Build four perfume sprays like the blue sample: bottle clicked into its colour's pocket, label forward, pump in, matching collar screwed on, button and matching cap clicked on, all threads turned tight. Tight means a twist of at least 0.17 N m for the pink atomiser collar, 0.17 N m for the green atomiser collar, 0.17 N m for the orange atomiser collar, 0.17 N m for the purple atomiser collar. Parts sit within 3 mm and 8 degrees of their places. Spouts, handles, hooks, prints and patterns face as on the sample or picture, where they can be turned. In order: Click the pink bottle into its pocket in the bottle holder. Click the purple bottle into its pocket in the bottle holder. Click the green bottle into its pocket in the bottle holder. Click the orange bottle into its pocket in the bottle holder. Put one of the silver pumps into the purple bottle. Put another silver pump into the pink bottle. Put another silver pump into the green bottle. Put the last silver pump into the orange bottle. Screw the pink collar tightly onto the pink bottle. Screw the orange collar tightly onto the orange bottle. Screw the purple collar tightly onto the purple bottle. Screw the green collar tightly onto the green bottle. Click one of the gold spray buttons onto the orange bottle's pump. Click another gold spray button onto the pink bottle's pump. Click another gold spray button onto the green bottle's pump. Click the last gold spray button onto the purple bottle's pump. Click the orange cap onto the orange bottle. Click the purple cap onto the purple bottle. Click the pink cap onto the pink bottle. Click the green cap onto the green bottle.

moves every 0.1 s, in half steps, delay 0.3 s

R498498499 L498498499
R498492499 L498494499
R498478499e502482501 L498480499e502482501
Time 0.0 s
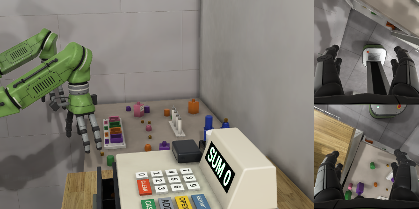C518 R439611521500600500445500584126t518426647i518574647m482574647r482426647e372576495 L390611619500600500555500416126t518574647i518426647m482426647r482574647e325570584

R498464499e502466501 L498462499e502466501
R498450499e502454501 L498450499e502454501
R496448499e502450501 L496448499e502452501
R496454499e500456500 L496454499e502456501
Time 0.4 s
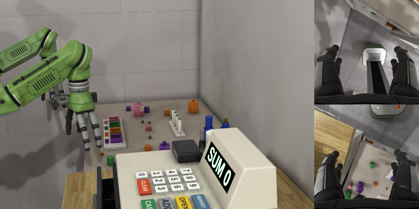C518 R439608521500600500445500584126t518426647i518574647m482574647r482426647e372574495 L391608619500600500555500416126t518574647i518426647m482426647r482574647e325569584

R498470499e500468500 L498468499e500464500
R498486499e500484500 Le500482500
hold
hold
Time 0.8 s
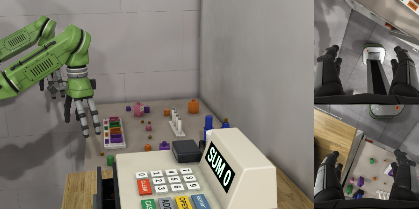C518 R439598521500600500445500584126t518426647i518574647m482574647r482426647e372563495 L390597619500600500555500416126t518574647i518426647m482426647r482574647e325557584

R498498499
hold
hold
B505503496
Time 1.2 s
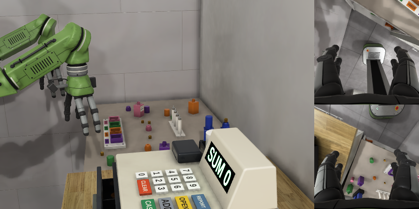C518 R439598521500600500445500584126t518426647i518574647m482574647r482426647e372562495 L391597619500600500555500416126t518574647i518426647m482426647r482574647e325557584

B513508489
B522514482
B530519476
B538523470
B545526464
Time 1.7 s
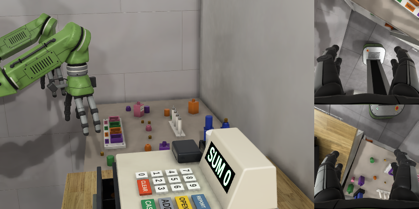C518 R439597521500600500446500584126t518426647i518574647m482574647r482426647e373562496 L392597619500600500554500416126t518574647i518426647m482426647r482574647e327557587

B550529460
B554531457
B556532455
B556532454
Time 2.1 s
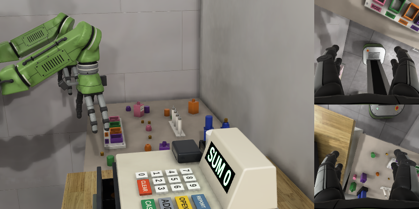C518 R447597526500600500454500589126t518426647i518574647m482574647r482426647e379562507 L409597629500600500546500411126t518574647i518426647m482426647r482574647e341557601

B556532454
B555532456
B551530460
B546527463
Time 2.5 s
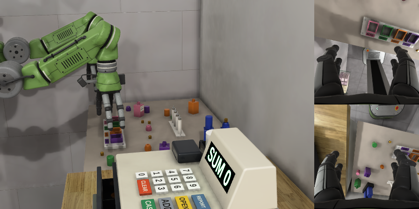C518 R461597532500600500466500594126t518426647i518574647m482574647r482426647e389562521 L436598638500600500534500406126t518574647i518426647m482426647r482574647e364557619

B540524468
B533520473
B525515479
B516510486
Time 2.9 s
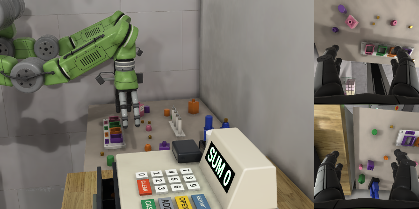C518 R473597536500600500477500597126t518426647i518574647m482574647r482426647e401562533 L462598644500600500522500403126t518574647i518426647m482426647r482574647e388557634

B507505494
hold
hold
hold
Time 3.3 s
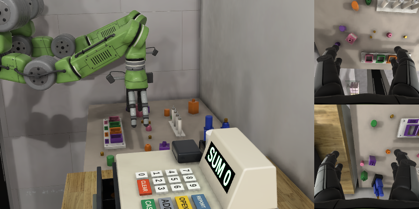C518 R480598537500600500484500599126t518426647i518574647m482574647r482426647e407562539 L476598646500600500516500401126t518574647i518426647m482426647r482574647e401557640

hold
hold
hold
hold
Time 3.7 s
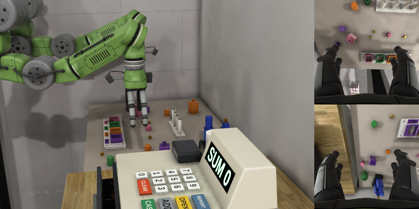C518 R479597536500600500484500599126t518426647i518574647m482574647r482426647e408562539 L475597645500600500516500401126t518574647i518426647m482426647r482574647e402557640

hold
hold
hold
L498520512500498500500t500495500i500505500m500505500r500495500
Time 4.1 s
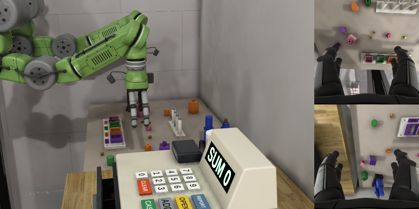C518 R480598536500600500484500599126t518426647i518574647m482574647r482426647e408562539 L476598645500600500516500401126t518574647i518426647m482426647r482574647e402557640

L497542528500496500500t500490500i500510500m500510500r500490500
L493562551500492500500t500488500i500512500m500512500r500488500
L490572566500490500500t500490500i500511500m500511500r500489500
L491572564500490500500t500493500i500511500m500511500r500489500
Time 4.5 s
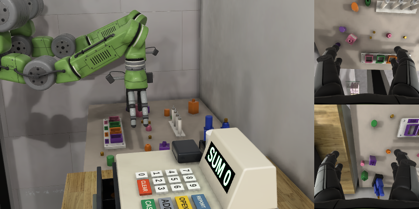C518 R480597536500600500484500599126t518426647i518574647m482574647r482426647e408562539 L476600647500600500517500401125t518571647i518429647m482429647r482571647e401559641

L492562554501492498500t500495500i500511500m500511500r500489500
L493544538501494498500t500495500i500511500m500511500r500489500
L495526521t500494500i500511500m500511500r500489500
L497512509t500493500i500511500m500511500r500489500
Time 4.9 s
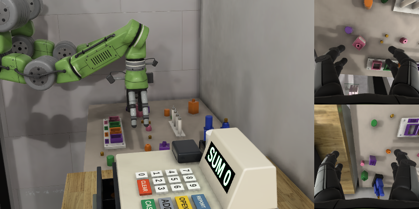C518 R480597536500600500484500599126t518426647i518574647m482574647r482426647e408562539 L474613658499600500523500403100t518559647i518442647m482442647r482558647e400566644

Lt500492500i500511500m500511500r500489500
Lt500491500i500511500m500511500r500489500
Lt500491500i500505500m500505500r500495500
Lt500491500i500504500m500504500r500496500
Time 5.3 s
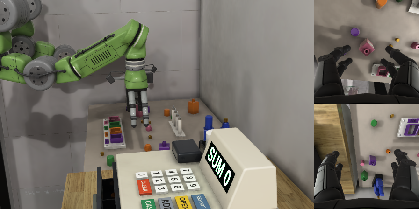C518 R480597536500600500484500599126t518426647i518574647m482574647r482426647e408562539 L474620664500600500525500403076t518550647i518457647m482457647r482543647e400569646

Lt500491500
Lt500493499i500515497m500515497r500485497
Lt500498500i500501500m500501500r500499500
Lt500499500
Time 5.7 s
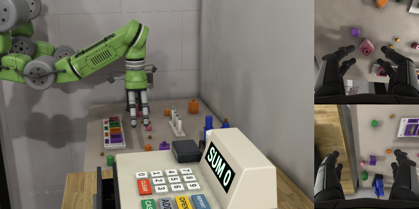C518 R480597536500600500484500599126t518426647i518574647m482574647r482426647e408562539 L474620664500600500525500403059t518540647i518465647m482465647r482535647e399569646

Li500494501m500494501r500506501
hold
hold
L498518499t500495500i500505500m500505500r500495500
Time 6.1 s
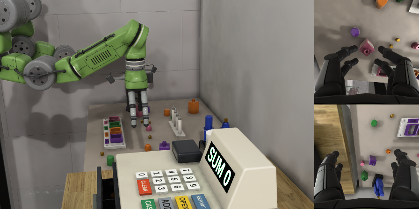C518 R480597536500600500484500599126t518426647i518574647m482574647r482426647e408562539 L474620664500600500525500403049t518535647i518469647m482469647r482531647e399569646

L498540499500498500500
L498546499t500495500i500505500m500505500r500495500
L498540499t500494500i500505500m500505500r500495500
L498524499t500495500i500505500m500505500r500495500
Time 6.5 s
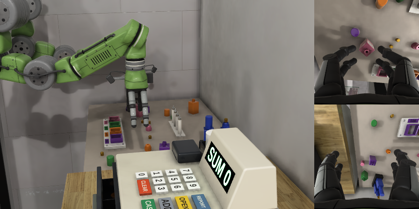C518 R480597536500600500484500599126t518426647i518574647m482574647r482426647e408562539 L474622664500600500525500403049t518533647i518468647m482468647r482532647e399570646

Lt500494500i500505500m500505500r500495500
Lt500494500i500505500m500505500r500495500
Lt500494500i500505500m500505500r500495500
Lt500494500i500505500m500505500r500495500
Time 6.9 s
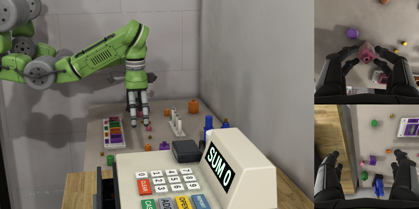C518 R480597536500600500484500599126t518426647i518574647m482574647r482426647e408562539 L474630664500600500526500403035t518525647i518474647m482474647r482526647e399574645

Lt500495500i500505500m500505500r500495500
Lt500494500i500505500m500505500r500495500
Lt500499500i500506500m500505500r500495500
L497490501i500501500m500502500r500495500
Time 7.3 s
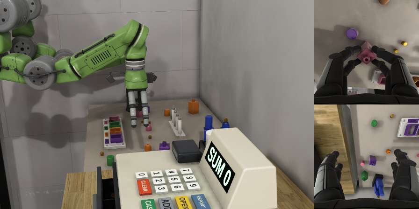C518 R480597536500600500484500599126t518426647i518574647m482574647r482426647e408562539 L474630664500600500526500403022t518518647i518480647m482480647r482520647e399574645

L498478499t500501499i500500499m500500499r500494500
L497458497500490500500t500490496i500512495m500511496r500490496
L493444496500478500500t500478490i500530486m500528486r500474486
L487448489500458500500t500472486i500539478m500538478r500465477
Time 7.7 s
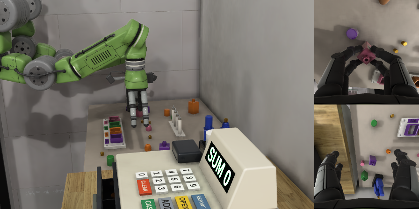C518 R480597536500600500484500599126t518426647i518574647m482574647r482426647e408562539 L474629664500600500526500403019t518517647i518482648m482484647r482515647e399573645

L484460484500440500500t500472484i500541474m500539475r500462474
L480478478502422501500t499470482i500543471m500541472r500460471
L478492478502410501500t499469481i500545469m500543470r500458470
L476500477499404502500r500458469
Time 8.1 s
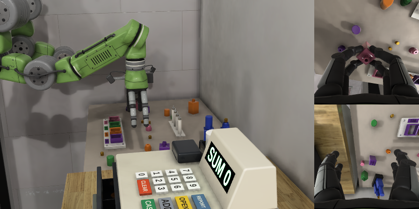C518 R480597536500600500484500599126t518426647i518574647m482574647r482426647e408562539 L473620663500600500542500409011t519513646i518485646m482487646r482512646e398571645

L476498477498404499500
L475500475500404500500
L474500476499404502500
L476498477499404502500e486510493
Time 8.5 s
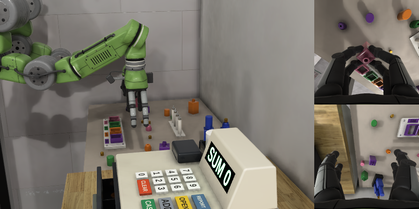C518 R480597536500600500484500599126t518426647i518574647m482574647r482426647e408562539 L469617658500600501587500451010t520511645i518485646m482487646r482512646e395573643

L476500477500404500500e483502494
L477500475500404500500e481498494
Re502502501 L477500475498404499500e477494494
L476498477498404499500e479498495
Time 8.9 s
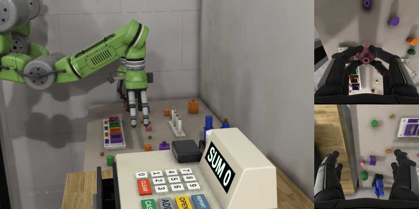C518 R480597536500600500484500599126t518426647i518574647m482574647r482426647e408562539 L463617652500600500596500527010t520511645i518485646m482487646r482512646e390577641

Re502504501 L476498477500404500500e479500495
Re502504501 L474500476499404502500e479500495
Re502504501 L476498477500404500500t498470482i501545468m501542470r501459470e479498495
L476498477498402499500e479504495
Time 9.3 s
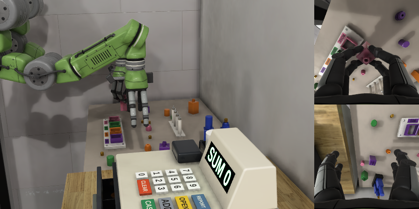C518 R480597536500600500484500599126t518426647i518574647m482574647r482426647e408562539 L459617648500600500563500578010t520511645i518485646m482487646r482512646e385577640

L476500477498404499500e480504497
L477500480500408500500e480504497
L479498480500416500500e482502498
L481500481498426499500e484500499
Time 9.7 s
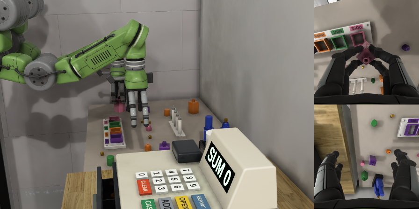C518 R480597536500600500484500599126t518426647i518574647m482574647r482426647e408563539 L454617643501600500497500600010t520511645i518485646m482487646r482512646e380577639

L484498484498438499500e485500499
L487502489499452502500i501545467m501542469r501459470e492504499
L490504492499466502500i501545467m501542469r501459470e494508500
L493508496498480499500t497470481i501545467m501542469r501459470e496508501
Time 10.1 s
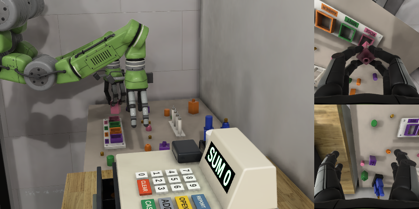C518 R480597536500600500484500599126t518426647i518574647m482574647r482426647e408563539 L450617638501600500440501580010t520511645i518485646m482487646r482512646e376578638

L495512496498490499500i501545467m501542469r501459470
L496510499500496500500i501545468m501543470r501459471
Li501545468m501543470r501459471
Lt498470481i501545467m501543469r501459470
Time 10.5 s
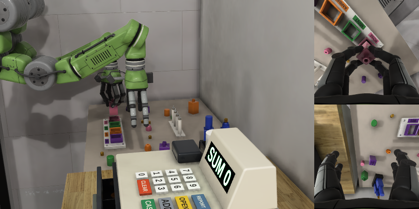C518 R480597536500600500484500599126t518426647i518574647m482574647r482426647e408563539 L449618636501600499421501561010t520511645i518485646m482487646r482512646e374579638

Li501545467m501543469r502459470
Li501545467m502543469r502459470
L499500502500502500500i502545468m502543469r502459471
L501502504500504500500i502545468m502543469r502459471
L499508504i502545468m502543469r502459471
L497516501i502545467m502543469r502459471
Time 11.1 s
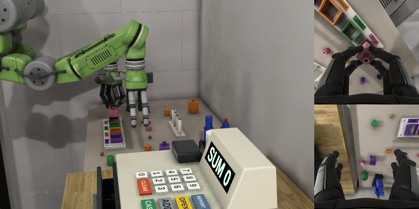C518 R480597536500600500484500599126t518426647i518574647m482574647r482426647e408563539 L448620636501600499420501559010t519512645i518485646m482487646r482511646e374580638

L498524499i502545467m502543469r502459471
L498528499i502545467m502543469r502459471
L497526501i502545467m502543469r502460472
L497522501i502545467m502543469r502459471
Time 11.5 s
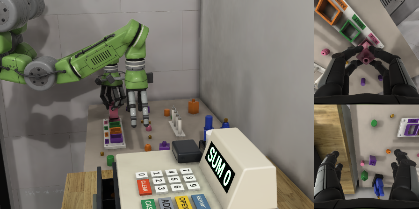C518 R480597536500600500484500599126t518426647i518574647m482574647r482426647e408563539 L449622637501600499421501561010t519512645i518485646m482487646r482511646e374581638

L498518499i502545467m502543469r502459471
L497520501i502545468m502543469r502459471
L497520501i502545468m502543469r502460472
Lt499470481i500544469m500542470r500459470
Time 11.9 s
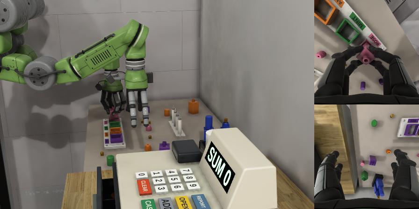C518 R480597536500600500484500599126t518426647i518574647m482574647r482426647e408563539 L449627637501600499421501561010t519511645i518485646m482487646r482512646e373583638

hold
hold
R509504505500508500500t500505500i500495500m500495500r500505500 L497508501t499484492i500525488m500524488r500476488
R516512510500520500500t500511500i500489500m500489500r500511500 L498498499t499500500i500501500m500501500r500499500
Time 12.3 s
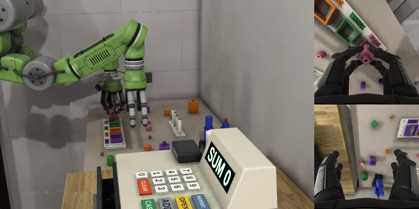C518 R479597536500600500484500599126t518426647i518574647m482574647r482426647e408563539 L449627637502600500421502561010t520511645i518485646m482487645r482512645e374584638

R528522516500536500500t500511500i500489500m500489500r500511500 L498496499t500501500i500499500m500499500r500501500
R540530520500554500500t500509499i500489499m500489499r500511499e532516505 L498496499t500501500i500499500m500499500r500501500
R549542525500568500500t500506500i500489500m500489500r500511500e540516507 L498488499t500501499i500499499m500499499r500501499
R554552529501574498500t500505500i500489500m500489500r500511500 L498476499t500501500i500498500m500498500r500502500
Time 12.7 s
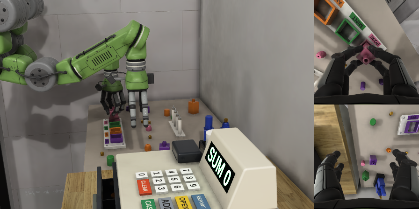C518 R482599537500600500494500600115t518434647i518565647m482565647r482435647e411565540 L449627637501600499421501561013t520514646i518484646m482486646r482513646e374584638

R550556528501570498500t500506500i500488500m500488500r500512500e541534510 L498460499t499509500i500492500m500491500r500510500
R543554523499562497500t500507500i500489500m500489500r500511500 L499450502t498512500i500490500m500488500r500513500
R533548520499550497500t500508500i500489500m500489500r500511500 L503460510502498501500t499510500i500494500m500492500r500509500
R526538515501538496500t500508500i500488500m500488500r500512500 L509474516502496501500t499503500r500504500e516476501
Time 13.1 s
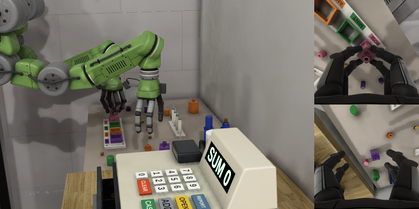C518 R491608542499600500536500593095t518442647i518554647m482554647r482446647e419569541 L449625637501600499421501561018t520516646i518482646m482484646r482516646e374583638

R518524510501526496500t500509500i500490500m500490500r500510500 L511486517499494502500e516478501
R508516507501516498500t500509500i500495500m500495500r500505500 L509496516e512486502
R503506503t500509500i500497500m500497500r500503500 L504500508500498500500
Rt500501500i500498500m500498500r500502500
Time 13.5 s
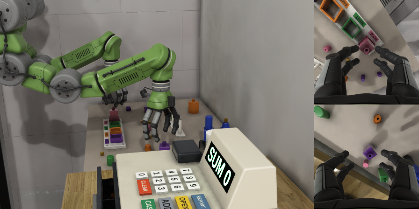C518 R500618546499600500568501573072t518452647i518540647m482540647r482460647e425574543 L450617638501600500420501560037t519527646i518474646m482474646r482526646e376578638

Rt500508499i500484497m500484497r500516497
Rt500502500i500499500m500499500r500501500 L497500501
Rt500505500 Lt500500501
hold
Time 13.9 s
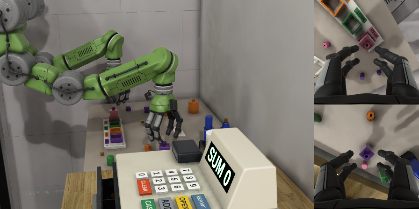C518 R501620547500600500573500568057t518461647i518534647m482534647r482466647e426575543 L452616640500600500419500558036t518526646i518474646m482474646r482526646e377576638

hold
R496498501
hold
hold
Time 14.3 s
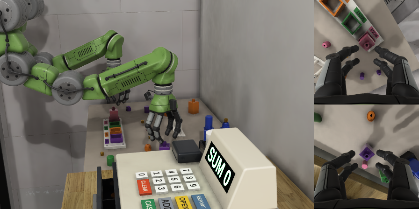C518 R501620547500600500573500568050t518466647i518532647m482532647r482468647e426575543 L451616640500600500419500558036t518526647i518474646m482474646r482526646e377576638

hold
R500520500t500505500i500495500m500495500r500505500
R502542501500502500500
R502548501t500505500i500495500m500495500r500505500
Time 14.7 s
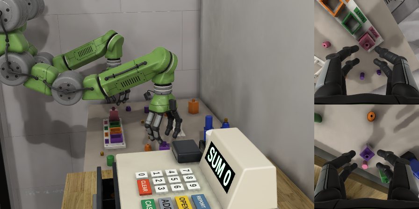C518 R501620547500600500573500568050t518467647i518533647m482533647r482467647e426576543 L451616640500600500419500558036t518526647i518474646m482474646r482526646e377576638

R499540502t500505500i500495500m500495500r500505500
R497524501t500505500i500495500m500495500r500506500
Rt500505500i500495500m500495500r500505500
Rt500505500i500495500m500495500r500505500
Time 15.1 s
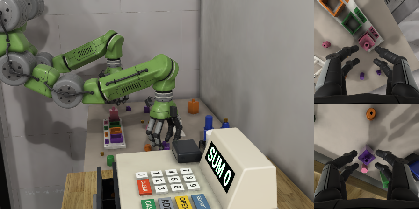C518 R501627547500600500574500568041t518472647i518529647m482528647r482472647e426578543 L452616640500600500419500558036t518526647i518474646m482474646r482526646e377576638

Rt500505500i500495500m500495500r500505500
Rt500505500i500495500m500495500r500505500
Rt500505500i500495500m500495500r500506500
Rt500505500i500494500m500494500r500506500
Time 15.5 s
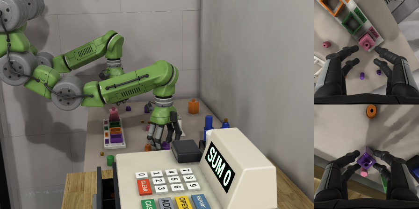C518 R501630548500600500574500568029t518478647i518523647m482523647r482478647e425580543 L451616640500600500419500558036t518526647i518474646m482474646r482526646e377576638

Rt500505500i500494500m500494500r500506500
R498488499t500501500i500498500m500499500r500502500
R496474501500498500500t500513494i500481491m500481491r500519491
R492456504500488500500t500525486i500465479m500465479r500535479
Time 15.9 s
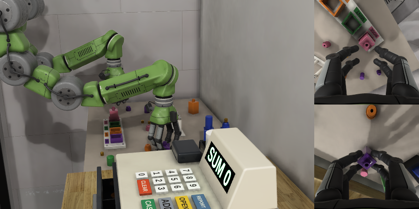C518 R501630548500600500574500568017t518484647i518517647m482517647r482484647e425580543 L452616640500600500419500558036t518526647i518474646m482474646r482526646e377576638

R486442510500474500500t500533480i500455468m500456468r500544468
R476448519500452500500t499531481i500457470m500458470
R465464528500432500500t499529482m500458471r500542470
R457482534500414500500
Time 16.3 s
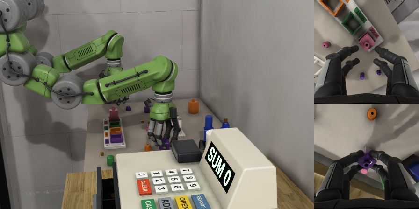C518 R501624548500600500569500572010t519487645i518514646m482513645r482487646e425577543 L452616640500600500419500558036t518526647i518474646m482474646r482526646e377576638

R454494537500404500500
R453500539499402502500
R452500541499400502500
R453498539500398500500e460484505 Le502502501
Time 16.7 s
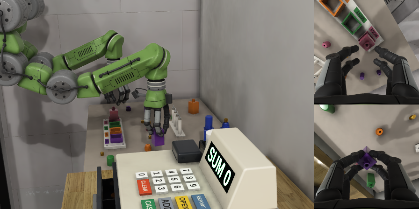C518 R494617553501600500532499595009t520489645i518514645m482513645r482487645e420575545 L451616640500600500419500558036t518526647i518474646m482474646r482526646e377576638

R453498539500398500500
R451498538500400500500
R450500540501400503500
R453500539501400503500
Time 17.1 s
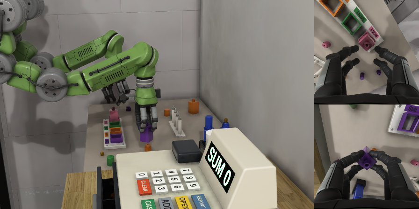C518 R484617562500600500452500588009t520489645i518514645m482513645r482487645e409572546 L452616640500600500419500558036t518526647i518474646m482474646r482526646e378576638

R453500539500400500500
R451498538500400500500
R451498538500400500500e473502499
R454498537499404502500e479508499
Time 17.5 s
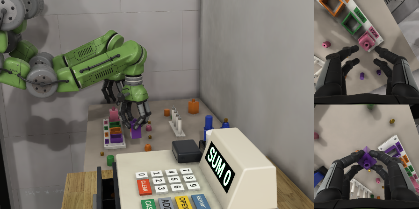C518 R473618571499600500405499533009t520489645i518514645m482513645r482487645e401570546 L451616640500600500419500558036t518526647i518474646m482474646r482526646e378576638

R456500536499410502500e481508500
R462498531501420503500e484500499
R468500525502432501500
R475500519500448500500
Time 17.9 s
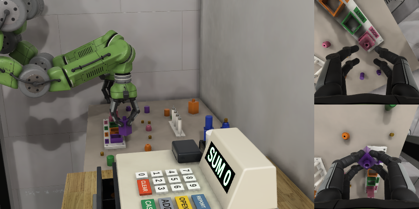C518 R465618578500600499405499470009t520489645i518514645m482513645r482487645e397570546 L451616641500600500419500558036t518526647i518474646m482474646r482526646e378576638

R480504514500462500500e494506500
R487508508502476501500e498512499
R492512504502488501500
R496510501
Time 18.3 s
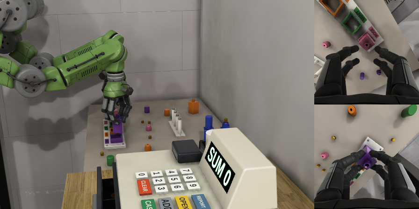C518 R458618584500600499431499427009t520489645i518514645m482513645r482487645e393570546 L451616641500600500419500558036t518526647i518474646m482474646r482526646e378576638

hold
hold
Rt498528483i501457470m501458471r501542470
Ri501457470m501458471r501542470
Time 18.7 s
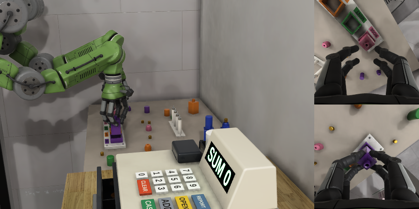C518 R456620585499600499440499420009t520489645i518514645m482513645r482487645e393572545 L451616641500600500419500558036t518526647i518474646m482474646r482526646e378577638

R498502499498498499500i501457470m501458471r501542470
R497506501498496499500i501457470m501458471r501542470
R497512501i501457470m501458471r501542470
R498518499i501457470m501458471r501542470 L498498499
R498522499i501457470m501458471r501542470
R498526499i501457470m501458471r501542470
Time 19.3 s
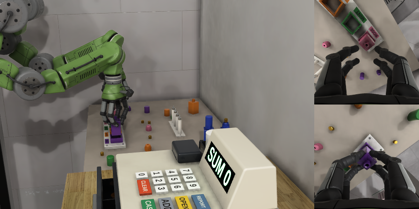C518 R456621585500600498441498419009t519488645i518514645m482513645r482487645e393572545 L451616641500600500419500558036t518526647i518474646m482474646r482526646e378577638

R498526499i502457470m502458471r502542470
R500522500i502457470m502458471r502542470
R498518499i502457470m502458471r502542470
R499522497t498528483i502457470m502458471r502542470
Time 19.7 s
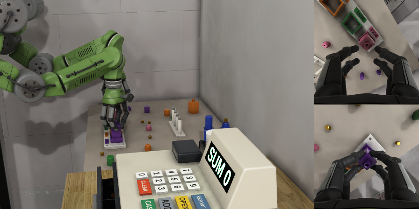C518 R456626585499600498442498419009t519488645i518514645m482513645r482487645e392574545 L451616641500600500419500558036t518526647i518474646m482474646r482526646e378577638

R499522497498500499500i502457470m502458471r502542470
Rt499529482
hold
hold
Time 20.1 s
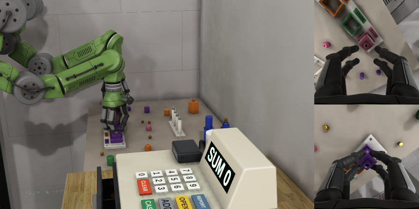C518 R456628585500600499441499419009t519489645i518514645m482513645r482488645e392576545 L451616640500600500419500558036t518526647i518474646m482474646r482526646e378577638

R499508497t499522488i500465480m500466480r500533480 L511490510500496500500e510488501
R499498497t500508497i500487495m500487495r500513495 L521480524500492500500
R500498500500500500500t500499500i500501500m500501500r500501500 L538472545500484500500
R498496499i500501500m500501500r500499500 L546472564502478501500
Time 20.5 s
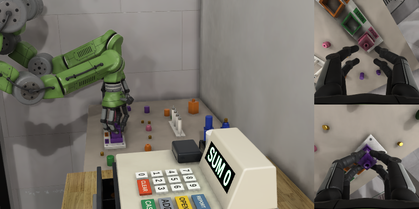C518 R456628585500600498442499419009t520489645i518514645m482513645r482488645e392576545 L451616640500600500419500558036t518526647i518474646m482474646r482526646e378577638

R499488497t500498500i500501500m500501500r500499500 L540478586502474501500
R499476497t500498500i500501500m500501500r500498500 L526488596500470500500
R500456500t499495500i500505500m500505500r500494500 L506496595501472498500
R501444498500502500500t499488501i500512500m500512500r500487500 L488498585501476498500
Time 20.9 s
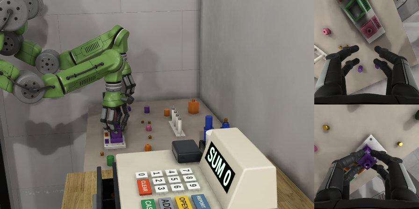C518 R456627585500600498442499419014t520487645i518517646m482516646r482486646e392575545 L458611649500600500413500549036t518526647i518474646m482474646r482526646e386572640

R508456490500514500500t499483501i500516500m500517500r500482500 L479500569503480499500
R520476479500530500500t499481501i500518500m500519500r500481500 L480498552503484499500
R539490465500552500500t499485500i500514500m500514500r500486500 L486498535502490501500
R557498452500572500500 L490500522502494501500
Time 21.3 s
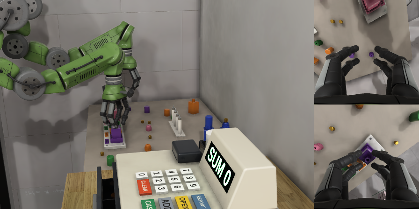C518 R457620585500600498441499419026t519480646i518522646m482521646r482479646e393571545 L461610669500600499405500531036t518526647i518474646m482474646r482526646e391571646

R567502445500588500500t500496500
R573502440498598499500 L497500501
R571502442498600499500 L498498499500500500500
R572502444499600497500
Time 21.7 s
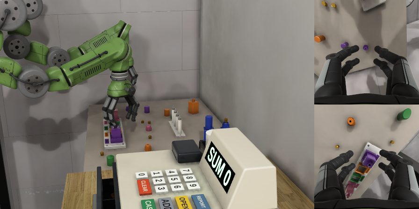C518 R465616578499600499417499445063t518460646i518540647m482540647r482460646e397571547 L458610678500600500403500523036t518526647i518474646m482474646r482526646e391571648

R572504449499600497500
R574504451499600497500
R575504454499600497500 Le498484499
R576504456499600497500
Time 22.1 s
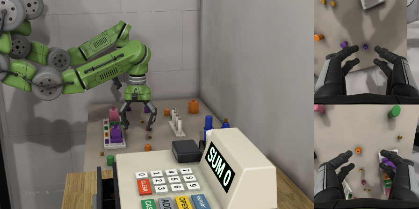C518 R480617567498600499401498514066t518459647i518541646m482541647r482459646e409573547 L458610678500600500402500522036t518526647i518474646m482474646r482526646e391572648

R577504459499600497500
R579504459499600497500
R581502460499600497500
R582502463499596497500
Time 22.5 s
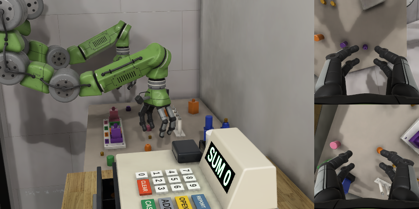C518 R497619557498600500437499577066t518459647i518541646m482541647r482459646e424574546 L458610678500600500402500522036t518526647i518474646m482474646r482526646e390570648

R577502467501588498500
R567500472501576498500
R555500476499562497500
R542500483499548497500 L496498499
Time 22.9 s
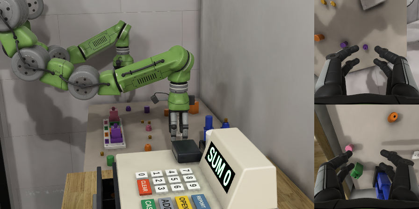C518 R515620548498600500504500600066t518459647i518541646m482541647r482459646e440571544 L458610678500600500402500522036t518526647i518474646m482474646r482526646e390570648

R527500490499532497500
R516498495501520498500
hold
R501498498
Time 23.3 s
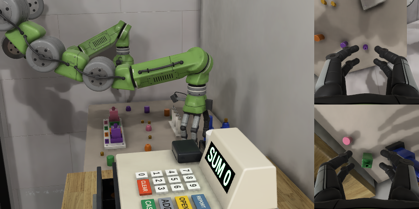C518 R528620543498600501552501585066t518459647i518541646m482541647r482459646e453562541 L458610678500600500402500522036t518526647i518474646m482474646r482526646e390570648

hold
hold
R497520501t500503500i500497500m500497500r500503500
R497540503t500508500i500492500m500492500r500508500
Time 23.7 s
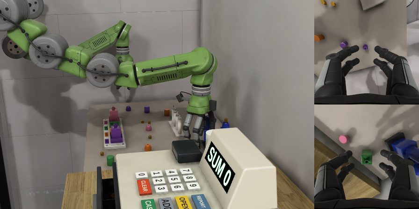C518 R530620542498600501557500582066t518459647i518541646m482541647r482459646e454561541 L458610678500600500402500522036t518526647i518474646m482474646r482526646e390570648

R497546501500502500500t500512500i500488500m500488500r500512500
R498538499t500512500i500488500m500488500r500512500
R496524499t500512500i500488500m500488500r500512500
R496508499t500512500i500488500m500488500r500512500
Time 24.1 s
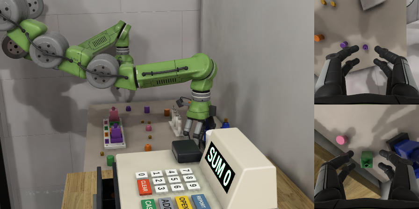C518 R530626543498600501557500582056t518464647i518536647m482536647r482464647e454562541 L458610678500600500402500522036t518526647i518474646m482474646r482526646e390570648

Rt500504499i500494499m500494499r500506499
R497498501t500512495i500481493m500480493r500520493
Rt500522489i500468483m500464482r500535482
Rt500528485i500462476m500455473r500545473
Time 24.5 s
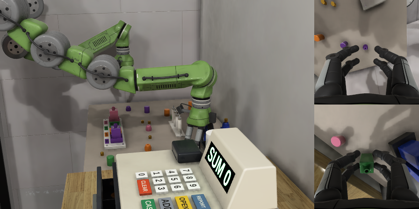C518 R530630543498600501558500582026t518480647i518522647m482524647r482476647e454563541 L458610678500600500402500522036t518526647i518474646m482474646r482526646e390570648

Rt500518490i500476485
R496494499t500510495i500487493m500463481r500537481
R496486499t500503498i500496498m500471487r500529487
R493474502499498497500t500496501i500504502m500480493r500519493
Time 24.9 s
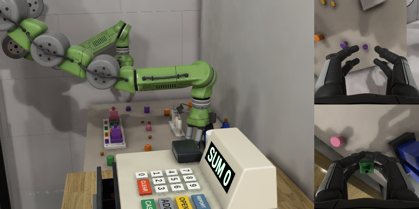C518 R530631543498600501558500582000t518493641i518502638m482522646r482478646e454563541 L458610678500600500402500522036t518526647i518474646m482474646r482526646e390570648

R484454509499490497500t500490503i500513505m500490497r500510497
R469442521500480500500t500486505i500519507m500498500r500502500
R448448541499462502500t500500499i500501501m500482494r500518494
R427466560499444502500t500518492i500477488m500464483r500535483
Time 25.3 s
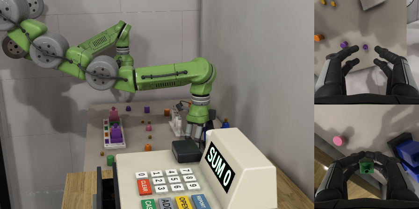C518 R530627543499600501557500582000t518490642i518505639m482523646r482477646e453563541 L458610678500600500402500522036t518526647i518474646m482474646r482526646e390570648

R412482573499432502500t500527485i500464477m500455473r500545473
R403492581499424502500t500518490i500474483
R400500582499420502500t500509495i500487492m500463480r500538480
R400502582501420503500t500502499i500496498m500471487r500529487
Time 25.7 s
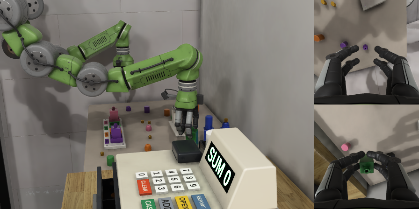C518 R516618555499600500522500598000t518493640i518503638m482522646r482478646e441571546 L458610678500600500402500522036t518526647i518474646m482474646r482526646e390570648

R404500583501420503500t500496502i500505503m500480493r500520493
R406500582499420502500t500489504i500514506m500490497r500510497
R406500582499420502500t500485505i500520507m500498500r500502500
R408500585499420504500t500500499i500499500m500480493r500520493
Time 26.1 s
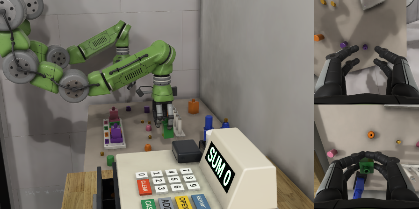C518 R495617572500600500465500594000t518491641i518504639m482523646r482477646e424577552 L458610678500600500402500522036t518526647i518474646m482474646r482526646e390570648

R409500587499420502500t500519491i500475486m500463482r500537482
R411500588501420503500t500528486i500463477m500455473r500545473
R416500585501424503500t500518490i500475483
R422500581501428503500t500508495i500488493m500463480r500538480
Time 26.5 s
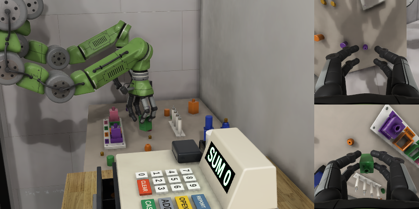C518 R478617587500600498424501565013t518484643i518513643m482523646r482477646e414577554 L458610678500600500402500522036t518526647i518474646m482474646r482526646e390570648

R431500572502436501500t500502499i500496499m500471487r500529487
R441500560500446500500t500495502i500505503m500480493r500520493
R455500546500458500500t500489504i500514506m500490497r500510497
R465502535501470503500t500485505i500520507m500498500r500502500
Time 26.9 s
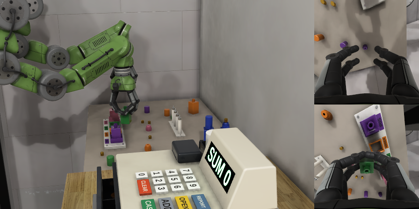C518 R461618605500600498401500516000t518492640i518503638m482522646r482478646e406577558 L458610678500600500402500522036t518526647i518474646m482474646r482526646e390570648

R478508520501482503500t500501500i500500499m500480493r500520493
R489514509502490501500t500519491i500475486m500463481r500537481
R495510502t500528485i500464477m500455473r500545473
Rt500518490i500475484
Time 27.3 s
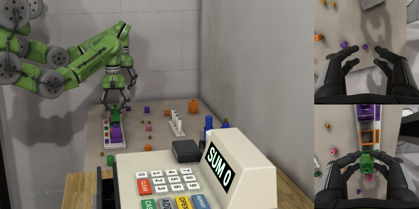C518 R452618614500600497401500488022t518479644i518517645m482524646r482476646e403576560 L458610678500600500402500522036t518526647i518474646m482474646r482526646e390570648

Rt500509496i500489494m500463481r500537481
Rt500502499i500497499m500471487r500529487
Rt500496502i500506504m500480493r500520493
Rt500489504i500514506m500490497r500510497
Rt500485505i500520507m500498499r500502499
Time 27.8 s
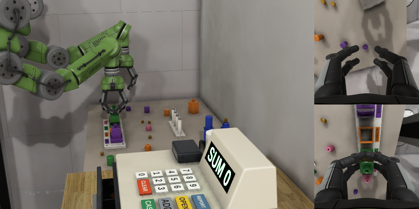C518 R452620615500600498401500485000t518492640i518502638m482522646r482478646e402577560 L458610678500600500402500522036t518526647i518474646m482474646r482526646e390570648

R498498495t500501500i500500499m500480493r500520493
Rt500519491i500475486m500463482r500537482
Rt500528485i500464477m500455473r500545473
Rt500518490i500475485m500456474r500544474
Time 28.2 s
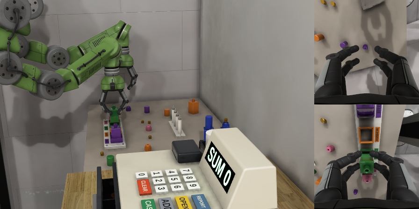C518 R452620615500600498401500485022t518480645i518517644m482524646r482476646e402577560 L458610678500600500402500522036t518526647i518474646m482474646r482526646e390570648

Rt500508496i500489495m500462481r500537481
Rt500502499i500497500m500471487r500529487
R501502498t500496502i500506503m500480493r500520493
R501504498t500489504i500514506m500490497r500510497
R500510500t500485505i500520507m500498500r500502500
R498516499t500498501i500503502m500484495r500516495
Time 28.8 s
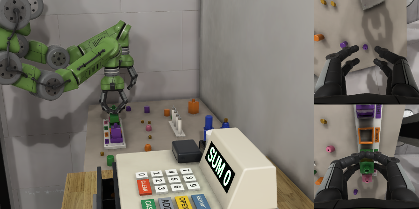C518 R452620615500600498401500485000t518492640i518503638m482523646r482478646e402577560 L458610678500600500402500522036t518526647i518474646m482474646r482526646e390570648

R499522497t500517492i500478488m500466484r500534484
R499526497t500529485i500463476m500455473r500545473
R499526497t500521488i500472481
R498522499t500510495i500487493m500461479r500539479
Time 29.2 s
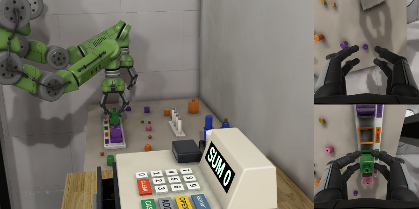C518 R452623615500600498401500485022t518480645i518518644m482524646r482477646e402578560 L458610678500600500402500522036t518526647i518474646m482474646r482526646e390570648

R498518499t500503499i500495499m500469486r500531486
R497520497t500497501i500504502m500478492r500521492
R498520495t500490504i500512506m500488497r500512497
Rt500485505i500521507m500497500r500501500
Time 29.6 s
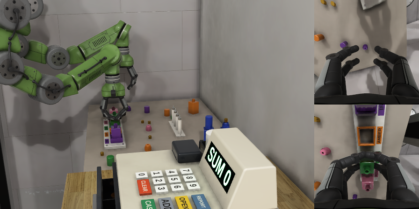C518 R452627615500600499401500485000t518492640i518503638m482523645r482478645e402581560 L457610678500600500402500522036t518526647i518474646m482474646r482526646e390570648

R499518497t500497501i500504502m500483496r500515496
Rt500516493i500480489m500466486r500532486
Rt500528485i500463477m500454475r500543475
Rt500520489i500472482r500542476
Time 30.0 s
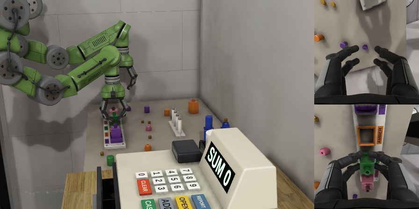C518 R452628615501600500401501485015t518483644i518514643m482524645r482478645e402581559 L457610678500600500402500522036t518526647i518474646m482474646r482526646e390570648

Rt500512494i500484491m500457478r500540479
Rt500505497i500492496m500465485r500532485
Rt500499500i500501501m500473491r500524491
Rt500492503i500509504m500483496r500514496
Rt500487505i500518507m500493500r500504500
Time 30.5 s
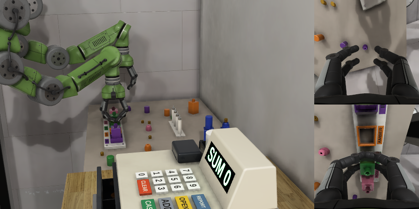C518 R452629615500600499401500485000t518492640i518502638m482524644r482479644e402582559 L457610678500600500402500522036t518526647i518474646m482474646r482526646e390570648

Rt500491504i500514506m500490499r500506500
Rt500509496i500490495m500472490r500525491
Rt500525487i500467480m500457478r500540478
Rt500524486i500467478m500454474r500543475
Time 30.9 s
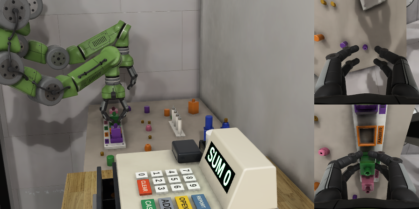C518 R452629615500600499401500485016t518482644i518514643m482525645r482478645e402582559 L457610678500600500402500522036t518526647i518474646m482474646r482526646e390570648

Rt500512494i500483490m500457478r500540478
Rt500505498i500492497m500465485r500532486
Rt500499501i500501501m500473491r500524491
Rt500492503i500509504m500483496r500514496
Rt500486505i500518507m500493500r500504500
Rt500490503i500513505m500490498r500507499
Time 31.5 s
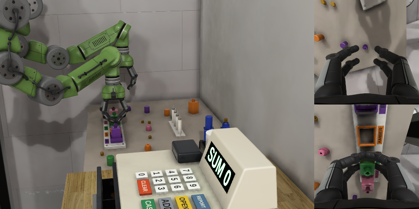C518 R452629615500600499401500485000t518492640i518503638m482524645r482479644e402582560 L458610678500600500402500522036t518526647i518474646m482474646r482526646e390570648

Rt500509496i500489495m500472490r500525490
Rt500525487i500467480m500457477r500540478
Rt500525487i500467479m500454475r500543475
Rt500512493i500483489m500457477r500540478
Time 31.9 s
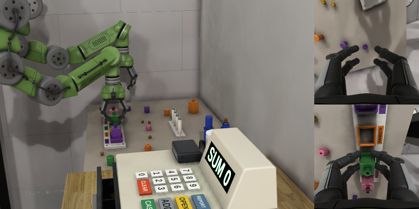C518 R452629615500600499401500485021t518480644i518517644m482525645r482478645e402582560 L458610678500600500402500522036t518526647i518474646m482474646r482526646e390570648

Rt500505498i500492497m500465485r500532486
Rt500499500i500501501m500473491r500524491
Rt500492503i500509504m500483496r500514496
Rt500487505i500518507m500493500r500504500
Rt500491504i500514505m500490499r500507499
Rt500509497i500489495m500472490r500525491
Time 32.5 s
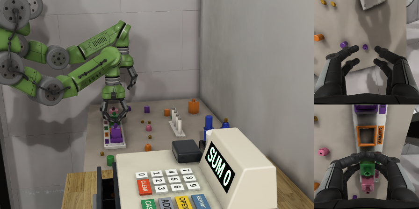C518 R452629615500600499401500485000t518491640i518503638m482524645r482479644e402582560 L458610678500600500402500522036t518526647i518474646m482474646r482526646e390570648

Rt500525487i500467480m500457477r500540478
Rt500524486i500467479m500454474r500543475
Rt500512493i500483490m500457477r500540478
Rt500505497i500492496m500465484r500532485
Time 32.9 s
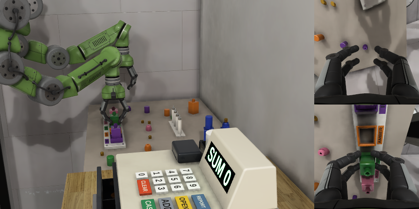C518 R452629615500600499401500485015t518483643i518514643m482524645r482479645e402582560 L458610678500600500402500522036t518526647i518474646m482474646r482526646e390570648

Rt500499500i500501501m500473490r500524491
R498504495t500496501i500504502m500477492r500520493 L501500498500502500500t500504499i500496500m500496500r500504500
R498498495t500491503i500511505m500485496r500512497 L506500496500512500500t500510499i500490500m500490500r500509500
R499494497t500483505i500521507m500498500r500500501 L513500492497526501500t500515500i500486500m500486500r500514500
R499494497t500481505i500524507m500505501r500493501 L523498487495546502500
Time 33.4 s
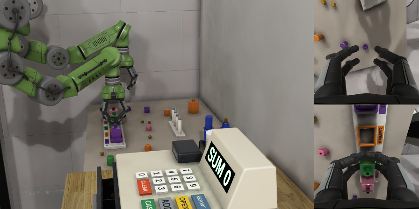C518 R452629615500600499401500485000t518491640i518504638m482524645r482479645e402582560 L458610678500600500403500522036t518526647i518474646m482474646r482527646e390570648

R499492497m500505501r500492501 L533498484492564504500i500493500
R499486497t500494502m500505501r500493501 L543500481492578506500
R497474497t500499500m500502500r500497500 L549500481491588508500
R497454497t500501500i500501500 L555502483493594508500
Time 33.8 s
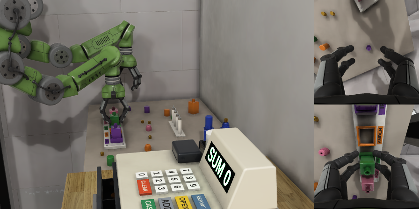C518 R452628615500600498401500485037t518472645i518525646m482527646r482475646e402581560 L462610677498600498411499546064t518541647i518461646m482461646r482539646e393568648

R502442494t500501500 L558502486495594509500
R509446480500506500500i500499500 L560504487497594509500
R519460462500512500500 L563506488499594510500
R534478438500522500500t500501500 L565506488501594511500
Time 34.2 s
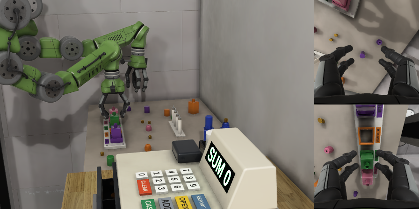C518 R452621615501600498401500485045t518470646i518531647m482530646r482470647e402579560 L472611673489599495457499590066t518541647i518459646m482460646r482541646e405561651

R546492414500528500500i500499500 L566506491503594510500e573480489
R552500397499534502500e502486465 L570508494504596508500e567496485
R553502389500536500500e501482466 L572510495506594508500e561498481
R550500384500538500500 L573508495509594505500e554494478
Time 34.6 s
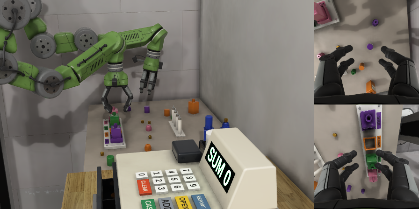C518 R458614605500600499400500497044t518470646i518530647m482530646r482470646e403575558 L486613672480598505525500597066t518541647i518459646m482460646r482541646e421552651

R545504382498538499500 L573512497511594504500
R541502381498538499500 L574508500512596502500
R537502379499538497500 L576508501512596502500
R529504379499540497500 L576508501513596500500
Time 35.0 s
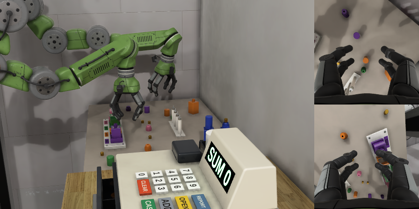C518 R469615582499600500403499523043t518471646i518529647m482530646r482470646e403573550 L502615672483596523581501559066t518541647i518459646m482460646r482541646e435550648

R522504379498540499500 L576506501512594496500
R516504379500536500500 L571506501511592493500
R512502386500534500500 L567506502511588493500
R508500397498532499500 L558506503509578492500
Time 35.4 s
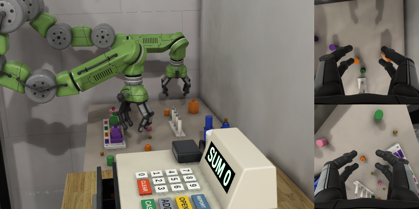C518 R477615557500600500413500550043t518471646i518529647m482530646r482470646e404574544 L519617672501593537600502493066t518542647i518459646m482460646r482541646e441548644

R505500411496528499500 L549504504507566492500
R503502429498520499500 L539504505504554493500
R501500448498516499500 L528502505503542492500
R499500466498510499500 L518500504502526494500
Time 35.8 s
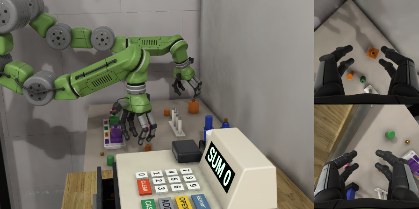C518 R480616533500600501428499570043t518471646i518529647m482530646r482470646e406574539 L533618672526590534578501438066t518542647i518459646m482460646r482541646e440550644

R498498480498506499500 L509500503501516496500
R499498491
L497498501
hold
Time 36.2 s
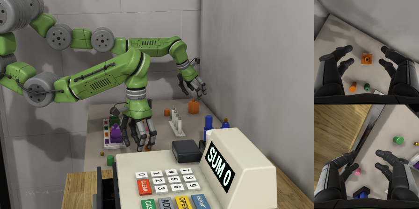C518 R481616523500600500436500577043t518471646i518529647m482530646r482470646e407575536 L540618672537588528559501419066t518542647i518459646m482460646r482541646e440552646

hold
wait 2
R497500503
L496498501
hold
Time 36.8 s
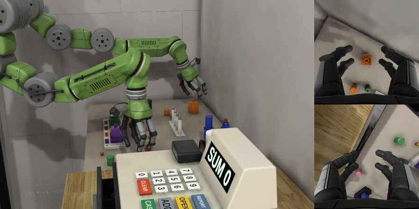C518 R481616522500600500436500577043t518471646i518529647m482530646r482470646e407575536 L540618672539588527557500418066t518542647i518459646m482460646r482541646e439552646

R497498501
hold
Lt500499500i500501500m500501500r500499500
L496514499t500493500i500507500m500507500r500493500
L496534499t500488500i500512500m500512500r500488500
L496544499t500488500i500512500m500512500r500488500
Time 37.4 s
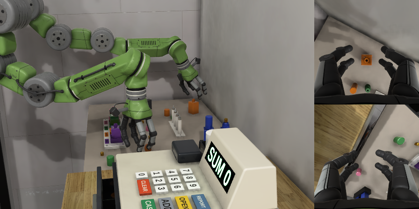C518 R481616523500600500436500577043t518471646i518529647m482530646r482470646e407575536 L540618673539588527557500418066t518541647i518459646m482460646r482541646e439552646

L497542501t500488500i500512500m500512500r500488500
L496528501t500488500i500512500m500511500r500488500
L496512501t500495500i500505500m500505500r500495500
Lt500491497i500514496m500514496r500486496
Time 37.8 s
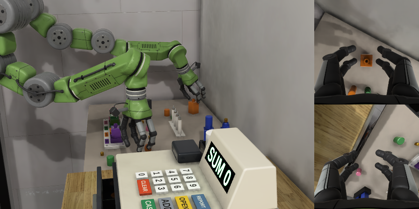C518 R481616523500600500436500577043t518471646i518529647m482530646r482470646e407575536 L540624672538588527557500418046t518531647i518469647m482469646r482531646e440554646

Lt500481491i500528487m500530487r500470487
Lt500471484i500540475m500544474r500456474
Lt500478487i500530480m500544473r500456473
Lt500489494i500516491m500539479r500461479
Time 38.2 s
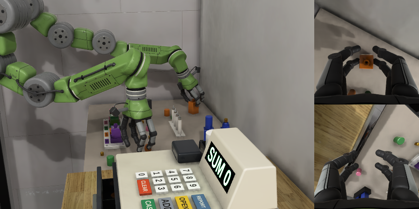C518 R480616523500600500436500577043t518471646i518529647m482530646r482470646e407575536 L540628672539588527557500418024t518520646i518480646m482476646r482524646e441554647

Lt500496498i500507497m500531486r500469486
L496490499t500502501i500498502m500522492r500478492
L496478499t500509503i500490505m500513497r500487497
L489456494500498500500t500515505i500481507m500502500r500498500
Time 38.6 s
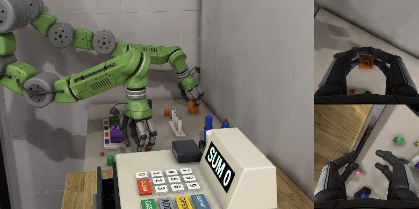C518 R481617523500600500436500577043t518471646i518529647m482530646r482470646e407575536 L540629672538588527557500418000t518507640i518497638m482478645r482522645e441554647

L475438485500494500500t500505502i500493503m500513496r500487496
L454430467500484500500t500487494i500516491m500531486r500469486
L433434450500476500500t500472485i500536477m500545473r500455473
L413454434500468500500t500478487i500530480
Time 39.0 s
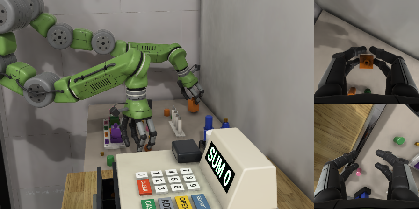C518 R481617523500600500436500577043t518471646i518529647m482530646r482470646e407575536 L539624672538588527558500418012t518516644i518488643m482477646r482523646e439554646

L399474423499462502500t500490494i500515491m500540478r500461478
L394490420499460502500t500496498i500506498m500531486r500469486
L394496420499460502500t500503501i500497502m500523491r500478491
L392502419501460503500t500509503i500488505m500513496r500487496
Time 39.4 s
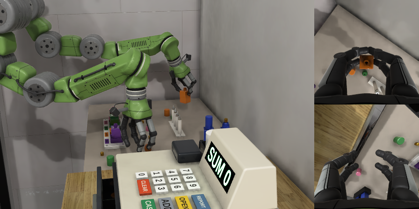C518 R480616523500600500436500577043t518471646i518529647m482530646r482470646e407575536 L527612662535588533570499428000t518508640i518498637m482478645r482522646e428559640

L392500419501460503500t500515505i500480507m500503500r500497500
L393500417499458502500t500504502i500493503m500514496r500486496
L393500417499458502500t500486493i500518490m500532485r500468485
L391500416499460502500t500472485i500536477m500545473r500455473
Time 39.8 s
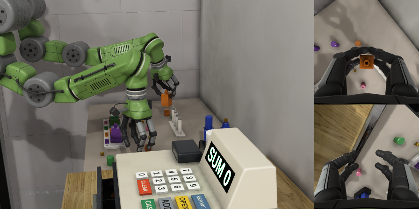C518 R481617523500600500436500577043t518471646i518529647m482530646r482470646e407575536 L505611645524588541587499450001t518512641i518494640m482478646r482523646e413564631

L392500419499460502500t500479488i500529481
L397500423499460502500t500490495i500514492m500539478r500460478
L404502427501462503500t501497499i500505498m500531486r500468486
L416502437501468503500t501503501i500497502m500522491r500477491
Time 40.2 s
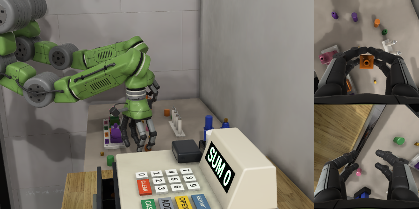C518 R481617523500600500436500577043t518471646i518529647m482530646r482470646e407575536 L482610628512588546597499477000t518508639i518497637m482478646r482523646e403565626

L429504448499474504500t500509504i500488506m500513496r500487496
L446516460499480502500t500515506i500480508m500502500r500497500
L461530472499484502500t500505502i500493503m500514496r500486496
L474534483499490502500t500486493i500518490m500532485r500468485
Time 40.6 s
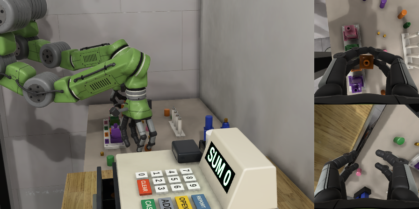C518 R481617523500600500436500577043t518471646i518529647m482530646r482470646e408575536 L461611611499588547600499505000t519510640i518496639m482477646r482523646e395561621

L487528494t500472485i500537476m500545473r500455473
L494518498t500478488i500529481
L496506501t500490495i500514492m500540479r500461479
Lt500497499i500505498m500531486r500469486
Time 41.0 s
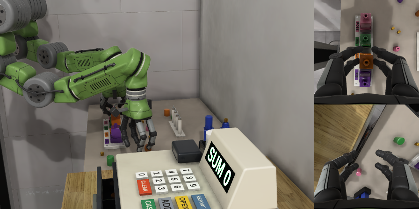C518 R481617523500600500436500577043t518471646i518529647m482530646r482470646e408575536 L454616606493588547599500514009t519515642i518489642m482477646r482523646e394563620

Lt500503501i500497502m500523491r500478491
Lt500509503i500488505m500513496r500487496
Lt500515505i500480507m500503499r500497499
Lt500505502i500493503m500514496r500486496
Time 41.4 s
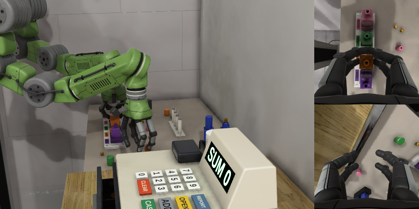C518 R481617523500600500436500577043t518471646i518529647m482530646r482470646e408575536 L453618605493588547599500514000t518508640i518497638m482478646r482522646e394565620

L499498502t500486494i500518491m500532486r500468486
Lt500472485i500536477m500545473r500455473
L499500502t500478488i500529481m500544474r500456474
Lt500490496i500514493m500539479r500460479
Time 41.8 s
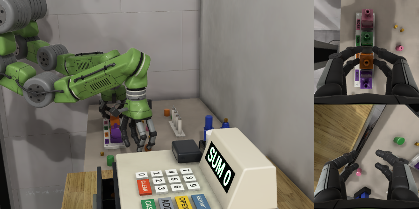C518 R481617523500600500436500577043t518471646i518529647m482530646r482470646e408575536 L453618605493588547599500514021t519520644i518483644m482477646r482524646e394565620

Lt500497499i500505499m500531486r500469486
Lt500503502i500497503m500522492r500477492
L497500503498500499500t500510503i500488505m500513496r500487496
L497502503496500499500t500515505i500480507m500503500r500497500e496496505
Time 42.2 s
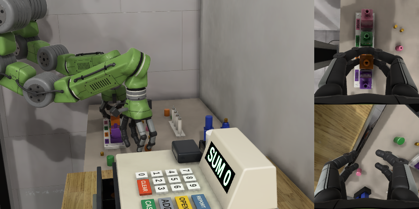C518 R481617523500600500436500577043t518471646i518529647m482530646r482470646e408575536 L453618605493588547599500514000t519508640i518497638m482478645r482522645e394565620

L496508505t500507502i500490503m500510497r500490497e496496505
L497514503498500499500t500488495i500515492m500529487r500471487e499500502
L497520501t500473486i500536478m500544475r500456475
L499524502t500476488i500532480m500544474r500456474
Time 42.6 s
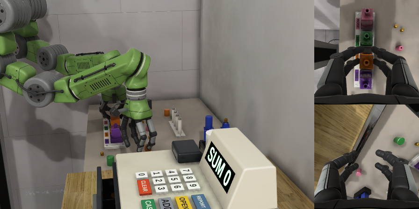C518 R481617523500600500436500577043t518471646i518529647m482530646r482470646e407575536 L453619605493589545599500514020t519520644i518483644m482477646r482524646e394565621

L499526502t500489494i500515491m500541477r500459477
L497524501t500495497i500506497m500533484r500467484
L497520501t500502501i500498502m500524491r500476491
L497520503t500508503i500489505m500515495r500486495
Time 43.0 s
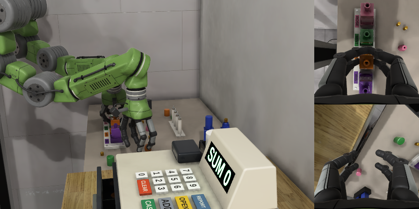C518 R481617523500600500436500577043t518471646i518529647m482530646r482470646e407574536 L453624606493589545599500514000t519508640i518498637m482478645r482522645e394566621

L497522503t500514505i500481507m500505499r500496499
Lt500508503i500489505m500511498r500491498
Lt500490496i500513494m500529490r500473490
Lt500474486i500534479m500543477r500458477
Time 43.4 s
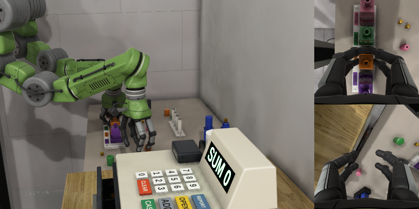C518 R480616523500600500436500577043t518471646i518529647m482530646r482470646e408574536 L453626606494589544599499514012t519516643i518488642m482476645r482522644e394569621

Lt500476487i500532479m500545475r500458476
Lt500488493i500517489m500544477r500460478
Lt500494497i500508496m500536484r500468485
Lt500501500i500500501m500527490r500476491
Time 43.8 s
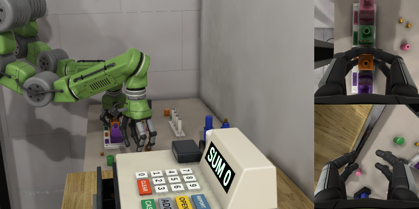C518 R480616523500600500436500577043t518471646i518529647m482530646r482470646e408574536 L454627606494589544599500514000t519508639i518498637m482476644r482521644e394569621

Lt500507503i500491505m500518496r500485496
Lt500513505i500483507m500508499r500495500
Lm500508500r500496500
Lt500493498i500508496m500526491r500477492
Lt500476489i500531482m500542479r500461480
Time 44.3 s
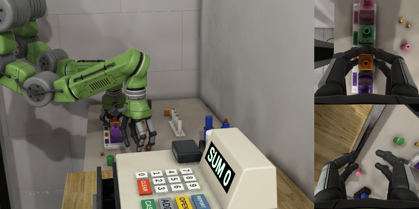C518 R480616523500600500436500577043t518471646i518529647m482530646r482470646e408574536 L454627605494589544599500514003t519512641i518493640m482476645r482521645e394569621

Lt500474486i500534478m500546474r500458475
Lt500487492i500519488m500544476r500460477
Lt500494497i500509496m500536484r500467485
Lt500501500i500500501m500527490r500476491
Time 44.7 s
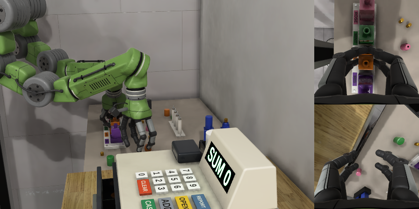C518 R480616523500600500436500577043t518471646i518529647m482530646r482470646e408574536 L454627605494589544599500514000t519508640i518497637m482476645r482521645e394570621

Lt500507502i500492504m500518495r500485495
Lt500513504i500483507m500508499r500495499
Lt500511504i500484506m500507499r500496499
Lt500493498i500508496m500526491r500477491
Lt500476489i500531482m500542479r500461480
Lt500474487i500534479m500545475r500457476
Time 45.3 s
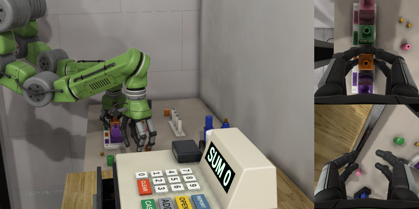C518 R480616523500600500436500577043t518471646i518529647m482530646r482470646e408574536 L454627605494589544599500514015t519518643i518487643m482476645r482522645e394570621

Lt500487493i500519489m500543477r500459478
Lt500494497i500509496m500536484r500467485
Lt500500499i500500501m500527490r500476491
Lt500507502i500492504m500518495r500485496
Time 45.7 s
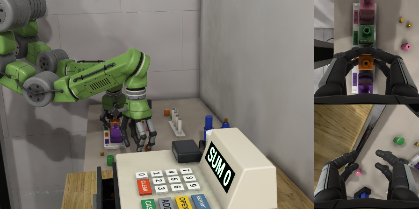C518 R480616523500600500436500577043t518471646i518529647m482530646r482470646e408574536 L454627605494589544599500514000t519508640i518498638m482476645r482521644e394570621

Lt500513504i500483506m500508499r500495499
Li500484505m500507499r500495499
Lt500494498i500507496m500526491r500477492
Lt500476488i500530482m500542478r500461479
Lt500474486i500534479m500546474r500457475
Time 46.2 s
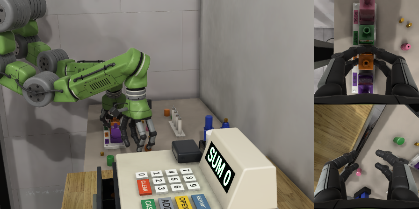C518 R480616523500600500436500577043t518471646i518529647m482530646r482470646e408574536 L454627605494589544599500514015t519518643i518487643m482476645r482522645e394570621

Lt500486492i500520488m500545475r500458476
Lt500488493i500517490m500544475
L497498503t500495497i500508496m500536483r500467484
L497492503t500510504i500488506m500515496r500487497
L497492503t500522506i500472509m500497501r500505501
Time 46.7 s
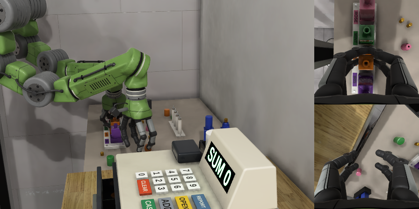C518 R480616523500600500436500577043t518471646i518529647m482530646r482470646e408574536 L454628605494589545599500514000t519508639i518498637m482477645r482521644e394570621

Lt500522506i500470508m500494501r500508501
L497488503i500480504m500494501r500508501
L497478503t500504501i500492501
L497462501m500499500r500502500
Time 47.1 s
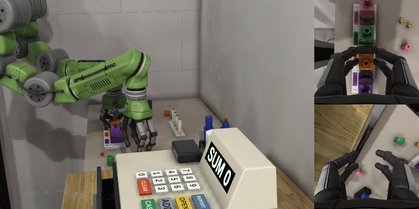C518 R481617522500600500436500577043t518471646i518529647m482530646r482470646e407574536 L453627605493589545599500514026t519523644i518482644m482475646r482524646e394569621

L500448500t500499500i500500501
L508448494497504501500i500501500r500499500
L523456489494508500500t500499500
L545474479490516499500
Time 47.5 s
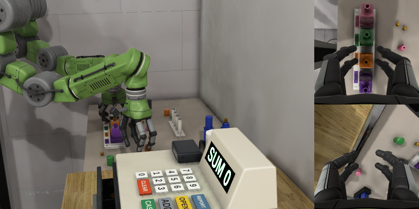C518 R480616523500600500436500577043t518471646i518529647m482530646r482470646e407574536 L453621606494589545599500514046t519531646i518469646m482470647r482530646e394566621

L565490471485524499500i500501500
L586500466479530499500t500499500i500501500
L600502467475534500500
L608504475474536502500i500501500
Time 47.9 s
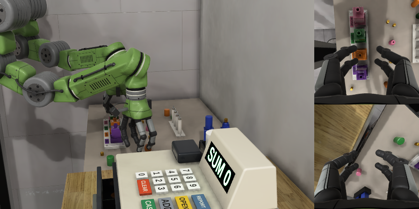C518 R480616523500600500436500577043t518471646i518529647m482530646r482470646e407574536 L463614601498592539600501503045t519530646i518470646m482471646r482529646e399562619

L610506487474538502500
L610506500473538504500
L606506511475536504500
L595506518478530503500
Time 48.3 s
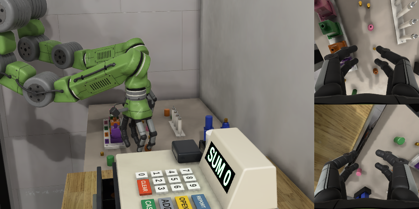C518 R481617523500600500436500577043t518471646i518529647m482530646r482470646e407574536 L482615596503597525598502481043t519530646i518470646m482471646r482529646e410562616

L584506520482526504500
L566504518484522503500
L552502516487518502500
L534502512491512501500
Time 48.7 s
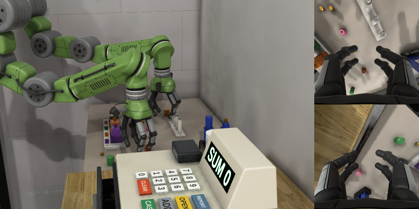C518 R481617523500600500436500577043t518471646i518529647m482530646r482470646e407574536 L504616597502600508591501458043t519530646i518471646m482471646r482529646e427557617

L520498509496508501500
L506498506
hold
hold
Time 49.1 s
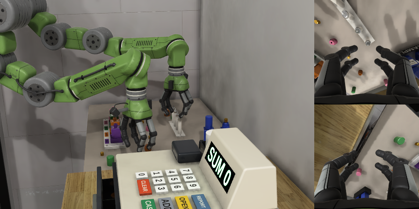C518 R481617523500600500436500577043t518471646i518529647m482530646r482470646e407574536 L514617600500600501586501448043t519530646i518471646m482471646r482529646e439549619

hold
L497514501t500498500i500502500m500502500r500498500
L497530501t500496500i500505500m500505500r500495500
L497534501t500496500
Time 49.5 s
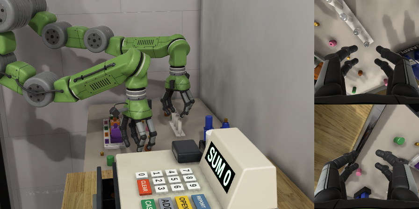C518 R481616523500600500436500577043t518471646i518529647m482530646r482470646e407574536 L515617600500600500585500447043t519530646i518471646m482471646r482529646e440548619

L497526501t500496500i500505500m500505500r500495500
L497516503t500496500i500505500m500505500r500495500
Lt500496500i500505500m500505500
Lt500496500i500505500m500505500r500496500
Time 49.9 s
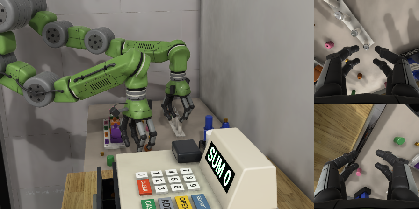C518 R481617523500600500436500577043t518471646i518529647m482530646r482470646e407574536 L515623600500600500585500447034t519526646i518475646m482475646r482525646e441549619

Lt500496500i500505500m500505500r500496500
Lt500496500i500505500m500505500r500496500
Lt500496500i500505500m500505500r500496500
Lt500496500i500505500m500505500r500496500
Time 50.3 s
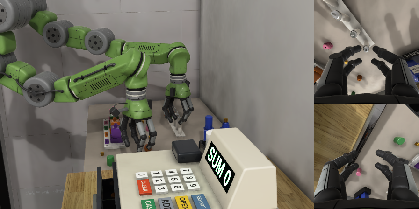C518 R481617523500600500436500577043t518471646i518529647m482530646r482470646e407574536 L515624600500600500585500447024t519521646i518481646m482481646r482520646e441550619

Lt500496500i500505500m500505500r500496500
Lt500496500i500499500m500505500r500495500
Lt500496500m500505500r500495500
L496488501t500496500i500499499m500505500r500495500
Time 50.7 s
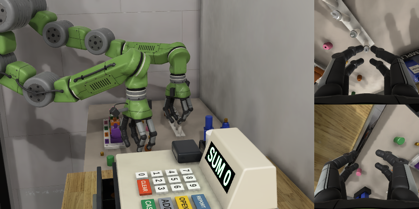C518 R481617523500600500436500577043t518471646i518529647m482530646r482470646e407574536 L515624600500600500585500447014t519515646i518485647m482487647r482515646e441550619

L496474501t500501500m500505500r500495500
L495452502m500504500r500495500
L495434502m500503500r500495500
L495420502500498500500t500487495i500517493m500517491r500484491
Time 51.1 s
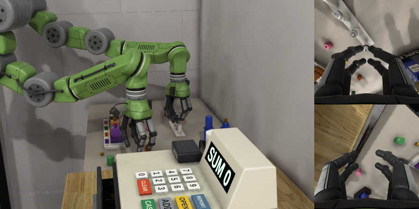C518 R481617523500600500436500577043t518471646i518529647m482530646r482470646e407574536 L515623600500600500585500447011t519511646i518484647m482492647r482510647e441550619

L490420499500494500500t500475487i500533481m500533477r500468478
Re504502499 L473436493500482500500t500499501i500501502m500501500r500498500e484480499
L453460484499466502500t500502503i500497504
L426482475499444502500
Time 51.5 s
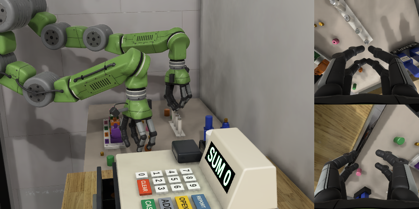C518 R481617523500600500436500577043t518471646i518529647m482530646r482470646e407574536 L515609600500600500586500448000t519506644i518492643m482495646r482506646e440546620

L405496468499426502500t500498501i500502501
L391502465499416502500t500497500i500504500
L388504464499412502500i500504500
L387506466501410503500t500491495i500513493m500516492r500484492
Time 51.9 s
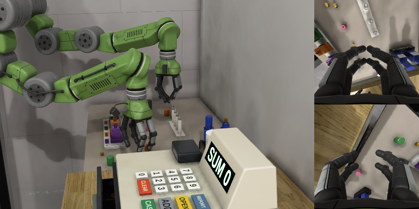C518 R481617523500600500436500577043t518471646i518529647m482530646r482470646e407575536 L504602596501600500597499477000t519507646i518491646m482493648r482507647e432547619

L390508469501412503500t500486493i500520489m500523488r500477488
L402508473499422502500t500493497i500509495m500512494r500488494
L414506479499432502500t500498499i500503498m500506497r500494497
L429504484499446504500i500503499
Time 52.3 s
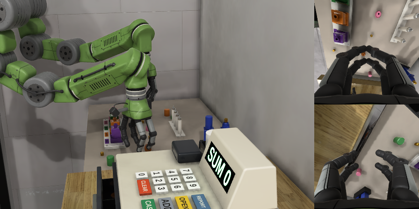C518 R480616523500600500436500577043t518471646i518529647m482530646r482470646e407575536 L481602588501600500592499539000t519505646i518493646m482494647r482506647e414559619

L443506487501458504500t500498499m500506497r500494497
L462504493501472503500t500498499
L476502496499482502500m500506497r500495497
Lm500505497
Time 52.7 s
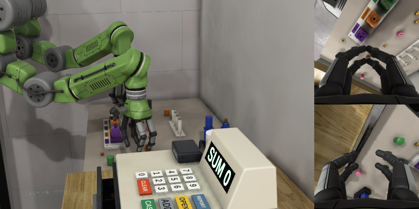C518 R480617523500600500436500577043t518471646i518529647m482530646r482470646e408575536 L464603583501600499565500576000t519505646i518492646m482494647r482506647e401566620

L496500501500498500500r500495498
hold
Lm500505498r500495498
L499498502t500498499i500503498
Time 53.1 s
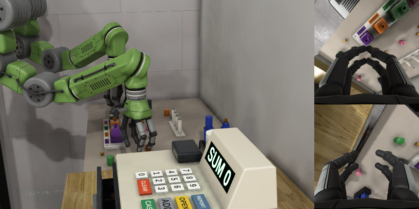C518 R481617523500600500436500577043t518471646i518529647m482530646r482470646e408575536 L460604582500600500556500583000t519505646i518493646m482494646r482506646e398567620

L508500501500508500500t500503499i500499499m500499499r500501499
L522502497500518500500t500511500i500491500m500490500r500510500e520488492
L548506495500534500500t500515501i500486501m500483501r500517501
L572510495500550500500t500513501m500485501r500515501
L592516498500566500500m500491500r500509500
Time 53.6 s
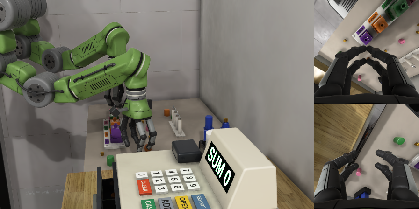C518 R480616523500600500436500577043t518471646i518529647m482530646r482470646e407575536 L462604582500600500560500580000t519507646i518492646m482493646r482507646e399567620

L602518503499578497500t500502500m500497500r500503500
L605520515499582497500
Re502502501 L600522528499582497500m500501500r500499500e573458497
L594524541497580497500
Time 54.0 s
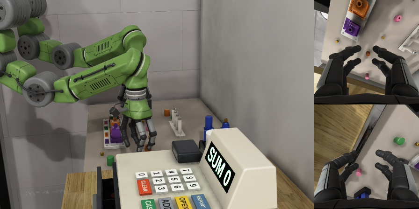C518 R481617523500600500436500577043t518471646i518529647m482530646r482470646e407574536 L478607581499600501586501551027t519522647i518479647m482477647r482522647e410563616

L586526551497578497500
L574524555499568497500m500501500r500499500
L562518553499558496500
L548514544499548496500
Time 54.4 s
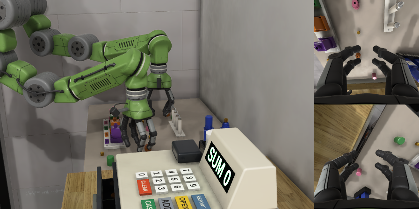C518 R481617523500600500436500577043t518471646i518529647m482530646r482470646e407575536 L501613589499600500599501488027t519522647i518478647m482478647r482522647e430553616

L538512536499538497500
L524508527501524498500
L513502517501514498500e514498507
L504500508
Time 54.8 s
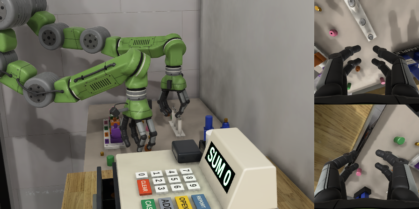C518 R481617523500600500436500577043t518471646i518529647m482530646r482470646e407575536 L513617598499600500588501453027t519522647i518478647m482478647r482521647e439547619

hold
L497496503
hold
L497500503500502500500t500497500i500503500m500503500r500497500
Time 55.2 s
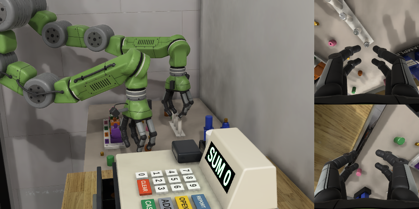C518 R481617523500600500436500577043t518471646i518529647m482530646r482470646e407575536 L515617600500600500585501448027t519522647i518478647m482478647r482521647e441547619

L497514503t500495500i500506500m500505500r500495500
L497526503t500495500m500505500r500495500
L496530501t500495500i500506500m500506500r500495500
L496526501t500495500i500506500m500506500r500495500
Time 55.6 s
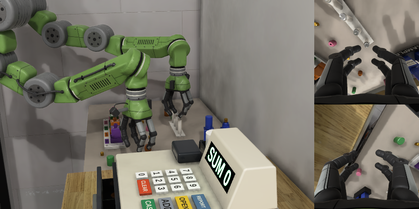C518 R481617523500600500436500577043t518471646i518529647m482530646r482470646e407575536 L515618600500600500585500447024t519520647i518480647m482480647r482520647e440546619

L495516502t500495500i500506500m500506500r500495500
L497504503t500495500i500506500m500506500r500495500
Lt500500499i500501500m500506500r500495500
Li500501499m500506500r500494500
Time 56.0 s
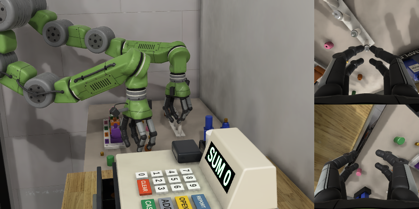C518 R481617523500600500436500577043t518471646i518529647m482530646r482470646e407575536 L515624600500600500585501447010t519513647i518487647m482488647r482513647e441548619

L497502501m500505500r500494500
Lt500494498i500510496m500508496r500492496
Lt500483493i500526487m500523486r500478487
Lt500487495i500522490m500518490r500483490
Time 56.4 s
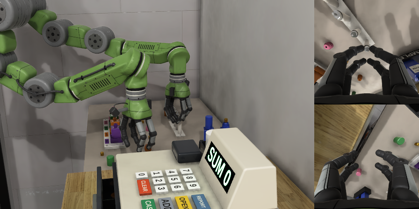C518 R480617523500600500436500577043t518471646i518529647m482530646r482470646e407575536 L515624600500600500585500447011t519514646i518487647m482493647r482508647e441548619

Lt500488495i500522490m500518490r500483491
L497498501t500487494i500523489r500482490
L497488501t500486494i500524489m500520489r500481490
L497476503i500525488m500521488r500480489
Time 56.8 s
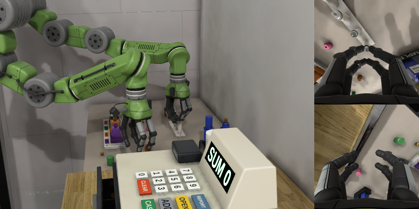C518 R480616523500600500436500577043t518471646i518529647m482530646r482470646e407575536 L515624600500600500585501447007t519511646i518488647m482495646r482506646e441548619

L497454503t500484493i500526487m500522487r500478488
L495432502t500483491i500526486m500523486r500477486
L494418500498498499500i500525487r500478487
L488420498500496500500t500481490i500528485m500525484r500475485
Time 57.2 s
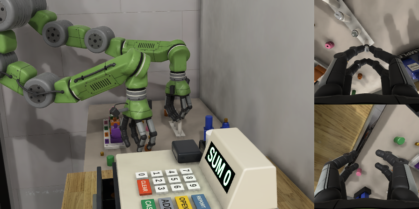C518 R481617523500600500436500577043t518471646i518529647m482530646r482470646e407575536 L515619600500600500585500447007t519512646i518489646m482496646r482506646e440547619

L472436495500488500500t500480490i500529484m500526483r500474484
L450460485499480502500i500531482m500527482r500473483
L422482475499468502500t500479489i500532482m500528482r500472482
L401496468502458501500t500478488i500533481m500529481r500471481
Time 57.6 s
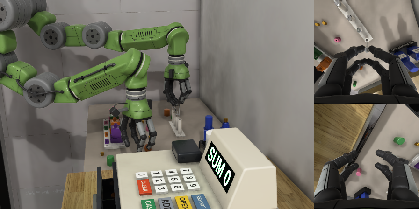C518 R480617523500600500436500577043t518471646i518529647m482530646r482470646e407575536 L514605600501600500586499449006t519511646i518489646m482496645r482506645e439544620

L385504465502450501500t500477488i500534480m500530480
L380504461499448502500t500477487i500534479m500531479r500469479
L382506462499448504500t500476486i500535478m500532478r500468478
L388508464501448504500t500475486i500536477m500533477
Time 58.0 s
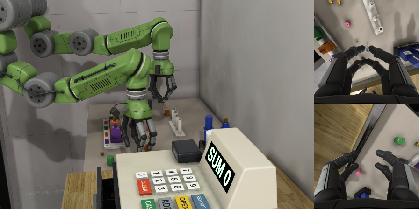C518 R481617523500600500436500577043t518471646i518529647m482530646r482470646e407575536 L494601593501600500597499477006t519511646i518489646m482496645r482506645e422553619

L398508470501454503500i500537476m500534476r500467477
L412506474501460503500t499474485i500538475m500535475r500466476
L427506479499468502500t499473484i500539473m500535473r500465474
L442506484499474502500i500540472m500536472r500464473e466508505
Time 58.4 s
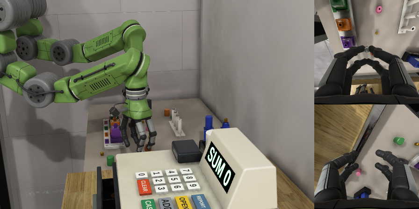C518 R480616523500600500436500577043t518471646i518529647m482530646r482470646e408575536 L473602586501600500600499510006t519511646i518489646m482496645r482505645e408560619

L461504491499482502500t500472483i500541471m500537471r500463472
L477502494499490502500t501473484i500539474m500535474r500465474
L488502498t501479489i500533481m500529481r500471482
L494500500t500485493i500524488m500521488r500479489
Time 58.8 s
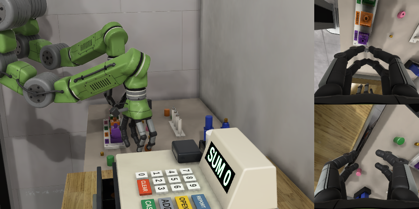C518 R480616523500600500436500577043t518471646i518529647m482530646r482470646e408575536 L460603581501600500595499531005t518511646i518489646m482496645r482505645e397564621

Lt500486493i500523489m500520489r500481489
hold
Lt500485493
L499502504499500504500
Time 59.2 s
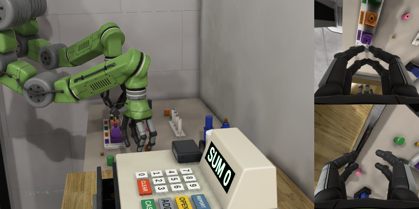C518 R481617523500600500436500577043t518471646i518529647m482530646r482470646e408575536 L458604581500600500594500534006t519511646i518489647m482496645r482506646e396564621

L499506504498500506500
Re502502501 L499512502e504494501
L497518501e497502501
L497532501e497514503
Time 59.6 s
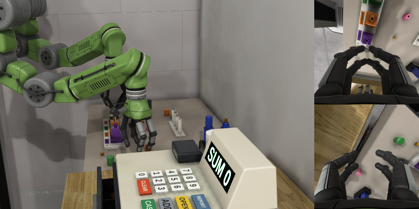C518 R480616523500600500436500577043t518471646i518529647m482530646r482470646e408575536 L458604581498600499594502534006t519512646i518489647m482496645r482506645e396564621

L497544501
L497550501
L497552501
L497542501
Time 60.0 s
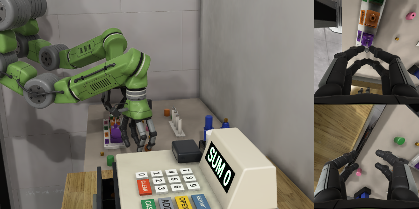C518 R481617523500600500436500577043t518471646i518529647m482530646r482470646e408575536 L458610581497600499594503534006t519512646i518489647m482496645r482506645e396565621

L497526501
L497512503
L497506503
L497504501
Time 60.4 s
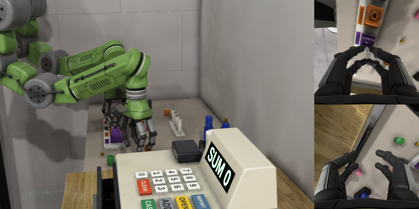C518 R481617523500600500436500577043t518471646i518529647m482530646r482470646e408575536 L458619581497600499594503534006t519512646i518489647m482496645r482506645e395570622

Lt500482491i500528485m500524485r500476486
Lt500478488i500532481m500528481r500471482
Lt500475486i500536478m500532477r500468478
Lt500480490i500530484m500527483r500473484
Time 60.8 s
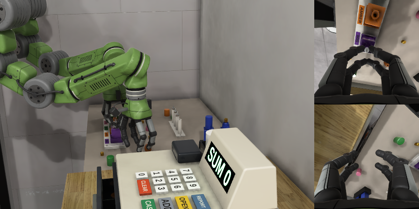C518 R480616523500600500436500577043t518471646i518529647m482530646r482470646e408575536 L458620581498600499594502534006t519511646i518489646m482496645r482506645e395571622

L499502504t500493498i500511496m500510496r500490496
L499500504t500501500i500499500m500499500r500501500
Lt500502500i500499500m500499500r500501500
L497500501t500502500i500499500m500498500r500502500
L497490501t500502500i500498500m500498500
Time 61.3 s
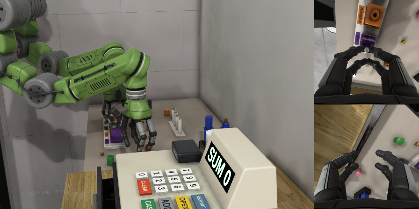C518 R480617523500600500436500577043t518471646i518529647m482530646r482470646e408575536 L458620581498600499594503534008t519512646i518488647m482495646r482507646e395571622

L497478501t500506500i500495500m500493500r500507500
L499458504500498500500t500510500i500492499m500487500r500511500
L504442508500494500500t500507501i500493500m500488501r500511501
L517442518500480500500t500502500i500496500
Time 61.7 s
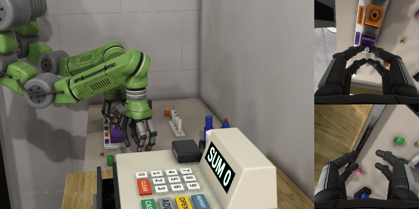C518 R481617523500600500436500577043t518471646i518529647m482530646r482470646e408575536 L458619581498600499594503534013t519515646i518486647m482493646r482509646e395571622

L534452531500464500500m500496500
L557472551500444500500m500498500
L574490568500426500500r500501500
L583506579503414499500
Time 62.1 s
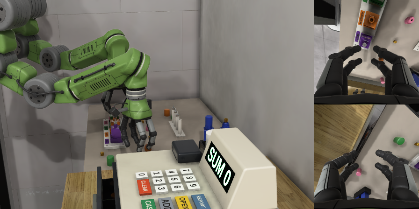C518 R480616523500600500436500577043t518471646i518529647m482530646r482470646e408575536 L460608583498600499590503543027t519522646i518479646m482481647r482520647e397566622

L585512584503408499500
L584516588501406498500
L583518590501406498500
L581520591503406499500
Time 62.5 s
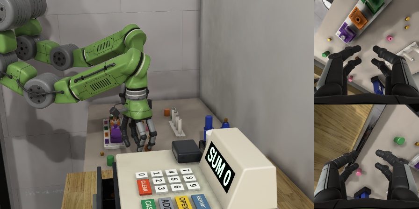C518 R481617523500600500436500577043t518471646i518529647m482530646r482470646e408575536 L477607598498600499554502584027t519522646i518479647m482479647r482521647e406565624

L578520588503408499500
L575520585503410497500
L568518580503414497500
L558516571501422498500
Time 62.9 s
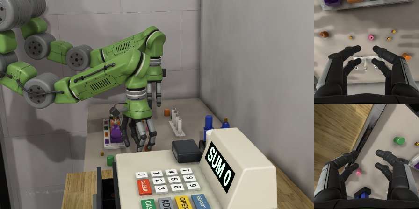C518 R481617523500600500436500577043t518471646i518529647m482530646r482470646e408575536 L494611616499600499488501599027t519522646i518479647m482479647r482521647e419567629

L549512561501434498500
L538510549501446498500
L528508537501458496500
L518504523501472498500
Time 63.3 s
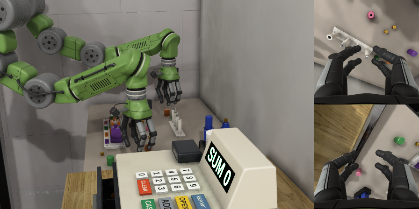C518 R481617523500600500436500577043t518471646i518529647m482530646r482470646e407575536 L509615632499600499434500575027t519522646i518479647m482479647r482521647e431565635

L510502514501484498500
hold
L497500501501498498500
hold
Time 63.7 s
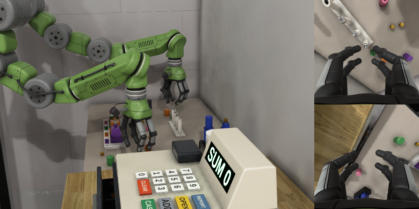C518 R481616523500600500436500577043t518471646i518529647m482530646r482470646e407575536 L515617640500600500415500553027t519522646i518479647m482479647r482521647e438560639

L497498501500500500500
hold
hold
L496512499t500498501i500503500m500503500r500497500
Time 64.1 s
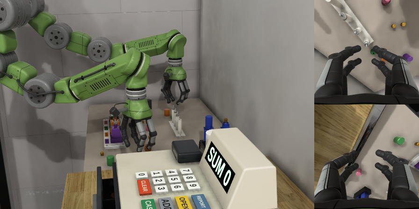C518 R481617523500600500436500577043t518471646i518529647m482530646r482470646e407575536 L515617640500600500415500552027t519522646i518479647m482479647r482521647e437561639

L497526497t500496501i500505500m500505500r500494500
L496532499t500496500m500505500
L497526501t500494500i500505500m500505500r500494500
L497516501t500494500i500505500m500505500r500494500
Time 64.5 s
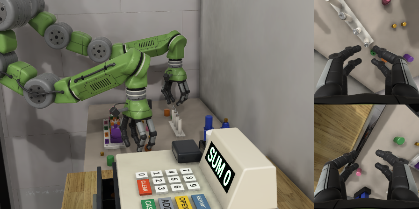C518 R481617523500600500436500577043t518471646i518529647m482530646r482470646e407575536 L515619640500600500415500552024t519520647i518480647m482481647r482520647e438561639

Lt500495500i500505500m500505500r500494500
Lt500495500i500505500m500505500r500494500
Lt499500500i500500499m500505500r500494500
Lm500505500r500494500
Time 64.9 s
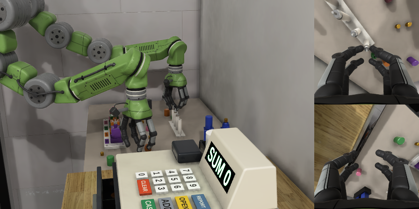C518 R481617523500600500436500577043t518471646i518529647m482530646r482470646e407575536 L515624640500600500415500552012t519514647i518486647m482487647r482513647e437562639

Lt500500499m500505500
L497500501t500491497i500510497m500508496r500491496
Lt500479490i500527487m500525485r500474484
Lt500469482i500540474m500538471r500461469
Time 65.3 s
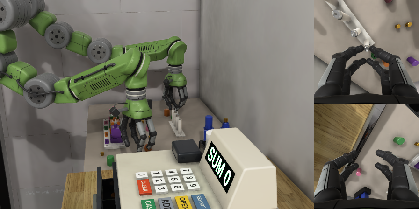C518 R481616523500600500436500577043t518471646i518529647m482530646r482470646e407575536 L515624640500600500415500552012t518514647i518486646m482492647r482506647e437562639

Lt500467479i500543469m500541467r500458465
L498490499
L498476499i500543469
L497452501
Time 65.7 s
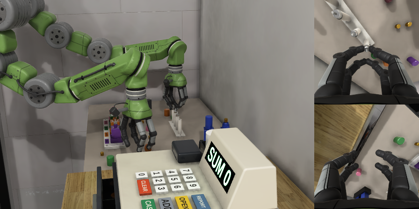C518 R480616523500600500436500577043t518471646i518529647m482530646r482470646e407575536 L515624640500600500415500552006t518510646i518488645m482495645r482504646e437562639

L496432501
L496418501
L489418501
L470436500500504500500
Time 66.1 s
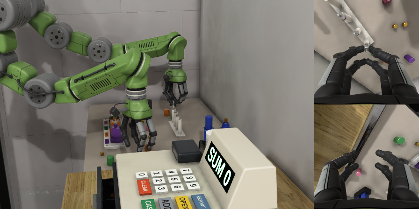C518 R481617523500600500436500577043t518471646i518529647m482530646r482470646e408575536 L515617640500600500415500552005t518510646i518488645m482495645r482504646e437561639

L447458501499506502500
L415482503499510502500
L391496503501512503500
L374504503501514503500
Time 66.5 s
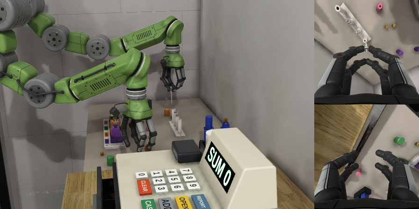C518 R481617523500600500436500577043t518471646i518529647m482530646r482470646e407575536 L511603640501600500416501554005t518510646i518488645m482495645r482504646e436558639

L368504502499514502500
L368506502499514502500
L375508502501514504500
L387508502501512504500
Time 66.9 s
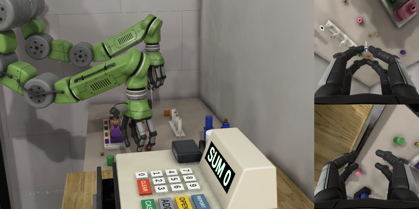C518 R481616523500600500436500577043t518471646i518529647m482530646r482470646e407575536 L489601640501600500421501561005t518510646i518488645m482495645r482504646e419566639

L404506503501510504500
L421506503501510503500
L438506502501508503500
L458504500
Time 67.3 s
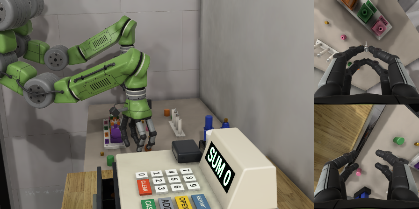C518 R480616523500600500436500577043t518471646i518529647m482530646r482470646e408575536 L464602640501600500427501568005t518510646i518488645m482495645r482504646e394569638

Re500502500 L472502501499502502500e473480499
L485502501499502502500
hold
hold
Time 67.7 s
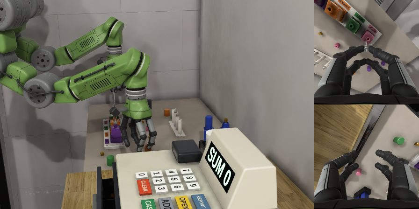C518 R480617523500600500436500577043t518471646i518529647m482530646r482470646e408576536 L452603640501600500430500572005t518510646i518488645m482495645r482504646e380568638

hold
L500502500504500501500
L500504500508500503500
L500510500
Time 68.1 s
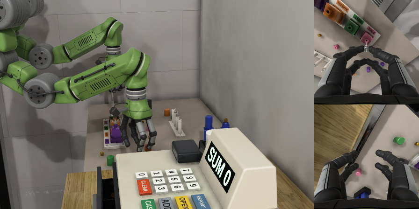C518 R481617523500600500436500577043t518471646i518529647m482530646r482470646e408576536 L452603640500600500430500572005t518510646i518488645m482495645r482504646e379567638

L498518499
L497534501
L497546501
L497552501e494528500
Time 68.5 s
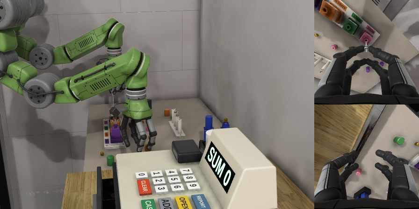C518 R481616523500600500436500577043t518471646i518529647m482530646r482470646e408576536 L452605640499600503430497572005t518510646i518488645m482495645r482504646e380567638

Re498494499 L498552499e492524499
L498540499
L498524499
L497514501
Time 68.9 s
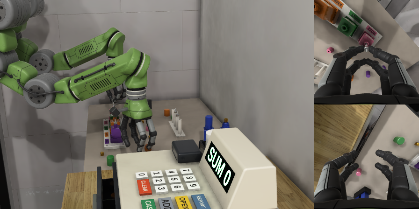C518 R481617523500600500436500577043t518471646i518529647m482530646r482470646e408575536 L452617640498600503430496572005t518510646i518488645m482495645r482504646e378574638

L497508501
hold
hold
Lt500476487i500535479m500532478r500467477
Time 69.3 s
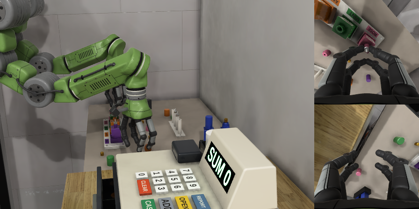C518 R480616523500600500436500577043t518471646i518529647m482530646r482470646e408575536 L452620640499600503430497572005t518510646i518488645m482495645r482504646e378576638

L498498499t500491496i500513495m500512494r500487494
Lt500501500i500500501m500500501r500501500
L497498501t500501500i500499500m500499500
L497490501t500501499i500499499m500499499r500501499
L497478501t500501499i500498499m500498499r500501499
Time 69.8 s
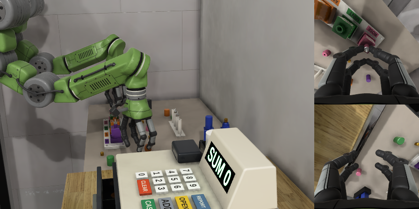C518 R481616523500600500436500577043t518471646i518529647m482530646r482470646e408575536 L452620640499600503430497572008t518512646i518488646m482493646r482505646e378576638

L500462500t500505500i500495500m500493500r500506500
L507450498501498498500t500510500i500489500m500488500r500514500
L525456496503494497500t500508501i500492501m500489501r500513501
L545468492506492494500t500503501i500497501
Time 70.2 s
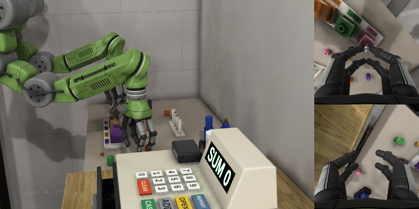C518 R481616523500600500436500577043t518471646i518529647m482530646r482470646e408575536 L452617640499600503430497572012t518514646i518485646m482491645r482507646e378575638

L573484485512488489500
L596492480516484484500t500499500i500502500
L609494478517480482500
L614496476519478481500
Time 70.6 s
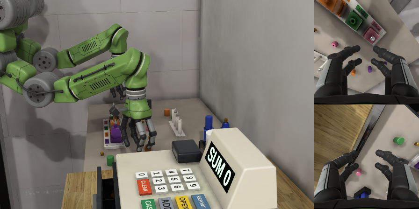C518 R480616523500600500436500577043t518471646i518529647m482530646r482470646e408575536 L459609639502600507427497568028t518522647i518477647m482480646r482520647e383571638

L615496474520478479500m500499500
L612494475519480481500
L605494477518482483500
L596496480518484485500
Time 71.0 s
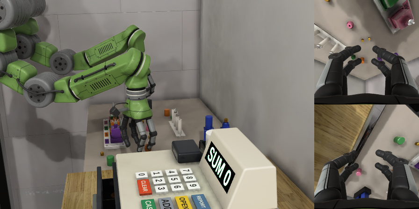C518 R481617523500600500436500577043t518471646i518529647m482530646r482470646e407575536 L486609634512597523416497555026t518521647i518479647m482479646r482521647e406572632

L580500483515486486500
L566506487512488489500
L548520489509492492500
L532532494506496494500
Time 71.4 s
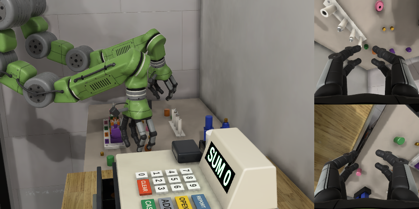C518 R481617523500600500436500577043t518471646i518529647m482530646r482470646e407575536 L505608630516592536410498544026t518521647i518479647m482479646r482521647e420568626

L515534499504498495500
L504526501
L500512500
L497504501
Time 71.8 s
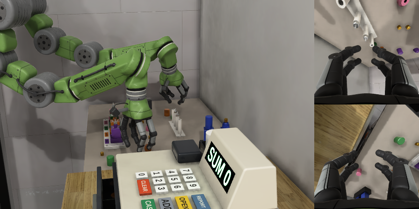C518 R481617523500600500436500577043t518471646i518529647m482530646r482470646e407575536 L515613628517588544408499539026t518521647i518479647m482479646r482521647e430563621

hold
hold
L497512501t500497500i500503500m500502500r500497500
L497528503t500495500i500505500m500504500r500495500
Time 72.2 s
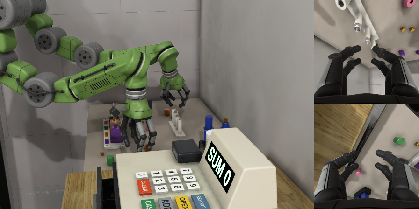C518 R481617523500600500436500577043t518471646i518529647m482530646r482470646e407575536 L516615628518588543408500539026t518521647i518479647m482479646r482521647e430564621

L495532502t500495500i500505500m500504500r500495500
L495526502t500495500i500505500m500504500r500495500
L497516501t500495500i500505500m500504500r500495500
Lt500495500i500505500m500504500r500495500
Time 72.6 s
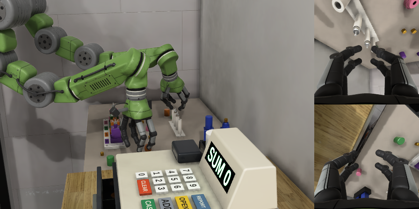C518 R481617523500600500436500577043t518471646i518529647m482530646r482470646e407575536 L516619628518588544408500539019t518517647i518482647m482481646r482518647e430565621

Lt500497500i500505500m500504500r500495500
Lt500500499i500501500m500504501r500495500
Lt500500499i500500499m500504500r500495500
Lm500505500r500494500
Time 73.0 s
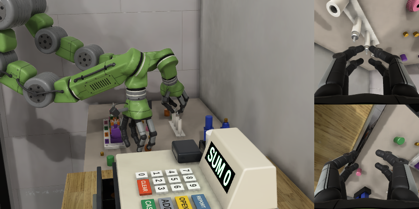C518 R481617523500600500436500577043t518471646i518529647m482530646r482470646e407575536 L515622628518588543408500539010t518513647i518486647m482486646r482512647e429566621

Lm500506500
Lm500505500
Lt500494498i500508497m500508496r500491496
L497496501t500482491i500526487m500525485r500474484
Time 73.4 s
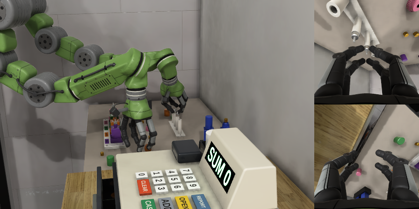C518 R481617523500600500436500577043t518471646i518529647m482530646r482470646e407575536 L516622628518588543408500539011t518514647i518486647m482491647r482506647e429566621

L497488501t500471483i500539474m500538471r500460469
L497476501t500469480i500542469m500541466r500457464
L497452501m500541467
L497432503
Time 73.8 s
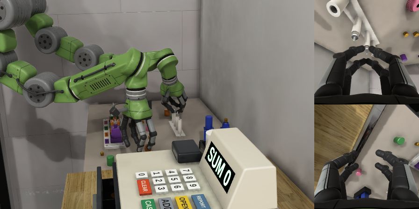C518 R481617523500600500436500577043t518471646i518529647m482530646r482470646e407575536 L515622628518588543408500539007t518511646i518489646m482494646r482504646e429566621

L496424501i500542470
L491430501500500500500
L473448499500504500500
L450468498500508500500
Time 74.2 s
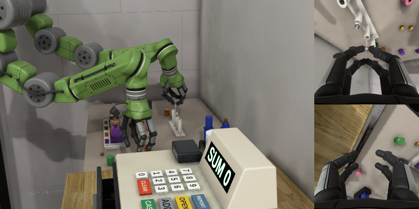C518 R481617523500600500436500577043t518471646i518529647m482530646r482470646e407575536 L515609628519588543408500539006t518510645i518489645m482494645r482503646e429563621

L421486496500514500500
L396494494500518500500
L378500492501520503500
L370502490501522503500
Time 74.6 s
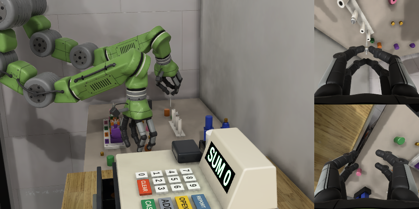C518 R481617523500600500436500577043t518471646i518529647m482530646r482470646e407575536 L509601627521588542410501543006t518510645i518489645m482494645r482503646e425564622

L370502490501522503500
L374502491501522503500
L387502491501518503500
L403502492501516503500
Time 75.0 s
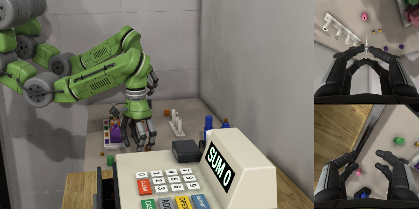C518 R480616523500600500436500577043t518471646i518529647m482530646r482470646e407575536 L484601625528588538418501557006t518510645i518489645m482494645r482503646e403574626

L422502494501514503500
L437502498501510503500
L456502498499506502500
L473502499500504500500
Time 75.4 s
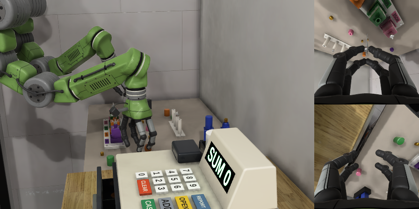C518 R480616523500600500436500577043t518471646i518529647m482530646r482470646e408575536 L460601622533588534428501569006t518510645i518489645m482494645r482503646e378579633

L485502499
hold
hold
hold
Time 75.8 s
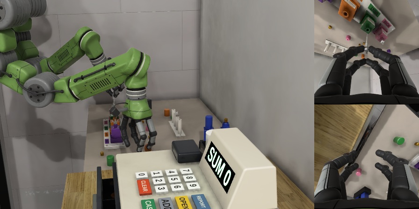C518 R481616523500600500436500577043t518471646i518529647m482530646r482470646e408575536 L454601622534588533430501572006t518510645i518489645m482494645r482503646e373579636

L499500502497500503500
L499504504494500504500
L499512504
L497520501
L497532501
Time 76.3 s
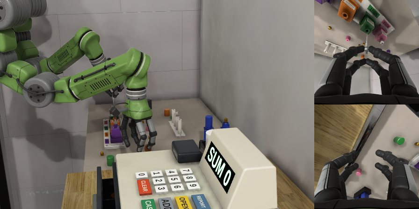C518 R481617523500600500436500577043t518471646i518529647m482530646r482470646e408575536 L454602622533589532430500572006t518510645i518489645m482494645r482503646e372579636

L497544501
L497552501
L498552499
L498540499
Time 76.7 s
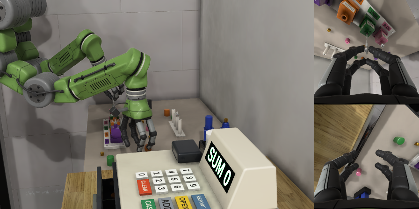C518 R481616523500600500436500577043t518471646i518529647m482530646r482470646e408575536 L454607622532590531430500572006t518510645i518489645m482494645r482503646e371583637

L497526501
L497514501
L497508501
hold
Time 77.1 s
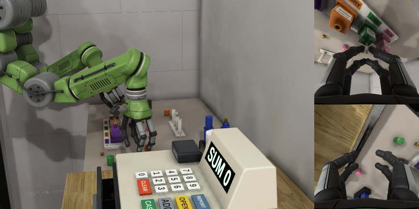C518 R481616523500600500436500577043t518471646i518529647m482530646r482470646e408575536 L454616622532590531430500572006t518510645i518489645m482494645r482503646e370586638

hold
hold
L497498501t500484492i500524487m500523486r500476485
L497496501t501500500i500501500m500501500r500499500
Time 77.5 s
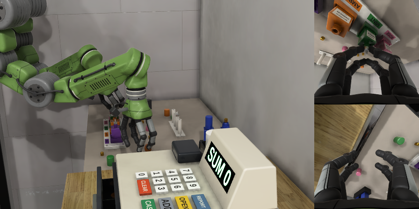C518 R481617523500600500436500577043t518471646i518529647m482530646r482470646e408575536 L454619622532590530430501572005t518510645i518489645m482494645r482503646e369587638

Lt500501500i500499500m500499500r500501500
L497496501t500501500i500499500m500499500r500501500
L497488501t500501499i500499499m500499499r500501499
L500476500t500502499i500499499m500499499r500502499
L503460499t500510500i500491500m500489500r500512500
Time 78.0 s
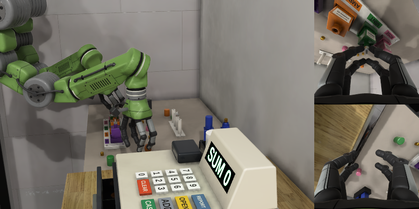C518 R481617523500600500436500577043t518471646i518529647m482530646r482470646e408575536 L454618622532590531430501572010t518513646i518486646m482492646r482505647e369587638

L508452496499500502500t500510501i500491501m500489501r500514500
L530460487497502503500t500506501i500494501m500490501
L555478476496502505500t500500501i500499501r500507501
L585496468494504506500
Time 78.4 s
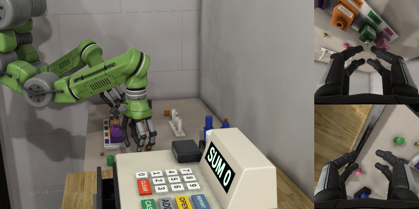C518 R481616523500600500436500577043t518471646i518529647m482530646r482470646e408575536 L454612622532590530430501572021t518519645i518482646m482486646r482512646e371585637

L608506463491504508500r500502500
L619512467490506509500
L624514477490506509500
L625514492490506509500
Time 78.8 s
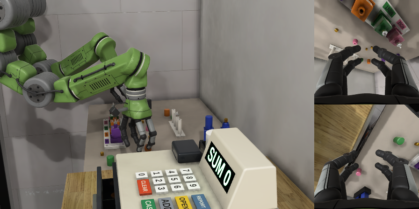C518 R480616523500600500436500577043t518471646i518529647m482530646r482470646e408575536 L471609615528593526432500573027t518521646i518479647m482479646r482521647e389581629

L623514506489506507500
L611514515489506507500
L597514520492504506500
L578510520492504504500
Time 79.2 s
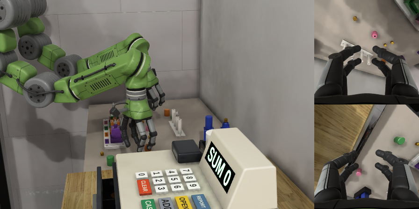C518 R481617523500600500436500577043t518471646i518529647m482530646r482470646e407575536 L495612612521596520434499575026t518521646i518479647m482479646r482521646e408576624

L559508518
L540504514496502501500
L523502508
L509500503
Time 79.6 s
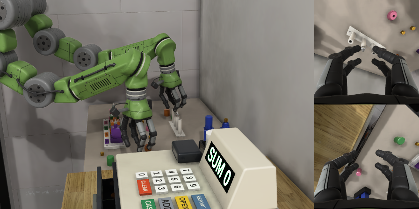C518 R481617523500600500436500577043t518471646i518529647m482530646r482470646e407575536 L514615616516598514436499577026t518521646i518479647m482479646r482522646e428566624

hold
hold
hold
L497514501t500495500i500505500m500505500r500496500
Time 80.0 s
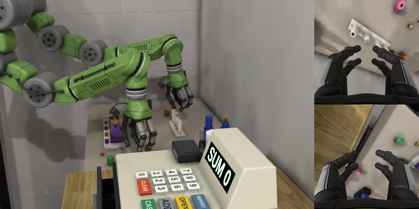C518 R481617523500600500436500577043t518471646i518529647m482530646r482470646e407575536 L519616617516598513437500577026t518521646i518479647m482479646r482522646e434561625

L497530503
L497534503t500495500i500505500r500496500
L497526501t500495500i500506500m500505500r500496500
L497516501t500495500i500505500m500505500r500496500
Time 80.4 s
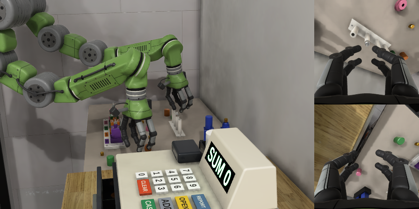C518 R481617523500600500436500577043t518471646i518529647m482530646r482470646e407575536 L519618617516598513437500578022t518519647i518481647m482481646r482520646e433562625

Lt500495500i500506500m500505500r500496500
Lt500501500i500506500m500505500r500496500
Li500501499m500505500r500496500
Lt500500499m500505500r500496500
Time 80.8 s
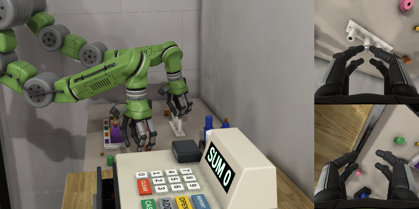C518 R481617523500600500436500577043t518471646i518529647m482530646r482470646e407575536 L519623617516598513437500578010t518513647i518487647m482487647r482515646e433563625

Lm500505500r500496500
Lm500504500r500495500
Lt500500501r500495500
Lr500495500
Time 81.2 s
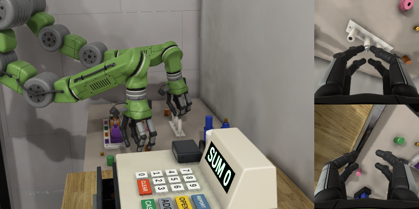C518 R481617523500600500436500577043t518471646i518529647m482530646r482470646e407575536 L519623617516598513437500578011t518514647i518487647m482492647r482511646e433563625

Lt500488495i500517493m500518491r500484492
L497488501t500476486i500533480m500534477r500468478
L497476501t500468479i500543468m500544463r500458465
L497452501m500542464r500459466
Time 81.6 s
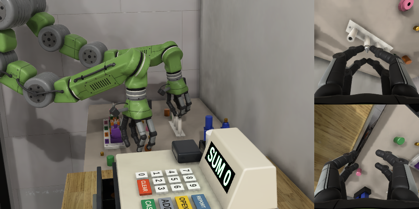C518 R481617523500600500436500577043t518471646i518529647m482530646r482470646e407575536 L519623617516598513437500578011t518514647i518487646m482494647r482507647e433564625

L497432501t500470481i500543469m500543464
L496420501
L489420501500502500500
L470436496500506500500
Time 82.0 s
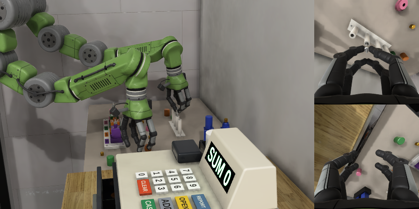C518 R481617523500600500436500577043t518471646i518529647m482530646r482470646e407575536 L519616617516598513437500578006t518511645i518489645m482496646r482505645e433563625

L448458491499512502500
L419482485501518503500
L395494479502524501500
L379502476500528500500
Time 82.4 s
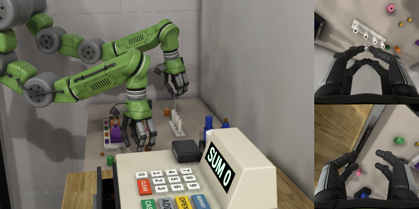C518 R481617523500600500436500577043t518471646i518529647m482530646r482470646e407575536 L515602616517598512439501579006t518511645i518489645m482496646r482505645e432560625

L374506474499530502500
L373508476501530503500
L379508476501528503500
L391506478501524503500
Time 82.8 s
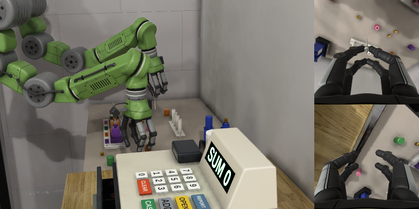C518 R480617523500600500436500577043t518471646i518529647m482530646r482470646e407575536 L494600611520598509455501589006t518511645i518489645m482496646r482505645e416569625

L403506480501522504500
L423506484501518504500
L439506488501514503500
L458504492499510502500
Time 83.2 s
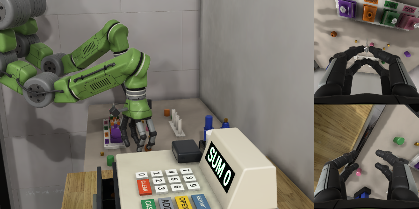C518 R480616523500600500436500577043t518471646i518529647m482530646r482470646e408575536 L470601606521598506473500596005t518511645i518489645m482496646r482505645e395575628

L473502497499506502500
L487502500
hold
hold
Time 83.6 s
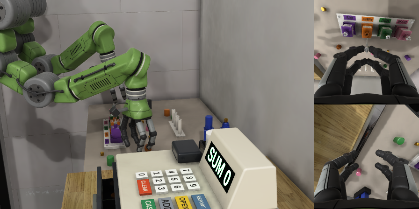C518 R480616523500600500436500577043t518471646i518529647m482530646r482470646e408575536 L459602603521598503482500598005t518511645i518489645m482496646r482505645e385576631

L497498501
Le490486503
L496500501499500496500e488492504
L496504501498500493500e485502507
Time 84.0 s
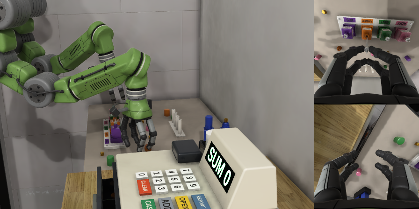C518 R481617523500600500436500577043t518471646i518529647m482530646r482470646e408575536 L458603603520598504482500598005t518511645i518489645m482496646r482505645e384577631

L497512501
L497520501
L500532500
L500544500
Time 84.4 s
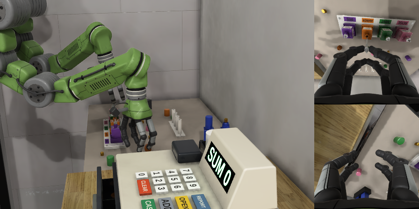C518 R480617523500600500436500577043t518471646i518529647m482530646r482470646e408575536 L458604603523597503482501598005t518511645i518489645m482496646r482505645e381577632

L497552501
L497552501
L496540501
L496526501
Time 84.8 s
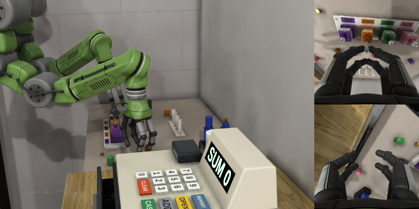C518 R481617523500600500436500577043t518471646i518529647m482530646r482470646e408575536 L458611603523597503482501598005t518511645i518489645m482496646r482505645e380580632

L497514501
L499506502
L499502502
hold
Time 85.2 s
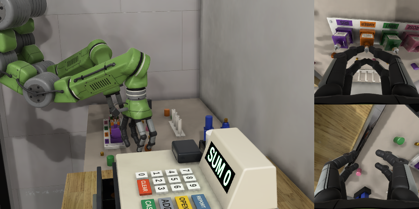C518 R480616523500600500436500577043t518471646i518529647m482530646r482470646e408575536 L458619603523597503482501598005t518511645i518489645m482496646r482505645e378584633

hold
L497498501t500477487i500535478m500534475r500467477
Lt500492497i500513495m500513494r500487494
L497498501t500501500i500500501m500500501r500501500
L497496501t500501500i500499500m500499500
L497488501t500501499i500499499m500499499r500501499
L497478501t500501499i500498499m500498499r500501499
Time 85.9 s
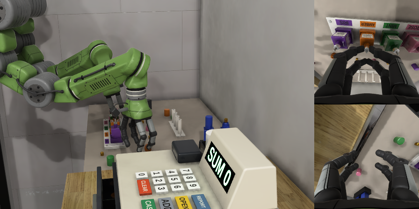C518 R481617523500600500436500577043t518471646i518529647m482530646r482470646e408575536 L458619603523597503482501598006t518511645i518489646m482496646r482506646e378584633

L499466502500498500500t500505500i500495500m500494500r500506500
L507462504499494502500t500513501i500487500m500483500r500515501
L525480515498480506500t500517501i500484501m500479500r500520501
L545506528497464509500t500518501i500483500m500478500r500521500
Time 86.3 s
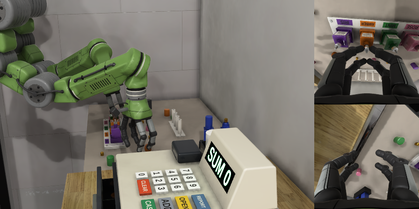C518 R481617523500600500436500577043t518471646i518529647m482530646r482470646e408575536 L458616603523597503482501598012t518514645i518486646m482493646r482509646e379582633

L570530543495444513500t500510500i500490500r500514500
L587544555494428517500t500504500
L587554555490428516500i500498500
L577558552489434513500t500499500
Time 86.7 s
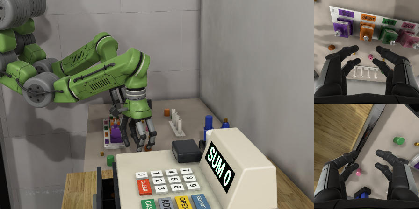C518 R480616523500600500436500577043t518471646i518529647m482530646r482470646e408575536 L463613606519598504468502595044t518531646i518471647m482473647r482527647e385581631

L560550542491446508500m500499500
L544540532492458504500
L528528522493470502500
L516516514496482501500
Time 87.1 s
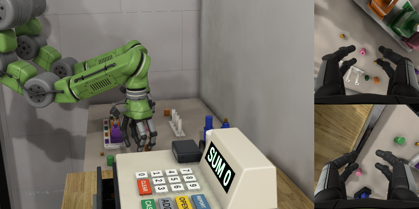C518 R481617523500600500436500577043t518471646i518529647m482530646r482470646e408575536 L481625617504600504427500568053t518535646i518466646m482466647r482534647e405580630

L506506506498492499500
hold
hold
hold
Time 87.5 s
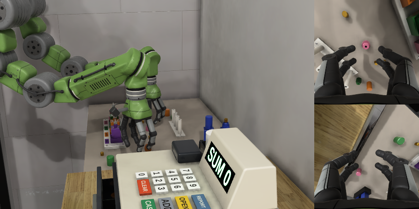C518 R480616523500600500436500577043t518471646i518529647m482530646r482470646e407575536 L488631622500600500413500549053t518535646i518466646m482465647r482534647e412579632

L498514499t500495500i500505500m500505500r500494500
L498528499t500489500i500511500m500511500r500489500
L497534501t500488500i500512500m500512500r500488500
L499526502t500488500i500512500m500512500r500488500
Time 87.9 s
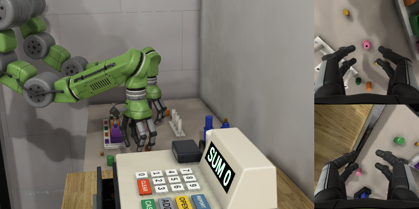C518 R481617523500600500436500577043t518471646i518529647m482530646r482470646e407575536 L488632622500600500412500548053t518535646i518466646m482465647r482534647e412579632

L499516502t500488500i500512500m500512500r500488500
Lt500489500i500512500m500512500r500489500
Lt500495498i500508497m500508497r500492497
L496500501t500488494i500520491m500517492r500483492
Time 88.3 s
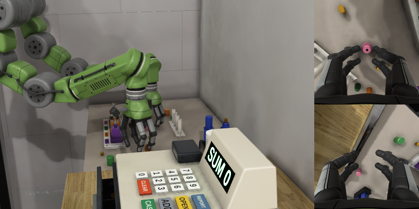C518 R481617523500600500436500577043t518471646i518529647m482530646r482470646e407575536 L488638622500600500412500548025t518520646i518479647m482479647r482520647e412581632

Lt500480489i500531483m500524485r500475485
Lt500479489m500520488
Lt500477489i500532484m500519490r500480489
L497496501r500481490
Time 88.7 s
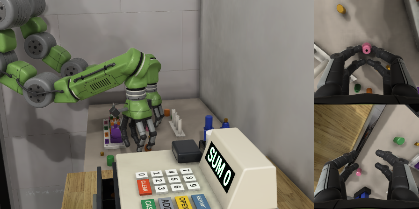C518 R481617523500600500436500577043t518471646i518529647m482530646r482470646e407575536 L488639622500600500412500548017t518516646i518483646m482494642r482505642e412581632

L497488501
L497476501
L487458506500498500500
L472438514500494500500
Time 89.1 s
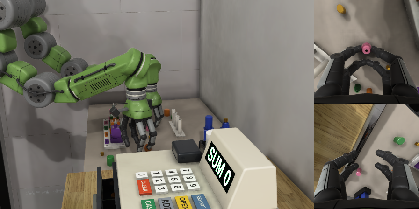C518 R481617523500600500436500577043t518471646i518529647m482530646r482470646e407575536 L488638622500600500412500548017t518516646i518483646m482494642r482505642e412581632

L446422528500488500500
L423414539500482500500
L404420547499476502500
L395432553499474502500
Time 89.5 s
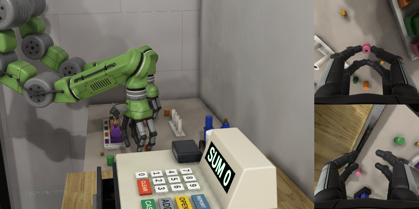C518 R481617523500600500436500577043t518471646i518529647m482530646r482470646e407575536 L485628624500600500411500545017t518516646i518483646m482494642r482505642e410580633

L401454549501476503500
L414474542501480503500
L431492534501484504500
L447504526501486504500
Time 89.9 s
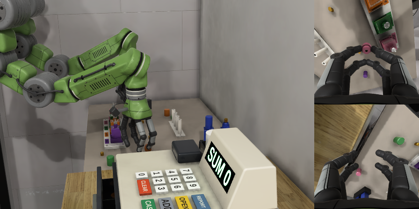C518 R480616523500600500436500577043t518471646i518529647m482530646r482470646e407575536 L465612634502600499405502530017t518516646i518483646m482495642r482505642e394578637

L462508519501490503500
L477504513
L487502506
hold
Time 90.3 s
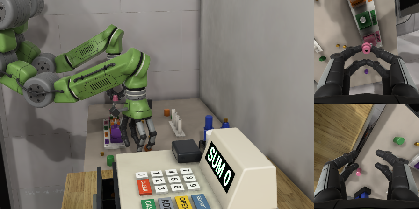C518 R481616523500600500436500577043t518471646i518529647m482530646r482470646e408575536 L451611640500600500402500519017t518516646i518483646m482494642r482505642e380577638

hold
hold
hold
L497500501503498499500t500477489i500534482m500521488r500479488
L497504501
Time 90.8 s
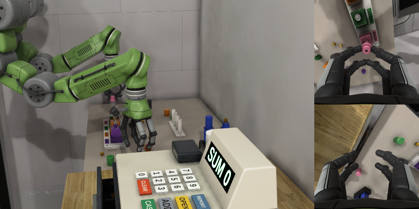C518 R481616523500600500436500577043t518471646i518529647m482530646r482470646e408575536 L449612641500600500402500518017t518516646i518483646m482494642r482505642e378577638

L497512501t500476488i500535481m500522487r500478487e496504501
L497520501e494504500
L496526501e492506499
L497528501e494508500
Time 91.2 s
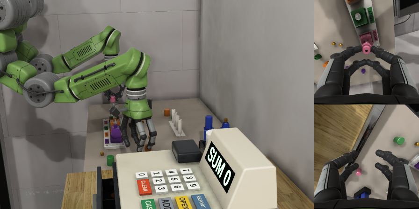C518 R481616523500600500436500577043t518471646i518529647m482530646r482470646e408575536 L449612641500600501401500517017t518516646i518483646m482495642r482505642e377578638

L498524499
L500518500501508498500
Re500502500 L505512498500550500500e500492500
L510506495500588500500
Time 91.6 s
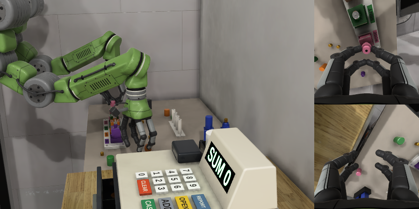C518 R481616523500600500436500577043t518471646i518529647m482530646r482470646e408575536 L449618641500600501401500517017t518516646i518483646m482495642r482505642e376579638

L510504495500582500500
L505502498500556500500
L503502497500542500500
L501502496501540498500
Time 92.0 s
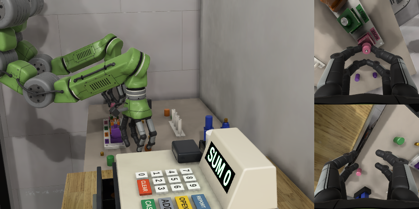C518 R480616523500600500436500577043t518471646i518529647m482530646r482470646e408575536 L451620640501600501416500555017t518516646i518483646m482495642r482505642e376578638

L501502496501540498500
L501502496500544500500
L503502491500572500500
L503502486500600500500
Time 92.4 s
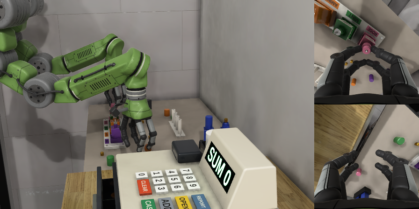C518 R481617523500600500436500577043t518471646i518529647m482530646r482470646e408575536 L452620639501600501438500579017t518516646i518483646m482495642r482505642e377576638

L499502483500616500500
L495502484500620500500
L491502484501620498500
L488502485501620498500
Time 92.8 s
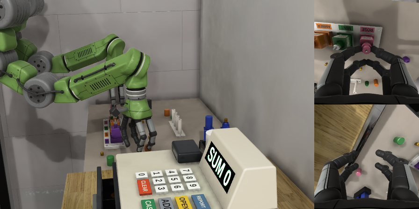C518 R480616523500600500436500577043t518471646i518529647m482530646r482470646e408575536 L453620637501600500492500600017t518516646i518483646m482495642r482505642e377574638

L485502489500618500500
L482502492500618500500e489498501
L479502495500620500500e487506500
L477502499500620500500e485504501
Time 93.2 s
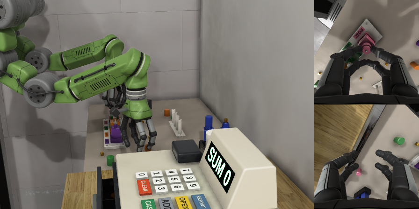C518 R481617523500600500436500577043t518471646i518529647m482530646r482470646e408575536 L452620633501600499571500570017t518516646i518483646m482495642r482505642e375571638

L478502503500620500500e487502502
L478502507500620500500e487502502
L479502512499620502500e489502501
L482502515499618502500e489502501
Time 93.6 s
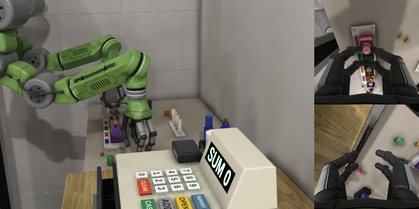C518 R481617523500600500436500577043t518471646i518529647m482530646r482470646e408575536 L448620632500600499598500480017t518516646i518483646m482495642r482505642e372570638

L486502516500618500500e491502501
L489502520500618500500e491500501
L493502521500620500500e496502501
L497502520502610501500e498498499
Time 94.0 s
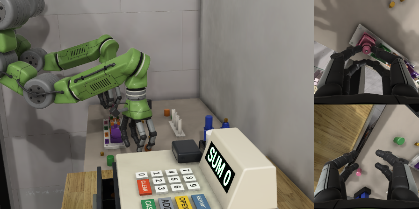C518 R480617523500600500436500577043t518471646i518529647m482530646r482470646e408575536 L445620634499600499548500412017t518516646i518483646m482495642r482505642e370571638

L497502514502570501500
hold
L499502504500504500500
hold
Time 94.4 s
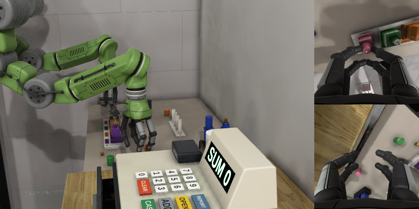C518 R480616523500600500436500577043t518471646i518529647m482530646r482470646e408575536 L444620637499600501480500402017t518516646i518483646m482495642r482505642e369571638

Lt500481492i500527487m500517491r500483491
L499498504t500493498i500510497m500506497r500494497
L499494502t500501500i500499500m500499500r500501500
L499494502m500499500r500501500
Lt500501499i500498500m500499500r500501500
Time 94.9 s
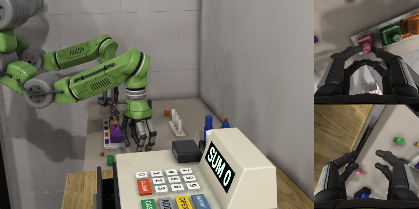C518 R480616523500600500436500577043t518471646i518529647m482530646r482470646e408575536 L444620638499600500475500403017t518516646i518483646m482494642r482505642e369570638

L497496501t500501500i500498500m500498500r500502500
L496498499500496500500t500502499i500496500m500497500r500503500
L497498497500480500500t500502499i500498500
L498498495500460500500m500497500r500503500
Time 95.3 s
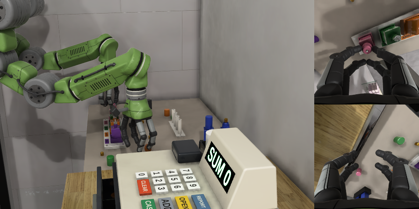C518 R481617523500600500436500577043t518471646i518529647m482530646r482470646e408575536 L444620638499600501475500403022t518519647i518481646m482492643r482507643e369570638

L498498489500428500500t500500501m500492502r500509502
L499500485500400500500t500500501m500491503r500510503
L503500484500386500500i500499500m500491503r500509503
L507500486500382500500t500501500r500506502
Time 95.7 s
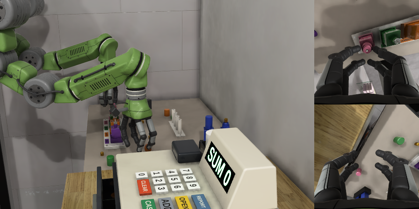C518 R480616523500600500436500577043t518471646i518529647m482530646r482470646e408575536 L444619637499600500496500400027t518522646i518478646m482489643r482510643e369571638

L509500486501384498500
L512500489501382498500
L515500494500382500500m500499500
L516498497500382500500r500501500e520512498
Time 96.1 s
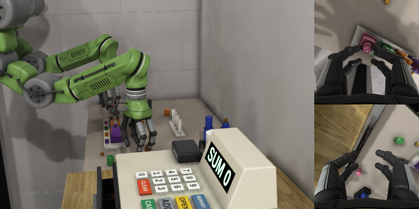C518 R481616523500600500436500577043t518471646i518529647m482530646r482470646e408575536 L445619634499600500563500422028t518522646i518478646m482480646r482520646e371575638

L516498501500384500500e517504499
L516500503500384500500e515500499
L513500506500382500500e515500501
L511498512500382500500e513500500
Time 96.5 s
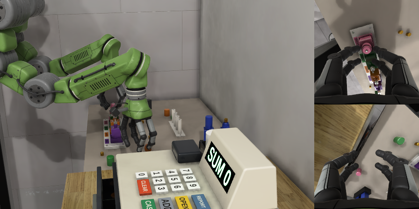C518 R481616523500600500436500577043t518471646i518529647m482530646r482470646e408575536 L449619632500600499600500507029t518522646i518478646m482478646r482522646e376579638

L509498516500382500500e510500501
L507500517500382500500e508500501
L502500518500384500500e506502502
L498500518500384500500e502500501
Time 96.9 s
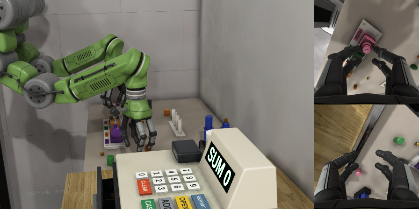C518 R481617523500600500436500577043t518471646i518529647m482530646r482470646e408575536 L452619634500600499560500580029t518522646i518478646m482478646r482522646e379579638

L496498518502384501500e499500502
L492498516502382501500e496498501
L489500515500382500500e491500501
L485500512500382500500e489500502
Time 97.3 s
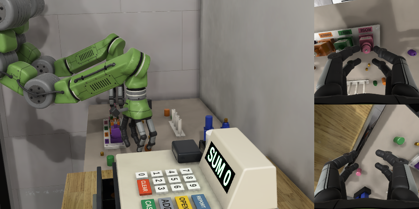C518 R481617523500600500436500577043t518471646i518529647m482530646r482470646e408576536 L453619637500600500489501599029t518522646i518478646m482478646r482522646e379579638

L482500509500384500500e487500502
L481498506500384500500e483500501
L480498504500384500500e483502501
L481500500500390500500e485502499
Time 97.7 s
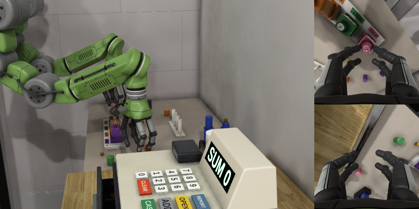C518 R481617523500600500436500577043t518471646i518529647m482530646r482470646e408575536 L451620640500600500417500556029t518522646i518478646m482478646r482522646e377579638

L488500498500430500500e492502499
L494500498500474500500
hold
L499498502
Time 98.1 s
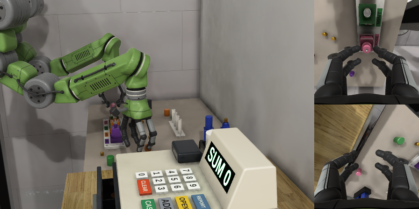C518 R480616523500600500436500577043t518471646i518529647m482530646r482470646e408575536 L447619641500600500405500470029t518522646i518478646m482478646r482522646e374580638

Lt500498500i500502500m500502500r500497500
Lt500495500i500505500m500504500r500495500
L498498499
Lt500496500i500505500m500504500r500495500
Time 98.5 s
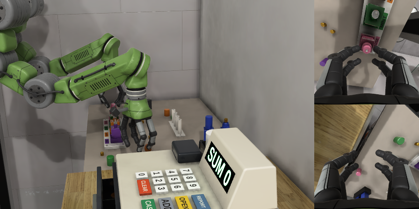C518 R481617523500600500436500577043t518471646i518529647m482530646r482470646e408575536 L447619641500600500406500466029t518522646i518478646m482478646r482522646e374580638

L499502502501508498500t500501500i500505500m500504501r500495500
L505504504500548500500i500500499
L512504502500594500500t500492498i500509497m500508498r500492497
L515502499500616500500t500478491i500527487m500525487r500475487
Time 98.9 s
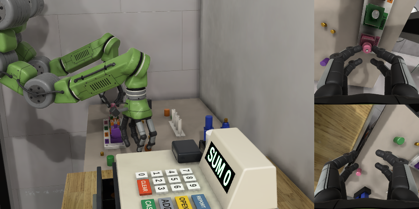C518 R480616523500600500436500577043t518471646i518529647m482530646r482470646e408575536 L447619641500600500406500466021t518519647i518482647m482483646r482517647e374580638

L515500494500614500500t500468483i500541474m500537474r500463474
L510500495500588500500t500469482i500543472m500531477r500469477
L506500496500558500500t500470484i500541474m500528481r500472481
L503498497500544500500t500472485i500540476m500526483r500474483e502488501
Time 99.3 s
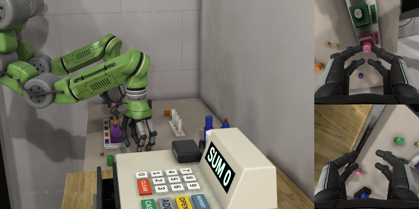C518 R481617523500600500436500577043t518471646i518529647m482530646r482470646e408575536 L450620641500600500402500521018t518517646i518483646m482493643r482506643e375577638

L503498497500540500500t500472486i500539477m500526484r500474484
L501500496500540500500t500473486r500475484
L502498494498546499500
L503498491498572499500t500474487i500538479m500525485r500476485
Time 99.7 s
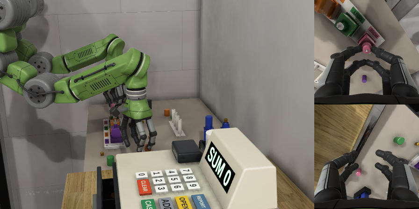C518 R481616523500600500436500577043t518471646i518529647m482530646r482470646e408575536 L452620640500600500425499566016t518516646i518483646m482495642r482504641e377575638

L503498486501600498500
L499500483501618498500i500537479m500524485
L498500482500622500500
L493500483500620500500t500475488i500537480r500477486e498492499
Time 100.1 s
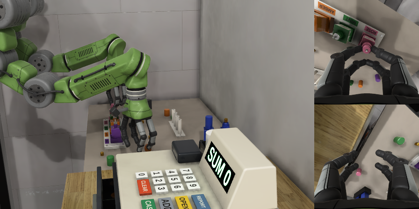C518 R481617523500600500436500577043t518471646i518529647m482530646r482470646e408575536 L453620639500600500456500590016t518516646i518483646m482494642r482504641e377573638

L488498485500620500500e492500499
L485498489500620500500e490504499
L484500490500620500500m500523486e487500500
L481500494500622500500i500536481r500478487e485500501
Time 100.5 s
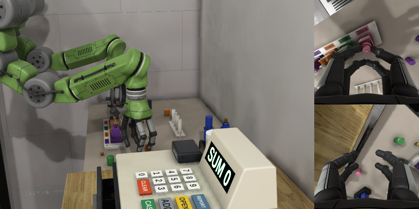C518 R481617523500600500436500577043t518471646i518529647m482530646r482470646e408575536 L453620635500600500540500592017t518516646i518483646m482494642r482504642e377570638

L479500499500622500500t501476488i500535481m500522487e483502501
L480500504500620500500e483506501
L480500508500620500500t501476489i500534482m500521488r500479488e482504502
L481500513500622500500t500477489e482500502
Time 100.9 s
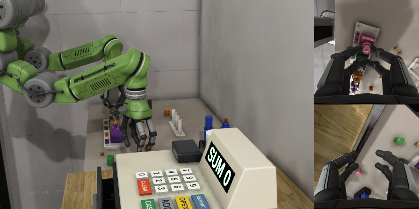C518 R481616523500600500436500577043t518471646i518529647m482530646r482470646e408575536 L450620632500600500596500527017t518516646i518483646m482494642r482504642e374570638

L484500516500622500500e485500501
L487500519500622500500e489504501
L491500520500620500500e492502499
L495498521500620500500m500520488r500480488e496500501
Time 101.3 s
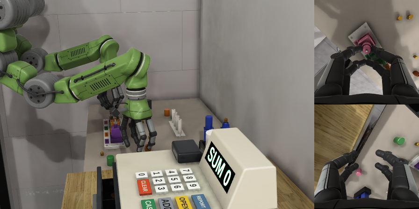C518 R480617523500600500436500577043t518471646i518529647m482530646r482470646e408575536 L446620633500600500582500443017t519516646i518483646m482494642r482504642e370571638

Re500502500 L499498521500612500500e498490499
L502500513500572500500
hold
L499498502501504498500t500477489i500532483m500520489r500481489
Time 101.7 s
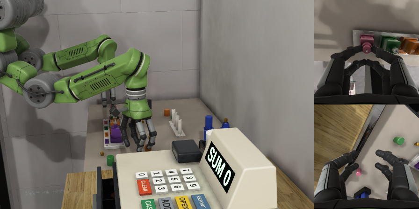C518 R480616523500600500436500577043t518471646i518529647m482530646r482470646e408575536 L444620636500600500508500400017t518516646i518484646m482494642r482504642e368571638

hold
hold
Lt500483493i500525489m500515492r500485492
L499496502t500494498i500509497m500505498r500495498
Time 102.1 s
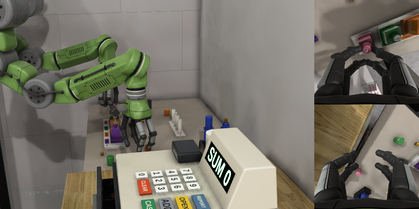C518 R480616523500600500436500577043t518471646i518529647m482530646r482470646e408576536 L444620638500600500476500403017t518517646i518484646m482494642r482504642e368570638

Lt500501500i500499500m500499500r500501500
L499496502i500499500r500501500
Lt500501500i500498500m500499500r500501500
L498498499500496500500t500501500i500498500m500498500r500502500
L497498497500480500500t500503499i500496500m500494501r500507501
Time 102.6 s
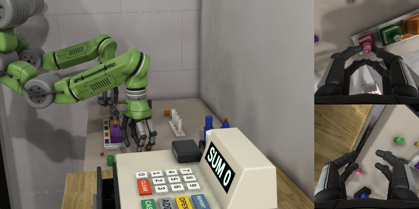C518 R481616523500600500436500577043t518471646i518529647m482530646r482470646e408576536 L444620638500600500476500403019t518519647i518483646m482493643r482505643e368570638

L498500493500458500500t501504499i500497500m500490502r500511502
L498500489500428500500t501502500m500490503r500512503
L501500485500400500500i500499500m500492502
L501500484498386499500t500499500m500495501r500506502
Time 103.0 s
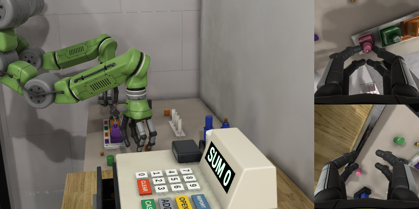C518 R481616523500600500436500577043t518471646i518529647m482530646r482470646e408576536 L444620637500600500486500401026t518522646i518479646m482488644r482510643e368570638

L507498486500382500500
L511498487500384500500
L513498487500384500500
L513500492500384500500
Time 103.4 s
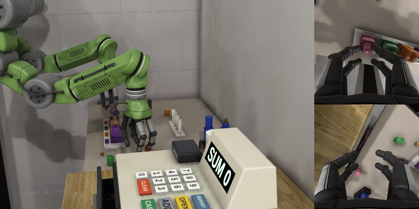C518 R481616523500600500436500577043t518471646i518529647m482530646r482470646e408576536 L445620635500600500546500411029t519523647i518478646m482480646r482520646e369574638

L516500497500384500500
Re500502500 L516500501500382500500e520508498
Re498494499 L515498505500384500500e517500499
L514498509500384500500e515500501
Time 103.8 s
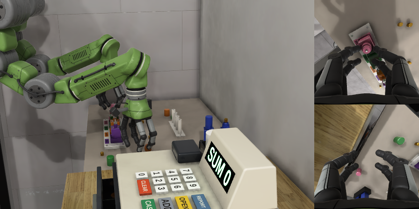C518 R481616523500600500436500577043t518471646i518529647m482530646r482470646e408576536 L448620632500600500597500476028t519523646i518478646m482478646r482522646e374578638

L511498512501384498500e513502500
L508500513501382498500e510504501
L506500515500382500500e508502501
L502500518500384500500e506500502
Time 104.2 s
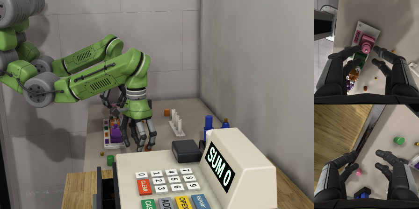C518 R481617523500600500436500577043t518471646i518529647m482530646r482470646e408575536 L452620633500600500575500566028t519523646i518478646m482478646r482522646e378579638

Re502502501 L500498519500384500500e501496503
L496498518500382500500e497500501
L492498516500382500500e495502502
L489500515500384500500e493502502
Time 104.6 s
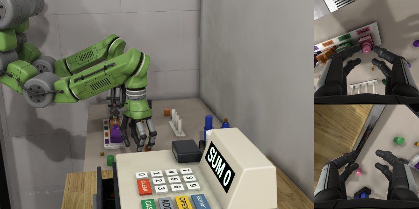C518 R481616523500600500436500577043t518471646i518529647m482530646r482470646e408575536 L453620636500600500510500599028t519523646i518478646m482478646r482522646e379580638

L485498514501384498500e487500502
L482500511500384500500e483500501
Re500502500 L481500506500384500500e483498501
L480500502500382500500e484500499
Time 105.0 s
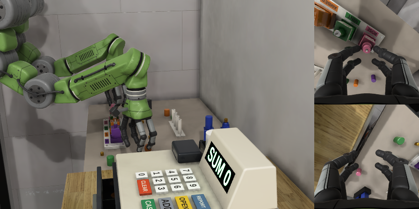C518 R481616523500600500436500577043t518471646i518529647m482530646r482470646e408575536 L452620640500600500431500573028t519523646i518478646m482478646r482522646e378580638

L481498500500390500500e484500499
Re500502500 L487498500500430500500e490498499
Le498496499
L498500499
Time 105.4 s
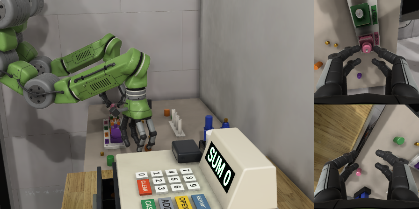C518 R481616523500600500436500577043t518471646i518529647m482530646r482470646e408576536 L448620641500600500401500485028t519523646i518478646m482478646r482522646e374580638

hold
hold
hold
Lt500495500i500505500m500505500r500495500
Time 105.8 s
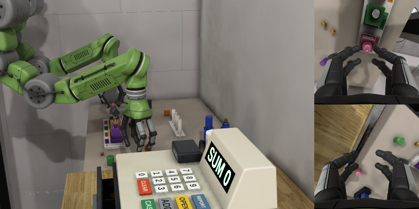C518 R481616523500600500436500577043t518471646i518529647m482530646r482470646e408576536 L447620641500600500406500466028t519523646i518478646m482478646r482522646e373579638

L497498501t500489500i500511500m500510500r500489500
Lt500497499i500506498m500505499r500494498
L499502502500506500500t500487494i500520491m500519492r500480491
L504504501500538500500t500475486i500536478m500532480r500468480
L510504501500574500500t500469482i500543471m500537474r500464475
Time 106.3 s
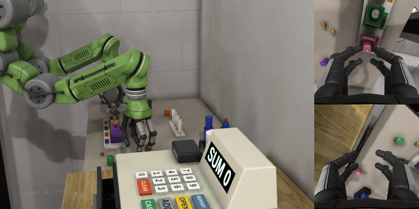C518 R480616523500600500436500577043t518471646i518529647m482530646r482470646e408576536 L447620641500600500406500466020t519518647i518482647m482484646r482515647e373579638

L513502500500594500500i500542472m500530479r500471479
L513500498500596500500t500468482i500543472m500531479r500470479
L512500496500596500500r500470480
L511500493500596500500
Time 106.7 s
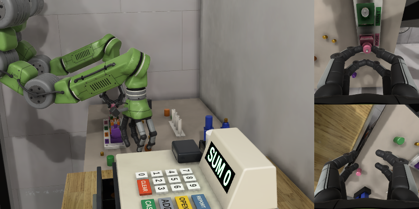C518 R480616523500600500436500577043t518471646i518529647m482530646r482470646e408576536 L449620641500600500400500501016t519517645i518484645m482495641r482504640e374578638

L510500491500596500500
L508500490501598498500
L504500489499596497500
L502500488500596500500
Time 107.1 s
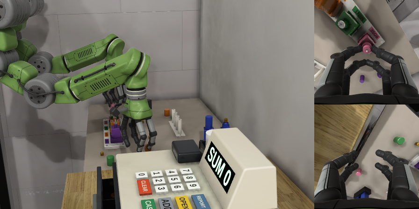C518 R481617523500600500436500577043t518471646i518529647m482530646r482470646e408576536 L452620640499600500431499572016t519516645i518484645m482495642r482504641e377574638

L500500487500596500500
L498500487500592500500
L495500490500570500500
L496500494500548500500
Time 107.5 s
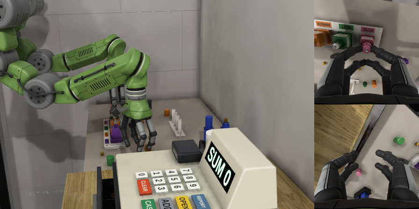C518 R481617523500600500436500577043t518471646i518529647m482530646r482470646e408576536 L453620637500600500486500599016t519516645i518484645m482495642r482504641e377572638

L495500496500534500500
L494500498500532500500
L494500498500532500500
L494500498500536500500e498508499
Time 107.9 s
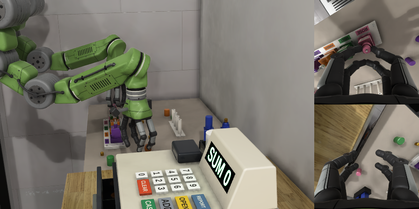C518 R481617523500600500436500577043t518471646i518529647m482530646r482470646e408576536 L453620635500600500532500595016t519516645i518484645m482495642r482504641e377570638

Re498492499 L491500495500556500500e500512500
L490500492500580500500
L486500493498594499500
L484500497498596499500e485502501
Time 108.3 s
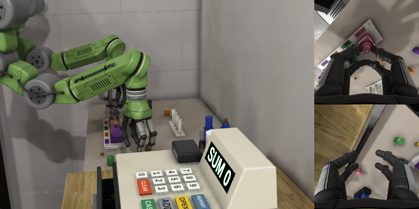C518 R481617523500600500436500577043t518471646i518529647m482530646r482470646e408576536 L453620634500600500556500583016t519516645i518484645m482495642r482504641e377570638

L484500499500596500500e485506501
L483500501501596498500e485504501
L482500502500596500500e485502501
L483500507500596500500e487502502
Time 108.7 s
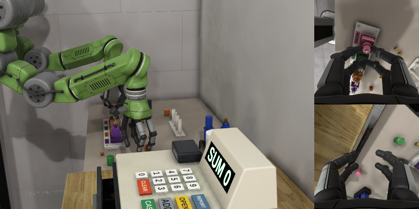C518 R480617523500600500436500577043t518471646i518529647m482530646r482470646e408575536 L450620632500600500598500521016t519516645i518484645m482495642r482504641e374570638

L484502509500596500500e487504502
L485500512500596500500e487502502
L487500513500596500500e489502501
L490500516500596500500e491502501
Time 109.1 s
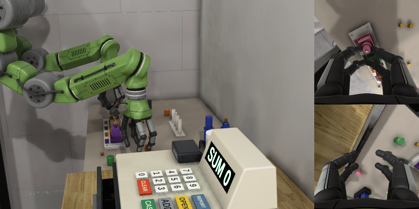C518 R480617523500600500436500577043t518471646i518529647m482530646r482470646e408575536 L447620632500600500592500461016t519516645i518484645m482495642r482504641e371571638

L492500516500598500500e492500499
L494500517500596500500e496502501
L498500518500596500500e498498499
L501500517500590500500e500498500
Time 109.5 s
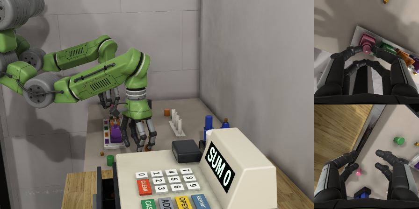C518 R480616523500600500436500577043t518471646i518529647m482530646r482470646e408575536 L444621635500600500536500407016t519516645i518484645m482495642r482504641e369571638

L501500511500558500500
hold
hold
L499500502
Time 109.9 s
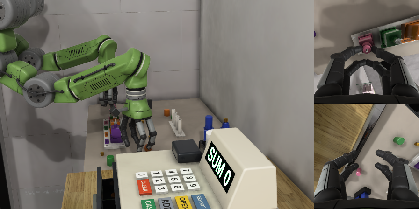C518 R480616523500600500436500577043t518471646i518529647m482530646r482470646e408575536 L444621637500600500480500402016t519516645i518484645m482495642r482504641e368571638

Lt500476489i501535481m500525485r500477485
L499498502t500492497i500513496m500509496r500491496
L499496502t500501500i500500501m500500501r500500501
Li500499500m500499500r500501500
Lt500501499i500498499m500499499r500501499
Lt500501499i500498499m500499499r500501499
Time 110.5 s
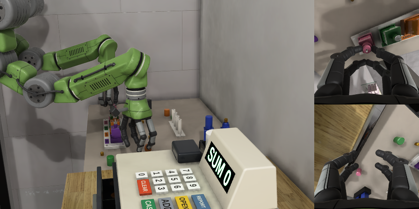C518 R480616523500600500436500577043t518471646i518529647m482530646r482470646e408575536 L444620638500600500476500403018t519517646i518483646m482494642r482505642e368570638

L498498499501496498500i500498500m500499500r500502500
L499500497501482498500t500501500m500499500
L498500495500460500500r500501500
L498498489500426500500
L501498485500398500500
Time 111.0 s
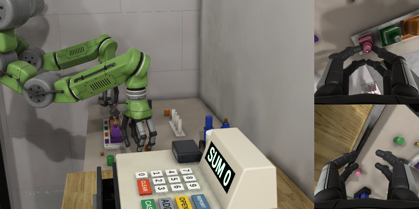C518 R481616523500600500436500577043t518471646i518529647m482530646r482470646e408575536 L444620638500600500477500403023t519520645i518481645m482491642r482507642e368570638

L503500484500386500500m500497500r500502500
L507500486498384499500t500500501i500499501m500492503r500509503
L509500486500384500500i500498501m500490503r500511504
L512498489500384500500t500501501m500491503r500510504
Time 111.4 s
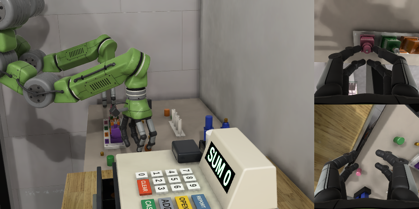C518 R480616523500600500436500577043t518471646i518529647m482530646r482470646e408575536 L445620635500600500536500407025t519521645i518480646m482491642r482508642e370574638

L515498493500382500500m500494502r500507502
L516500497500382500500i500499500e522514499
L515500501500384500500e520506498
L515498505500384500500m500499500e517500499
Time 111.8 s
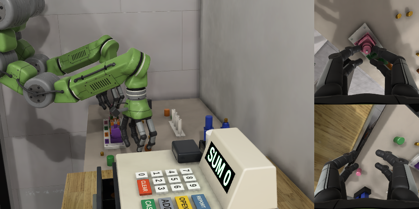C518 R481616523500600500436500577043t518471646i518529647m482530646r482470646e408575536 L447620633500600500590500456026t519521646i518479647m482482645r482518646e373578638

L514498509500384500500r500501500e515498499
L511498510501384498500m500499500e513500500
L508500513501382498500e510500501
L507500517500382500500e510500501
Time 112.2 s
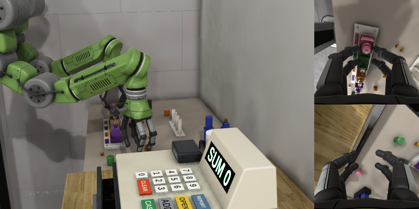C518 R481616523500600500436500577043t518471646i518529647m482530646r482470646e408575536 L450620633500600500592500539028t519522646i518478647m482479646r482521646e377580637

L504498518500382500500e508500503
L500500519500384500500e501500503
L494500517500384500500e497502501
L490500518500384500500e495502502
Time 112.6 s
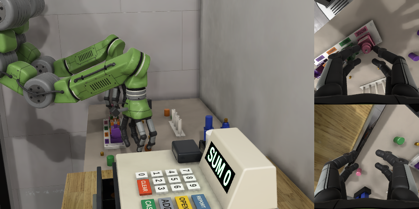C518 R481616523500600500436500577043t518471646i518529647m482530646r482470646e408575536 L453620635500600500531500595028t519522646i518478647m482478646r482522646e379580638

L488498517500382500500e491500501
L485498512500382500500e489498501
L482500509500382500500e485500501
L481500506500384500500e483500501
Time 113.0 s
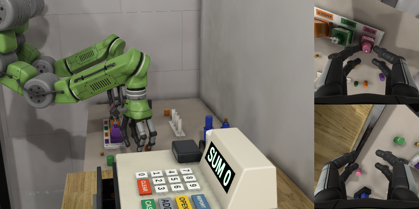C518 R481616523500600500436500577043t518471646i518529647m482530646r482470646e408575536 L452620640500600500440500580028t519522646i518478647m482478646r482522646e378580638

L482498502500384500500e484500499
L481498500500392500500e485500499
L488500498500430500500e490500499
L494500500
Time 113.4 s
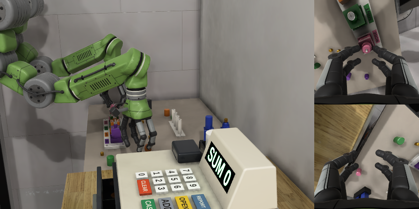C518 R480617523500600500436500577043t518471646i518529647m482530646r482470646e408575536 L449620641500600500401500517028t519522646i518478647m482478646r482522646e376580638

hold
hold
Lt500498500i500503500m500502500r500498500
L498498499t500492500i500509500m500508500r500492500
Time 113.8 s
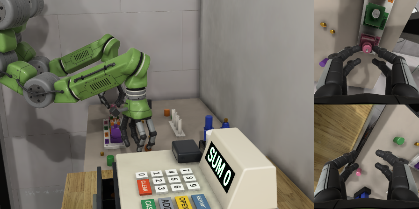C518 R480616523500600500436500577043t518471646i518529647m482530646r482470646e408575536 L447620641500600500406500465028t519522646i518478647m482478646r482522646e373580638

Lt500496500i500503500m500503500r500497500
Lt500492497i500513495m500513496r500488496
L500502500500504500500t500480490i500529485m500527486r500473486
L504502501500528500500t500470482i500543472m500539474r500461474
L508502503501556498500t500469482i500542472r500469479
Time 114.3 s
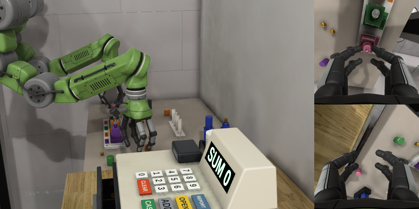C518 R481616523500600500436500577043t518471646i518529647m482530646r482470646e408575536 L447620641500600500406500466020t519518647i518482647m482482647r482518646e373580638

L510502501501570498500t499468482i500544471m500530480r500470480
L510500501500572500500
L509500499500572500500
L510502497500572500500m500530479
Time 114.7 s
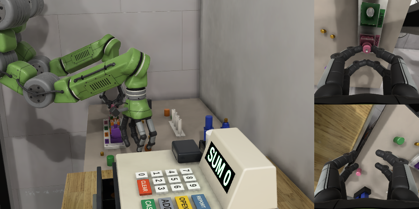C518 R480616523500600500436500577043t518471646i518529647m482530646r482470646e408575536 L448621641500600500401500485016t519516645i518484645m482495640r482505640e374579638

L510500497500572500500
L508500494500572500500
L506500494501572498500
L504500493501572498500
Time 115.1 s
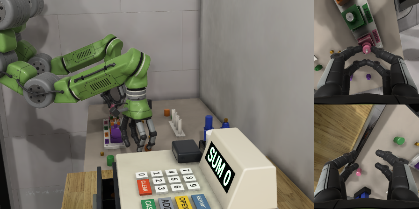C518 R481617523500600500436500577043t518471646i518529647m482530646r482470646e408575536 L450621641500600500407500538016t518516645i518484645m482495641r482505641e376577638

Re500502500 L505502491500572500500e503482499
L503500491500572500500
L501500490500572500500
L501502490500572500500
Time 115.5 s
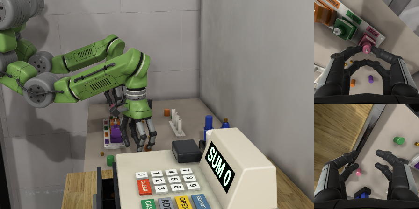C518 R481616523500600500436500577043t518471646i518529647m482530646r482470646e408575536 L452621639500600500439500579016t518516645i518484645m482495641r482505641e377574638

L499500491500572500500
L497500490501572498500
L495500490501572498500
L494500492500572500500
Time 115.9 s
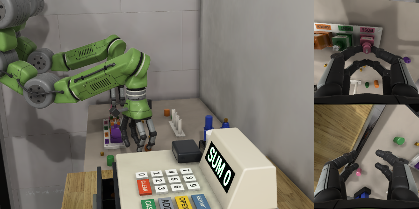C518 R481617523500600500436500577043t518471646i518529647m482530646r482470646e408575536 L453621637499600500488500599016t518516645i518484645m482495641r482505641e377571638

L492502491500570500500e498506499
Re500498500 L492502493500572500500e496512499
L490500492498572499500e494506500
L489500494498572499500e494502500
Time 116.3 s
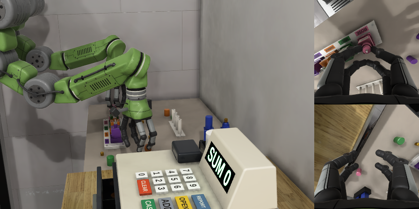C518 R481617523500600500436500577043t518471646i518529647m482530646r482470646e408575536 L453621635500600500540500592016t518516645i518483645m482495641r482505641e377569638

L489502496500572500500e492502499
L489502496500572500500e492502499
L488500498500572500500t501469482i499544471e491502501
L487500500500572500500i499544471e489502501
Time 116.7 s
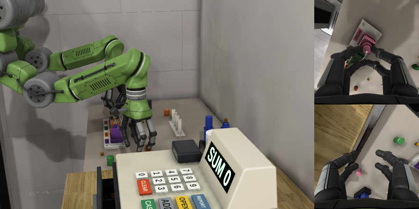C518 R481617523500600500436500577043t518471646i518529647m482530646r482470646e408575536 L451621633500600500581500559016t518516645i518484645m482495641r482505641e375570638

L487502502500572500500i499544471e489502501
L486502504500572500500i498544471e487500500
L487500506500572500500i498544471e489502501
L487502506500572500500i498544471e489502501
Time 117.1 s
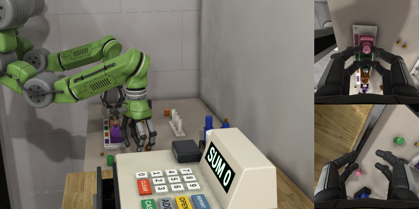C518 R480617523500600500436500577043t518471646i518529647m482530646r482470646e408575536 L449621632500600500599500511016t519516645i518484645m482495641r482505641e373571638

L489502509500572500500i498544471e489504501
L489500509500572500500i498544471e491502501
L490502511500572500500i498544471e491500501
L492502512500572500500i498544471e494502500
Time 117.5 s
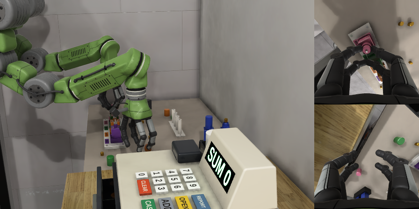C518 R480617523500600500436500577043t518471646i518529647m482530646r482470646e408575536 L447621632500600500591500459016t519516645i518484645m482495641r482505641e371571638

L494500513500572500500i498544471e496500501
L494502513500572500500i499544471e497502501
L495502513500572500500i499544471e498500499
L497502514500572500500i499544471e500502500
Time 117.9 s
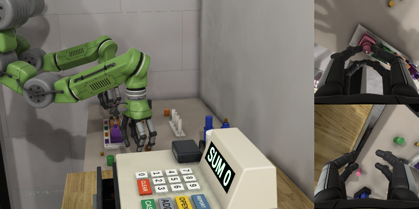C518 R480616523500600500436500577043t518471646i518529647m482530646r482470646e408575536 L445621634500600500558500418016t519516645i518484645m482495641r482505641e369571638

L499502515500574500500i499544471e502500501
L502502513500570500500e503498499
L503502510500546500500
L498500499500490500500
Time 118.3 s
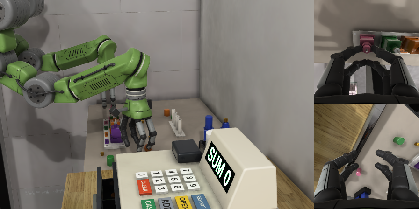C518 R480616523500600500436500577043t518471646i518529647m482530646r482470646e408575536 L444621636500600500509500400016t520516645i518484645m482495641r482505641e368571638

hold
hold
hold
hold
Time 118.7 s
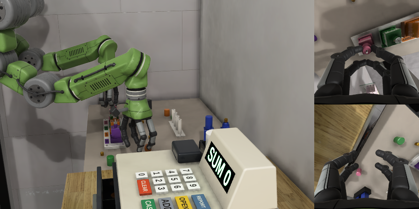C518 R481617523500600500436500577043t518471646i518529647m482530646r482470646e408575536 L444621637501600500484500401016t521516645i518484645m482495641r482505641e368571638

L496500501500502500500
L497500503500514500500
L496500505500528500500
L496500507500536500500
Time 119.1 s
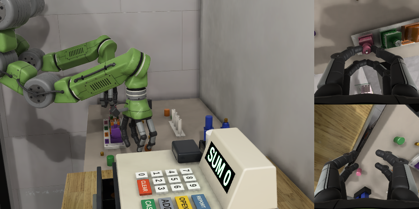C518 R481617523500600500436500577043t518471646i518529647m482530646r482470646e408575536 L444621637501600500488500401016t520516645i518484645m482495641r482505641e368571638

L497500508500538500500
L497500508500540500500e504500499
L499500508500538500500e506502500
L501500504500530500500e504498499
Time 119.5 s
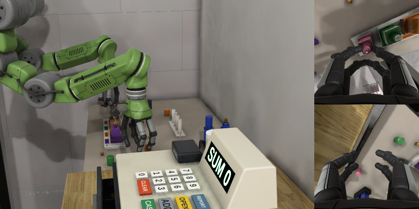C518 R481617523500600500436500577043t518471646i518529647m482530646r482470646e408575536 L445621638501600500466500406016t522516645i518484645m482495641r482505641e368570638

L499500502500520500500e502488501
L497500501500500500500t496468482i501544471
Li502544471
Li502544471
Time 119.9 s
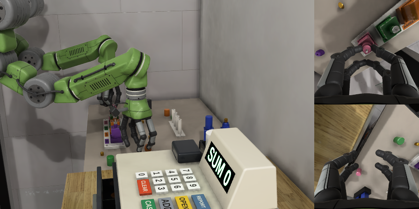C518 R480616523500600500436500577043t518471646i518529647m482530646r482470646e408575536 L445621639501600500448500414016t522516645i518484645m482495641r482505641e368570638

Li502544471
Li502544471
Rt500499500i500501500m500501500r500499500 Lt497469482i502542473m500529480r500471480
R499500508500494500500t500495500i500506500m500505500r500495500 Lt498484493i501523490m500515492r500485492
R499502521500486500500 L497502501t500501500i500501500m500501500r500499500
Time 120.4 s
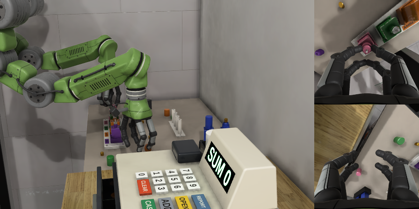C518 R481617523500600500436500577043t518471646i518529647m482530646r482470646e408575536 L445621639501600500451500413016t521516645i518484645m482495641r482505641e368569638

R502506543500468500500i500504500 L499500502i500499500m500499500r500501500
R505512567500448500500 L499498502t500501500i500499500m500499500r500501500
R505518590500430500500 Lt500501500i500499500m500499500r500501500
R506524608500416500500 Lt499502500i500498500m500498500r500502500
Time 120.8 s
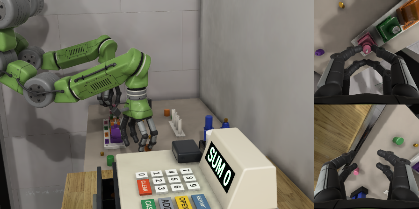C518 R481617526500600500431500572052t518466646i518534647m482533646r482467646e408575537 L445621639501600500450500413019t522518646i518483646m482494642r482506642e368569638

R506530612500410500500 L497492501t498508500i500493500m500488502r500512502
R505532609503410499500 L497484501t498509500m500485503r500515503
R504532599503416499500 L498470499t498505500m500486503r500514503
R503530584503428499500 L499458497t499500500m500491502r500509502
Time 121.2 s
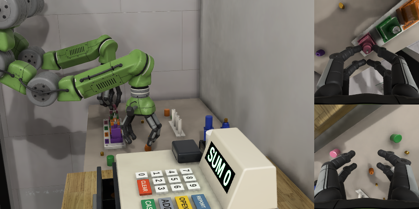C518 R482622545499600499403500526053t518466646i518534647m482534646r482466646e407575541 L445621639500600500450500414024t521520646i518481646m482492642r482508642e368569638

R505524567503440499500 L506456500500492500500t499498501r500505502
R503520552503452499500 L520466505500482500500m500497501
R502514537501466498500 L540478512499464502500e552504501
R500508523500480500500e502506505 L559490520499444502500e571516503
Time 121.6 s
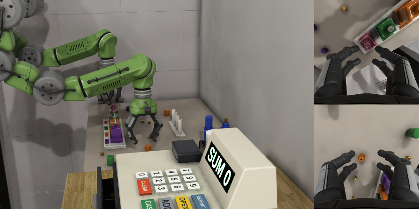C518 R483629565499600499405499469053t518466646i518534647m482534646r482466646e409576546 L445614639501600500450500413036t519527646i518475646m482476646r482524646e368567638

R500504513502490501500e503498503 L565498533500430500500e546510503
L560498546501424498500
L544498557500424500500
L525498562500432500500
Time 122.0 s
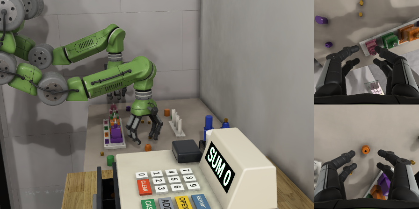C518 R484632573500600500415499448053t518466646i518534647m482534646r482466646e411577549 L456610643500600499486500401035t519526647i518475646m482474646r482526647e382566639

L510498558503444499500
L502500549503456499500
L500500538501470498500
L500498523500480500500
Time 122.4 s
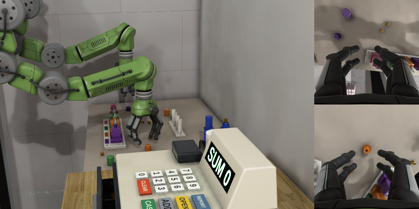C518 R484632573500600500415500448053t518466646i518534647m482534646r482466646e411577549 L463610656500600500535500406035t518526647i518475646m482474646r482526647e390567642

L498498512500490500500
hold
hold
hold
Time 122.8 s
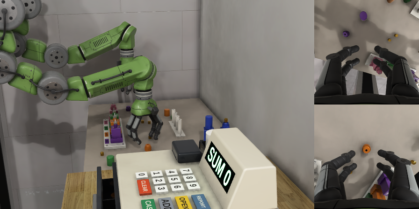C518 R484632573500600500415500448053t518466646i518534647m482534646r482466646e411577549 L464610661500600499550499414035t518526647i518475646m482474646r482526647e391567644

L498498499
hold
R499500497 L499498497
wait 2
R498500499i500499500
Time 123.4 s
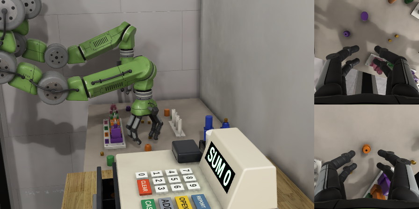C518 R484632573500600500415500448053t518466646i518534647m482534646r482466646e411577549 L464610662500600499550500414035t518526647i518475646m482474646r482526647e391567644

R498512499t500506500i500494500m500494500r500506500
R498526499t500511500i500488500m500489500r500512500
R498532499t500511500i500488500m500488500r500512500
R498528499t500511500i500488500m500488500r500512500
R498516499t500511500i500487500m500489500r500512500
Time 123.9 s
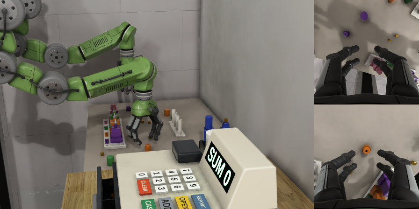C518 R484633572500600500415500448050t518467646i518533647m482533646r482467646e411577549 L464610662500600500550500414035t518526647i518475646m482474646r482526647e391567644

Ri500492500m500492500r500508500
Rt500505498i500490496m500492497r500508497
R498500499t500513493i500478489m500482491r500517491
Rt500521489i500468482m500474485r500526485
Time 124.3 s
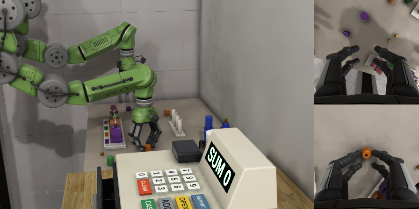C518 R484639572499600500415499448021t518482646i518519647m482519646r482482647e411579549 L464610662500600500550500414035t518526647i518475646m482474646r482526647e391567644

Ri500470484m500480488r500521488
Rt500523490i500469485m500482491r500518491
R498496499
R498488499i500469484
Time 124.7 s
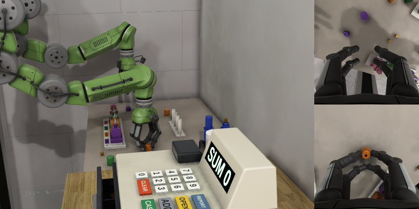C518 R484639572500600500415500448017t518483646i518516646m482506641r482495641e411579549 L464610662500600499550500414035t518526647i518475646m482474646r482526647e391567644

R496474501500498500500
R487452508498488499500
R475430517498474499500
R457412532500452500500
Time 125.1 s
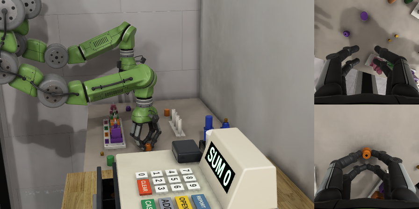C518 R484638572500600500415500448017t518484646i518517646m482505642r482495642e411579549 L464610662500600499550500414035t518526647i518475646m482474646r482526647e391567644

R438406546500432500500
R423416558499416502500
R417432563499406502500
R420458561499402502500e466474501
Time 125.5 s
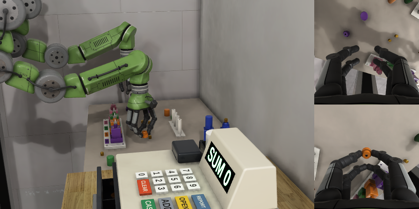C518 R478622577501600500431500428017t518484646i518517646m482505642r482495642e406572549 L464610662500600499550500414035t518526647i518475646m482474646r482526647e391567644

R427480558499406502500e474494502
R438492551501418503500e480500502
R447498543501432503500e486508504 Le500498500
R459502533501448503500e490506503
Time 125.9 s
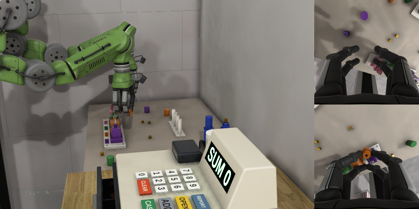C518 R461610590501600499491499400017t518484646i518517646m482505642r482495642e398567550 L463610662500600499550500414035t518526647i518475646m482474646r482526647e391567644

R471504524499462502500e495502502
R481510513500476500500
R490516505502488501500
R496510501
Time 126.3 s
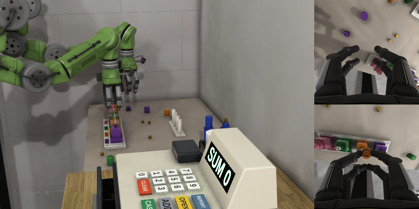C518 R452609598500600500533500406017t518484646i518517646m482505642r482495642e396568550 L464610662500600499550500414035t518526647i518475646m482474646r482526647e391567644

R498502499
hold
hold
R498502499t500524488i500465480m500479487r500521487
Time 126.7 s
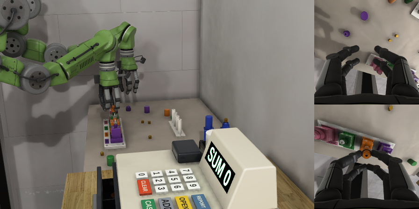C518 R450612600500600500544500410017t518484646i518517646m482505642r482495642e395569550 L464610662500600499550500414035t518526647i518475646m482474646r482526647e391567644

R498506499499500497500i500464480r500522487
R498514499t500525488m500478487
R496520499i500464479r500522486
R496526499
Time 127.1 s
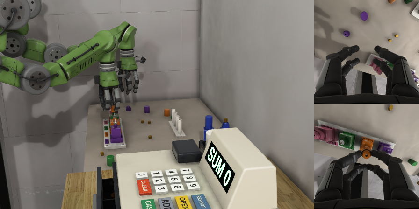C518 R450612600500600500543500410017t518484646i518517646m482505642r482495642e395569550 L464610662500600499550499414035t518526647i518475646m482474646r482526647e391567644

R498526499
R500524500
R498520499500508500500
R496512505500548500500
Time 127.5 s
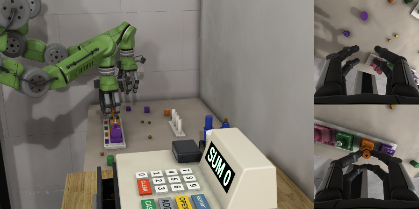C518 R450618600501600500544499410017t518484646i518517646m482505642r482495642e394572549 L464610662500600499550499414035t518526647i518475646m482474646r482526647e391567644

R495504513500592500500
R496504518500616500500
R501504517500622500500
R505504516500620500500
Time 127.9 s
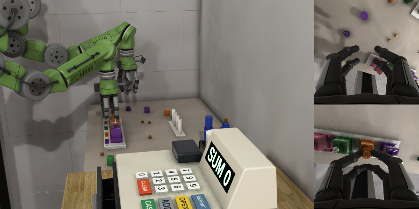C518 R449620601501600499522499402017t518484646i518517646m482505642r482495642e394574549 L464610662500600500550499414035t518526647i518475646m482474646r482526647e391567644

R507504515500620500500
R511504512500622500500
R514504509502622501500t500524488i500464480m500479487r500521487e514508513
R515502505502620501500e514500509
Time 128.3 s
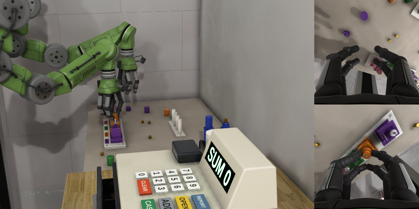C518 R450620605501600499440500420017t518484646i518517646m482505642r482495642e397578553 L464610662500600500550500414035t518526647i518475646m482474646r482526647e391567644

R516502501502620501500e512498508
R516504497500622500500e511504506
R515504493500622500500e509504503
R514504490502622501500e507504498
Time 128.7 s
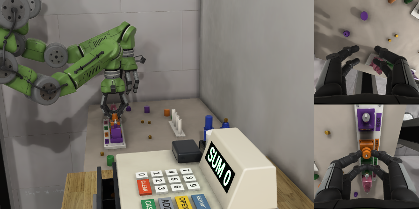C518 R454620607500600499400500495017t518484646i518517646m482505642r482495642e400580556 L464610662500600500550500414035t518526647i518475646m482474646r482526647e391567644

R511504487502620501500e505506498 Le500498500
R508504484500620500500e500504494
R504504482500622500500e496504492
R500504481500622500500e491504489
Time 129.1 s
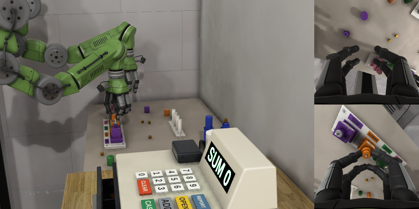C518 R457620605499600500433500574017t518484646i518516646m482505642r482495642e402580556 L464610662500600500550499414035t518526647i518475646m482474646r482526647e391567644

R496504482500620500500e491506489
R493502483501620498500e489508488
R489504483501622498500e484506486
R486504485500622500500t500525487m500478487r500522486e485504489
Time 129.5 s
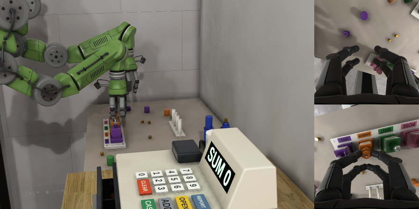C518 R458620601499600500513500599017t518484646i518516646m482505642r482495642e402580555 L464610662500600499550500414035t518526647i518475646m482474646r482526647e391567644

R485504489500614500500e489506490
R489502494498574499500
Ri500464479m500478486r500523486
R498504499500506500500i500463479m500477486
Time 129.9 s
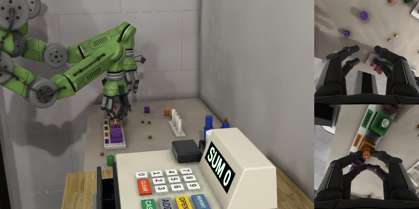C518 R456620598500600501584500554017t518484646i518516646m482505642r482495642e399581552 L464610662500600500550500414035t518526647i518475646m482474646r482526647e391567644

Rt501526487
Rr500524485
R498502499t500520491i500471486m500482490r500518490
R498498499t499507497i500489496m500493497r500507497
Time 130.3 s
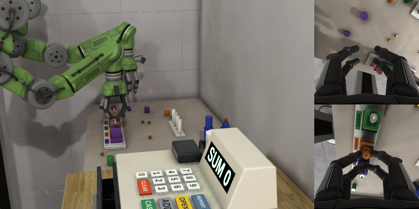C518 R455621598500600501594499534017t518484646i518516646m482505642r482495642e398582551 L464610662500600500550500414035t518526647i518475646m482474646r482526647e391567644

R499492497t499499500i500500501m500501500r500499500
Rt500499500i500501500r500499500
Rt500499500i500501500m500501500r500499500e500490500
Rt500499500i500502499m500502500r500498500 Le502506501
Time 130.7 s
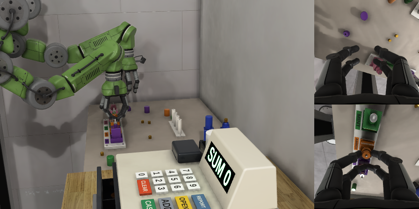C518 R455620598500600501594500534018t518483646i518517646m482506642r482494642e398582551 L464610662500600500550500414035t518526647i518475646m482474646r482526647e391567644

R498498499500496500500t500497499i500503499m500503500r500497500
R500500500500480500500
R504498501500460500500t500499500m500503500r500497500
R507500504500428500500m500508502r500492502
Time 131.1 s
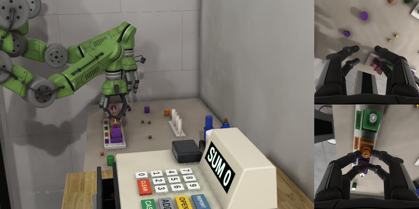C518 R455620598500600500594500534023t518480646i518519647m482508642r482492643e398580551 L464610662500600499550499414035t518526647i518475646m482474646r482526647e391567644

R509498510500398500500m500509503r500490503e510478508
R511498512500384500500i500501500m500509503r500491503
R507498515500384500500t500499500m500506502r500494502
R503500516500382500500
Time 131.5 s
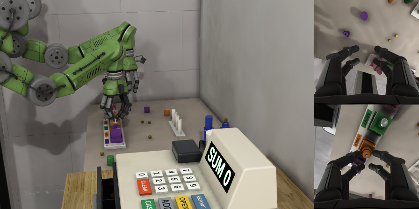C518 R457620599500600500573500568027t518478646i518521646m482514643r482486644e399579552 L464610662500600499550499414035t518526647i518475646m482474646r482526647e391567644

R499498516501382498500m500502501
R494500517500384500500
R490498516500382500500
R487498513500382500500r500499500
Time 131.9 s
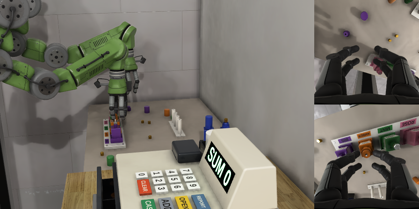C518 R458620602499600500496500600028t518478646i518522646m482521646r482479646e401574554 L464610662500600500550500414035t518526647i518475646m482474646r482526647e391567644

R484500509500384500500
R483498507502384501500
R482498504502382501500
R480500502500382500500
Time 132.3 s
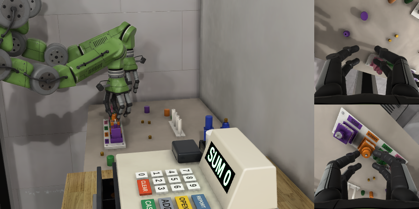C518 R456620605500600499422500562029t518478646i518522646m482522646r482478646e401571555 L464610662500600499550499414035t518526647i518475646m482474646r482526647e391567644

R480500497500382500500e488496492
R482498492500384500500e489504490
R482498490500384500500e487508489
R486500487500382500500e487504487
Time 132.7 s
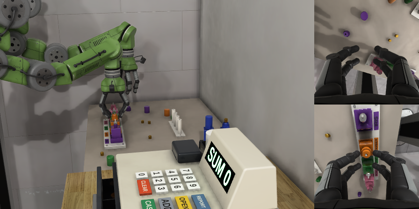C518 R453620607500600499402500481029t518478646i518522646m482522646r482478646e399568554 L464610662500600499550499414035t518526647i518475646m482474646r482526647e391567644

R489500483500382500500e489504488
R491498482500382500500e491504489
R494500481500382500500e491502489
R500498481500384500500e494500492
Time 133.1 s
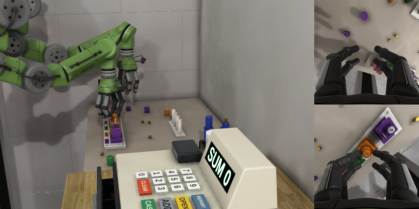C518 R450620604500600499450500413029t518478646i518522646m482522646r482478646e396568551 L464610662500600499550499414035t518526647i518475646m482474646r482526647e391567644

R505500480499382502500e498502495
R508498484499382502500e501500496
R509498486500390500500e503500499
R505498491500430500500e501500498
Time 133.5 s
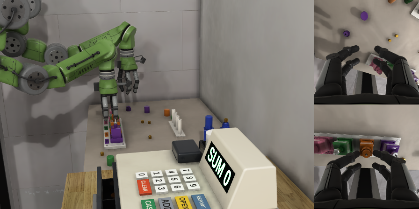C518 R449620600500600500533500406029t518478646i518522646m482522646r482478646e394569549 L464610662500600499550499414035t518526647i518475646m482474646r482526647e391567644

R501500496500474500500
R498500499
hold
R498498499500500500500t500501500i500498500m500497500r500502500
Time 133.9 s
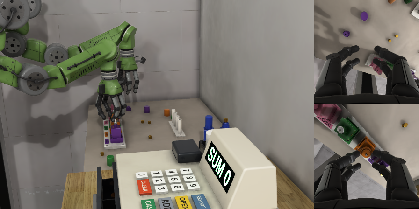C518 R451619598500600500582500443029t518478646i518522646m482522646r482478646e394569548 L464610662500600499550499414035t518526647i518475646m482474646r482526647e391567644

Rt500504500i500496500m500495500r500504500
R498496499
R498498499t500504500i500496500m500495500r500504500
R496502499500508500500t500504500i500496500m500496500r500504500
R492504504500548500500t500499500i500501500r500504500
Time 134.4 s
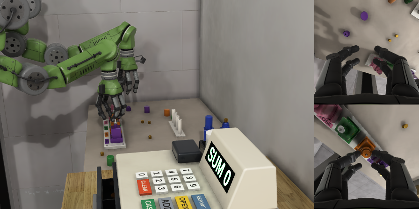C518 R451619598500600500583500444023t518481646i518519646m482518647r482481646e394569548 L464610662500600499550499414035t518526647i518475646m482474646r482526647e391567644

R488504511501594498500t500505498i500492497m500492497r500507497
R489504513500616500500t500518492i500473488m500475487r500524488
R490502516500620500500t501529484i500459475m500462474r500537476
R496500518500622500500t501532482i500457471m500467475r500533476
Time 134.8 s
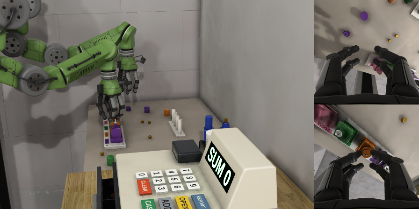C518 R450620599500600500567500426022t518481646i518519646m482514646r482485646e394570548 L464610662500600499550499414035t518526647i518475646m482474646r482526647e391567644

R500500519500620500500i500457472m500468477r500532478
R503498516500620500500
R508498513500622500500
R511500512500622500500t499531482
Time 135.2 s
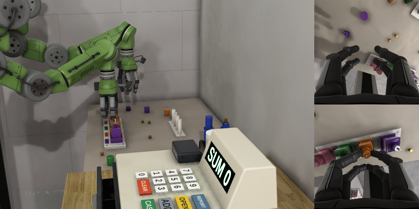C518 R449620603500600500486500401016t519484645i518516645m482504641r482494641e395575550 L464610662500600500550500414035t518526647i518475646m482474646r482526647e391567644

R514500509501620498500
R515498505501620498500e515510511
R516498501500620500500e514502509
R516500497500620500500e511498506
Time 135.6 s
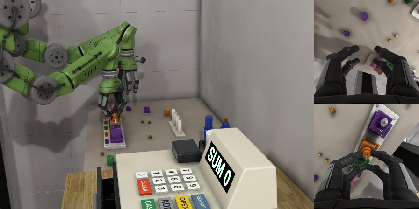C518 R451620606500600500414500449016t518484645i518516645m482504641r482494642e398579554 L464610662500600499550499414035t518526647i518475646m482474646r482526647e391567644

R515498494500620500500e508498503
R514498490501622498500e506498500
R511498487501622498500e504502499
R510498484500620500500e501504496
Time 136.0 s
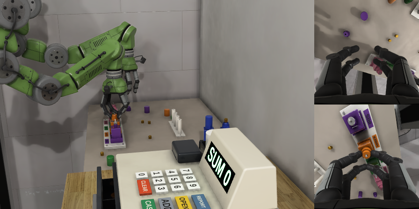C518 R456620606500600500410500543016t518484645i518516645m482504642r482494642e402580556 L464610662500600499550499414035t518526647i518475646m482474646r482526647e391567644

R506498483500620500500e499502496
R502498482500620500500e494498492
R498498480500620500500e493500489
R494498481500622500500e491502490
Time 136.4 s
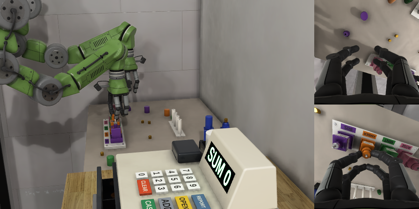C518 R458620604500600500466500594016t518484645i518516645m482504642r482494642e402580556 L464610662500600499550499414035t518526647i518475646m482474646r482526647e391567644

R489500482500622500500e489502490
R486498485500620500500e487500489
R485498489500614500500e491500490
R489498494500572500500e495500496
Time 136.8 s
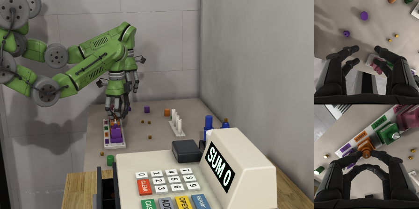C518 R457620600500600500551500586016t518484645i518516645m482504642r482494642e401580553 L464610662500600499550499414035t518526647i518475646m482474646r482526647e391567644

R495498496500526500500e500500500
hold
R498498499500500500500t501530483m500469478r500531479
hold
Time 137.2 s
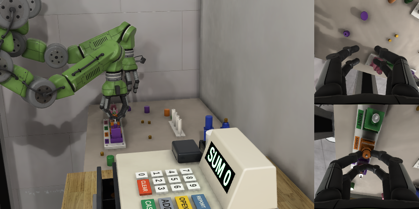C518 R455620598500600500593500537016t518484645i518516645m482504642r482494642e398581551 L464610662500600499550500414035t518526647i518475646m482474646r482526647e391567644

Rt500524488i500466481m500476484r500524485
Rt500508497i500487496m500491496r500509496
R498496499t499500500i500500501m500501500r500500501
R498494499t500499500i500501500r500499500
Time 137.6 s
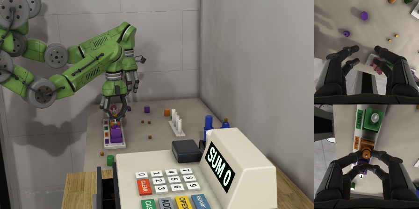C518 R455620598500600500593500537016t518484645i518516645m482504642r482494642e398581551 L464610662500600499550499414035t518526647i518475646m482474646r482526647e391567644

Rt500499499i500501499m500501499r500499499
Rt500499499i500501499m500501499r500498499
R498498499500498500500t500498500i500502500m500502500
R500500500500482500500t500498500i500502500
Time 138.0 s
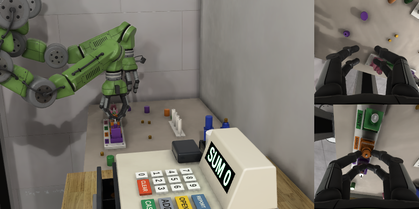C518 R455620598500600500593500537021t518481646i518519646m482506643r482492643e398581551 L464610662500600499550499414035t518526647i518475646m482474646r482526647e391567644

R504500501500458500500i500501500m500505501r500495501
R509500505500426500500t500500501i500501500m500510503r500491503
R509500510500400500500t500500501m500511504r500490504
R509498511500386500500t500499501i500501501m500509503r500492503
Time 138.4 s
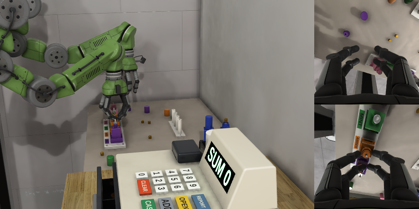C518 R456620598500600500586500550026t518479645i518521646m482509642r482490642e399580552 L464610662500600499550499414035t518526647i518475646m482474646r482526647e391567644

R506498515500384500500m500506502r500495502
R502498518500384500500
R499498516501384498500i500501500
R495498515502384501500m500501500r500499500
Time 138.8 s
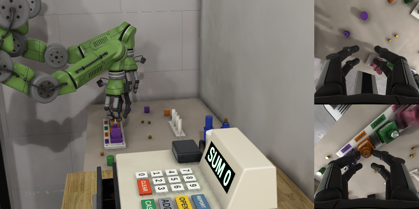C518 R458620600500600499536501593027t518479646i518521646m482519646r482480646e400577553 L464610662500600499550500414035t518526647i518475646m482474646r482526647e391567644

R489500515500382500500m500501500
R487500513500382500500
R484500509500384500500
R483498507500384500500
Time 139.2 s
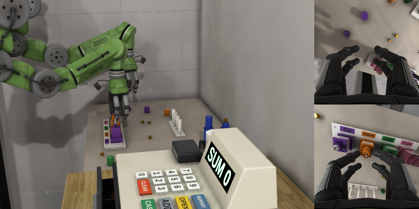C518 R458620604500600500453500588028t518478647i518522647m482522647r482478647e401573554 L464610662500600499550499414035t518526647i518475646m482474646r482526647e391567644

R482498504500384500500
R481498500500384500500
R480500497500384500500
R481498494500382500500e487496489
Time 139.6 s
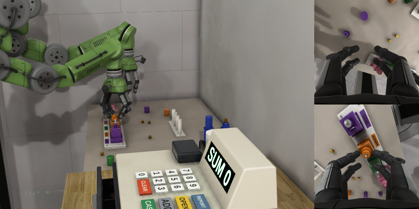C518 R455620606500600499403500522028t518478647i518523647m482522647r482478647e400570554 L464610662500600499550499414035t518526647i518475646m482474646r482526647e391567644

R483498488500382500500e489502490
R486498485502382501500e489506488
R489500483499384502500e491508489
R491500482500384500500e492506491
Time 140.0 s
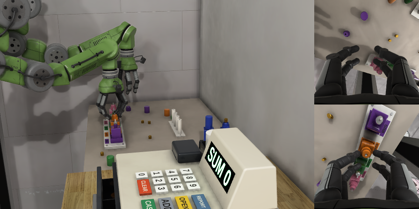C518 R451620606500600500419500441028t518478647i518523647m482522647r482478647e397568552 L464610662500600499550499414035t518526647i518475646m482474646r482526647e391567644

R496498482500382500500e492502491
R500498481500384500500e494504492
R504500482500384500500e498500495
R506500483500382500500e499498496
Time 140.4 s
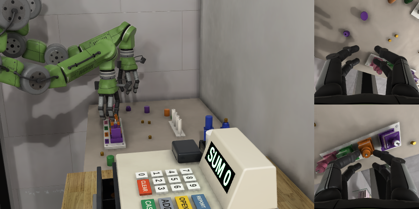C518 R449620602500600500502500400028t518478647i518523647m482522647r482478647e394569549 L464610662500600499550499414035t518526647i518475646m482474646r482526647e391567644

R509500486500390500500e501492498
R505500491500432500500e502494501
R501498496500474500500
hold
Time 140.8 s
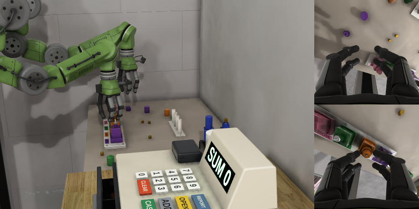C518 R450620599500600500570500428028t518478647i518523647m482522647r482478647e393569548 L464610662500600499550499414035t518526647i518475646m482474646r482526647e391567644

hold
Rt501503500i500497500m500497500r500503500
R498496499t501505500i500495500m500495500r500505500
R498498499t500505500i500495500m500495500
R498502499500508500500t500505500i500495500m500495500r500505500
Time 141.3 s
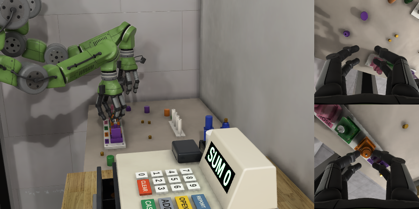C518 R451620598500600500583500444028t518478647i518523647m482522647r482478647e394568548 L464610662500600499550500414035t518526647i518475646m482474646r482526647e391567644

R492504504500550500500t500506498i500492497m500492497r500508497
R488504511500594500500t500518492i500474488m500475488r500525488
R489504513498616499500t500529484i500460476m500463477r500536477
R492502516500620500500t500529484i500459475r500530480
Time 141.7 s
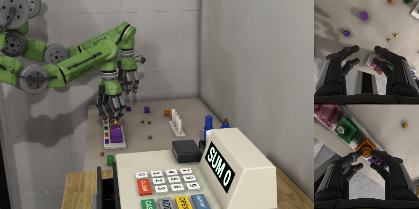C518 R451620599500600500579500439020t518482647i518518647m482516647r482484646e394568548 L464610662500600499550499414035t518526647i518475646m482474646r482526647e391567644

R496502518500620500500i500460476m500473483r500527483
R501500517500622500500t500527486i500461478m500475485r500525485
R503500516500622500500i500462478
R508502513500620500500t500526487i500463479m500476485r500524486
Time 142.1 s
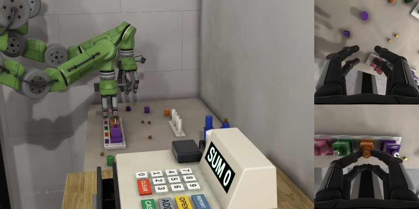C518 R449620602500600500508500400016t518484646i518517646m482505641r482495641e394573549 L464610662500600499550499414035t518526647i518475646m482474646r482526647e391567644

R511500512500620500500i500463480m500477486r500523486
R512500508500622500500t500525488i500464481r500522487
R515502505500622500500t500524488i500465481m500478487
R516502501500620500500
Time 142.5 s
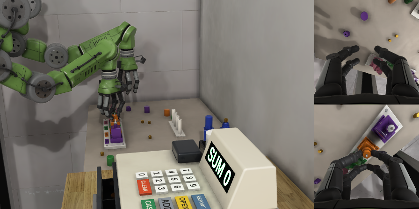C518 R451620605500600500428500430017t518484646i518517646m482505642r482495642e397577553 L464610662500600499550499414035t518526647i518475646m482474646r482526647e391567644

R516500497501622498500i500466482m500479488r500521488e514510507
R515500493501622498500e509502503
R514500490502620501500e506498500
R511500487502620501500e505500498
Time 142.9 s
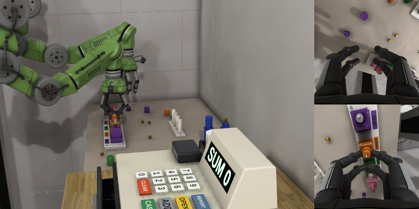C518 R454620607500600499401500512017t518484646i518517646m482505642r482495642e401580556 L464610662500600500550500414035t518526647i518475646m482474646r482526647e391567644

R508500484500620500500t500523489m500480488e501502496
R504500482500620500500e500502494
R502500482501620498500i499467483r500520489e496500492
R498500480501622498500i499467483e494502492
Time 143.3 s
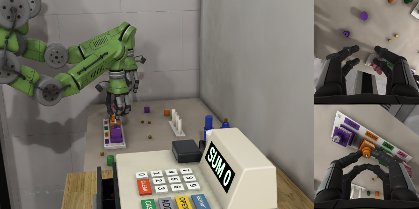C518 R458620604500600500446500584017t518484646i518517646m482505642r482495642e402581556 L464610662500600499550499414035t518526647i518475646m482474646r482526647e391567644

R494500481500622500500i499467483e492504491
R489500483500622500500i499467483e491502490
R486500485500620500500e489500490
R485500489500612500500e487496489 Le500502500
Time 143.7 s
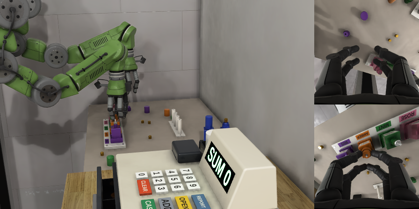C518 R458621601500600500531500595017t518484646i518517646m482505642r482495642e401581554 L464610662500600499550499414035t518526647i518475646m482474646r482526647e391567644

R489500494500572500500e492496493 Le502504501
R494500498498528499500
Ri499468484m500481489r500519489
R498500499500500500500i499467484
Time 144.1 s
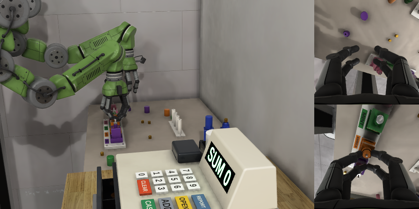C518 R455621598500600500591500542017t518484646i518517646m482505642r482495642e399581552 L464610662500600499550499414035t518526647i518475646m482474646r482526647e391567644

Ri499468484
Rt501517493i499475489m500485492r500515492
R498498499t500506498i500491497m500495498r500505498
Rt500499500i500501500m500501500r500499500
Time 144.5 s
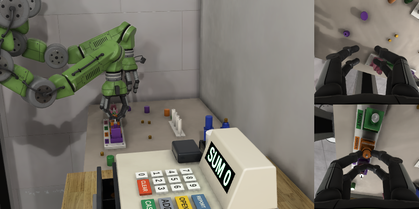C518 R455621598500600500593500537017t518484646i518517646m482505642r482495642e398581551 L464610662500600499550499414035t518526647i518475646m482474646r482526647e391567644

R498498499t500499500m500501500r500499500
Rt500499500i500501500m500501500r500499500
Rt500498500i500501500m500502500r500498500
R500498500500496500500t500496500i500504500m500506501r500493501
R502498501500482500500t500495500i500504500m500511502r500490502
R504498501500460500500t500498500i500502500m500511503r500489503
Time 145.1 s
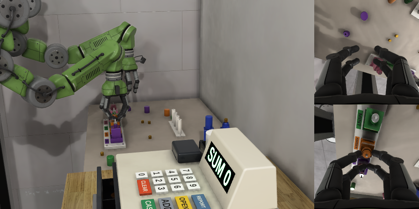C518 R455620598500600500593500537022t518482647i518519647m482507643r482493643e398580551 L464610662500600499550499414035t518526647i518475646m482474646r482526647e391567644

R507500504500426500500m500509502r500492502
R509500510500398500500r500495502
R511498512501386498500m500503501r500497501
R506498515501384498500
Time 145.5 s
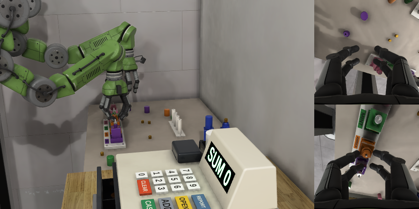C518 R456620598500600500587500550030t518477647i518523647m482517645r482484645e399580552 L464610662500600499550499414035t518526647i518475646m482474646r482526647e391567644

R501498515500384500500
R499500516500382500500r500499500
R494500517500384500500
R490498516500384500500
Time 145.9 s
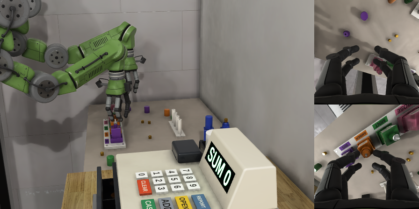C518 R458620601500600500526500597029t518478647i518523647m482522647r482479646e400576553 L464610662500600499550500414035t518526647i518475646m482474646r482526647e391567644

R487498513500384500500
R484498509500384500500
R483500507500382500500
R482498504500384500500
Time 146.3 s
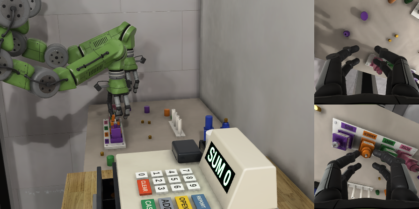C518 R457620605500600500444500583029t518478647i518523647m482522647r482478647e401573555 L464610662500600499550499414035t518526647i518475646m482474646r482526647e391567644

R481500500500384500500
R480498497500384500500
R482498492500382500500e489500490
R482498490500384500500e489506490
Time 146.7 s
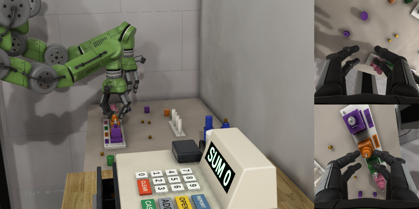C518 R454620606500600500401500512029t518478647i518523647m482522647r482478647e399570554 L464610662500600499550499414035t518526647i518475646m482474646r482526647e391567644

R486500487500384500500e489506490
R489498483500384500500e491502489
R492500480500384500500e491504489
R496500480500382500500e492502491
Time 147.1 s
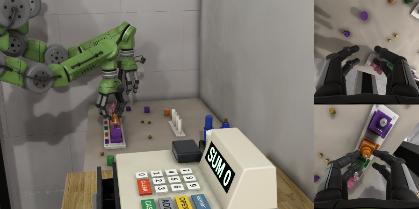C518 R450620605500600500434500425029t518478647i518523647m482522647r482478647e395569551 L464610662500600500550500414035t518526647i518475646m482474646r482526647e391568644

R500500481500382500500e496502494
R504500482500384500500e498500495
R508498484498382499500e501500498
R509498486498390499500e503496499
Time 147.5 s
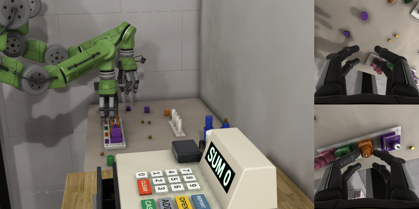C518 R449620602500600500502500400029t518478647i518523647m482522647r482478647e394569549 L464610662500600499550499414035t518526647i518475646m482474646r482526647e391568644

R505500491500430500500e502496501
Re500498500
R498498499500496500500
R498498499
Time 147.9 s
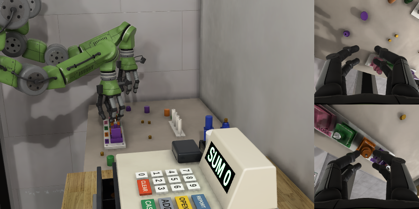C518 R451620599500600500576500435029t518478647i518523647m482522647r482478647e394569548 L464610662500600499550499414035t518526647i518475646m482474646r482526647e391568644

hold
Rt500503500i500497500m500497500r500503500
R498498499t500508500i500491500m500491500r500508500
R498496499t500504500i500497500m500497500r500503500
R498498499t500509497i500486495m500486495r500514495
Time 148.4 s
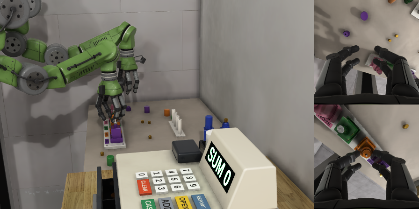C518 R451620598500600500583500444029t518478647i518523647m482522647r482478647e394569548 L464610662500600499550499414035t518526647i518475646m482474646r482526647e391568644

R498502499500506500500t500521490i500470484m500472485r500528485
R495502502500530500500t500531482i500457472m500460473r500540474
R492502506500556500500t500531481i500457471
R492502506500568500500t500532481i500456471m500469478r500531479
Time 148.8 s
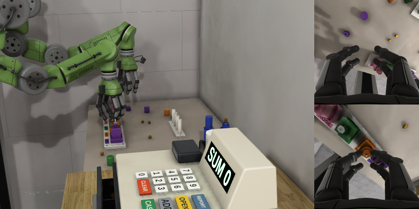C518 R451620598500600500583500444019t518483646i518518646m482511644r482489644e394569548 L464610662500600499550499414035t518526647i518475646m482474646r482526647e391568644

R491500508500572500500
R493500508500572500500t501531482
R495500509500572500500
R495500509500572500500
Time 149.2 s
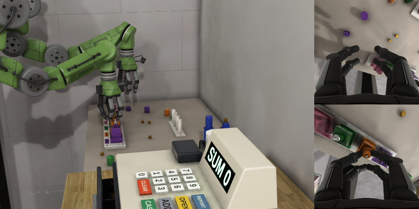C518 R450621600500600500559500420016t518485645i518517645m482505641r482495641e394571549 L464610662500600499550499414035t518526647i518475646m482474646r482526647e391568644

R497502509501572498500
R499500508500572500500
R501500509500574500500
R503502510500574500500
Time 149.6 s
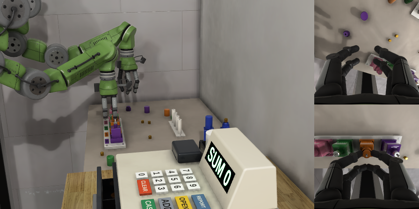C518 R449621602500600500511500401016t519485645i518517645m482505641r482495641e395573550 L464610662500600499550499414035t518526647i518475646m482474646r482526647e391568644

R504500508500572500500
R504500508500572500500
R506502506500572500500
R507500504502572501500
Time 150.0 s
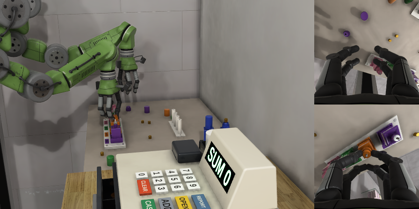C518 R450621604500600500458500409016t519485645i518517645m482505641r482495641e396576552 L464610662500600499550499414035t518526647i518475646m482474646r482526647e391568644

R507500504503572499500
R508502503500572500500
R508500501500572500500
R508500501500572500500
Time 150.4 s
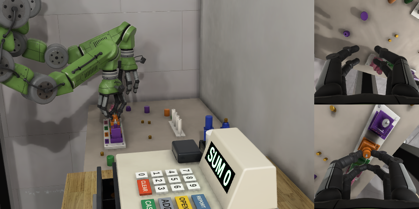C518 R451621606500600500414500448016t519485645i518517645m482505641r482495641e399579554 L464610662500600499550499414035t518526647i518475646m482474646r482526647e391568644

R509500499500572500500
R508500496500572500500e507500504 Le502502501
R508500496500572500500
R508500494501572498500
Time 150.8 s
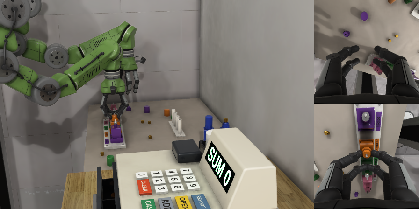C518 R453621607500600500400500492016t519485645i518517645m482505641r482495641e400581555 L464610662500600499550499414035t518526647i518475646m482474646r482526647e391568644

R506500494501568498500
R504500495500552500500
R501500496500534500500
R501500496500526500500
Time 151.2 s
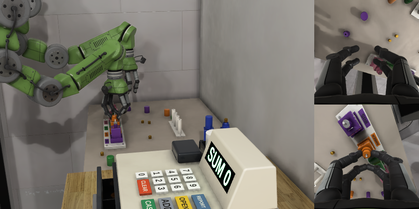C518 R456621606500600500410500544016t519485645i518517645m482505641r482495641e402582556 L464610662500600500550500414035t518526647i518475646m482474646r482526647e391568644

R499500496500524500500
R499500496500524500500
R499500496501526498500
R502500494501542498500
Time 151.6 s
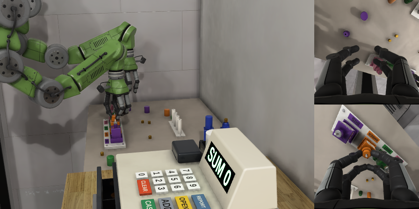C518 R457621605500600499427500568016t519485645i518517645m482505641r482495641e403583557 L464610662500600500550500414035t518526647i518475646m482474646r482526647e391568644

R503502491500562500500t499531482i501456471
R501500490500572500500i501456471
R501500490500572500500i501456471
R499502489500572500500i501456471
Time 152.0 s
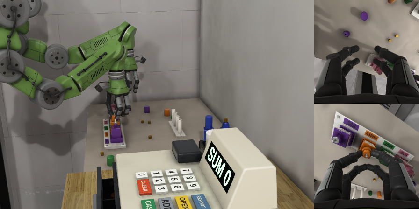C518 R458621604500600500445501583016t519484645i518517645m482505641r482495641e403584556 L464610662500600499550499414035t518526647i518475646m482474646r482526647e391568644

R498500489501572498500i501456471
R498500489501572498500i501456471
R496502488500574500500i501456471
R495500490500574500500
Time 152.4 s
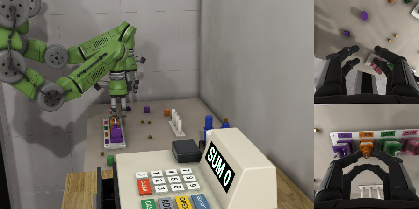C518 R458621602500600500494500600016t518484645i518517645m482505641r482495641e403586556 L464610662500600500550500414035t518526647i518475646m482474646r482526647e391568644

R495500490500570500500
R494500492500552500500
R496502494500536500500
R497502497500528500500
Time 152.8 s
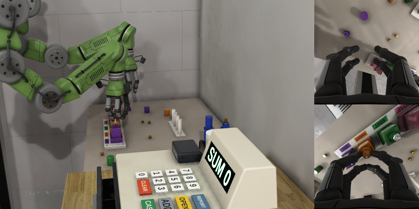C518 R457621600500600500550500586016t517484645i518517645m482505641r482495641e402586554 L464610662500600499550499414035t518526647i518475646m482474646r482526647e391568644

R497500497498526499500
R498500499500496500500
R500500500
hold
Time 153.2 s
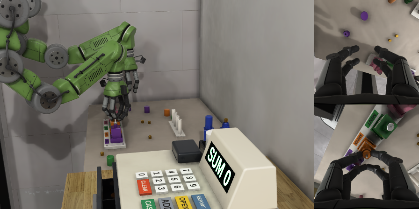C518 R457621599500600500570500572016t516484645i518517645m482505641r482495641e401586554 L464610662500600499550499414035t518526647i518475646m482474646r482526647e391568644

hold
hold
R498500499500504500500
R497500497500520500500
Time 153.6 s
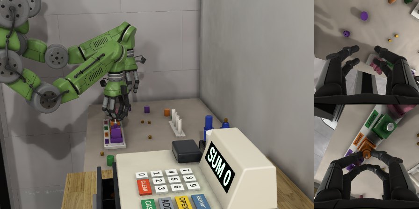C518 R457621599499600500568500573016t516485645i518517645m482505641r482495641e401586554 L464610662500600499550499414035t518526647i518475646m482474646r482526647e391568644

R496500494500538500500
R494500494501546498500
R493500496501548498500
R493500496500538500500
R495500496500526500500
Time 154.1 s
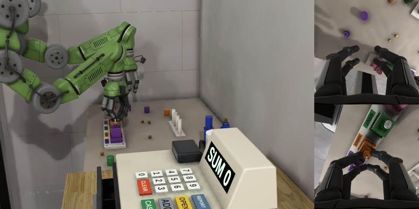C518 R456621599499600501577500564016t516485645i518517645m482505641r482495641e401586553 L464610662500600499550499414035t518526647i518475646m482474646r482526647e391568644

R498500495498520499500t504531482i499455471
R498500495498518499500i498456471
R498500493500518500500i498456471
R498500493500518500500i498456471
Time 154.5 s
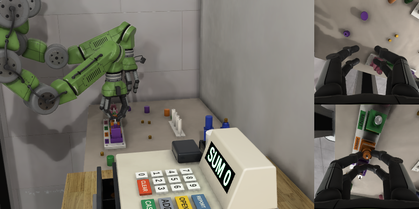C518 R455621598500600501591500542016t516485645i518517645m482505641r482495641e400587553 L464610662500600499550499414035t518526647i518475646m482474646r482526647e391568644

R499500497500498500500i498456471
Rt501531482i498456471
Ri498456471
Ri498456471
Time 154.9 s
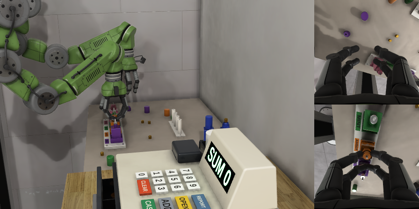C518 R455621599500600501595500532016t518485645i518517645m482505641r482495641e399587552 L464610662500600499550499414035t518526647i518475646m482474646r482526647e391568644

Ri498456471
R499498496t501526487i498463479m500474484r500525484 L498500499t500502500i500498500m500498500r500502500
R500498494t501510496i499484494m500489495r500511495 L495508509500490500500t500508500i500492500m500493500r500507500
R503496492498502499500t500499500i500500501m500499500r500500501 L490520522500478500500t500509500i500491500m500491500r500509500
Rt500499500i500501500m500501500r500499500 L485542544500462500500
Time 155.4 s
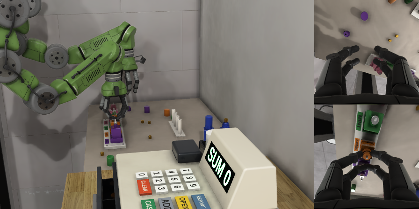C518 R455621599500600501593500536016t517485645i518516645m482505641r482495641e399586552 L464610662500600499550499414035t519526647i518475646m482474646r482526647e391568644

Rt500499499i500501499m500501499r500499499 L481562561502446501500
Rt500499499i500501499m500501499r500499499 L481572563502444501500
Rt500496500i500504500m500506501r500494501 L484572554503452499500
R500490500t501492501i500507500m500513503r500486503 L489554538501468498500
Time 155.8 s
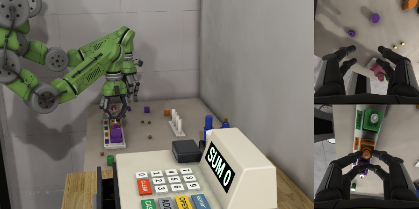C518 R455621598500600500594500535021t517482646i518519647m482507643r482493642e400586552 L462617669500600499567499426052t519534647i518466646m482466646r482534647e391571645

R498478499i500506501m500514504r500485504 L492532525501480498500
R499462497t501497501m500512503r500488503 L494514511
R500450494m500507502r500493502 L496504501502496501500
R510458478500502500500m500504501r500496501
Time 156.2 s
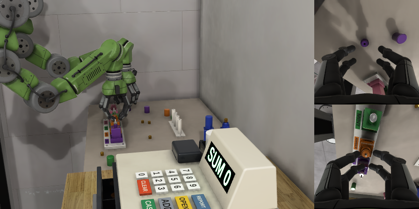C518 R456619598500600500594500535032t518476646i518524646m482515644r482484644e400585553 L459630679500600499586500449053t519535647i518466646m482465646r482535647e390579647

R524474460500506500500e503466491 L499498497e502502501
R543488436500510500500m500502500
R557496414500512500500
R563500397498514499500
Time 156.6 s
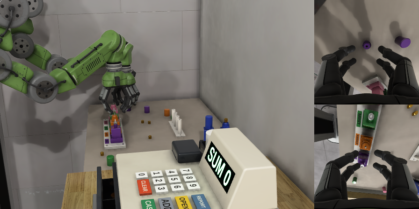C518 R458611594500600500594500533036t518474647i518526647m482525647r482475646e400575551 L458632680500600500588500452053t519535647i518466646m482465646r482535647e389580648

R562498388499516497500
R551498382499516497500
R542498377498516499500
R532498376498516499500
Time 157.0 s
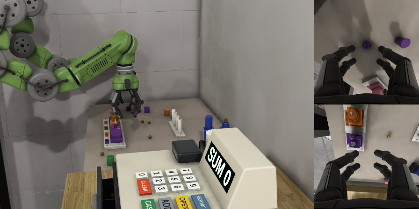C518 R470610577500600500597500525036t518475647i518526647m482526647r482475647e402574549 L459632680500600500588500452053t519535647i518466646m482465646r482535647e390580648

R523498377498516499500
R513500386498516499500
R509498400498514499500
R503498417498510499500
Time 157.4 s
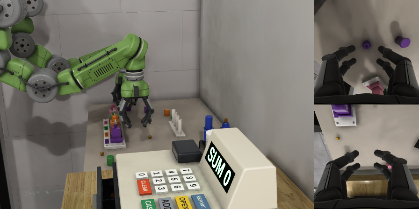C518 R478610551500600501599500513036t518475647i518526647m482526647r482475647e406573544 L458632680500600500588500452053t519535647i518466646m482465646r482535647e389580648

R501498435498508499500
R498500457
R498500474498502499500
R498498489
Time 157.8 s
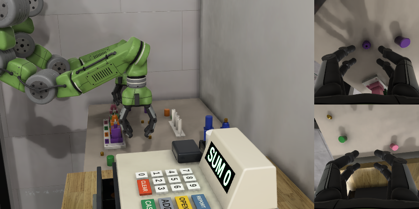C518 R481610530500600501600500503036t518475647i518526647m482526647r482475647e408573538 L458632680500600500588500452053t519535647i518466646m482465646r482535647e389580648

R499498496
hold
hold
hold
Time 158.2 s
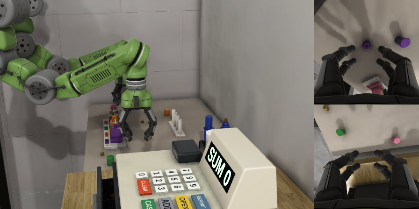C518 R481610526500600500600500502036t518475647i518526647m482526647r482475647e409573537 L458632680500600500588500452053t519535647i518466646m482465646r482535647e389580648

hold
L498514499t500494500i500505500m500505500r500495500
L498528499t500489500i500510500m500510500r500489500
L498532499t500487500i500512500m500512500r500488500
L498526499t500487500i500511500m500512500r500488500
L498516499t500487500i500511500m500512500r500488500
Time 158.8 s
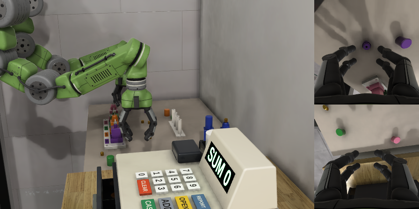C518 R481610526500600500600500503036t518475647i518526647m482526647r482475647e409573537 L458634680500600500588500452048t519532647i518468646m482467646r482532647e389580648

L497506501t500494500i500511500m500512500r500488500
Lt500499499i500500501m500505500r500494500
L496500499t500500499i500499500m500505500r500495500
Lt500488496i500513495m500510496r500490495
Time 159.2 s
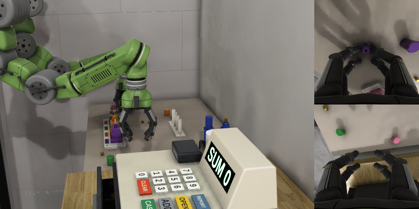C518 R481610526500600500600500503036t518475647i518526647m482526647r482475647e409573537 L459638680500600500588500452020t519516647i518480647m482482647r482518647e389582647

Lt500480492i500526489m500521489r500478489
Lt500475488i500535482m500527483r500472483
Lm500522486r500478486
L498488499m500521487r500479487
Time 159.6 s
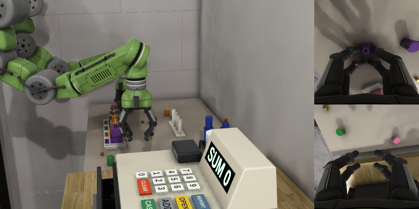C518 R481610526500600500600500503036t518475647i518526647m482526647r482475647e409573537 L458639680500600500588500452018t519515647i518480647m482492645r482507644e389582647

L499474497500498500500m500521488
L500450487500488500500
L500430470500474500500
L503410448500452500500
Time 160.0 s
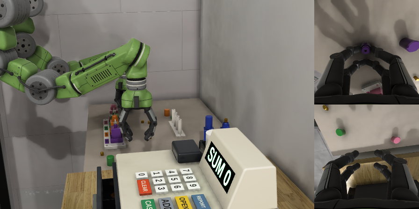C518 R481610526500600500600500503036t518475647i518526647m482526647r482475647e409573537 L458637680500600500588500452017t519514647i518481647m482494643r482504643e389582647

L504404425500432500500
L508414408498414499500
L509434400498402499500
L510458398497398501500
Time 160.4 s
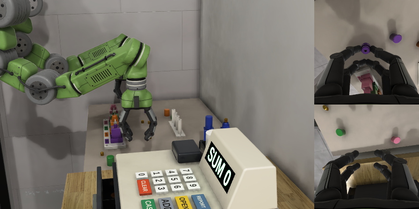C518 R481610526500600500600500503036t518475647i518526647m482526647r482475647e409573537 L459622672500600500597500476017t519514646i518481647m482494643r482504643e389578646

L506478401497398501500
L506492403497398501500
L503498406497398501500
L501500410498398499500
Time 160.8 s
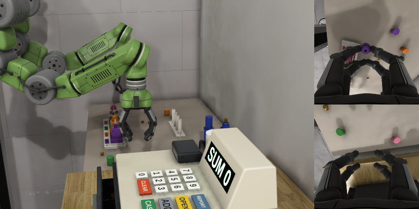C518 R481610526500600500600500503036t518475647i518526647m482526647r482475647e409573537 L461609652501600500590499545017t519514646i518481647m482494643r482504643e390575642

L499500411498398499500
L496500412498400499500
L494498411497398501500
L492498413498398499500
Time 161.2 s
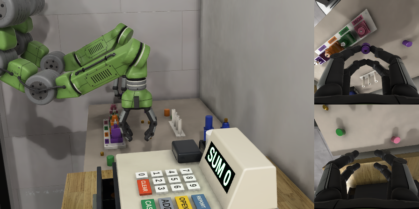C518 R481610526500600500600500503036t518475647i518526647m482526647r482475647e409573537 L462609629500600501527499596017t519514646i518481647m482494643r482504643e391575636

L487498413498400499500
L485498415498402499500
L484500418498406499500
L485498427498418499500
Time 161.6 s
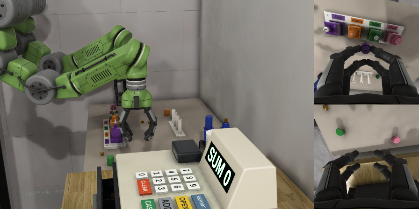C518 R481610526500600500600500503036t518475647i518526647m482526647r482475647e409573537 L461609613500600501463499593017t519514646i518481647m482494643r482504643e392574632

L485498440498432499500
L488500454498446499500
L491504465498460499500
L494508479498476499500
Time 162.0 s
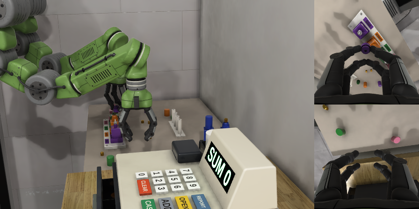C518 R481610526500600500600500503036t518475647i518526647m482526647r482475647e409573537 L459609596500600501415500553017t519514646i518481647m482494643r482504643e393574627

L495514490498488499500
hold
hold
Le492460506
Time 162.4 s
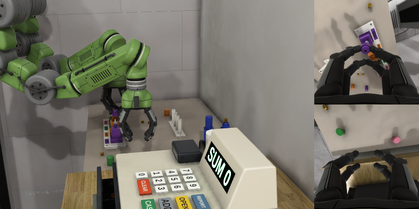C518 R481610526500600500600500503036t518475647i518526647m482526647r482475647e409573537 L457611589500600500405500530017t519514646i518481647m482494643r482504643e394576624

L497500501
hold
Le492458506
Le492458506
Le492458506
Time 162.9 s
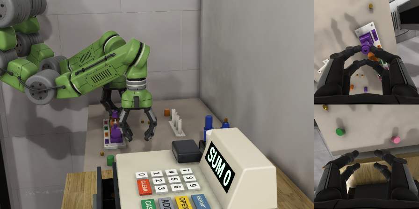C518 R481610526500600500600500503036t518475647i518526647m482526647r482475647e409573537 L457612589500600500404500529017t519514646i518481647m482494643r482504643e394577624

L497498503
hold
L497500503
Le492460506
Le492458506
Le492458506
hold
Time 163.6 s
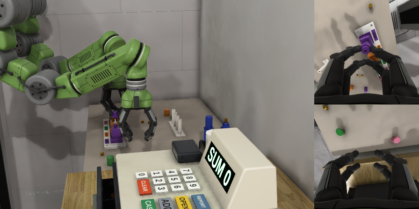C518 R481610526500600500600500503036t518475647i518526647m482526647r482475647e409573537 L457612589500600500404500529017t519514646i518481647m482494643r482504643e394577624

hold
L497500503501498498500t500482492i500529486m500515492r500485492
L496504505503498497500t500485494i500524490m500511495r500489495
L496512505t500488496i500521492m500508497r500492497e494506500
L497518503t500489496i500518493m500506498r500495498e494504504
L497524501t500491497i500515495m500503499r500497499e494506504
L497528501t500492498i500512496m500501500r500500499e494508504
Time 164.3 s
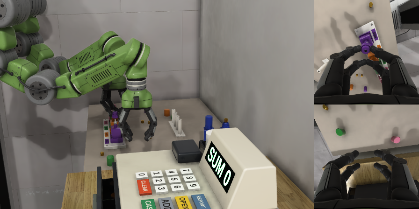C518 R481610526500600500600500503036t518475647i518526647m482526647r482475647e409573537 L457612590502600501404501528017t519514647i518481647m482494643r482505643e394578624

L497526501t500494498i500510497m500499501r500502501
L497518501498508499500t500494498i500508498m500497501r500503501
L505510498498548499500t500495498i500506498m500496501r500503501
L510506495501592498500i500506498m500496501r500503501
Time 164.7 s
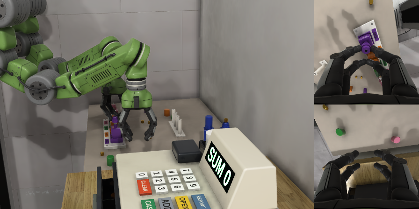C518 R481610526500600500600500503036t518475647i518526647m482526647r482475647e409573537 L457617590502600501404501528018t519516648i518481647m482493644r482506644e392579625

L511504493501614498500t500496499i500505499r500503501
L508504488500620500500t500495498i500507498m500499500r500501500
L505502485500620500500t500493498i500511497m500504499r500496499
L501502484500620500500i500512496m500505498r500495498
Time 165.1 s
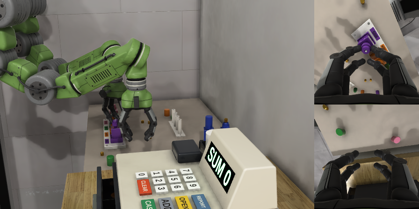C518 R481610526500600500600500503036t518475647i518526647m482526647r482475647e409573537 L458620589502600500419502558019t519516647i518480647m482489645r482509645e393579625

L498504482500622500500t500491497i500514496m500506498r500494498
L491502482500622500500t500492497i500512496m500503499r500497499
Re502502501 L486502485500620500500t500493498i500510497m500499500r500501500e497478497
L484502486500620500500t500494498i500508498m500498501r500502501
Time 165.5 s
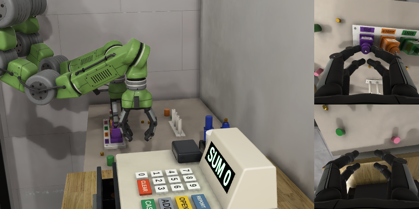C518 R481610526500600500600500503036t518475647i518526647m482526647r482475647e409573537 L461620586502600498491502600019t519515647i518480647m482491645r482508644e394576624

L480502489500620500500t500495498i500507498m500497501r500503501
L477504494500620500500i500506498m500497501r500503501
L475502498500620500500i500505499
L476502502500620500500t500492498i500508498m500501500r500499500
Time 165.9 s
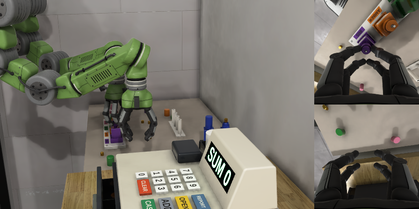C518 R481610526500600500600500503036t518475647i518526647m482526647r482475647e409573537 L460620582500600498571502571019t518516648i518481647m482492644r482507644e394571623

L477502507499620502500t500488496i500512496m500507497r500493497
L475502511499620502500t500486495i500514495m500509496r500491496
L478504514500620500500t500488496i500512496m500506498r500494498
L482504517500620500500t500489496i500509497m500502499r500498499
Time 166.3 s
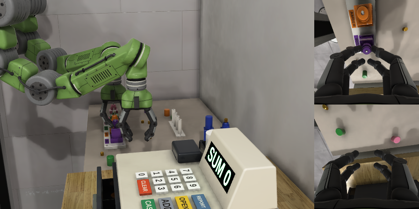C518 R481610526500600500600500503036t518475647i518526647m482526647r482475647e409573537 L456620581499600499600501491019t518517648i518482647m482489645r482510645e392568623

L485502520502620501500t500490497i500508498m500501500r500499500
L488502521502620501500t500491497i500506498m500499500r500501500e491496508
L492502523501620503500m500498500e493506508
L496502524501618503500t500492498i500505499m500498501r500502501e496506507
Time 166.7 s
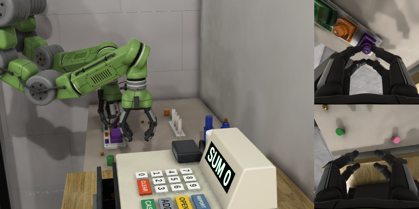C518 R481610526500600500600500503036t518475647i518526647m482526647r482475647e409573537 L452620583499600500548501412018t518517648i518483646m482493644r482506644e389564625

L500502523500618500500m500498501r500502501e496504507
L504502520500612500500t500491497i500507498m500501500r500501500e498500506
L501502515502572501500t499492497i500506498m500500499
L499504508502528501500t499493497i500505498m500499500r500501500
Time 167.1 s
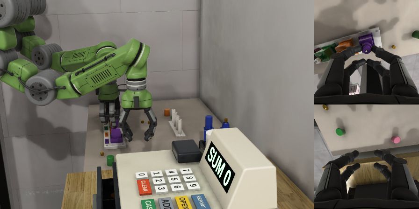C518 R481610526500600500600500503036t518475647i518526647m482526647r482475647e409573537 L452620586499600502464501407019t519517648i518482647m482491645r482508644e387565627

Lt499494498m500497501r500502501
Lt500493497i500507497m500500501r500500501
Lt500493498i500507498m500502499r500498499
L498496506t500498499i500502499m500502499r500499499
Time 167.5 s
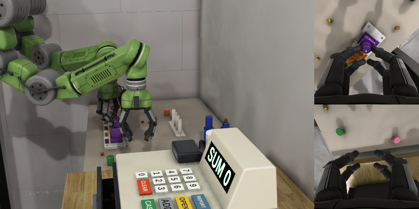C518 R481610526500600500600500503036t518475647i518526647m482526647r482475647e409573537 L453620588500600502429501430019t519516647i518481647m482491644r482508644e387565627

L501492504t500501500i500499500m500500499r500501499
Lt500501500i500498500m500498500
L499494502t500501499i500498500m500496500r500503500
Lt500501499i500497500r500504500
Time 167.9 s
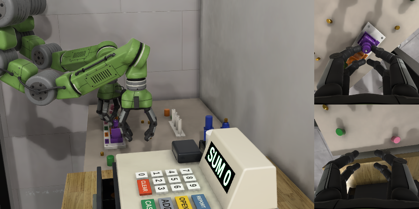C518 R481610526500600500600500503036t518475647i518526647m482526647r482475647e409573537 L453620588500600502429501430020t519517648i518481647m482491644r482508644e387565627

L497498501500496500500t500505499i500494500m500493501r500508501
L496500501500480500500i500496500m500492502r500509502
L495500496500460500500t500502500i500499500m500492502r500508502
R497498501 L492500491500426500500i500502500r500506502
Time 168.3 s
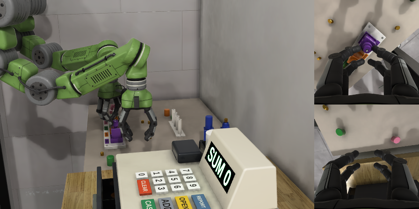C518 R481610526500600500600500503036t518475647i518526647m482526647r482475647e409573537 L453619588500600502429502429028t519521647i518477646m482487644r482513644e388564627

L492498487498398499500m500497501
L493498485498386499500
L497498484500384500500t500499500i500501500m500499500r500501500
L501498484500382500500m500499500
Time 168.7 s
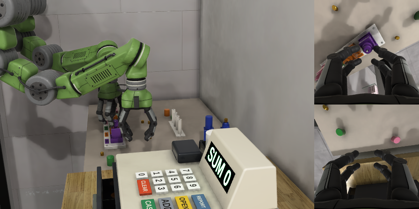C518 R481610526500600500600500503036t518475647i518526647m482526647r482475647e409573537 L452619586499600502472501404030t519523647i518477646m482479646r482521647e388567626

L505500485500382500500
L507500486500384500500
L510500489501384498500
L513498492501382498500
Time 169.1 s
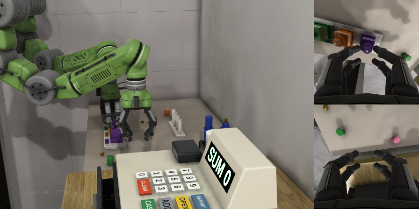C518 R481610526500600500600500503036t518475647i518526647m482526647r482475647e409573537 L452619583498600500545501411029t519522647i518477646m482478647r482522647e390570625

L516498497500382500500
L515498501500382500500
L516498503501384498500
L514500507501384498500
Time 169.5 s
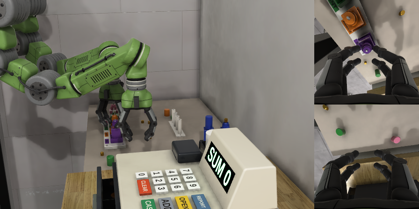C518 R481610526500600500600500503036t518475647i518526647m482526647r482475647e409573537 L455619581499600499597501476028t519522647i518478646m482478647r482522647e393574622

L513500511500382500500
L510498514500382500500
L507498517500382500500
L504498518500384500500
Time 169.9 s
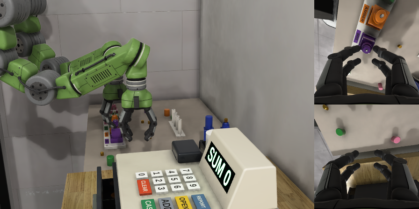C518 R481610526500600500600500503036t518475647i518526647m482526647r482475647e409573537 L459620581500600499582501557028t519522647i518478646m482478647r482522647e396577621

L502500520500384500500e501508503
L498498518500384500500e496502505
L492500518500384500500
L490498518500382500500
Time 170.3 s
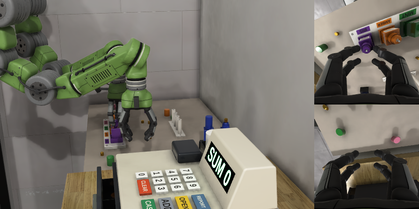C518 R481610526500600500600500503036t518475647i518526647m482526647r482475647e409573537 L461619585501600499510501600028t519522647i518478646m482478647r482522647e397581622

L486500516500382500500
L483500513499382502500
L482500509499392502500
L490498505500432500500
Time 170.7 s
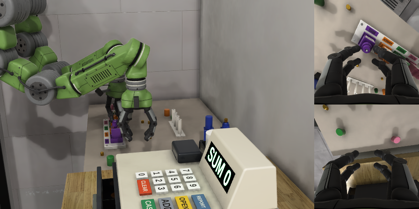C518 R481610526500600500600500503036t518475647i518526647m482526647r482475647e409573537 L460619588501600500431501572028t519522647i518478646m482478647r482522647e396582623

L495498502500474500500
hold
L497500501
hold
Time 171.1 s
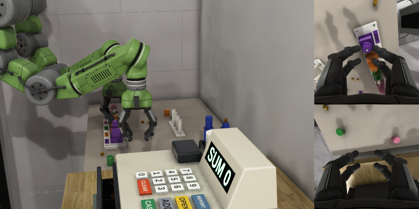C518 R481610526500600500600500503036t518475647i518526647m482526647r482475647e409573537 L457619590500600500402500518028t519522647i518478646m482478647r482522647e394585624

hold
L497496501t500496500i500502500m500503500r500497500
Lt500494500i500505500m500505500r500495500
Lt500494500m500505500r500495500
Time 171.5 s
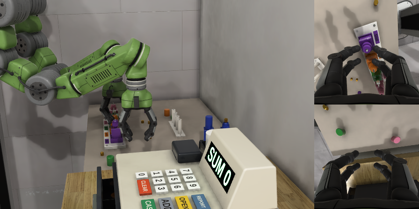C518 R481610526500600500600500503036t518475647i518526647m482526647r482475647e409573537 L457620589500600500402500518028t519522647i518478646m482478647r482522647e394585624

L499502502500508500500t500499499i500505500m500505500r500495500
L506504500500550500500t500498499i500501500m500501500r500499500
L512504496500594500500t500485494i500518493m500517493r500483493
L511504491500616500500t499474488i500533482m500532482r500468482
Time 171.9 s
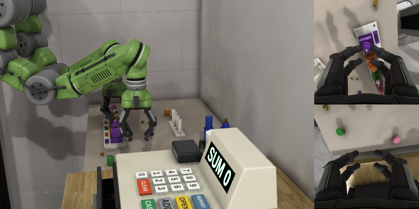C518 R481610526500600500600500503036t518475647i518526647m482526647r482475647e409573537 L457619589500600500402500518021t519518647i518481647m482482647r482517647e394585624

L510502489501620498500t499467482i500543473m500538474r500462474
L507500486501620498500t500470484i500540476m500527482r500473482
L504500482500620500500t500472485i500539477m500525484r500475484
L500500481500622500500t500474487i500537480m500523487r500477487
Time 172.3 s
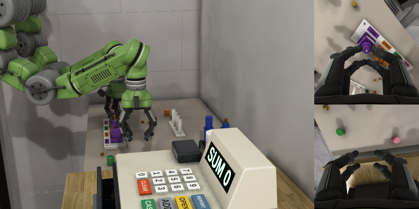C518 R481610526500600500600500503036t518475647i518526647m482526647r482475647e409573537 L460620588500600500434500576017t518516646i518483646m482495642r482505642e396583623

L496500482500620500500t500475488i500535482m500521488r500479488
L491500484500620500500t500476488i500534482r500480488
L486500487498620499500t500477489i500533483m500519489r500481489
L483500488498622499500t500478490i500532484m500518490r500482490
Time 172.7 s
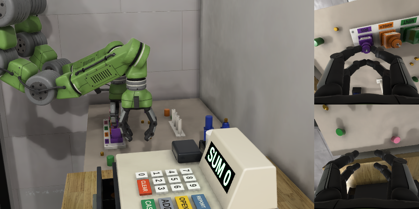C518 R481610526500600500600500503036t518475647i518526647m482526647r482475647e409573537 L461620584500600500517500599016t518515646i518483646m482495642r482505642e397579622

L480500491500620500500i500531485
L478500497500620500500t500478490i500530485m500517491r500483491
L478500501500620500500t500479490i500530486
L477500505500620500500i500529486m500516491r500484491
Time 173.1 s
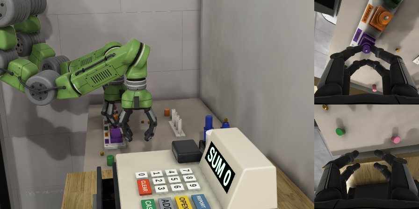C518 R481610526500600500600500503036t518475647i518526647m482526647r482475647e409573537 L459620581500600500587500549017t518515646i518483646m482495642r482505642e396576621

L478500509500622500500t500480491i500528487m500516492r500485492
L480500514500620500500m500515492
L483500518500620500500
L487500519499620502500
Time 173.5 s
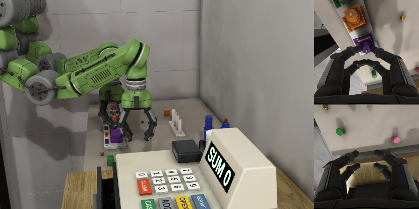C518 R481610526500600500600500503036t518475647i518526647m482526647r482475647e409573537 L455620580500600501593500464017t518516646i518483646m482495642r482505642e392573622

L492500523499620502500
L496500524500620500500
L500500523500620500500
L505500523500620500500
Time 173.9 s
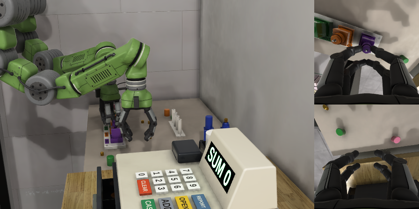C518 R481610526500600500600500503036t518475647i518526647m482526647r482475647e409573537 L452620584500600500521500402017t518516646i518483646m482495642r482505642e388569626

Re500502500 L508500520500612500500i499527488m500514493r500486493e498474506
L506500513501572498500i499527488
L502500507501528498500i499527488
Lt500481492i499527488
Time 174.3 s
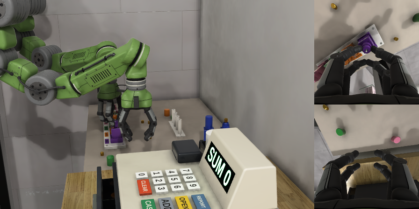C518 R481610526500600500600500503036t518475647i518526647m482526647r482475647e409573537 L452620588499600500440500420017t518516646i518483646m482495642r482505642e387565627

hold
Lt500485494i499520492m500510495r500490495
L499498502t500495498i500507498m500504498r500496498
L499496502t500500499i500499500m500499500r500501500
Lt500501500i500499500m500499500r500501500
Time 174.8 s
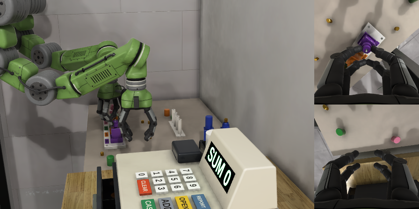C518 R481610526500600500600500503036t518475647i518526647m482526647r482475647e409573537 L453620588500600500430500429017t518516647i518483646m482494642r482505642e387564628

Lt500501500i500498500m500499500r500502500
Lt500501500i500498500m500498500r500502500
L497498501500496500500t500504500i500495500m500493501r500507501
L496498499500480500500t500504499i500497500m500490502r500510502
L495498496500460500500t500502500i500499500m500489503r500511503
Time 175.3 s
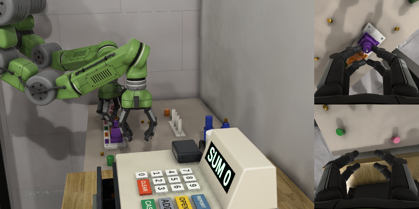C518 R481610526500600500600500503036t518475647i518526647m482526647r482475647e409573537 L453620588500600500430500428023t518519647i518480646m482492643r482508643e387564627

L492500493500428500500
L491500489500400500500m500495502r500505502
L493500483500386500500m500497501r500503501
L498498482500382500500
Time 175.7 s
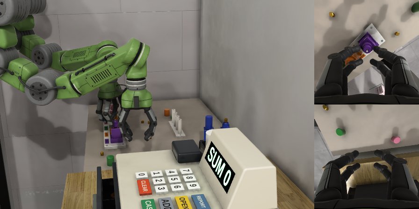C518 R481610526500600500600500503036t518475647i518526647m482526647r482475647e409573537 L453620587500600500447500415029t518523647i518478647m482482645r482518645e387565627

L501498484500382500500
L505500485501382498500
L507500486501384498500
L510498489498384499500
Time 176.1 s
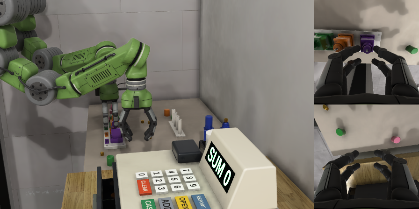C518 R481610526500600500600500503036t518475647i518526647m482526647r482475647e409573537 L452620584500600500536500407028t518522647i518478646m482478646r482522646e389569625

L513498492498382499500
L516500497500382500500
L515498501500384500500
L515498505500384500500
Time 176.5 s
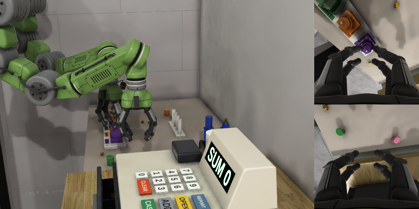C518 R481610526500600500600500503036t518475647i518526647m482526647r482475647e409573537 L455620581500600500594500467028t518522647i518478646m482478646r482522646e392573623

L514500507500384500500
L513500511500384500500
L510498514500384500500
L507498517501384498500
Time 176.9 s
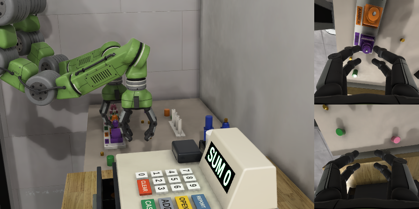C518 R481610526500600500600500503036t518475647i518526647m482526647r482475647e409573537 L459620581500600500587500549028t518522647i518478646m482478646r482522646e395576621

L504498518501384498500
L502498520500382500500
L498498518500382500500
L494500519500384500500
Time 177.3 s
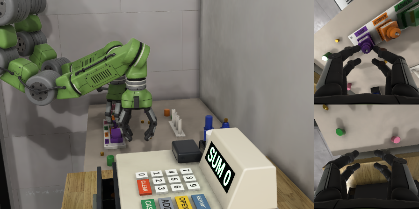C518 R481610526500600500600500503036t518475647i518526647m482526647r482475647e409573537 L461620584500600500531500595028t518522647i518478646m482478646r482522646e397578621

L490500518500384500500
L487498514500384500500
L483498511500384500500
L482500509500390500500
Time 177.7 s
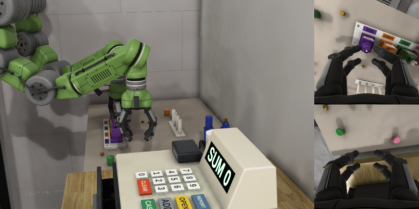C518 R481610526500600500600500503036t518475647i518526647m482526647r482475647e409573537 L460620587500600500448500585028t518522647i518478646m482478646r482522646e397582623

L487500506500430500500
hold
hold
hold
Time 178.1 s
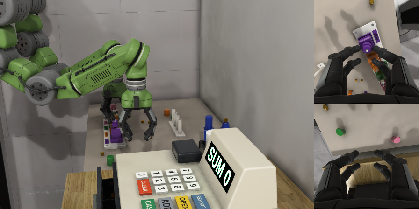C518 R481610526500600500600500503036t518475647i518526647m482526647r482475647e409573537 L457620589500600500402500522028t518522647i518478646m482478646r482522646e395585624

L497498501t500494500i500505500m500505500r500495500
L497496501
L497498501t500494500i500505500m500505500r500495500
L499502502500508500500t500499499i500502500m500505500r500495500e498494499
L504504499500548500500t500486494i500518493m500517493r500483493
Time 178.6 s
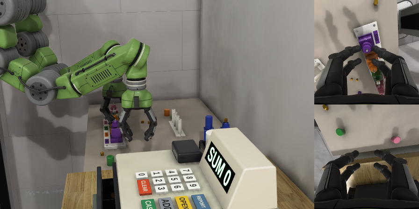C518 R481610526500600500600500503036t518475647i518526647m482526647r482475647e409573537 L457620589500600500402500518023t518519647i518480647m482480647r482520647e394585624

L512504496500592500500t500475487i500534482m500531482r500469482
L513502492501616498500t500470484i500541475m500534477r500466477
L510500489501620498500t500473485i500538477m500525484r500475484
L507500486500622500500t500473486i500538478m500524485r500476485
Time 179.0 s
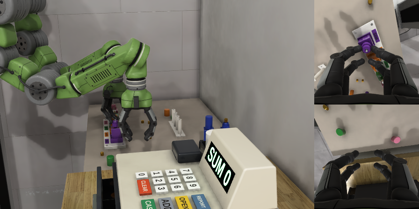C518 R481610526500600500600500503036t518475647i518526647m482526647r482475647e409573537 L458620589500600500409500540018t519516646i518482646m482493643r482507643e394584624

L503500484500620500500
L499500483500620500500
L495500484500620500500
L491500484500620500500
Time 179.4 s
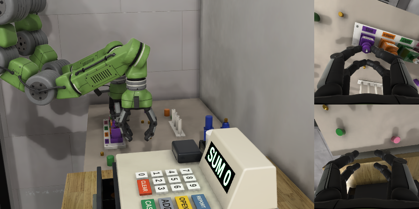C518 R481610526500600500600500503036t518475647i518526647m482526647r482475647e409573537 L461620586500600500473500596016t519515646i518483646m482495641r482505641e396581623

L486500487500620500500
L482500490500622500500
L479500493500622500500
L478500497500620500500
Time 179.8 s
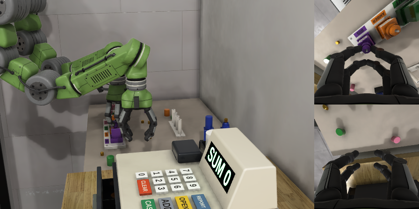C518 R481610526500600500600500503036t518475647i518526647m482526647r482475647e409573537 L460620582500600500557500582016t519515646i518483646m482495641r482505641e397577621

L478500501500620500500
L477500505500620500500
L480500510500620500500
L482500515499620502500
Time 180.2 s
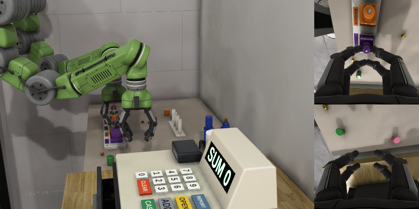C518 R481610526500600500600500503036t518475647i518526647m482526647r482475647e409573537 L457620580500600501600500508016t519515646i518483646m482495641r482505641e394575622

L483500518500622500500m500524486r500476486
L487500521500620500500
L492500523500620500500t500474487
L496500524500620500500m500523486r500477486
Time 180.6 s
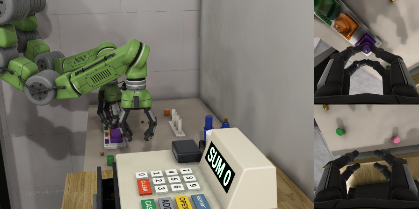C518 R481610526500600500600500503036t518475647i518526647m482526647r482475647e409573537 L453620581500600500569500428016t519515646i518483646m482495641r482505641e390572624

L500500523500620500500i500536479
L505500523500620500500t500475488i500536480m500522487r500478487
L508500520500612500500
L506500513501572498500i500535481m500521487r500479487
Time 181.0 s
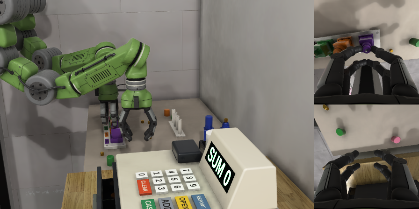C518 R481610526500600500600500503036t518475647i518526647m482526647r482475647e409573537 L452621586500600500477500403016t519516646i518483646m482495642r482505642e387568627

Lt500476489i500534482m500521488r500479488
Lm500520488r500480488
hold
Lt500482492i500526488m500515492r500485492
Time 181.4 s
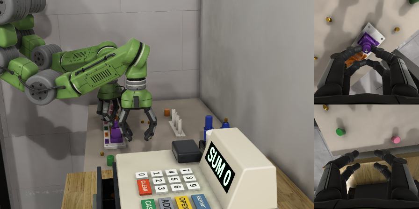C518 R481610526500600500600500503036t518475647i518526647m482526647r482475647e409573537 L453621588500600500430500428016t519516646i518483646m482495642r482505642e387566627

L499498502500500500500t500494498i500509497m500505498r500495498
L499496502t500501500i500499500m500499500r500501500
Lt500501500i500499500m500499500r500501500
Lt500501500i500498500m500499500r500501500
Lt500501500i500498500m500498500r500502500
L497498501500496500500t500503500i500496500m500493501r500507501
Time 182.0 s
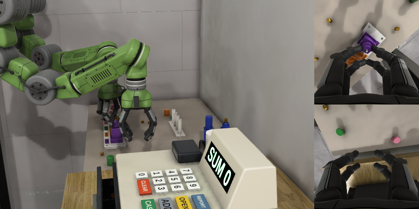C518 R481610526500600500600500503036t518475647i518526647m482526647r482475647e409573537 L453620588500600500430500428020t519518647i518482646m482493643r482507643e387565627

L496498499500480500500t500504499i500497500m500490502r500510502
L495500496500460500500m500489503r500511503
L492500491500428500500t500501500m500492503r500508503
L489500488500400500500m500495502r500505502
L493498485500386500500m500497501r500503501
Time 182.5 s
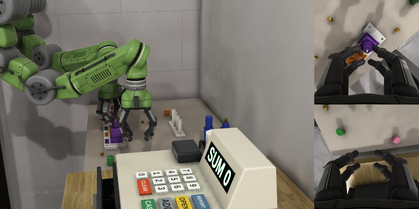C518 R481610526500600500600500503036t518475647i518526647m482526647r482475647e409573537 L453620588500600500438500422028t519523646i518478646m482485644r482515644e387566627

L498498482500382500500t500499500
L501498484500382500500
L505500485500382500500m500499500
L509500486500384500500
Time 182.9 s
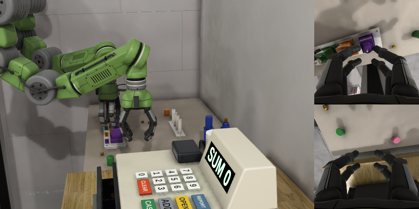C518 R481610526500600500600500503036t518475647i518526647m482526647r482475647e409573537 L452620585500600500494500400029t519523647i518478646m482479646r482521646e387569626

L510498489500384500500
L513498492501384498500
L514500496501382498500
L515498501498382499500
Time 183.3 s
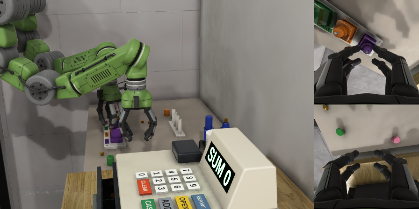C518 R481610526500600500600500503036t518475647i518526647m482526647r482475647e409573537 L453620582500600500572500431028t519522647i518478646m482478647r482522647e390572624

L516498503498382499500
L516498508500384500500
L513498511500384500500
L510500514500384500500
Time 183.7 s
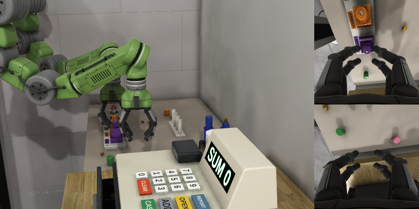C518 R481610526500600500600500503036t518475647i518526647m482526647r482475647e409573537 L457620581500600500600500509028t519522647i518478646m482478647r482522647e394575622

L507500517500384500500
L504498518500384500500
L502498520500384500500
L497500520500384500500
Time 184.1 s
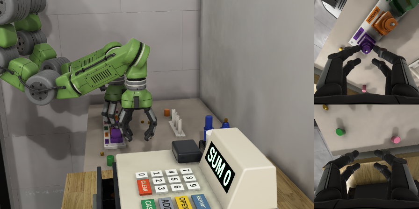C518 R481610526500600500600500503036t518475647i518526647m482526647r482475647e409573537 L460620582500600500559500581028t519522647i518478646m482478647r482522647e396578621

L494500519500382500500
L488498517500382500500
L487498514500384500500
L485498512500384500500
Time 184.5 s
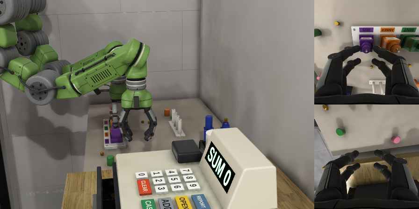C518 R481610526500600500600500503036t518475647i518526647m482526647r482475647e409573537 L461620587500600500467500594028t519522647i518478646m482478647r482522647e396582623

L484500509500392500500
L487500506500432500500
L493500502500474500500
hold
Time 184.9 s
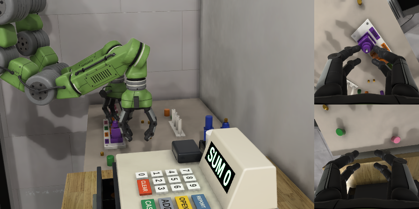C518 R481610526500600500600500503036t518475647i518526647m482526647r482475647e409573537 L458620589500600500411500546028t519522647i518478646m482478647r482522647e395585624

hold
L497498501t500497500i500502500m500503500r500497500
L497496501t500492500i500508500m500508500r500492500
Lt500496500i500503500m500503500r500498500
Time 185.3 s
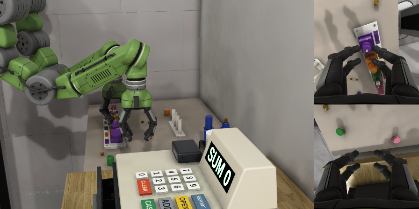C518 R481610526500600500600500503036t518475647i518526647m482526647r482475647e409573537 L457620590500600500401500517028t519522647i518478646m482478647r482522647e394586624

Lt500491496i500513495m500513495r500487495
L499502502500506500500t500480490i500529485m500528485r500472485
L502504501500530500500t500470482i500542472m500540473r500460473
L506504500500556500500t500470482i500542472m500531478r500469478
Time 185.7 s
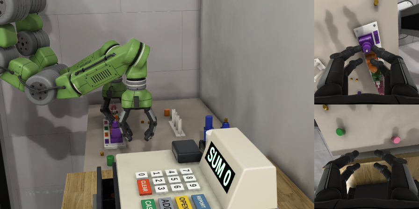C518 R481610526500600500600500503036t518475647i518526647m482526647r482475647e409573537 L457620589500600500402500517021t519518647i518481647m482483646r482517646e394585624

L507504498502570501500t499469482i500542473r500470479
L497502503500488500500t499473485i500537478m500527482r500472482
L492502504t499473485i500538477m500528481
Lt500472485i500539476m500529481r500471480
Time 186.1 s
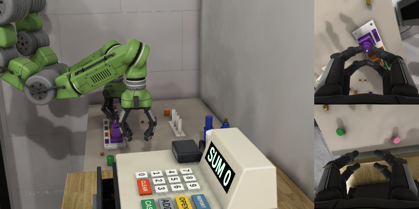C518 R480610526500600500600500503036t518475647i518526647m482526647r482475647e409573537 L458620589500600499410501543012t519514644i518486643m482495641r482505641e395585624

Lt500471484i500539475m500530480r500470479
hold
hold
L497504503t500477488i500532482m500524485r500476485
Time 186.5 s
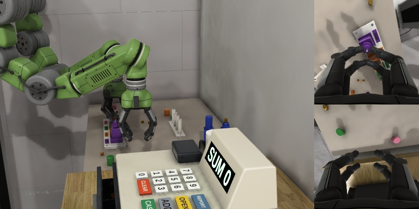C518 R481610526500600500600500503036t518475647i518526647m482526647r482475647e409573537 L458620589501600499405501532012t518514644i518487644m482495641r482505641e394585624

L497506503t500492497i500512496m500509496r500491496
Lt500501500i500499500m500499500r500500501
Lt500501500r500501500
Re500502500 Lt500501499i500498500m500499499r500501499e497492501
L497506503t500501500i500497501m500499500r500502499
L497506503504500501500t500502500i500496501m500498500
Li500495501m500499500
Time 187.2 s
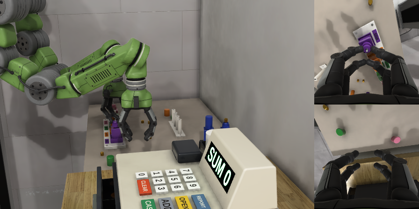C518 R481610526500600500600500503036t518475647i518526647m482526647r482475647e409573537 L458620589501600499405501532014t518517645i518486644m482493642r482506642e394585624

L497504503504500501500i500495502
Lt500501500i500495502
hold
Lt500499500
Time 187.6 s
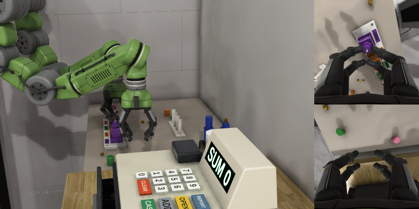C518 R481610526500600500600500503036t518475647i518526647m482526647r482475647e409573537 L458620589500600500405500532018t518519645i518484643m482491642r482508642e394584624

Lt500502502i500492504m500493505r500507505
L497500501500500500500t500496502i500495502m500496505r500505505
Lt500492502r500503504
L497500501t500499500i500502500m500499501r500502501
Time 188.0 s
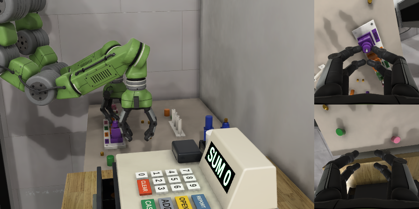C518 R481610526500600500600500503036t518475647i518526647m482526647r482475647e409573537 L458620589500600501405499532023t518519645i518480645m482491642r482508642e394584624

L497504503500504500500t500494496i500515496m500511495r500489495
L502504501500520500500t501482490i500531487m500527485r500473485
L504504499498536499500t500472484i500542475m500538473r500462473
L505502498498546499500t500471483i500543473m500534474r500466475
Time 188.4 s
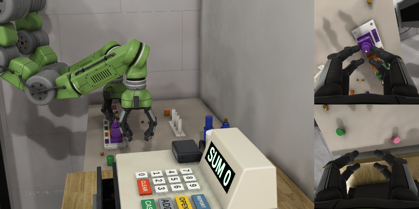C518 R481610526500600500600500503036t518475647i518526647m482526647r482475647e409573537 L457621590499600501406499534020t518516646i518480646m482489646r482512645e394584624

L503502497500548500500t500469482m500535474r500465475
L503502497500548500500
L501502496500544500500t500470483
L501502498500534500500i500543473
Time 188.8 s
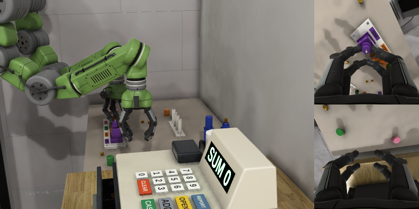C518 R481610526500600500600500503036t518475647i518526647m482526647r482475647e409573537 L459621589500600500418500557016t518515645i518483645m482495642r482505642e395584624

L499500497500524500500
L498500499500518500500
L498502499500516500500
L498502499500516500500
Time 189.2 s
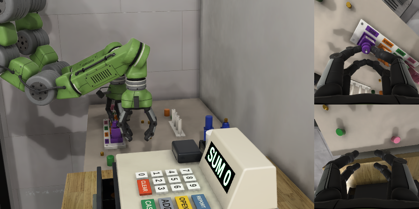C518 R481610526500600500600500503036t518475647i518526647m482526647r482475647e409573537 L460621588500600500437500577016t518515645i518482645m482495642r482504642e396583623

L498500499500516500500
L498502499500516500500
L498502499500516500500
L496500499500516500500
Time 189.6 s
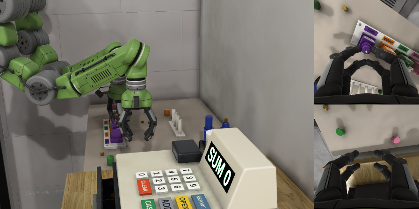C518 R481610526500600500600500503036t518475647i518526647m482526647r482475647e409573537 L460621588499600500448500585016t518515645i518482645m482495642r482504642e396582623

L496500499501514498500
L496502499501514498500
L496502499500514500500
L496500501500510500500
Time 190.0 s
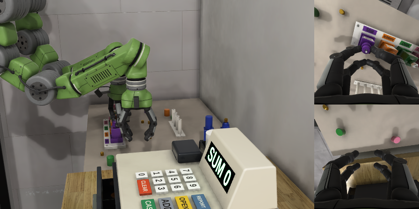C518 R481610526500600500600500503036t518475647i518526647m482526647r482475647e409573537 L460621587499600500457500590016t518515645i518482645m482495642r482504642e396582623

hold
hold
L496502501500504500500
L496502499500520500500
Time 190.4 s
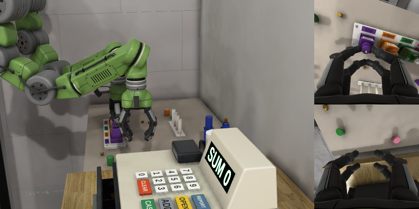C518 R481610526500600500600500503036t518475647i518526647m482526647r482475647e409573537 L461621587500600500464500593016t518514645i518482645m482495642r482504642e396581623

L497502497500536500500
L498502495500546500500
L496502494500548500500
L496502494500548500500
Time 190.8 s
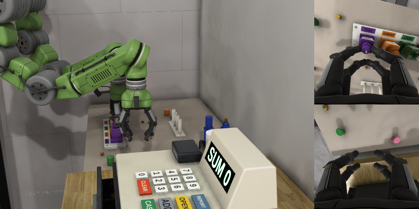C518 R481610526500600500600500503036t518475647i518526647m482526647r482475647e409573537 L461621587500600500473500596016t518514645i518482645m482495642r482504642e396581623

L494502494500548500500
L494502494500548500500
L493502496500548500500
L491502495500548500500
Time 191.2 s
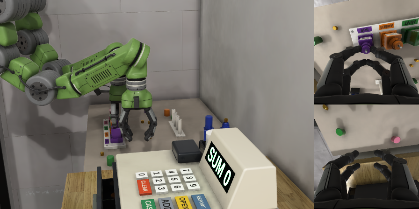C518 R481610526500600500600500503036t518475647i518526647m482526647r482475647e409573537 L461621585500600500507500600016t518514645i518482645m482495642r482504642e397580622

L491502497500544500500
L492502499500528500500
hold
hold
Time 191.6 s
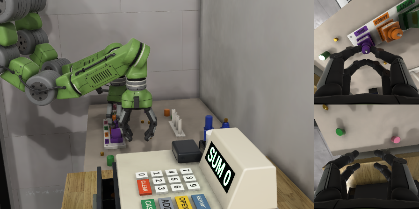C518 R481610526500600500600500503036t518475647i518526647m482526647r482475647e409573537 L461621583500600500541500591016t518515645i518482645m482495642r482504642e397579621

L493502502500506500500
L492502499500530500500
L489502496499556502500
L487502495499570502500
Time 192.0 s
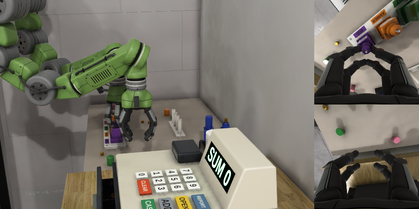C518 R481610526500600500600500503036t518475647i518526647m482526647r482475647e409573537 L461621583500600500550500587016t518515645i518482645m482495642r482504642e396579621

L484502497500572500500
L484502499500572500500
L483502501500574500500
L482502502500574500500
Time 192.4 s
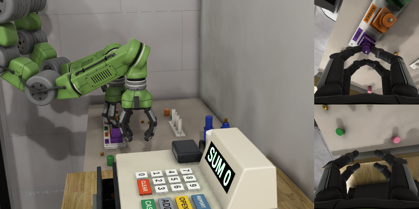C518 R481610526500600500600500503036t518475647i518526647m482526647r482475647e409573537 L459621581500600500583500556016t518515645i518482645m482495642r482504642e396577621

L482502502500572500500
L484502505499572502500
L483502507499572502500
L484502509500572500500
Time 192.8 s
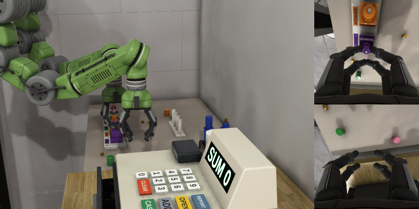C518 R481610526500600500600500503036t518475647i518526647m482526647r482475647e409573537 L457621580500600500599500512016t518515645i518483645m482495642r482504642e394576622

L483502511500572500500
L485502512500574500500
L487502514500574500500
L489502515502572501500
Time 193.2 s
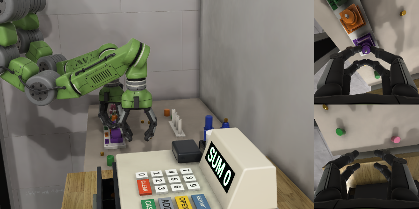C518 R481610526500600500600500503036t518475647i518526647m482526647r482475647e409573537 L455621580500600500592500461016t518515645i518483645m482495642r482504642e392575623

L490502516502572501500
L492502516500572500500
L494502519499572502500
L494502519500572500500
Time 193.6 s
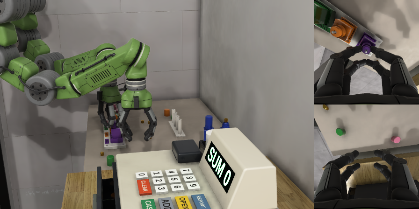C518 R481610526500600500600500503036t518475647i518526647m482526647r482475647e409573537 L453621582500600500559500419016t518515645i518483645m482495642r482504642e390573624

L496502518500572500500
L498502518502572501500
L501502517502574501500
L504504518500574500500
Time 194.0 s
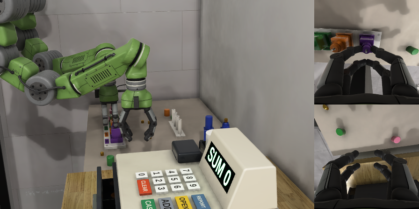C518 R481610526500600500600500503036t518475647i518526647m482526647r482475647e409573537 L451621584500600500511500401016t519515645i518483645m482495642r482504642e388572626

L507502517500574500500
L508502513500574500500
L498500499500484500500
hold
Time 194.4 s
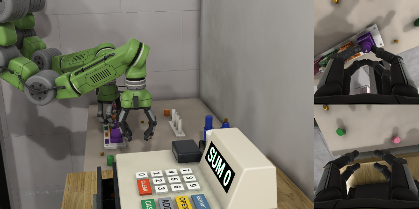C518 R480610526500600500600500503036t518475647i518526647m482526647r482475647e409573537 L451621587499600500454500411016t520515645i518483645m482495642r482504642e387569627

Li501542473
Lt499470483i501542473
Li502542473
L499500504500506500500i502542472
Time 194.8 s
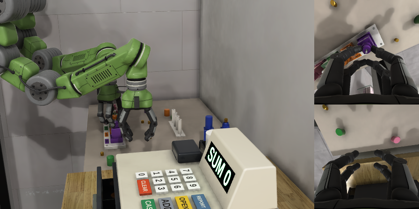C518 R481610526500600500600500503036t518475647i518526647m482526647r482475647e409573537 L452621587499600500460499408016t519515645i518483645m482495642r482504642e387569627

L500500506500520500500i502542473
L502500507500536500500i502542473
L501502509500544500500i502542473
L501500509500544500500t498470483i502542473
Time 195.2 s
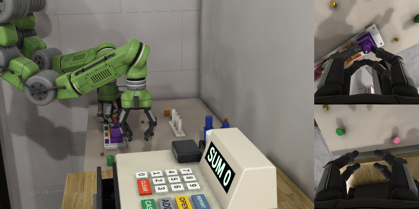C518 R481610526500600500600500503036t518475647i518526647m482526647r482475647e409573537 L452621587499600500457499410016t519515645i518483645m482495642r482504642e387569627

L502500507500544500500i502542473
L504502506500544500500i502542472
L496498499500486500500i503542472
L494498498i503542472
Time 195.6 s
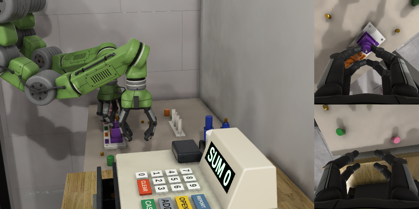C518 R481610526500600500600500503036t518475647i518526647m482526647r482475647e409573537 L452621588499600500430499429016t521515645i518483645m482495642r482504642e387568627

Li503542473
Li503542473
Li503542473
Lt499482492i502526488m500521488r500479488
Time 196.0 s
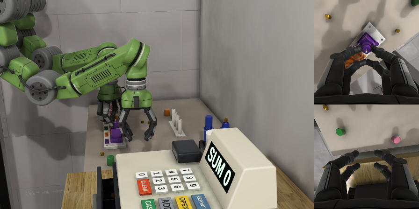C518 R481610526500600500600500503036t518475647i518526647m482526647r482475647e409573537 L452621588499600500435499424016t520515645i518483645m482495642r482504642e387568627

L499496504501502498500t500498499i500503499m500502499r500498499
L501494504t500501500i500499500m500499500r500501500
Lt500501500i500499500r500501500
L499498502t499500500i500498500m500499500r500501500
Lt499501499i500498500m500499500r500502500
L497494503t499507499i500492500m500487501r500513501
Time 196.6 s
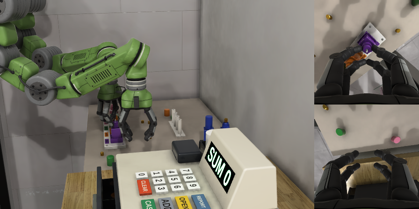C518 R481610526500600500600500503036t518475647i518526647m482526647r482475647e409573537 L453621588500600500435500424021t520519646i518482646m482493643r482506643e387568627

L497484503t499516500i500486501m500479503r500521503
L497470501t499516501i500485501m500477503r500523503
L499454502t499508501i500491501m500484502r500516502
L502448505500492500500r500509500
L512456515502478501500i500499500m500496500r500504500
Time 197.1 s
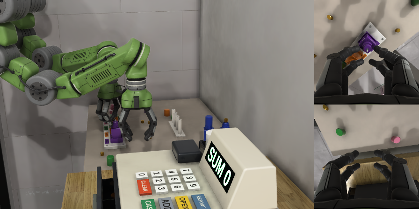C518 R481610526500600500600500503036t518475647i518526647m482526647r482475647e409573537 L453620588500600500435500424036t519527646i518474646m482482645r482518645e387567627

L524472529501460503500r500502500
L540486545502440505500
L555494557502424505500m500499500r500501500
L563498562502414507500
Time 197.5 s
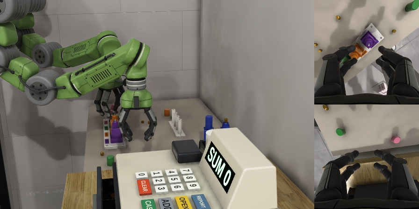C518 R481610526500600500600500503036t518475647i518526647m482526647r482475647e409573537 L454610590500600500440500420053t518535647i518466647m482467647r482533646e388563627

L568498566500408506500
L570496568500406506500
L572498569500406506500
L573502569498406506500
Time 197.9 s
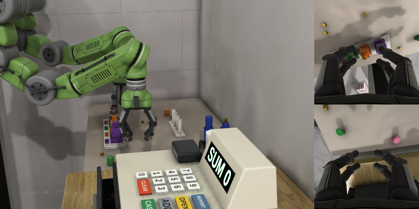C518 R481610526500600500600500503036t518475647i518526647m482526647r482475647e409573537 L465609600495600500488500401053t518535647i518465647m482466647r482534646e397562627

L575508570496406505500
L579514571495406502500
L580524574495406502500
L578534575494408500500
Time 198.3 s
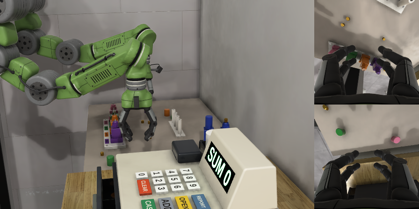C518 R481610526500600500600500503036t518475647i518526647m482526647r482475647e409573537 L482609616491599493562500421053t518535647i518465647m482465647r482535646e415562633

L574542574494412498500
L568548568494418498500
L560550559495430496500
L549550548497442497500
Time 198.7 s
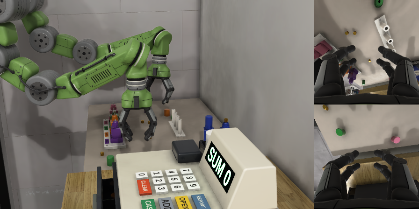C518 R481610526500600500600500503036t518475647i518526647m482526647r482475647e409573537 L498614630494599485595501470053t518535647i518465647m482465647r482535646e425563639

L536544538498454495500
L525534525499468496500
L514526515499480496500
L506516506
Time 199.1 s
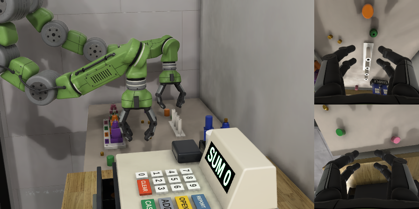C518 R481610526500600500600500503036t518475647i518526647m482526647r482475647e409573537 L511624643503598481597501522053t518535647i518465647m482465647r482535646e432562646

L499510502501498498500
hold
hold
hold
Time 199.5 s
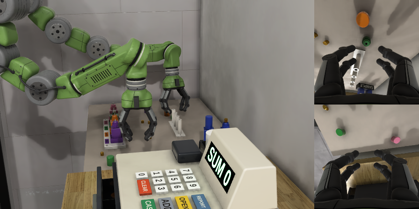C518 R481610526500600500600500503036t518475647i518526647m482526647r482475647e408573537 L515631647508598481592500539053t518535647i518465647m482465647r482535646e434561648

hold
L496498499
hold
L496498499
hold
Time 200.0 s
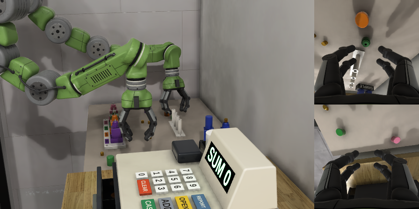C518 R481610526500600500600500503036t518475647i518526647m482526647r482475647e409573537 L516631647508598481592500539053t518535647i518465647m482465647r482535646e434561648

hold
L496512501t500498500i500502500m500502500r500498500
L495526502500498500500t500492500i500508500m500508500r500492500
L495532502t500488500i500512500m500512500r500488500
L495526502t500488500i500512500m500512500r500488500
L496516501t500488500i500513500m500512500r500488500
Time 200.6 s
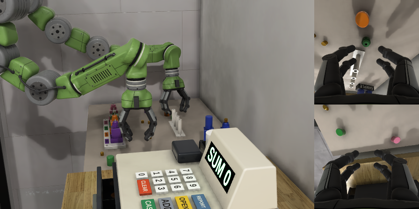C518 R481610526500600500600500503036t518475647i518526647m482526647r482475647e409573537 L515632647508598481592500539053t518534647i518465647m482466647r482534646e434561648

Lt500488500i500513500m500512500r500488500
Lt500498499i500504499m500504499r500497499
Lt500491496i500515494m500513495r500488495
Lt500482491i500527486m500522488r500478489
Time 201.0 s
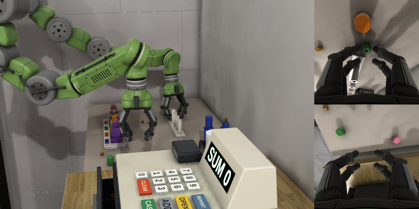C518 R481610526500600500600500503036t518475647i518526647m482526647r482475647e409573537 L515637647508598481592500539025t518520647i518479647m482479647r482521647e434561648

Lt500477489i500531483m500526485r500474486
L497498501i500530484m500517490r500482490
L497496501t500482493i500523491m500511496r500489496
L497486501t500489496i500514495m500502500r500498500
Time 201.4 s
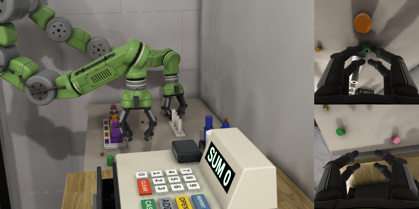C518 R481610526500600500600500503036t518475647i518526647m482526647r482475647e409573537 L515638647508598481592500539018t518517646i518483646m482494642r482507642e434561648

L496474501500498500500
L487452500500488500500i500516494
L475430498500476500500
L455412495500454500500t500488496i500517494m500505498r500495498
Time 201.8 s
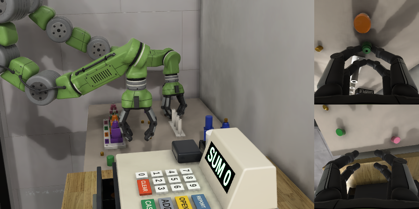C518 R481610526500600500600500503036t518475647i518526647m482526647r482475647e409573537 L515637647508598481592500539018t518517646i518483646m482494642r482506642e434561648

L437404493500432500500t500485494i500521491m500508496r500492496
L421414490499414502500t500483493i500524490m500511495r500489495
L413432487497404501500t500481492i500527488m500514493r500486493
L410458484497400501500t500479490i500530485m500516491r500484491
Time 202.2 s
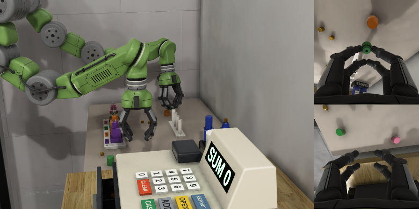C518 R481610526500600500600500503036t518475647i518526647m482526647r482475647e409573537 L511624647512598483583499556018t518517646i518483646m482494642r482507643e426567646

L411478482499400502500t500477489i500532483m500519489r500481489
L413492477499400504500
L413498470499400504500i500532484
L413502464499398502500m500518490r500482490
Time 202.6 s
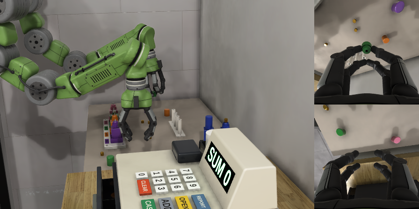C518 R481610526500600500600500503036t518475647i518526647m482526647r482475647e409573537 L493609645521598494531500595017t518516646i518483646m482495642r482506642e409577642

L415502458499398502500
L417502453499402502500
L424500451499410502500
L433502454499420502500
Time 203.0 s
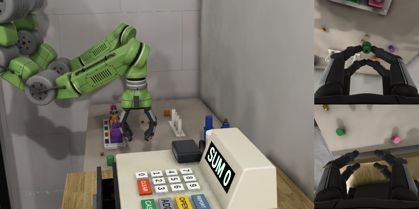C518 R481610526500600500600500503036t518475647i518526647m482526647r482475647e409573537 L475608639520598508459500591017t518516646i518483646m482495642r482506642e394582637

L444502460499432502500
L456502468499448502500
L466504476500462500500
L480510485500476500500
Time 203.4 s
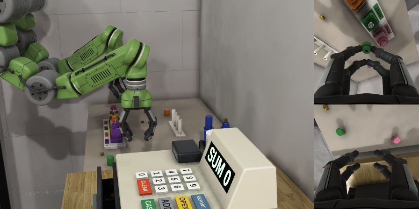C518 R481610526500600500600500503036t518475647i518526647m482526647r482475647e409573537 L458608628509598519409500542017t518516646i518483646m482495642r482506642e383578634

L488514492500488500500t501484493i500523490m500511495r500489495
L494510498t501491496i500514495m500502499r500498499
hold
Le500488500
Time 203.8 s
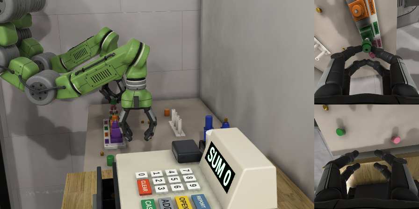C518 R481610526500600500600500503036t518475647i518526647m482526647r482475647e409573537 L452610624504598521402500518015t518515646i518484646m482495642r482506642e381576634

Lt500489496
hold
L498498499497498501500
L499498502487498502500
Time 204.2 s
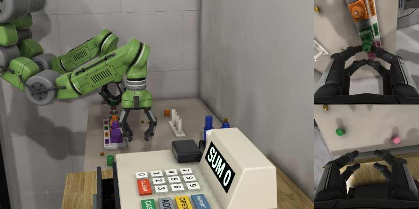C518 R481610526500600500600500503036t518475647i518526647m482526647r482475647e409573537 L452611624504598521402500517017t519516646i518483646m482494643r482507643e381576634

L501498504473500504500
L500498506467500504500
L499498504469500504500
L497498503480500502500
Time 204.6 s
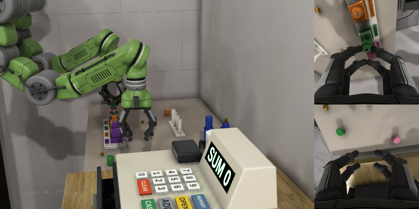C518 R481610526500600500600500503036t518475647i518526647m482526647r482475647e409573537 L452611623503598517401500517017t519516646i518483646m482494642r482507643e381575634

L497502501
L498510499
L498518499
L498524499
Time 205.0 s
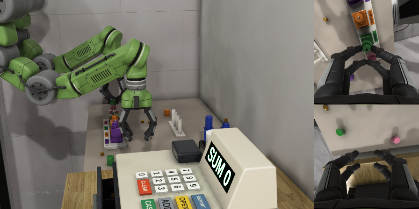C518 R481610526500600500600500503036t518475647i518526647m482526647r482475647e409573537 L452611624501600496401501516017t519516646i518483646m482494642r482507643e381577636

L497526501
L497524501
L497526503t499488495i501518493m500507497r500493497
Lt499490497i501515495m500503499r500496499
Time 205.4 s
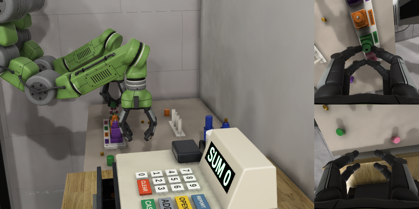C518 R481610526500600500600500503036t518475647i518526647m482526647r482475647e409573537 L452614623501600496401501516016t519516646i518483646m482494642r482507643e380580636

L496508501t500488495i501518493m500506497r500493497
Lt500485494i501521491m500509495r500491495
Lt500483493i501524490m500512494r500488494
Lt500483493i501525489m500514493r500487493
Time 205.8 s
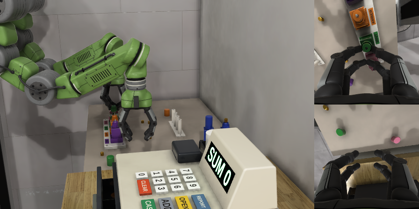C518 R480610526500600500600500503036t518475647i518526647m482526647r482475647e409573537 L452617624501600496401502517016t518516646i518483646m482494643r482507643e380582636

L497510501t500492497i500511496m500506497r500494497
L497512501t500501500i500500501m500499500r500501500
L496512501t500501500i500499500m500498500
Lt500502500i500498500m500498500r500502500
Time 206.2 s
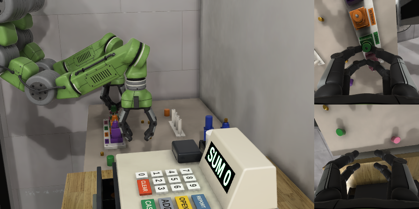C518 R481610526500600500600500503036t518475647i518526647m482526647r482475647e409573537 L452617624501600496401502516015t518515646i518484646m482495642r482506642e380582636

L497506501t500502500i500498500m500498500r500502500
Lt500504500i500496500m500496500r500504500
L496500501502494501500t500505500i500495500m500490502r500510502
L494500500502484501500t500504501i500497500m500489503r500511503
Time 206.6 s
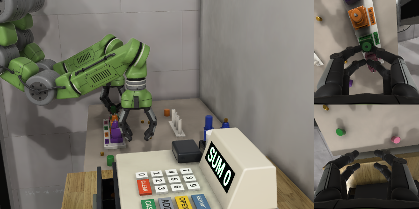C518 R481610526500600500600500503036t518475647i518526647m482526647r482475647e409573537 L452619624501600496401501516020t518517646i518482646m482492642r482508643e380583636

L492498499504466499500t500501500i500499500m500491503r500509503
L492496499506450502500t500500501m500494502r500506502
L494498500504460501500
L496500501502482501500m500498501
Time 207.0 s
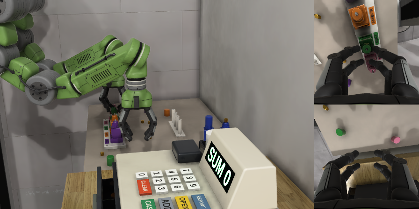C518 R481610526500600500600500503036t518475647i518526647m482526647r482475647e409573537 L452619624500600497401501511029t518522646i518477646m482484644r482516644e380583636

L497500501
Le486464504
Le486466504
hold
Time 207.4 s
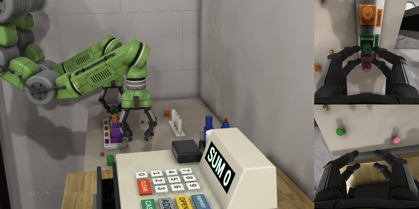C518 R481610526500600500600500503036t518475647i518526647m482526647r482475647e409573537 L451619624500600500401500486029t518523647i518477646m482479646r482522646e380584636

L497498501t500495499i500503500m500504500r500497500
Lt500494499i500504500m500505500r500496500
L497498501t500495500m500505500
Lt500498500i500504500m500505500r500496500
L500502500500514500500t500501500i500501500m500504500r500496500
L506504500500558500500i500499500r500496500
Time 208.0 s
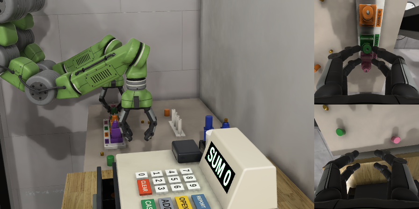C518 R481610526500600500600500503036t518475647i518526647m482526647r482475647e409573537 L451619624500600500401500486023t518519646i518479646m482481647r482520646e380584636

L513504498498600499500t500489497i500513496m500512495r500489496
L516502495498618499500t500476490i500531485m500529484r500473485
L515500493501620498500t500467482i500544472m500539472r500462473
L512498489501620498500t501470483i500541474m500530479r500470480
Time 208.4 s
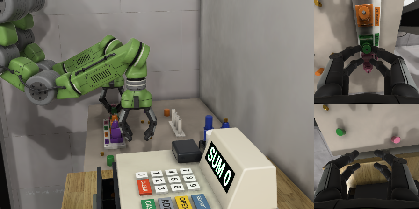C518 R481610526500600500600500503036t518475647i518526647m482526647r482475647e409573537 L451619624500600500400500503022t518519647i518480646m482486647r482515646e380583636

L509498486500620500500t501473485i500537478m500525483r500474484
L506500483500622500500t500475487i500535481m500523486r500477487
L500500481501622498500t500476488i500534482m500521487r500478487
L496498482499620497500t500477488i500533482r500479487
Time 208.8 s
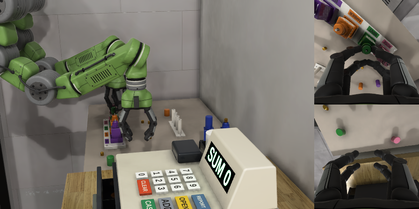C518 R481610526500600500600500503036t518475647i518526647m482526647r482475647e409573537 L455620622500600500438500579016t518515646i518483646m482496641r482506642e382580636

L491500482500620500500i500532483m500520488r500479488
L489500483500620500500r500480488
L486500487500620500500t499478489
L482500490500620500500
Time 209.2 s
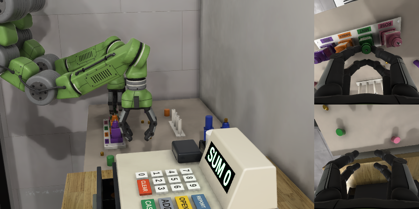C518 R481610526500600500600500503036t518475647i518526647m482526647r482475647e409573537 L455620618500600500533500594017t519515646i518483646m482496642r482506642e382576635

L481500494500620500500
L480500497500620500500
L478500501498620499500r500480489
L479500506498620499500
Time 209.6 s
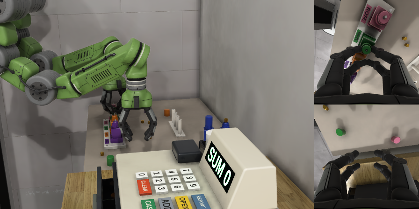C518 R481610526500600500600500503036t518475647i518526647m482526647r482475647e409573537 L453620615500600500589500545017t518515646i518483646m482496642r482506642e380573635

L482500509500620500500
L483500511500620500500
L486498516500620500500
L490498518500622500500
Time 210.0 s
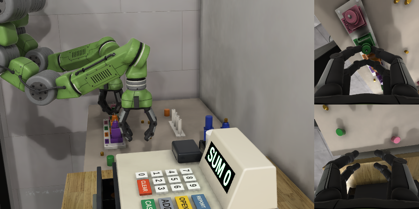C518 R481610526500600500600500503036t518475647i518526647m482526647r482475647e409573537 L449620615500600500591500460017t518515646i518483646m482496642r482506642e376570636

L494500519501622498500e492496504
L497500520500620500500e495504502
L501498517500606500500
L501498511500562500500
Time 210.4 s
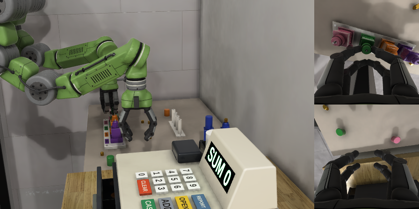C518 R481610526500600500600500503036t518475647i518526647m482526647r482475647e409573537 L447620618500600500527500404017t518515646i518483646m482496642r482506642e373565637

L499500504500522500500
hold
hold
hold
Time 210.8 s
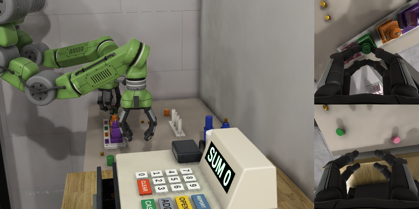C518 R481610526500600500600500503036t518475647i518526647m482526647r482475647e409573537 L447620621500600500457500410017t518515646i518483646m482496642r482506642e372565637

hold
L499500502
hold
hold
L499498502t501480490i500529486m500518490r500482490
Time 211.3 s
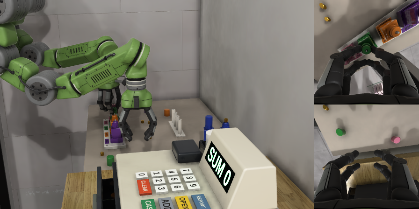C518 R481610526500600500600500503036t518475647i518526647m482526647r482475647e409573537 L447620621500600500456500410017t518515646i518483646m482496642r482506642e372565637

L499496502t500491496i500514495m500508496r500491496
Lt499500500i500500501m500501500r500500501
L497496501t500501500i500499500m500499500r500501500
Lt500501500i500499500m500499500r500501500
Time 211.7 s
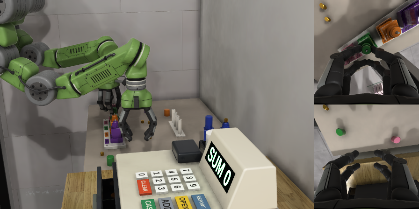C518 R481610526500600500600500503036t518475647i518526647m482526647r482475647e409573537 L447620621500600500456500410017t518516646i518483646m482496642r482506642e372565637

L497500501500496500500t500501499i500498499m500498499r500502499
L497500497500480500500t500503500i500497500m500497500r500503500
L496500494500460500500t500504500i500497500m500497500r500503500
L495500490500428500500t500502500m500495501r500505501
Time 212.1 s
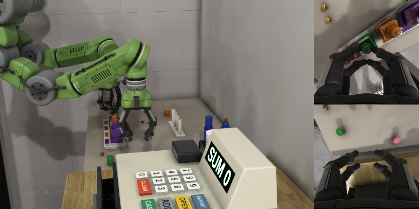C518 R481610526500600500600500503036t518475647i518526647m482526647r482475647e409573537 L447619621500600500457500410021t518518646i518480647m482494643r482508643e372565637

L496498486500400500500i500501500m500491502r500507502
L499498483500386500500t501500500i500501500m500490503r500508503
L504500482500382500500i500500501m500491503r500507502
L508500484500382500500i500499500m500494502r500505501
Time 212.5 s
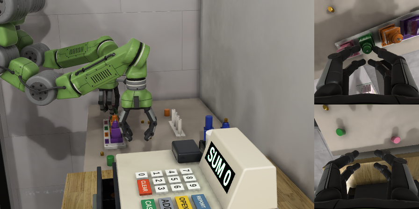C518 R481610526500600500600500503036t518475647i518526647m482526647r482475647e409573537 L447620620500600500485500401028t518522646i518478646m482490643r482512643e372566637

L511498487500384500500t500501500r500503501
L511498491500384500500r500502501
L513500494500384500500
L514500496500384500500
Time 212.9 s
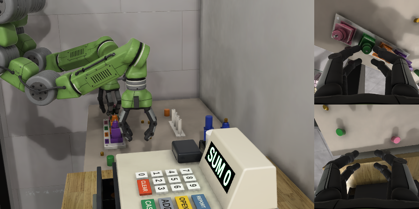C518 R481610526500600500600500503036t518475647i518526647m482526647r482475647e409573537 L448620616500600500565500424027t518521646i518478647m482480646r482520646e375571636

L516498501500384500500m500499500
L515498505500384500500
L514500509500382500500
L513500513500382500500
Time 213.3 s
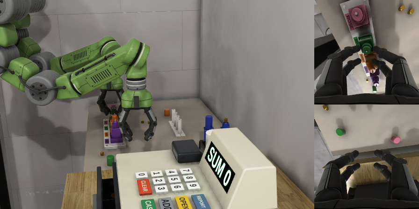C518 R481610526500600500600500503036t518475647i518526647m482526647r482475647e409573537 L452620615500600500600500509029t518522646i518478646m482479646r482522647e380576635

L510498514500384500500
L505498516500384500500e508508501
L502500518500382500500e503502503
L498500518500384500500e499500504
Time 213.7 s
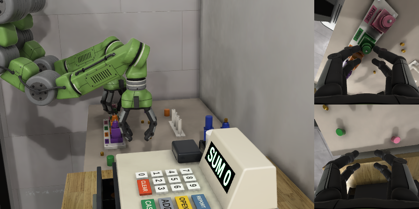C518 R481610526500600500600500503036t518475647i518526647m482526647r482475647e409573537 L455620617500600500567500575029t518522646i518478646m482478646r482522647e383579635

L494500519500384500500e494500504
L492498518500384500500e492498504
L489498515500384500500e490500503
L485500512500384500500e488500504
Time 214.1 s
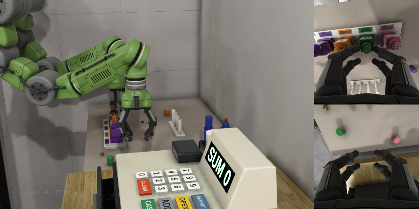C518 R481610526500600500600500503036t518475647i518526647m482526647r482475647e409573537 L456620620500600500488500599029t518522646i518478646m482478646r482522647e384580635

L484500509500382500500e486500504
L481498506500384500500e484498503
L480498504500390500500e486504504
L487500502500430500500
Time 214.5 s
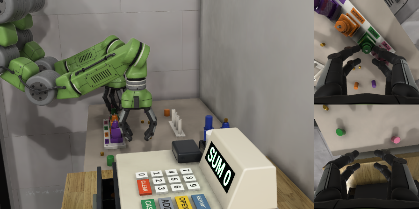C518 R481610526500600500600500503036t518475647i518526647m482526647r482475647e409573537 L454620623500600500417500556029t518522646i518478646m482478646r482522647e381580636

L494500500500474500500
L498498499500496500500
hold
Lt500499500i500502500m500502500r500497500
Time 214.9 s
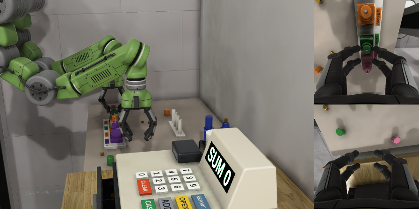C518 R481610526500600500600500503036t518475647i518526647m482526647r482475647e409573537 L451620624500600500401500487029t518522646i518478646m482478646r482522647e378581636

Lt500496500i500504500m500504500r500495500
L497498501i500504500r500495500
Lt500496500i500504500m500504500r500495500
L500502500500508500500t500496500i500504500m500504500r500496500
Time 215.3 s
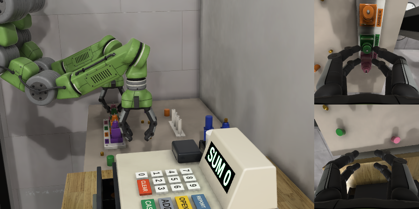C518 R481610526500600500600500503036t518475647i518526647m482526647r482475647e409573537 L451619624500600500401500485027t518522646i518478646m482479646r482521647e378581636

L506504500500550500500t500501500i500499500m500504500
L513504500500594500500t500495498i500509497m500507498r500492497
L516502497500616500500t500481492i500527488m500524488r500475487
L515502493500620500500t500470485i500541475m500537476r500462475
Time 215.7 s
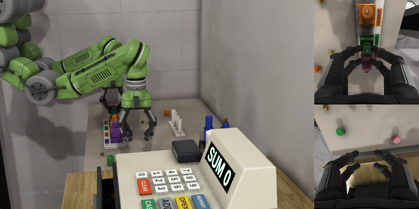C518 R481610526500600500600500503036t518475647i518526647m482526647r482475647e409573537 L451620624500600500400500492021t518518647i518482647m482483646r482515647e378581636

L512500489501620498500t500468482i500544471m500534476r500466475
L509500486501620498500t500468482m500532478r500468478
L506500483500620500500t500470483i500542473m500530479r500470479
L502500482500622500500t500471484i500541474m500529480r500471480
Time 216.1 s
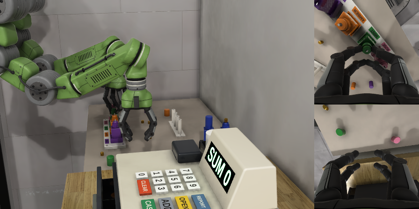C518 R481610526500600500600500503036t518475647i518526647m482526647r482475647e409573537 L454620623500600500427500568017t518516646i518484646m482494642r482504641e381578636

L498500482500622500500t500472485i500540476m500529482r500472481
L493498483498620499500m500528482r500473481
L490500486498620499500t500473486i500539477r500473482
L486500487500622500500m500527483r500474483
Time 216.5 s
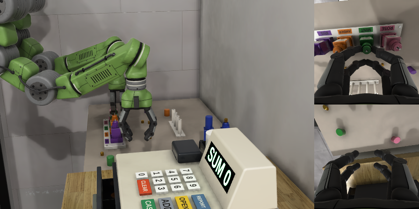C518 R481610526500600500600500503036t518475647i518526647m482526647r482475647e409573537 L456620619500600500518500598016t518516645i518483646m482494642r482503642e382573635

L482500490501620498500
L481500494500620500500
L480500497500622500500t500474486i500538478
L480500502500620500500
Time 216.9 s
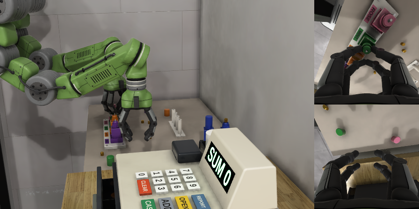C518 R481610526500600500600500503036t518475647i518526647m482526647r482475647e409573537 L454620616500600500581500558016t518516645i518483646m482494642r482503642e381571635

L481498506498620499500
L482500511498620499500
L485500514500620500500e484494505
L486500516500622500500e488504504
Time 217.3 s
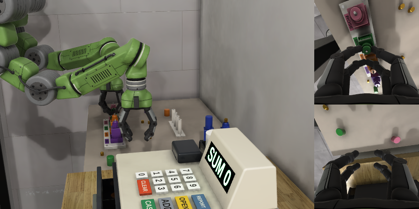C518 R481610526500600500600500503036t518475647i518526647m482526647r482475647e409573537 L450620615500600500597500474016t518516645i518483646m482494642r482503642e377567636

L489500520500622500500e488502504
L493500521500620500500e492500504
L499500521500620500500e497500501
L502500520500612500500e500496500
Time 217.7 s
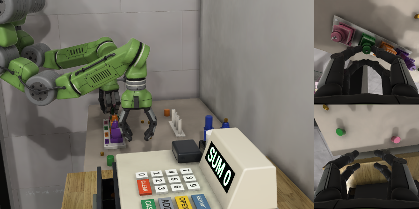C518 R481610526500600500600500503036t518475647i518526647m482526647r482475647e409573537 L447620617500600500541500409016t518516645i518483646m482494642r482503642e373566637

L502498513500572500500e502496501
hold
hold
hold
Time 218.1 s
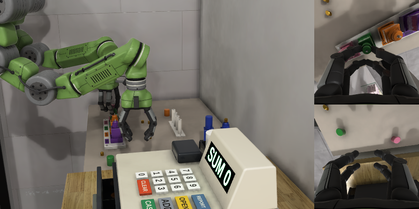C518 R481610526500600500600500503036t518475647i518526647m482526647r482475647e409573537 L447620621500600500462500408016t518516645i518484646m482494642r482503642e372565637

Lt500479490i500530485m500521488r500480488
L499496502t500493498i500511497m500508497r500493497
Lt500501500i500500501m500499500r500501500
L499496502t500501500i500499500
Lt500501499i500498499m500499499r500501499
L498498499500498500500t500501499i500498499m500498499r500501499
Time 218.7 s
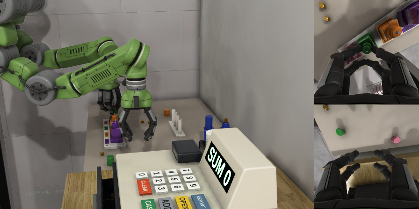C518 R481610526500600500600500503036t518475647i518526647m482526647r482475647e409573537 L447620621500600500457500410018t518518646i518483646m482493643r482504643e372565637

L497498497501482498500t500502499i500497500m500497500r500503500
L496500494501458498500i500498500
L495500490500426500500t500501500m500497501r500504501
L497500484500400500500t500500501m500493503r500510503
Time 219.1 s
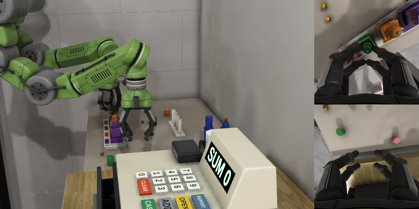C518 R481610526500600500600500503036t518475647i518526647m482526647r482475647e409573537 L447620621500600500459500409023t518521646i518481646m482491642r482506642e372565637

L499498483500386500500i500499500m500491503r500511503
L504498482498382499500t500500501m500492503r500510503
L507500486498382499500i500499501r500506502
L508500488500382500500i500499501m500497501r500504501
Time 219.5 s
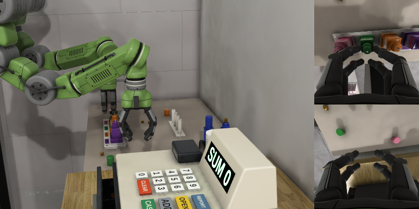C518 R481610526500600500600500503036t518475647i518526647m482526647r482475647e409573537 L447620619500600500516500401026t518522646i518479646m482485644r482513644e373568637

L512498489500384500500
L515498493500384500500
L516500497500382500500
L516500501500384500500
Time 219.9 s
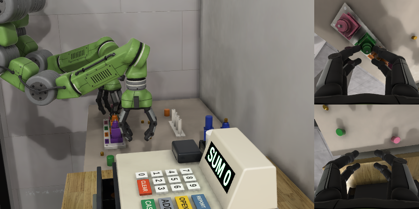C518 R481610526500600500600500503036t518475647i518526647m482526647r482475647e409573537 L449620616500600500585500448028t518522647i518478647m482479647r482521646e375572636

L515498505500384500500
L514498509500384500500
L511500512500384500500
L509500516500382500500
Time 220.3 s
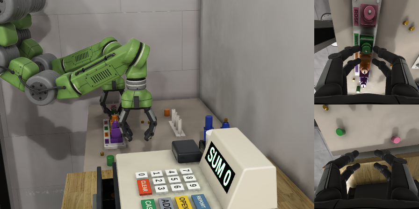C518 R481610526500600500600500503036t518475647i518526647m482526647r482475647e409573537 L453620615500600500595500530028t518522647i518478647m482478647r482522646e380576635

L507498517500382500500
L502498518500384500500
L498500518500384500500
L494500517500384500500
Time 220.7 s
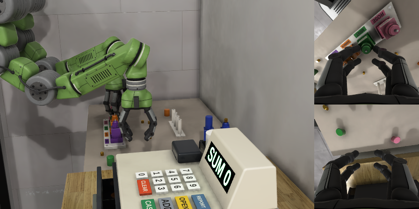C518 R481610526500600500600500503036t518475647i518526647m482526647r482475647e409573537 L455620618500600500540500592028t518522647i518478647m482478647r482522646e383580635

L492498516500384500500
L489500515500384500500
L485500514500384500500
L482500511500384500500
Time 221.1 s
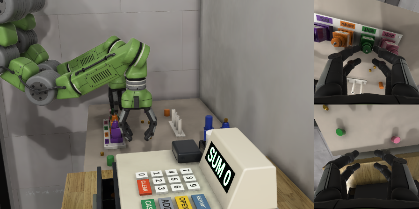C518 R481610526500600500600500503036t518475647i518526647m482526647r482475647e409573537 L455620621500600500457500590028t518522647i518478647m482478647r482522646e384583635

L481498506500384500500
L482498502500392500500
L487500500500430500500
L494500500500474500500
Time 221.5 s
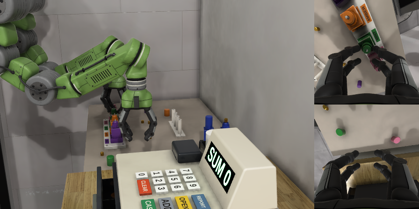C518 R481610526500600500600500503036t518475647i518526647m482526647r482475647e409573537 L452620624500600500401500517028t518522647i518478647m482478647r482522646e381585636

L497500501500496500500
hold
Lt500497500i500503500m500503500r500498500
L498496499t500495500i500506500m500505500r500495500
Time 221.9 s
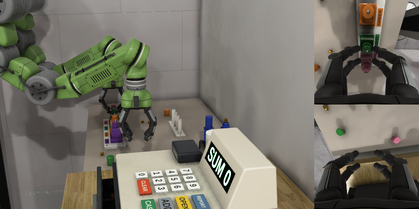C518 R481610526500600500600500503036t518475647i518526647m482526647r482475647e409573537 L451620624500600500401500485028t518522647i518478647m482478647r482522646e380585636

Lt500495500m500505500
L497500501t500499500i500506500m500505500r500495500
L499502502500508500500t500500499i500501499m500504500r500495500
L506504502500548500500t500486494i500518492m500516493r500484493
L511504499500594500500t500474488i500534481m500531482r500469483
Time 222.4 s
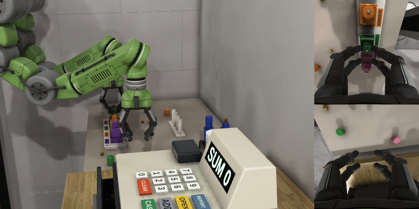C518 R481610526500600500600500503036t518475647i518526647m482526647r482475647e409573537 L451620624500600500401500486021t518519647i518482647m482482647r482519646e380585636

L514502496500616500500t500467481i500543471m500538473r500463474
L515502493500620500500t500468482i500543472m500530479r500471480
L513500487500622500500t500470483i500542473m500528481r500472481
L509500486501622498500t500471484i500542474r500473482
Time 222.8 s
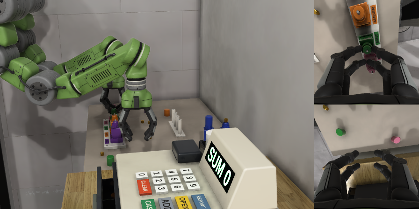C518 R481610526500600500600500503036t518475647i518526647m482526647r482475647e409573537 L452620624500600500402500520017t519517646i518484646m482495642r482506642e381584636

L506500483501620498500t500471485i500541475m500527482r500473483
L502500482500620500500
L498500482500620500500
L493500483500620500500
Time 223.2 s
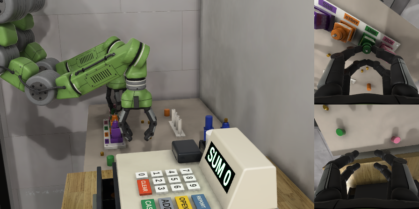C518 R481610526500600500600500503036t518475647i518526647m482526647r482475647e409573537 L455620621500600500453500588016t519516645i518484646m482496641r482505641e383581635

L488500485500620500500t500472485i500540476m500526483r500474483
L486500487500620500500t500472486r500475484
L482500490498622499500m500526484
L480500495498620499500
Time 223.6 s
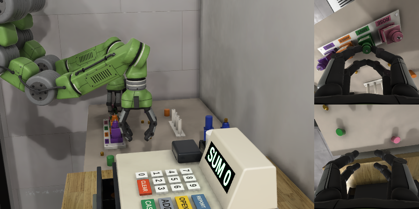C518 R481610526500600500600500503036t518475647i518526647m482526647r482475647e409573537 L455620617500600500548500588016t519516646i518484646m482496641r482505642e383577635

L479500499500622500500
L480500502501622498500t499473486i500539477m500525484r500476485
L481500506500620500500i500538478m500524484
L482500511500620500500t500474487i500538479m500523485r500477486
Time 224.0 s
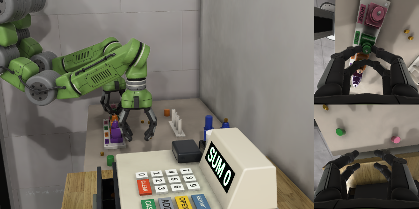C518 R481610526500600500600500503036t518475647i518526647m482526647r482475647e409573537 L452621615500600500598500518016t519516646i518484646m482495642r482505642e379573635

L485500514500620500500i500537479
L486500516500620500500
L489500520500620500500t500475488m500523486r500478487
L495500521500622500500
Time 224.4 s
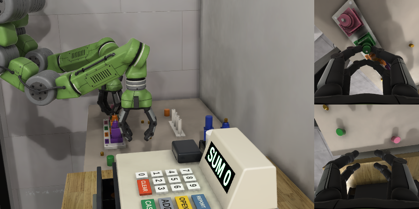C518 R481610526500600500600500503036t518475647i518526647m482526647r482475647e409573537 L449621615500600500583500444016t518516646i518484646m482495642r482505642e376570636

L499500521500622500500e495492502
L502500520500612500500
L502500511500572500500i500536480m500522486
L501500504
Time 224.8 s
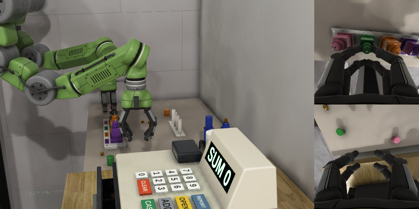C518 R481610526500600500600500503036t518475647i518526647m482526647r482475647e409573537 L447621619500600500498500400016t518517646i518484646m482495642r482505642e372566637

L499500502500504500500t500475488i500535481m500521487r500479488
hold
hold
L499498502t500481492i500527487m500516491r500484491
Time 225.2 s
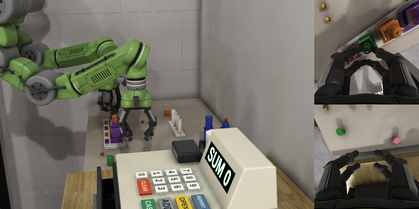C518 R481610526500600500600500503036t518475647i518526647m482526647r482475647e409573537 L447621621500600500457500410017t518517646i518484646m482495642r482505642e372565637

L499496502t500493498i500510497m500506498r500494498
Lt500501500i500499500m500499500r500501500
Li500499500
L498498499t500501499i500498499m500499499r500501499
L498498499500496500500t500501500i500498500m500498500r500502500
L497498497500480500500t500503499i500496500m500497500r500503500
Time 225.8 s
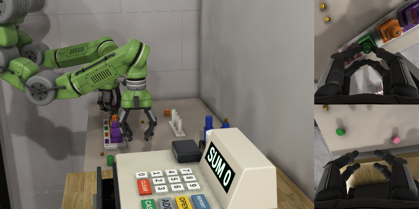C518 R481610526500600500600500503036t518475647i518526647m482526647r482475647e409573537 L447620621500600500457500410020t518519647i518483646m482494643r482507643e372565637

L496500494500460500500i500497500
L495500490500428500500i500498500m500495501r500505501
L497498484500398500500t500500501m500491502r500508502
L499498483500386500500m500490503r500509503
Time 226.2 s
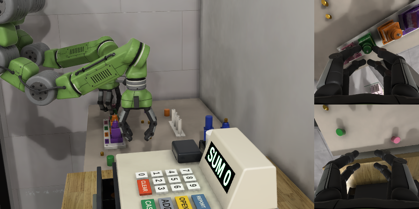C518 R481610526500600500600500503036t518475647i518526647m482526647r482475647e409573537 L447620621500600500466500406026t518522646i518480646m482491643r482509642e372565637

L502500482500384500500m500492503r500508503
L507500486500384500500i500499500m500495502
L511500487500382500500m500497501r500503501
L512500489500382500500
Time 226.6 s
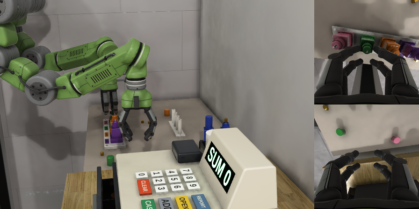C518 R481610526500600500600500503036t518475647i518526647m482526647r482475647e409573537 L447620618500600500536500407028t518522647i518479646m482482645r482518645e373569637

L513498494500382500500
L515498499501382498500m500499500
L516500501501384498500
L516500503500384500500
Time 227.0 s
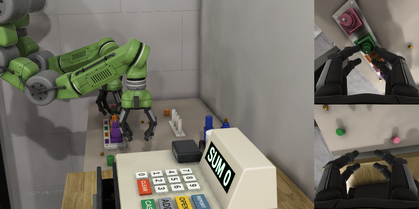C518 R481610526500600500600500503036t518475647i518526647m482526647r482475647e409573537 L450620615500600500594500467028t518522647i518478646m482479646r482521646e377573636

L514498509500384500500
L513498513500384500500
L509500516500382500500
L505500516500382500500
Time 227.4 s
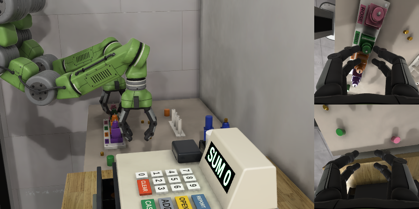C518 R481610526500600500600500503036t518475647i518526647m482526647r482475647e409573537 L454620615500600500587500550028t518522647i518478646m482478646r482522646e381577635

L502498518500384500500e503506503
L500498519500384500500e499498504
L494500519500384500500e494500504
L490500518500384500500e490502505
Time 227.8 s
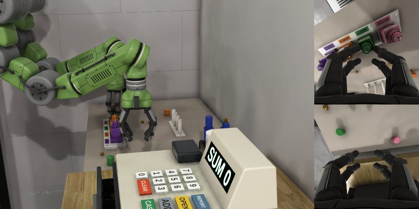C518 R481610526500600500600500503036t518475647i518526647m482526647r482475647e409573537 L456620619500600500519500598028t518522647i518478646m482478646r482522646e384581635

L489498515500384500500e490502503
L487498513500384500500
L482500509500382500500
L481500506500382500500
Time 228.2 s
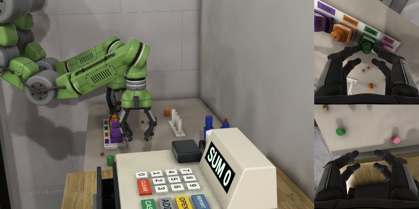C518 R481610526500600500600500503036t518475647i518526647m482526647r482475647e409573537 L455620622500600500439500579028t518522647i518478646m482478646r482522646e383581635

L482500504500392500500
L487498502500432500500
L494498500500474500500
hold
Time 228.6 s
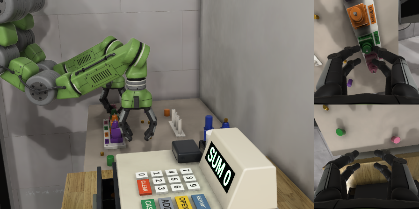C518 R481610526500600500600500503036t518475647i518526647m482526647r482475647e409573537 L451620624500600500400500506028t518522647i518478646m482478646r482522646e380584636

hold
Lt500496499i500502500m500502500r500498500
L499498502t500491499i500507500m500508500r500492500
Lt500492500i500511500m500511500r500490500
Lt500493497i500510496m500511496r500490496
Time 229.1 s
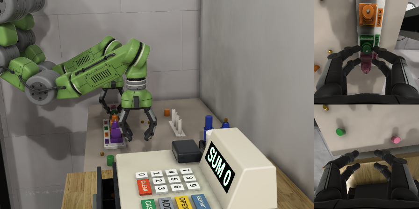C518 R481610526500600500600500503036t518475647i518526647m482526647r482475647e409573537 L450620624500600500401500485028t518522647i518478646m482478646r482522646e379585636

L500502500500504500500t500482491i500525488m500523488r500477488
L504504501500530500500t500471482i500539474m500534476r500466476
L506502500501556498500t500469481i500541473m500530478r500470478
L509502499501570498500t500467481i500542472m500530479r500470479
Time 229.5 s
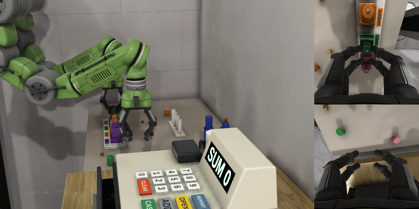C518 R481610526500600500600500503036t518475647i518526647m482526647r482475647e409573537 L451620624500600500401500485019t518518647i518482647m482488646r482512646e380585636

L510500497500572500500t500468482r500470480
L510500497500572500500
L510500495500572500500i500543472
L508500494500572500500
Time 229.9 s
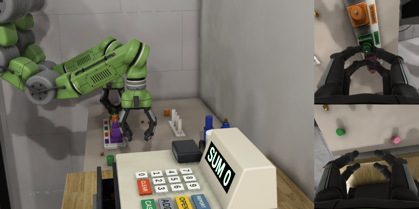C518 R481610526500600500600500503036t518475647i518526647m482526647r482475647e409573537 L452621624500600500402500519016t518516645i518484645m482495641r482505640e380584636

L507500492500572500500
L505500491501572498500
L503500491501572498500
L503500491500570500500
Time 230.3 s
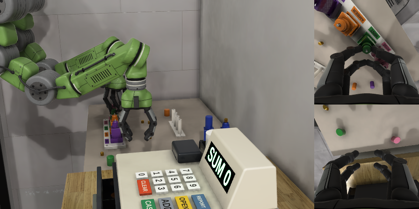C518 R481610526500600500600500503036t518475647i518526647m482526647r482475647e409573537 L454621623500600500425500567016t518516645i518484645m482495641r482504641e382582636

L501500490500570500500
L499502489500572500500
L498500489500572500500
L495500490500572500500
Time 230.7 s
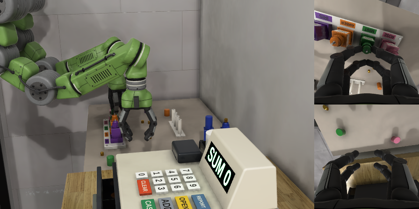C518 R481610526500600500600500503036t518475647i518526647m482526647r482475647e409573537 L456621621500600500475500597016t518516645i518483645m482495641r482504641e383579635

L495502490500572500500
L492500491500572500500
L492500491500572500500
L492502493498572499500
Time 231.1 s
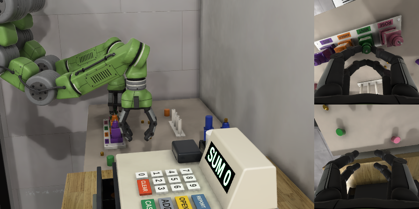C518 R481610526500600500600500503036t518475647i518526647m482526647r482475647e409573537 L456621618500600500521500598016t518516645i518483645m482495641r482504641e383578635

L489500494498572499500
L489500496501572498500
L489502496500572500500
L488502498500572500500
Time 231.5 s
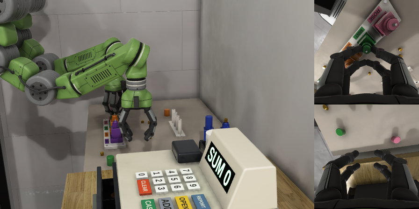C518 R481610526500600500600500503036t518475647i518526647m482526647r482475647e409573537 L455621616500600500568500573016t518516645i518483645m482495641r482504641e382576635

L487500500500570500500
L487500502500572500500
L487502502500572500500
L486500504498572499500
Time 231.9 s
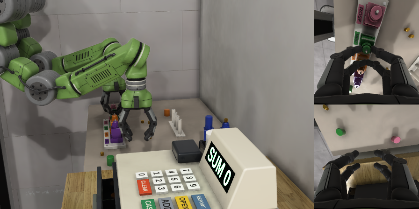C518 R481610526500600500600500503036t518475647i518526647m482526647r482475647e409573537 L453621615500600500596500529016t518516645i518483645m482495641r482504641e380574635

L487500506498572499500
L487502506500572500500
L489502509500572500500
L490500509500572500500
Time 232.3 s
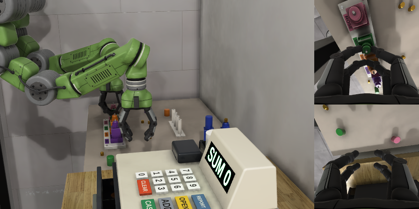C518 R481610526500600500600500503036t518475647i518526647m482526647r482475647e409573537 L450621615500600500597500477016t518516645i518483645m482495641r482504641e377572636

L492502512500572500500
L492502512500572500500
L494500513500572500500
L495500513500572500500
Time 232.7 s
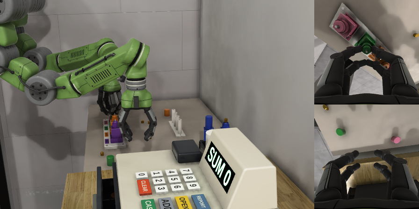C518 R481610526500600500600500503036t518475647i518526647m482526647r482475647e409573537 L448621616500600500572500431016t518516645i518483645m482495641r482504641e375570636

L497502514500572500500
L497502514500572500500
L499500515500572500500e497500501
L502502513500572500500e500502500
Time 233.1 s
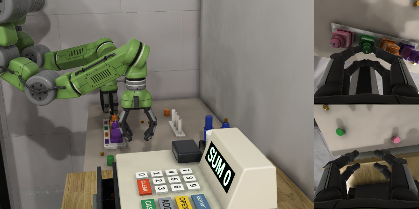C518 R481610526500600500600500503036t518475647i518526647m482526647r482475647e409573537 L447621618500600500527500404016t518516645i518484645m482495641r482504641e373567637

L502502511500566500500
L501500509500542500500
hold
hold
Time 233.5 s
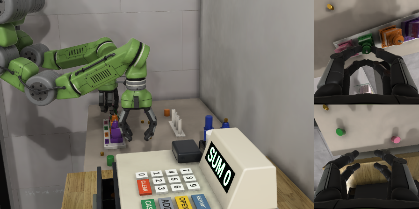C518 R481610526500600500600500503036t518475647i518526647m482526647r482475647e409573537 L447621620500600500474500403016t518516645i518484645m482495641r482504641e372566637

hold
Lt500483493i500524489m500517491r500484491
L499498502t500501500i500501500m500501500r500499500
L499496502i500499500m500499500r500501500
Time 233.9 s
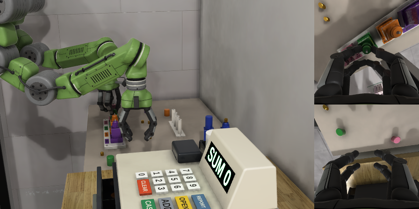C518 R481610526500600500600500503036t518475647i518526647m482526647r482475647e409573537 L447621621500600500456500410016t518516645i518483645m482495641r482505641e372565637

Lt500501500i500499500r500501500
Lt500500499i500498499m500499499r500501499
L498500499500498500500t500501500i500498500m500498500r500502500
L497500497500484500500t500501499i500498500
L498498495500464500500i500499500m500499500r500501500
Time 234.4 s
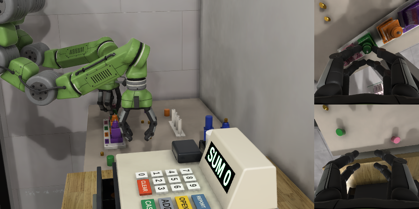C518 R481610526500600500600500503036t518475647i518526647m482526647r482475647e409573537 L447621621500600500457500410021t518519646i518482646m482493642r482507642e372565637

L496498492500434500500t500501500m500495501r500505501
L496498486500410500500i500499501m500492503r500509503
L499500485500398500500t500500501
L501500485500396500500t500500501i500499501m500494503r500507503
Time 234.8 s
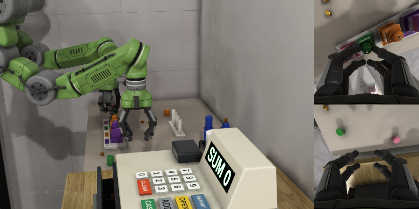C518 R481610526500600500600500503036t518475647i518526647m482526647r482475647e409573537 L447621621500600500474500403024t518521645i518480645m482491642r482509642e372566637

L505498487500396500500t500501501m500495502r500505502
L506498487500396500500i500499500m500495501r500504501
L510500489500396500500m500496501r500503501
L511500491501396498500
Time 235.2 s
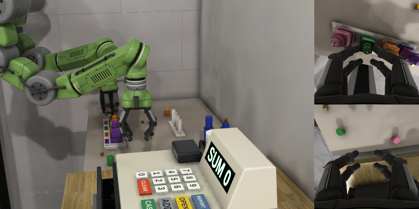C518 R481610526500600500600500503036t518475647i518526647m482526647r482475647e409573537 L448621617500600500554500416026t518521646i518479646m482482645r482518645e374571637

L513498494500396500500r500502501
L511498498500404500500
L509498499500438500500
L502500501
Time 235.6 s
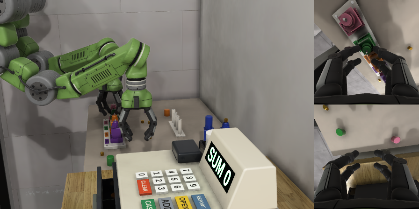C518 R481610526500600500600500503036t518475647i518526647m482526647r482475647e409573537 L450621615500600500595500467028t518522647i518478646m482478646r482521646e377574636

hold
hold
Lt500497500i500502500m500502500r500497500
L498498499t500492500i500508500m500508500r500491500
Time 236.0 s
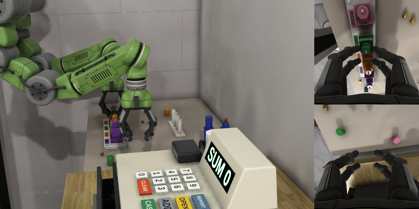C518 R481610526500600500600500503036t518475647i518526647m482526647r482475647e409573537 L452621615500600500600500504028t518522647i518478646m482478646r482522647e379576635

L498496499t500496500i500503500m500503500r500497499
L497498501t500491497i500513496m500513496r500486495
L496502501500504500500t500479490i500530485m500528486r500472485
L493502502500526500500t500469481i500543472m500540473r500460473
L489502501500552500500t500469481i500543471m500531477r500469478
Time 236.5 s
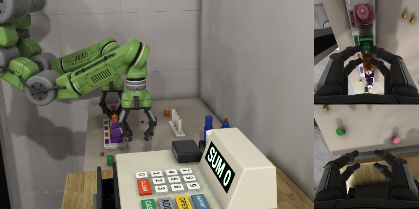C518 R481610526500600500600500503036t518475647i518526647m482526647r482475647e409573537 L452621615500600500600500503021t518518647i518481647m482483646r482517647e379575635

L487502502500566500500t500467481i500545471m500532478r500469479
L486500504500568500500
L487500506500568500500t500468482
L487502508500568500500
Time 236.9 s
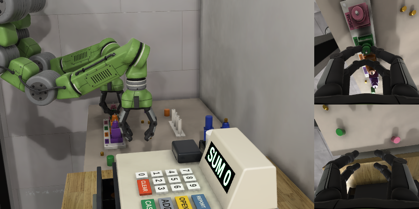C518 R481610526500600500600500503036t518475647i518526647m482526647r482475647e409573537 L451621615500600500599500484016t518515645i518483645m482495641r482504641e378575635

L489502509500568500500
L490500509500568500500
L490500509500566500500
L492502512500566500500
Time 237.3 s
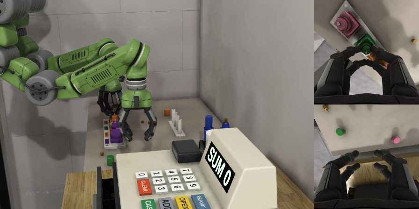C518 R481610526500600500600500503036t518475647i518526647m482526647r482475647e409573537 L449621616500600500579500439016t518515646i518483645m482495642r482504641e376573636

L494502513500568500500
L494502513500568500500
L495502513500568500500
L498502512500562500500
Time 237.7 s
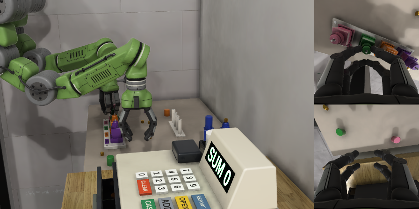C518 R481610526500600500600500503036t518475647i518526647m482526647r482475647e409573537 L447621617500600500541500409016t518515646i518483645m482495642r482504641e373571637

L497502509500540500500
hold
hold
hold
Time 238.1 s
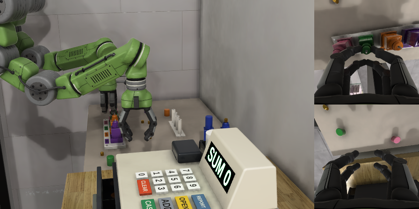C518 R481610526500600500600500503036t518475647i518526647m482526647r482475647e409573537 L447621619500600500493500400016t518515646i518483645m482495642r482504641e372568637

L497498503t500483492i500525488m500518490r500483490
L497496503t500501500i500501500m500501500r500499500
Li500499500m500499500r500501500
Lt500501500i500499500m500499500r500501500
Lt500500499i500498500m500499500r500501500
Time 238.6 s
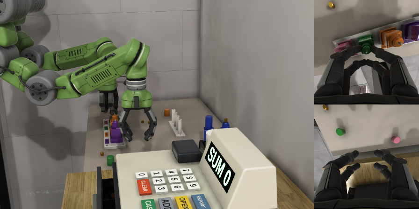C518 R481610526500600500600500503036t518475647i518526647m482526647r482475647e409573537 L447621620501600500486500401016t518516646i518483646m482494642r482504641e372568637

L497498501500496500500t500501500i500498500m500498500r500502500
L499498497500480500500t500502500i500497500m500498500r500503500
L500498494500458500500t500502500i500499500
L499500489500426500500r500501500
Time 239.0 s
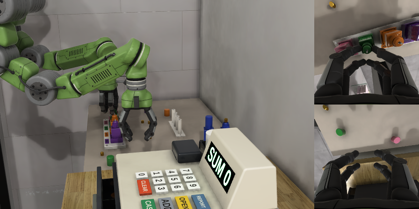C518 R481610526500600500600500503036t518475647i518526647m482526647r482475647e409573537 L447621620500600500486500401022t518519646i518481646m482492643r482507642e372568637

L503500486500396500500m500493501r500507502
L505498485500384500500i500499500m500491502r500510503
L510498484500380500500m500491502r500510503
L511500487500380500500t500501500m500493502r500507502
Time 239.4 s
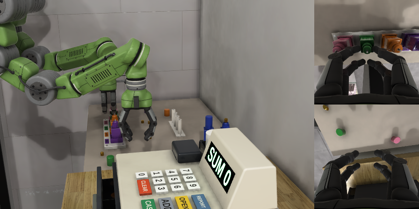C518 R481610526500600500600500503036t518475647i518526647m482526647r482475647e409573537 L447621618500600500527500404026t518521646i518479646m482490643r482509642e373570637

L513500492500380500500r500504502e519512494
L516498497500382500500m500497501r500503501
L517498499501380498500
L516498503501380498500
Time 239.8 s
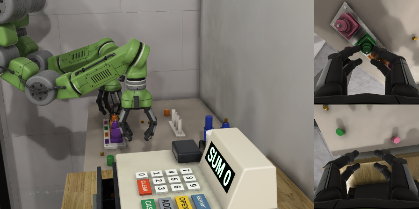C518 R481610526500600500600500503036t518475647i518526647m482526647r482475647e409573537 L449621616500600500586500449027t518522646i518478646m482481645r482519645e376574636

L514500507498380499500
L513500511498380499500
L510498514500380500500
L507498517500380500500
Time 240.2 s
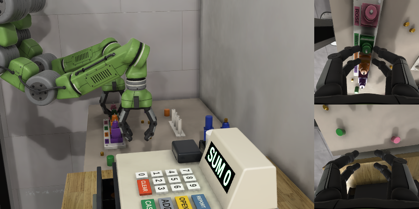C518 R481610526500600500600500503036t518475647i518526647m482526647r482475647e409573537 L453621615500600501594500533028t518522646i518478646m482478646r482522646e380577635

L504498518500380500500
L500500519500380500500e503506503
L495500520500382500500e497498503
L492500518500382500500e492500504
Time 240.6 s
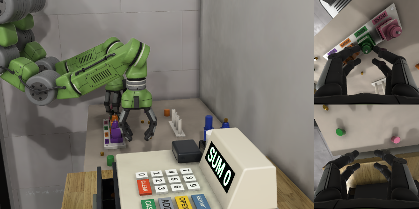C518 R481610526500600500600500503036t518475647i518526647m482526647r482475647e409573537 L455621618500600500534500594028t518522646i518478646m482478646r482522646e383580635

L488500517500380500500e490502503
L485500514500380500500e489502502
L482498511500380500500
L481498506500380500500
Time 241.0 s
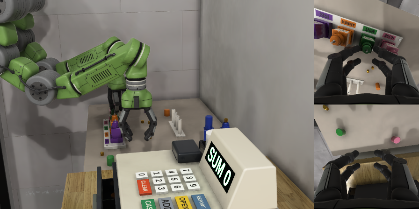C518 R481610526500600500600500503036t518475647i518526647m482526647r482475647e409573537 L455621622500600500450500587028t518522646i518478646m482478646r482522646e383581635

L482500502500388500500
L487500500500430500500
L494500500
hold
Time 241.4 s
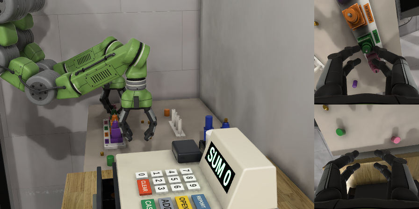C518 R481610526500600500600500503036t518475647i518526647m482526647r482475647e409573537 L452621624500600500401500517028t518522646i518478646m482478646r482522646e380583636

L497498501500500500500
Le496474501
hold
hold
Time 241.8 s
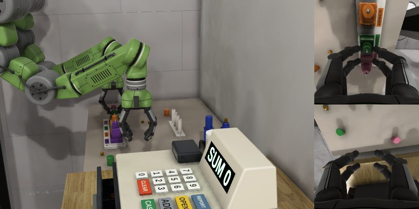C518 R481610526500600500600500503036t518475647i518526647m482526647r482475647e409573537 L451621624500600500401500485028t518522646i518478646m482478646r482522646e379585636

Lt500498500i500502500m500502500r500498500
Lt500493500i500507500m500507500r500492500
L498498499t500489500i500511500m500511500r500489500
Lt500493498i500511497m500511497r500488496
L500502500500506500500t500482491i500527486m500525487r500475486
L504504501500530500500t500471482i500541472m500535475r500465475
L506504500500556500500t500469482i500542471m500530478r500470478
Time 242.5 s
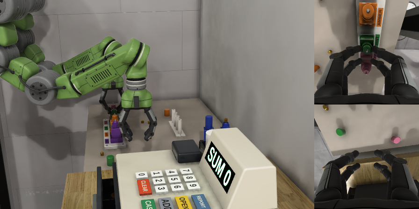C518 R481610526500600500600500503036t518475647i518526647m482526647r482475647e409573537 L450621624500600500401500485020t518518647i518482647m482484646r482516647e379585636

L509502499500568500500t500467481i500543471m500531478r500469479
L509500499500572500500t500468482m500531479r500470480
L508500496500574500500
L508502494500572500500
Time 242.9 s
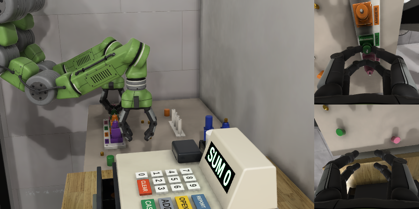C518 R481610526500600500600500503036t518475647i518526647m482526647r482475647e409573537 L452621624500600500400500506016t518516645i518484645m482495641r482504640e380584636

L506500494500572500500
L504500493501572498500
L505500491501572498500
L503500491500572500500
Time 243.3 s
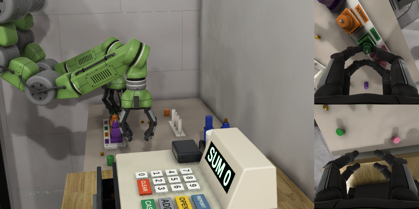C518 R481610526500600500600500503036t518475647i518526647m482526647r482475647e409573537 L454621623500600500417500556016t518516645i518484645m482495641r482504641e382582636

L501500490500572500500
L501502490500572500500
L499502489500572500500
L497500490500572500500
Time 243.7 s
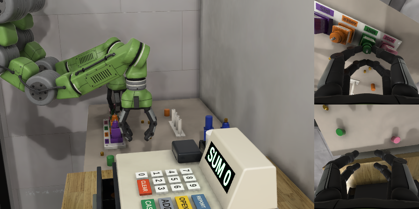C518 R481610526500600500600500503036t518475647i518526647m482526647r482475647e409573537 L455621621500600500457500590016t518516645i518484645m482495641r482504641e383580635

L495500490498572499500
L494500492498572499500
L492500491500572500500
L492500491501572498500
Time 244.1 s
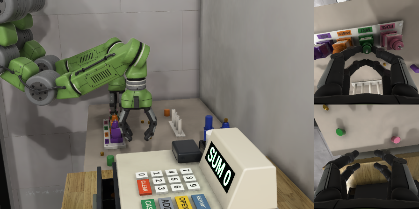C518 R481610526500600500600500503036t518475647i518526647m482526647r482475647e409573537 L456621619500600500515500599016t518516645i518484645m482495641r482504641e383577635

L490502492501572498500
L489500494500572500500
L489502496500574500500
L488500498498574499500
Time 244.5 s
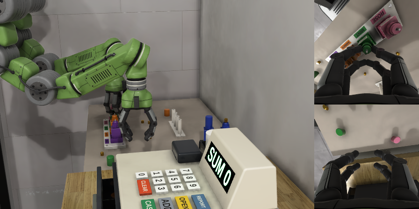C518 R481610526500600500600500503036t518475647i518526647m482526647r482475647e409573537 L455621617500600500557500582016t519516645i518484645m482495641r482504641e382576635

L485500499498574499500
L487502500500570500500
L489502502500554500500
L499498504500490500500
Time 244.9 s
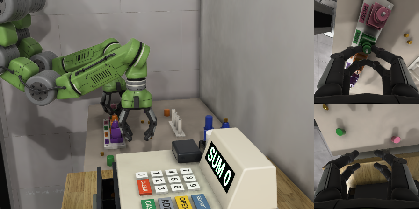C518 R481610526500600500600500503036t518475647i518526647m482526647r482475647e409573537 L453621615500600500593500536016t520516645i518484645m482495641r482504641e379574635

hold
Lt497468482i501543472r500470479
Li502543472
Li502543472
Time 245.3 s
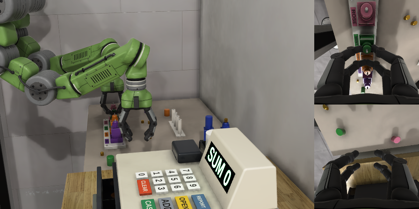C518 R481610526500600500600500503036t518475647i518526647m482526647r482475647e409573537 L452621614500600500598500522016t521516645i518484645m482495641r482504641e379573635

L497500501500504500500i502543472
L495500502500520500500i502543472
L491500501500538500500i502543472
L491500501500548500500i502543472
L497500501500500500500t497468482i502543472
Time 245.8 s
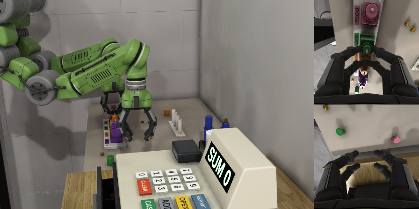C518 R481610526500600500600500503036t518475647i518526647m482526647r482475647e409573537 L452621615500600500598500521016t520516645i518484645m482495641r482504641e379573635

Li503544471
Li503543471
Li503543471
Li503543471
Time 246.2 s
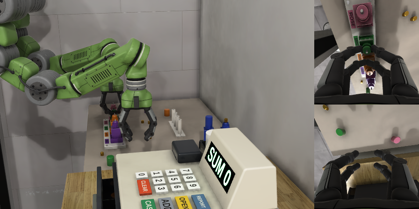C518 R481610526500600500600500503036t518475647i518526647m482526647r482475647e409573537 L451621615500600501600500506016t520516645i518484645m482495641r482504641e378573635

Lt499470483i502542473m500530479r500471480
L499496497t499485493i502523490m500516492r500485492
L499494497498500499500t499500500i500501500m500501500r500499500
L499494497t500501500i500499500m500499500r500501500
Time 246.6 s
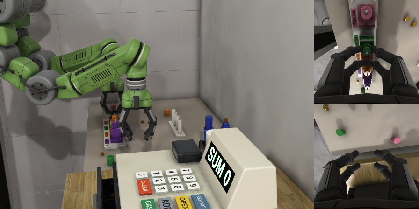C518 R481610526500600500600500503036t518475647i518526647m482526647r482475647e409573537 L452621615500600500599500510016t519516645i518484645m482495641r482504641e379573635

L501494498t500501500i500499500r500501500
Lt500501499i500499499m500499499r500501499
Lt500502500i500498500m500498500r500502500
L498492499t499506500i500495499m500489502r500512502
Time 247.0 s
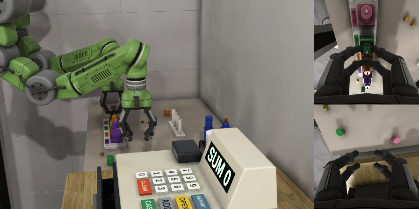C518 R481610526500600500600500503036t518475647i518526647m482526647r482475647e409573537 L452621615500600500599500510021t520519646i518481646m482493643r482506642e379573635

L497482501t499506501i500494500m500486503r500514504
L497468501t499503501i500496501m500487504r500513504
L499450502t500501501r500508503
L511452499498490499500m500496501r500505501
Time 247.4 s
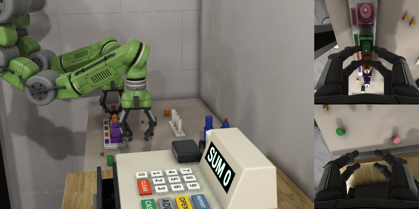C518 R481610526500600500600500503036t518475647i518526647m482526647r482475647e409573537 L452619614500600500599500510029t519523646i518478646m482487643r482513643e379573635

L530468500496474499500m500498500
L554494497494454500500m500498500r500502500
L578516495490436499500
L591532489487422494500
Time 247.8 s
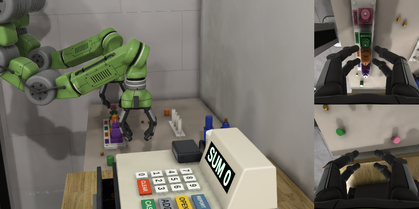C518 R481610526500600500600500503036t518475647i518526647m482526647r482475647e409573537 L454611615501600499599499515034t519525647i518474647m482477646r482523646e381569635

L593540481489412490500
L584548470489408488500
L574550458490410486500
L557550452493416485500
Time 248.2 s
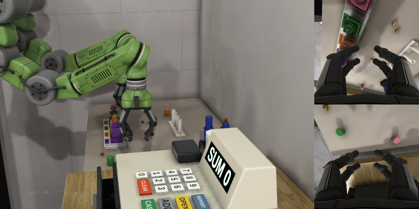C518 R481610526500600500600500503036t518475647i518526647m482526647r482475647e409573537 L471615613504600493580501560034t519525647i518475647m482475646r482525646e393572633

L545546450496426486500
L533540454498440489500
L524532460498452489500
L516524472499466491500
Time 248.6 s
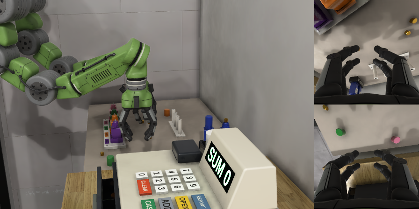C518 R481610526500600500600500503036t518475647i518526647m482526647r482475647e409573537 L486626604517598495529500596034t519525647i518475647m482475646r482525646e402578629

L508514482498478493500
L503506491499488496500
hold
hold
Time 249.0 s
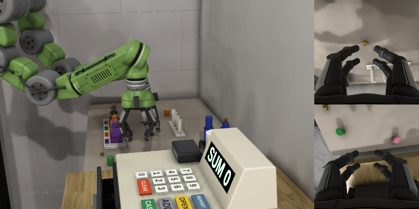C518 R481610526500600500600500503036t518475647i518526647m482526647r482475647e409573537 L492632596524597501496500600034t519525647i518475647m482475646r482525646e405579624

Lt500499499i500501499
L497504503t500494499i500506499m500504500r500496500
L496510505t500495500i500505500
L494512504i500504500m500504500r500496500
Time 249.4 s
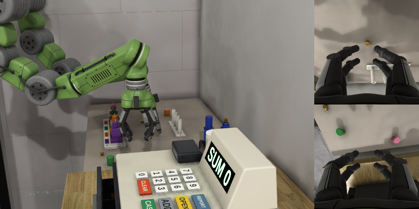C518 R481610526500600500600500503036t518475647i518526647m482526647r482475647e409573537 L492633596524597502494500600034t519525647i518475647m482475646r482525646e405579623

L497512503t500496500i500504500m500504500r500496500
L497512501t500495500i500505500m500504500r500496500
L497512501m500504500r500496500
L497510501t500496500i500505500m500504500r500496500
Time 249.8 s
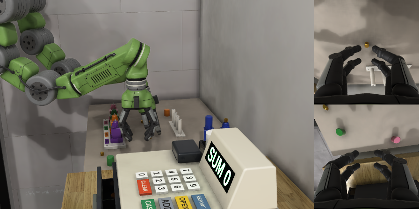C518 R481610526500600500600500503036t518475647i518526647m482526647r482475647e409573537 L492635596524597502494500600024t519520646i518480646m482479646r482521646e405580624

L497506501t500496500i500505500m500504500r500496500
Lt500496500i500505500m500504500r500496500
L497500501t500496500i500505500m500504500r500496500
Lt500501500i500500499m500504500r500496500
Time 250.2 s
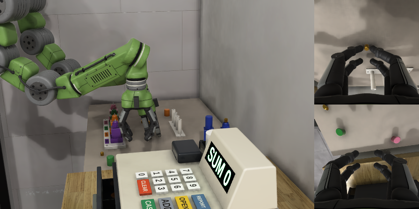C518 R481610526500600500600500503036t518475647i518526647m482526647r482475647e409573537 L492637596524597502494500600013t519514646i518485646m482484646r482516646e405580624

Li500500499m500504500r500496500
Lm500505500r500496500
Lm500505500r500495500
Lm500505500r500495500
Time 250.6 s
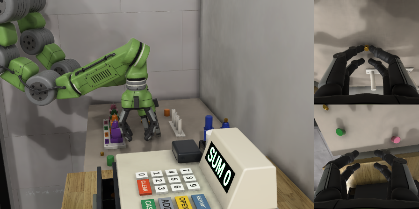C518 R481610526500600500600500503036t518475647i518526647m482526647r482475647e409573537 L492638596524597502494500600010t519513647i518487647m482488646r482512646e404580624

Lm500502500r500498500
Lt500496499i500505499m500504498r500496498
L499496502t500493497i500510496m500509495r500491495
L499488502t500492497i500511496m500510495r500490495
L495474502
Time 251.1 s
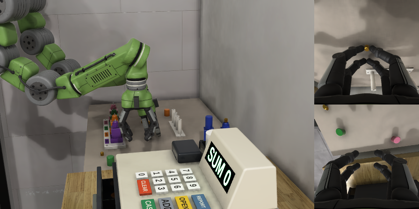C518 R481610526500600500600500503036t518475647i518526647m482526647r482475647e409573537 L492638596524597502494500600011t519513647i518487646m482493647r482507647e404581624

L482450504499498502500t500493497i500511496m500510495r500490495
L461428508
L432412515500496500500t500492497i500512495m500511495r500489495
L406408521500492500500
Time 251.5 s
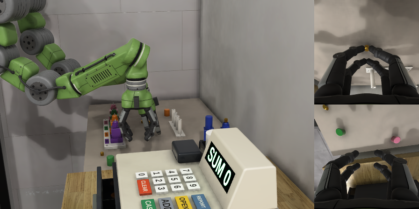C518 R481610526500600500600500503036t518475647i518526647m482526647r482475647e409573537 L492635596525597501494500600007t519511646i518488646m482494646r482506646e404580624

L395424521500492500500
L400446521499492502500
L416472518501494503500
L434488513501494503500
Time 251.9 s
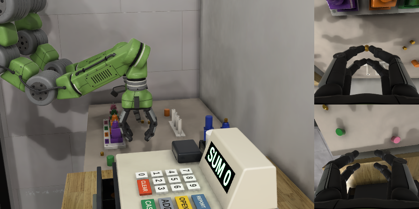C518 R481610526500600500600500503036t518475647i518526647m482526647r482475647e409573537 L479618599525597502491501600007t519511646i518488646m482494646r482506646e395581627

L456498510
L473502505
L484502503
Le496488501
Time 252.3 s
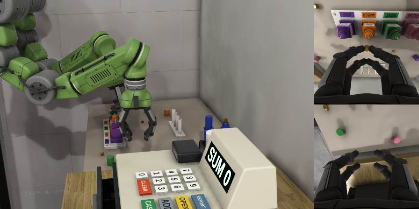C518 R480610526500600500600500503036t518475647i518526647m482526647r482475647e409573537 L461611602525597503486501599007t519511646i518488646m482494646r482506646e382581631

hold
hold
L498500499t500489495i500517493m500516492r500484492
L499504497500502500500t500479489i500530483m500529482r500471482
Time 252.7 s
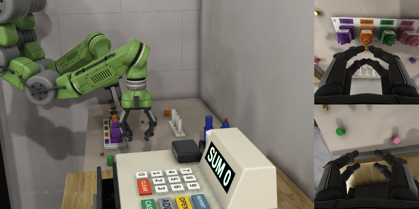C518 R481610526500600500600500503036t518475647i518526647m482526647r482475647e409573537 L458611603524597503485500599007t519511646i518488646m482494646r482506646e379581633

L500508500t500469480i500542469m500540467r500460467
L499510502m500540467r500460467
L497510501m500540467
L498510499i500542469r500460468
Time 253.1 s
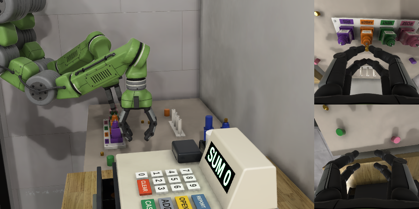C518 R481610526500600500600500503036t518475647i518526647m482526647r482475647e409573537 L458612603524597503486500599005t519511646i518490646m482495645r482505645e379581633

L498514499
L497518501
L497520501
L499522502
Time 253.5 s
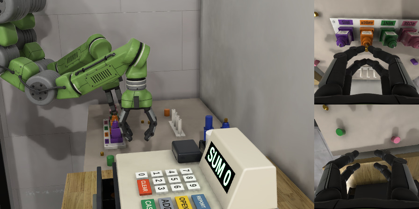C518 R481610526500600500600500503036t518475647i518526647m482526647r482475647e409573537 L458614603524597503486500599004t519510645i518490645m482496645r482505645e379582633

L499522502
hold
L499520502502500501500
hold
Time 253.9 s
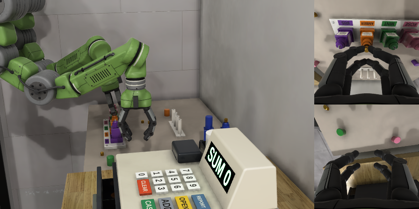C518 R480610526500600500600500503036t518475647i518526647m482526647r482475647e409573537 L457615603524597503486501599004t519509645i518490645m482496645r482505645e379582633

L499518502t499477487i500533480m500532478r500468478
L499508502t500492496i500513495m500512494r500488494
L499498502t500501500i500500501m500500501r500500501
L499498502i500499500m500499500r500501500
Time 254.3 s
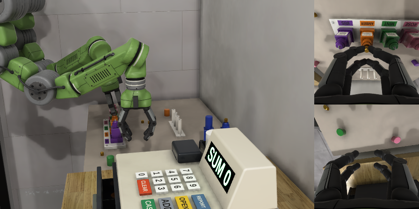C518 R480610526500600500600500503036t518475647i518526647m482526647r482475647e409573537 L457615602524597503487500599004t519510645i518490645m482496645r482505645e379582633

Lt500501500i500499500m500499500r500501500
Lt500501500i500499500m500499499r500501499
L497498503t500505500i500495500m500494499r500506499
L497490501t500509500i500491500m500489500r500511500
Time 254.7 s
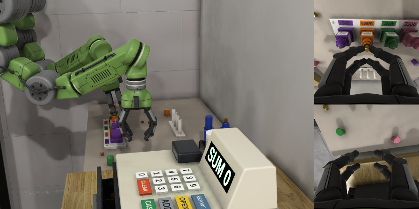C518 R481610526500600500600500503036t518475647i518526647m482526647r482475647e409573537 L458615602523597503487500599008t519512645i518488646m482493646r482507646e379582633

L499480502t500508501i500491501m500489501r500511501
L501466503500508500500t500503501i500496501m500492501
L502460505500518500500r500504501
L507470511500536500500
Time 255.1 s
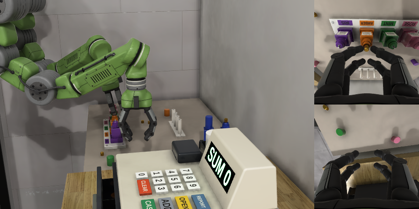C518 R481610526500600500600500503036t518475647i518526647m482526647r482475647e409573537 L458613603524597503487500599021t519519645i518482646m482486645r482514645e379582633

L513484519500556500500
L517494525500574500500
L520498528500588500500
L519500530501594498500
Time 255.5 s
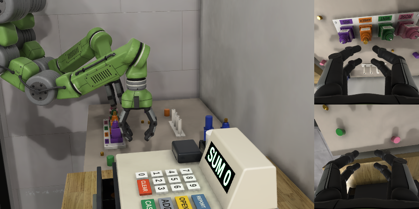C518 R481610526500600500600500503036t518475647i518526647m482526647r482475647e409573537 L459607604524597500500500600025t519521646i518479646m482480646r482519647e380579633

L517500531499596497500
L514498532500596500500
L514498532500598500500
L516500535501598498500
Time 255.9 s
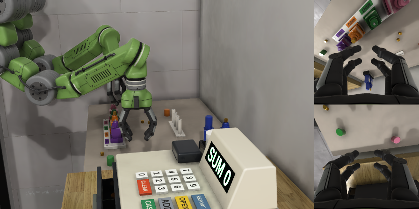C518 R481610526500600500600500503036t518475647i518526647m482526647r482475647e409573537 L463607609519597486557500582025t519521646i518479646m482480646r482520647e382577635

L513506536501596498500
L512512540501596498500
L513518542501598498500
L513526542500596500500
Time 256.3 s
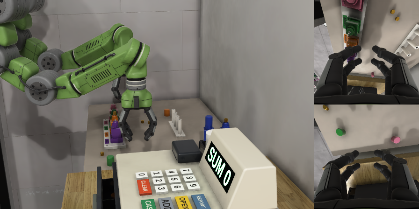C518 R481610526500600500600500503036t518475647i518526647m482526647r482475647e409573537 L466607615505597476597501525025t519520646i518479646m482480646r482520647e390571636

L513536542500596500500
L514544545501596498500
L516550546501594498500
L515552543501584498500
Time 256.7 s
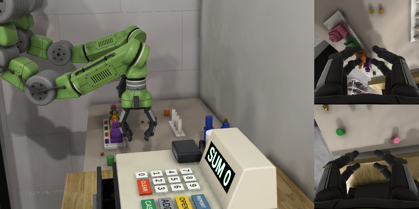C518 R481610526500600500600500503036t518475647i518526647m482526647r482475647e409573537 L469611624489597478590500456025t519520646i518479646m482480646r482520647e400562638

L512552538501576498500
L511546531501562498500
L509540524501550498500
L506532519499536497500
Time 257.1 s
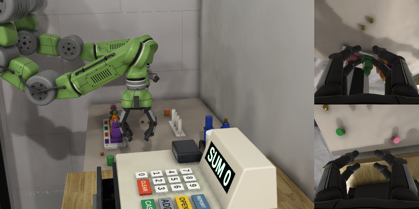C518 R481610526500600500600500503036t518475647i518526647m482526647r482475647e409573537 L472621634477597489543500410025t519520646i518479646m482480646r482520647e409558639

L504526512499524497500
L502516507501512498500
L499510502
hold
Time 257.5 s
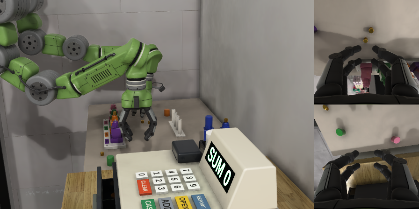C518 R481610526500600500600500503036t518475647i518526647m482526647r482475647e409573537 L474630639475597498506499400025t519520646i518479646m482480646r482520647e413559639

hold
hold
L497508501t499496500i500505500m500504500r500495500
L497518501
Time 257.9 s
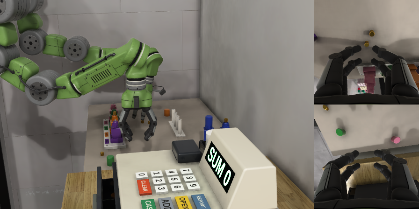C518 R481610526500600500600500503036t518475647i518526647m482526647r482475647e409573537 L475633640476597500500500400025t519520646i518479646m482480646r482520647e414560639

L497522501t500496500i500505500m500504500r500495500
L497518501t500496500i500505500m500504500r500495500
L497510501t500496500i500505500m500504500r500495500
Lt500496500i500505500m500504500r500495500
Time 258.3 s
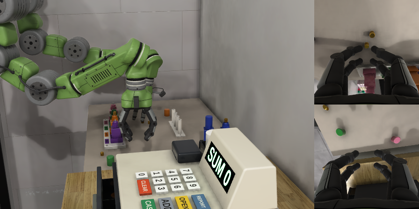C518 R481610526500600500600500503036t518475647i518526647m482526647r482475647e409573537 L475636640476597500501500400018t518517646i518483646m482483646r482516647e414560639

Lt500496500i500505500m500504500r500495500
Lt500501500i500500499m500504500r500495500
Li500500499m500504500r500494500
Lm500504501
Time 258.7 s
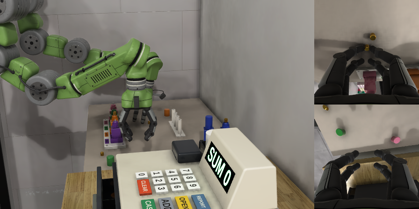C518 R481610526500600500600500503036t518475647i518526647m482526647r482475647e409573537 L475638640476597500501500400009t518513647i518488647m482488646r482510647e414561639

L498500499m500505500
Lt500499500i500501500m500502499r500497499
Lt500495498i500507498m500506496r500492496
L497496501t500492497i500512495m500511494r500487493
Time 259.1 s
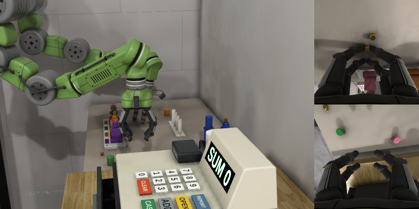C518 R481610526500600500600500503036t518475647i518526647m482526647r482475647e409573537 L475638640476597500501500400011t518515646i518487646m482491647r482506647e414561639

L497488501t500491497i500513495m500513494r500485493
L498474499500498500500
L495452496500488500500
L491430490500474500500
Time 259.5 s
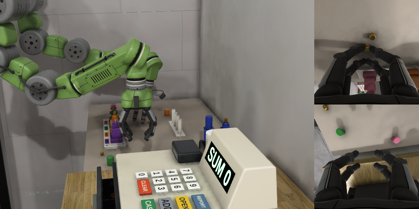C518 R481610526500600500600500503036t518475647i518526647m482526647r482475647e409573537 L475637640476597500501500400007t518513646i518489646m482493646r482504646e414561639

L483412482500452500500
L479404474499432502500
L476414471499414502500
L477434469499402502500
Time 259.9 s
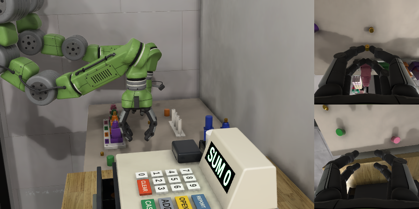C518 R481610526500600500600500503036t518475647i518526647m482526647r482475647e409573537 L474626639477597496514500401007t518512646i518489646m482492646r482503646e412558639

L476460471499398502500e455516502
L476480473499398502500
L476492477499400502500
L478498484499400502500
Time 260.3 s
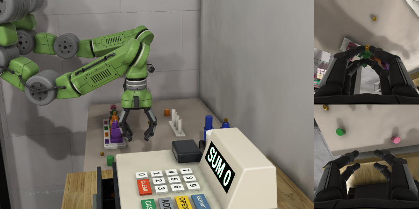C518 R481610526500600500600500503036t518475647i518526647m482526647r482475647e409573537 L470610632484597483571499429007t518512646i518489646m482492646r482503646e404556639

L478500490499398502500
L478500497497398501500
L476500502498398499500
L476500509500400500500
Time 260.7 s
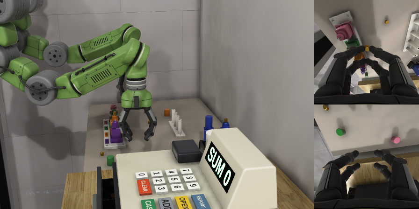C518 R481610526500600500600500503036t518475647i518526647m482526647r482475647e409573537 L466608627499597476600500495007t518512646i518489646m482492646r482503646e393565639

L474498514499400502500
L474498521499400502500
L473498524500402500500
L473500524500408500500
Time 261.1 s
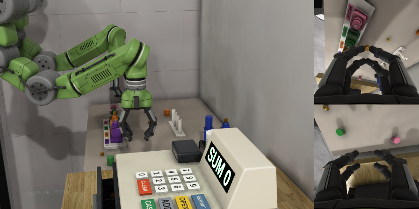C518 R481610526500600500600500503036t518475647i518526647m482526647r482475647e409573537 L462608628516597481577500563007t518512646i518489646m482492646r482503646e381575638

L473500523500418500500
L476500519499432502500
L482500517499448502500
L485504514500460500500
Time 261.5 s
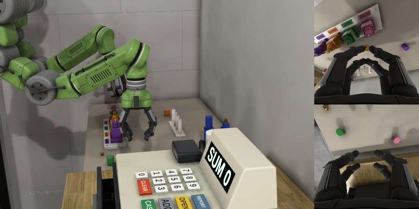C518 R481610526500600500600500503036t518475647i518526647m482526647r482475647e409573537 L456608634525597497512500599007t518512646i518489646m482492646r482503646e370580638

L489510507500476500500
L493516502500488500500
L497510501
hold
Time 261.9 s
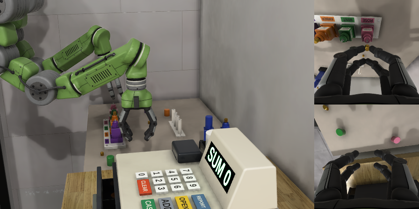C518 R481610526500600500600500503036t518475647i518526647m482526647r482475647e409573537 L453609637524597504483500598007t518512646i518489646m482492646r482503646e368581638

hold
hold
L497502501500482500500t500484492i500522489m500524487r500476486
L499504504500468500500t500473484i500536476m500537474r500463472
L499508502500476500500t500469480i500541469m500542466r500458464
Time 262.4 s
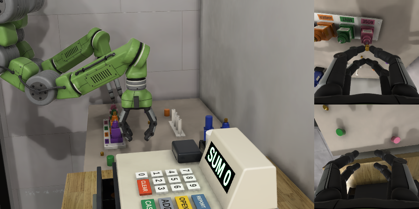C518 R481610526500600500600500503036t518475647i518526647m482526647r482475647e409573537 L453611637524597505480500598007t518512646i518489646m482492646r482503646e367582638

L497510501500490500500i500542469
L497510501m500542467
L497510501i500542469
L498514499
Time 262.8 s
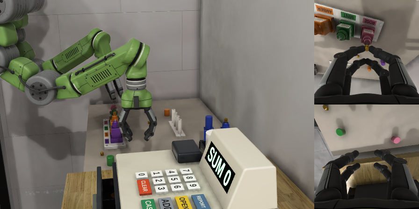C518 R481610526500600500600500503036t518475647i518526647m482526647r482475647e409573537 L453612638523597508465500594005t518511645i518490646m482493646r482503646e368582638

L498516499
L498518499
L498522499
hold
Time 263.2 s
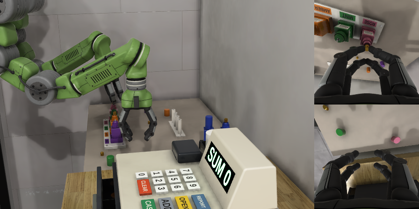C518 R481610526500600500600500503036t518475647i518526647m482526647r482475647e409573537 L453615638523597509464500593005t518511645i518490645m482494645r482503646e367583638

hold
hold
L497508501t500484492i500524488m500524486r500476485
L497498501t500499500i500501500m500501500r500499500
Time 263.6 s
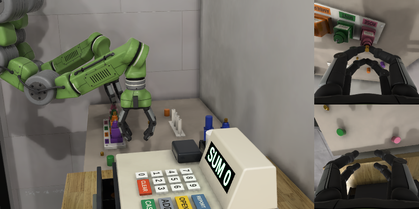C518 R480610526500600500600500503036t518475647i518526647m482526647r482475647e409573537 L453615638523597508464500593004t518511645i518490645m482494645r482503646e367584638

L500498500t500501500i500499500m500499500r500501500
Lt500501500i500499500m500499500r500501500
Lt500501499i500499499m500499499r500501499
L497498501t500501499i500498500m500498499r500502499
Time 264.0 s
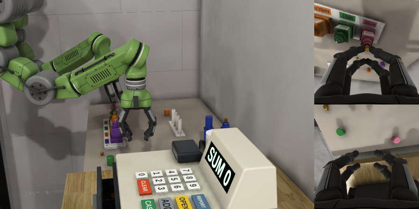C518 R481610526500600500600500503036t518475647i518526647m482526647r482475647e409573537 L453615638523597508464500593006t518512645i518490645m482493646r482504646e368584638

L497488501t500508501i500492501m500490500r500510500
L499480502t500510501i500492501r500514500
L504476506500492500500t500506501i500494501m500492501
L513480513499480502500t500501501
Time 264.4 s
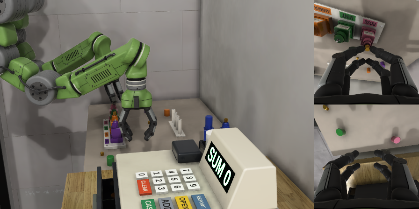C518 R481610526500600500600500503036t518475647i518526647m482526647r482475647e409573537 L453615638523597508465500593011t518515645i518488645m482490646r482506646e368584638

L531498526499460502500t500497501
L547518537499440504500
L562534540496422505500m500499500e581496498
L571542535494408504500
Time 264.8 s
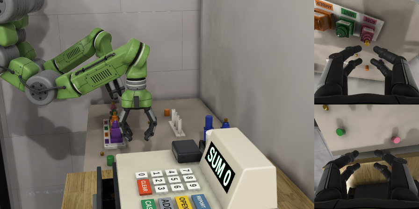C518 R481610526500600500600500503036t518475647i518526647m482526647r482475647e409573537 L454611639522597510458500591026t518523646i518480646m482481646r482519646e371582638

L571550520492404504500
L569554502493406502500
L561552487494416500500
L550546477494426498500
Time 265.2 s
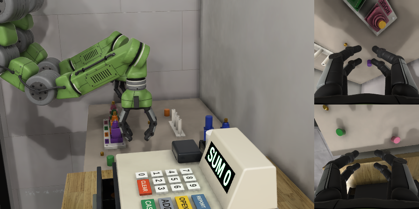C518 R481610526500600500600500503036t518475647i518526647m482526647r482475647e409573537 L466617647510598516417500556024t518520647i518480646m482480646r482520646e387582638

L538538475494440498500
L531530477497454497500
L520520484497470497500
L510512489497482497500
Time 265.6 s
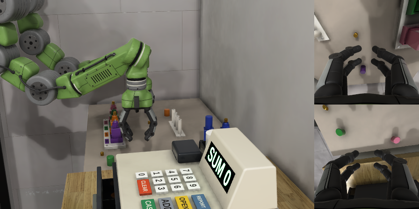C518 R481610526500600500600500503036t518475647i518526647m482526647r482475647e409573537 L480628646499599515400499497024t518520647i518480646m482480646r482520646e405581638

L504504495499490497500
hold
hold
L497500501
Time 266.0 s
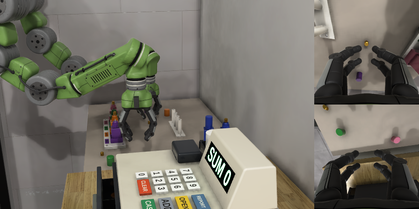C518 R481610526500600500600500503036t518475647i518526647m482526647r482475647e409573537 L485633642496599512404500472024t518520647i518480646m482480646r482520646e411580637

L497502501t500497500i500502500m500502500r500498500
L497510501t500495500i500504500m500505500r500496500
L497518501t500495500
L497520501t500495500i500504500m500505500r500496500
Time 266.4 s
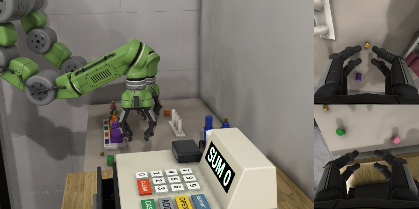C518 R481610526500600500600500503036t518475647i518526647m482526647r482475647e409573537 L485634642496599512404500471023t518519647i518480646m482480646r482519646e411580637

L497518501t500495500i500504500m500505500r500496500
Lt500495500i500504500m500505500r500496500
L498504499t500495500i500504500m500505500r500496500
Lt501500500i500499500m500505500r500496500
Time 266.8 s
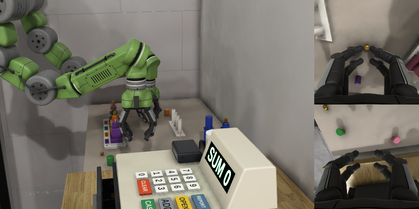C518 R481610526500600500600500503036t518475647i518526647m482526647r482475647e409573537 L485637642496599512404500471013t518513647i518485646m482485646r482515646e410580637

Lt500501499m500505500r500496500
Lm500505500r500496500
L497500501m500504500r500496500
Lr500496500
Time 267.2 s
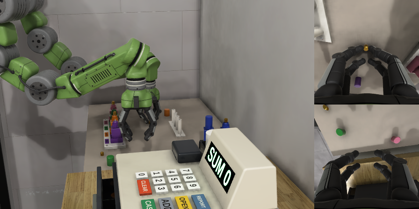C518 R481610526500600500600500503036t518475647i518526647m482526647r482475647e409573537 L485638642496599512404500471010t518511647i518485647m482491647r482511646e410581637

Lt500499500i500502500m500503499r500498499
Lt500495498i500508497m500508496r500493496
L497496501t500492496i500512495m500513493r500488494
L497490501t500491496i500513495m500514493r500487494
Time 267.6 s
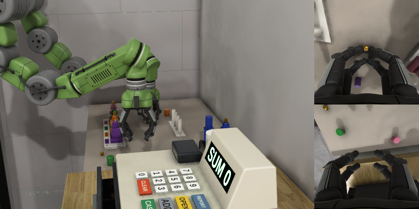C518 R481610526500600500600500503036t518475647i518526647m482526647r482475647e409573537 L485638642496599512404500471011t518512646i518485646m482494647r482508647e410581637

L498478499500502500500m500513494
L497458490500508500500
L495440477500520500500i500511496
L491422457500538500500
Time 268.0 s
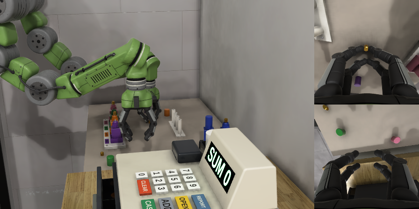C518 R481610526500600500600500503036t518475647i518526647m482526647r482475647e409573537 L485637642496599512404500471007t518510645i518487646m482496646r482507646e410581637

L488414437500554500500
L480422423499572502500
L471436418499586502500
L460458431499592502500
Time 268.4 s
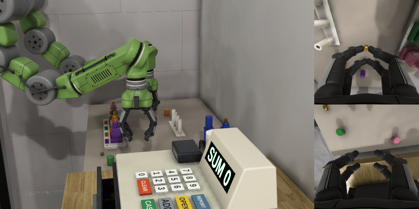C518 R481610526500600500600500503036t518475647i518526647m482526647r482475647e409573537 L484624635500599512400501491007t518510645i518487646m482496646r482507646e410579635

L448476448499592502500
L438492472499588502500
L431498491500584500500
L430500506500576500500
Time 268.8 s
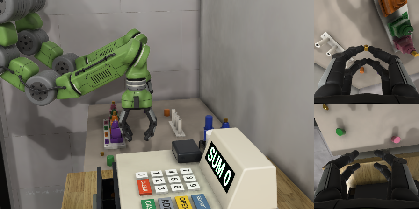C518 R481610526500600500600500503036t518475647i518526647m482526647r482475647e409573537 L478612620506599510414500550007t518510645i518487646m482496646r482507646e405576630

L434500513499564502500
L444500515499552502500
L456500512502540501500
L470500509502526501500
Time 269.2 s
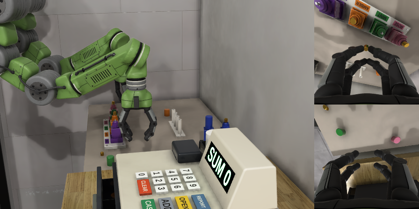C518 R481610526500600500600500503036t518475647i518526647m482526647r482475647e409573537 L464611618512599505456500590007t518510645i518487646m482496646r482507646e390578632

L481500506499516502500
L490500505499508502500
hold
hold
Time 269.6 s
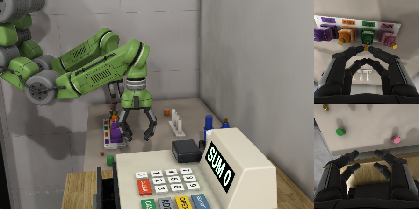C518 R481610526500600500600500503036t518475647i518526647m482526647r482475647e409573537 L456611620512599502481500598007t518510645i518487646m482496646r482507646e380578635

hold
L498502499501500498500t500485493i500523489m500523486r500477487
L499504502503500499500t500475485i500536477m500536473r500464474
L499508502t500470481i500542470m500541465r500459467
L497510501t500472483i500539474m500539469r500462471
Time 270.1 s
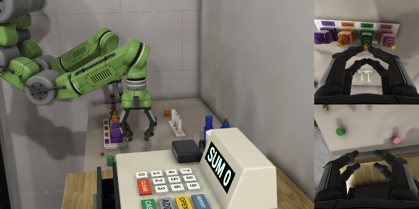C518 R481610526500600500600500503036t518475647i518526647m482526647r482475647e409573537 L456611620512599502483500599007t518510645i518487646m482496646r482507646e378578636

L497512501t501479488i500531482m500532478r500469480
L497510501t501485493i500523489m500524486r500477487
L497514501t500487494i500520491m500521488r500480489
L498516499501500498500
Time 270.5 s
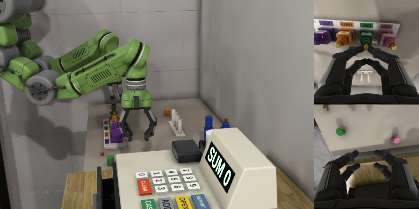C518 R481610526500600500600500503036t518475647i518526647m482526647r482475647e409573537 L456613620512599503483499599005t518509645i518488645m482496645r482506645e378579636

L498518499m500521488r500480489
L496520501t500483492i500524488m500526485r500475486
L497520501t500480489i500528485m500530481r500471482
L497518501t500477487i500532481m500533476r500467478
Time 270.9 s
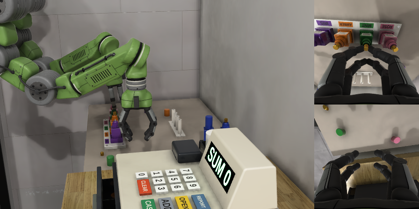C518 R481610526500600500600500503036t518475647i518526647m482526647r482475647e409573537 L456616620513599503483499599005t518509646i518488645m482496646r482506645e378580636

Lt500474484i500535478m500537472r500464474
Lt501471482i500539474m500540468r500461470
R498498499 Lt501477487i500532482m500533477r500467478
R496488488500504500500 L496506501t500492497i500512496m500512494r500488495
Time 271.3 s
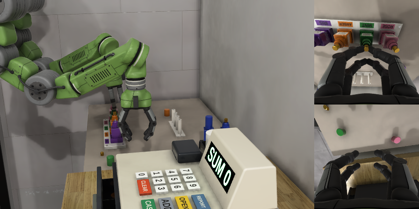C518 R480610526500600500600500503036t518475647i518526647m482526647r482475647e409573537 L456616620513599503483499599004t518509645i518489644m482496646r482506645e378581636

R490476473500508500500 L496498501t499501500i500500501m500499500r500501500
R480456449500516500500 L496498501t500501500i500499500m500499500r500501500
R469438424500524500500 Lt500502500i500499500m500499500r500501500
R460426402500532500500 Li500499499m500498499r500501499
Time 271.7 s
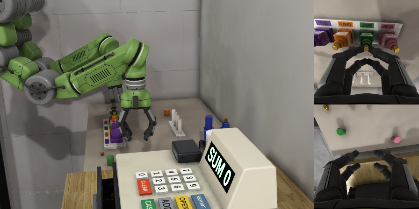C518 R480608524500600500600500501036t518475647i518526647m482526647r482475647e409572536 L456616620512599503483499599006t518510645i518488645m482496646r482506646e378580636

R451426390500536500500 L496498501t500506500i500494500m500493500r500507500
R443442388499538502500 L497490501t500510500i500490501m500487500r500511500
R438464390497538501500 L498478499t500508501i500490502r500510501
R432484395497538501500 L498466493t500503501i500496502
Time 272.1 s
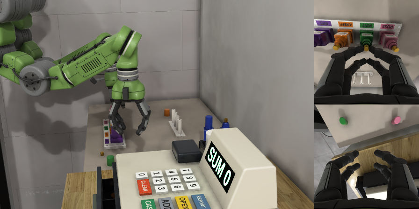C518 R475598510500600500599500485036t518475647i518526647m482526647r482475647e407563533 L456616620512599503483499599010t518512645i518486645m482493646r482508646e378580636

R427496399498538499500 L496460480501498498500i500500501
R419500403500538500500 L492470455i500503500m500498500
R415500410499538502500 L490484429499498496500i500503500r500501500
R417498421499534502500 L488494405500498494500
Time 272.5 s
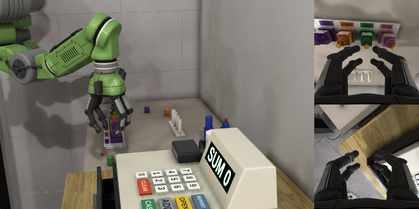C518 R463589487500600500591500459036t518475647i518526647m482526647r482475647e404554527 L456612620513599503483499599029t518521646i518476646m482482646r482519646e378579636

R424500432497530501500 L486498387500496494500
R435508444497526501500 L484504378500496494500
R446516454497522501500 L484512378498496493500e521498458
R458532469499516502500 L486530385498496493500
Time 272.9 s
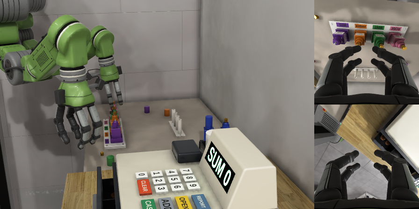C518 R446589467501600501577500436036t518475647i518526647m482526647r482475647e400554522 L454608605516599504481499598025t518521646i518479647m482480646r482520646e381578632

R471542480499510502500e493528496 L487548396
R484538490 L488566411498498495500
R492524497498502499500 L490578429498498495500e502516475
R497510503 L493574447
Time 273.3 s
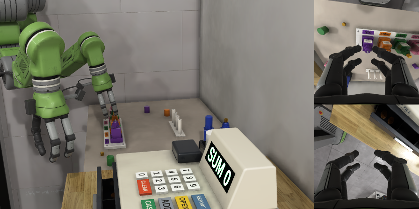C518 R434593457500600500565500424036t518475647i518526647m482526647r482475647e398557519 L452611580520598506478499598025t518520646i518480647m482480646r482520646e385578624

L493566464497500497500
L496548482
R497498501 L498530493
L498514499498500499500
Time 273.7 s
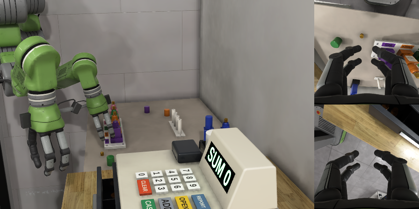C518 R432599455500600500563500423036t518475647i518526647m482526647r482475647e397561519 L450626563522597507476499597024t518520646i518480647m482480646r482520646e387582617

hold
hold
hold
hold
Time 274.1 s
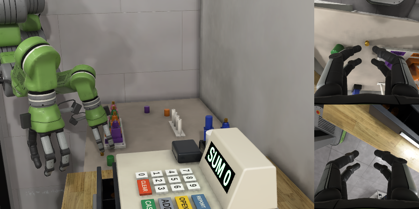C518 R432599455500600500563500423036t518475647i518526647m482526647r482475647e397562519 L450633560523597506476500597024t518520646i518480647m482480646r482520646e387584616

hold
R497498503
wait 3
L499508502t501495500i500505500m500504500r500496500
L499518502
L499522502t500495500i500505500m500504500r500496500
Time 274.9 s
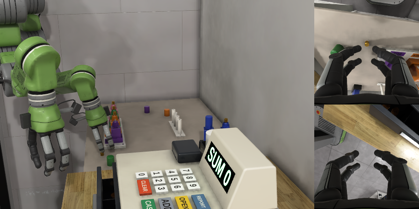C518 R432599455500600500563500423036t518475647i518526647m482526647r482475647e397562519 L450633561523597506476500597024t518520646i518480647m482480646r482520646e387584616

R499498504 L497520501t500495500i500505500m500504500r500496500
L497512501t500495500i500505500m500504500r500496500
Lt500495500i500505500m500504500r500496500
Lt500501500i500501500m500504500r500496500
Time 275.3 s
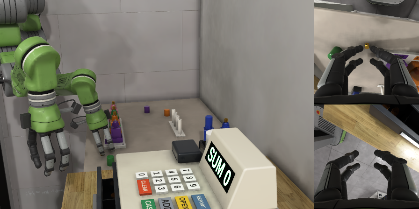C518 R432599455500600500563500423036t518475647i518526647m482526647r482475647e397562519 L450637561523597506476500597014t518515646i518485647m482484646r482516646e387584616

Lm500504500r500496500
Li500500499m500504500r500495500
Lm500504500r500495500
R497498501 Lt500499500m500504500r500495500
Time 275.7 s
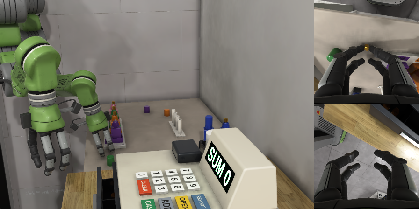C518 R432599455500600500563500423036t518475647i518526647m482526647r482475647e397562519 L450638560523597505476500597010t519514647i518487647m482489646r482511646e387585616

Lm500504500r500496500
Lt500498499i500503499m500502499r500497499
L497498501t500494497i500509497m500507496r500493496
L497490501t500491497i500513495m500512494r500488494
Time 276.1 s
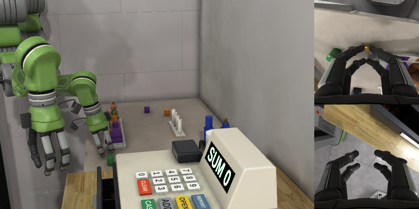C518 R432599455500600500563500423036t518475647i518526647m482526647r482475647e397562519 L450638561523597506476500597011t519513647i518487646m482492647r482507647e387585617

L499476504t500493497i500511496m500510495r500490495
L504454514500504500500t500496499i500506498m500506498r500494498
L509432529500512500500t500497499i500505498m500504498r500496498
L520414551500522500500i500506498m500505498r500495498
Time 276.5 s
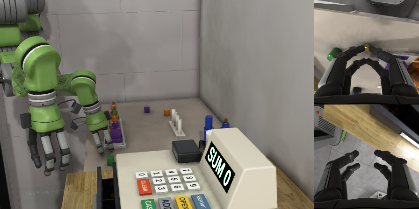C518 R432599455500600500563500423036t518475647i518526647m482526647r482475647e397562519 L450636561524597506477500597007t518512646i518488646m482494646r482505646e387584617

L529408571500530500500t500495498i500507497m500507497r500493497
L531418576502534501500t500494497i500509496m500508496r500492496
L530436572502532501500t500493497i500510496m500509496r500491495
L524462559503526499500t500492497i500511496m500511495r500489495
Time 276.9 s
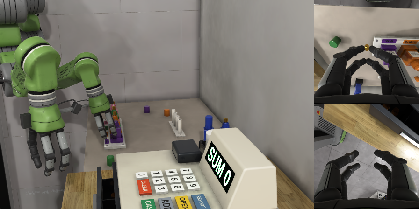C518 R432599455500600500563500423036t518475647i518526647m482526647r482475647e397562519 L453622568524597502488501599008t518512646i518488646m482493646r482506646e387582619

L519484544501520498500i500512495m500512495r500488494
L510500527502512501500t500493498i500510496m500510496r500490496
L504504514502506501500t500496499i500506498m500506498r500494498
L500502506t500497498i500505498m500504498r500496498
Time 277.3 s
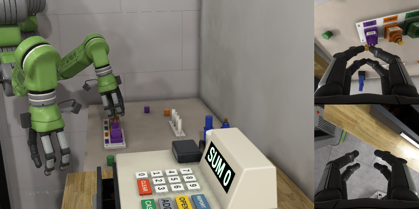C518 R432599455500600500563500423036t518475647i518526647m482526647r482475647e397562519 L460610582524597497511501599007t518512646i518488646m482494646r482505646e386579626

Lt500497498
hold
hold
L499502502501496498500
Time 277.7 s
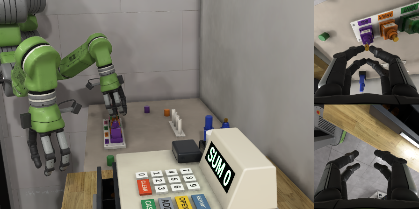C518 R432599455500600500563500423036t518475647i518526647m482526647r482475647e397562519 L460611584524597497514500599008t518512646i518488646m482493646r482506646e386579626

L499504502501492498500
L499508502
L497512501
L497514501
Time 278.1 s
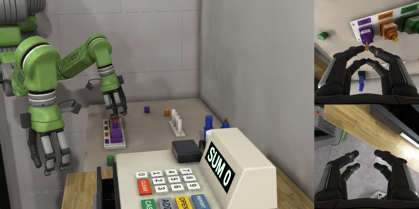C518 R432599455500600500563500423036t518475647i518526647m482526647r482475647e397562519 L461611584524597498512499599008t518513646i518488646m482493646r482506646e386579626

L497512501
L497508503
hold
Lt500495499m500506498r500494498
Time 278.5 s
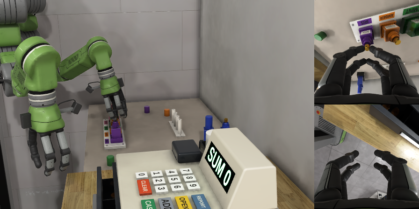C518 R432599455500600500563500423036t518475647i518526647m482526647r482475647e397562519 L461614584524597498510499599008t519513646i518489646m482493646r482506646e386580626

Lt500494498i500507498m500507497r500492497
Lt500495498i500506498m500506497r500494497
L499502502t500499499i500502499m500502499r500498499
L499504502t500501500i500499500m500499500r500501500
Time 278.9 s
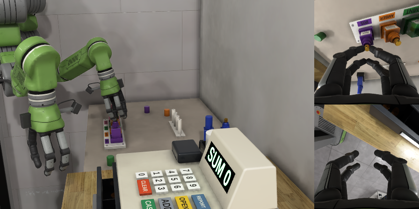C518 R432599455500600500563500423036t518475647i518526647m482526647r482475647e397562519 L461615584524597498510499599008t518512646i518489646m482493646r482506646e386581627

Lt500502500m500498500r500502500
L497500501499498502500t500502500i500498500m500498500r500502500
L499492502502498513500t500503500i500497500m500497500r500503500
L501484503502500526500t500504500i500496500m500496500r500504500
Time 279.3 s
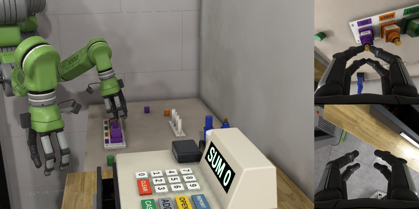C518 R432599455500600500563500423036t518475647i518526647m482526647r482475647e397562519 L461615584524597498510499599009t518513646i518488646m482492646r482507646e386581626

L504482501502500532500t500502500m500493500r500507500
L504482501502500530500i500498501r500508501
L499488502502500520500m500495501
L497494503t500500501
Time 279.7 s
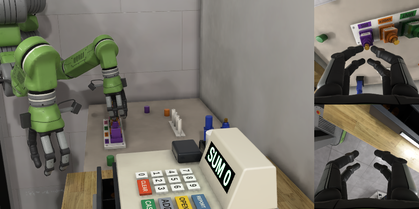C518 R432599455500600500563500423036t518475647i518526647m482526647r482475647e397562519 L461613584512599499509500600017t518517646i518485646m482489646r482510646e390578624

hold
Lr500501500
hold
Li500499500
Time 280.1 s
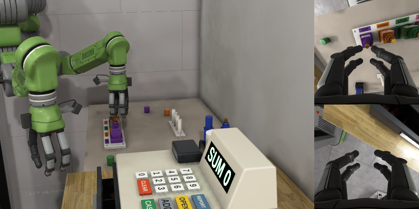C518 R433599455500600500563500423036t518475647i518526647m482526647r482475647e397562519 L461611584500600500509500600018t518518646i518483647m482483647r482517647e397572622

L500500500t500494500i500505500m500505500r500494500
hold
L497500501t500494500i500505500m500505500r500494500
Lt500494500i500505500m500505500r500494500
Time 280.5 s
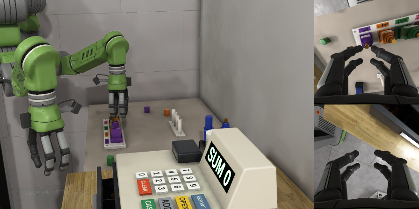C518 R432599455500600500563500423036t518475647i518526647m482526647r482475647e397562519 L461611584500600500509500600018t518517647i518483647m482483647r482517647e397572622

Lt500494500i500505500m500505500r500494500
L497500501t500494500i500505500m500505500r500494500
Li500505500m500506500r500495500
Lt500496498i500506498m500506498r500493497
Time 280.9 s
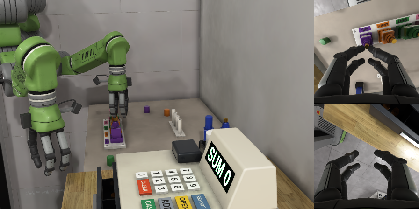C518 R432599455500600500563500423036t518475647i518526647m482526647r482475647e397562519 L461612584500600500509500600002t518508647i518490647m482490647r482509647e397572622

L499500502t500485492i500521489m500520489r500479488
L497504501t500491496i500512494m500512494r500487494
L497508503t500496499i500506498m500506498r500494498
L497512503t500497499i500505498m500504498r500495498
L497518503
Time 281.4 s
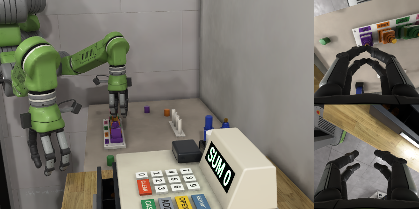C518 R432599455500600500563500423036t518475647i518526647m482526647r482475647e397562519 L461612584500600500509500600000t518504646i518493646m482494646r482505646e397572622

L497522501t500492495i500513493m500512493r500487493
L496522501t500485492i500521489m500521489r500479488
Lt500486493i500520490m500520490r500480489
Lt500485493i500521489m500521489r500479488
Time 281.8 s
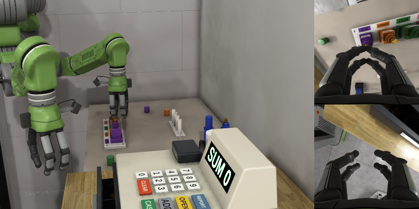C518 R432599456500600500563500423036t518475647i518526647m482526647r482475647e397562519 L461613585501600500509500600000t519505646i518493647m482493647r482505647e397573622

Lt500484493i500522489m500522489r500478488
Lt500483492i500523488m500523488r500476487
L494524500t499482492i500524487m500524487r500475486
L492528499t499481491i500526486m500525486r500474485
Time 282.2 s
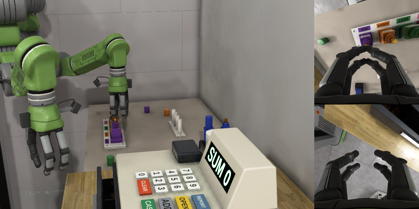C518 R432599456500600500563500423036t518475647i518526647m482526647r482475647e397562519 L461613585500600500509500600000t519505646i518494646m482494646r482504646e397573622

L492530499t500480490i500527485m500527484r500473484
Li500528484r500472483
Lt500478489i500529483m500529483r500471482
Lt500477488i500530482m500530482r500470481
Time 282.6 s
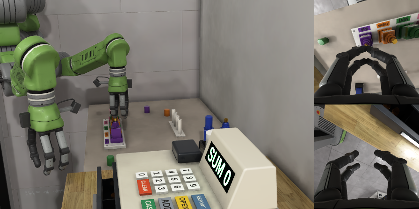C518 R432599456500600500563500423036t518475647i518526647m482526647r482475647e397562519 L461613585501600500510500600000t519505646i518494646m482494646r482504646e398573621

Li500531481m500531481r500469480
L492532497t500476487i500532480m500532480r500468479
L491536497t500475486i500533478m500533478r500467477
L490538499
L490540499t500474484i500535476m500535476r500465475
hold
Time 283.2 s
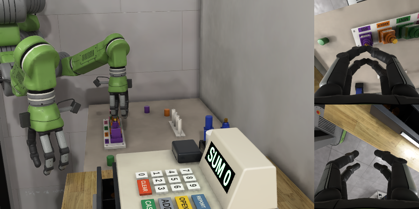C518 R432599456500600500563499423036t518475647i518526647m482526647r482475647e397562519 L461613585500600500510500600000t519505646i518494646m482494646r482504646e398573621

Lt500472483i500536474m500536474r500464473
Li500537474m500537473r500463472
L492524499t500470482i500538472m500538472r500462471
L494500500m500539471r500461470
L496488501t500471482i500540471m500540470r500460469
L497488501t500471481i500541469m500540469r500459468
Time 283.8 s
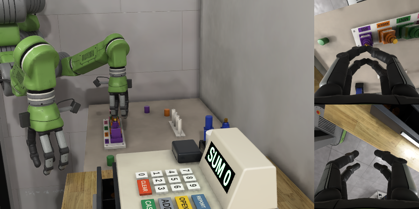C518 R432598456500600499563499423036t518475647i518526647m482526647r482475647e397562519 L461613585500600500510500600000t519505645i518494646m482495646r482504646e398573621

L497496503t500471479i500542467m500541467r500459466
L494504504t500470479i500543466m500542466r500458465
L495512502t500470478i500543465m500542465r500457464
L496518501
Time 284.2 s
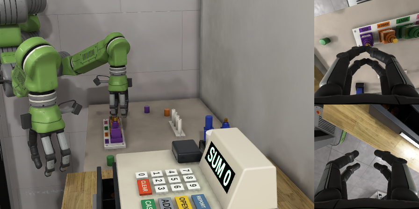C518 R433599455500600500563500423036t518475647i518526647m482526647r482475647e397562519 L461612584500600500510500600000t519503645i518494646m482495646r482504646e397572621

L494524498
L492534499t499473482i500541469m500539469r500460468
L491538501t499480487i500534477m500532477r500468476
Lt499473481i500543465m500541465r500458464
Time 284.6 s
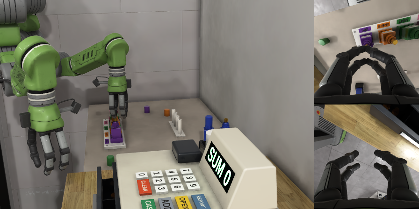C518 R432599456500600500563500423036t518475647i518526647m482526647r482475647e397561519 L461613584501600500509500600000t519502645i518493646m482495646r482504646e397573622

L494538500t500474482i500543467m500540467r500459466
Lt500477487i500539473m500536473r500463472
L494536500t500481490i500534478m500532479r500468478
L496522501t500483492i500532481m500529482r500471481
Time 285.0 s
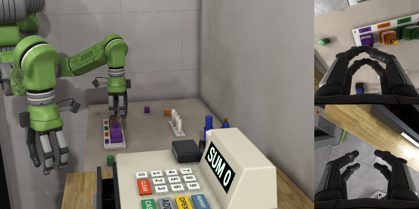C518 R432598456500600499563499423036t518475647i518526647m482526647r482475647e397562519 L460614584501600500510500600000t518501643i518492646m482495646r482504646e397574622

L499498502t500496498i500517491m500514491r500486491
L503488503t500510502i500498499m500496499r500505499
L502488505t500514502i500490500m500489500r500512500
Lm500489501
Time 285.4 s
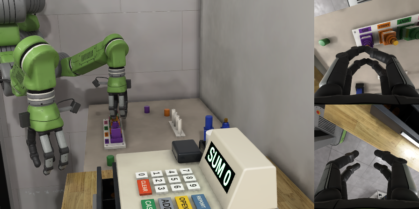C518 R432599456500600499563499423036t518475647i518526647m482526647r482475647e397562519 L460613584500600500510500600000t518501643i518492646m482495646r482504646e397573621

L494496504t500507501
L494500504498494493500r500504501
L494506504498482480500
L494512504500472470500
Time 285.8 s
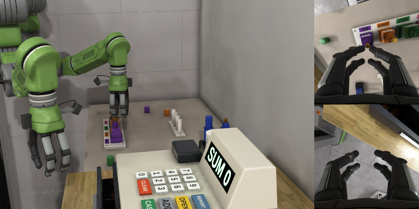C518 R433599455500600500563500423036t518475647i518526647m482526647r482475647e397561519 L461612584500600500509500600012t518515646i518486646m482486646r482513646e397572622

L492512504501468466500
L492508504501474473500
hold
hold
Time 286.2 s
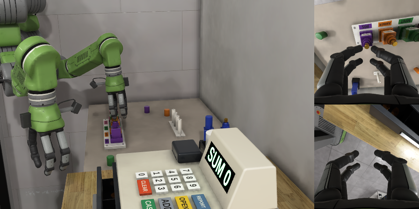C518 R432599455500600500563500423036t518475647i518526647m482526647r482475647e397561519 L461613585512599500498500600018t518517646i518483646m482483646r482517647e392578624

L499500502500500500500
hold
L497496501t500506500i500494500m500494500r500506500
L497486501t500512500i500488500m500488500r500512500
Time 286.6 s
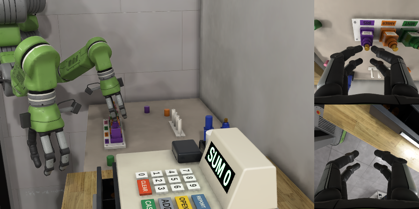C518 R432599455500600500563500423036t518475647i518526647m482526647r482475647e397561519 L460614585524597503486500599018t518517646i518483646m482483646r482517647e387582625

L499474504500502500500t500516500i500484500m500484500r500516500
L504464512500506500500t500512500i500487500m500487500r500514500
L516470529501512503500t500507500
L532486549501522504500
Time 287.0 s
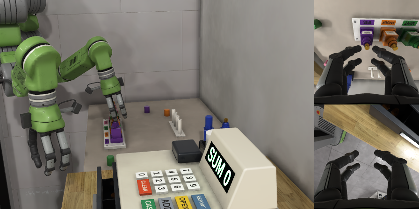C518 R433599455500600500563500423036t518475647i518526647m482526647r482475647e397561519 L461613585524597503486500599029t518523646i518478646m482478646r482522647e387581625

L546504569500532506500e521488518
L559514588499540508500
L564522598501544509500
L565528600504548508500
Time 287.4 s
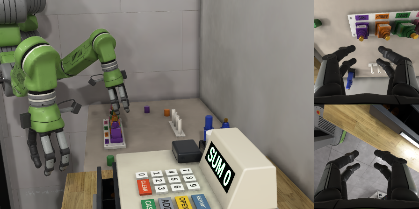C518 R432599455500600500563500423036t518475647i518526647m482526647r482475647e397562519 L464608591522597501496500600054t518535646i518465646m482465646r482535647e390578626

L566530599504548508500
L565532600504548508500
L565536600504548506500
L563538600506548506500
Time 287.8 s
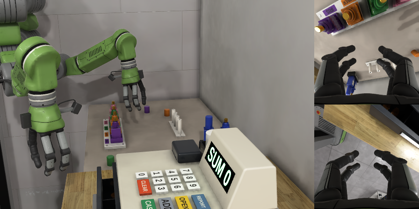C518 R432599455500600500563500423036t518475647i518526647m482526647r482475647e397561519 L477612610515599496527500596054t518535646i518465646m482465646r482535647e397576631

L561536599506548506500
L560532597507546504500
L554530588508542503500
L547524578508536503500
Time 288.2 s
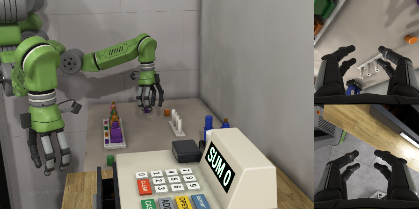C518 R432599455500600500563500423036t518475647i518526647m482526647r482475647e397561519 L491620631507600494559501581054t518535646i518465646m482465646r482535647e411571637

L537520564506530500500
L529514552506524500500
L519510536504518499500
L513504523504512499500
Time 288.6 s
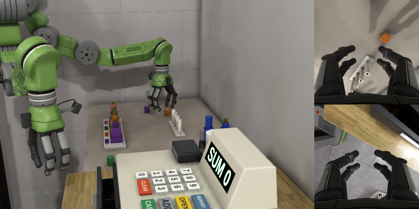C518 R433599455500600500563500423036t518475647i518526647m482526647r482475647e397561519 L503627650501600497581502559054t518535646i518465646m482465646r482535647e425564644

L506504513503506499500
hold
hold
hold
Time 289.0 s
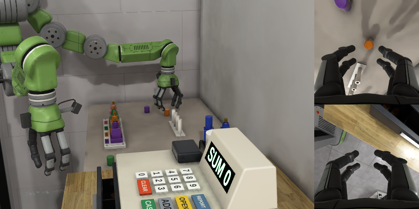C518 R432599455500600500563500423036t518475647i518526647m482526647r482475647e397561519 L508629659500600499588501547054t518535646i518465646m482465646r482535647e432559648

L497514501t500497500i500502500m500502500r500497500
L497528501t500492500i500508500m500508500r500491500
L497534501t500488500i500512500m500512500r500488500
L497528501500502500500t500488500i500512500m500512500r500488500
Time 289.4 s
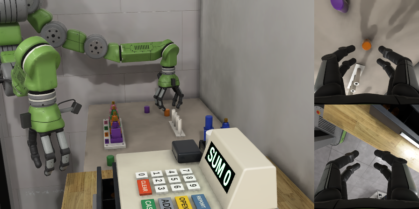C518 R432599455500600500563500423036t518475647i518526647m482526647r482475647e397561519 L508630659500600500588500547054t518535646i518465646m482465646r482535647e432559648

L497516501t500488500i500512500m500512500r500487500
Lt500488500i500512500m500512500r500487500
Lt500498500i500502500m500502500r500497499
Lt500494497i500510496m500508497r500492496
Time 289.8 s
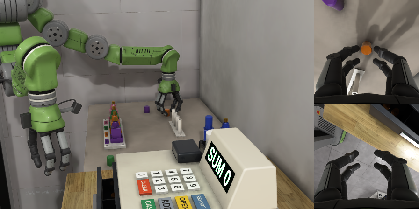C518 R433599455500600500563500423036t518475647i518526647m482526647r482475647e397561519 L508637659500600500589500546026t518520647i518478646m482478646r482521647e433560648

Lt500488494i500519491m500514493r500485492
Lt500485493i500523490m500519491r500481491
Li500521491m500513494r500487494
Lt500483493i500523491m500510496r500490496
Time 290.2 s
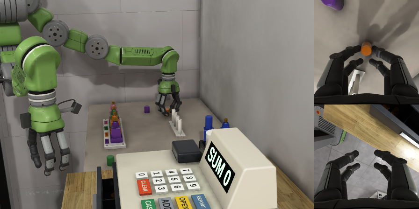C518 R432599455500600500563500423036t518475647i518526647m482526647r482475647e397561519 L508637659500600500589500546020t518517646i518482646m482489644r482510643e433560648

L497488501
L496474499
L489454490
L478434478
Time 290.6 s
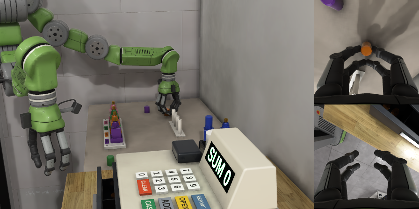C518 R432599455500600500563500423036t518475647i518526647m482526647r482475647e397561519 L508637659500600500589500546019t518517646i518482646m482493642r482505641e433560648

L457414458
L442404436
L427410418499498502500
L418424406
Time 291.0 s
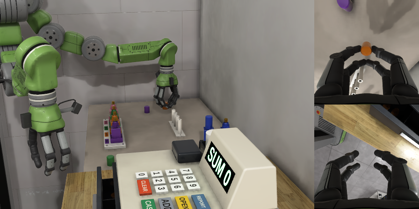C518 R433599455500600500563500423036t518475647i518526647m482526647r482475647e397561519 L506626656500600500589500546019t518516646i518481646m482493642r482505642e430561646

L413450403
L413470403
L413486403
L412496404499500502500
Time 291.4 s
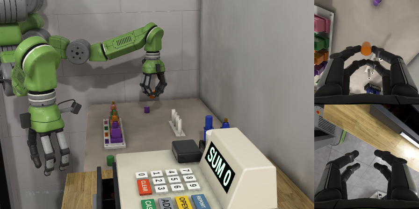C518 R432599455500600500563500423036t518475647i518526647m482526647r482475647e397561519 L490608638501600500588499547019t518516646i518481646m482493642r482505642e416563639

L417502408
L422502414
L430500425
L443500438499498502500
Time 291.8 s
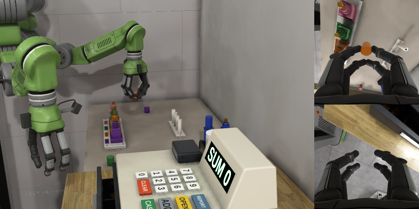C518 R432599455500600500563500423036t518475647i518526647m482526647r482475647e397561519 L473606618501600501588499547019t518516646i518481646m482493642r482505642e401565632

L455502451
L465506465
L477510480
L488514492
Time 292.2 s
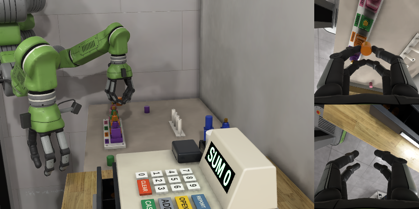C518 R432599455500600500563500423036t518475647i518526647m482526647r482475647e397561519 L459606601501600501588499548019t518516646i518481646m482493642r482505642e391568629

L495510496
hold
hold
hold
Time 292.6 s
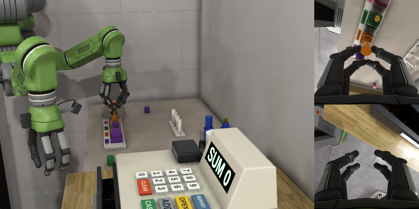C518 R432599455500600500563500423036t518475647i518526647m482526647r482475647e397561519 L456608598500600500588500548019t518516646i518481646m482493642r482505642e389569629

L499502504497500501500t500476489i500535481m500521488r500480488
L501504504t500468482i500545471m500531478r500470479
L501510503498500499500i500546470m500531478r500470478e497502503
L499516502t500468481i500546469m500532477r500469477e495502502
L497520501r500470478
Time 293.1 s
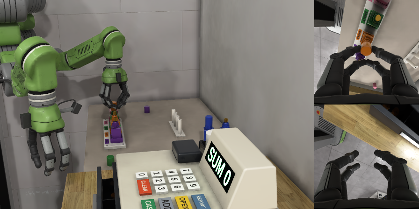C518 R432599455500600500563500423036t518475647i518526647m482526647r482475647e397561519 L456609598499600499588501548018t518516646i518482646m482494642r482504642e389570629

L497520501
L497520501
L497518501
L497516501
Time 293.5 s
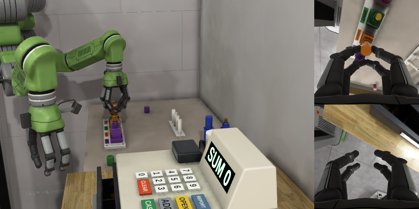C518 R432599455500600500563500423036t518475647i518526647m482526647r482475647e397561519 L456612598500600499588501548017t518516646i518482646m482494642r482504641e389571629

L499516502
L497516501
L497520503
hold
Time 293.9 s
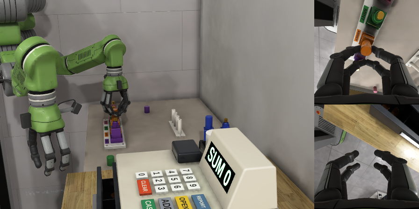C518 R432599455500600500563500423036t518475647i518526647m482526647r482475647e397561519 L456616598500600499588500548017t519515645i518482646m482494642r482504641e388573629

hold
hold
L497508503t500483493i500526489m500517491r500483491
L497498503t500501500i500501500m500501500r500499500
L497498501i500499500m500499500r500501500
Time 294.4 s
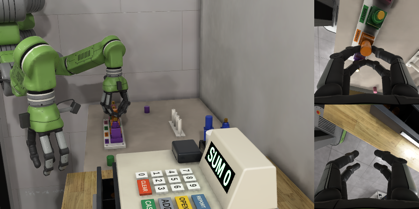C518 R432599455500600500563500423036t518475647i518526647m482526647r482475647e397561519 L456617598500600499588500548017t519515645i518482645m482494642r482504641e389574629

L497498501t500501500r500501500
L497490503t500501499i500499499m500499499r500501499
L497476503t500502500i500499500m500498500r500502500
L499456504t500509500i500492500m500487502r500514502
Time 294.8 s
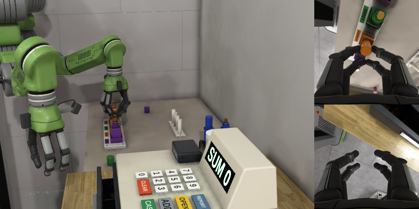C518 R433599455500600500563500423036t518475647i518526647m482526647r482475647e397561519 L456616598500600499588501548022t519517646i518479646m482492643r482506642e388573629

L502444511t500515501i500486501m500479504r500522504
L510456533500502500500t500515501i500486501m500478504r500524504
L519474555t500509501i500492500m500484502r500517502
L531500582500502500500
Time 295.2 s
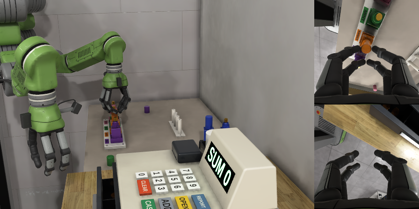C518 R432599455500600500563500423036t518475647i518526647m482526647r482475647e397561519 L456610599500600499588500548033t519524646i518475646m482485644r482513643e389569629

L538518604500504500500m500496500r500504500
L542532618502504501500m500498500r500502500
L545538621503504499500
L545546621503504499500
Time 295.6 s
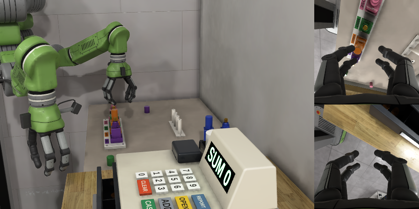C518 R432599455500600500563500423036t518475647i518526647m482526647r482475647e397561519 L461606609500600499589501547055t519535647i518464646m482467647r482533646e390567632

L545548621503504499500
L545548621501504498500
L545546617501504498500
L538542604503504497500
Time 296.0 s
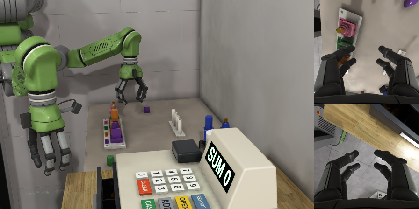C518 R432599455500600500563500423036t518475647i518526647m482526647r482475647e397561519 L470614634499600499590501544055t519536647i518464646m482465647r482535646e396569637

L533536589
L526528572
L521520556501502498500
L515514537
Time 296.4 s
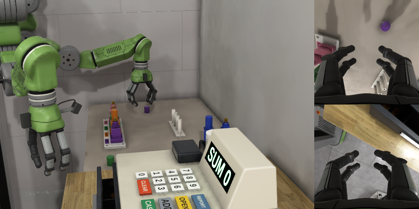C518 R433599455500600500563500423036t518475647i518526647m482526647r482475647e397561519 L480625660499600499591501541055t519536647i518464646m482465647r482535646e406570646

L507508522
L501504511
hold
hold
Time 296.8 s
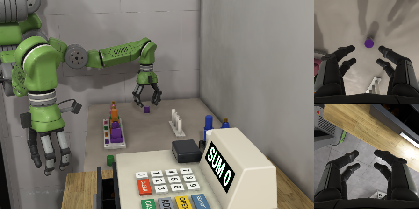C518 R432599455500600500563500423036t518475647i518526647m482526647r482475647e397561519 L484629671499600499592501540055t519536647i518464646m482465647r482535646e410569650

hold
L500514500t500494500i500505500m500506500r500495500
L500530500t500488500i500511500m500511500r500489500
L500534500t500487500i500512500m500512500r500488500
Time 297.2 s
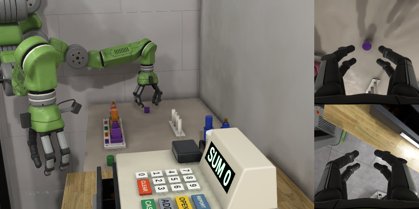C518 R432599455500600500563500423036t518475647i518526647m482526647r482475647e397561519 L485630672500600500592500540055t519536647i518464646m482465647r482535646e411569650

L498528499t500487500i500512500m500512500r500488500
L497516501t500487500i500512500m500512500r500489500
L497506501t500494500i500512500m500511500r500489500
Lt500499499i500499500m500506500r500495500
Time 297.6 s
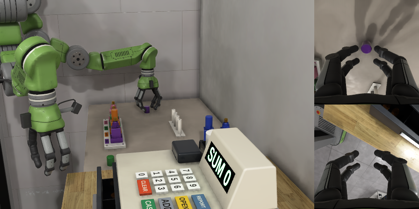C518 R432599455500600500563500423036t518475647i518526647m482526647r482475647e397561519 L485635672500600500592500540033t519523647i518474646m482475647r482525646e411571650

Li500499499m500504500r500495500
Lt500490497i500510497m500507497r500494498
Lt500485495i500521493m500515493r500486494
Lt500481493i500528489m500520490r500481490
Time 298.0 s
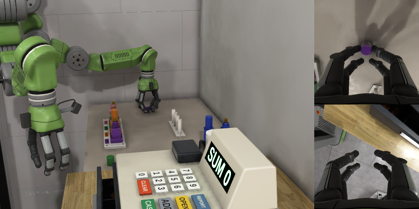C518 R432599455500600500563500423036t518475647i518526647m482526647r482475647e397561519 L485637672500600500592500540023t519518647i518479647m482486647r482514646e411571650

L498496499m500515492
L498488499r500487493
L496476499i500526489
L496454486
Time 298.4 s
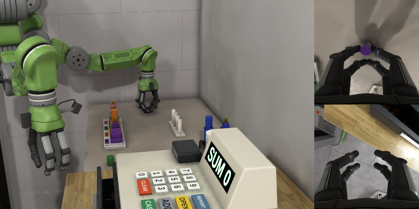C518 R432599455500600500563500423036t518475647i518526647m482526647r482475647e397561519 L485637672500600500592500540019t519515647i518480647m482495643r482506643e411572650

L496432469
L495412439500502500500
L492404411
L489412389500502500500
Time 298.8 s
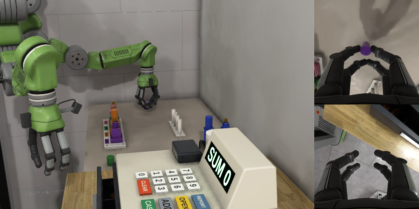C518 R432599456500600500563500423036t518475647i518526647m482526647r482475647e397561519 L485630670500600500592500540019t519515647i518480647m482495643r482506643e410571650

L486426375499502502500
L479450370499504502500
L474470371
L467488375
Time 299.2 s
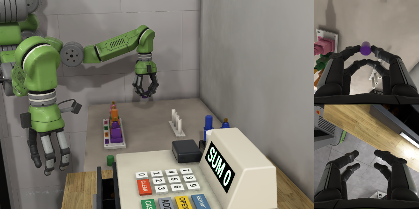C518 R432599455500600500563500423036t518475647i518526647m482526647r482475647e397561519 L483611650501600500592499539019t519515647i518480647m482495643r482506643e408566643

L460496376497502501500
L453500378497504501500
L450500381
L445498388499502502500
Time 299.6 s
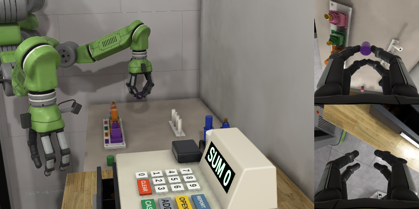C518 R432599455500600500563500423036t518475647i518526647m482526647r482475647e397561519 L477606620501600501593499537019t519515647i518480647m482495643r482506643e404565632

L444500396
L448500410498502499500
L455500428
L464500445497502501500
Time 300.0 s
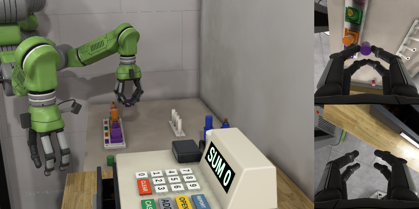C518 R432599455500600500563500423036t518475647i518526647m482526647r482475647e397561519 L468606598500600501594500535019t519515647i518480647m482495643r482506643e400566626

L471504461
L482510477
L491514489
hold
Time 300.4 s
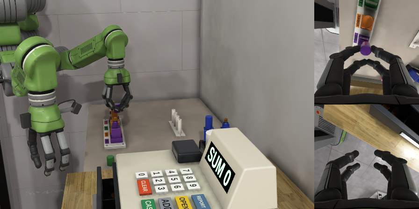C518 R432599455500600500563500423036t518475647i518526647m482526647r482475647e397561519 L459606583500600501594500534019t519515647i518480647m482495643r482506643e397567622

hold
L497500501
hold
Lt500480491i500530486m500516491r500484491
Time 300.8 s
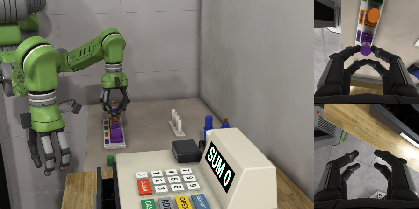C518 R432599455500600500563500423036t518475647i518526647m482526647r482475647e397561519 L458608580500600500594500534019t519515647i518480647m482495643r482506643e396569621

L501500503498500499500t500475488i500536482m500521487r500478487
L503504503t500475487i500537480m500522486r500477486
L501510503498500499500
L499514502
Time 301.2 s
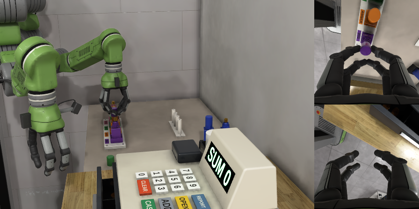C518 R432599455500600500563500423036t518475647i518526647m482526647r482475647e397561519 L458609580500600500594500534019t519515647i518480647m482496643r482506643e396569621

L497518503
L497520501i500538480m500522486
L497520501t500475487r500477486
L497518501m500523486
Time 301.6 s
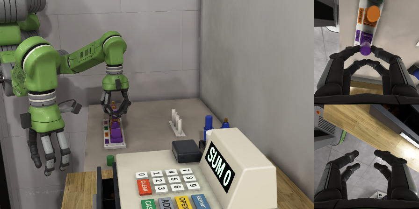C518 R432599455500600500563500423036t518475647i518526647m482526647r482475647e397561519 L459611581500600499594500534018t519514647i518480647m482496642r482506643e396570621

L497518501
L497516501
L497516501
L497522503
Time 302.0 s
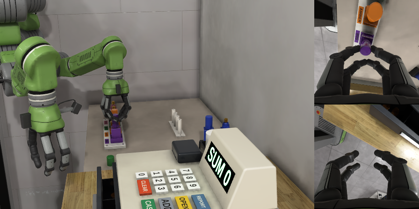C518 R432599455500600500563500423036t518475647i518526647m482526647r482475647e397561519 L458616581500600499594500534018t519514647i518480647m482496642r482506643e396573621

L497520503t499474487i500539479m500524485r500475485
Lt499473486i500540479m500525484r500474484
L497518501t500472485i500541478m500526483r500473483
hold
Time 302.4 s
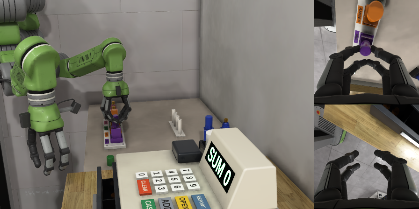C518 R432599456500600500563500423036t518475647i518526647m482526647r482475647e397561519 L459617581501600499594500534018t519514646i518480646m482496642r482506643e396574621

R502498501t500497500i500502500m500502500r500497500 L497516501t500478489i500532485m500520488r500479488
R502488501t500492500i500508500m500508500r500491500 L497508501t499492497i500512497m500507497r500493497
R503476503t500491500i500509500m500509500r500490500 L497500503t499501500i500500501m500499500r500501500
R510460508500496500500r500493500 L497498501t500501500i500499500m500499500r500501500
R522452516500492500500t500497500 L497498501t500501500i500499500m500499500r500501500
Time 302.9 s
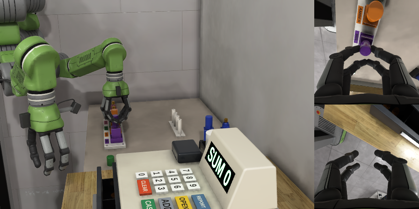C518 R432599455500600500563500423038t518473647i518527647m482527647r482473647e397561519 L459617581500600499594500534018t519514646i518480646m482496642r482506643e396574621

R545462530500484500500 L497490501t500502500i500499500m500498500r500502500
R569478545500476500500 L497480503t500506500i500496500m500492501r500507501
R592490559500468500500 L498462506t500510500i500491500m500485502r500514502
R606496568500462500500 L499450510500498500500t500508500i500493500m500485503r500514502
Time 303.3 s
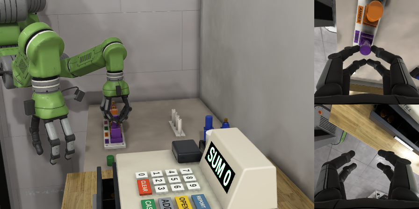C518 R436591457500600499566500425054t518465647i518535647m482535646r482465647e398556519 L459616580500600499594500534023t519517647i518477647m482493643r482508644e396573621

R609498575501460498500 L501456528500492500500t500504500i500498500m500489502r500511502
R609498582501460498500 L503472552499486502500i500502500m500493501
R606502587501460498500 L508486581500478500500i500504500
R600508591501460498500 L509494603500470500500
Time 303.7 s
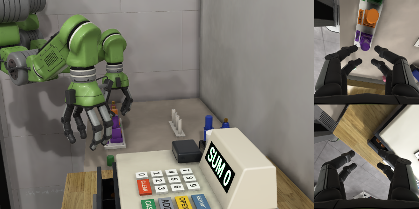C518 R459589472499600499585500447054t518465647i518535647m482535646r482465647e406554521 L459607583500600499593500537040t519526647i518470647m482478646r482523646e396569622

R596522596503460499500 L510498620502466501500r500501500
R593538599501460498500 L508500625502464501500
R590558601501460498500 L506500625502464501500
R585572603501460496500 L502500623502464501500
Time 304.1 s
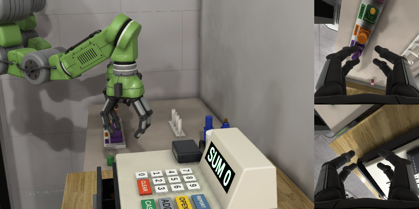C518 R479590488499600499595501470054t518465647i518535647m482535646r482465647e414554523 L461605600500600498586501552036t519526647i518474647m482474646r482525647e394568627

R578580601501462496500 L498500624502462501500
R567584595501466496500 L493500625502462501500
R556586585501472498500 L489498625502464501500
R544582568501476496500 L485500626502464501500
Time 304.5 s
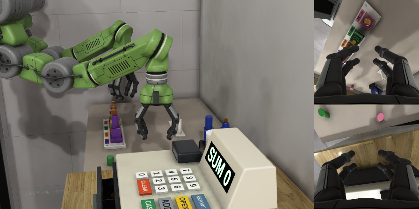C518 R498603510499600500600501499054t518465647i518535647m482535646r482465647e426562528 L462605626500600498569501572036t519526647i518474647m482474646r482526647e390569635

R531574551501482496500 L479500624503464499500
R520562534501488496500 L475500623504464499500
R511542518 L472498619504464501500
R502526505501498498500 L472498613502466501500
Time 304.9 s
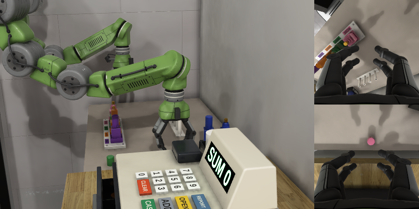C518 R509621526499600500598501519054t518465647i518535647m482535646r482465647e433569535 L460605652500600498547501588036t519526647i518474647m482474646r482526647e388569641

R500512500 L474498601502470501500
L474500588502474501500
L480500571502478501500
L484500554502484501500
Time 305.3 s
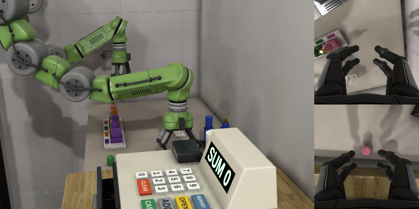C518 R512629530499600500597501523054t518465647i518535647m482535646r482465647e435571536 L454605677501600499523501597036t519526647i518474647m482474646r482526647e387569646

L488498534502488501500
L491498520
L495498509
hold
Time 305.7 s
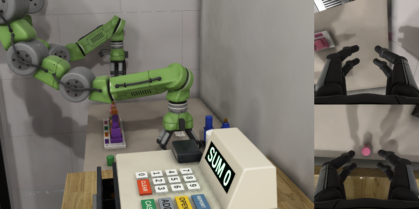C518 R512630530500600500597500523054t518465647i518535647m482535646r482465647e435571536 L450605691500600499509501600036t519526647i518474647m482474646r482526647e389568651

hold
L498500499
L498500499500498500500
R498498499
R497498497
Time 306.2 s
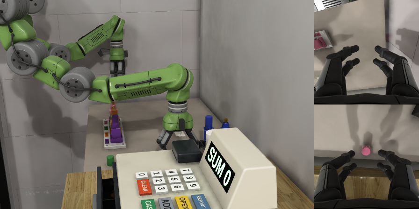C518 R512630530500600500597500523054t518465647i518535647m482535646r482465647e435571536 L450605693500600500507500600036t519526647i518474647m482474646r482526647e389568652

hold
hold
hold
R500514500t500506500i500494500m500495500r500506500
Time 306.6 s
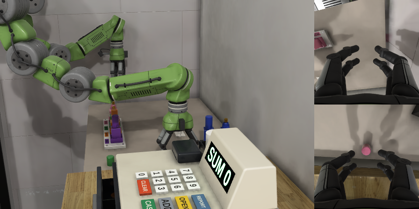C518 R512630530500600500597500523054t518465647i518535647m482535646r482465647e435571536 L450605693500600500507500600036t519526647i518474647m482474646r482526647e389568652

R500530500t500511500i500489500m500489500r500511500
R498534499t500512500i500488500m500488500r500512500
R498528499t500513500i500487500m500488500r500512500
R498516499t500513500i500487500m500488500r500512500
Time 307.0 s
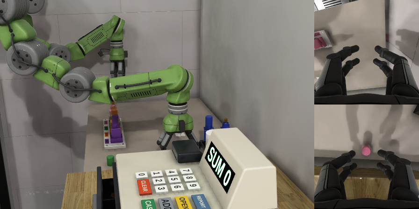C518 R512632530500600500597500523048t518468647i518533647m482533647r482467647e435571536 L450605692500600500507500600036t519526647i518474647m482474646r482526647e389568652

Rt500506500i500489500m500488500r500511500
Rt500500499i500499500m500495500r500505500
Rt500503499i500496499m500498500
Rt500511497i500488496m500493497r500508497
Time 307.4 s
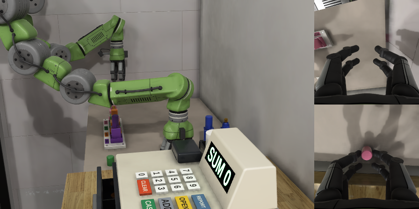C518 R512637530500600500597500523021t518483648i518520648m482518647r482482647e435573536 L450605692500600500507500600036t519526647i518474647m482474646r482526647e389568652

Rt500516494i500479491m500484492r500516492
Rt500520492i500472488m500480490r500521490
R498498499t500518492r500514493
R497488501i500473488m500488494
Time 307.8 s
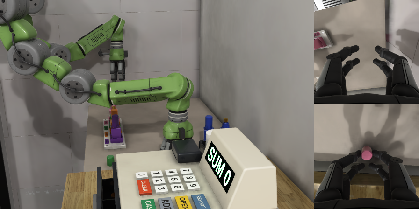C518 R512637530500600500597500523020t518483647i518519648m482511645r482490645e435573536 L450605692500600500507500600036t519526647i518474647m482474646r482526647e389568652

R497476503
R492454512500496500500
R483434524500490500500
R471414549500484500500
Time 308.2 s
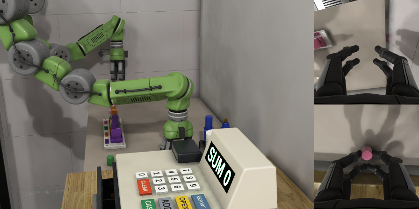C518 R512636530500600500597500523019t518484647i518519647m482506643r482495643e435573536 L450605692500600500507500600036t519526647i518474647m482474646r482526647e389568652

R458406572500476500500
R449410594500470500500
R442424607499464502500
R438446614501462503500
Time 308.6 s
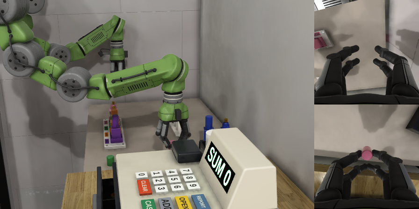C518 R506618539501600500594499534019t518484647i518519647m482506643r482495643e430571540 L450605692500600500507500600036t519526647i518474647m482474646r482526647e389568652

R438466614501462503500
R438486614501462503500
R438496614501462503500
R436500613501462503500
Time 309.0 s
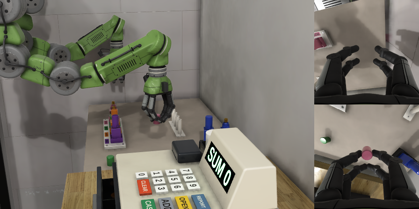C518 R494606562501600500582499557019t518484647i518519647m482506643r482495643e421568548 L450605693500600500507500600036t519526647i518474647m482474646r482526647e389568652

R435498615502462501500
R435498615500462500500
R436500613500464500500
R436500613501464503500
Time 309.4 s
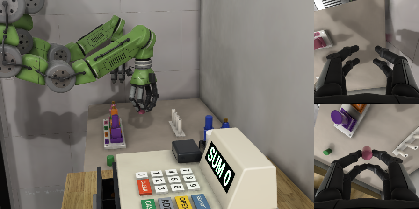C518 R482606583500600500566500575019t518484647i518519647m482506643r482495643e416568553 L450605693500600500507500600036t519526647i518474647m482474646r482526647e389568652

R436498613501464503500
R438498608502464501500
R443500599502466501500
R449498586504472501500
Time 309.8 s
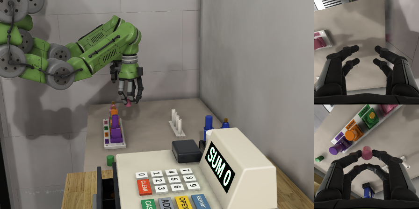C518 R469606608500600499544501590019t518484647i518519647m482506643r482495643e412568561 L450605693500600500507500600036t519526647i518474647m482474646r482526647e389568652

R458498572502476501500
R467500554502482501500
R476502538502486501500
R484508522
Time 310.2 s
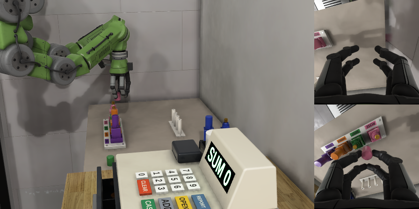C518 R458606628500600499522501598019t518484647i518519647m482506643r482495643e411567571 L450605693500600500507500600036t519526647i518474647m482474646r482526647e389568652

R490512509503496499500
R496510501
hold
Re499472497
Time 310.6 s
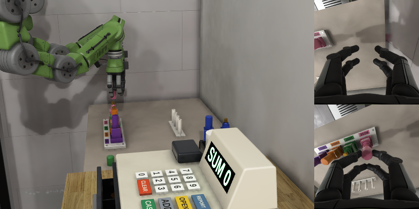C518 R453608636500600499514501599019t518484647i518519647m482506643r482495643e410567576 L450605693500600500507500600036t519526647i518474647m482474646r482526647e389568652

Re499472497
Re499472497
Re499472497
hold
R499498496
hold
Re499472497
Re499472497
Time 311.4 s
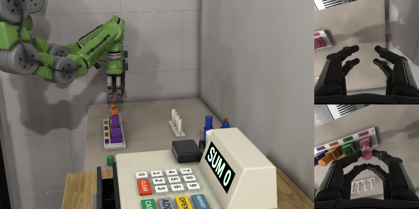C518 R453609636500600500513500599019t518484647i518519647m482506643r482495643e410568576 L450605693500600500507500600036t519526647i518474647m482474646r482526647e389568652

hold
R497500497t500525487i500463480m500479487r500521487
R498502495t500528485i500459476m500474484r500526484
R498508495t500529485i500458475m500474483r500526483
R498512495t500529484i500457473m500473482r500527482
R499516496
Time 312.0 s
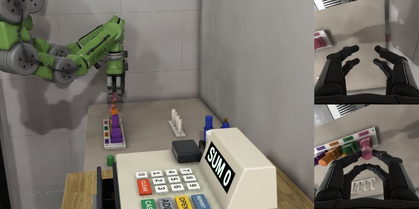C518 R453609636500600500513500599018t518485647i518519647m482505642r482495642e410569576 L450605693500600500507500600036t519526647i518474647m482474646r482526647e389568652

R499522497
R498522499
R497518497
R499516497i500456473
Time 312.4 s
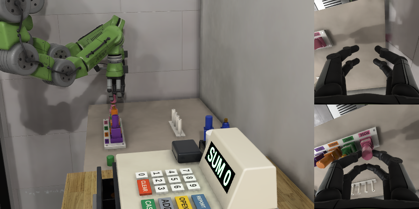C518 R453612635500600500513500599018t518485646i518518647m482505642r482496642e410570575 L450605693500600500507500600036t519526647i518474647m482474646r482526647e389568652

R499516497m500472482
R499516497
R499520497
R499522497t500530484i500456473m500472481r500528481
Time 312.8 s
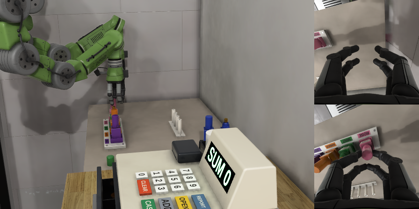C518 R453616636500600500513500599018t518485646i518518647m482505642r482495642e409572575 L450605693500600500507500600036t519526647i518474647m482474646r482526647e389568652

Rt500532482i500455471m500470479r500530479
Rt500534481i500454470m500468478r500531477
Rt500534480i500453469m500468477r500532476
hold
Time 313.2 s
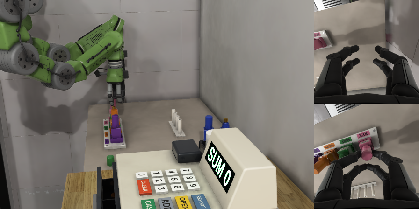C518 R453617636500600501513499599017t518484646i518518646m482505642r482495642e410573575 L449605692500600500507500600036t519526647i518474647m482474646r482526647e390568652

R499512496t500519492i500473488m500482490r500518490
R499502496t500500501i500499500m500499500r500501500
R499498497t500499500i500501500m500501500r500499500
Rt500498500m500501500r500499500
R497494497501500498500t500499499i500501499m500501499r500499499
R498484495t500498500i500502500m500502500r500498500
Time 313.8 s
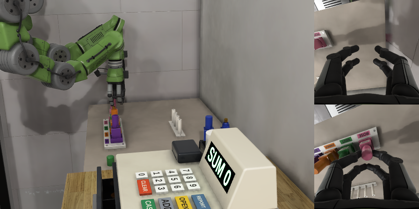C518 R453616636500600500513500599021t518483647i518519647m482506643r482494643e410573575 L450605693500600500507500600036t519526647i518474647m482474646r482526647e390568652

R498468495t500492500i500508500m500513502r500487502
R498448493t500487500i500513500m500520503r500479503
R499444478499504496500t500485500i500514500m500523503r500477503
R500452456499510491500t500491500i500509500m500517502r500483502
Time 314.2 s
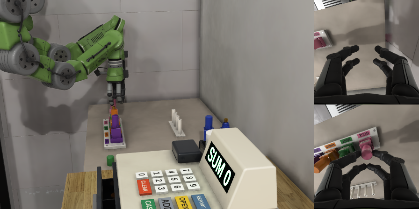C518 R453614636500600501513499599026t518480647i518522647m482509643r482492643e409571575 L450605693500600500507500600036t519526647i518474647m482474646r482526647e389568652

R500468426496516486500i500504500
R501482399495520484500m500505500r500495500
R502492378494524481500
R502496370491526478500
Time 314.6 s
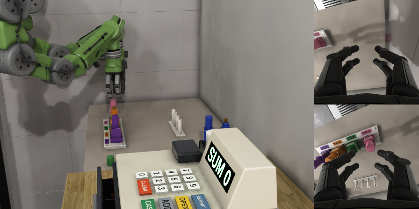C518 R454605631504600500516499599053t518465647i518535647m482531646r482469646e408569572 L450605693500600500507500600036t519526647i518474647m482474646r482526647e389568652

R503500368489528477500
R502500370489528477500
R503506368486528478500
R503514368486530480500
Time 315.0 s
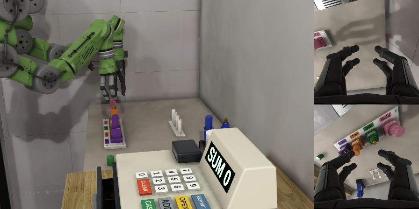C518 R455602608517598496532499595055t518465647i518535647m482535646r482465647e398572557 L450605693500600500507500600036t519526647i518474647m482474646r482526647e389568652

R502526370484530480500
R502536370484528480500
R502548378483526482500
R503560387484526484500 L498498499
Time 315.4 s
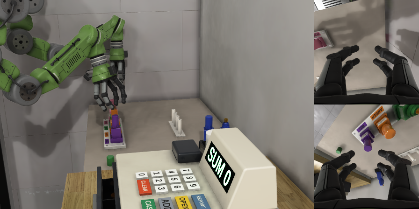C518 R456603580530594484550499586055t518465647i518535647m482535646r482464647e387577542 L450605693500600500507500600036t519526647i518474647m482474646r482526647e389568652

R501564403486522485500
R500564420487518487500
R500556439491514490500
R500548456492510493500
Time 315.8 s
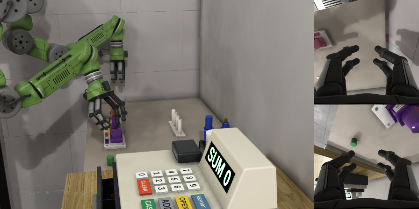C518 R457612554537587468566500575055t518465647i518535647m482535646r482464647e374583533 L450605693500600500507500600036t519526647i518474647m482474646r482526647e390568652

R500536470495506496500
R499522485
R498510495
hold
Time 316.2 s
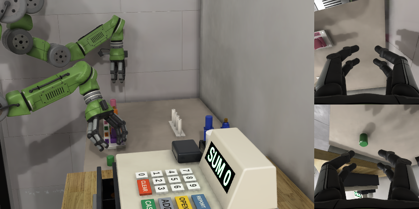C518 R458624541539582458573500568055t518465647i518535647m482535646r482464647e367586531 L450605693500600500507500600036t519526647i518474647m482474646r482526647e390568652

R498500499
hold
hold
hold
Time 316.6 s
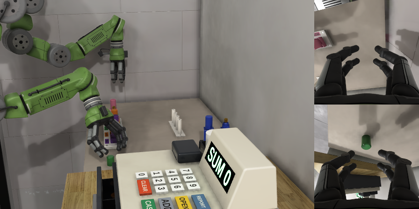C518 R458627539539581457574500567055t518465647i518535647m482535646r482464647e366586530 L450605693500600500507500600036t519526647i518474647m482474646r482526647e390568652

hold
R497500501
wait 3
R498514499t500506500i500494500m500495500r500505500
R499530497t500511500i500489500m500489500r500511500
R499534497t500512500i500488500m500488500r500512500
R496528499t500513500i500488500m500488500r500512500
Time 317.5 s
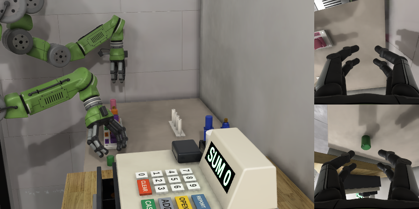C518 R458627539539581457574500567055t518465647i518535647m482535646r482464647e366586530 L450605693500600500507500600036t519526647i518474647m482474646r482526647e390568652

R498516499501500498500t500513500i500488500m500488500r500512500
R498506499t500506500i500488500m500488500r500512500
Rt500501500i500499500m500495500r500505500
Rm500495500r500505500
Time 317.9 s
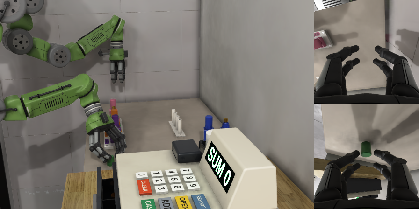C518 R458633539539581456574500567029t518478647i518523647m482524646r482476647e365587530 L450605693500600500507500600036t519526647i518474647m482474646r482526647e390568652

Rt500510497i500489496m500493497r500507497
Rt500516494i500479492m500485493r500515493
Rt500519492i500473488m500481490r500519490
Ri500473488m500486493
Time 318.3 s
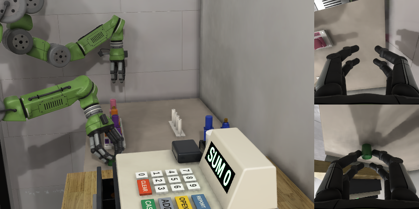C518 R458634539540581457574500567022t518482647i518520648m482514647r482486647e365587530 L450605693500600500507500600036t519526647i518474647m482474646r482526647e390568652

R498490499m500488494r500512494
R497476501
R497454514500490500500
R498434531500480500500
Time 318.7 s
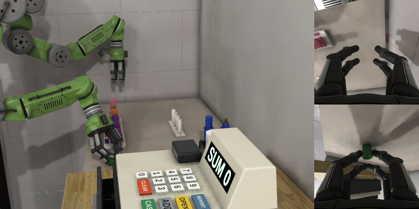C518 R458634539540581457574500567019t518484647i518519647m482505643r482494643e365587530 L450605693500600500507500600036t519526647i518474647m482474646r482526647e390568652

R497416558500462500500
R494406585500444500500
R495408608500428500500
R494416623500418500500
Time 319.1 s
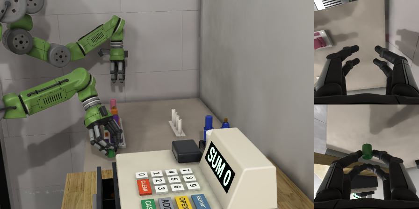C518 R458625542543581460569500572019t518484647i518519647m482505643r482494643e365586529 L450605693500600500507500600036t519526647i518474647m482474646r482526647e390568652

R491438630500412500500
R493458633500410500500
R493478633500412500500
R491492632502412501500
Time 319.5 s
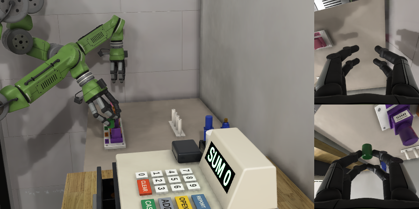C518 R457605568558581489519500598019t518484647i518519647m482505643r482494643e370583526 L450605693500600500507500600036t519526647i518474647m482474646r482526647e390568652

R491498624502416501500
R493500614502422501500
R492500597502434501500
R494500580503446499500
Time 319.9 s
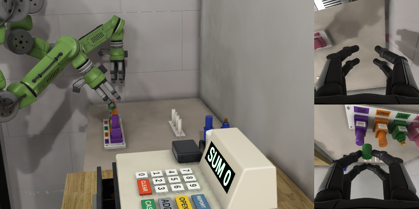C518 R456601593555581520464501593019t518484647i518519647m482505643r482494643e375584529 L450605693500600500507500600036t519526647i518474647m482474646r482526647e390568652

R494508561502458501500
R494518542502468501500
R496524524502482501500
R499522510502492501500
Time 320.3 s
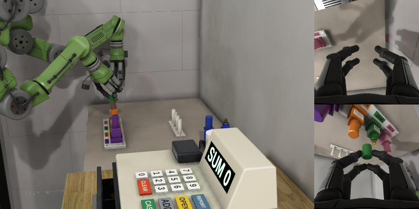C518 R454601615539581543425501566019t518484647i518519647m482505643r482494643e382586538 L450605693500600500507500600036t519526647i518474647m482474646r482526647e390568652

hold
R498504499
R499500497
hold
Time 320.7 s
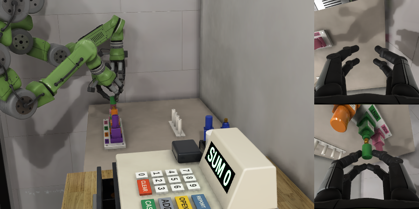C518 R453606622532581549416500554019t518484647i518519647m482505643r482494643e385586540 L450605693500600500507500600036t519526647i518474647m482474646r482526647e389568652

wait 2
R499500497t500525487i500464481m500479487r500522487
R501502498t500529484i500458476m500474483r500527482
R501508498t501530484i500457475m500473482r500527482
R499514497m500472482r500528482
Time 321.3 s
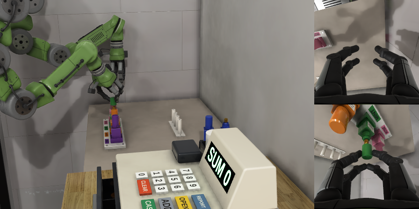C518 R453606622531581549416500554019t518484647i518519647m482505643r482494643e384587540 L450605693500600500507500600036t519526647i518474647m482474646r482526647e389568652

R499520497t500530483i500456474r500528481
R499522497
R499520497t500529484i500457475m500473482r500527482
R499518497
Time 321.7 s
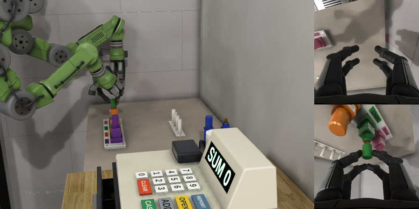C518 R453609622531581549416500554018t519485646i518519647m482505642r482495642e384587540 L450605693500600500507500600036t519526647i518474647m482474646r482526647e389568652

R496518499
R498516499
R499518497
R499522497
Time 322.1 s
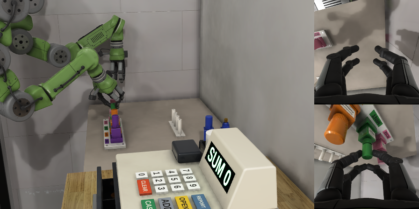C518 R453613622531581549416500554018t519485646i518519647m482505642r482495642e383588539 L450605693500600500507500600036t519526647i518474647m482474646r482526647e389568652

Rt500529484i500456474m500472481r500528481
R498520499t500530483i500455473m500471480r500529480
Ri500455472r500530479
Rt500531482i500454472
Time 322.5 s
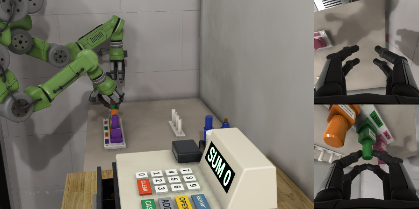C518 R453614622532581550416500554018t518486646i518519647m482505642r482495642e383588538 L449605692500600500507500600036t519526647i518474647m482474646r482526647e390568652

R498518499t500524487i500463481m500477485r500524485
R498508499t500509497i500486496m500491496r500509496
R498498499t500499500i500500501m500500501r500499500
R498498499t500499500i500501500m500501500r500499500
R498498499500498500500t500499500i500501500m500501500r500499500
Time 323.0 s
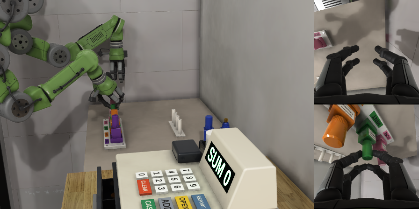C518 R453614622532581550416500554018t518485646i518519647m482505642r482495643e383588538 L449605693500600500507500600036t519526647i518474647m482474646r482526647e390568652

R498490499t500499499i500502499m500502499r500499499
R499476497500500500500t500495500i500505500m500508501r500493501
R499452496t500488500i500510499m500516502r500483502
R498436489t500484500i500514500m500522503r500477503
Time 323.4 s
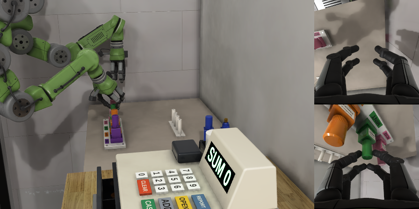C518 R453613622531581549415500553023t518482646i518522647m482507643r482493643e383588538 L450605693500600500507500600036t519526647i518474647m482474646r482526647e390568652

R500428468t500483500i500516499m500524502r500476502
R500432449i500512500m500519501r500482501
R501450441i500505500
R502470446r500495500
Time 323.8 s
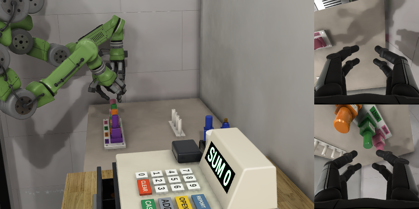C518 R453603620531581549415500553049t518468646i518533647m482525646r482475646e385586540 L450605693500600500507500600036t519526647i518474647m482474646r482526647e389568652

R501486460r500497500
R500496475
R500498487
hold
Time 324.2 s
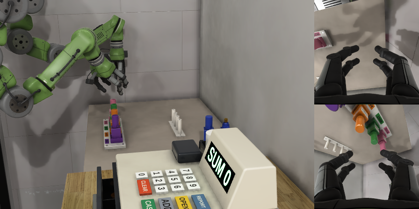C518 R454594609531581550415500553064t518460646i518541647m482540646r482461646e383584539 L450605693500600500507500600036t519526647i518474647m482474646r482526647e389568652

hold
hold
hold
hold
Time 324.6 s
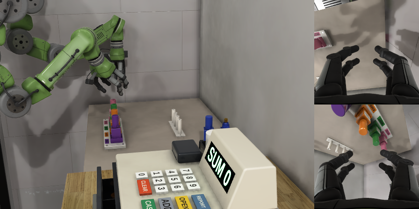C518 R454594607531581549415500553064t518460646i518540647m482540646r482460646e382584538 L450605693500600500507500600036t519526647i518474647m482474646r482526647e390568652

hold
hold
hold
hold
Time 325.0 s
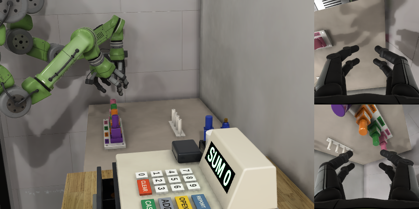C518 R454594607531581549415500553064t518460646i518540647m482540646r482460646e382584538 L450605693500600500507500600036t519526647i518474647m482474646r482526647e389568652

hold
hold
hold
hold
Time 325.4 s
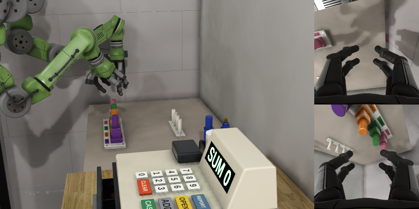C518 R454594607531581549415500553064t518460646i518540647m482540646r482460646e382584538 L450605693500600500507500600036t519526647i518474647m482474646r482526647e389568652

done
